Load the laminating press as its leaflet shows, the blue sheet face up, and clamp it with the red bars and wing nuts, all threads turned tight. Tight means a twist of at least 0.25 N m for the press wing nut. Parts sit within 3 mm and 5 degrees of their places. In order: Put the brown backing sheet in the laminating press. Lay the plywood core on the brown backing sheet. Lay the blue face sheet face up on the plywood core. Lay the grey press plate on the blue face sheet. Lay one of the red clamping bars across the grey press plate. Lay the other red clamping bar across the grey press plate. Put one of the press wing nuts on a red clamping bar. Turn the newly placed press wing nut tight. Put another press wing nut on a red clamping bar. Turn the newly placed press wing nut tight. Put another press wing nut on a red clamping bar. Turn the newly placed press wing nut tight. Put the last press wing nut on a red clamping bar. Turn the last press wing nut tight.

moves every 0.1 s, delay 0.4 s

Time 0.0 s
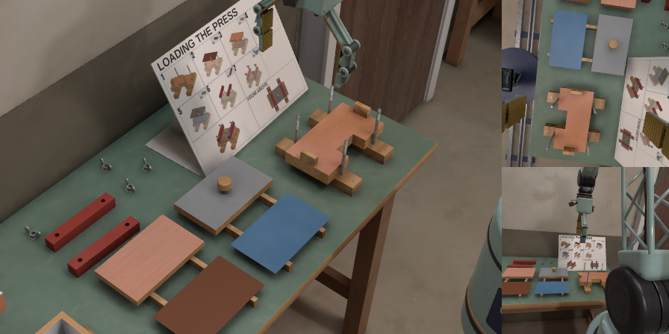C545 R528755575500600500422500562176e603593527

hold
R499502497
R496506492500500500496
R491512483
R486519473500500500497
R483524464
R481527460500500500496
R480528458
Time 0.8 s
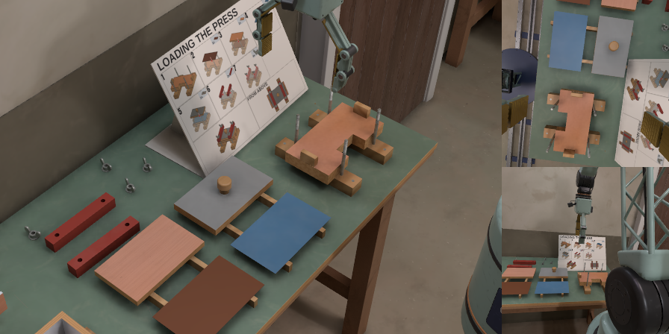C545 R526757571500600500422500562172e601593526

R479529457499500501497
R480529456
R480528457498499502496
R479529457
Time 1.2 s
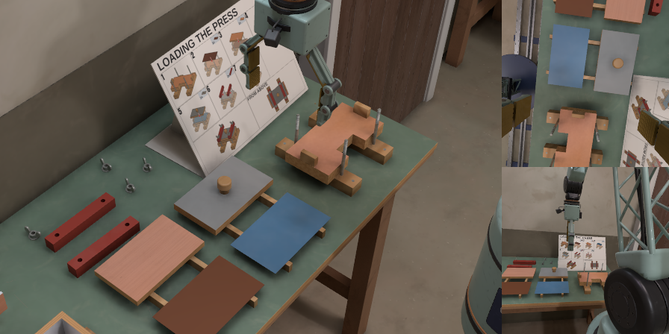C545 R518769555501600501422500562165e590597522

R479528457498500502497
R479529457
R479528458498500501497
R479529458
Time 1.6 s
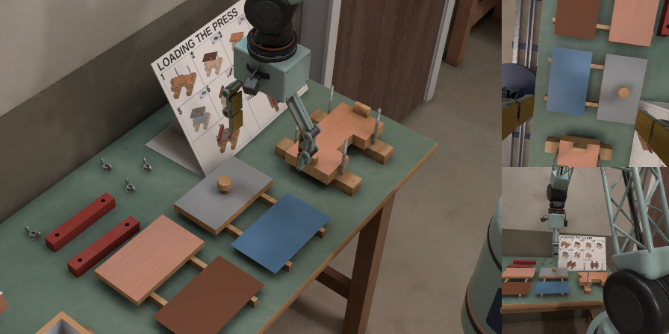C545 R509781537501600501421500562158e577602516

R479529457498500502496
R480529456
R479529457
R479529458
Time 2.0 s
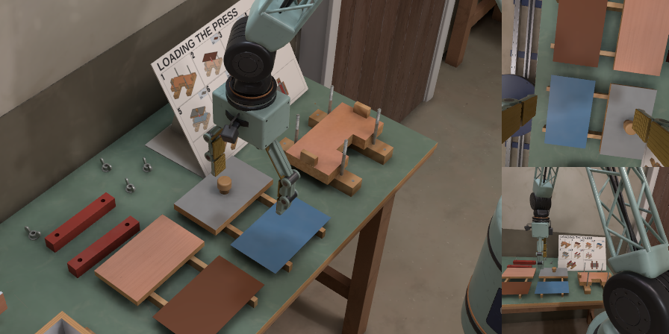C545 R500793519502600501422500562152e563610508

R479530458498500501495
R481529460
R482529464
R488524474
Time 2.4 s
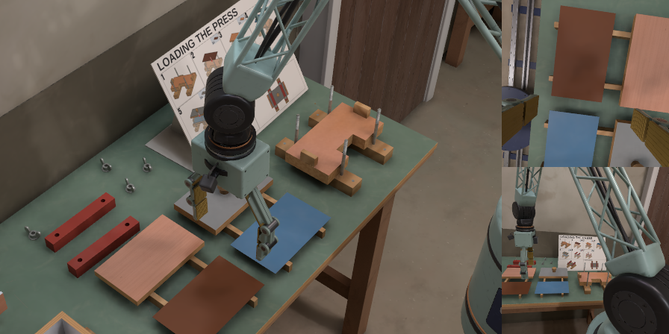C545 R492806500501600501422500562148e549619498

R493518485
R497510494
R499504499499500502497
hold
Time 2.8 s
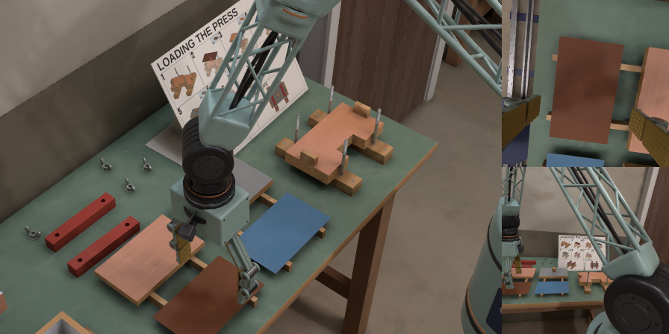C545 R485818485502600501422501562143e538629488

R500499500
hold
hold
hold
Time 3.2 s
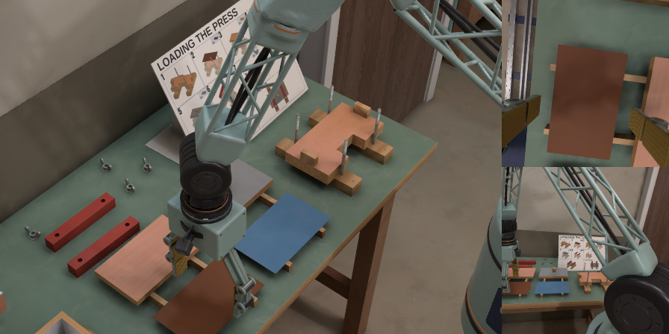C545 R484821484500600501422500562142e537631487

R500504500
R500508500
R500514500
R500516500
R500514500
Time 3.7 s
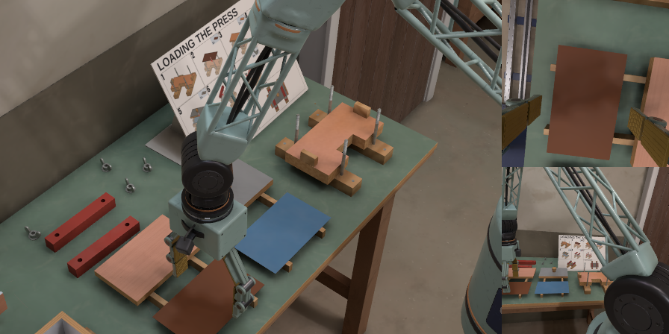C545 R484821484500600500422500562140e537631487

R500509500
hold
hold
R500500500
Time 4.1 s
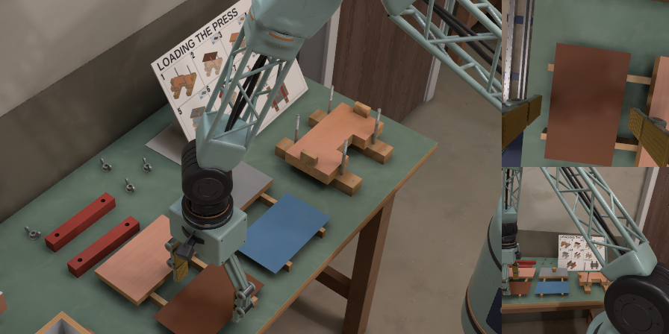C545 R484827484500600500422500562140e533635487

R500500500500500500477
hold
hold
hold
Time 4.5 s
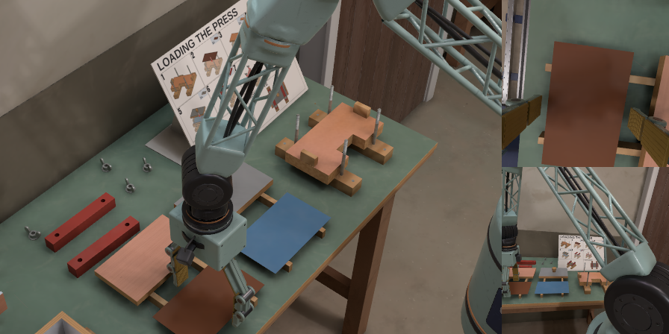C545 R484828484500600500422500562140e532636487

hold
hold
hold
hold
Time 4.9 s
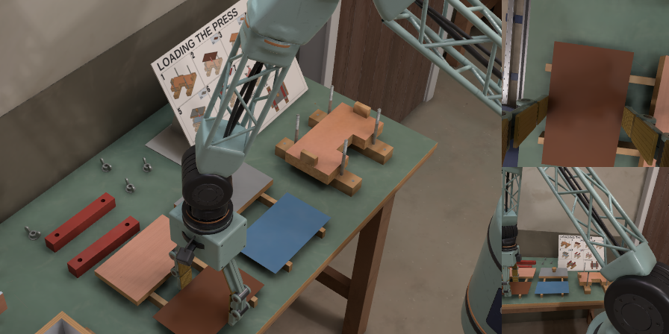C545 R484828484500600500422500562119e532636487

R500494500
R501487502
R508479513
R515474525
R522474535
R525476540
R526478544500500499500
R527479545
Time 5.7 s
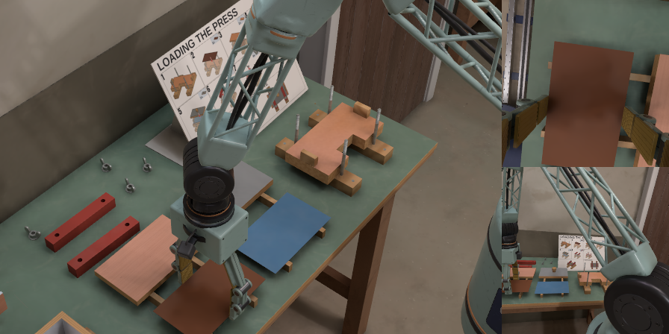C545 R486822487500600501422499562119e538629491

R528480544
R528480544
R528480544
R528481545
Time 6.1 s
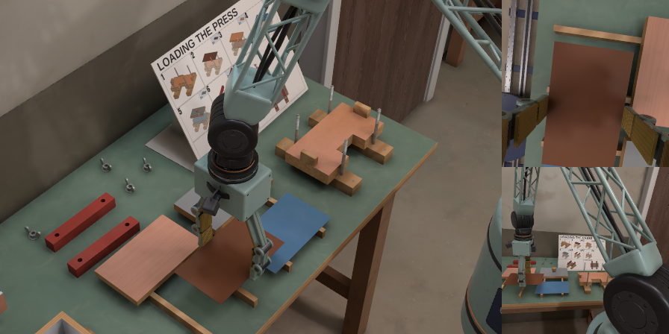C545 R497811505499600499422499562119e550619504

R527481545
R528482545
R528483545
R528485546
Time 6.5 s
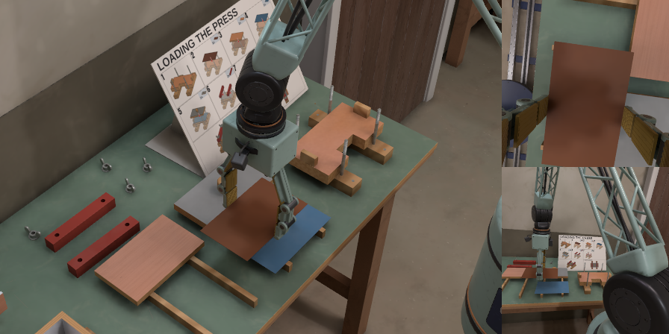C545 R509803524498600499422500562119e562611516

R529487547
R529489547
R529492548
R529495548
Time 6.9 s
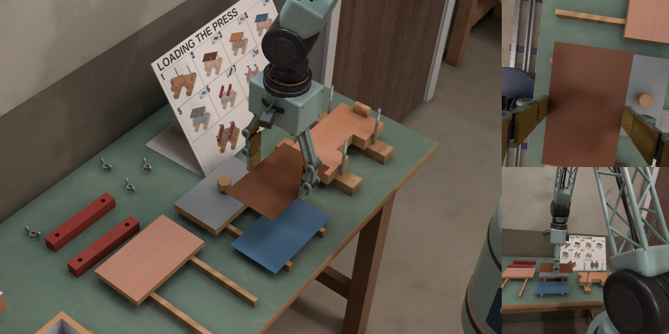C545 R521795543498600498422500562119e575605526

R529499548
R530502548
R529506548
R528508547
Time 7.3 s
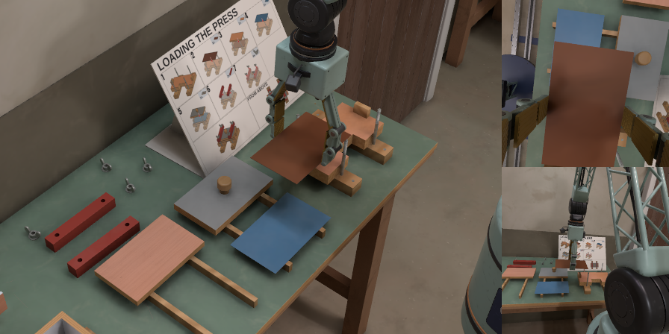C545 R533791563498600498422500562119e585603537

R525510542
R521511535
R513511521
R506510509
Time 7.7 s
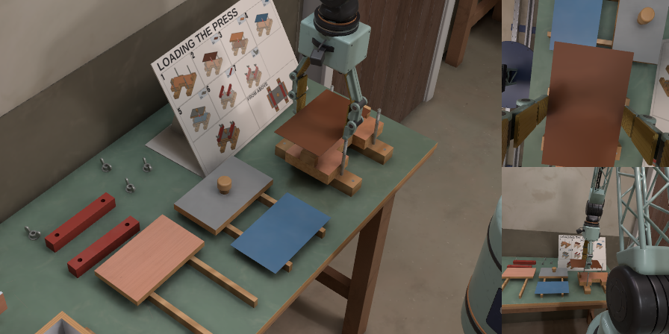C545 R546792583499600498421500562119e591604550

R501506503
R500502501
hold
hold
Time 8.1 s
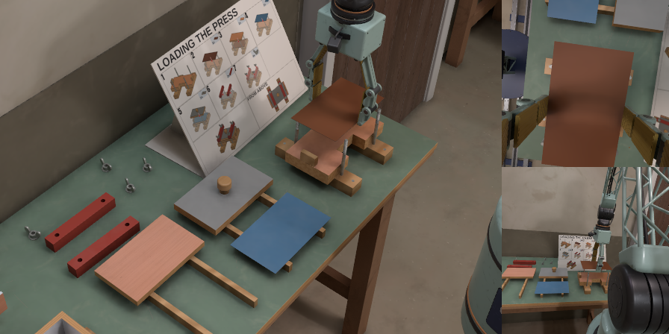C545 R553796595499600498422500562119e592607558

R500504500
R500507500
R499510501
R500512501
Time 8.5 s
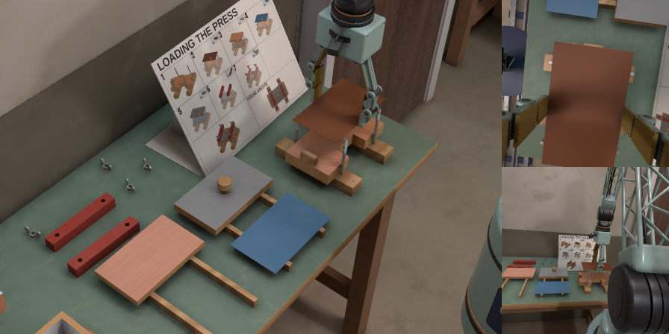C545 R553797596500600500422500562119e591608558

R500519500
R500524500
R499525500
R500525500
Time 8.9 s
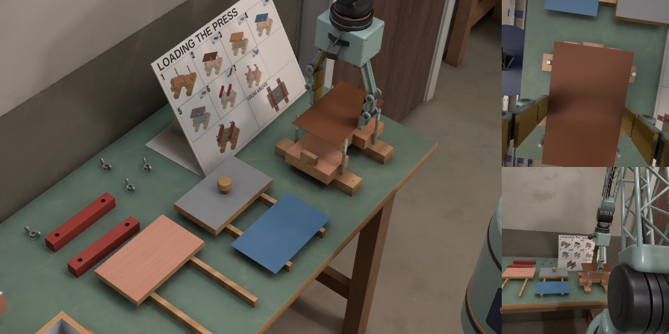C545 R553801596500600500422500562119e588610560

R500522500
R500519500
R501513500
R500508500
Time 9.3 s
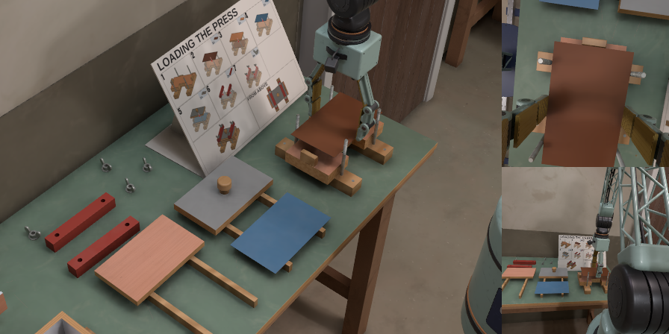C545 R553811596500600500422500562119e582617567

R500503500
hold
hold
hold
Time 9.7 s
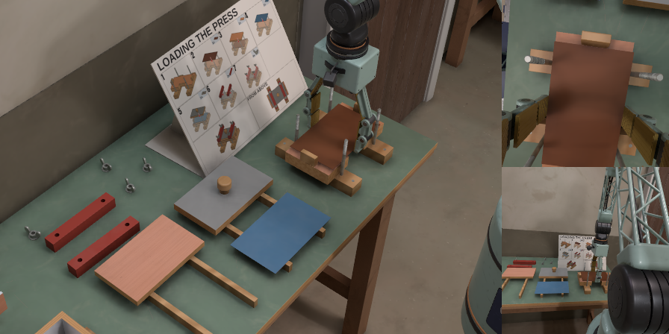C545 R553818596500600500422500562119e578621571

R500500500500500500515
hold
hold
hold
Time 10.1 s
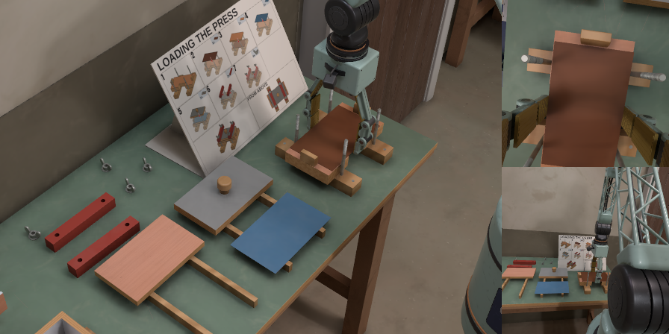C545 R553819596500600500422500562119e578621571

R500497500
R500491500
R496482499
R487473499
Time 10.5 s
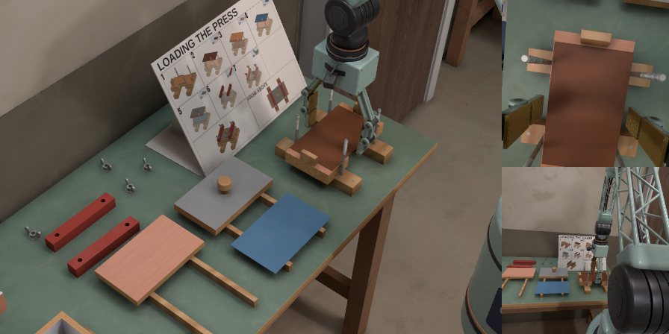C545 R553819596500600500422500562134e578621571

R474470498
R461473498
R454478495
R450482492
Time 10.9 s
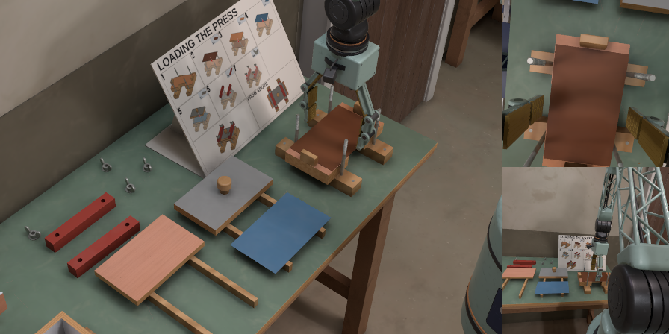C545 R551811596500600500422500562134e581617566

R450486485
R452492478
R455496471
R457500467
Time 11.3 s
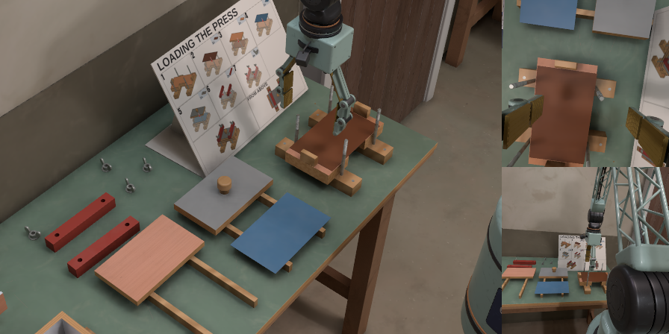C545 R533801594501600501422500562134e577614556

R460504463499500502503
R462506461
R464507459
R465509458
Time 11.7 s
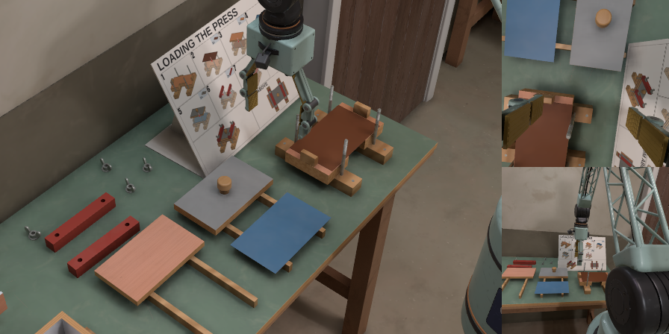C545 R513798582502600501422501562134e568616547

R466510458
R467511458
R467510458
R467510457
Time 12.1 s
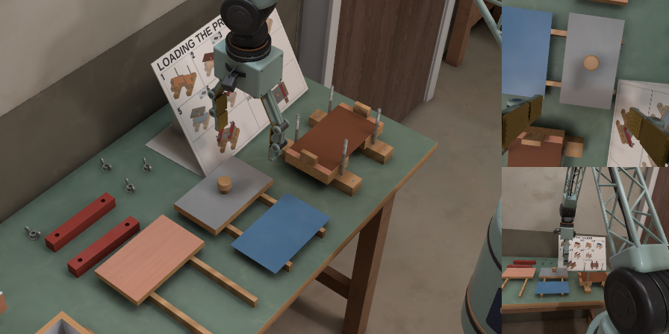C545 R498801566501600501422500562137e558619537

R467510457
R467510457
R467510457
R466510457
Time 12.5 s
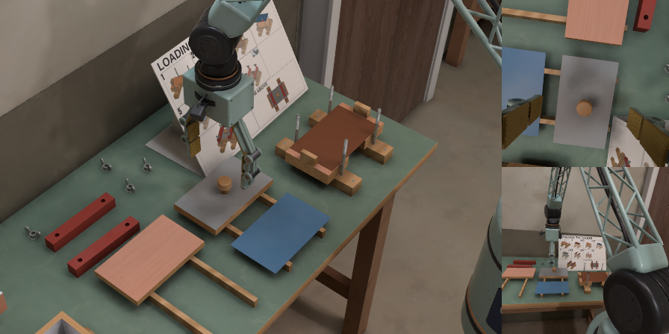C545 R483805548501600501422500562137e548624527

R467511458
R467512458
R468512460499499502503
R471513463
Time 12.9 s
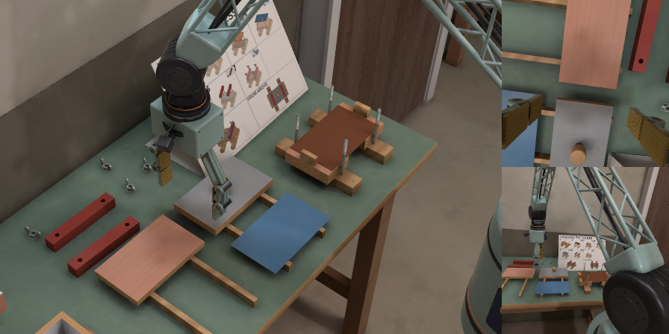C545 R469809530501600501422500562137e539630516

R479513472498500501500
R488513484
R495510493
R499506498499500502500
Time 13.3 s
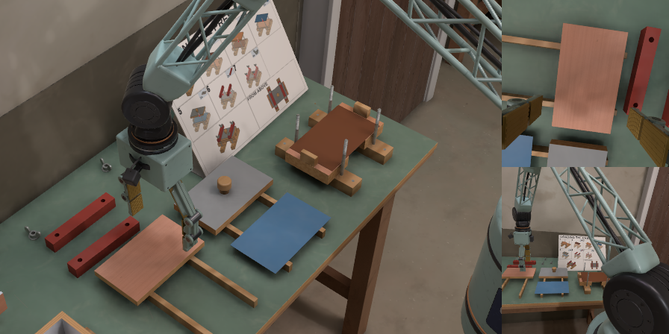C545 R456813513501600502421500562140e530638506

hold
hold
hold
R500504500
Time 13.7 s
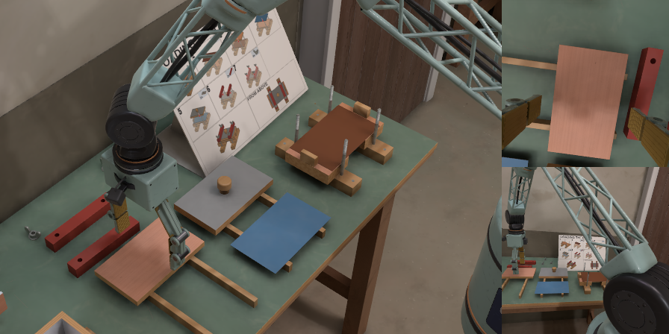C545 R453818509501600501422500562140e527642503

R500509500
R500516500
R500519500
R500516500
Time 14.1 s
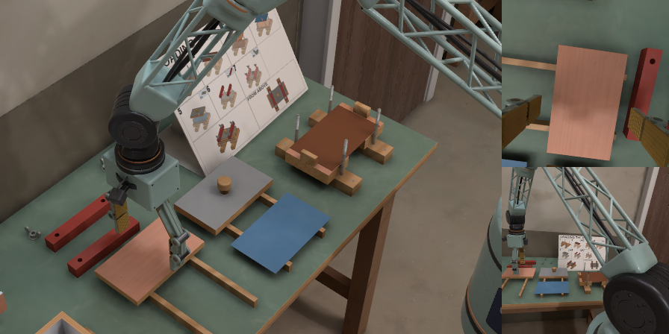C545 R453818509500600500422500562140e527642504

R500510500
R500503500
hold
hold
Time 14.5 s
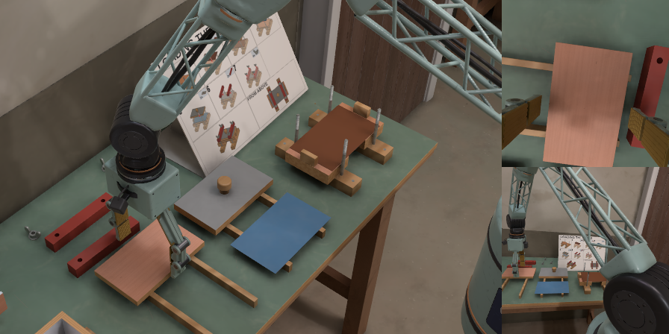C545 R453825509500600500422500562140e523646504

R500500500500500500470
hold
hold
hold
hold
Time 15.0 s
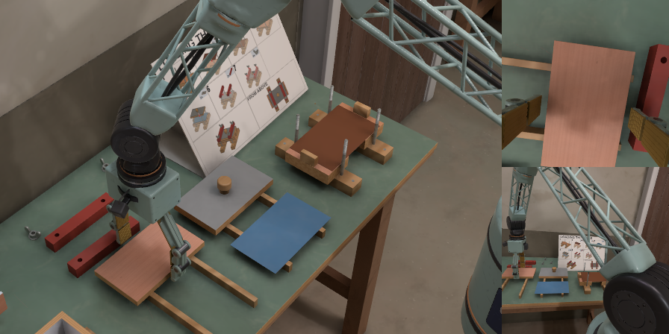C545 R453826509500600500422500562140e523647504

hold
hold
hold
R500494500
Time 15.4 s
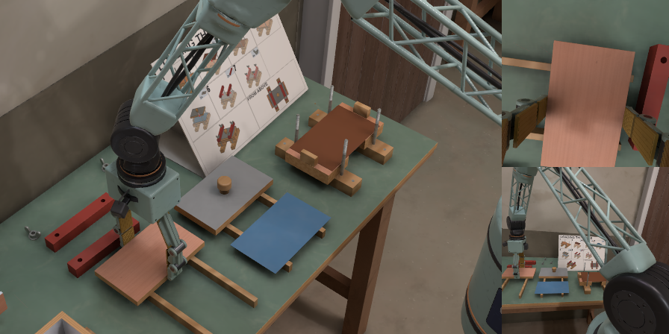C545 R453826509500600500422500562119e523647504

R501486502
R511477510
R521472519
R531471526
R536472531
R538476534
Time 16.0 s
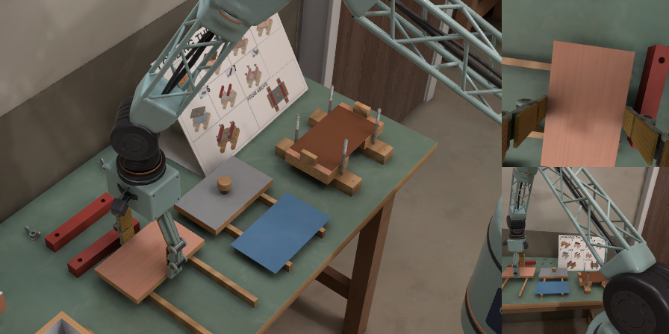C545 R453822509500600500422500562119e526642505

R539477534
R539477533
R540478534
R540480535
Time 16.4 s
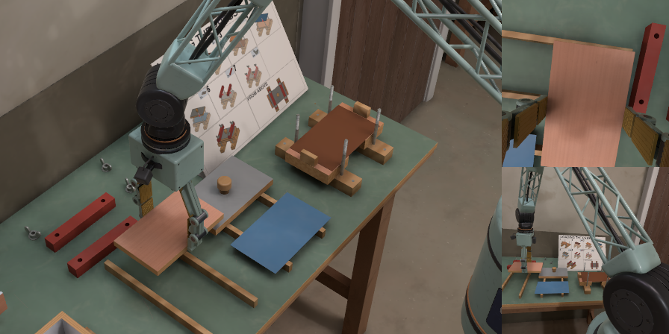C545 R467810521498600500422499562119e539629513

R540481535
R541483535
R541485535
R541488536
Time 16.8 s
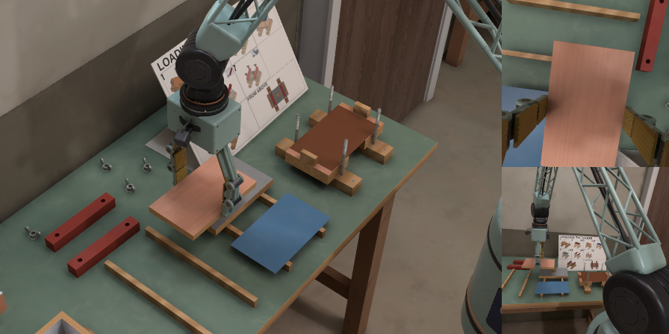C545 R484801536498600499422499562119e553619521

R542489536
R542492537
R542493537
R542496537
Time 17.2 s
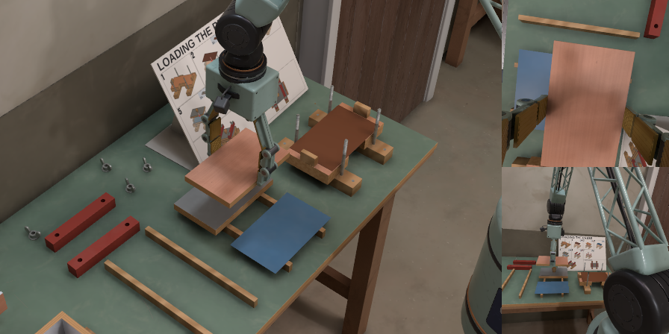C545 R501794551498600499421499562119e566611529

R543498537
R543500537
R543501538
R543502538
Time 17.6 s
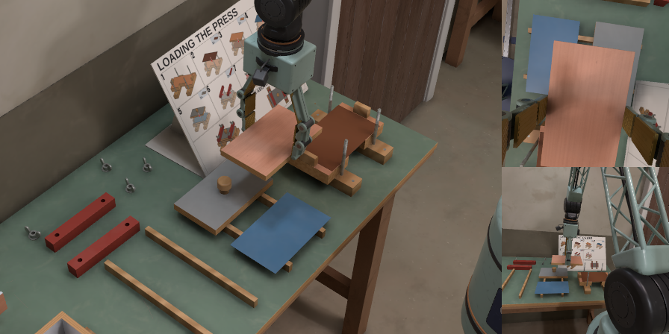C545 R519791566498600499421499562119e578607538

R542503537
R537504532
R531506527
R519508517
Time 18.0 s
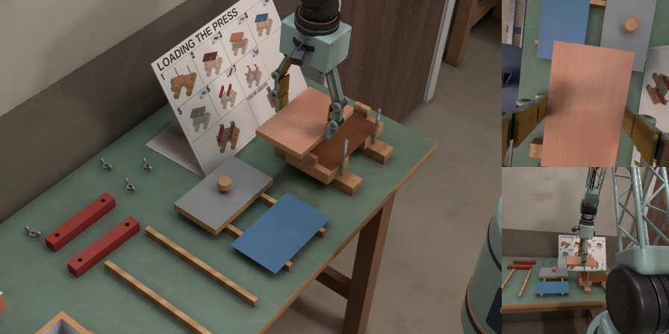C545 R537791582498600499421499562119e588605548

R509508508
R502505502
hold
hold
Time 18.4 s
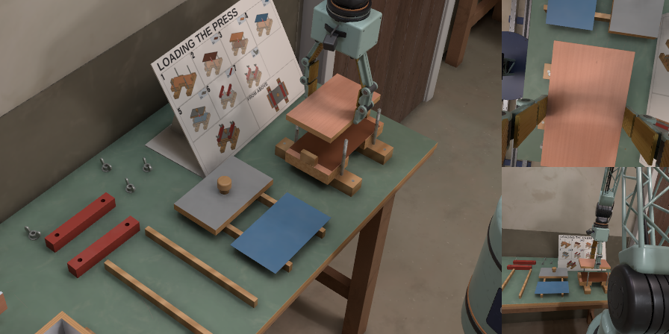C545 R552793595498600499422500562119e594606556

R500500500
hold
hold
R500502500
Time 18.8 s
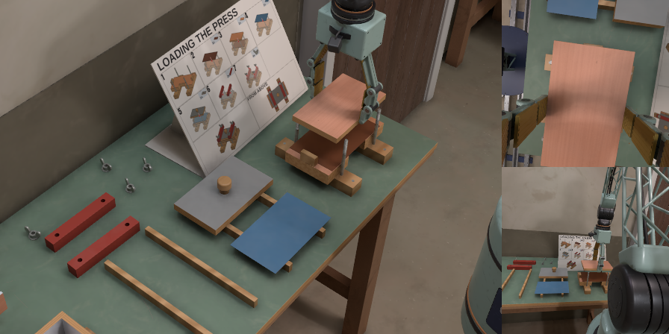C545 R553795596500600500422500562119e592606556

R500506500
R500510500
R500513500
R500517500
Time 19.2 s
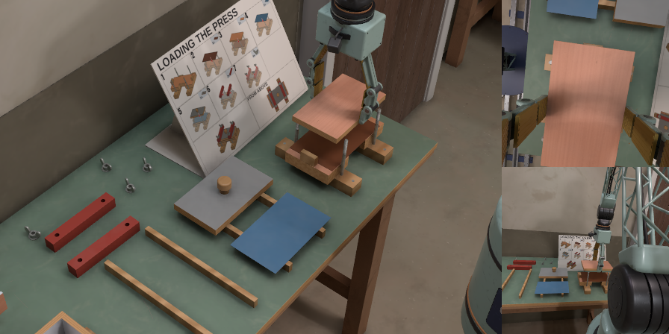C545 R553795596500600500422500562119e592607557

R500522500
R500525500
R500525500
R500521500
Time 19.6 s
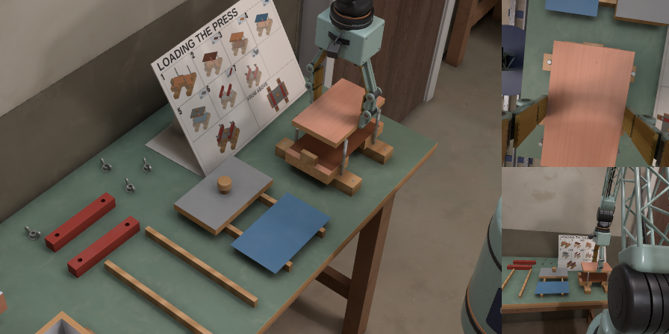C545 R553800596500600500422500562119e588610560

R500518500
R500512500
R500507499
hold
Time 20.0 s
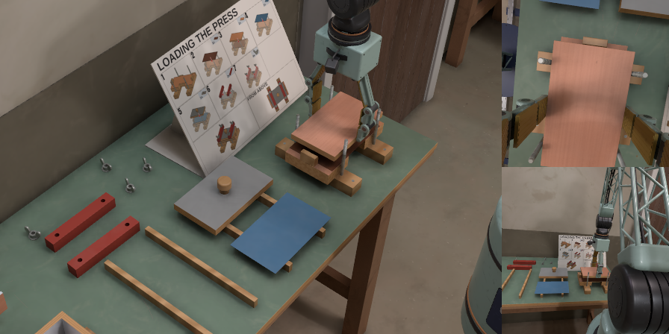C545 R553811596500600500422500562119e582617567

R500500500
hold
hold
R500501500500500500515
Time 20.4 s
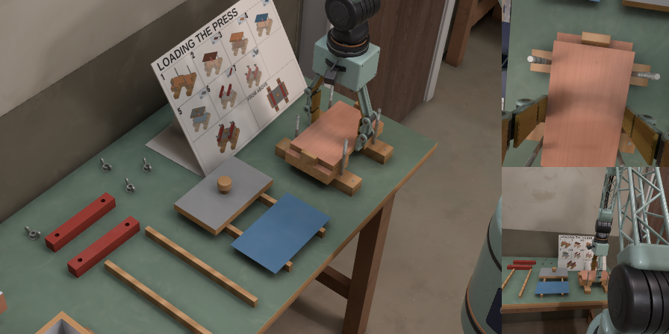C545 R553816596500600500422500562119e580619569

hold
hold
hold
R500499500
R500494500
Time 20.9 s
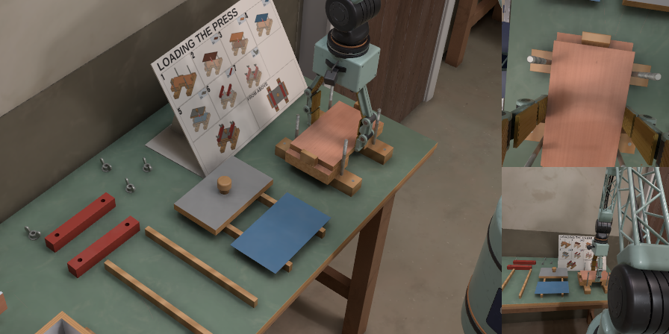C545 R553816596500600500422500562122e579620569

R500486499
R501475493
R502467485
R503465473
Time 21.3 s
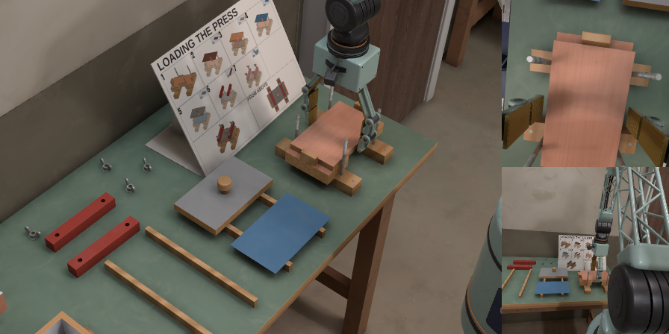C545 R553816596500600500422500562134e580619569

R501469463500500500503
R493481455499500500503
R484493452
R476504452
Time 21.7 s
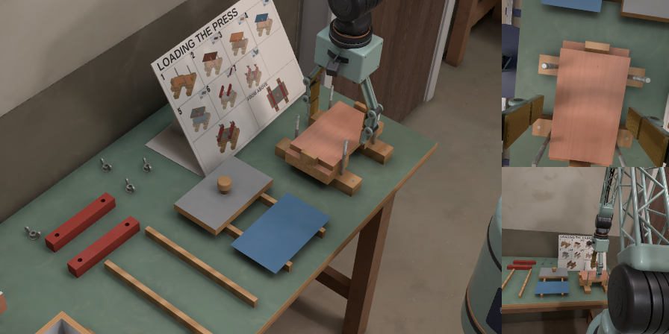C545 R554804591500600501422499562134e587609558

R473509453
R472513455
R471516457
R470517457
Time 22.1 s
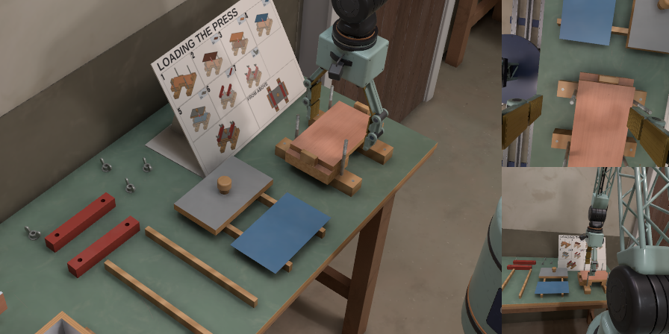C545 R550798573499600502422499562137e585604543

R469519457
R470520458
R471522460498499501503
R474524465
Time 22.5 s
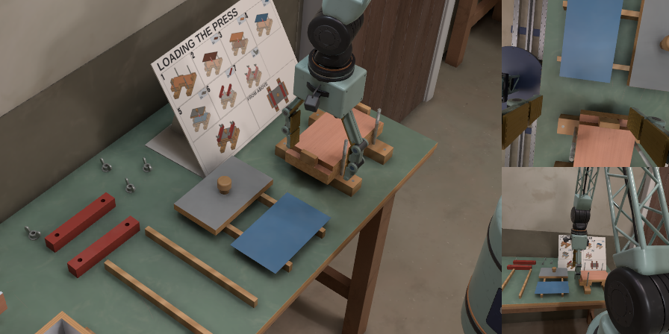C545 R538803554501600502422500562137e572609533

R479526471
R488522482
R495517492
R499509498
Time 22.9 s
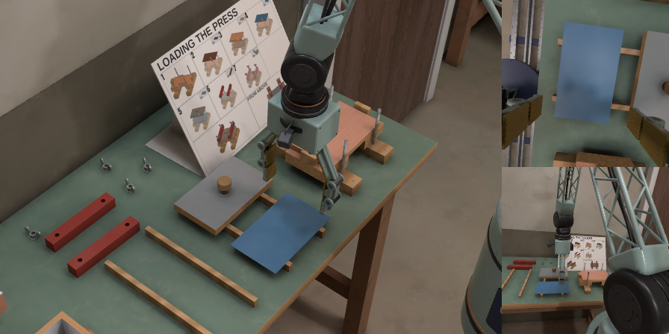C545 R525812537501600502421500562138e557616524

hold
hold
hold
R499504500
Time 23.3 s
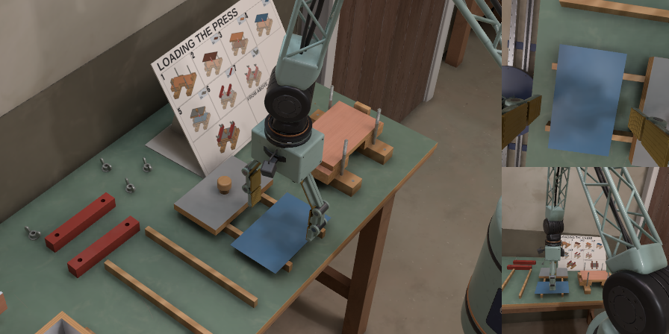C545 R521820530501600501421500562140e550621522

R500508500
R499514500
R500517499
R500514499
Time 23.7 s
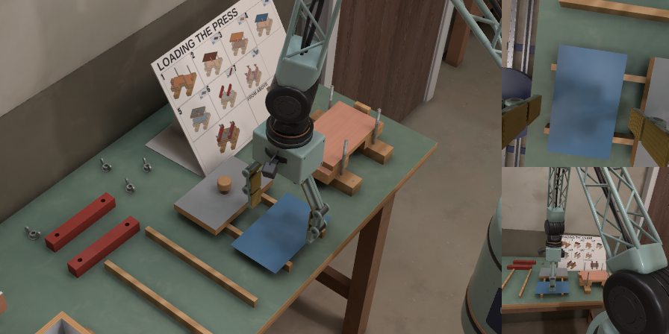C545 R521820530500600500421500562140e549622523

R500509500
hold
hold
R500500500
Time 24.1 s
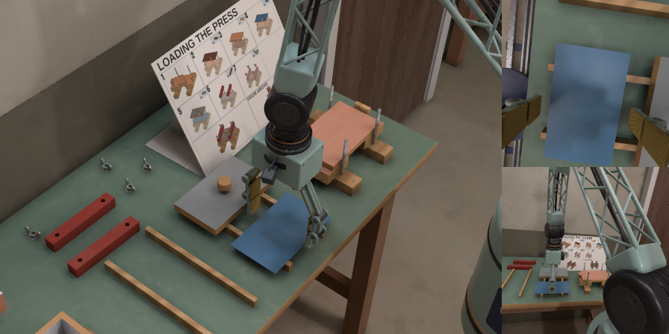C545 R520826530500600500421500562140e544627524

R500500500500500500476
hold
hold
hold
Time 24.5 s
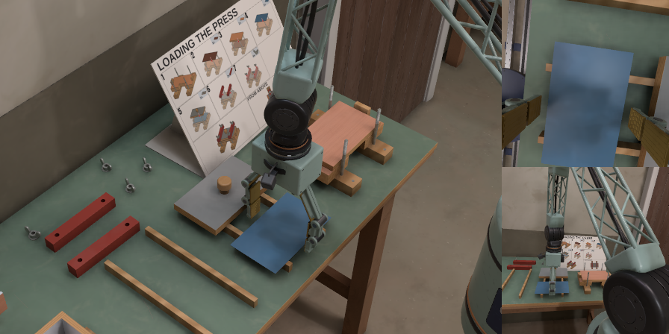C545 R520828530500600500421500562140e543627524

hold
hold
hold
hold
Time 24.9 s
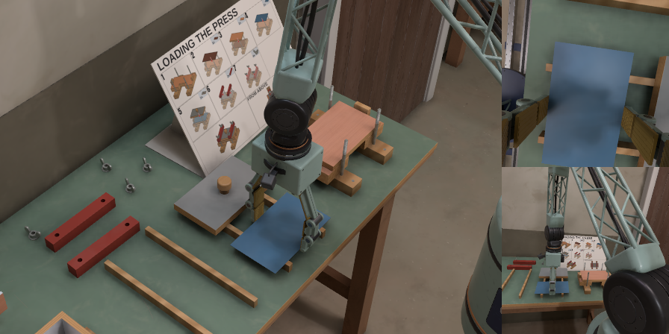C545 R520828530500600500421500562119e543627524

R500494500
R500485500
R502471503
R504461508
R509455517
R513455525
R516460534
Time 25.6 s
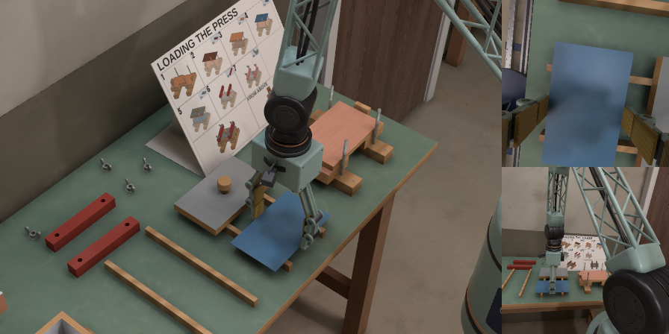C545 R521823530500600500421500562119e549622523

R519465539
R521470542
R523474544
R523480547
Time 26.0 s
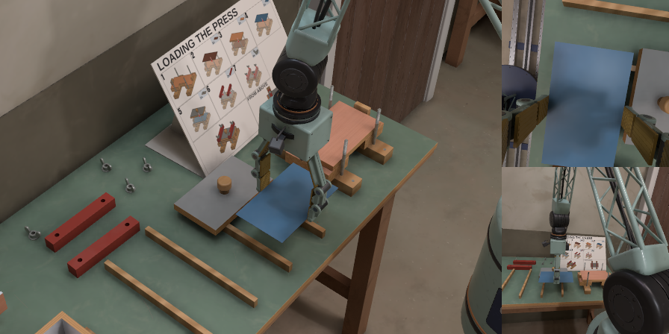C545 R525805538499600500421499562119e569609526

R524486550
R525493550
R526499550
R525506551
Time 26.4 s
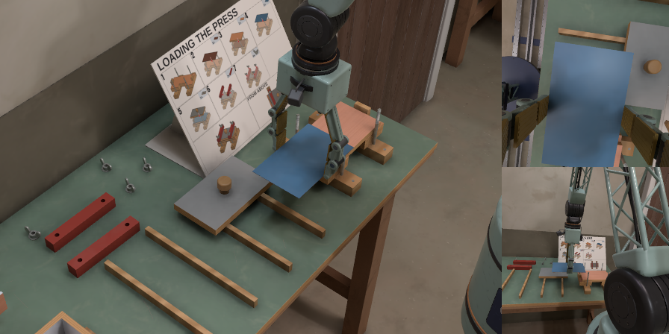C545 R534792556499600499421500562119e584602534

R524511550
R522514544
R518514535
R511513521
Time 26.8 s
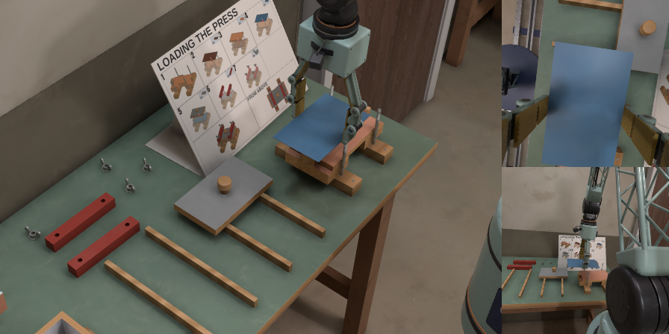C545 R544789578499600498421500562119e592602545

R505511510
R502507503
hold
hold
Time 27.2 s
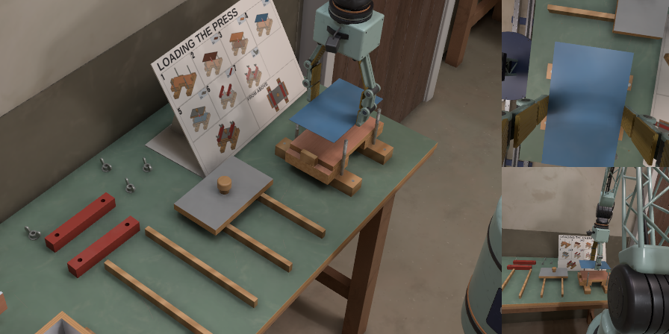C545 R552795594499600498421501562119e593607557

hold
R500504500
R500507500
R500511500
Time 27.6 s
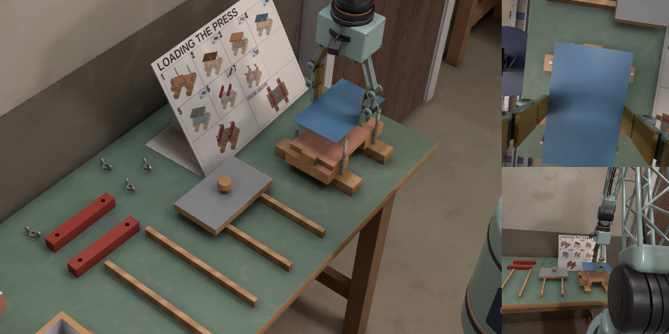C545 R553797596500600499421500562119e591607558

R501514500
R500521500
R500525500
R500524500
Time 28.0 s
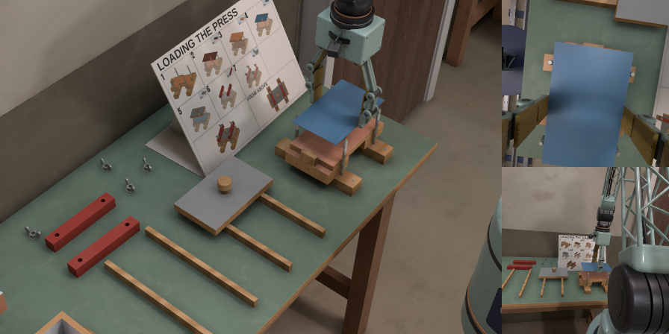C545 R553799596500600500421500562119e589609559

R500520500
R500514500
R500509500
hold
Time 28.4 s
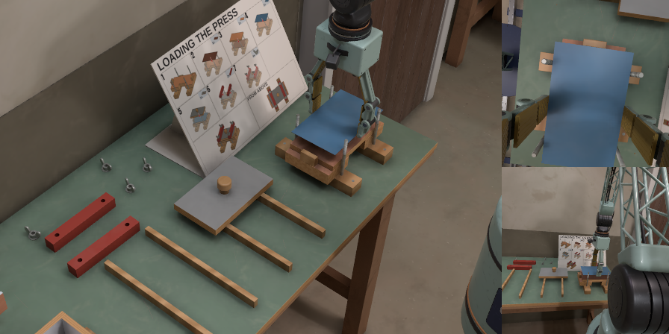C545 R553808596501600499421501562119e583615565

hold
R500502500500500500515
hold
hold
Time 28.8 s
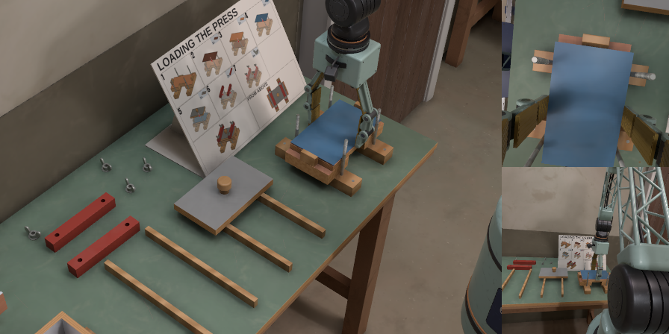C545 R553814596500600500421500562119e581618568

hold
hold
hold
R500498500
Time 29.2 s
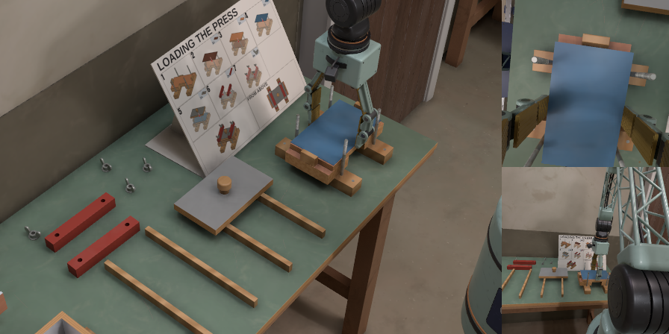C545 R553814596500600500421500562130e581618568

R500494500
R499488500500500500493
R494478500
R485471500500500500481
R471472498
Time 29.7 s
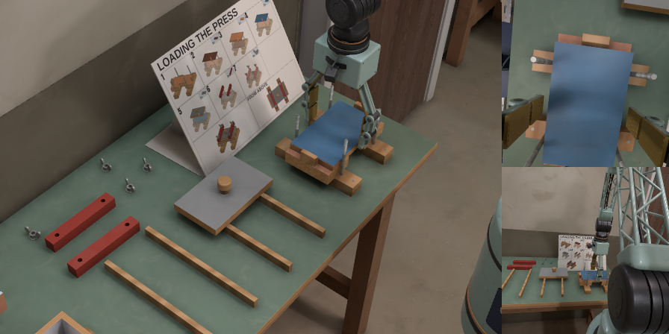C545 R553814596500600500421500562134e581617567

R459479496500500500480
R453488488
R454494479500500500489
R455500473
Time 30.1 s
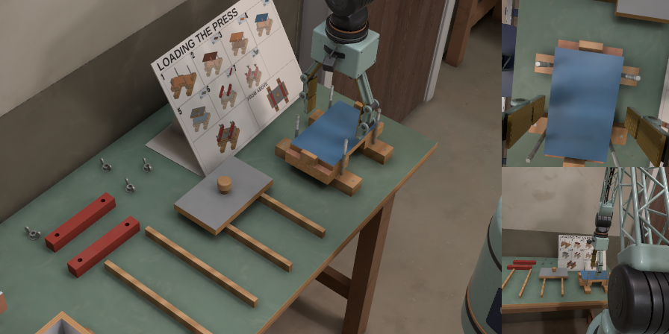C545 R549804596500600500421500562117e585612560

R458503470499500501493
R459504468
R460504466499500502493
R461505465
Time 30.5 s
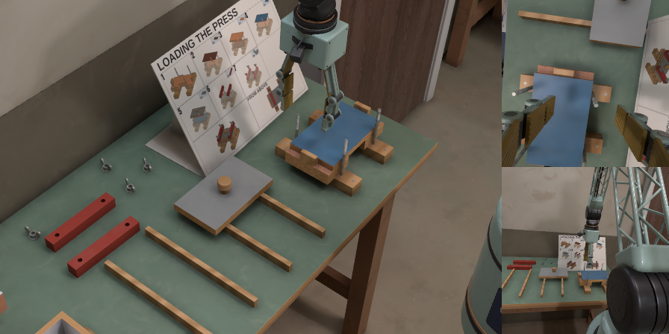C545 R530799589501600501422501562096e575613552

R461507465499500502493
R461508465
R462508465499500502491
R466509469
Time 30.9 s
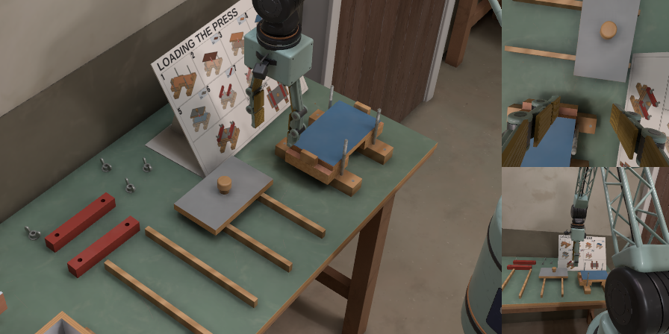C545 R513800576502600501422501562082e565616543

R471510474498499502494
R481510483
R490510491499500502500
R497507497
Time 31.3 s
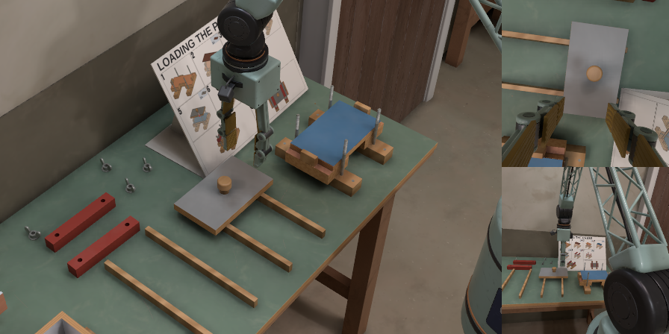C545 R496803561501600501422500562065e554621534

hold
R501500501499500501500
hold
hold
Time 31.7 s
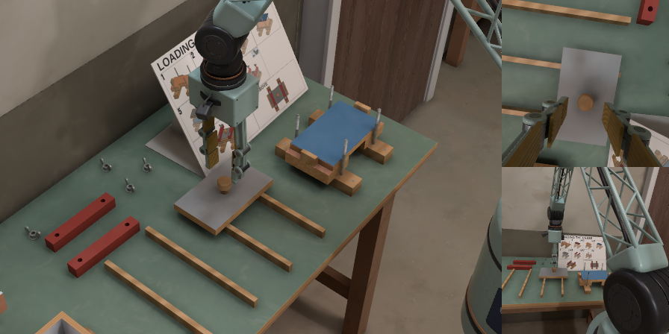C545 R489807555501600501421500562060e550624532

R500506499
R499512499
R499520500
R500524500
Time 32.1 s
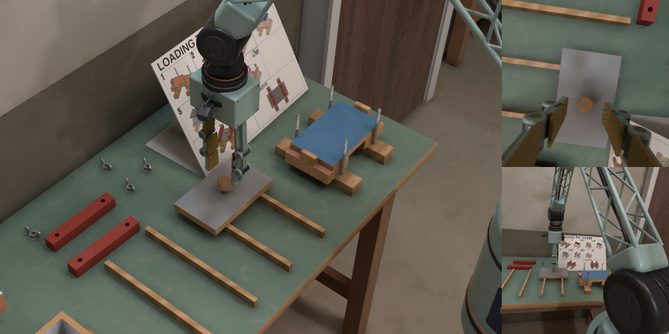C545 R489807555500600500421500562060e550624533

R500521500
R500513500
hold
R500501500
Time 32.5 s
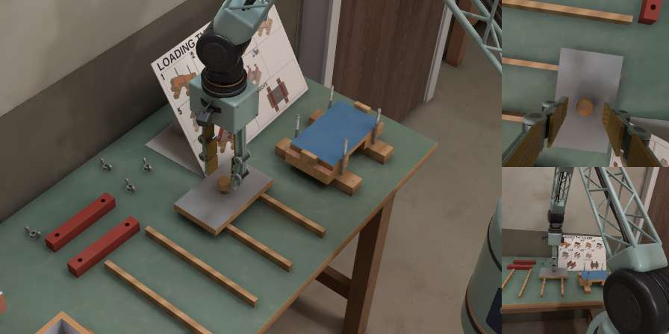C545 R489814555500600500421500562060e545629535

hold
R500500500500500500460
R500500500500500500460
R500500500500500500460
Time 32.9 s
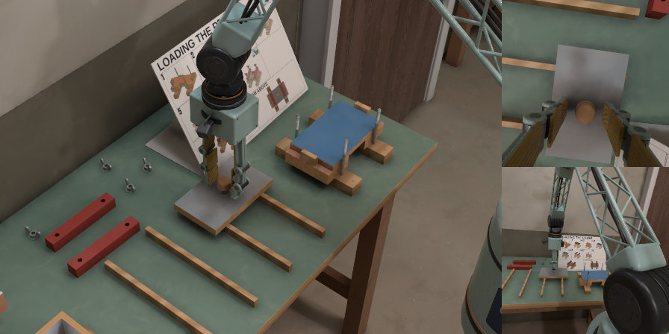C545 R489819555500600500421500562060e543631535

hold
R500500500500500500460
R500500500500500500466
hold
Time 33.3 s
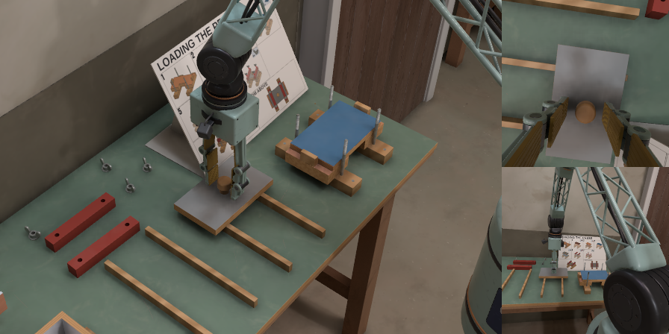C545 R489819555500600500421500562048e543631535

hold
hold
hold
R500494500
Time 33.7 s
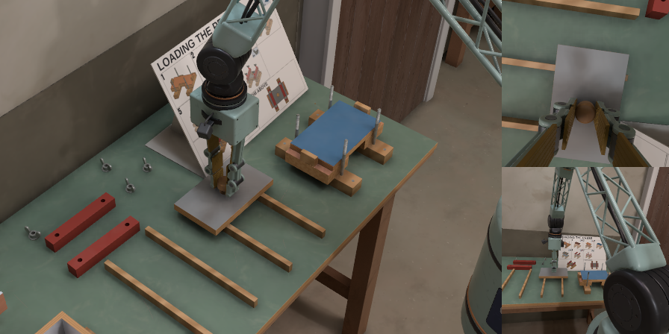C545 R489819555500600500421500562030e543631535

R500487500
R501473501
R503462502
R508455505
R514453509
R522458514
R530464519
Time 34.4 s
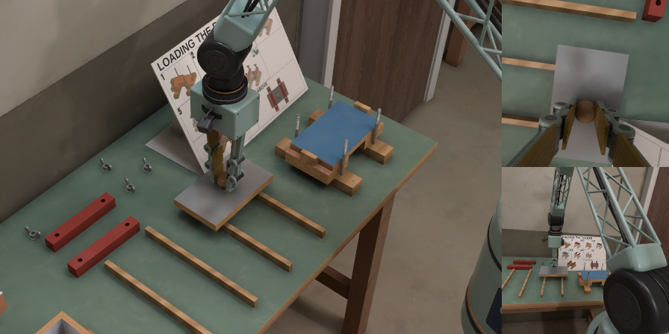C545 R489811555500600500421500562030e550624533

R537474524
R540482526
R543488527
R543492528
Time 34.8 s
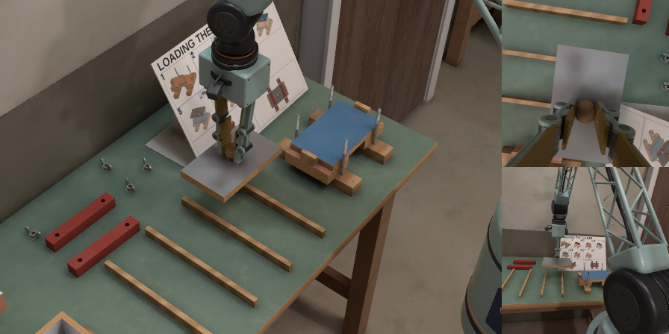C545 R497792560499600500421499562030e566612533

R544494528
R544496528
R544498528
R544500528
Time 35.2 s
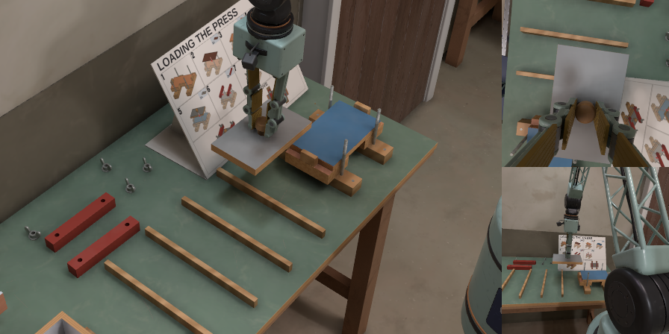C545 R514785571498600499421499562030e579606538

R544502528
R543502528
R538505524
R530506519
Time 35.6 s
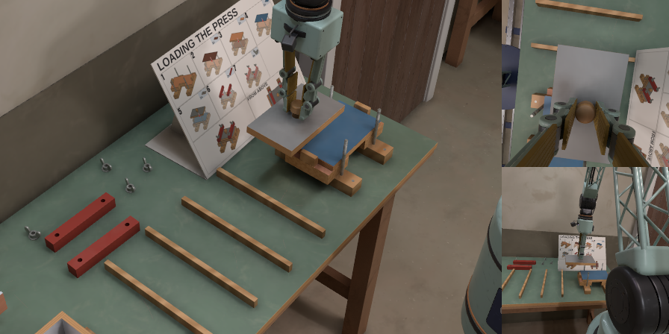C545 R533784583498600499421499562030e590603544

R518508511
R509508504
R502505501
R500501500
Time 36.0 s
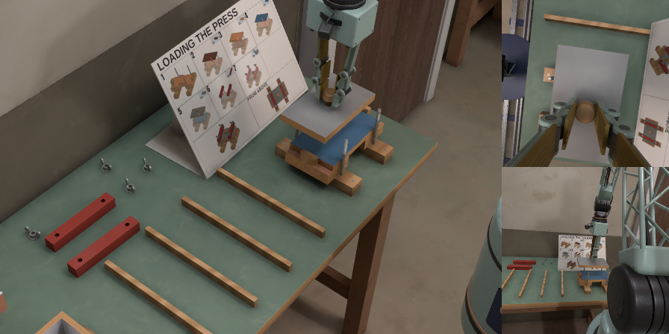C545 R550785594498600499421499562030e598602550

hold
hold
R500503500
R500506500
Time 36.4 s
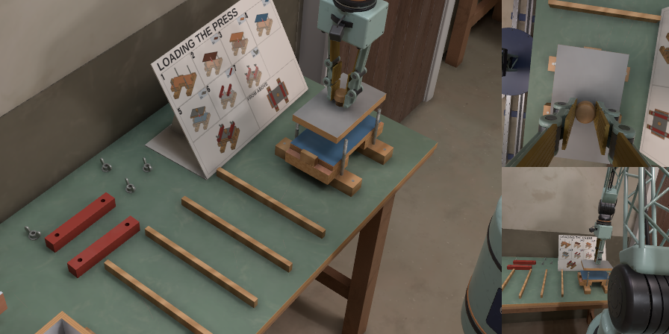C545 R553788596500600500421500562030e597603552

R500511501
R500514500
R500520500
R500523500
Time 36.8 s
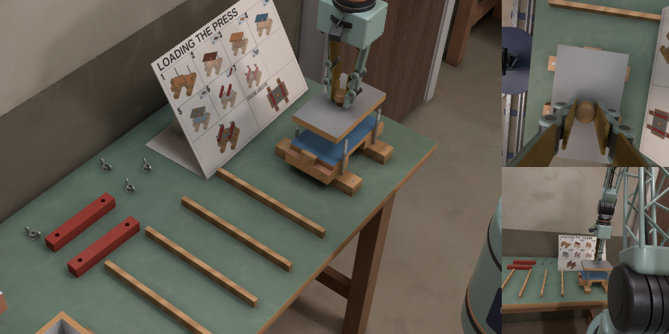C545 R553789596500600500421500562030e596603553

R500523500
R500520500
R501514499
R501508499
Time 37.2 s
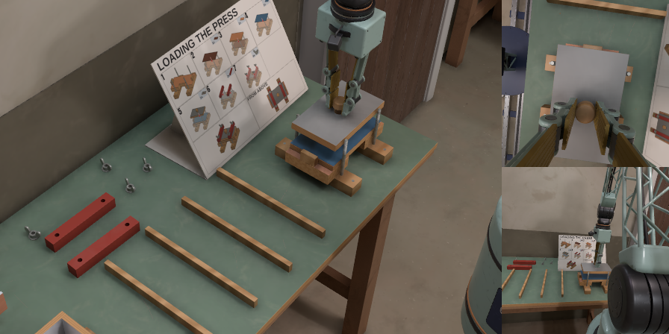C545 R553796596500600500421500562030e591608558

R500503500
hold
hold
hold
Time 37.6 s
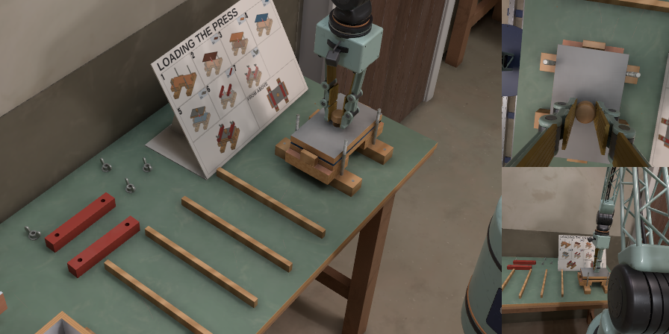C545 R553805596500600500421500562030e586612562

R500501500500500500519
hold
hold
hold
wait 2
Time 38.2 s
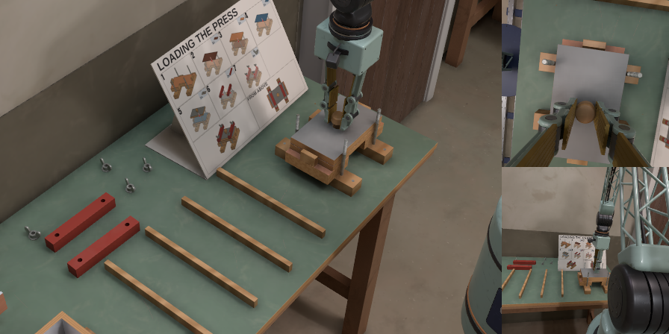C545 R553805596500600500421500562033e586612562

R500499500
R500493500
R499486498
R492479490
R483475481
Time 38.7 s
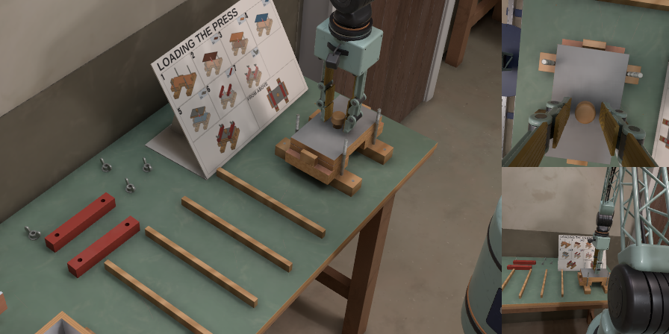C545 R553805596500600500421500562050e586612562

R474480469
R467488462
R461497460499501500500
R458500462
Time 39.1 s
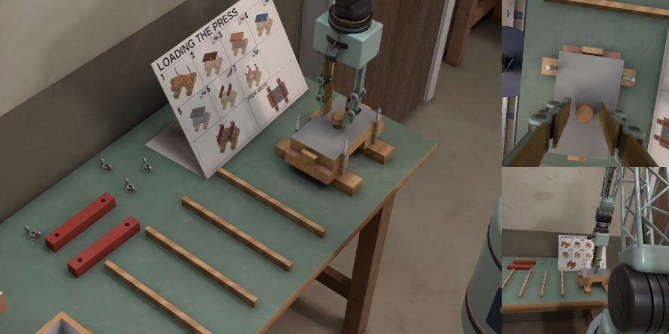C545 R550797592500600500422500562050e589607555

R455503465
R453506468
R453508470
R452509471
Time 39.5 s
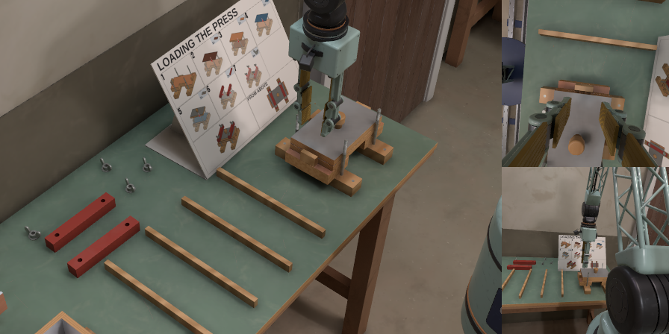C545 R534794576501600501422500563050e582606543

R450510473
R449511474499501502500
R450512475
R450512474
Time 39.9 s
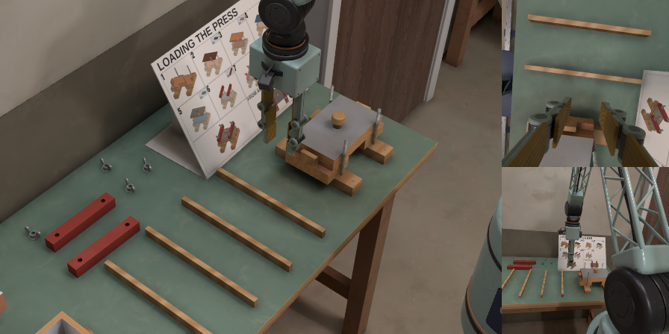C545 R514796563502600501422501563050e569611535

R450512475
R450512475
R450512475
R450512475499501502500
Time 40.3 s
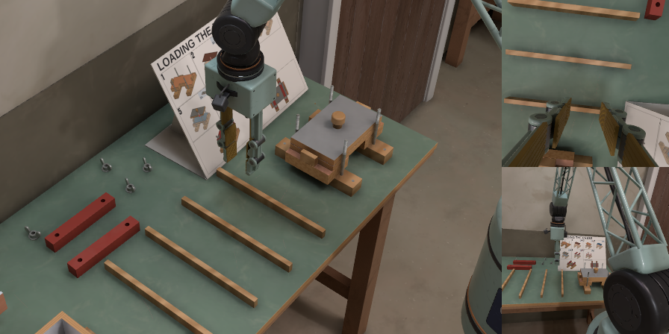C545 R493801552502600501423501564050e555619529

R449512475
R449512476499501503503
R450512475
R450512475
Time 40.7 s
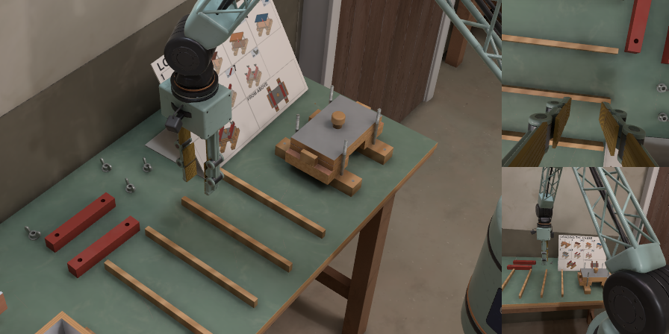C545 R472805541502600501423501564050e542629523

R450513476499500502500
R451514476
R454515478
R460516480
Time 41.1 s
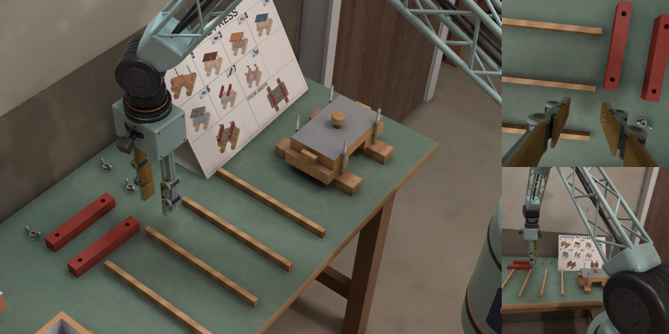C545 R450810530502600501424501565053e530640516

R473515487
R486513494
R495508498
hold
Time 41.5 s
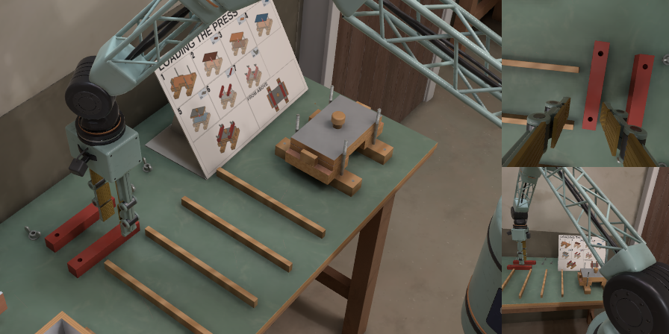C545 R431815521503600500424502565053e518654511

R500500501500501502500
hold
hold
R500506500
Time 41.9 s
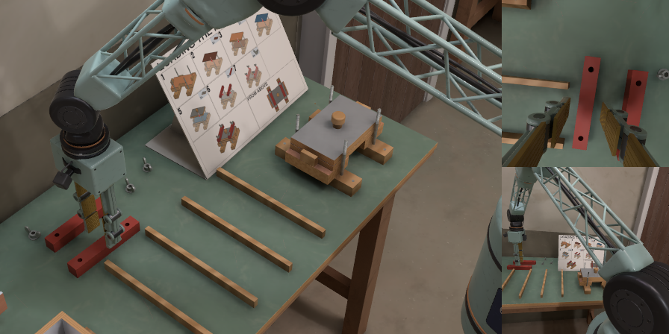C545 R427819519501600500424501565053e516658510

R500511500
R500518500
R500521499
R500518499
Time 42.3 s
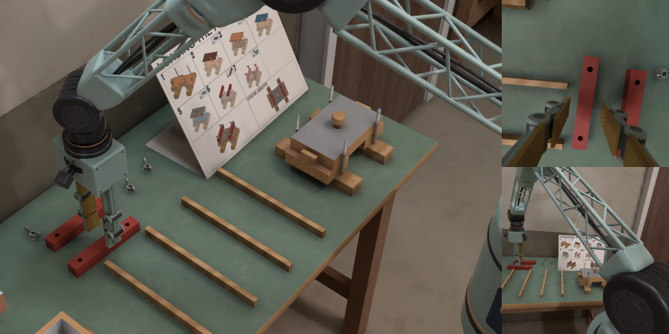C545 R427819519500600500424500565053e516657510

R500512500
R500504501
R500501500
hold
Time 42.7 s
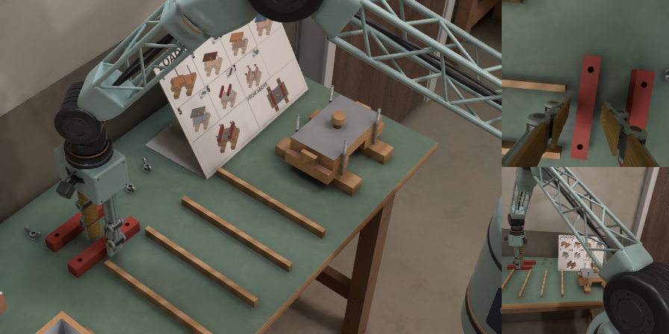C545 R427827519500600500424500565053e513662510

R500500500500500500460
R500500500500500500460
R500500500500500500460
hold
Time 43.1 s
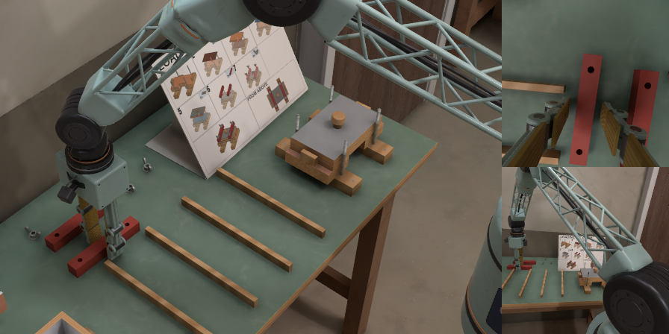C545 R427829519500600500424500565053e513663510

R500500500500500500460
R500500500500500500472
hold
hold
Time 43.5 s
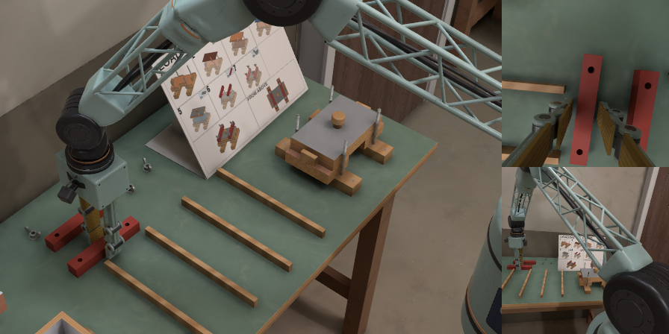C545 R427829519500600500424500565028e513663510

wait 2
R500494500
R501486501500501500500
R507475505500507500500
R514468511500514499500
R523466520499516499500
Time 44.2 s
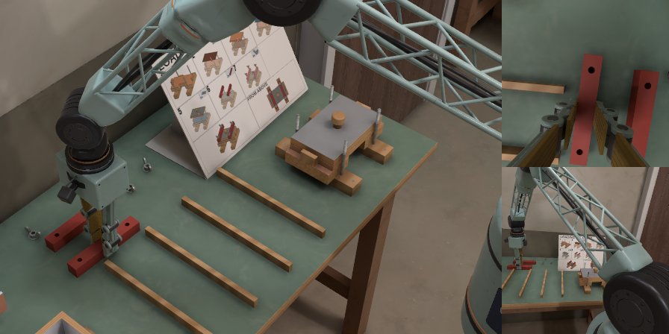C545 R427828519500600500424500565027e513662510

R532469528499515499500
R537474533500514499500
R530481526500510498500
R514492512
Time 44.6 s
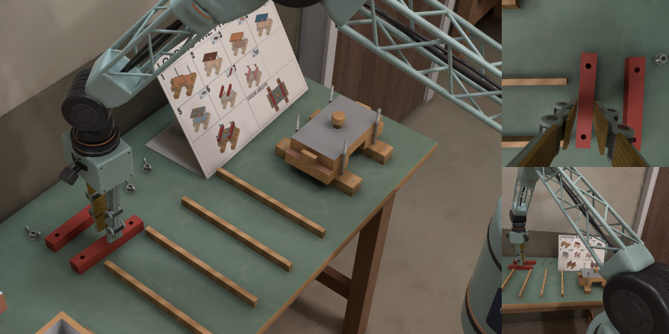C545 R433816524499600500436499577022e520651513

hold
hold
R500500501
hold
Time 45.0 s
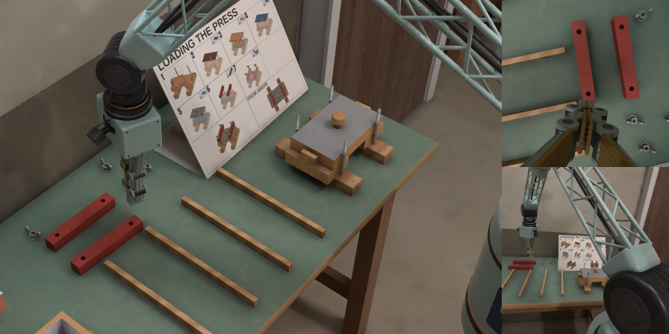C545 R444807534498600499448500585000e529641519

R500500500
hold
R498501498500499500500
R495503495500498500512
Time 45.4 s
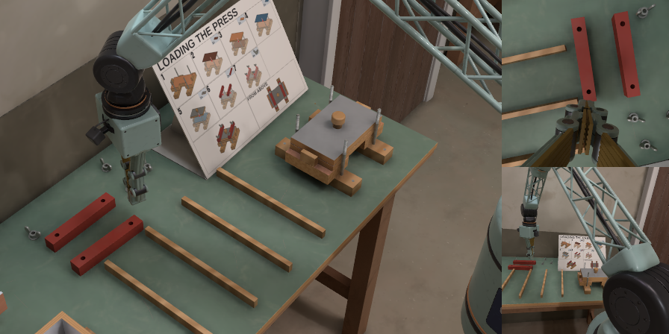C545 R444808534500600500448500585000e529642518

R488506489500497500500
R481510483500494500529
R475513479500491500500
R473516477500489501535
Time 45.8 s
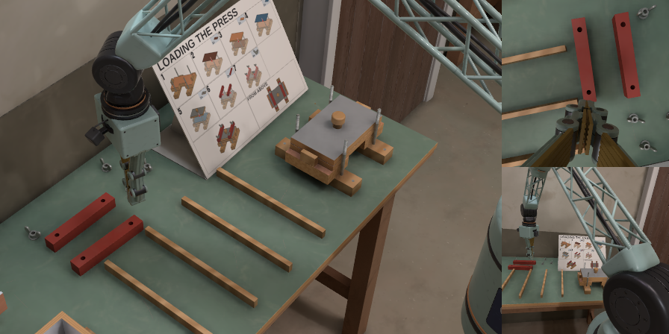C545 R443808533500600500446500584000e528643518

R477516480500488501500
R483514485500487501511
R491511492500490501500
R496508497499494502500
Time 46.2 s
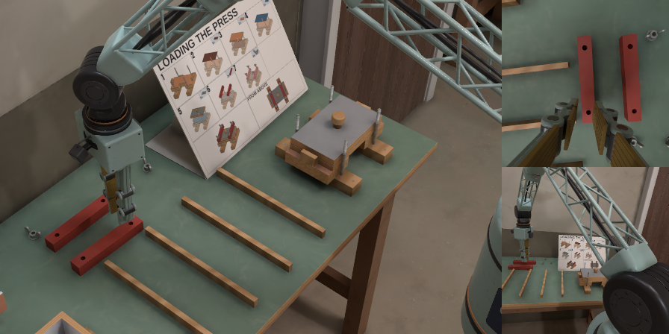C545 R434813525501600500437501577041e521651513

R500505499499497502500
hold
hold
hold
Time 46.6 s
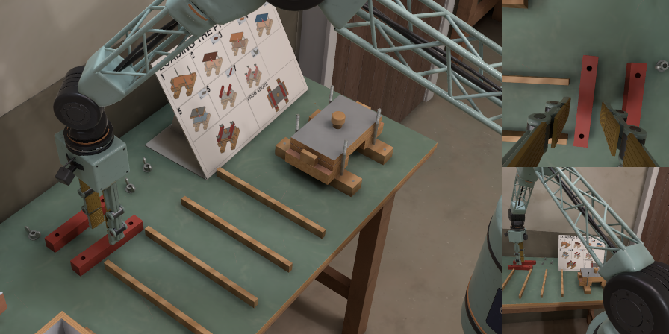C545 R429818520501600500426501567052e517656510

R499505500
R500510500
R500518500
R500521500
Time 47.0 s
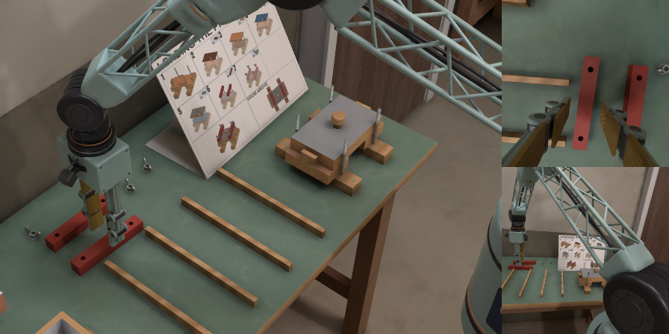C545 R429819520500600500425500567052e517656511

R499518500
R500511500
R500505500
hold
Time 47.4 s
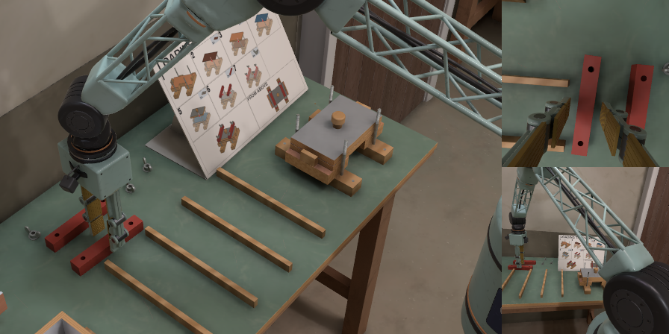C545 R429825520500600500425500567052e514660511

R500500500
R500499500500500500460
R500500500500500500460
R500500500500500500460
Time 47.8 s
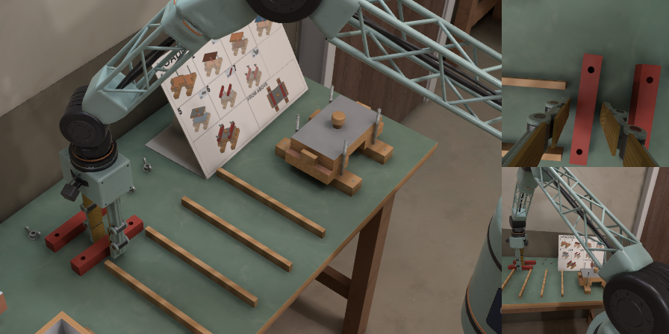C545 R429829520500600500425500567052e513662511

R500500500500500500460
R500500500500500500464
R500500500
hold
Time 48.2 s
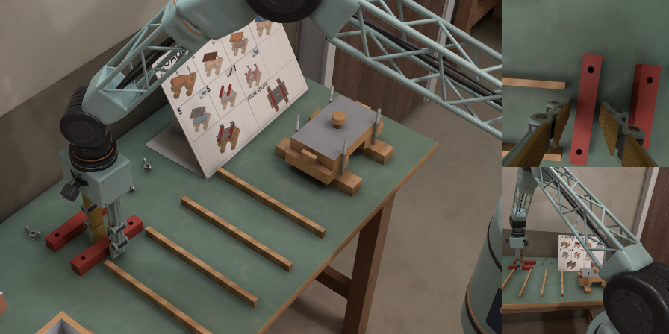C545 R429829520500600500425500567036e513662511

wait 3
R500494500
R501485500500501500500
R505473503500507500500
R511465507500513500500
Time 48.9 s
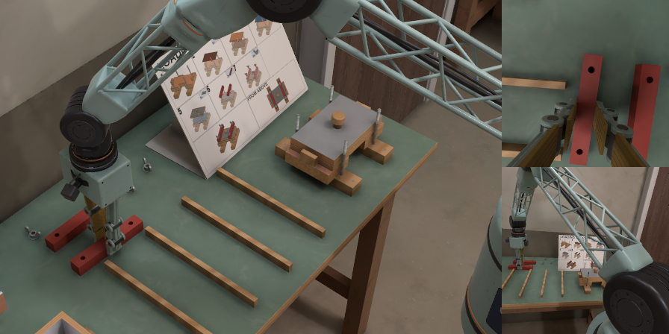C545 R429829520500600500425500567027e513662511

R522463515500516499500
R533466522500516499500
R540474527499515498500
R543479528499513498500
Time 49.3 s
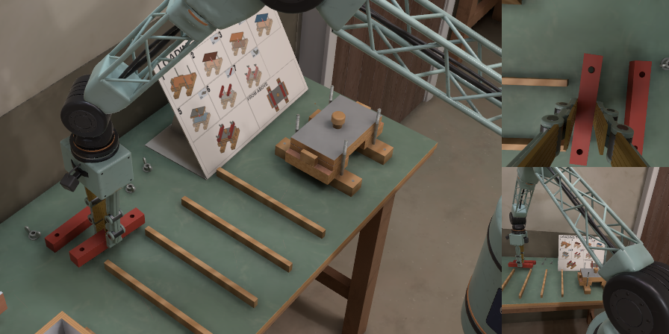C545 R431819522499600500433499574027e518654511

R544484530500512497500
R545486530501511497500
R546488530501512497500
R546490530500512498500
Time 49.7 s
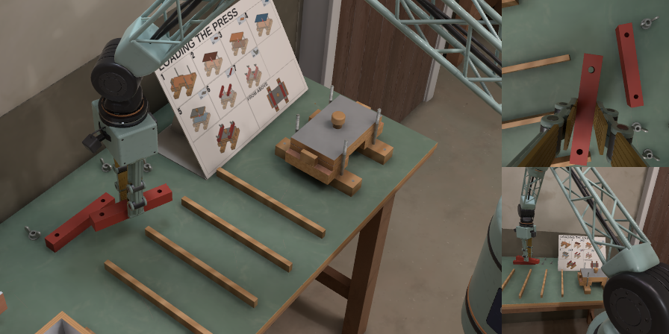C545 R447807532498600499451499587027e531639518

R546490530500513498500
R546490531500513498500
R545489531501513497500
R545490531501513497500
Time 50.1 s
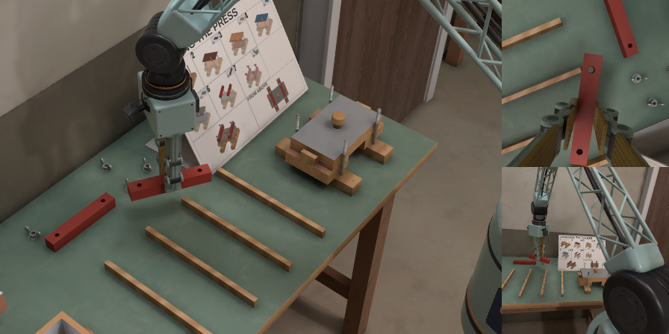C545 R466801545498600500467500594027e543628525

R546490530500513497500
R546490531500513498500
R546490531501513498500
R545490531501513498500
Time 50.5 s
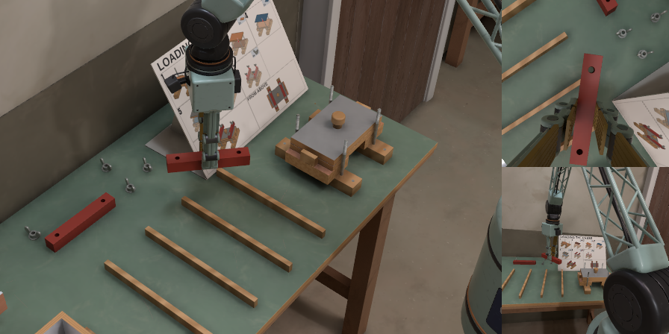C545 R486797558498600500486500599027e555620532

R546490530501512498500
R546490530500511498500
R545491531501510498500
R546492531501511497500
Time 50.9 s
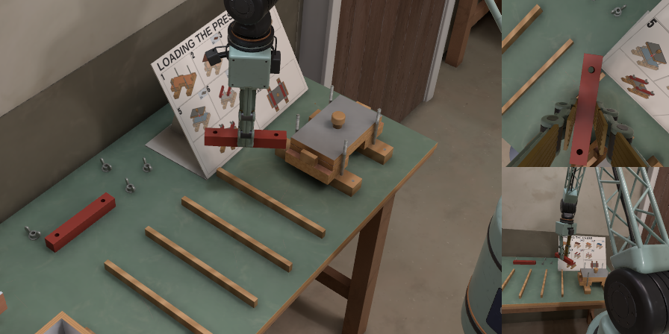C545 R505792571498600499506501600027e569612539

R547494531501512497500
R546494531501513498500
R546496531501514498500
R546498531501515497500
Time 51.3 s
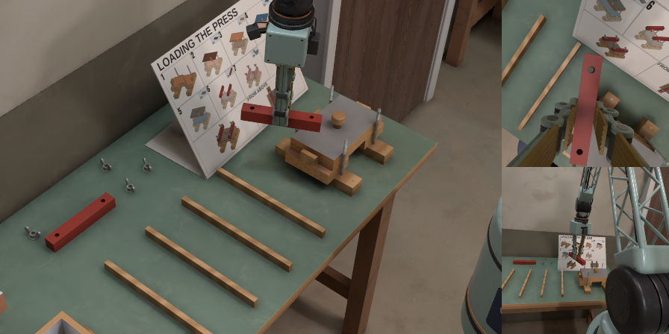C545 R525788583498600499522501597027e582607545

R546502531501514497500
R545505530501513498500
R540508527501512498500
R533510522501511498500
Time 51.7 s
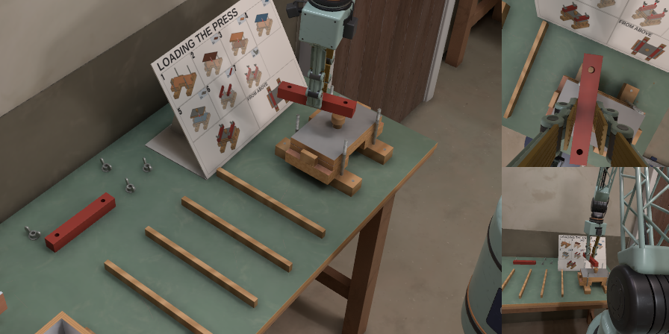C545 R544787596498600499542501591027e594604552

R520511514501508497500
R509510506501505498500
R502507502501503498500
R500503501501501499500
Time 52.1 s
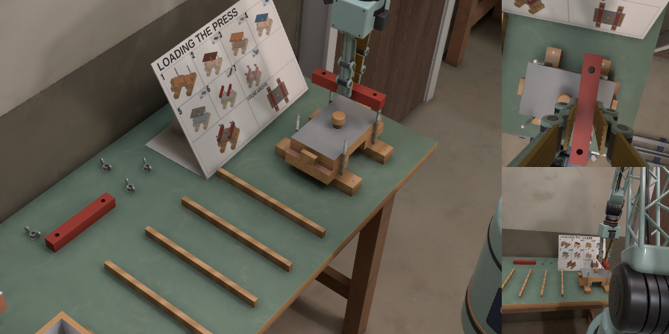C545 R561789608498600499558502581027e602604560

hold
hold
R500503499
R500507499
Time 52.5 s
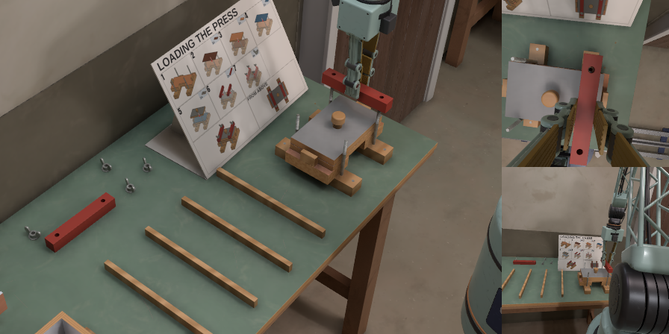C545 R564792609500600500562500578027e600606562

R500513500
R501517500
R500520500
R500521500
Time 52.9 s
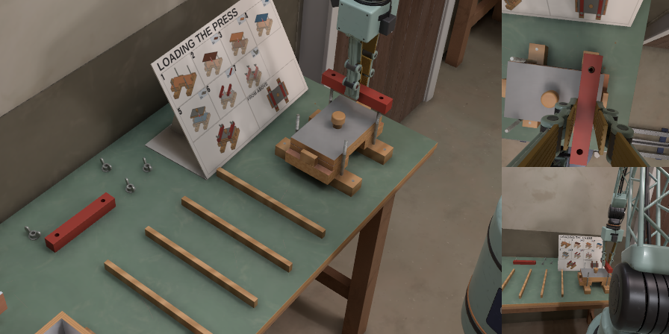C545 R564794609500600500562500578027e600607563

R500517500
R500510500
hold
hold
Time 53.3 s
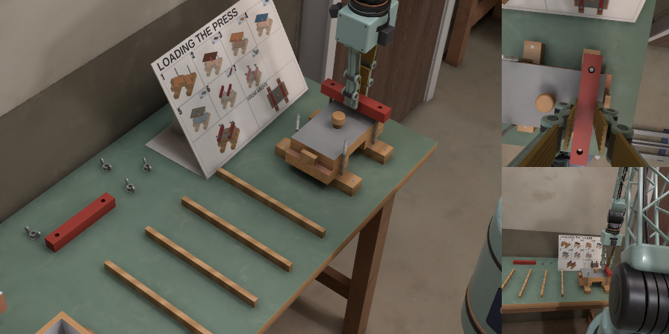C545 R564802609500600500562500578027e595611569

hold
R500501501500500500517
hold
hold
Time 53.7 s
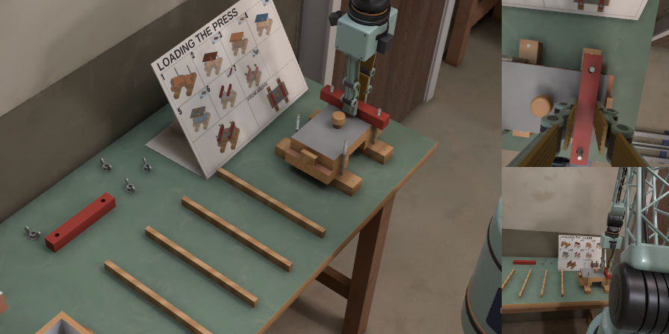C545 R564805609500600500562500578027e594613570

hold
hold
hold
R500496500
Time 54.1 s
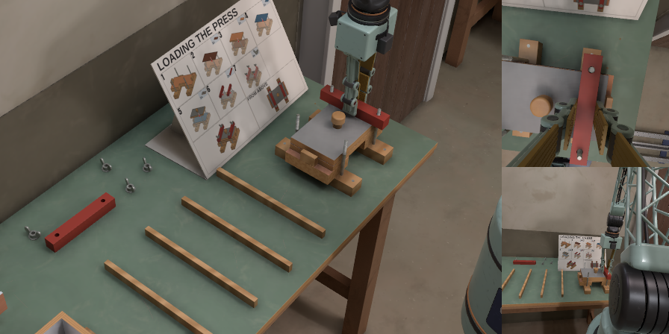C545 R564805609500600500562500578037e594613571

R500490500
R497481498500497500500
R492472496500491500500
R481471491500487500500
R466477483499484499500
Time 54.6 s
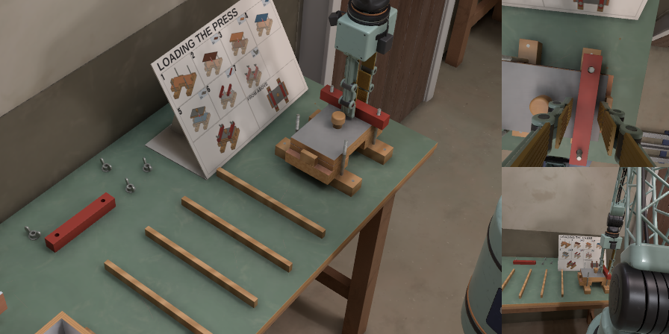C545 R564804609500600500562500578044e595612569

R454487478499484499500
R449493475499486500500
R450498475499488501503
R448502475499488501503
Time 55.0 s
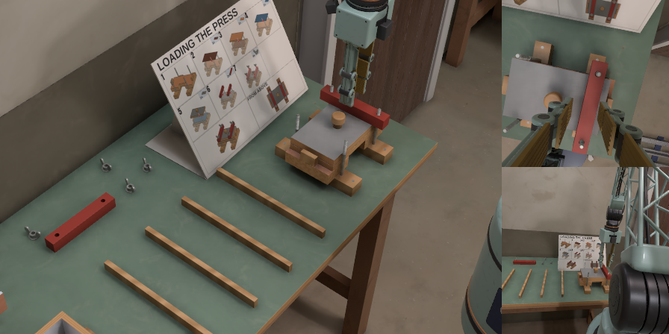C545 R558793606500600501551500586044e596606559

R448504475499487501503
R448504474499486502500
R449505474499485502500
R449507475499485502500
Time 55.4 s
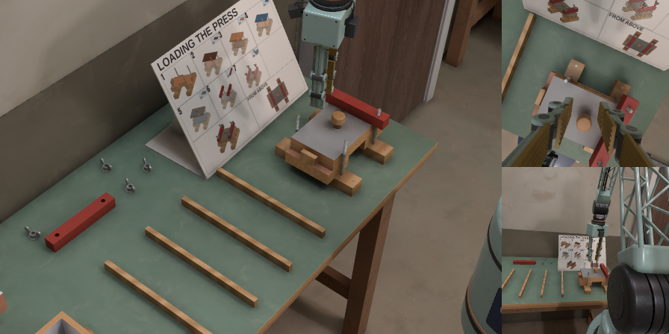C545 R537790596501600501532499595044e585608552

R448509475499486502500
R449510475498487502500
R449510475499487502500
R450511475499487502500
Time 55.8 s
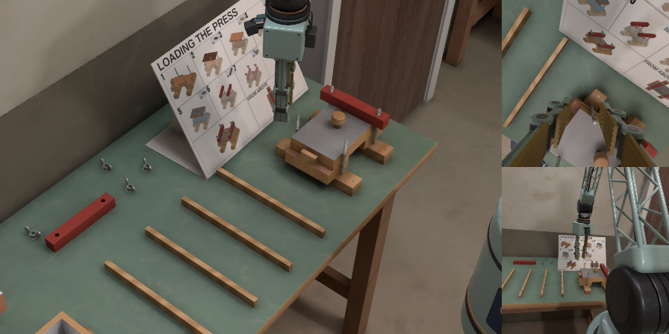C545 R515791586502600501511499599047e571613546

R449512474499487502500
R449513476499486502500
R449514475499486502503
R450513475499487503500
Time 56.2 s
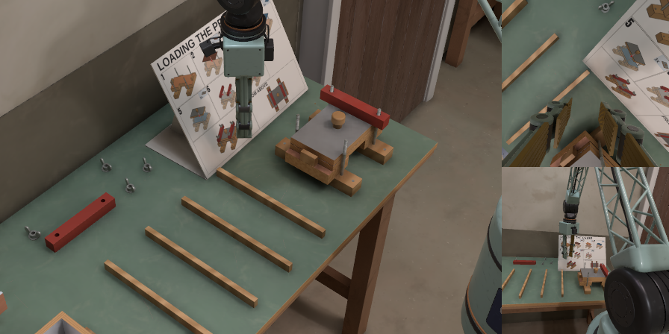C545 R494795575502600501491499600047e558621541

R450513476499487503500
R450514476499486502500
R449514475499486502500
R449514475500486503500
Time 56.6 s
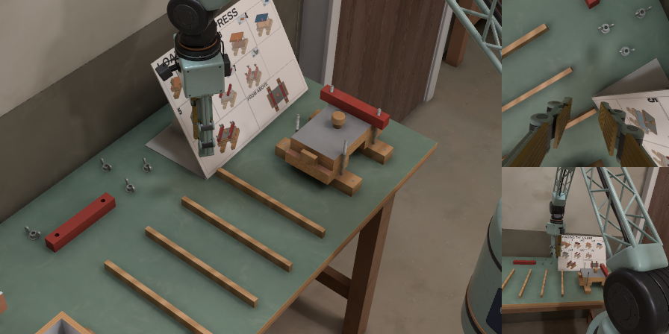C545 R472800565502600501472500596047e544630535

R450513476500486503500
R450514476499487502500
R450515476499488502500
R450515476500489503500
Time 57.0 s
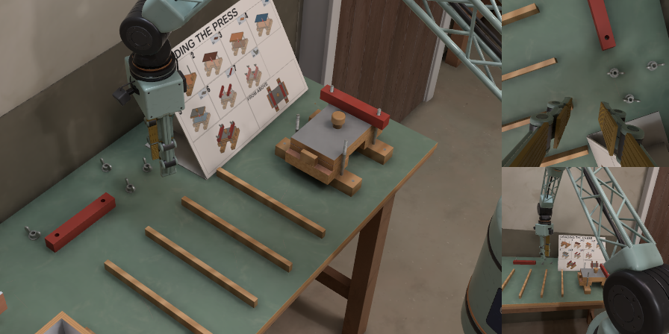C545 R451805555502600500453501588050e531642529

R452516476500490503500
R456517479500489503500
R467517484499488503500
R481515491499490503500
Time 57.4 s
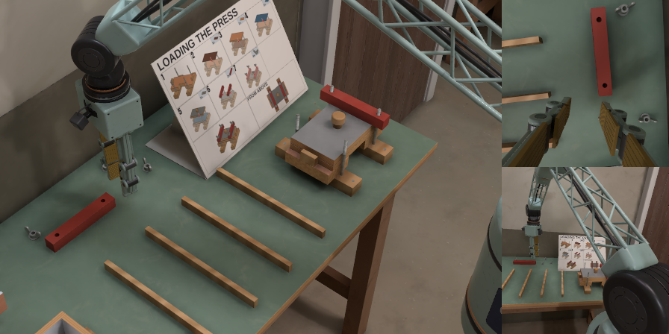C545 R430810544502600500437502578050e518657524

R492510497500494503500
R498505499500497502500
hold
hold
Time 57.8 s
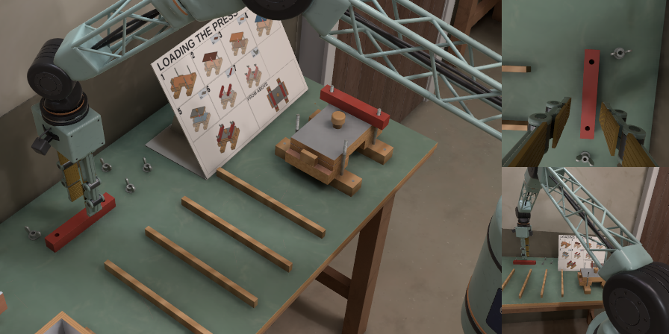C545 R414817536502600500425502566050e510670520

R500505500
R499511500
R499519500
R500522500
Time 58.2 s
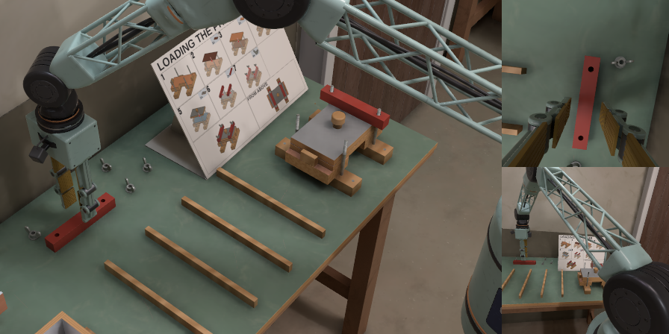C545 R412819536501600500422500563050e510670520

R500518500
R500512500
hold
R500501500
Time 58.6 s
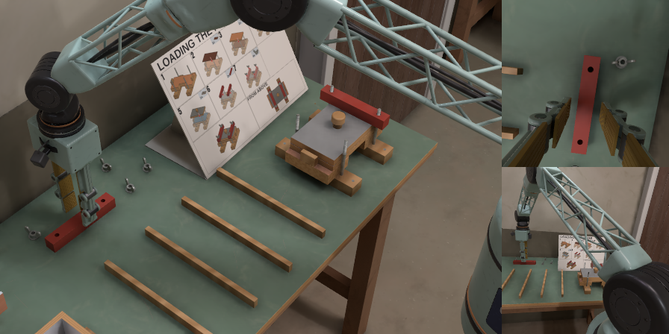C545 R412824536501600500422500563050e508674520

hold
R500500500500500500460
R500500500500500500460
R500500500500500500460
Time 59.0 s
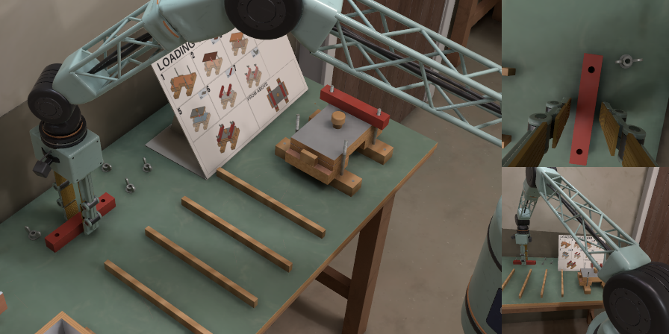C545 R412829536500600500422500563050e507676520

R500500500500500500460
hold
hold
hold
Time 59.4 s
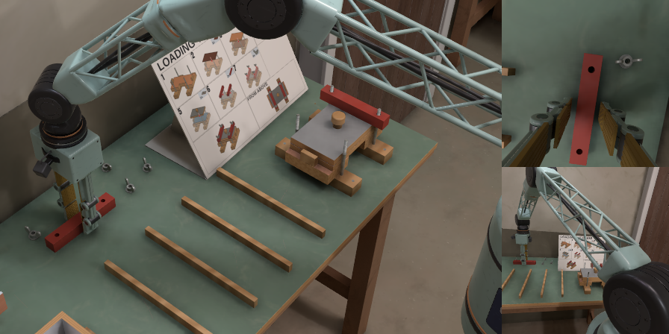C545 R412829536500600500422500563034e507676520

hold
R500494500
R501488500500501500500
R505483501500507500500
R511484504500512500500
R525482509500515500500
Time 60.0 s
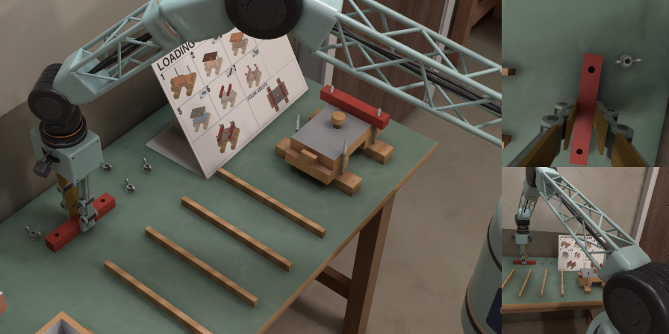C545 R412828536500600500422500563027e507675520

R537479513499516499500
R545479516499515499500
R548480518500514498500
R551481518500512497500
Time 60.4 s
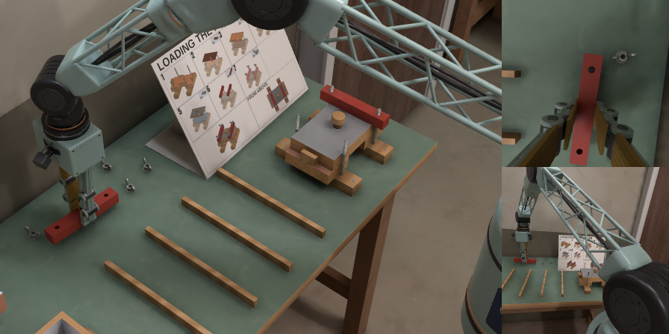C545 R416822537499600500431499572027e512666521

R551481518500512497500
R551482519500513497500
R551483519499515497500
R550483519499516497500
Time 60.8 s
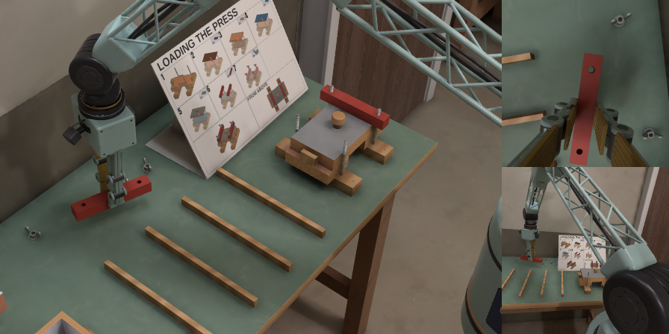C545 R435814544498600500448499586027e525648525

R550483518500516497500
R551483518500516497500
R552483519500515497500
R551484519500515497500
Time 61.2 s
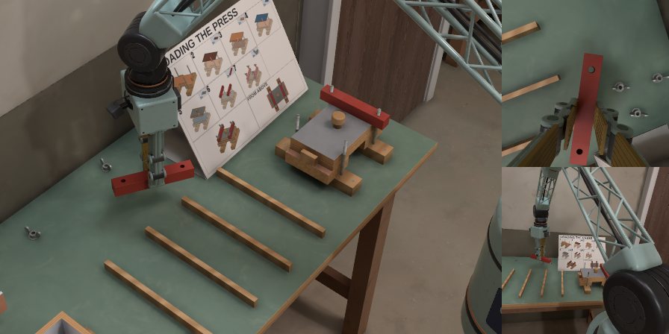C545 R457806552498600500467500594027e538634530

R551485519500516497500
R551487519500516497500
R552488519500516497500
R552489519500517498500
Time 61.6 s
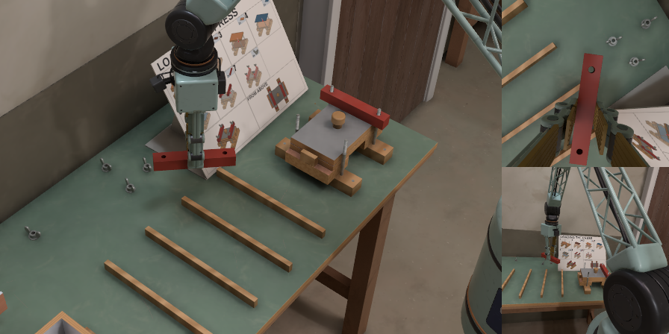C545 R479799560498600500490500600027e553622534

R552490519500518498500
R552492519500517497500
R552494519500516497500
R552496519500515497500
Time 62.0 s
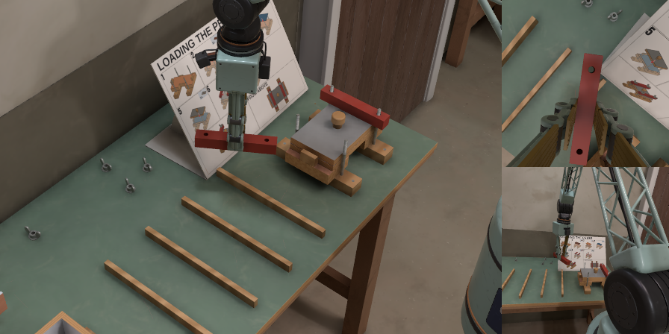C545 R501793567498600500515501599027e568613538

R552497519500514497500
R546500517501513497500
R537503514501514498500
R523506508501512497500
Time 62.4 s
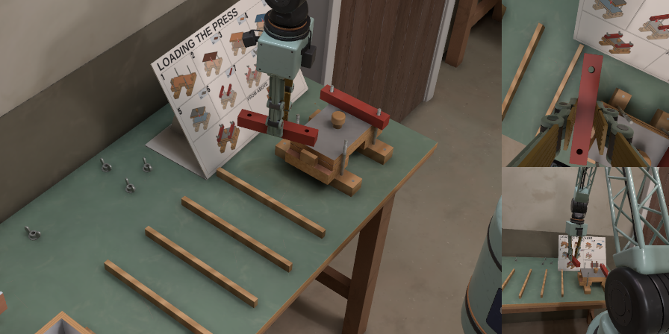C545 R523790575498600499539501592027e581606542

R510507505500508497500
R502505501500504498500
hold
R500500500501500500500
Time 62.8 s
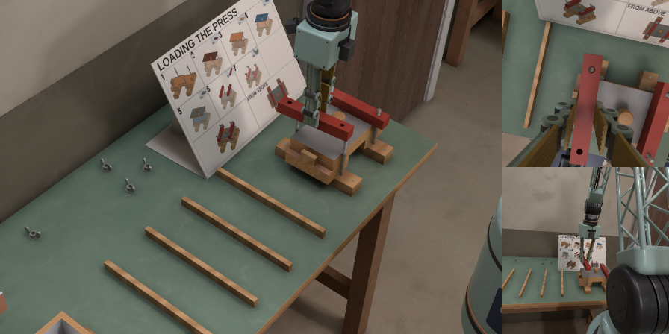C545 R541791582498600500557502582027e589604546

hold
hold
R500503500
R500508500
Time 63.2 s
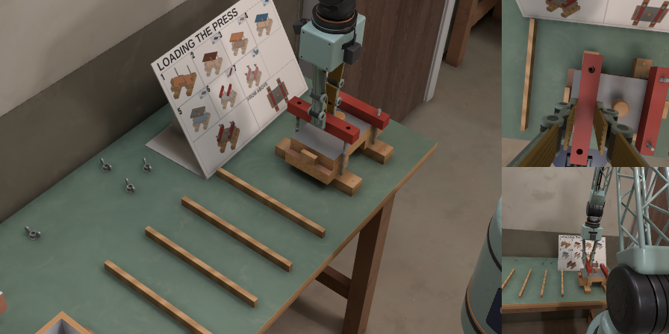C545 R543792582500600500562500579027e588605547

R500513500
R500516500
R500520500
R500522500
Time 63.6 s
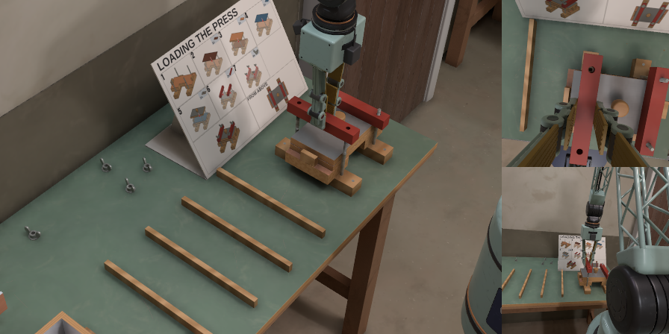C545 R543793582500600500562500579027e587605548

R500516500
R500509500
R500503500
hold
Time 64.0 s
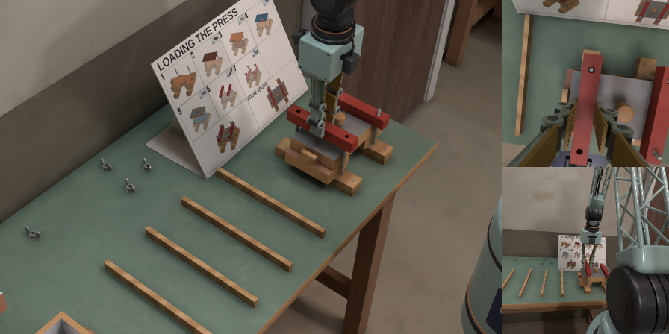C545 R543801582500600500562500579027e581610552

hold
R500501500500500500517
hold
hold
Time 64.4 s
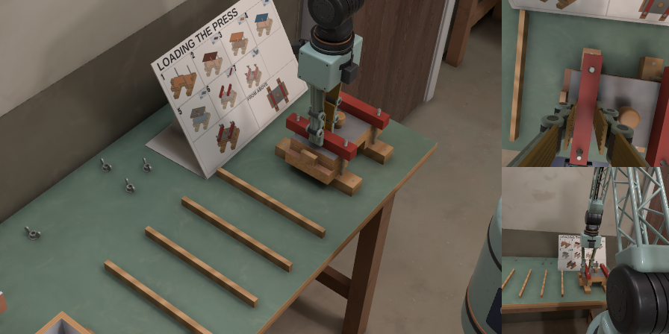C545 R543805582500600500562500579027e579612554

hold
hold
hold
hold
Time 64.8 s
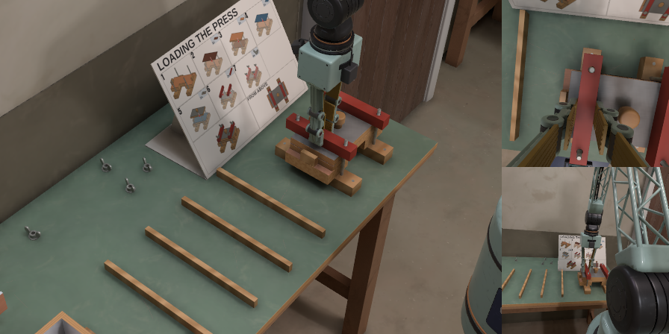C545 R543805582500600500562500579027e579612554

hold
R500496500
R500490500
R495482496500501500500
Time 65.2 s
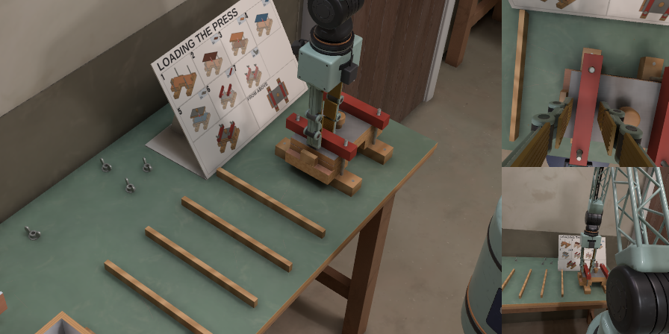C545 R543805582500600500562500579044e579612554

R485475490500502500500
R473477482500504500500
R461485477500504500500
R452496476499504500500
R448504480499504500500
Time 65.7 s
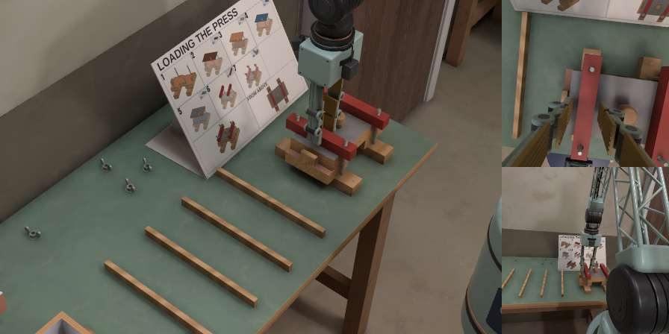C545 R541800581500600500563500578044e582608548

R447509486499504501497
R446511490499504501500
R445512493499504502500
R445514494499503502500
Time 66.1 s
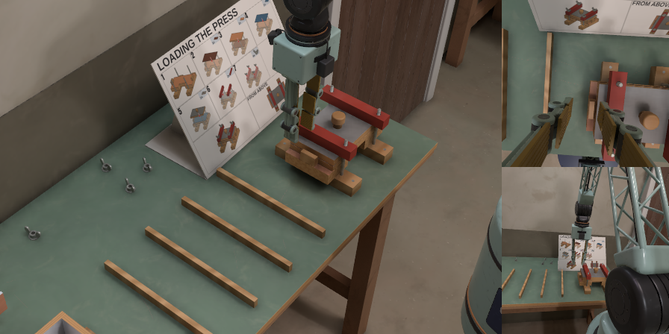C545 R524794572501600501567499574044e574609540

R445516495499503502500
R445516496500503503500
R445516497500503503500
R446516498500503503500
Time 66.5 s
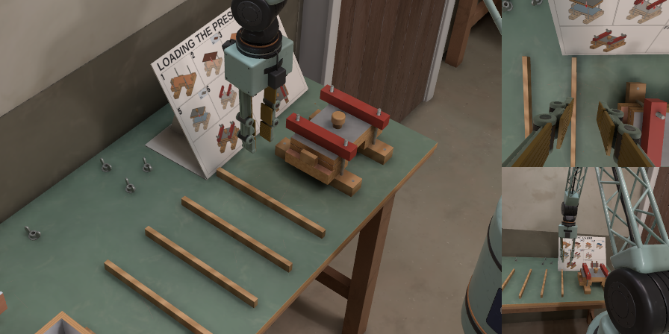C545 R501798568502600501572498570041e559619539

R445517498500503503497
R445517497500503502500
R446516497500503503500
R445518498500503503500
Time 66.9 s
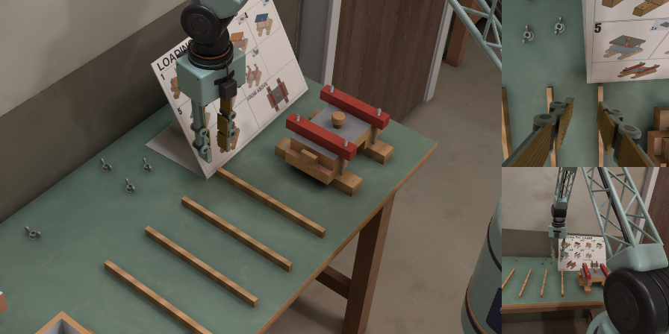C545 R478805566502600500575498566041e544631538

R448518498500503503500
R452519498500503503500
R464518498501503503500
R480516500501503503500
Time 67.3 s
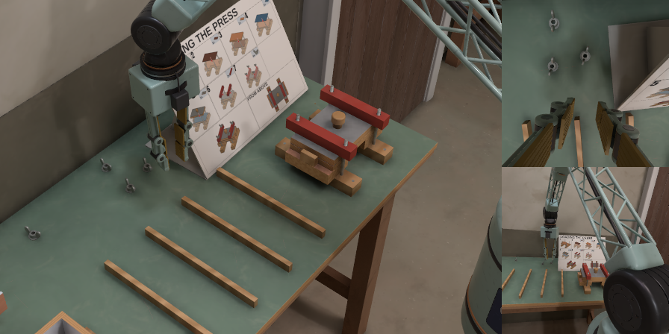C545 R454811565502600500578498563038e530646538

R491512500
hold
hold
hold
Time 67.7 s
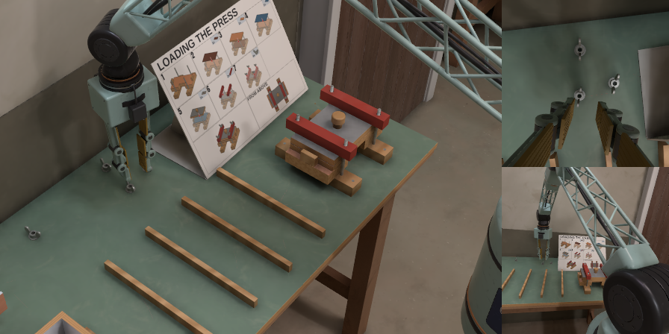C545 R437818564503600500581498559038e521659537

hold
R500505501500501501500
R500510501500502500500
R500518500
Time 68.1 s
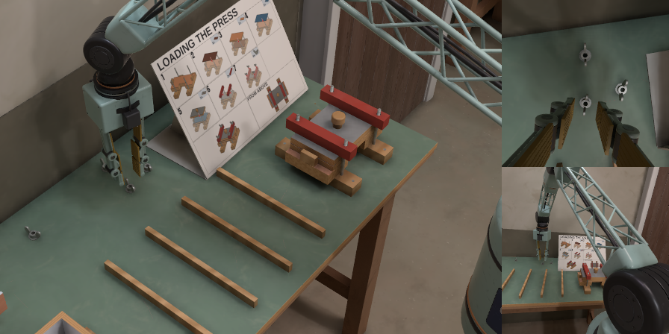C545 R436820564501600500581499558038e521659537

R500522500
R500519500
R500511500
R500504500500500501500
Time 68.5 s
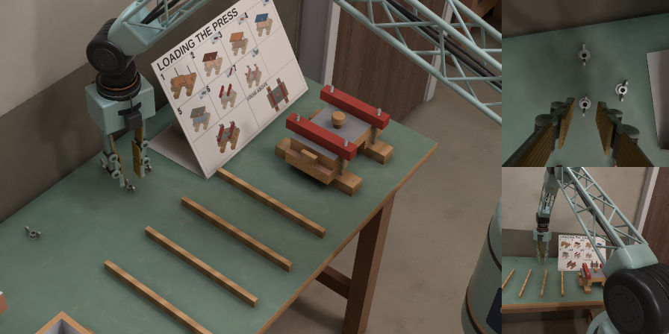C545 R436823564500600500582500557038e519661538

hold
hold
R500500500500500500462
R500500500
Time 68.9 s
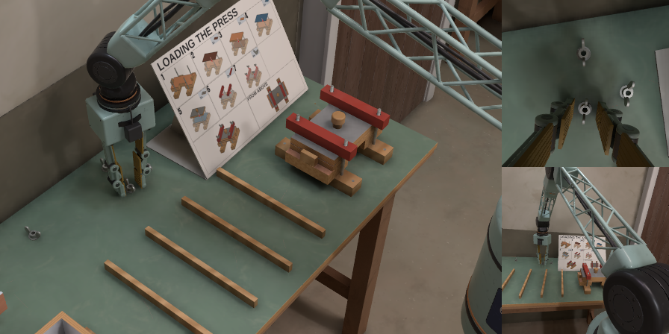C545 R436830564500600500582500557038e517665538

hold
hold
hold
hold
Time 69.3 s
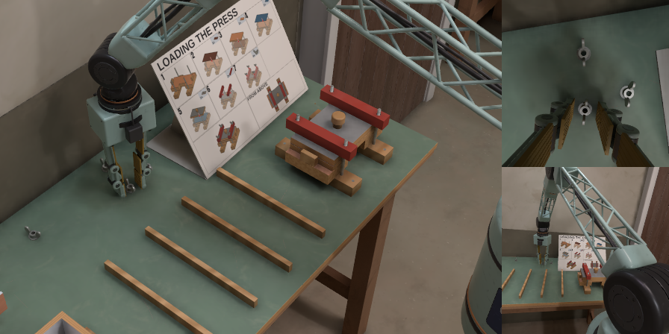C545 R436830564500600500582500557038e517665538

hold
hold
R500494500
R501486500
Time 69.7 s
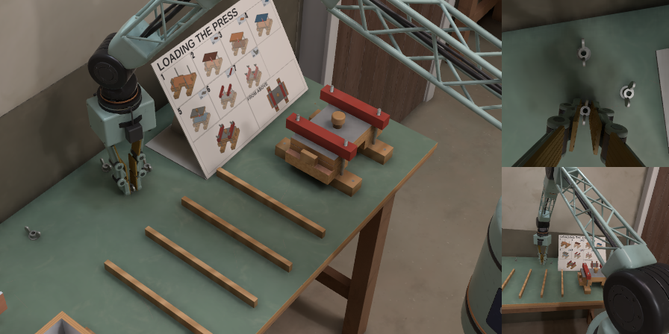C545 R436830564500600500582500557015e517665538

R508475501
R517467502
R530465503
R540468504
R546473505
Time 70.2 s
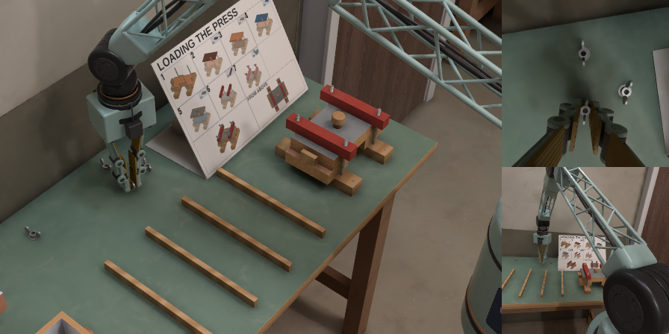C545 R437825564500600500582500557015e520660538

R548475505
R549478505
R551480506
R551481506
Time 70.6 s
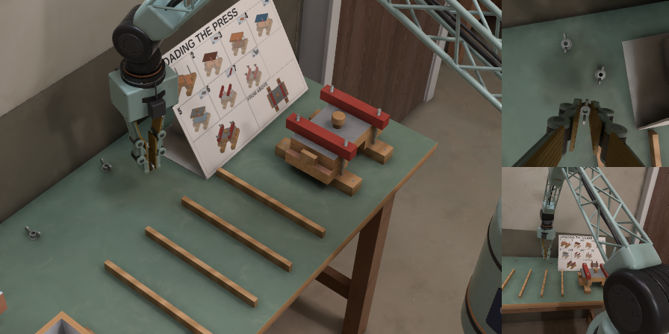C545 R452811566498600501582502557015e533643538

R551481506
R550482506
R551484507
R551486509
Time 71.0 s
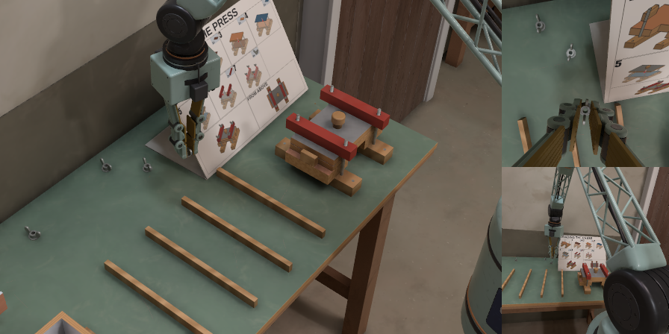C545 R474802568497600500582502557015e547628539

R552487511
R552489512
R553491513
R552493515
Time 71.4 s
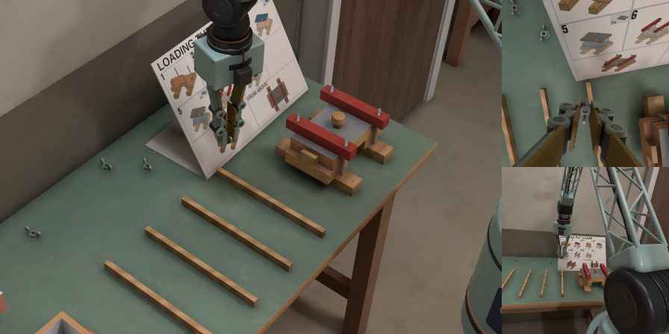C545 R495795571498600500582502557015e562617540

R552494516
R551496517
R551498518
R551501519
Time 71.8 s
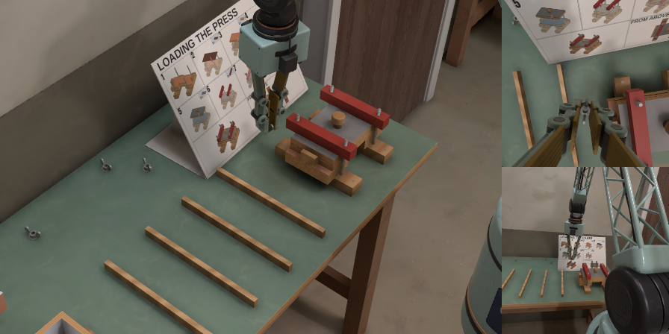C545 R518791577498600500582502557015e576609542

R551501520
R551502520
R551502520
R550503521
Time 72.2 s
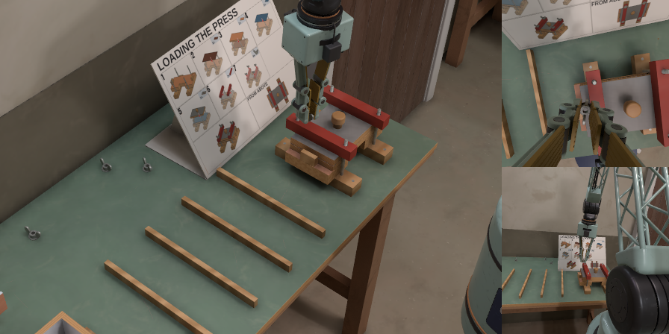C545 R539790584498600499582502557015e589604547

R549504520
R544506518
R536507514
R522508509
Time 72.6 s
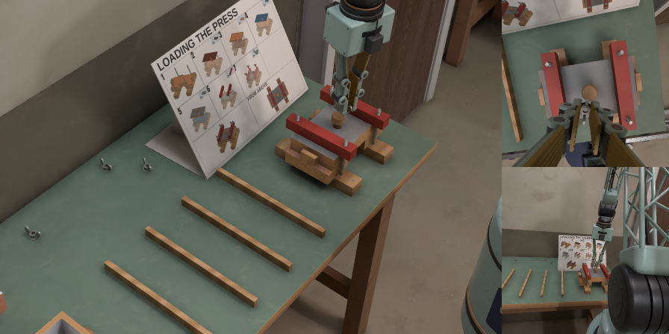C545 R561790593498600499582502557015e600602553

R510509504
hold
R500502500
hold
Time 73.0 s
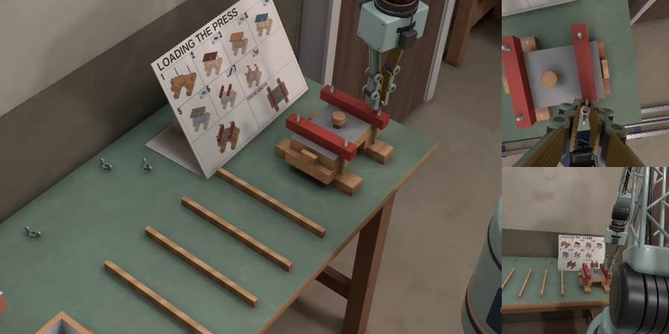C545 R576793599498600499582502557015e607602558

hold
R500502501
R500504501
R500506500
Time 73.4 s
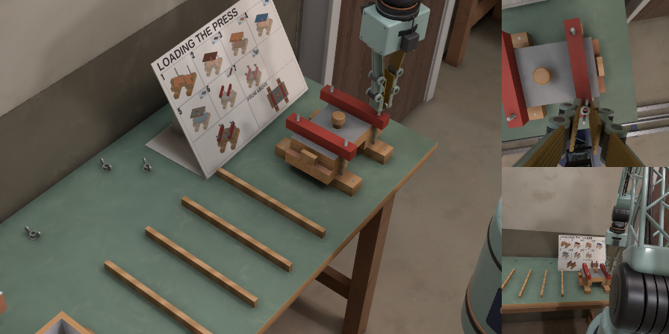C545 R577795599500600500582500557015e606603559

R500506500
hold
R500501500
hold
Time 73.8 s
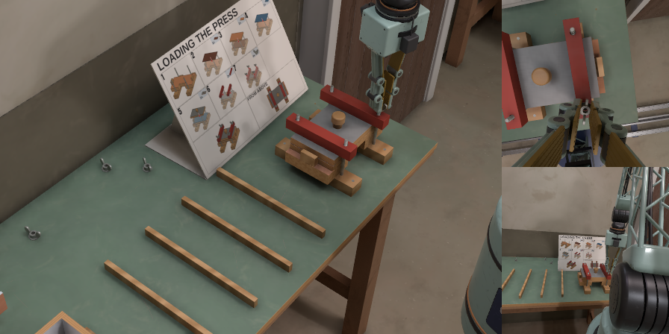C545 R577796599500600500582500557015e605604561

hold
R500503500
R500505500
R500505500
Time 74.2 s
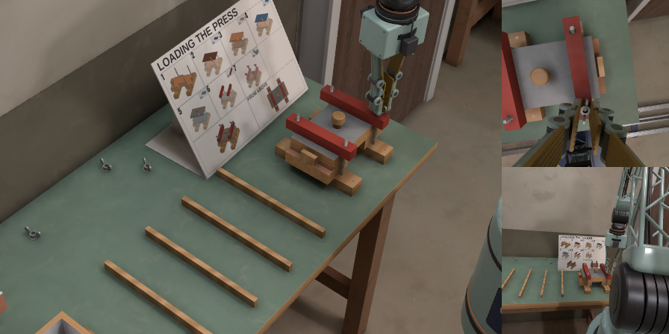C545 R577797599500600500582500557015e604604561

R500503500500503500500
R500502500500518500500
R500502500500533500500
R500502500500541500500
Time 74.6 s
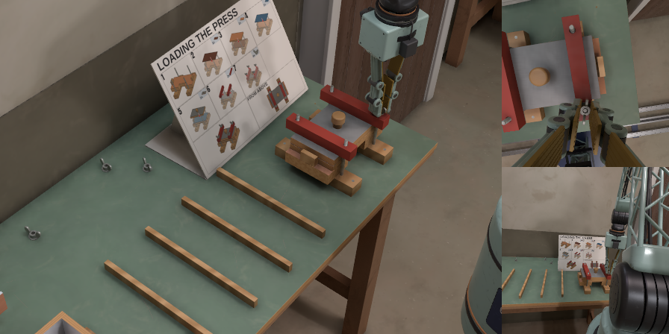C545 R577798599500600500582500557015e603605562

R500502500500542500500
R500502500500542500500
R500502500500541501510
R500502500500530500509
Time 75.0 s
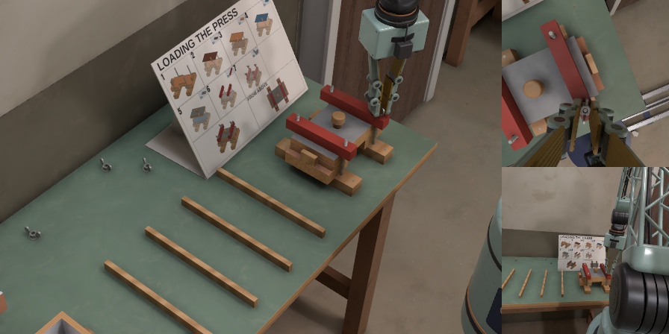C545 R577798599500600500598500520015e603605562

R500502500500513500500
R499501501500503500500
hold
R499491501
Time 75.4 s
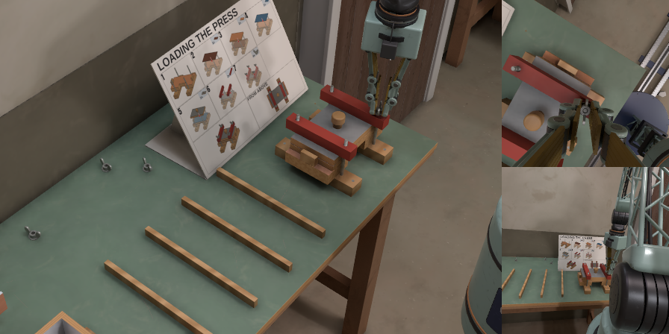C545 R577799599500600500594500465020e603605563

R500478500
R491480502
R478497506500500500490
R478511507
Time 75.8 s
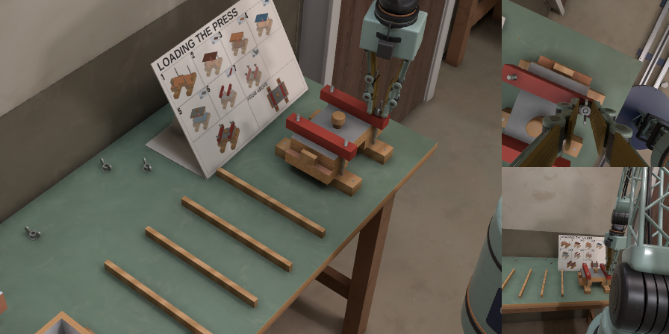C545 R576798599500600500593500462024e604604562

R490513503500500500476
R501500499500500501503
hold
hold
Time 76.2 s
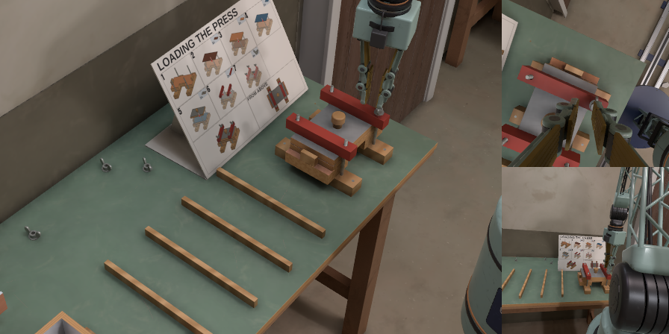C545 R571793601501600500593499462022e603603558

hold
hold
R497500500500500500489
R495500501500500501476
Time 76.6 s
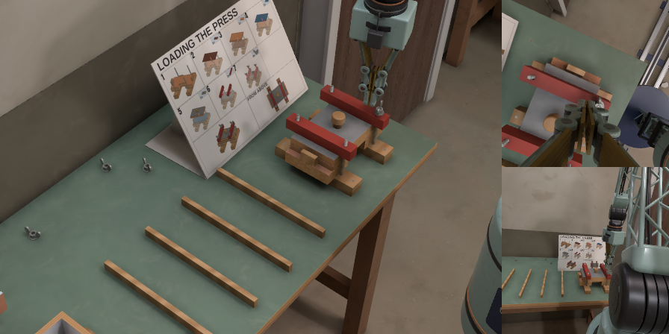C545 R571793601501600500593500462014e603603559

R495500501
hold
hold
R500502500
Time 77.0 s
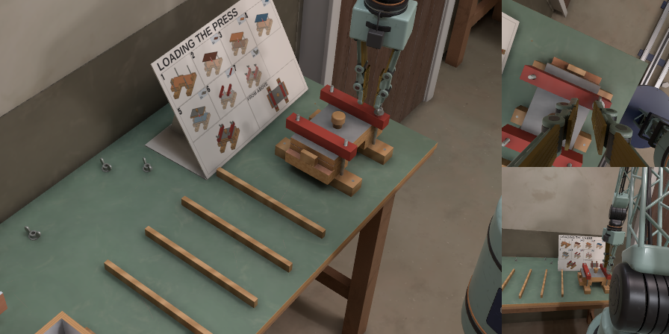C545 R570793601500600500593500462023e603603559

R501507500
R502511502
R510509509500498500500
R520505515500496500500
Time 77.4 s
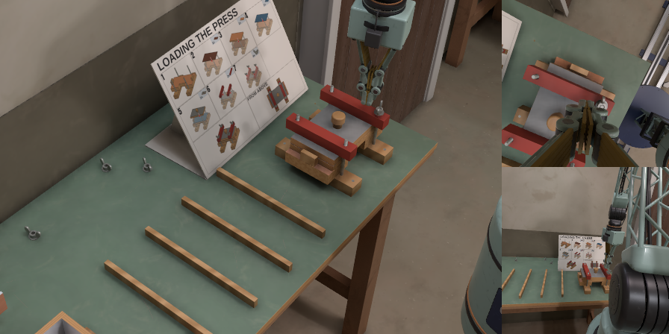C545 R570793601500600500593500462000e603603559

R526501511500495500500
R525500500500494500500
R521501487501494499500
R515500478501494499500
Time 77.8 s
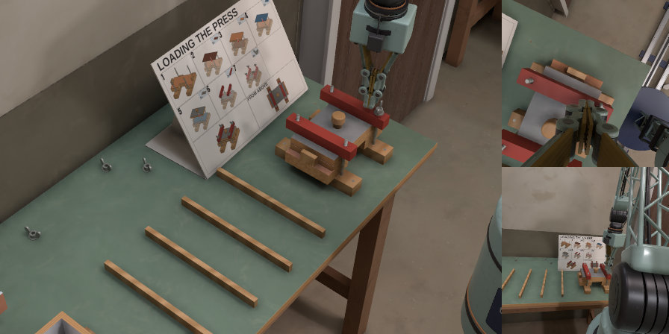C545 R574797604500600500594500465000e604605564

R502500472500495499500
R492500472499495498500
R481500479499494498500
R476500489499494499500
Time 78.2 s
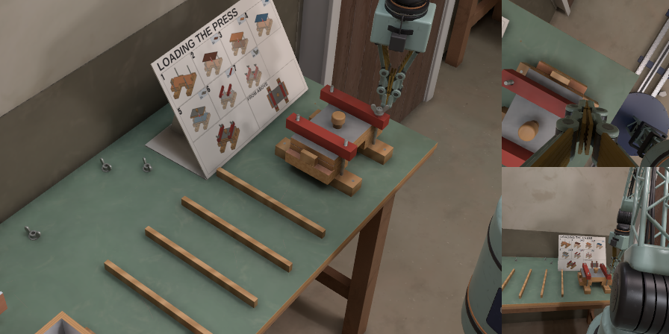C545 R582797601498600501596502473000e609603563

R477500503499494500500
R478500514499494501500
R487500524499495501500
R497501528500495501500
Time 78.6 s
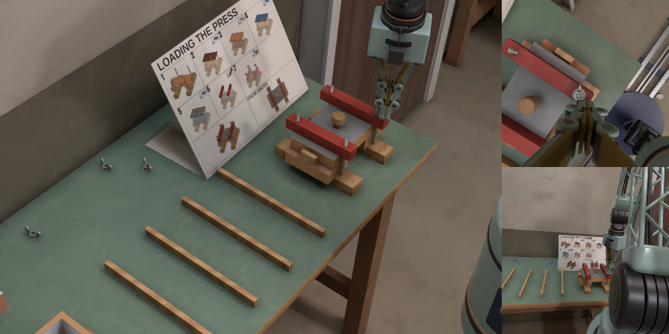C545 R577797593501600501598499481000e603603557

R508501527500495502500
R518500519500494502500
R524500507501494501500
R524500496502495500500
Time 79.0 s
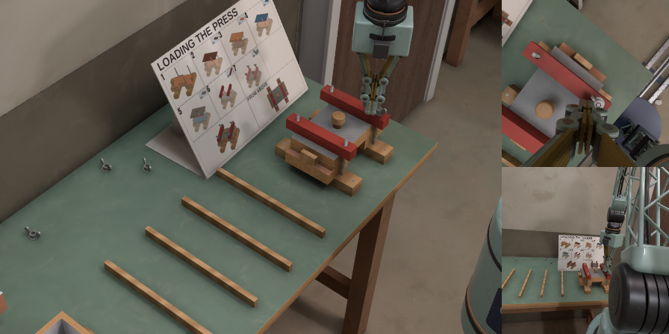C545 R571797601501600500599499489000e601605562

R520500484502495499500
R512499476501495499500
R501500472500494499500
R491500474500494499500
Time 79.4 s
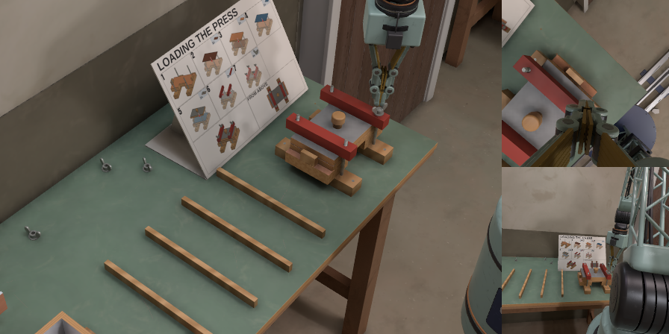C545 R579797605499600499600501497000e607605565

R481500483499495499500
R476500493499495499500
R476500506499494500500
R480500517499494501500
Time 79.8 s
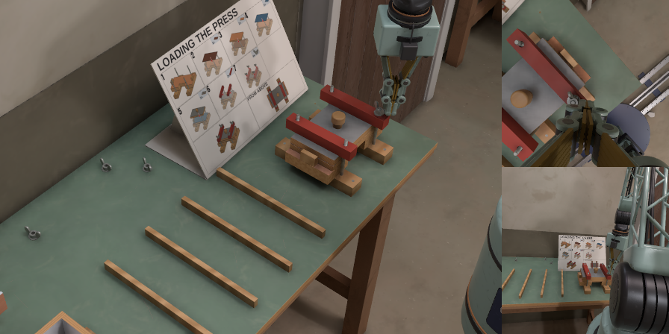C545 R581797594499600501600501505000e606602559

R490500526499495501500
R498501530500495502500
R510501525501495502500
R520500516501495501500
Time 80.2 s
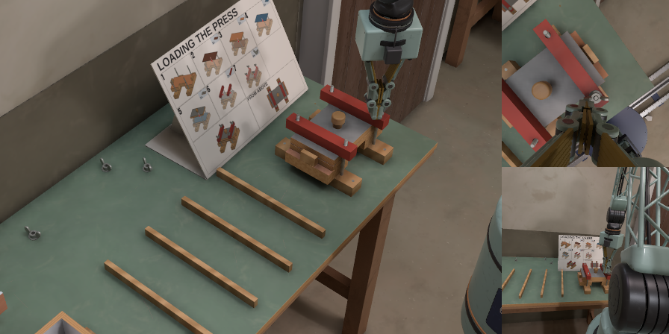C545 R572797595501600500599499513000e601604559

R524499504501494501500
R525500494501494500500
R519500481501495500500
R510500474501495499500
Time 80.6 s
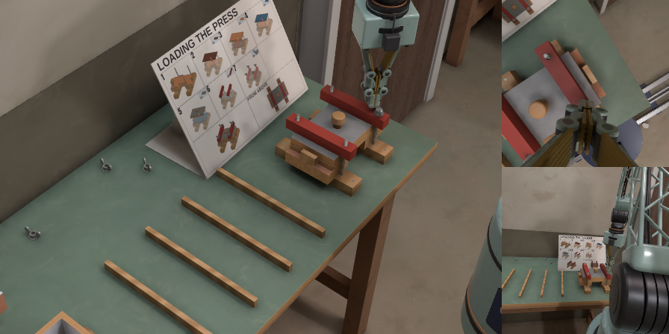C545 R575797605500600499598500520000e604606565

R500500472500494498500
R489500477500494499500
R480500486499495499500
R476500496499495499500
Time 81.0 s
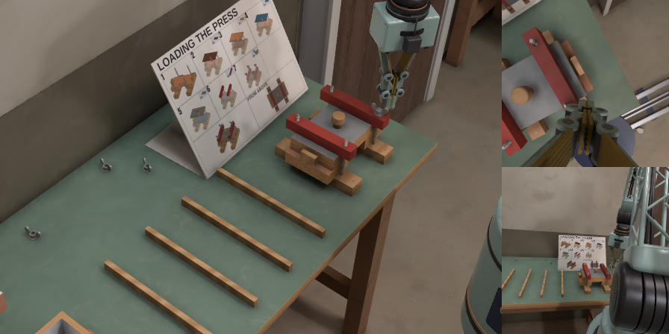C545 R583797599499600500596501528000e608603562

R475501510499494500500
R481500520499494501500
R490500527499495502500
R501501528499495501500
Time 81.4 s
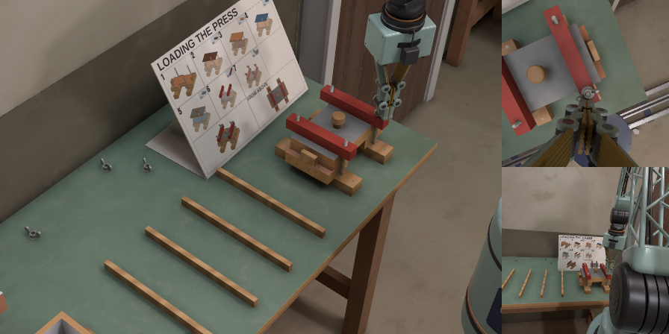C545 R576797593501600501593499536000e603603557

R513500522500494501500
R520499513501495501500
R525500502501495501500
R524500490501495500500
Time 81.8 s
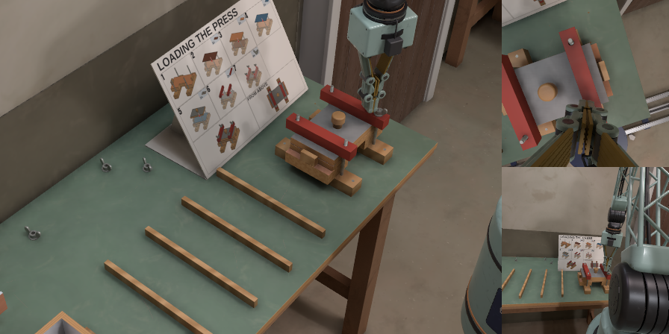C545 R571797602501600499590500544000e601606563

R518500478501495499500
R509500472501494499500
R497500474500494499500
R486499480499495499500
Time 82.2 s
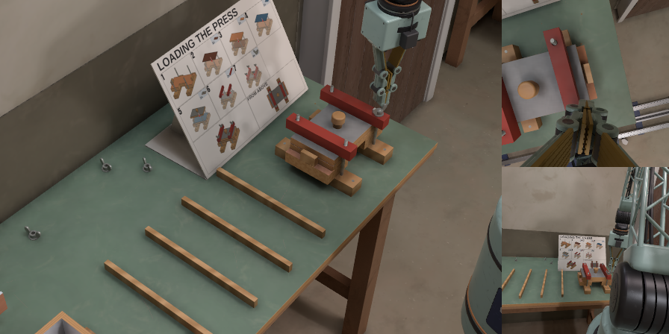C545 R580797604499600499586501550000e608604564

R478500489499495499500
R474501498499494499500
R477501512499494500500
R481500521499495501500
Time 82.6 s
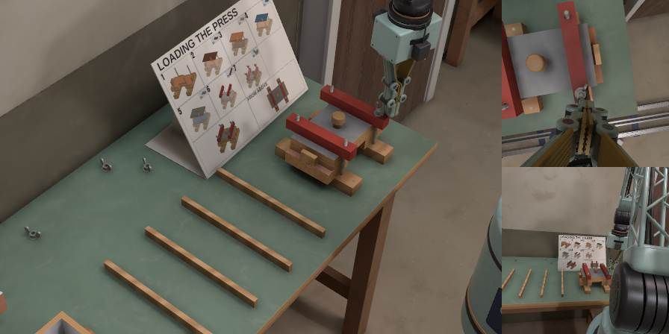C545 R580797594499600501582500557000e606602559

R489500516499497501500
hold
hold
hold
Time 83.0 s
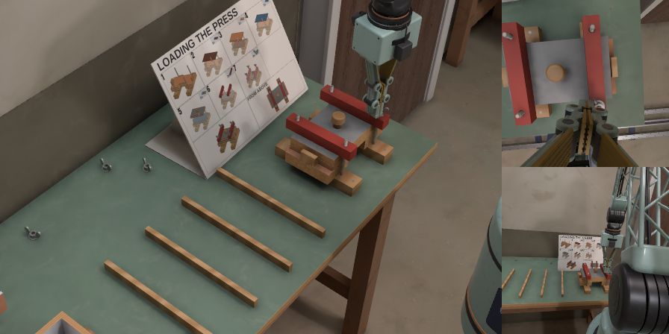C545 R571797597501600500577499564000e601604559

R500493500
R502486500500500500515
R513488500
R522496501500500500540
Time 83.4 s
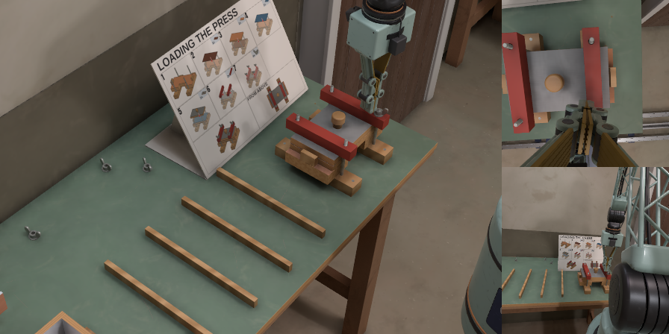C545 R570797599500600500577500564000e601605560

R518500501500500500540
hold
R500500500
hold
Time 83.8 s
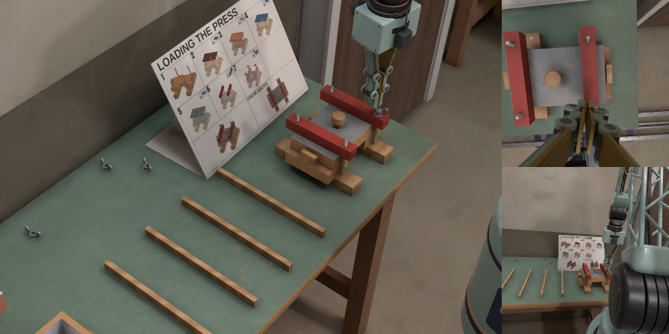C545 R575793599500600500577500564015e606602558

hold
R500502500500500500500
R500511500
R500519500
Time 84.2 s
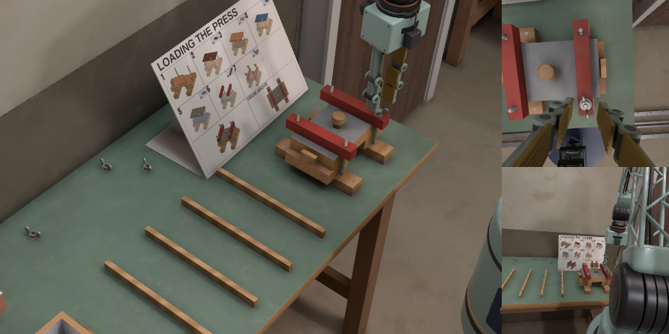C545 R577793599500600500576500565042e607602558

R500518501
R500509500
R500503500
hold
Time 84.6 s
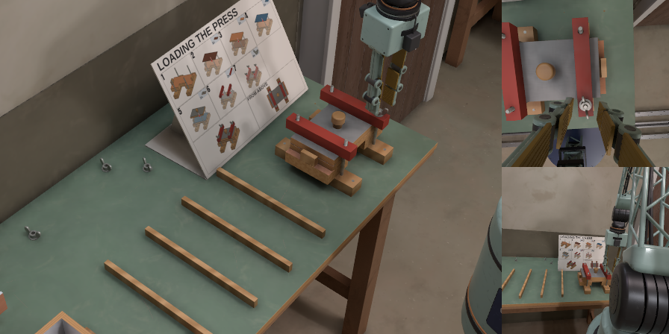C545 R577797599500600500576500565042e604604561

hold
R500499500500500500460
R500500500500500500460
R500500500500500500460
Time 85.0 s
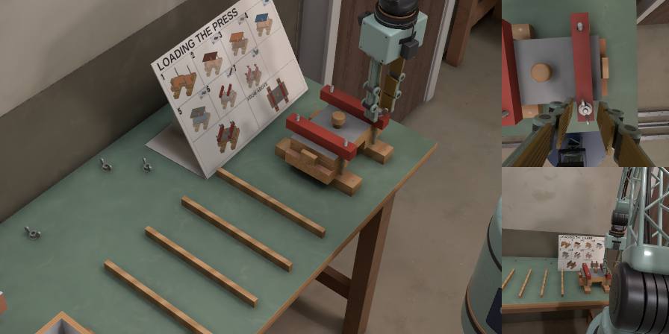C545 R577800599500600500576500565042e603606564

R500500500500500500469
hold
hold
R500500500500503500500
R500500500500517500500
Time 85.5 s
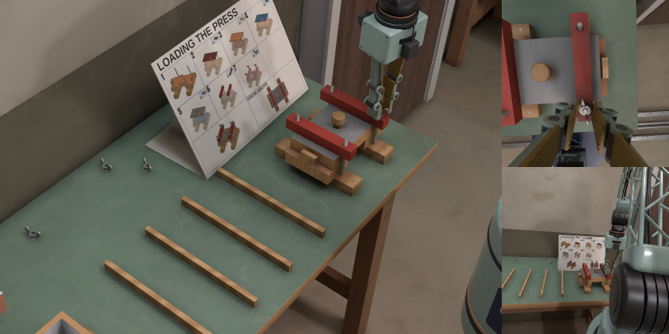C545 R577800599500600500576500565015e603606563

R500500500500531500500
R500500500500538500500
R500500500500540500500
R500499500500540500500
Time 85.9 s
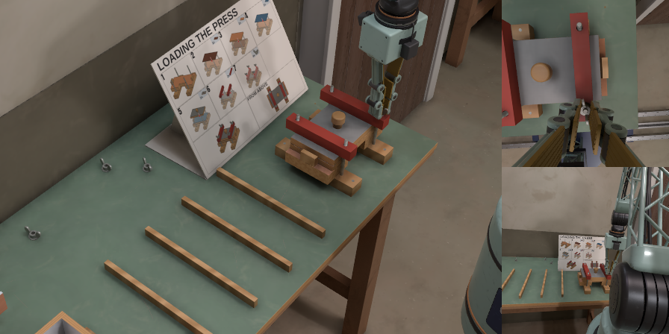C545 R577800599500600500579500561015e603606563

R500499500500540500500
R500499500500540500500
R500499500500539500500
R500499500500531500500
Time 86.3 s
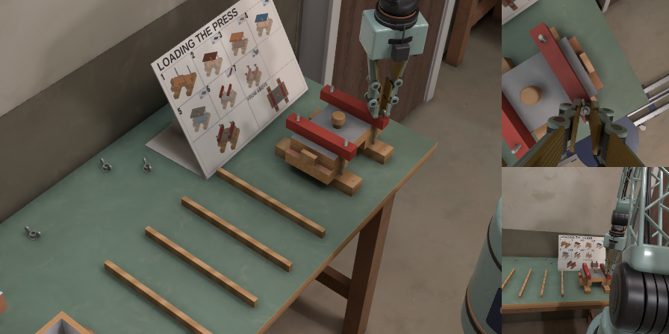C545 R577800599500600500600500508014e603606563

R500499500500521500500
R500499500500511500500
hold
hold
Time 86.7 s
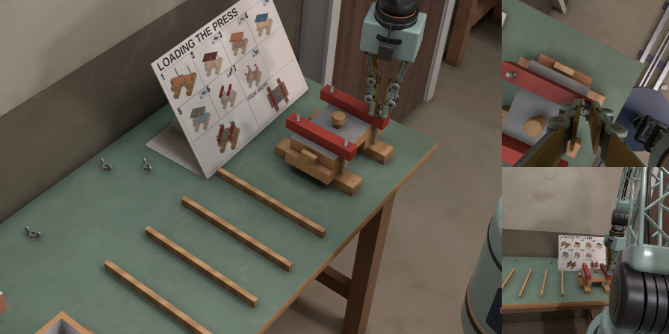C545 R577800599500600500589500454015e603606563

hold
hold
hold
hold
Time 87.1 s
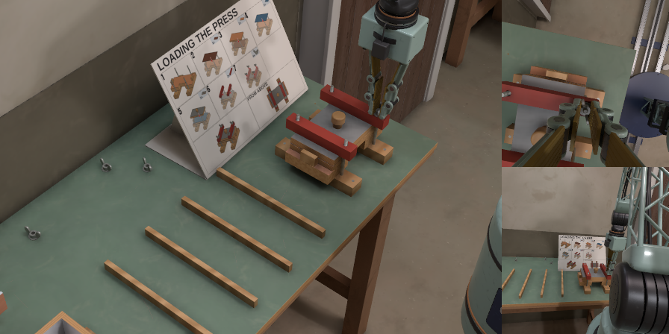C545 R577800599500600500582500443015e603606564

hold
hold
R500500500500516500500
R500500500500530500500
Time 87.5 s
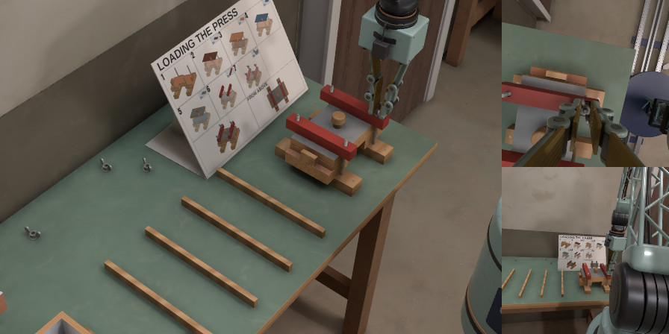C545 R577800599500600500582500443015e603606563

R500500500500530500500
R500500500500522500500
R500500500500513499500
hold
hold
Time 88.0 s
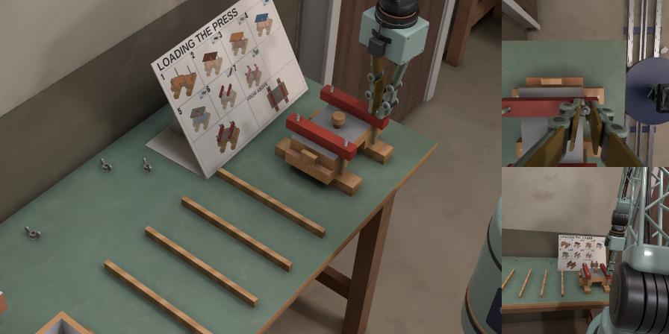C545 R577800599499600500562500422015e603605563

hold
R500500500
hold
hold
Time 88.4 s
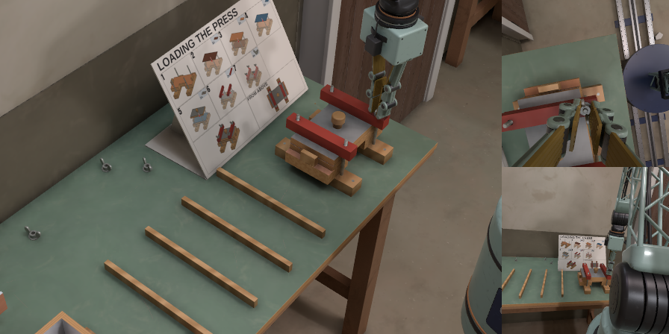C545 R577800599500600500554500416015e603605563

R500500500500502500500
hold
hold
hold
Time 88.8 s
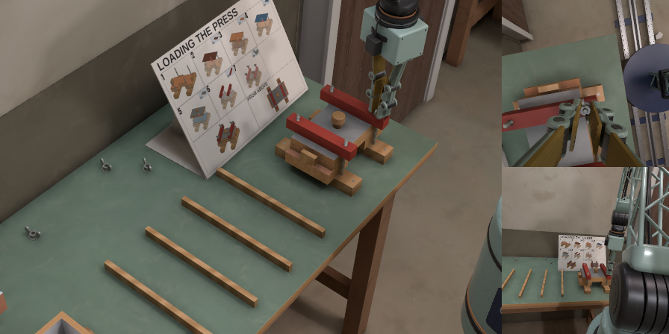C545 R577800599500600500554500416015e603605563

hold
R500500500500511500500
R500500500500518499500
R500500500500515500500
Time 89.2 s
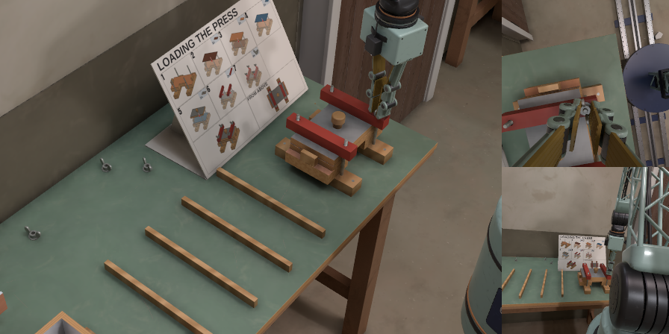C545 R577800599500600500554500416015e603605563

hold
hold
hold
hold
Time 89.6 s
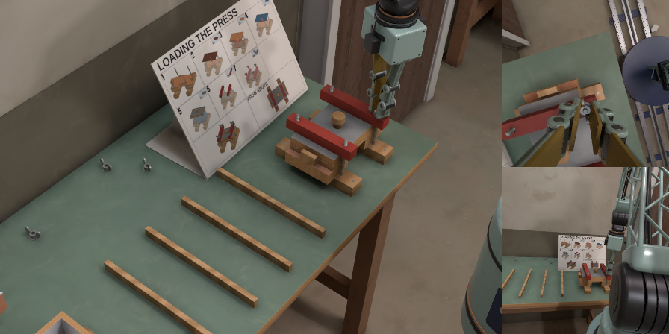C545 R577799599500600500542500409015e603605563

R500501500
hold
hold
hold
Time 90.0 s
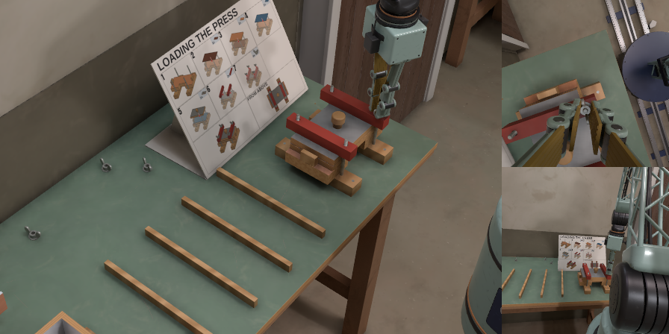C545 R577799599500600500540500409015e603605563

hold
hold
R500501500500502500521
hold
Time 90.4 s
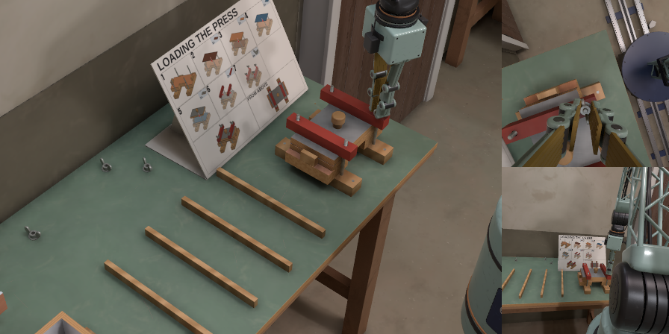C545 R577799599500600500540500408015e603605563

hold
hold
hold
hold
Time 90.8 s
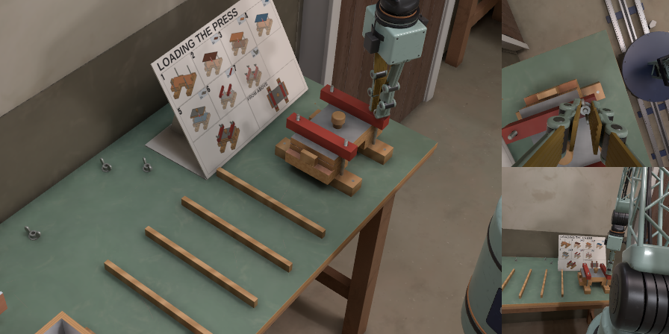C545 R577799599500600500540500408016e603605563

R500497500
R500491500
R499486500500499500500
R498485499500495500500
R492487497500491500500
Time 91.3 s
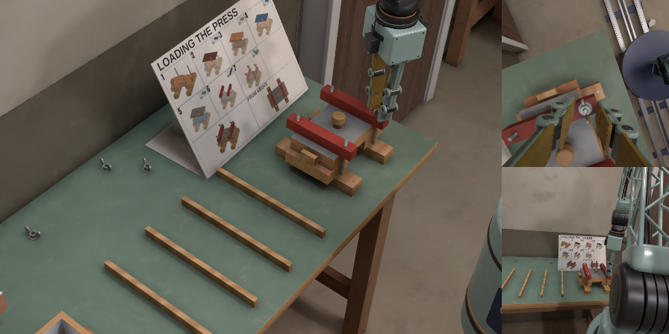C545 R577800599500600500539500408036e603605563

R481490493500486500500
R468493488500483499500
R457497484499483499500
R452498482499485500500
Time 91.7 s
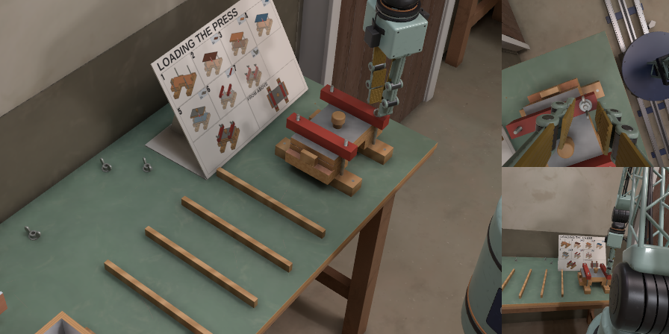C545 R576794599499600500543500410036e606602558

R449500481499487501500
R449501480499488502500
R448501480499487502500
R449502480499486502500
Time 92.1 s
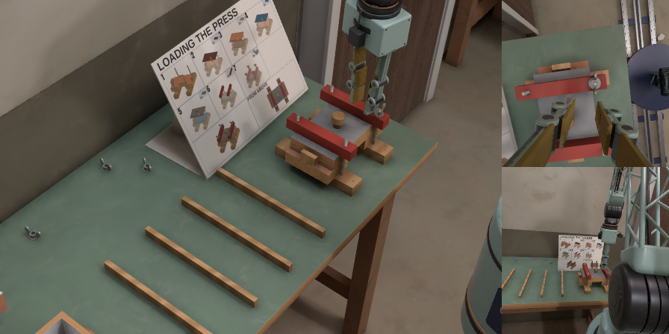C545 R561791593501600500563500422036e597603552

R448503480499484502500
R449504481499483502500
R449505481498483502500
R448505481498483503500
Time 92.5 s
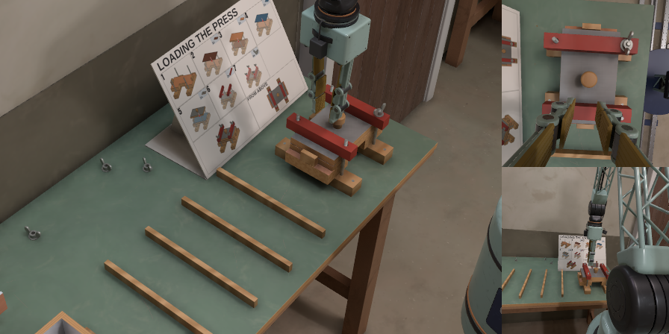C545 R539791585502600501577499436036e584606546

R449506481499483503500
R449506480499483502500
R449508480499483502500
R448508481499483502500
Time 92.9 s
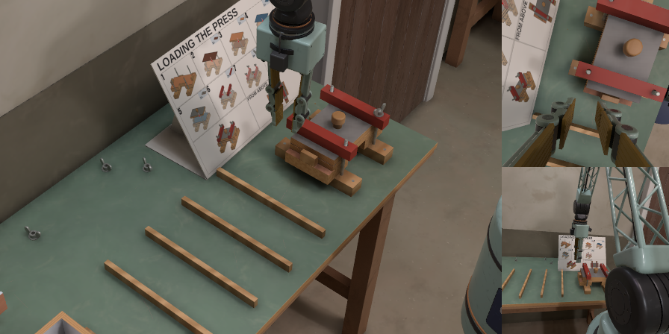C545 R518793577502600501590498457036e572611542

R449509481499483503500
R449510481499483503500
R449510482499483503500
R449511481499483502500
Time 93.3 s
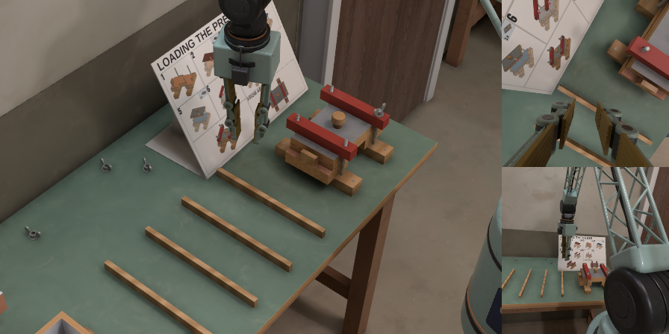C545 R496796568502600501598498482036e558619537

R449511481499483502500
R449511481499483502500
R450511482499483503500
R449512482500483503500
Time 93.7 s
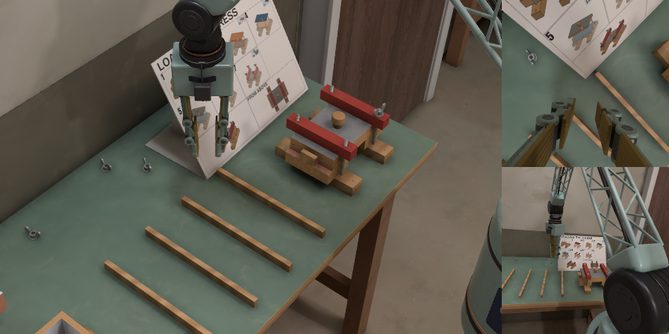C545 R474799560502600500600498507036e545628533

R449511481500483503500
R449511481500483502500
R449511482499483502500
R449512482499483503500
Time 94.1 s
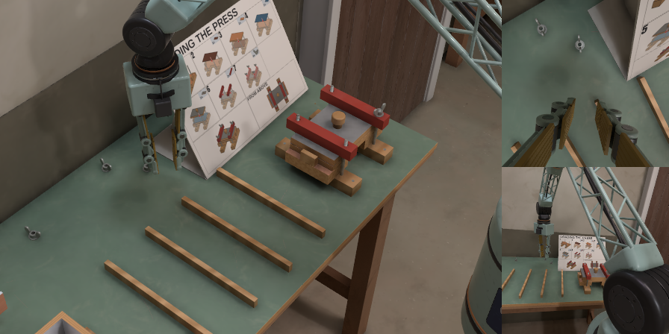C545 R453804552502600500595498532036e532640528

R449512482499483503500
R449511481500483503500
R449512481500485503500
R450512481500486503500
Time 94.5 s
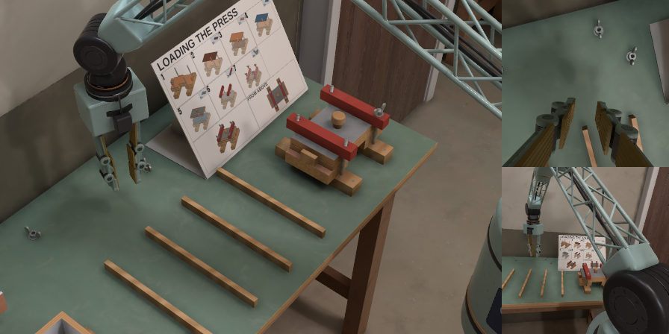C545 R431808544503600500583498555036e520655523

R449513482499487503500
R452514483499487503500
R459515486500486503500
R470514489500486503500
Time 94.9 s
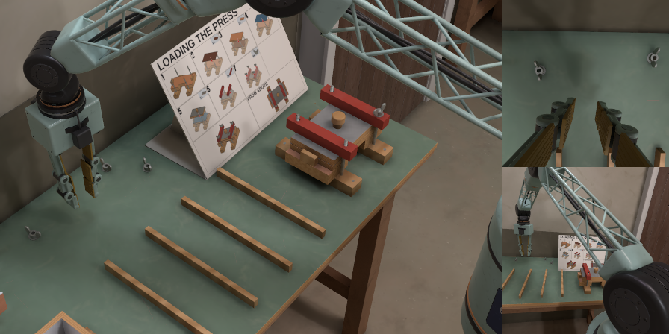C545 R410812536502600500568498574036e508673518

R483513495500489503500
R493509500499493502500
R497504501499497502500
hold
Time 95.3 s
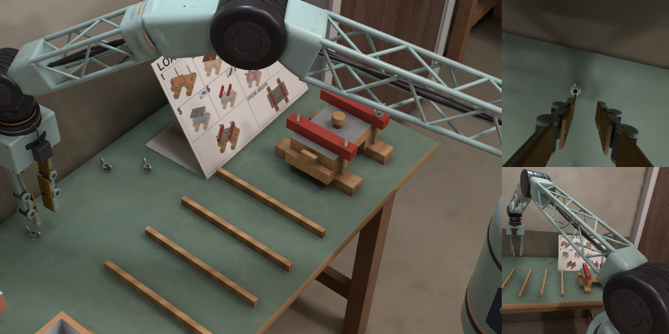C545 R391817529502600500551499586036e499695514

hold
R500500501500500501500
hold
hold
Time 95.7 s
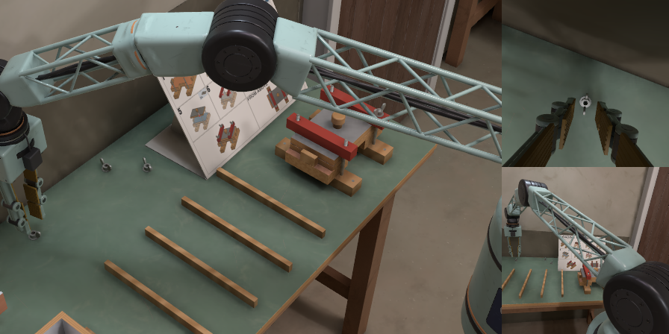C545 R388821528501600500543500590036e498698515

hold
R500504500
R500510500500501500500
R500518500
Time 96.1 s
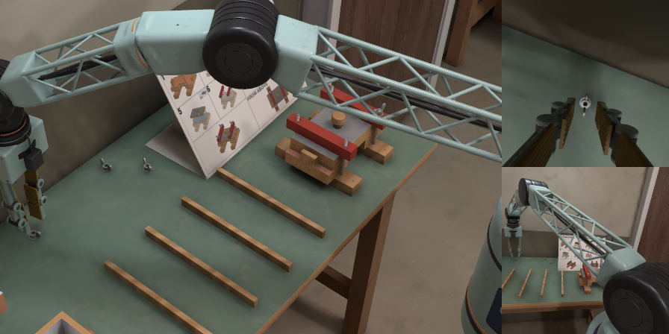C545 R388821528500600500543500590036e498697515

R500522500500501500500
R500519500
R500511500
R500504500
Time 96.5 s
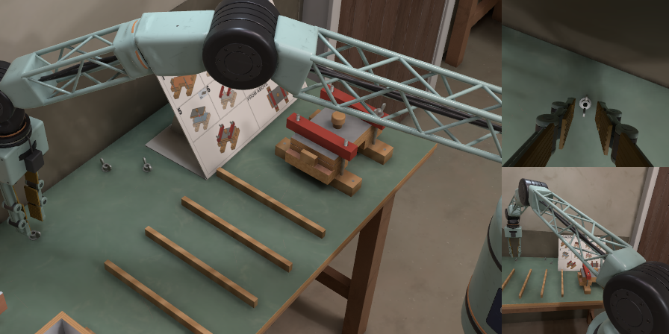C545 R388823528500600500544500590036e497699515

hold
hold
R500499500500500500464
R500500500
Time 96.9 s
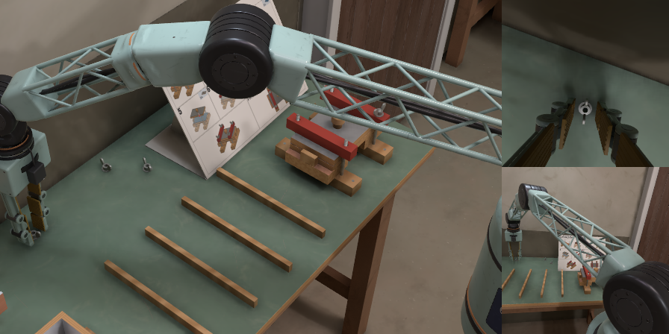C545 R388830528500600500544500590036e497702515

hold
hold
hold
hold
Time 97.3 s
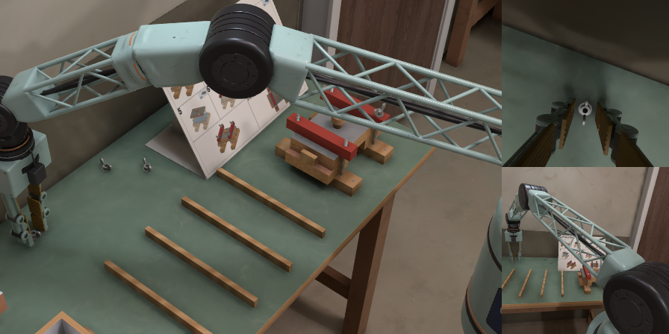C545 R388830528500600500544500590031e497702515

hold
hold
R500493500
R503487501
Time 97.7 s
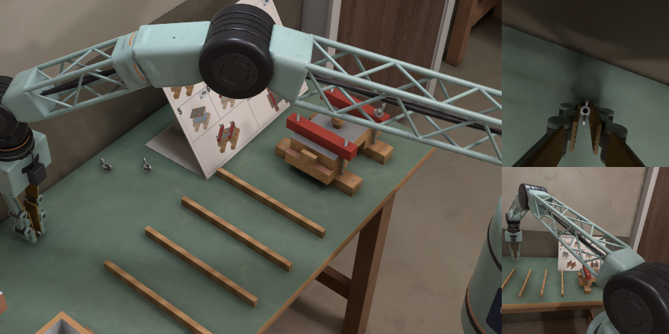C545 R388830528500600500544500590015e497702515

R514480506
R527479512
R539479518
R546482521
R549486522
R549487522
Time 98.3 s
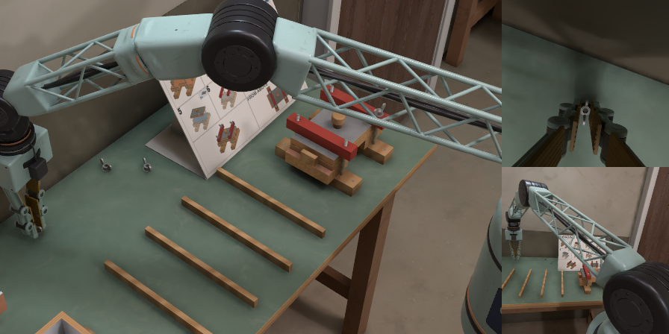C545 R392825530500600500544500590015e501690516

R549488522
R549488523
R548488523
R548489523
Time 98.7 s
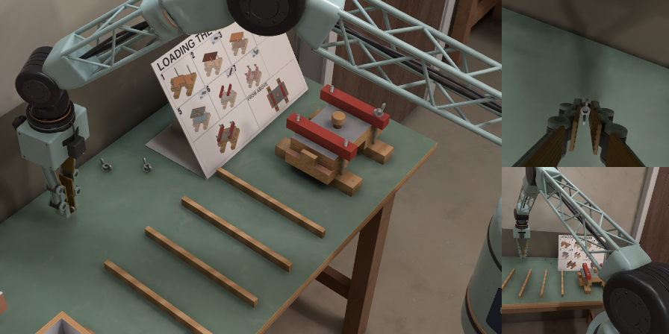C545 R411818539497600500544502590015e512667522

R549489523
R549489522
R548489522
R548489523
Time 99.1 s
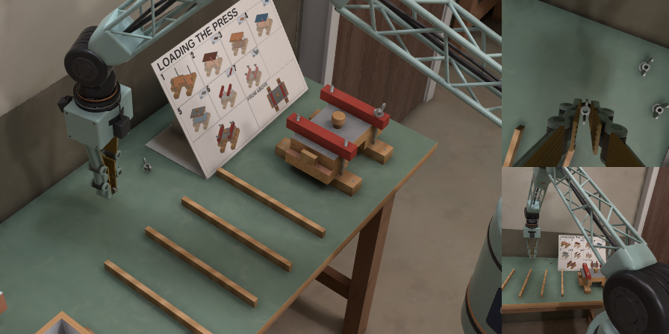C545 R432813548498600500544501590015e524651528

R549489523
R549489523
R548489523
R548489523
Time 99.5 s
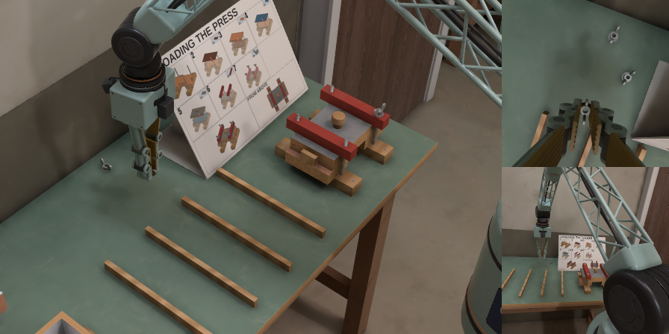C545 R453808558498600500544501590015e536638534

R548489523
R549489523
R549489523
R548489523
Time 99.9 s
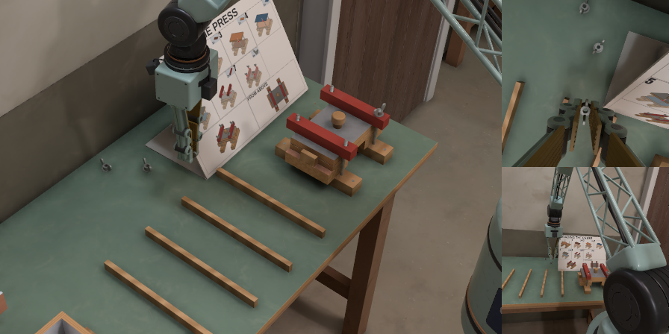C545 R474803567498600499544501590015e549628540

R548489523
R548489523
R548490523
R547491523
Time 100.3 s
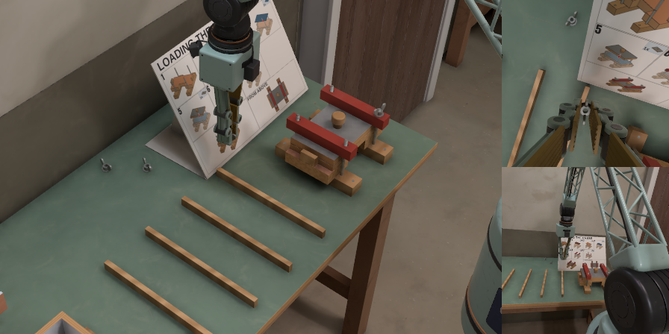C545 R496799577498600499544501590015e562619545

R543494521
R535498517
R521503511
R509506506
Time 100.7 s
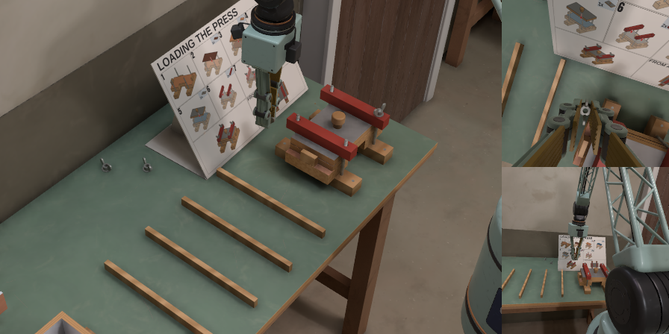C545 R517794586498600499544502590015e576612550

hold
R499502501
hold
hold
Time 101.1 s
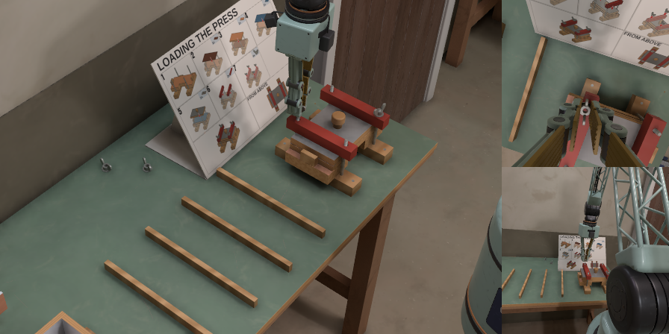C545 R530794592499600499544501590015e581611553

hold
hold
R500502500
R500503500
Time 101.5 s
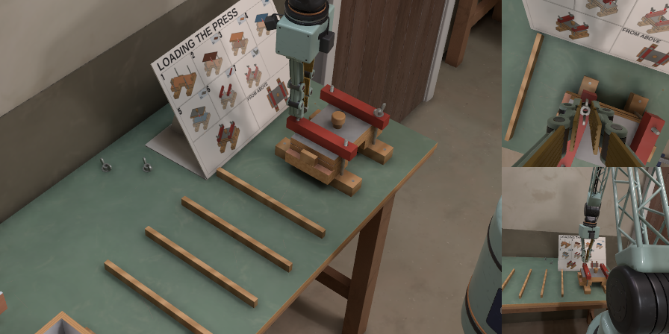C545 R530795593500600500544500590015e580611553

R500505500
R501506500
hold
hold
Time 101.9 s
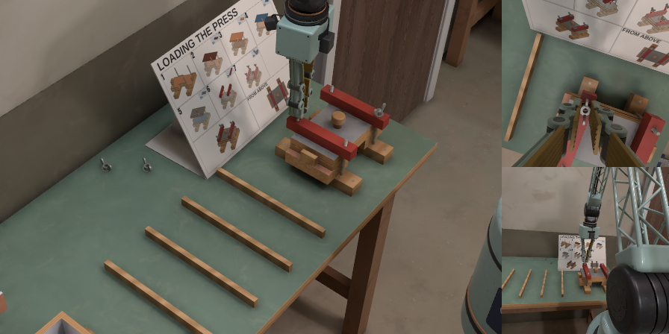C545 R530796593500600500544500590015e580611553

R500500499
hold
hold
hold
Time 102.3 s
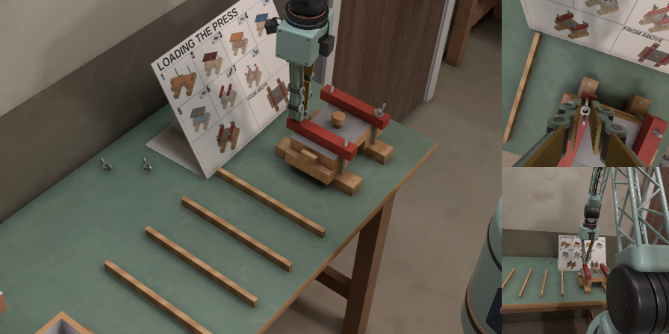C545 R530797593500600500544500590015e579612554

R500502500
R500505500
R500505500
R500503500500503500500
R500502500500518500500
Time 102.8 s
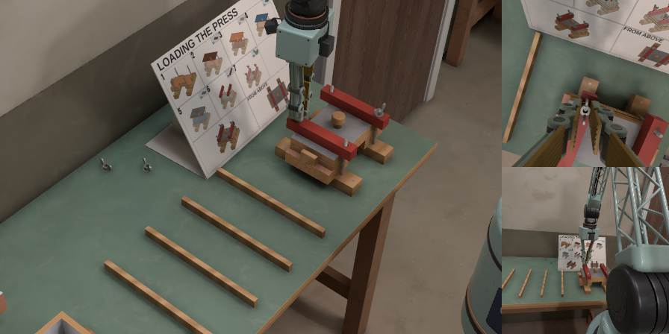C545 R530797592500600500544500590015e578612554

R500502500500533500500
R500502500500541500500
R500502500500542500500
R500502500500542500500
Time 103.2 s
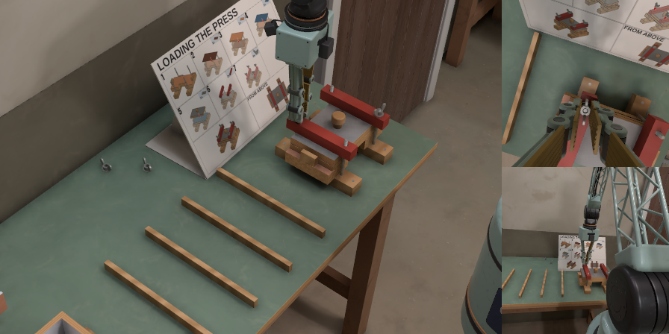C545 R530798593500600500548500588015e578613555

R500502500500542500510
R500502500500530500509
R500502500500513500500
hold
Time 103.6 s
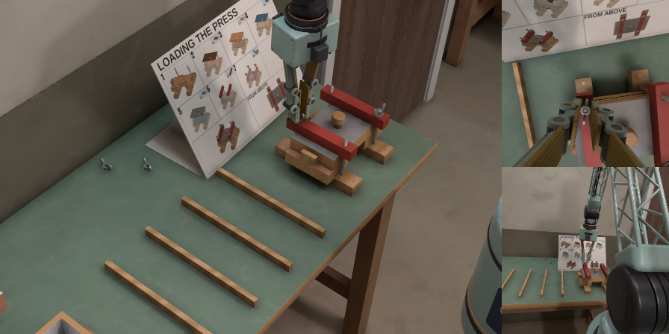C545 R530799593500600500589500545015e578613555

R500501500
R500490500
R499476499500500500496
R490476497
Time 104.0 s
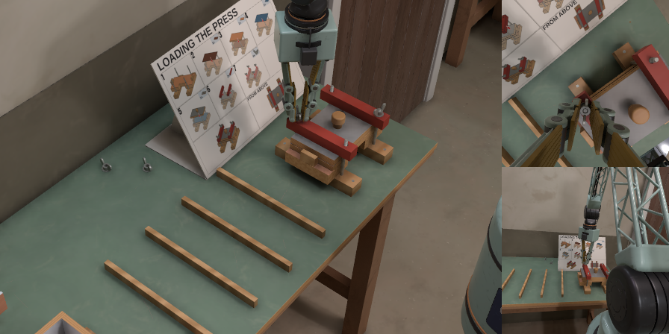C545 R530799593500600500599500512023e578613555

R477490495
R478501496
R490502498
hold
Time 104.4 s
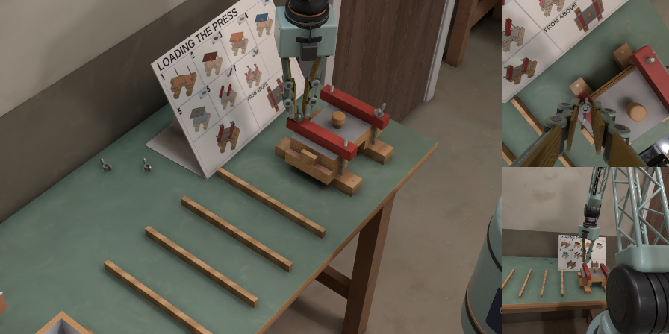C545 R529792592500600500599500512020e581609551

R500501500500500501480
hold
hold
hold
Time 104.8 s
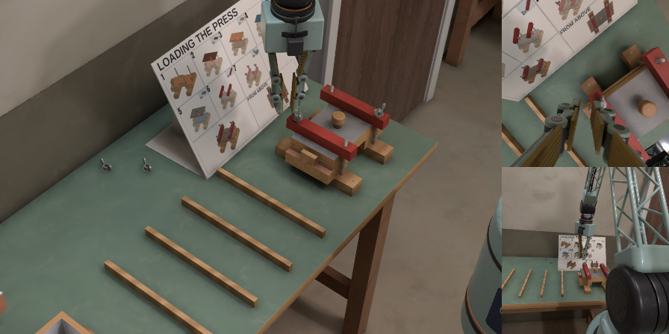C545 R523791591501600500599499512020e578611550

hold
hold
hold
R500506500
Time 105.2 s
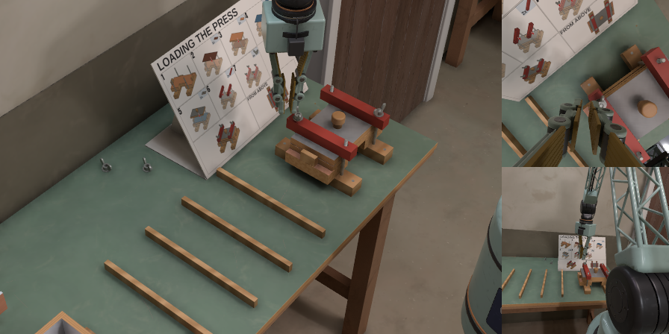C545 R523792591500600500599500512000e578611550

R500516501
R503517510500498500500
R508509522500496500500
R515501523500495500500
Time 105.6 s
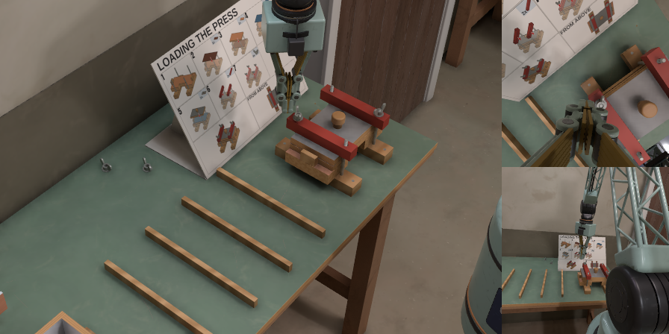C545 R523792591500600500599500512000e578611551

R521500515500495500500
R524500502500495500500
R526500491501494500500
R518500480501494500500
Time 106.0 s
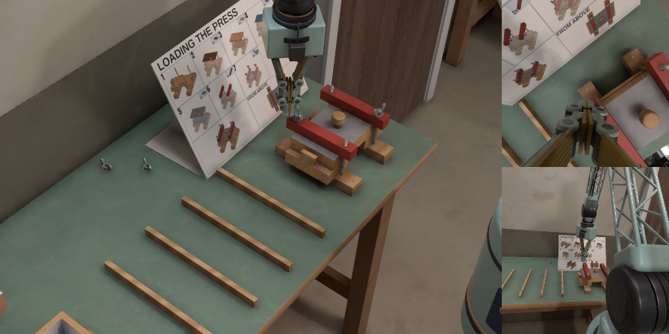C545 R525797597500600500599500516000e577614557

R509500473501495499500
R497500473500495499500
R487500477500494499500
R479500488499494499500
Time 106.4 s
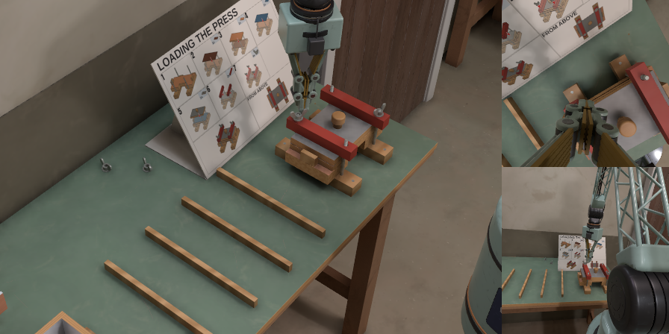C545 R534797597499600500597501524000e582611556

R475501498498494499500
R476500511499495500500
R482500521499495501500
R492500527499495501500
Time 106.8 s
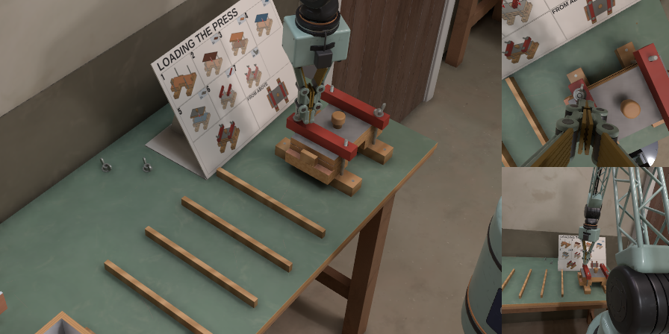C545 R533797587500600501595500531000e579610550

R503501529500494501500
R514500520501494501500
R522499511501495501500
R525500500501495501500
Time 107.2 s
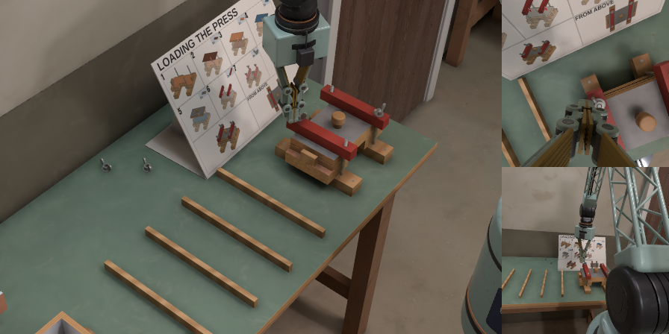C545 R524797592501600500592499539000e575614554

R524500488501495500500
R516500478501495500500
R508500473500494499500
R495499475500494499500
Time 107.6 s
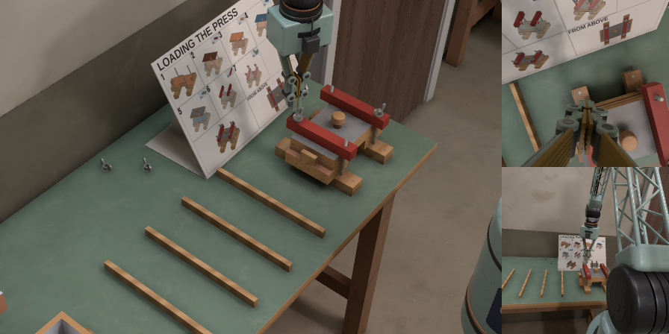C545 R530797599500600499589500546000e580613558

R484500481500495499500
R478501490499495499500
R474501501499494499500
R477500514499494500500
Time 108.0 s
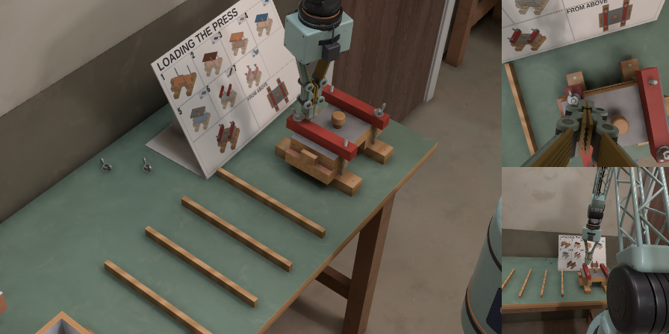C545 R536797590499600500585501553000e582610552

R482500524499494501500
R494500527500495501500
R506501525500495501500
R517500517501495501500
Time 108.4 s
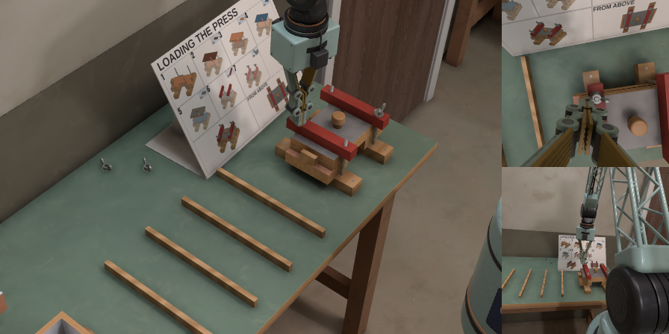C545 R527797587501600500580499560000e576612551

R523500511501495501500
R526500497501494501500
R524499485501494501500
R517500476501494499500
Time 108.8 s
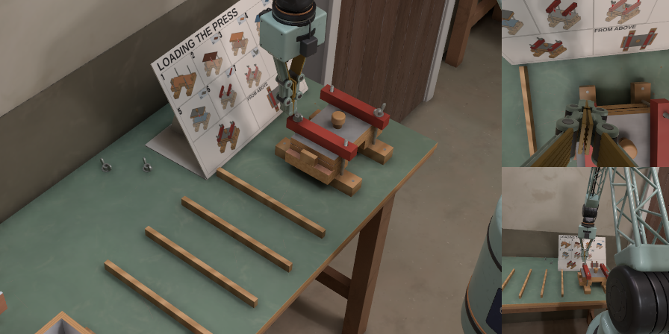C545 R526797597501600499575500566000e577614557

R505500474500495498500
R492500477499495498500
R482500482499495499500
R475501492499494499500
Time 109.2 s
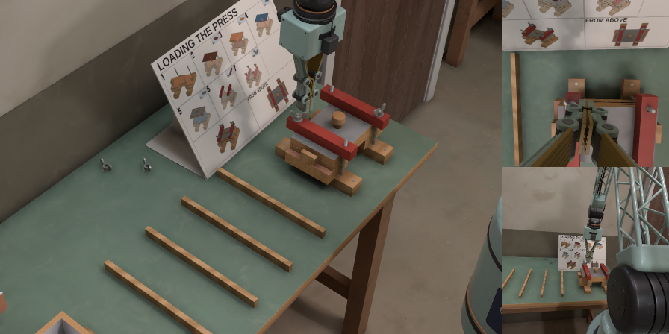C545 R536797595498600500570501572000e583610555

R473500505499494499500
R478500516499494500500
R484500524499495501500
R497500525500495502500
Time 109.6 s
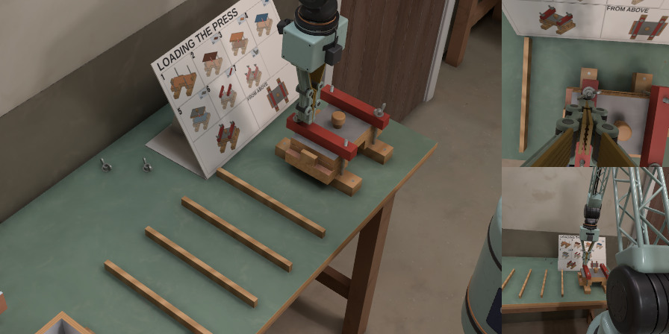C545 R531797586500600501564500577000e578611550

R508500524500495502500
R518500516501495502500
R525501509501494501500
R527499494501494500500
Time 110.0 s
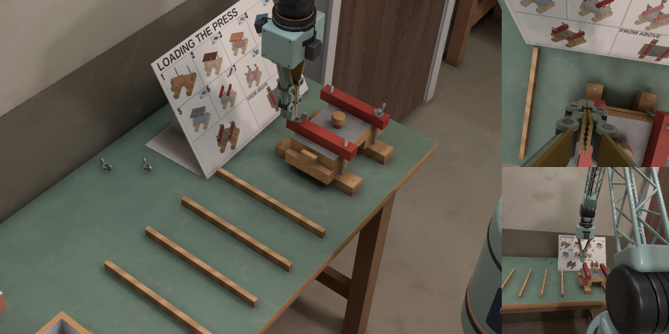C545 R524797593501600499557500582000e575614555

R525499483501495499500
R514500476501495499500
R501500474500494499500
R489500478500494498500
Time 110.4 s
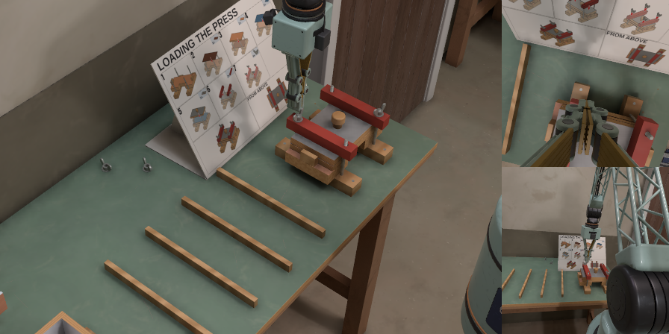C545 R531797598499600499550501586000e581612557

R481500483499495498500
R474500495499495499500
R473500508499494500500
R479501509
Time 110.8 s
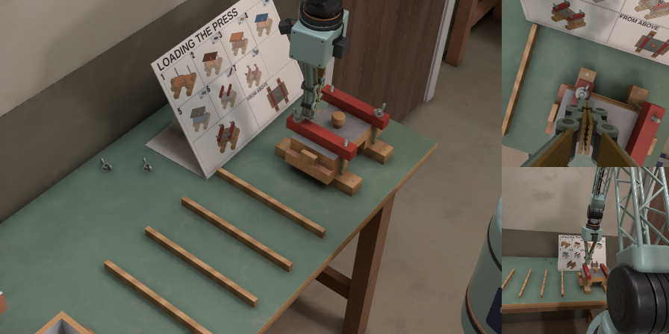C545 R535797590499600501543500590000e581610552

R491501505499498501500
hold
hold
R500492501
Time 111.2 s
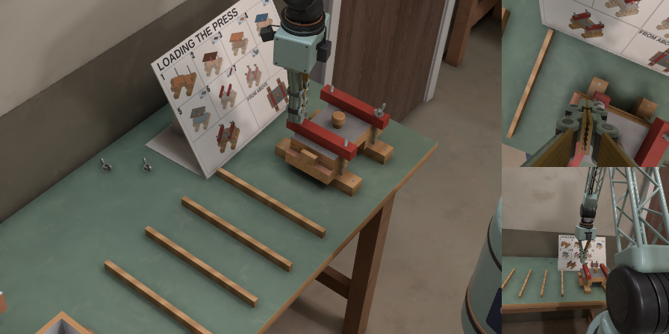C545 R525797588501600500536499593000e575613551

R502486502500500500515
R512487507
R519496511500500500540
R515500509500501500540
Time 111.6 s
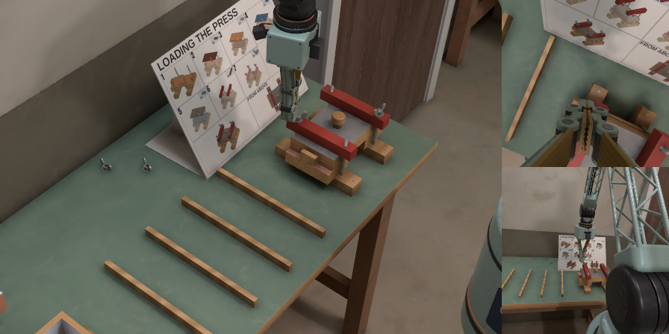C545 R524797589500600500535500594000e576612551

R506500503500501500529
hold
hold
R499500500
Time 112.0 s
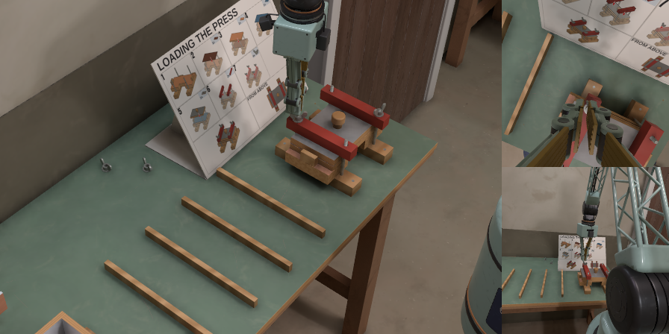C545 R530793592500600500535501594021e581610552

R499502500
R500510500
R500519500
R500517501
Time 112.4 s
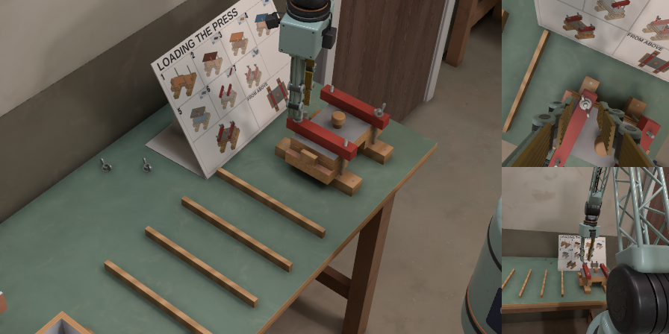C545 R530793592500600500536500593043e581610552

R500509500
R500503500
hold
hold
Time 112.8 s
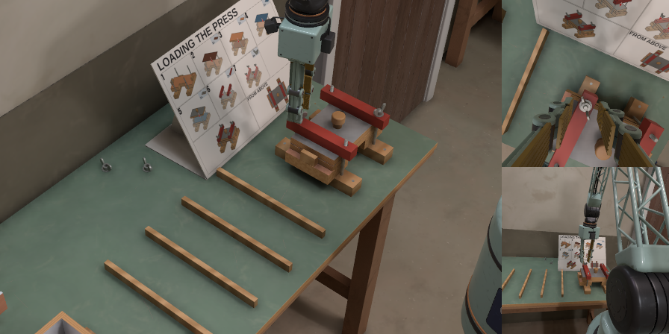C545 R530798593500600499536500593043e578613555

R501499499500500500460
R500500500500500500460
R500500500500500500460
hold
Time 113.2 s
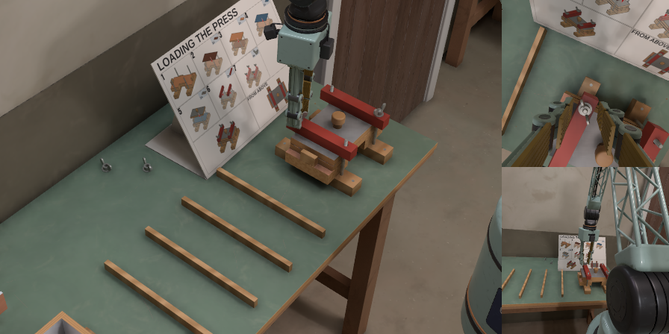C545 R530800593500600500536500593043e577614555

hold
hold
R500500500500502500500
R500500500500516500500
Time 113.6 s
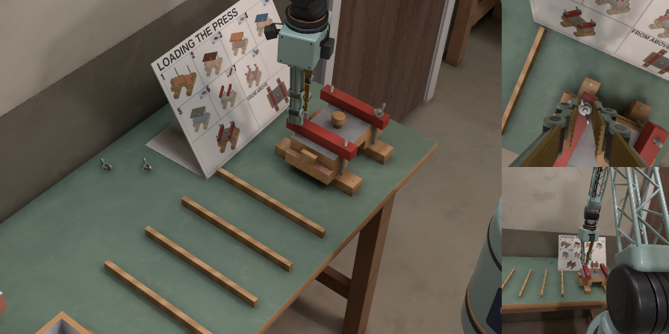C545 R530800593500600500536500593015e577614555

R500500500500532500500
R500500500500539500500
R500500500500540500500
R500500500500540500500
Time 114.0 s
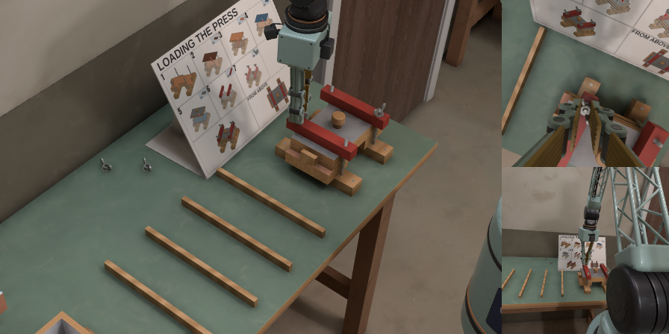C545 R530800593500600500539500592015e577614555

R500500500500541500500
R500500500500541500500
R500500500500540500500
R500499500500532500500
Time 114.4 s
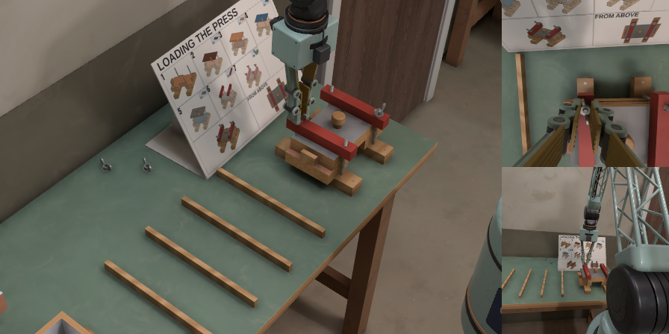C545 R530800593500600500582500557015e577614555

R500499500500522500500
R500499500500513500500
hold
hold
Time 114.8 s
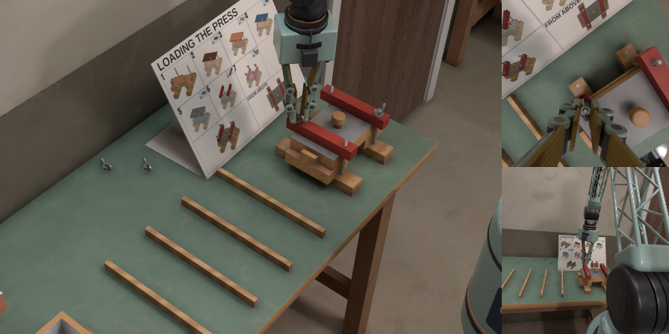C545 R530800593500600500600500504015e577614555

hold
hold
R500499500500503500521
hold
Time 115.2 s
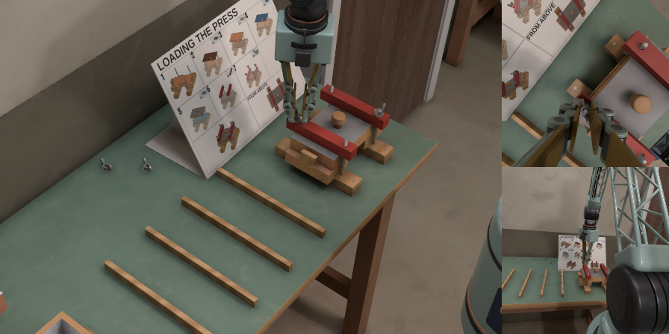C545 R530800593500600500600500491015e577614555

hold
R500500500
hold
hold
R500497500
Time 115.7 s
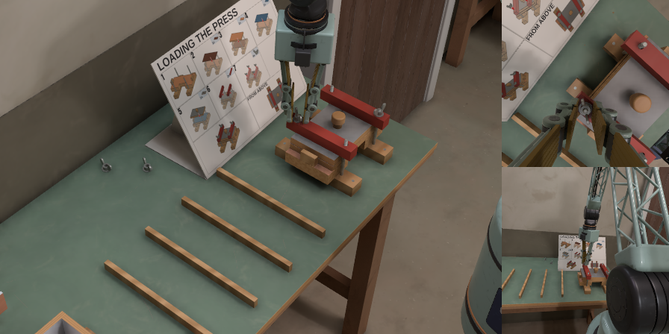C545 R530799593500600500599500490036e577613555

R500490500
R497484499501497500500
R492482497501493500500
R481485492501491500500
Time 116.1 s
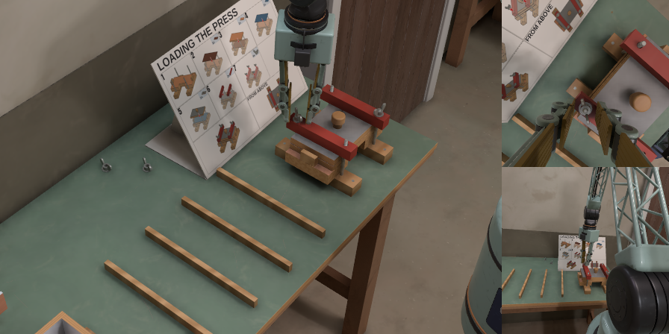C545 R530799593500600500599500489036e577613555

R466489486501489500500
R454494481501489500500
R448498480501491500500
R448499479501492500500
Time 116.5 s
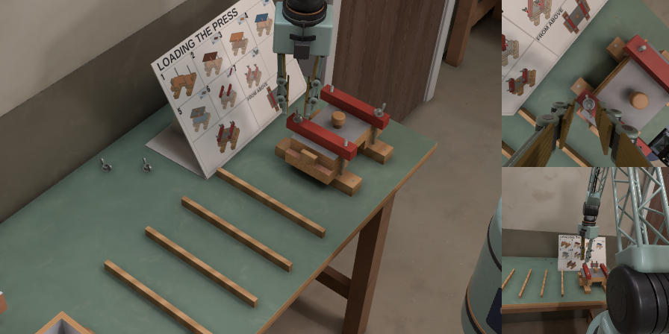C545 R526792591500600501600500497036e580610550

R447499478501492501500
R447500479501491502500
R447501480500491502500
R446503482500490502500
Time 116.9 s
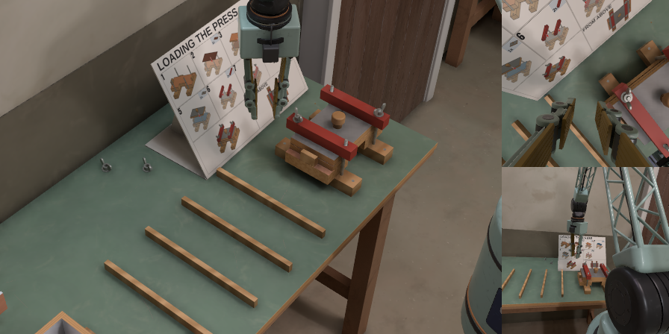C545 R505790583501600503599499512036e569614543

R445505484501489503500
R445507487501489503500
R445510491501489503500
R445514496501488503500
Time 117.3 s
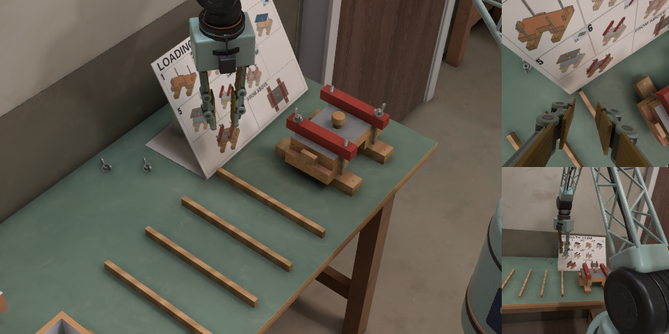C545 R482790574501600505597498525036e556620538

R446516500501487503500
R447520506501487503500
R448524512501488504500
R451527516501489504500
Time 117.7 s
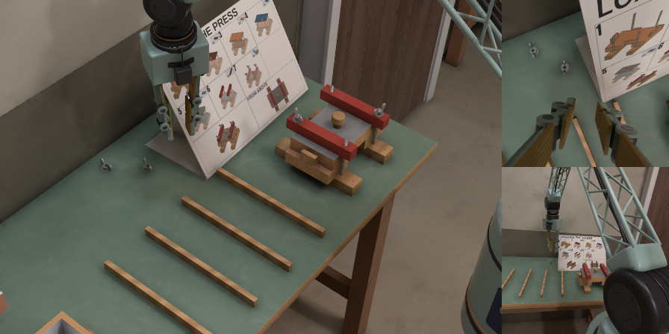C545 R459794570499600506591498541036e543631535

R454530518502490504500
R457532517502490504503
R463534515502489505500
R474531512502490505500
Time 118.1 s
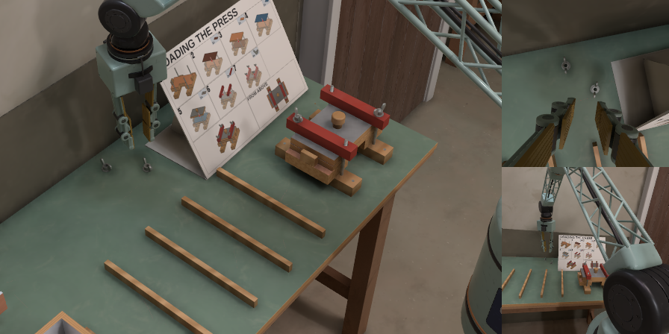C545 R437803574498600507582498557036e528648538

R487524507501492504500
R495513503501495504500
R499505502
hold
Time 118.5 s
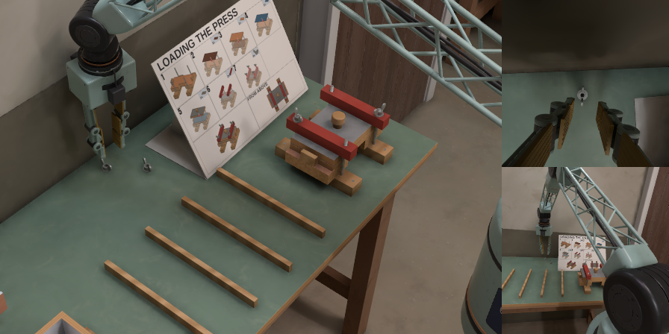C545 R421817579495600508573499568039e518666542

hold
hold
R500505500
R500511500
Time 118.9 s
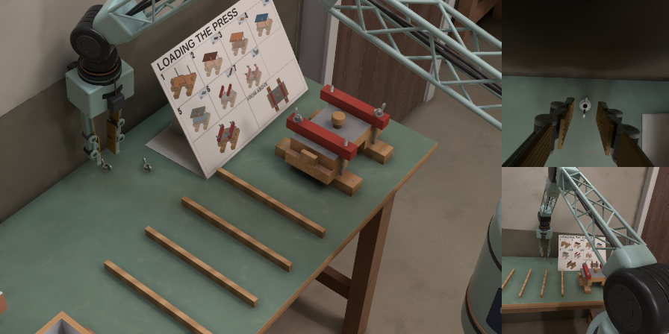C545 R420820580492599508570500572039e517667542

R500519500
R500522500
R500518500
R501512500
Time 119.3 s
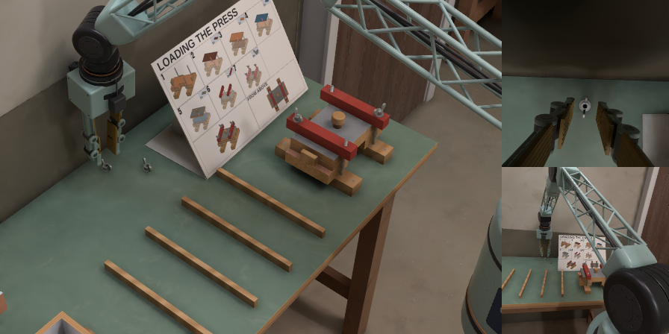C545 R420822580491599508570500572039e517668542

R501504500
hold
hold
R500499500500500500461
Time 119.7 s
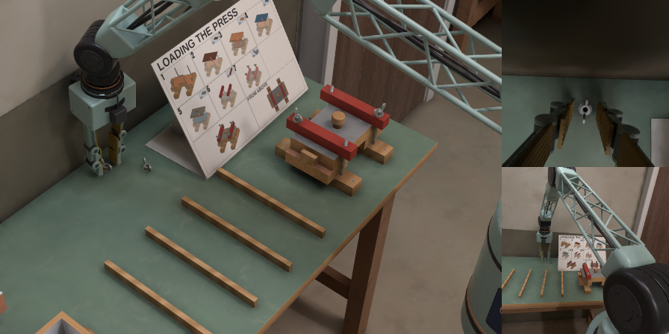C545 R420830580491599508570500572039e515672543

hold
hold
hold
hold
hold
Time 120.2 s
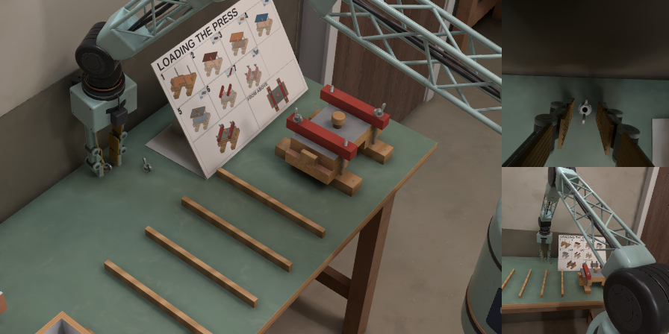C545 R420830580491599508570500572036e515672543

hold
hold
R500494500
R500485500
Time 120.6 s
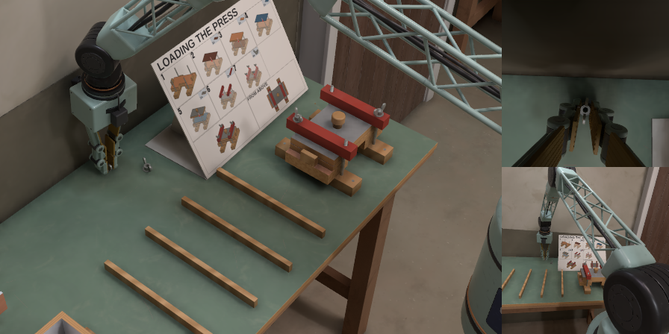C545 R420830580491599508570500572015e515672543

R501469500
R503458499
R509450497
R516448494
R524451491
R532456489
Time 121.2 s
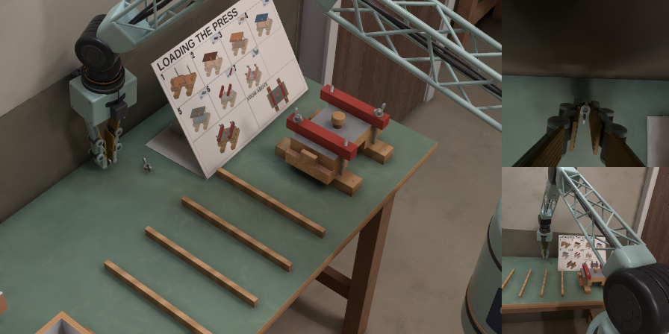C545 R420821580490599508570501572015e519664542

R541464487
R547471488
R552480493
R554485500
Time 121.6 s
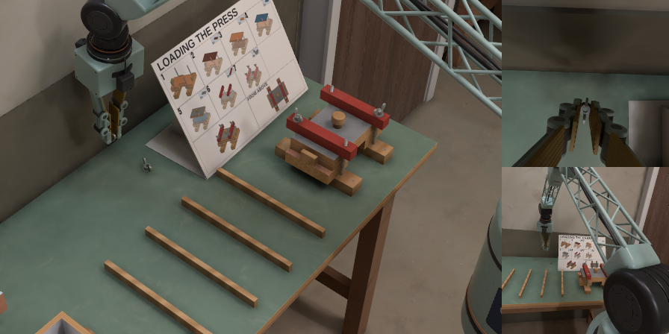C545 R428800577489599509570501572015e531645538

R555490508
R556494514
R555498518
R554500521
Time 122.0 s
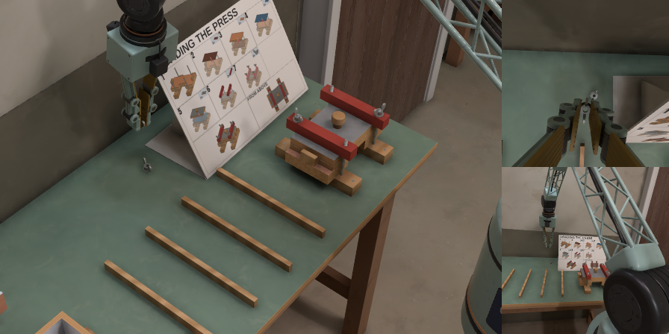C545 R449788573488599509570501572015e546628535

R553502524
R552503525
R552504526
R552504526
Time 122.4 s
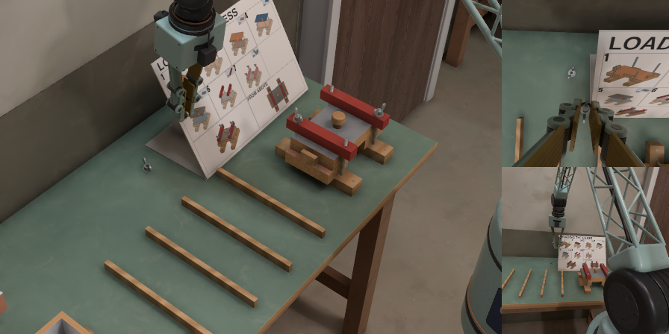C545 R472786579489599508570502572015e560618539

R551504527
R551503527
R551504526
R551504526
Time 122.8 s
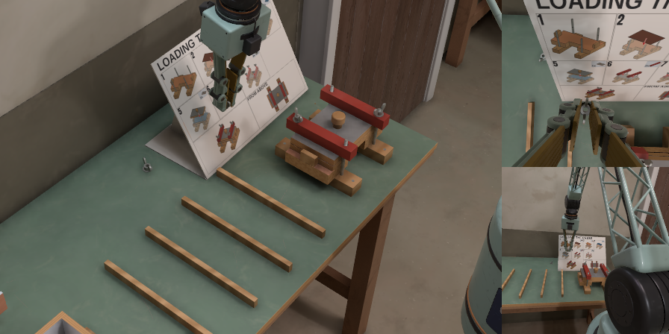C545 R494787590489599508570502572015e571613545

R552504526
R552504526
R551505526
R550506526
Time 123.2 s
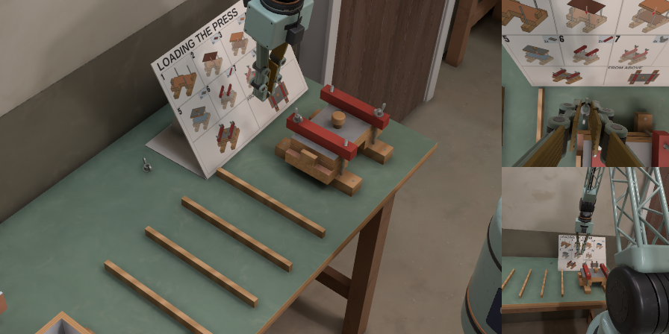C545 R516788601489599507570502572015e582609552

R546507523
R538508519
R524510512
R511510506
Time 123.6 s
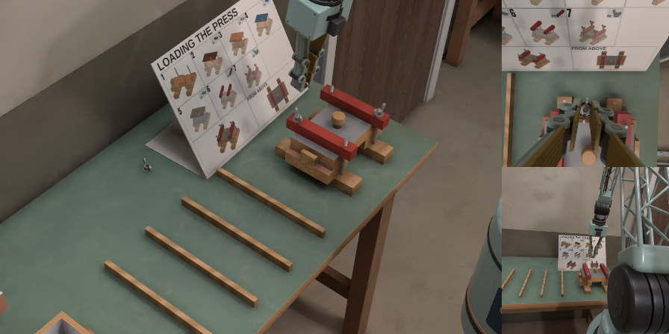C545 R537790612489599507570502572015e593608560

R503506502
hold
hold
R500501500
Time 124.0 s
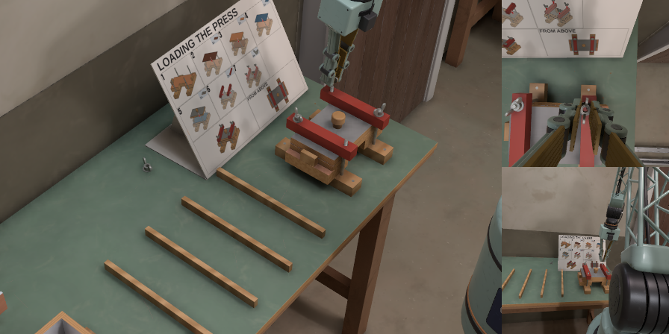C545 R551793619490599507570502572015e597608565

hold
R500502500
R500503500
R500505500
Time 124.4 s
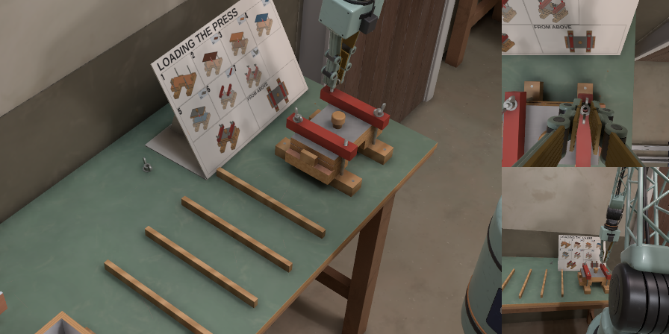C545 R551794619491599508570500572015e597609565

R500506499
hold
R500501500
hold
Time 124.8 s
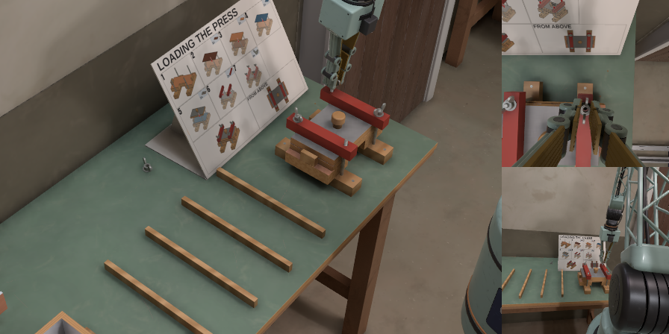C545 R551795619491599508570500572015e596609566

hold
R500503500
R500505500
R500505500
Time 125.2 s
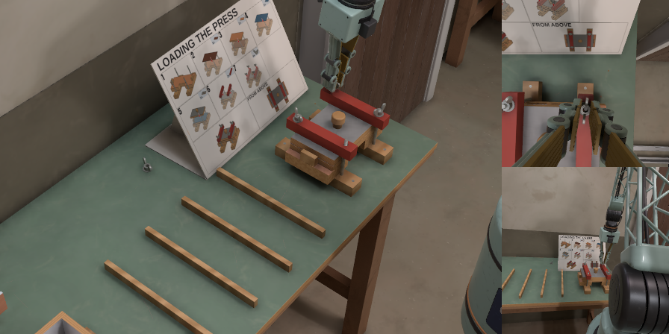C545 R551797619491599508570500572015e595610566

R500503500500501500500
R500502500500508500500
R500502500500516500500
R500502499500519500500
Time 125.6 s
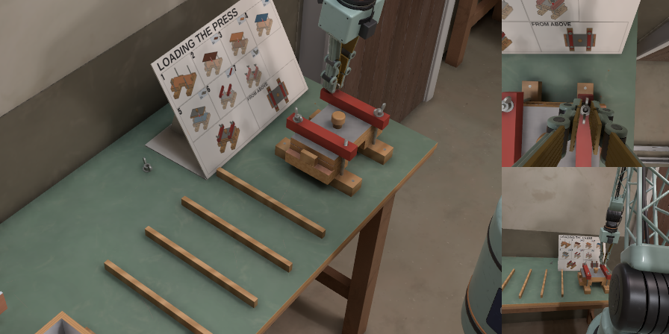C545 R551798619491599508570500572015e595611567

R500502499500519500500
R500502500499519501500
R500502500499518501510
R500502500499512500509
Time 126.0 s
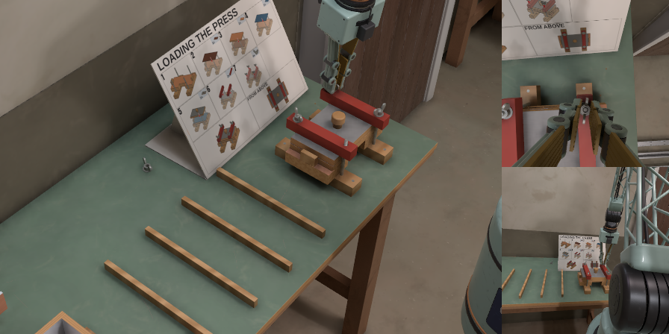C545 R551798619493599510580500560015e593611566

hold
hold
R500497500
R500484500
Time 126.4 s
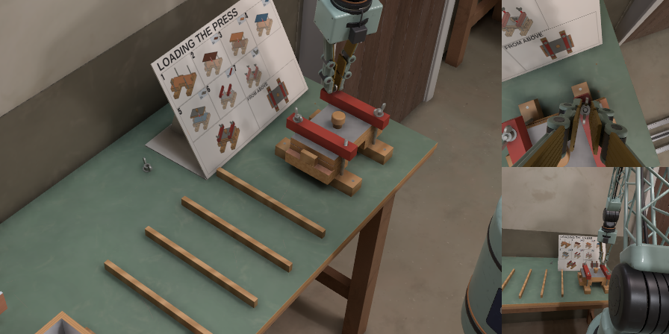C545 R551798619496599511593500537021e592611566

R498472499499500500496
R488479494494500498500
R477497491489500496500
R480506494491500496500
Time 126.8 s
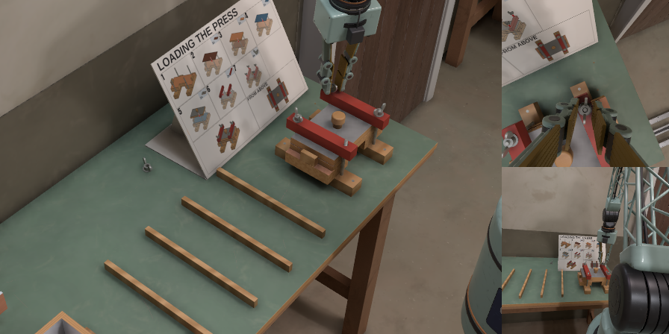C545 R551798619496599511594500535024e593610564

hold
R500500499
R500501500499500501480
hold
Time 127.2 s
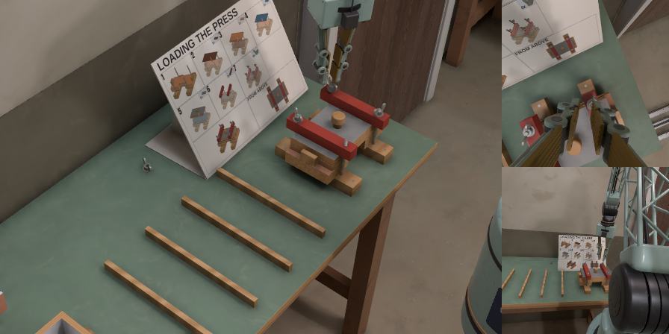C545 R545791616500600502594500535020e591611564

hold
hold
hold
hold
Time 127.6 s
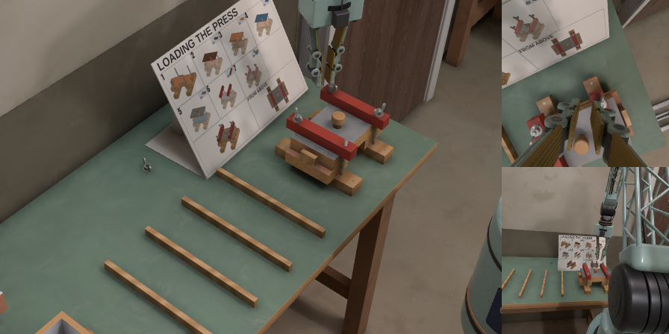C545 R544791616500600500594500535020e591611565

R500502500
R500510500
R500517502
R501515514500499500500
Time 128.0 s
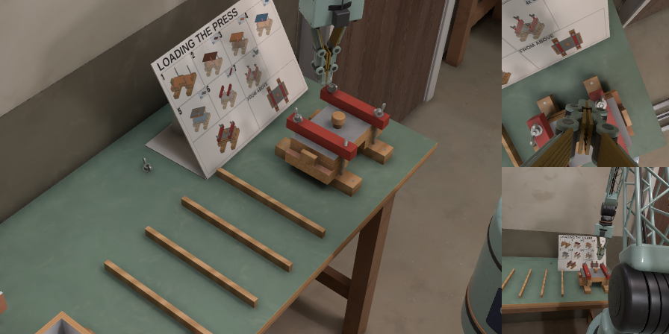C545 R544791616500600500594500535000e591611565

R504507525500498500500
R512501526500497500500
R518500517501497500500
R524500506501497500500
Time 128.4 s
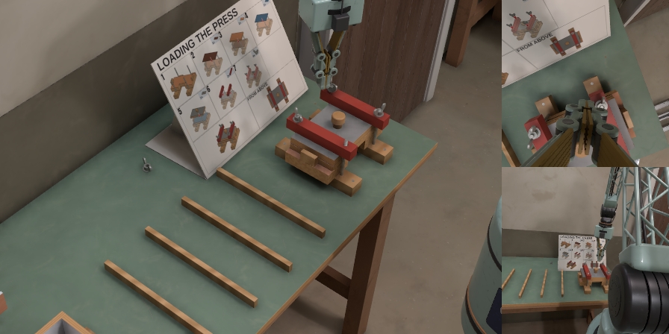C545 R545796617500600499594500535000e588614569

R525500494501497500500
R520500483501498500500
R513500474501498499500
R501500473500497499500
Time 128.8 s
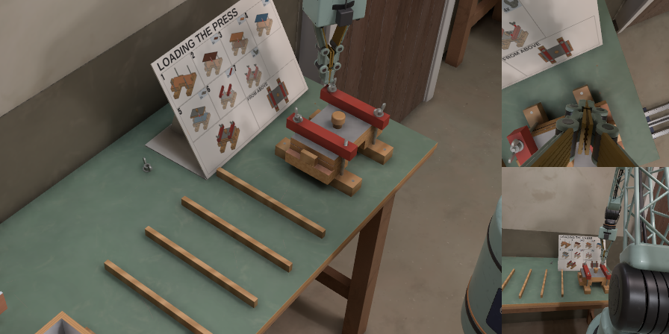C545 R550797626500600499592500539000e592615573

R490500476500497499500
R482500485499497499500
R476500493499497499500
R475500507499497500500
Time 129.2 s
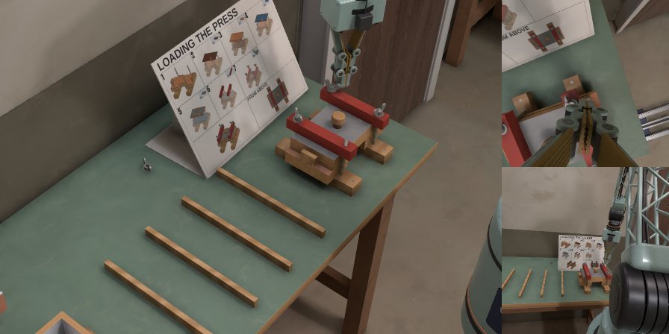C545 R557797618499600501591501542000e595611569

R479500517499497500500
R488500525
R497500527500498501500
R510500523500497501500
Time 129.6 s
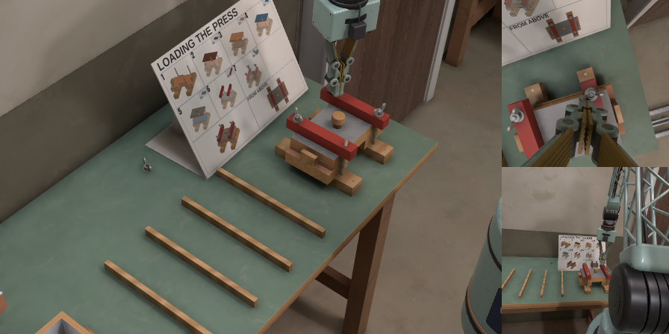C545 R549797613500600501589499546000e590613566

R518500516500497501500
R524501507501497501500
R527501495501497500500
R521499482
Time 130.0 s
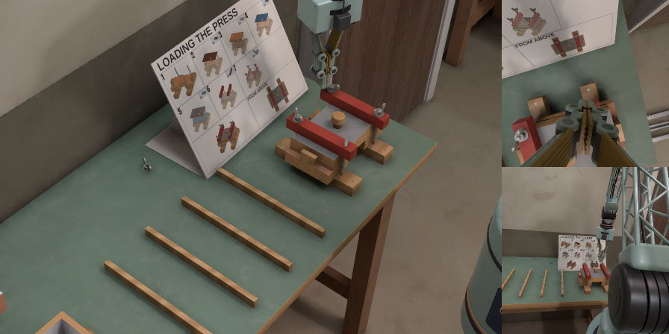C545 R546797623501600499587500549000e589616572

R513499474501498499500
R501500473501497499500
R491500476500497499500
R482500486499497499500
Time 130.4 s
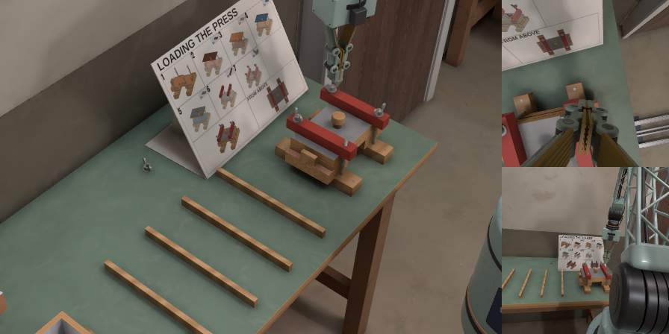C545 R555797624499600499585501552000e595613572

R476500493498497499500
R475501507499497500500
R479501518499497500500
R488500525
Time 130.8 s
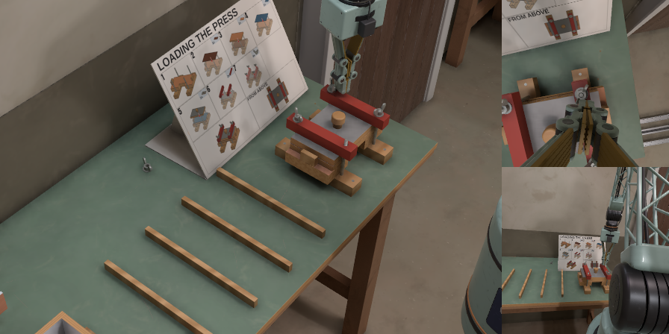C545 R555797614500600501583500555000e593611566

R498500527499498501500
R510500522500497501500
R518500516501497501500
R524500507501497500500
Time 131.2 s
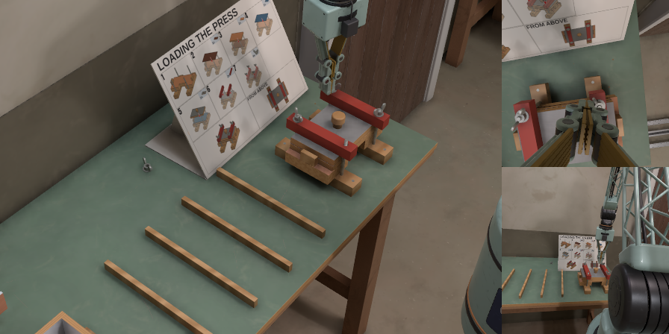C545 R545797617501600500581499559000e588615569

R527500493501497500500
R520500482501497500500
R514500475
R501500474499498498500
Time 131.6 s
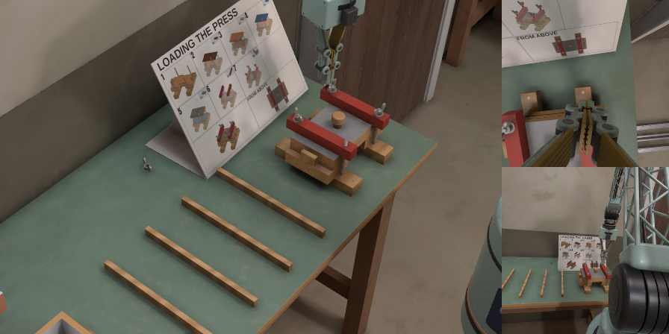C545 R550797626500600499579501562000e592615573

R490500477499497498500
R481500485499497499500
R475500493499497499500
R475500508499497500500
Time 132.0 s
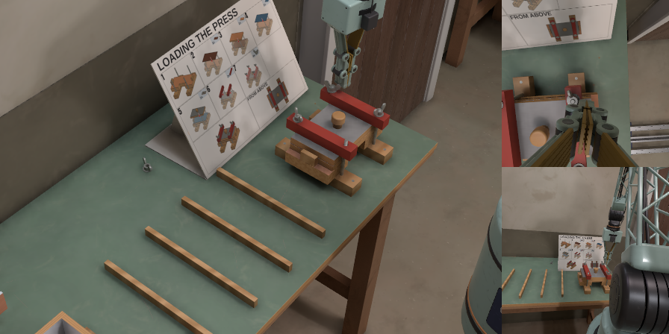C545 R557797618499600501577501564000e595611569

R478500518499497500500
R487501525499497501500
R498501526
R511500522500498502500
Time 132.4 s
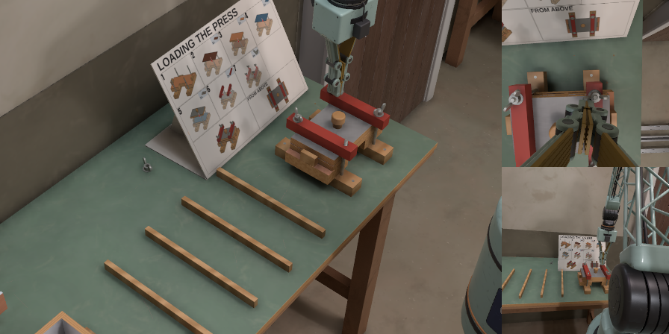C545 R549797613501600501574499568000e589613566

R519500515501497502500
R525500507502497501500
R526500493501497500500
R521500482501497499500
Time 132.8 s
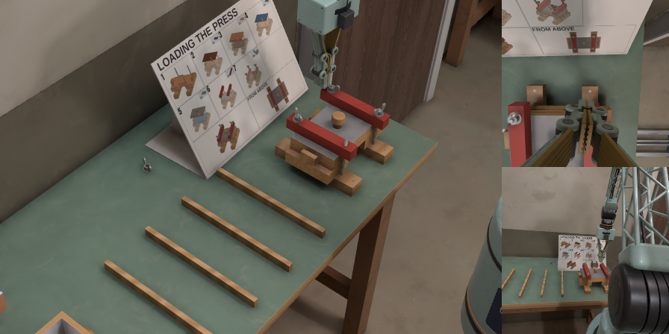C545 R546797622501600499571500570000e589616572

R514500476500497499500
R500499475500497499500
R490500478500498499500
R481500484499498499500
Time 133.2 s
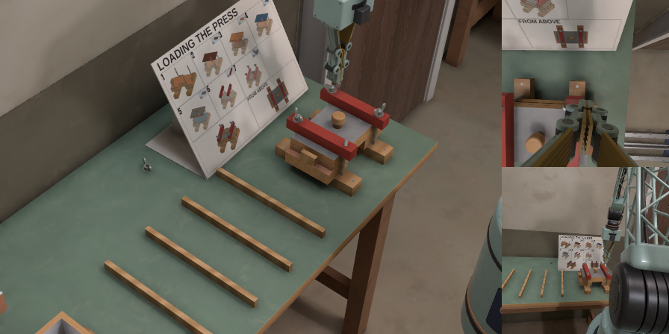C545 R555797623499600499568501573000e595613572

R475500490498497499500
R472500499497496500500
R474501513499496501500
R484501515
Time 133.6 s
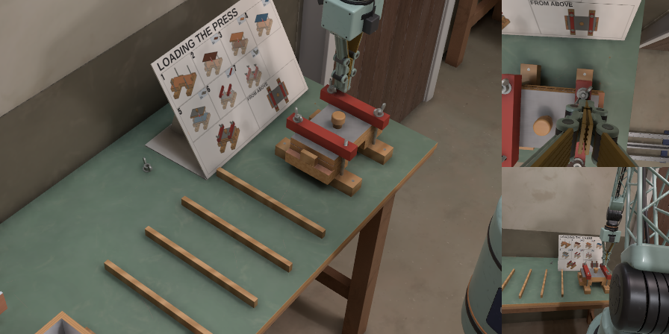C545 R555797616500600502566499575000e593611567

R494501506
hold
R500500501
R500498501
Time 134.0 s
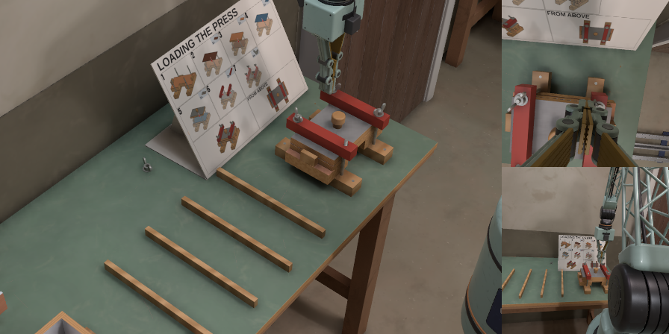C545 R545797617502600500563499578000e587615568

R500492501
R503486502500500500515
R513488504
R521496506500500500540
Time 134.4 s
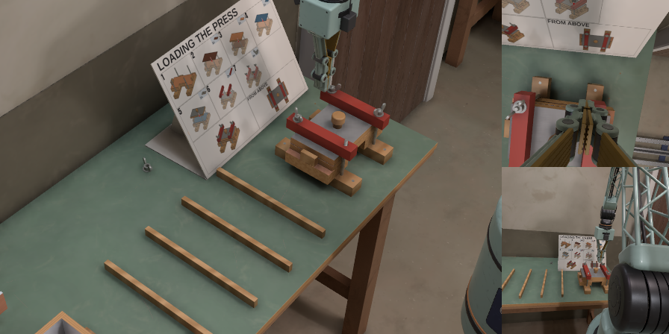C545 R544797617500600500562500578000e588614568

R517500504500500500538
hold
hold
R500502500
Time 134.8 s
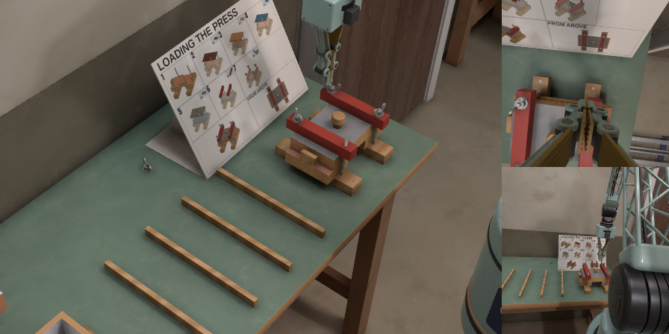C545 R548793619500600500562500578011e593611567

R500511500
R500519500
R500518501
R500509500
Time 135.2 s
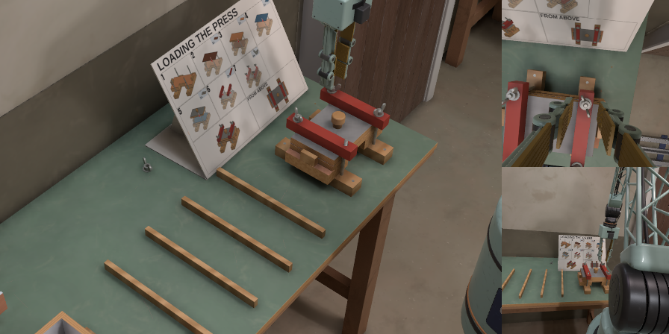C545 R551793619500600500562500578042e594611567

R500502500
hold
hold
R500500499500500500460
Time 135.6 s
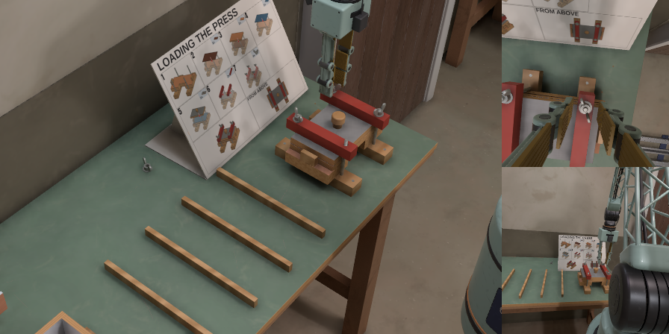C545 R551799619500600500562500578042e591615571

R500501500500500500460
R500500500500500500460
R500500500500500500461
hold
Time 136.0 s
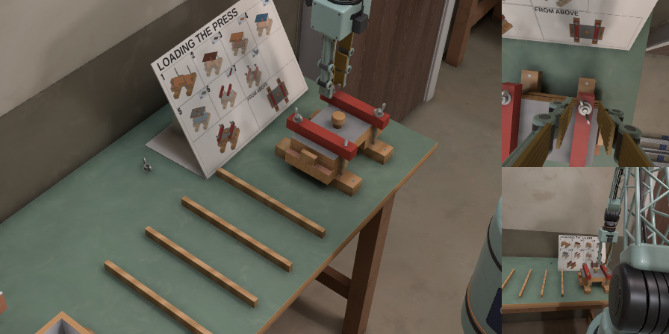C545 R551800619500600500562500578042e590615571

hold
hold
hold
R500500500500509500500
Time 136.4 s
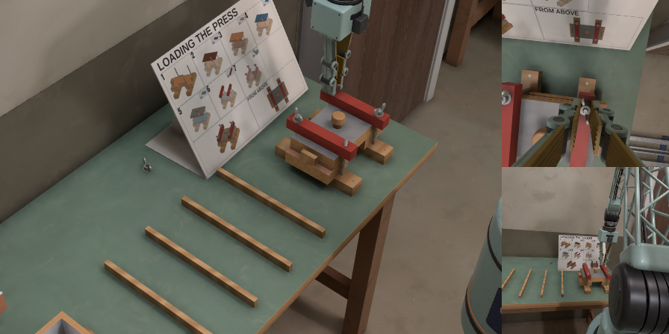C545 R551800619500600500562500578015e591615571

R500500500500525500500
R500500500500537500500
R500500500500540500500
R500500500500540500500
R500500500500540500500
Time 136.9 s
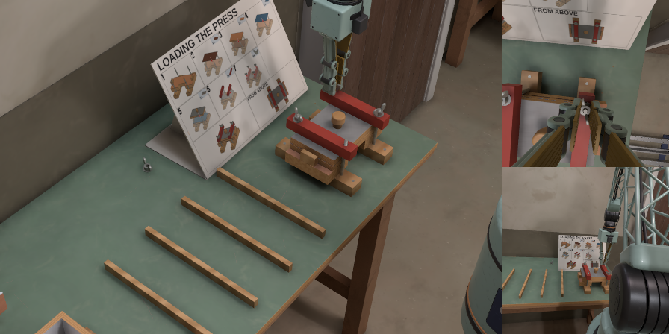C545 R551800619500600500570500572015e591615571

R500500500500545500500
R500501500500546500500
R501501498500540500500
R501501496500531501500
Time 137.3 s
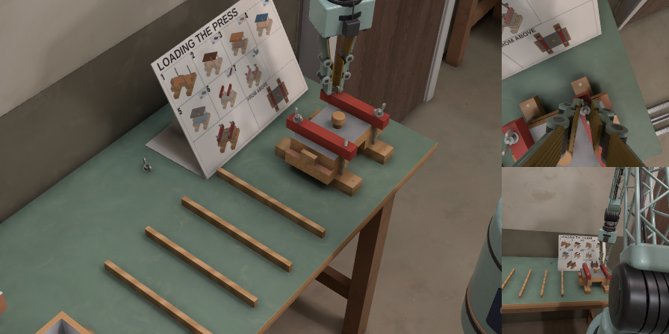C545 R551800619500600500597500525021e590615571

R500501494500520501500
R499501493499511500500
hold
hold
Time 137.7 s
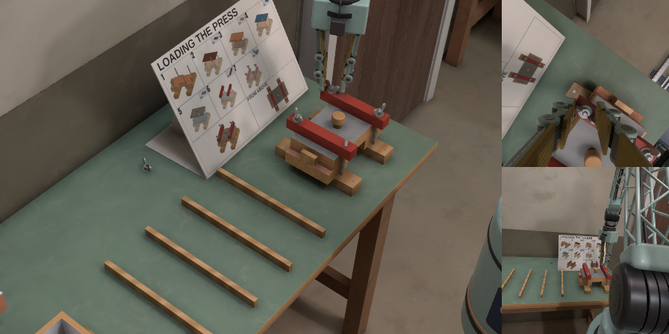C545 R551799621500600500596500471036e591615572

R498501492499504501510
hold
R498500491
R498495491498504500500
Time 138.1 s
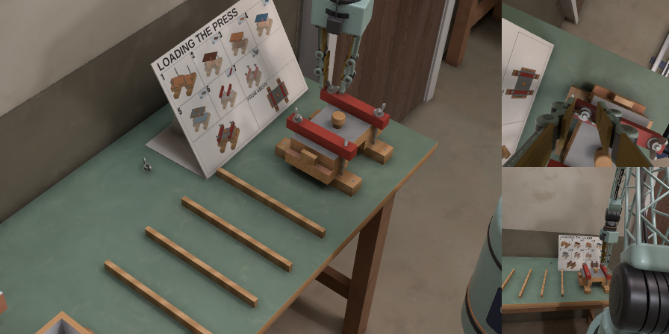C545 R552799621500600501592500462036e591615571

R497488492499502500500
R493482496501498500490
R485480492502494499500
R471483485502493498500
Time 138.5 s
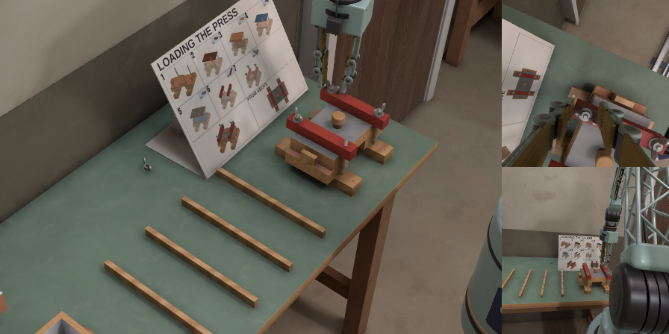C545 R551799620500600501592500460046e591614570

R458489479503493498500
R452493476503493499500
R450494474502494500500
R451495475502494500500
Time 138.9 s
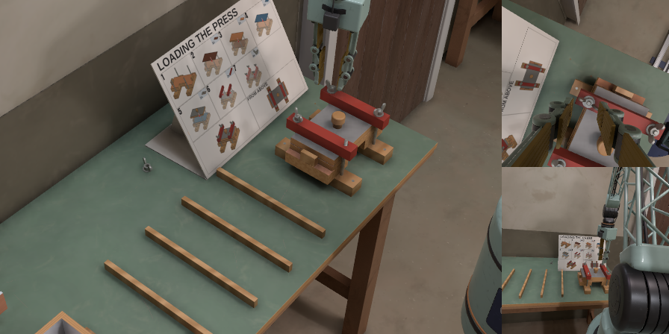C545 R546792617500600503594501465036e590610562

R450496474502494500500
R450496473502494501500
R451496474502493501500
R451497474503492501500
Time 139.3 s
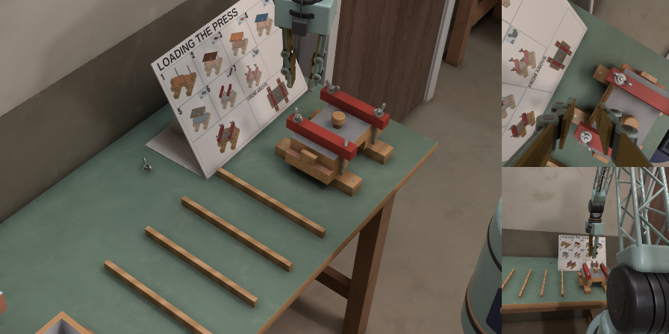C545 R526788607503600508596499474036e579611553

R451497475503492501500
R451496475503493501500
R451497475502493501500
R450497475502493502500
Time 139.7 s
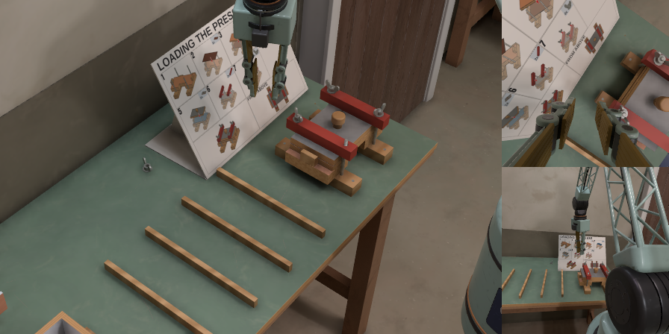C545 R505786595503599512599499483036e568614544

R450497477502494502500
R450499479503494502500
R448501482503493502500
R447504489503492502500
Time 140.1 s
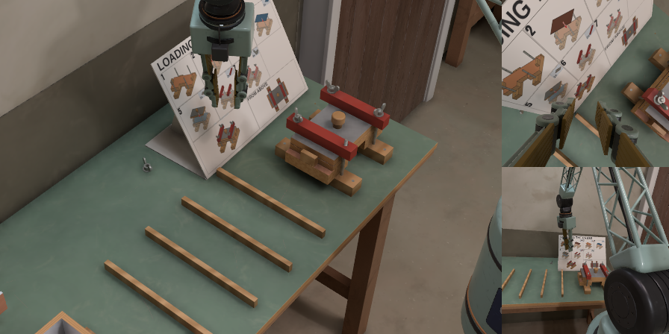C545 R484785584503599517600498494036e557619535

R448509498503493502500
R458524509502496502500
R470538516501498502500
R482549516
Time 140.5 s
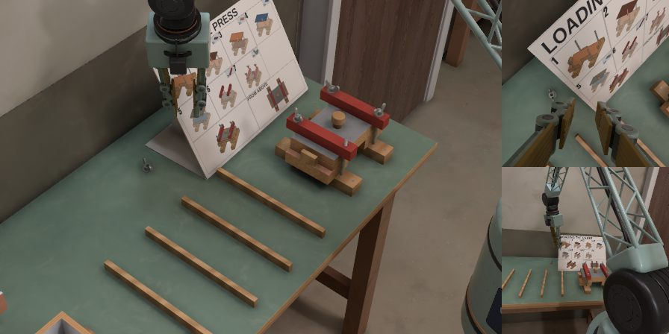C545 R462784576501598521600499503036e546627530

R490553510
R495551505
R498546503
R501533502
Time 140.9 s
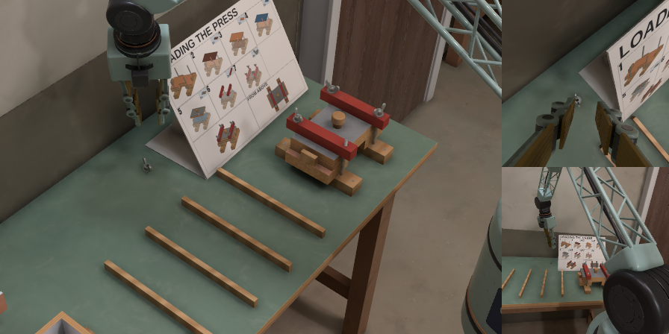C545 R445796580501597523600498508036e532642533

R502520501
R502510501
hold
hold
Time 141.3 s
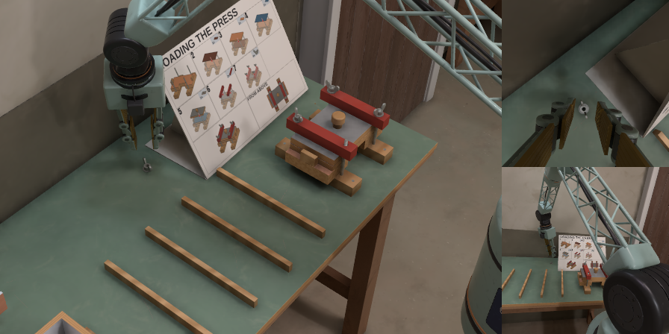C545 R443816581500597523600498508036e525653536

hold
R500505500
R500510500
R500518500
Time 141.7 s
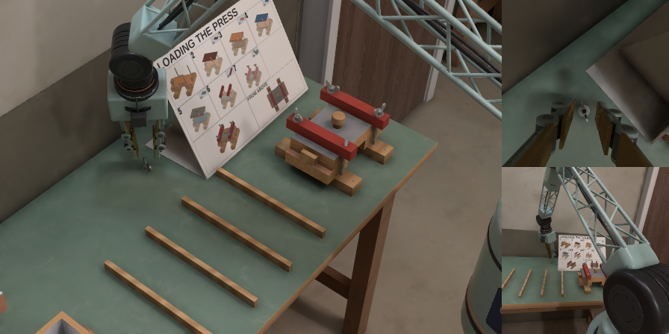C545 R444820581498597524600500508036e524654536

R500521500
R499518500
R500512500
hold
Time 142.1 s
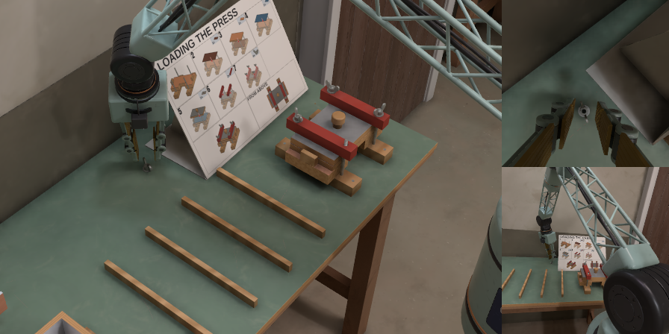C545 R444823581498597524600500508036e522656537

hold
R500500500
R500500500500500500464
hold
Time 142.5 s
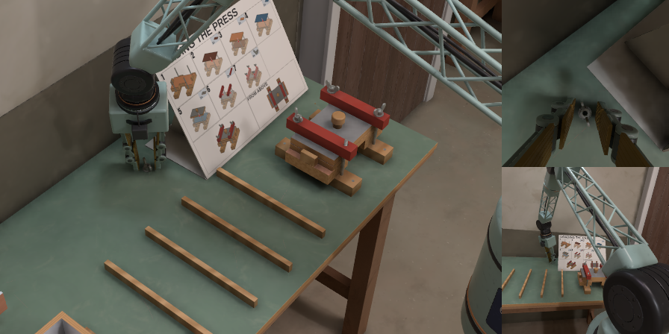C545 R444830581498597524600500508036e520660537

hold
hold
hold
hold
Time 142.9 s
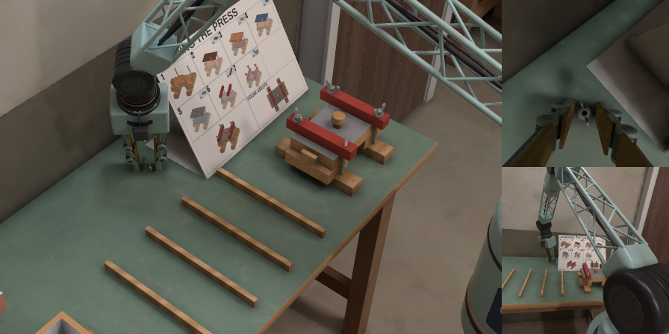C545 R444830581498597524600500508030e520660538

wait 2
R500494500
R501485499
R506472495
R513465490
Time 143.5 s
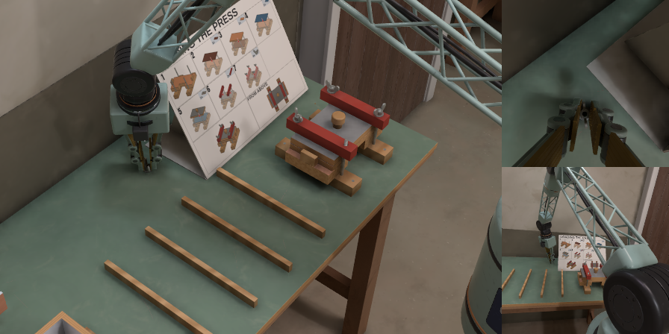C545 R444830581498597524600500508014e520660538

R525467481
R535474473
R542481471
R546485474499501498500
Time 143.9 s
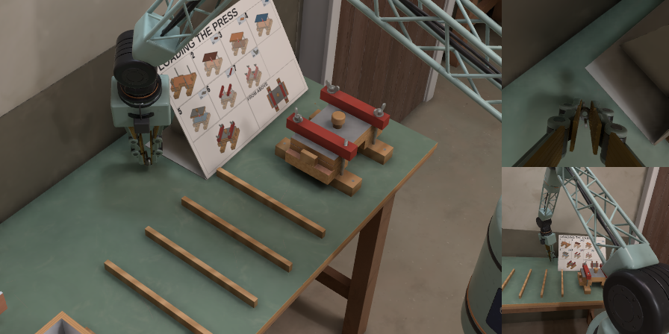C545 R446819579497597524600501509014e526651535

R550488482499504497500
R553488488499508497500
R554488494498509497500
R555488498499509497500
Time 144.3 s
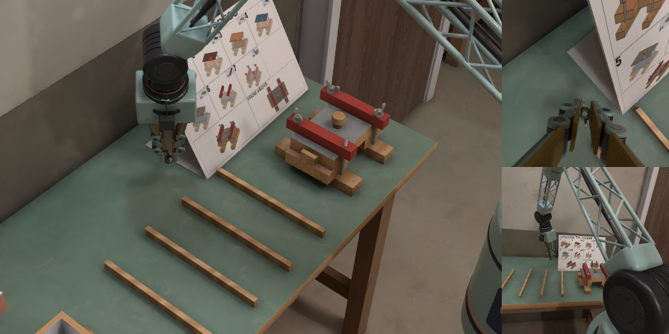C545 R463810568496597525600502509014e537635528

R555489502499509497500
R555489505499509498500
R555489507499509498500
R555489508500509497500
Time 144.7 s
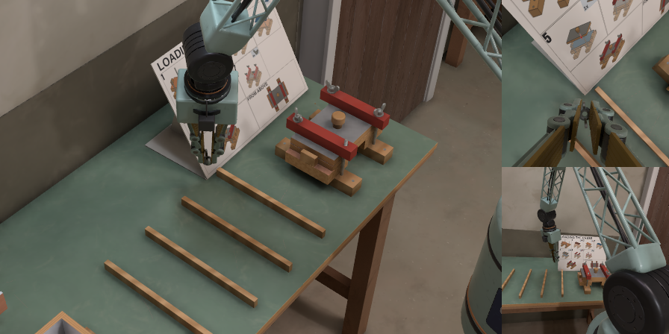C545 R486805564498597524600502498014e548623526

R554490508500510497500
R554490508500510497500
R555489508500510498500
R554489508500509498500
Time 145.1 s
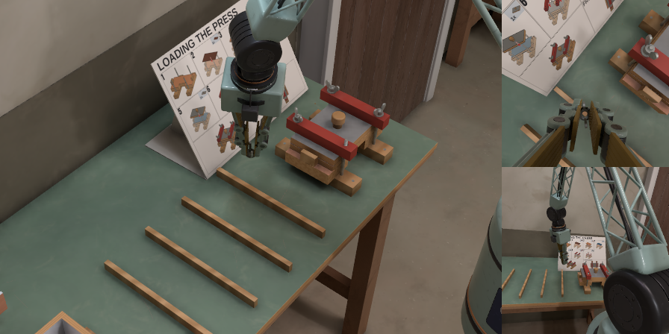C545 R509800566501597523599503486014e561614528

R555490508500508497500
R554491509500508497500
R548494508500509497500
R540497506500509498500
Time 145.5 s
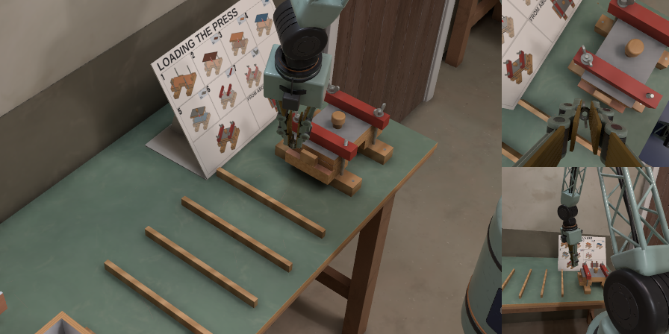C545 R532795569504597523596502472014e575606530

R525503504501507497500
R513506502501505497500
R503506501501503498500
hold
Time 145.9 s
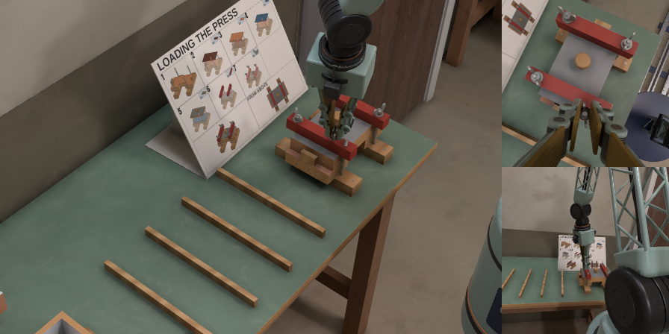C545 R553792572507598521592502461014e586601532

hold
hold
R499501501
R499503500
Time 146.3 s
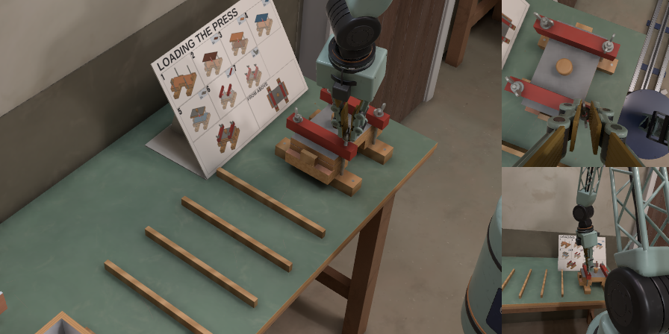C545 R556794573510597522590500457014e585602534

R500505500
R500506500
R500504500
hold
hold
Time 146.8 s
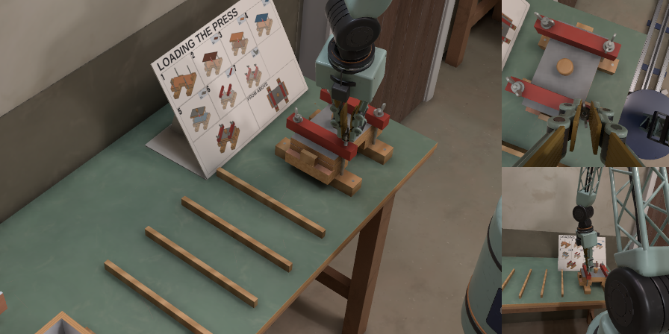C545 R556795573510597522590500457014e584603534

hold
R500503500
R500505500
R500505500
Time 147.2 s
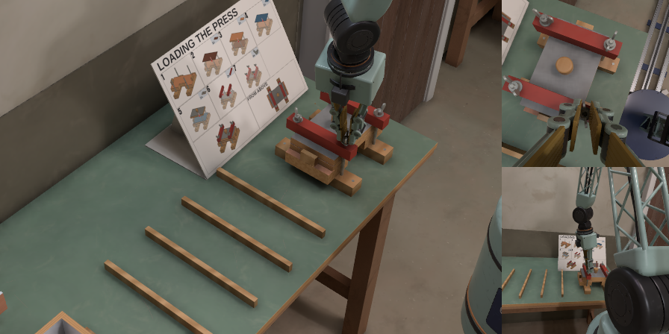C545 R556796573510597522590500457014e583603535

R500503500500502500500
R500502500499508500500
R500502500499515500500
R500502500501519500500
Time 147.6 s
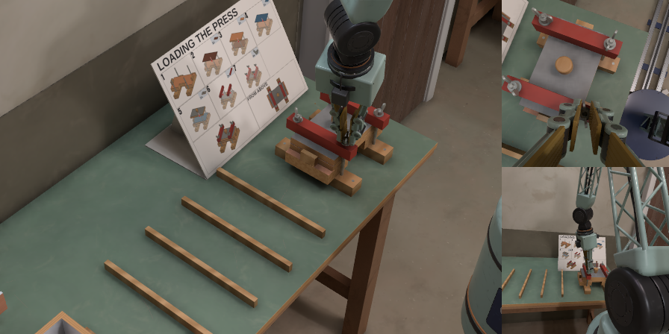C545 R556798573510597522590500457015e581604535

R501502500502520501500
R501502500501519501500
R500502500500518501510
R500502499501511501509
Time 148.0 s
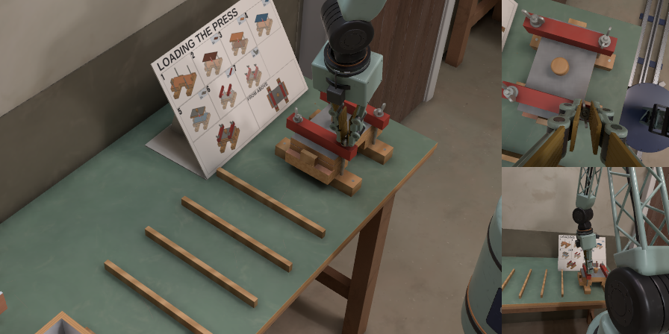C545 R556798573514597518582499443015e580605537

hold
R501501500501501500500
R500497501
R500483500
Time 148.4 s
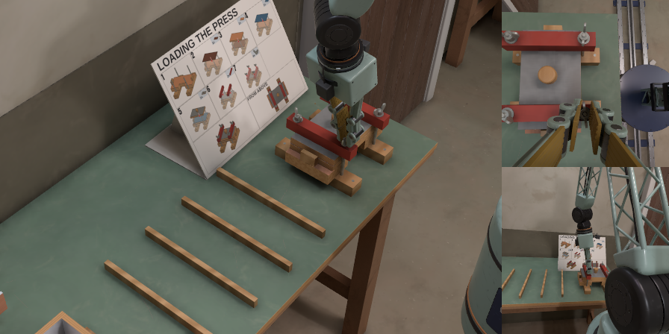C545 R556798573519597514564499424015e579606538

R499471500499499501500
R495478503496500506500
R490496509492500510496
R489505512490500511500
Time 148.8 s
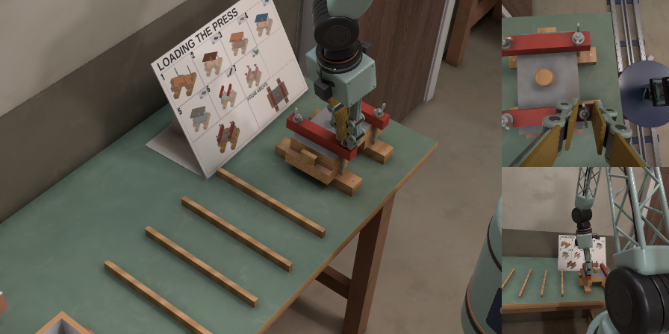C545 R556797573519597515563500422024e581605537

R489504510490500511500
R491502508493500508500
R495502505
R499501501499500502500
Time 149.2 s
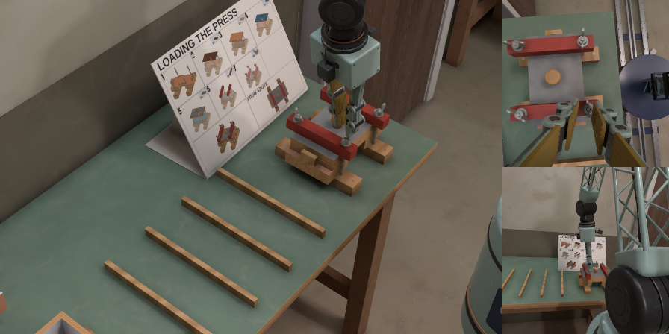C545 R553791575509599508564500423020e590601539

R500500500500500501480
R500500500
hold
hold
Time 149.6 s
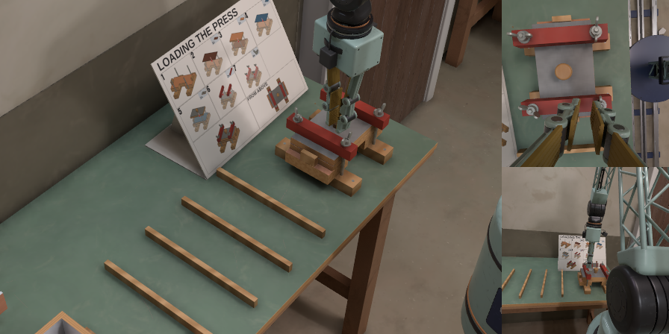C545 R550791577501600500564499423020e592602544

hold
hold
hold
R500506500
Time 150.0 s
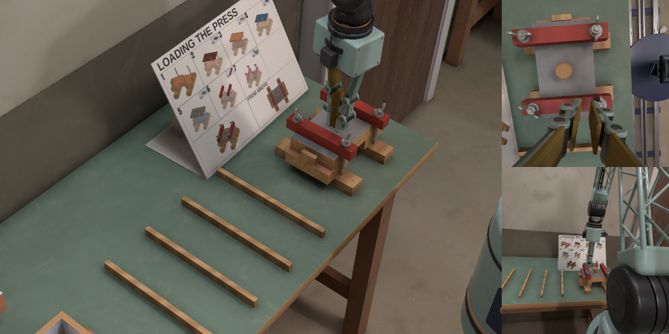C545 R550791577500600500564500423001e592602544

R500515500
R508517502
R521509505500498500500
R529502501500496501500
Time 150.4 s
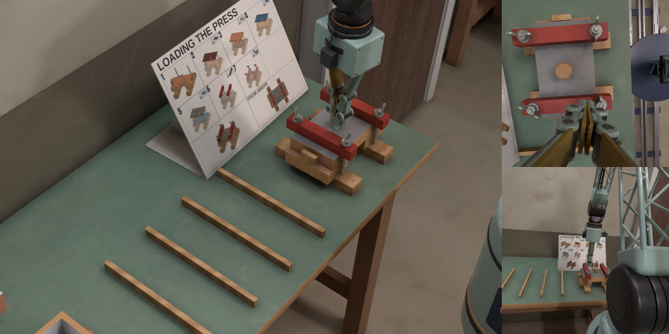C545 R550792577500600500564500423000e591602544

R526500493501496501500
R517500483501497500500
R508500475500496499500
R495500475500496498500
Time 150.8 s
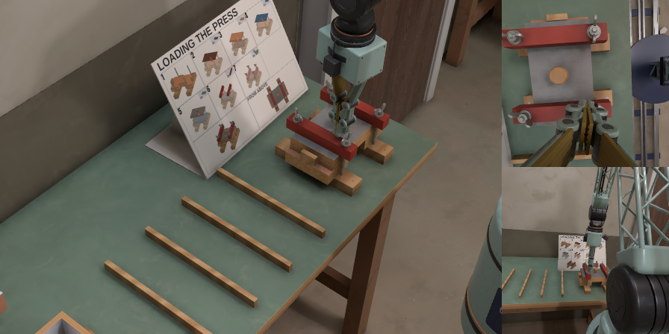C545 R556797578500600499565500424000e592603549

R485500477499496498500
R477500485499496499500
R474500496499496500500
R477500508499497500500
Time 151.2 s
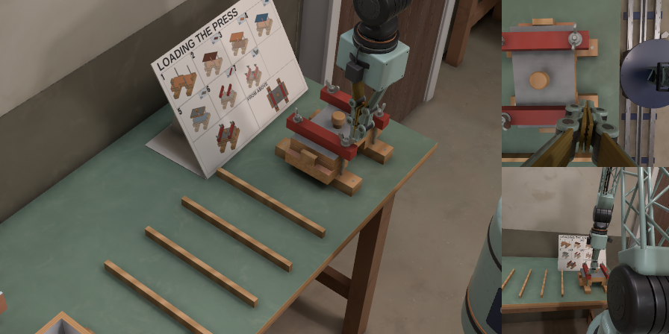C545 R562797571499600501569501428000e593601544

R482500517499497501500
R491500524499496502500
R504500526499496501500
R514500523500496501500
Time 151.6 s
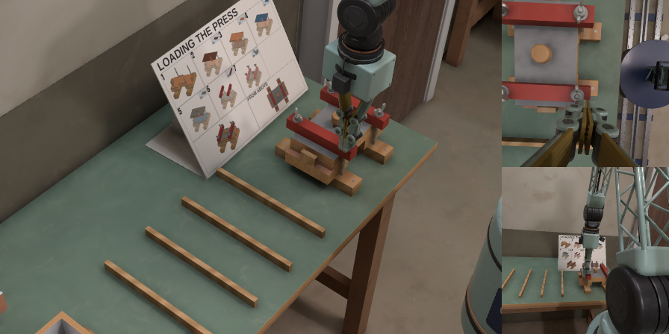C545 R553797566501600501573500432000e587603541

R522501517501496501500
R525500504502497501500
R524500493502497500500
R518500483501496499500
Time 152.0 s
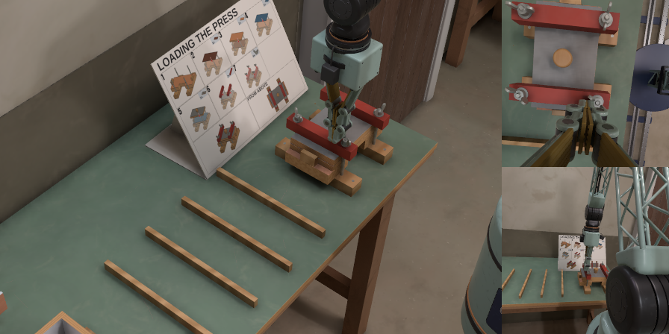C545 R551797576500600499577499436000e589604548

R510499476500496498500
R497499474500496499500
R487500476500496499500
R480500484500496499500
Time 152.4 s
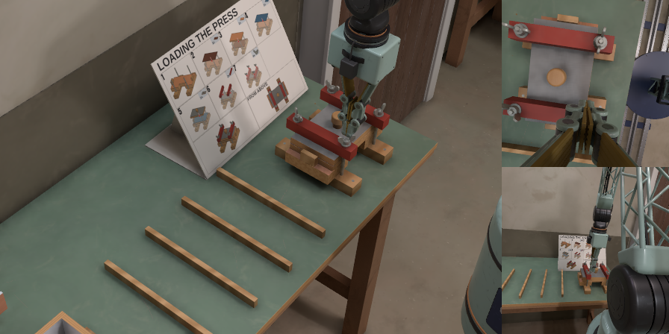C545 R560797577499600500580501440000e594602547

R475501494499496500500
R477501507498496500500
R481500518499496501500
R490500524499497501500
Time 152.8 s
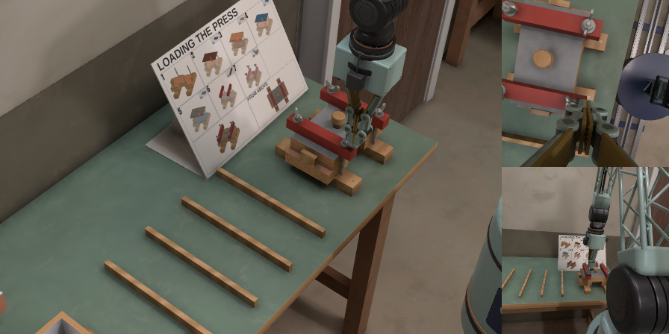C545 R558797567500600501583501445000e590602541

R503500526500497501500
R512500524501496502500
R521500517501496501500
R525500505501496501500
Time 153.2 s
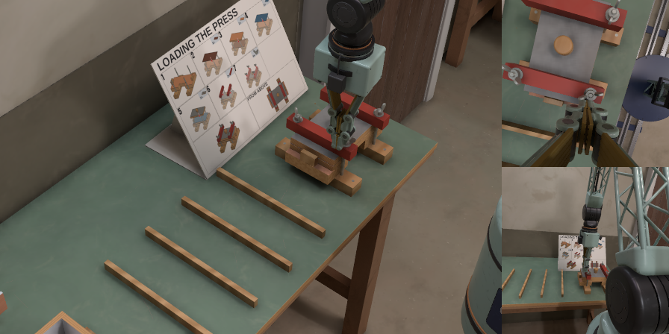C545 R550797570501600500586499449000e587604544

R524500494501496500500
R519500483501497499500
R510500476501497499500
R498500474500496499500
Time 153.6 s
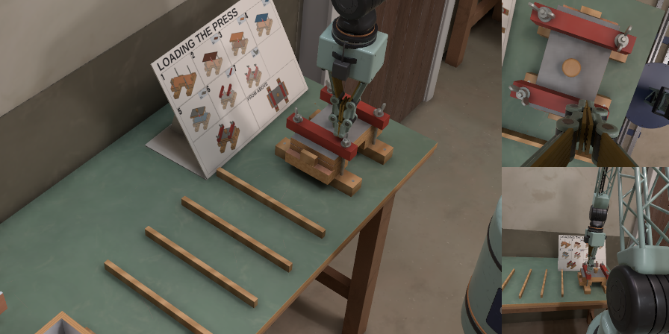C545 R555797579500600499589500454000e592604549

R489500474499496499500
R480500483499496499500
R476500494499496499500
R477500506499496500500
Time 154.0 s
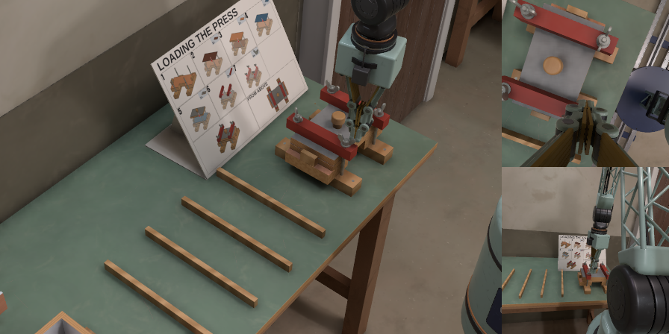C545 R561797572499600501591501458000e593601544

R479500516499496501500
R490501523499496501500
R501500527499497501500
R511500525500496502500
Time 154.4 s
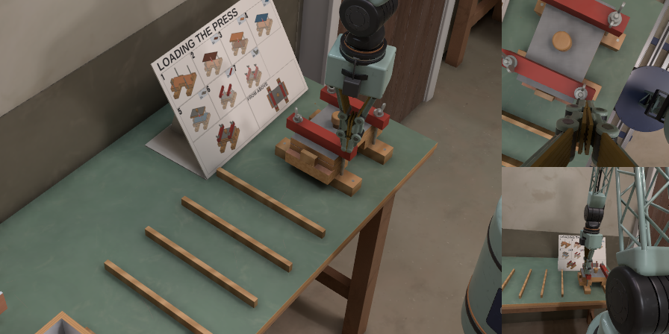C545 R554797566501600501593499464000e588603541

R520500517501496501500
R524500505502496501500
R524500495501497500500
R520500484501497499500
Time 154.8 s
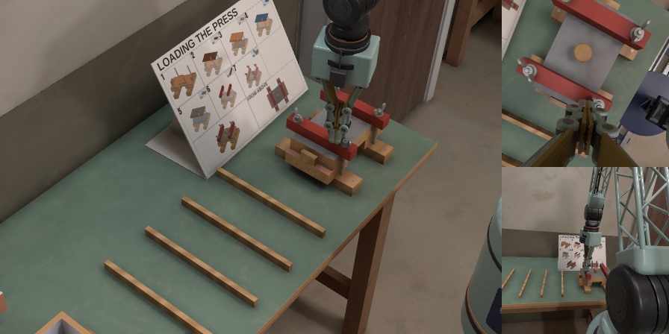C545 R551797576501600499595499469000e589605547

R511500476501496499500
R499500473501496499500
R490500474500496499500
R481500482499496499500
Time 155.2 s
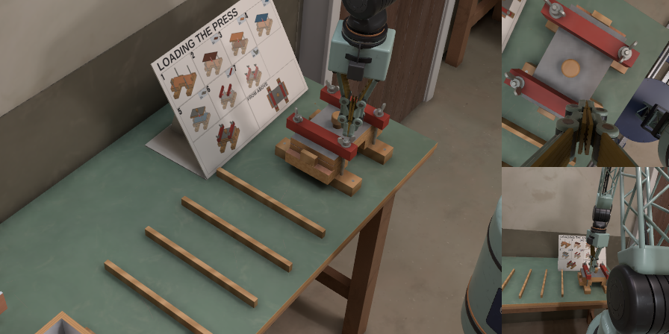C545 R560797577499600499597500474000e594602548

R476500493499496500500
R477500506498496500500
R479500516499496501500
R488501525499497501500
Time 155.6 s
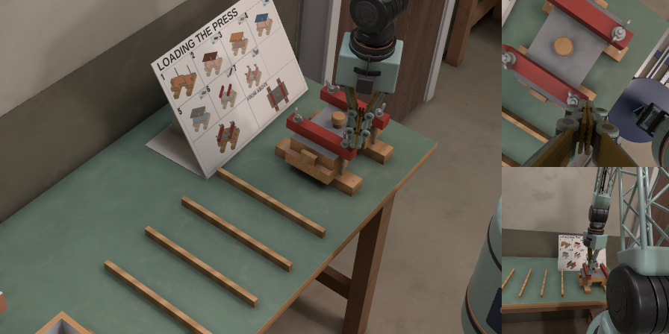C545 R559797566500600501598500480000e590601541

R499500528499497501500
R502500525500497502500
hold
R501500501
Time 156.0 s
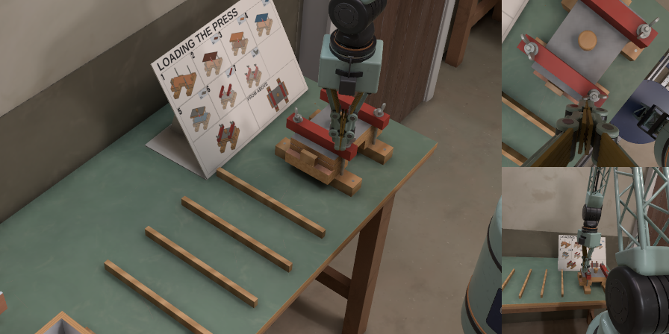C545 R550797569501600500599499485000e587604543

R500500501502500500500
hold
R500500500
hold
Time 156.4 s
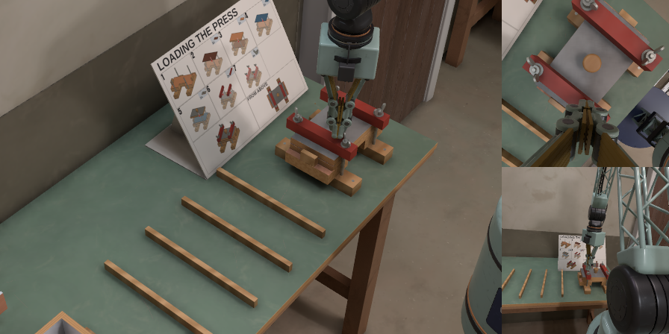C545 R551797577500600499599500488000e589605547

R500495500
R500488500500500500515
R506487494
R515493485500500500540
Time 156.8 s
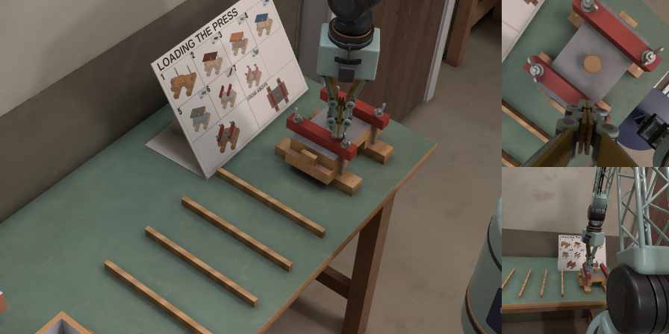C545 R551797577500600500599500488000e588604547

R515498485500500500540
R508500493500500500533
hold
hold
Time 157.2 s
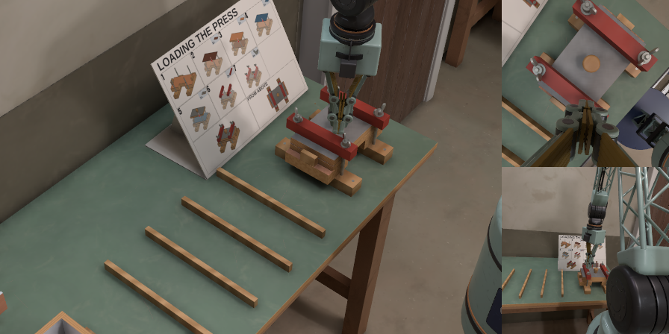C545 R552793575500600500599500488003e593601543

hold
hold
R499507500
R499517500
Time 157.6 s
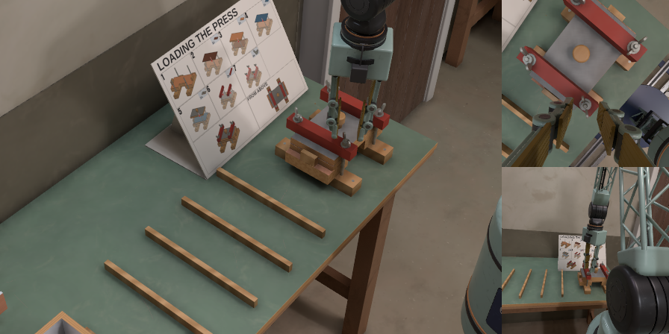C545 R556793572499600500599501488042e594600542

R500519500
R501512500
R501504499
R500502500
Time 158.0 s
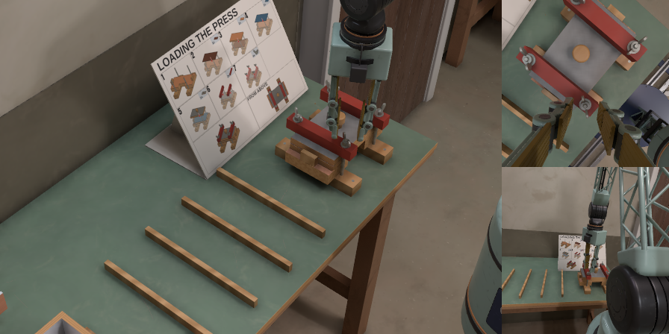C545 R555795572499600500599501488042e591602544

hold
R500500500500500500460
R499500500500500500460
R500500500500500500460
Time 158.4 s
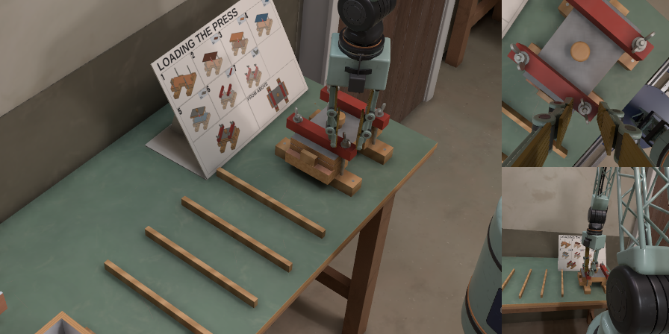C545 R556799572500600500599500488042e588604547

R500500500500500500460
hold
hold
R500500500
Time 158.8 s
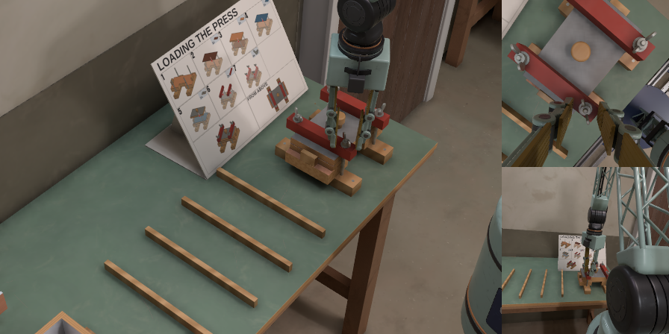C545 R555800572500600500599500488036e588604547

R500500500500510500500
R500500500500526500500
R500500500500537500500
R500500500500540500500
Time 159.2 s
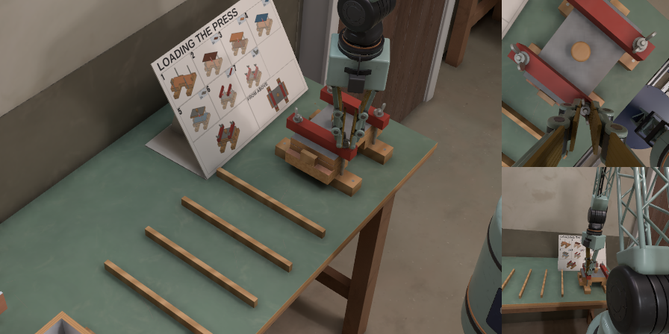C545 R556800572500600500599500488015e588604547

R500500500500540500500
R500500500500540500500
R500500500500540500500
R500500500500540500500
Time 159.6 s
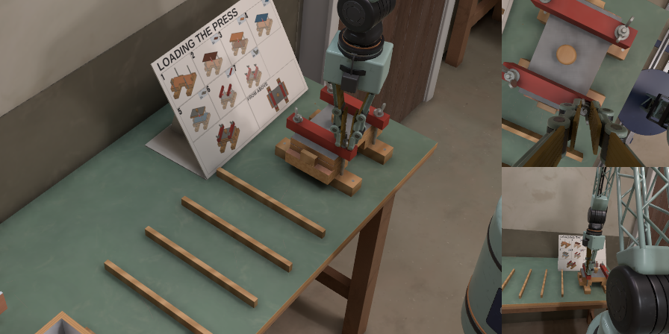C545 R556800572500600500587500450015e588604546

R500500500500535500500
R500500500500525500500
R500500500500515500500
R500500500500508500500
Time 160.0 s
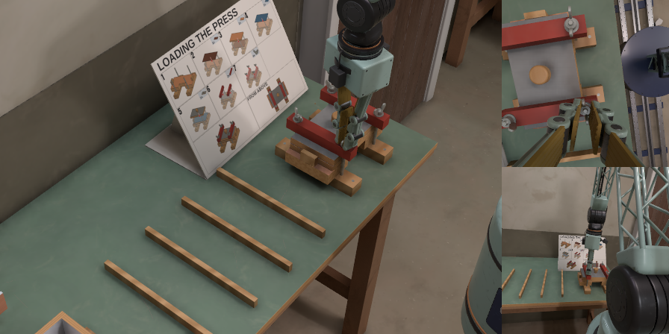C545 R556800572500600500544500410015e588604546

hold
hold
R500500500500503501521
hold
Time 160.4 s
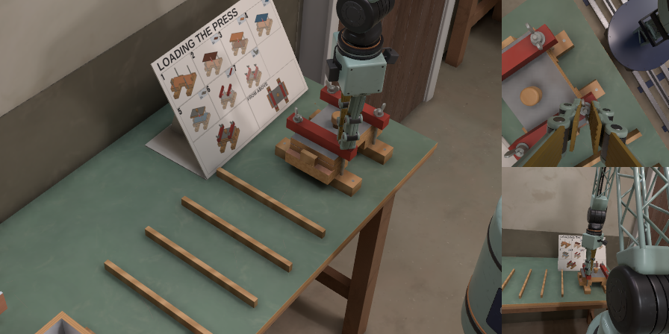C545 R556800572500600500516500401015e588604546

R500500500500502500500
hold
R500498500
R500492500
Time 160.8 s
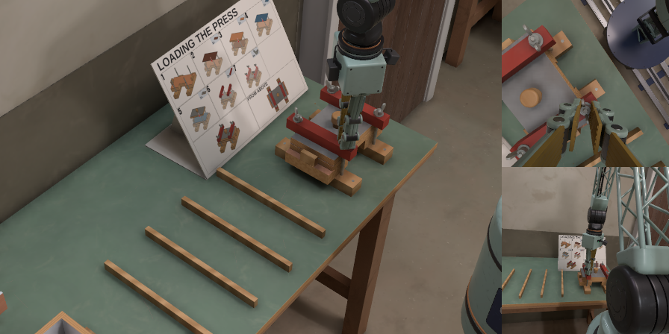C545 R556800572500600500514500401027e588604546

R500484500
R500470500
R500458500
R501452500
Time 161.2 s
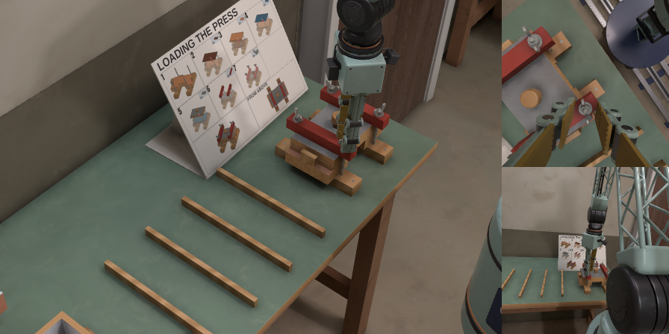C545 R555798572500600500513500401036e589604545

R500455500
R500467500
R499481500
R499493501
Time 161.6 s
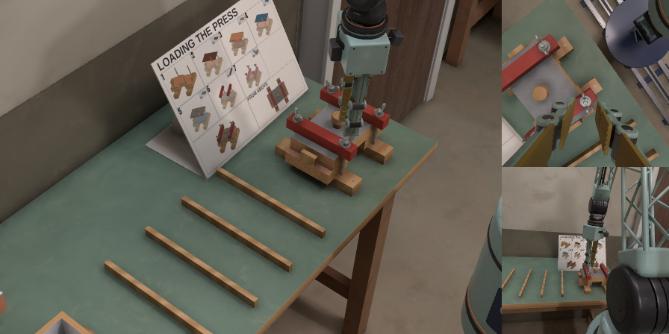C545 R556782572499600501513501401036e602595535

R500498500
R500500500
hold
R500501500
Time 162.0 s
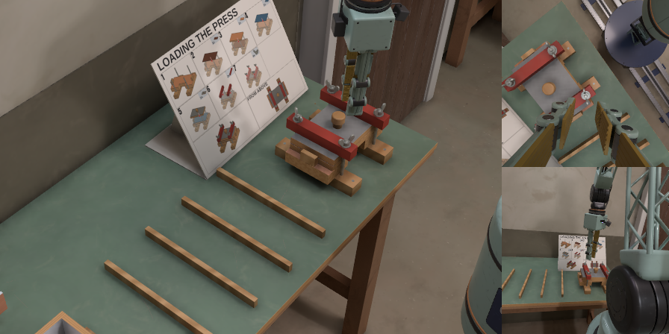C545 R556772572500600501513501401036e610591529

R500505500
R500511500
R500522500
R500531500
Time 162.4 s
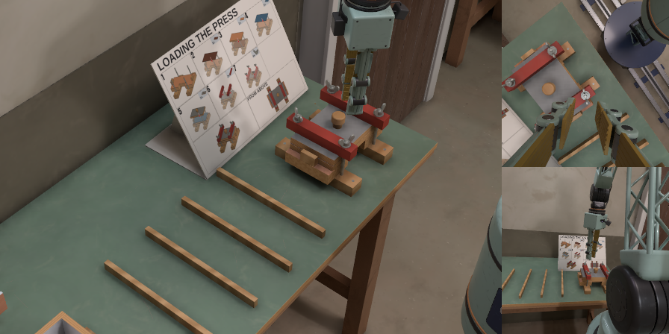C545 R556772572500600500513500401036e610592529

R500540500
R500542500
R499537500
R500528500
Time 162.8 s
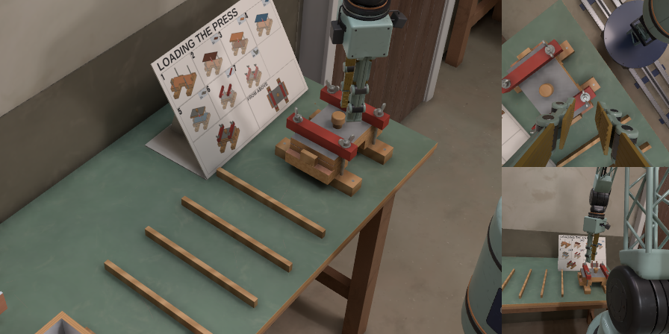C545 R556781572500600500513500401036e603595535

R501517500
R500510500
hold
R500501500
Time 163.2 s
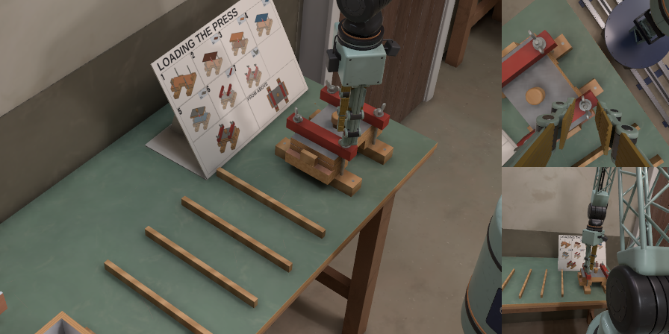C545 R555797572501600500513500401036e590603545

hold
R500500500500500500464
hold
hold
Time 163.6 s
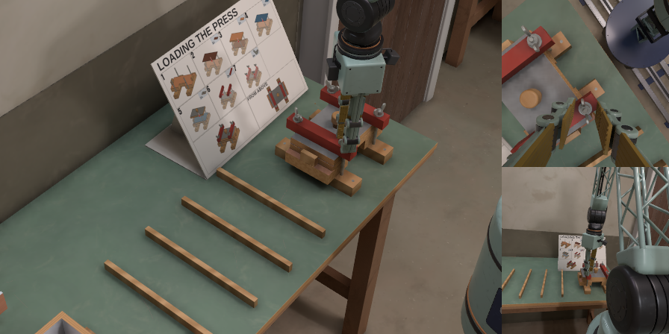C545 R556799572500600500513500401036e588604546

hold
hold
hold
R500500500500505500500
R500500500500520500500
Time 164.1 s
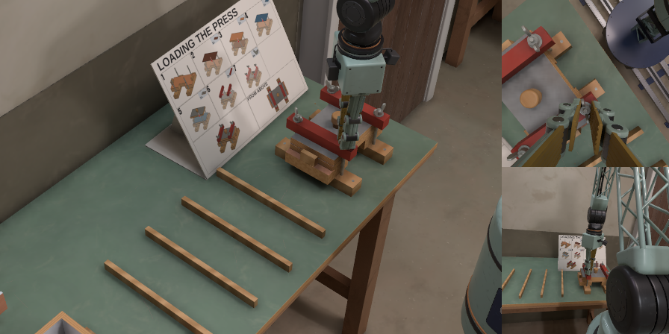C545 R555799572500600500514500401015e588604546

R500500500500533500500
R500500500500527500500
hold
hold
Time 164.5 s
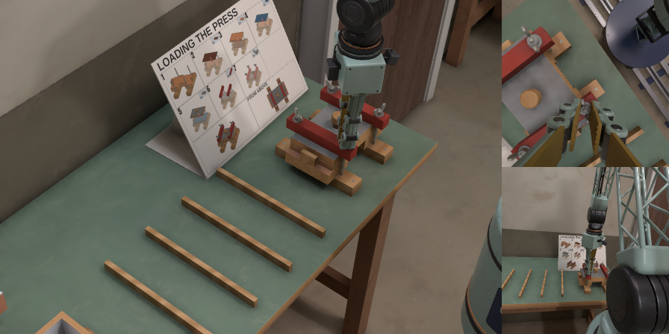C545 R555799572500600500504500400015e588604546

hold
R500500500500504500521
hold
hold
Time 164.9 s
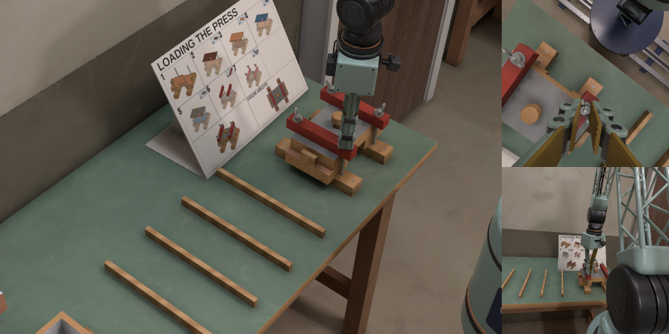C545 R555799572500600500484500401015e588604546

hold
hold
hold
R500497500
R500491500
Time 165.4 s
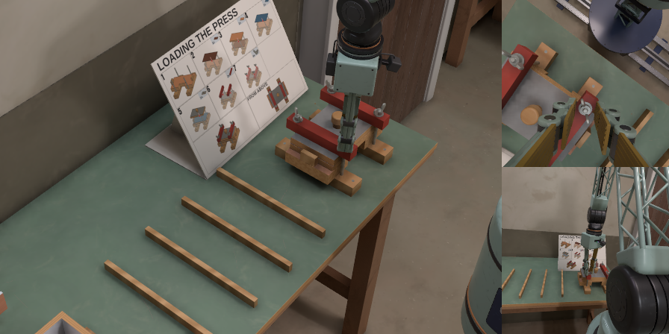C545 R555799572500600500481500402036e588604546

R500479500
R500465500
R500455500
R500453500
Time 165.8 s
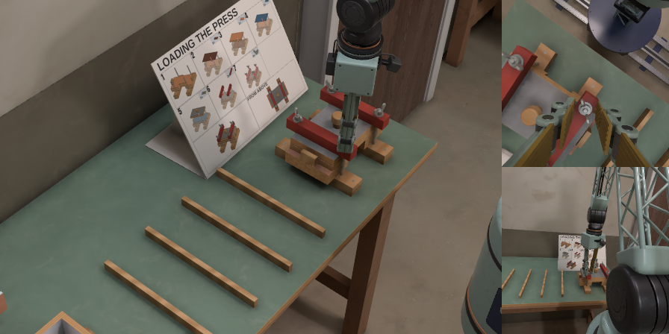C545 R555799572500600500481500402036e589603545

R500460500
R500471500
R500484500
hold
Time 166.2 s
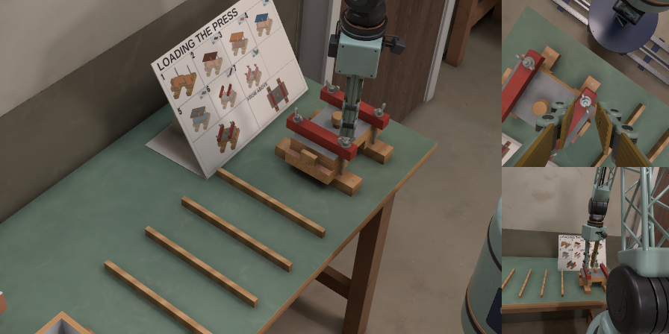C545 R556783572499600501481501402036e604594534

hold
hold
R500500500
hold
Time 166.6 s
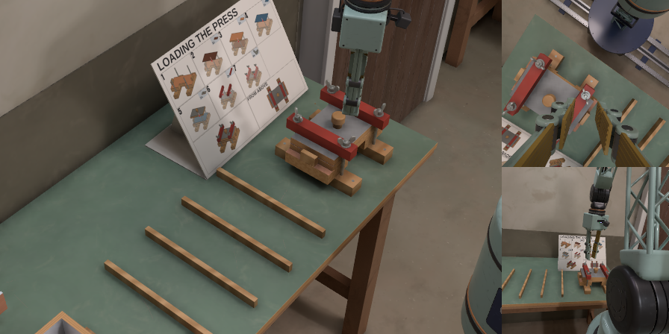C545 R556772572500600501481501402036e610591529

hold
hold
hold
hold
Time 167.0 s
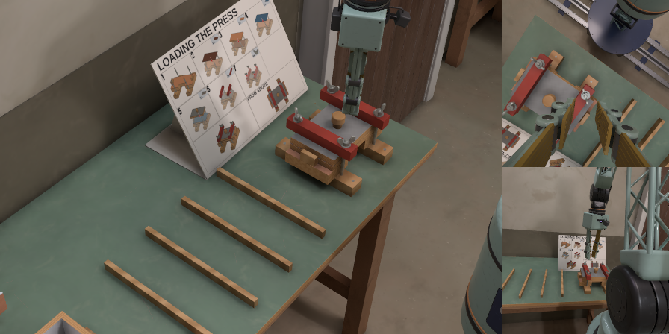C545 R556772572500600500481500402036e610592529

hold
hold
hold
hold
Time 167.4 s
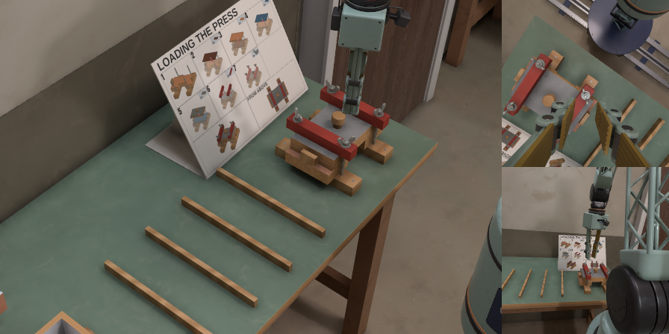C545 R556772572500600500481500402036e610592529

hold
hold
hold
hold
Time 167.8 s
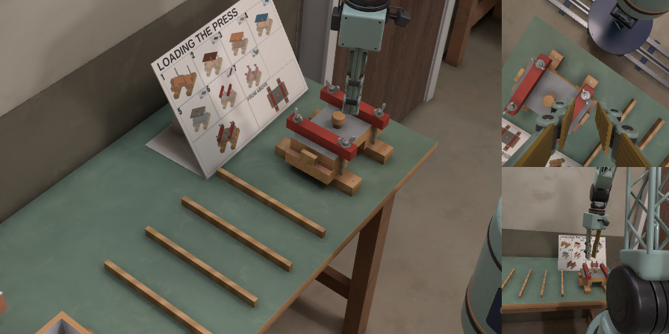C545 R556772572500600500481500402036e610592529

done
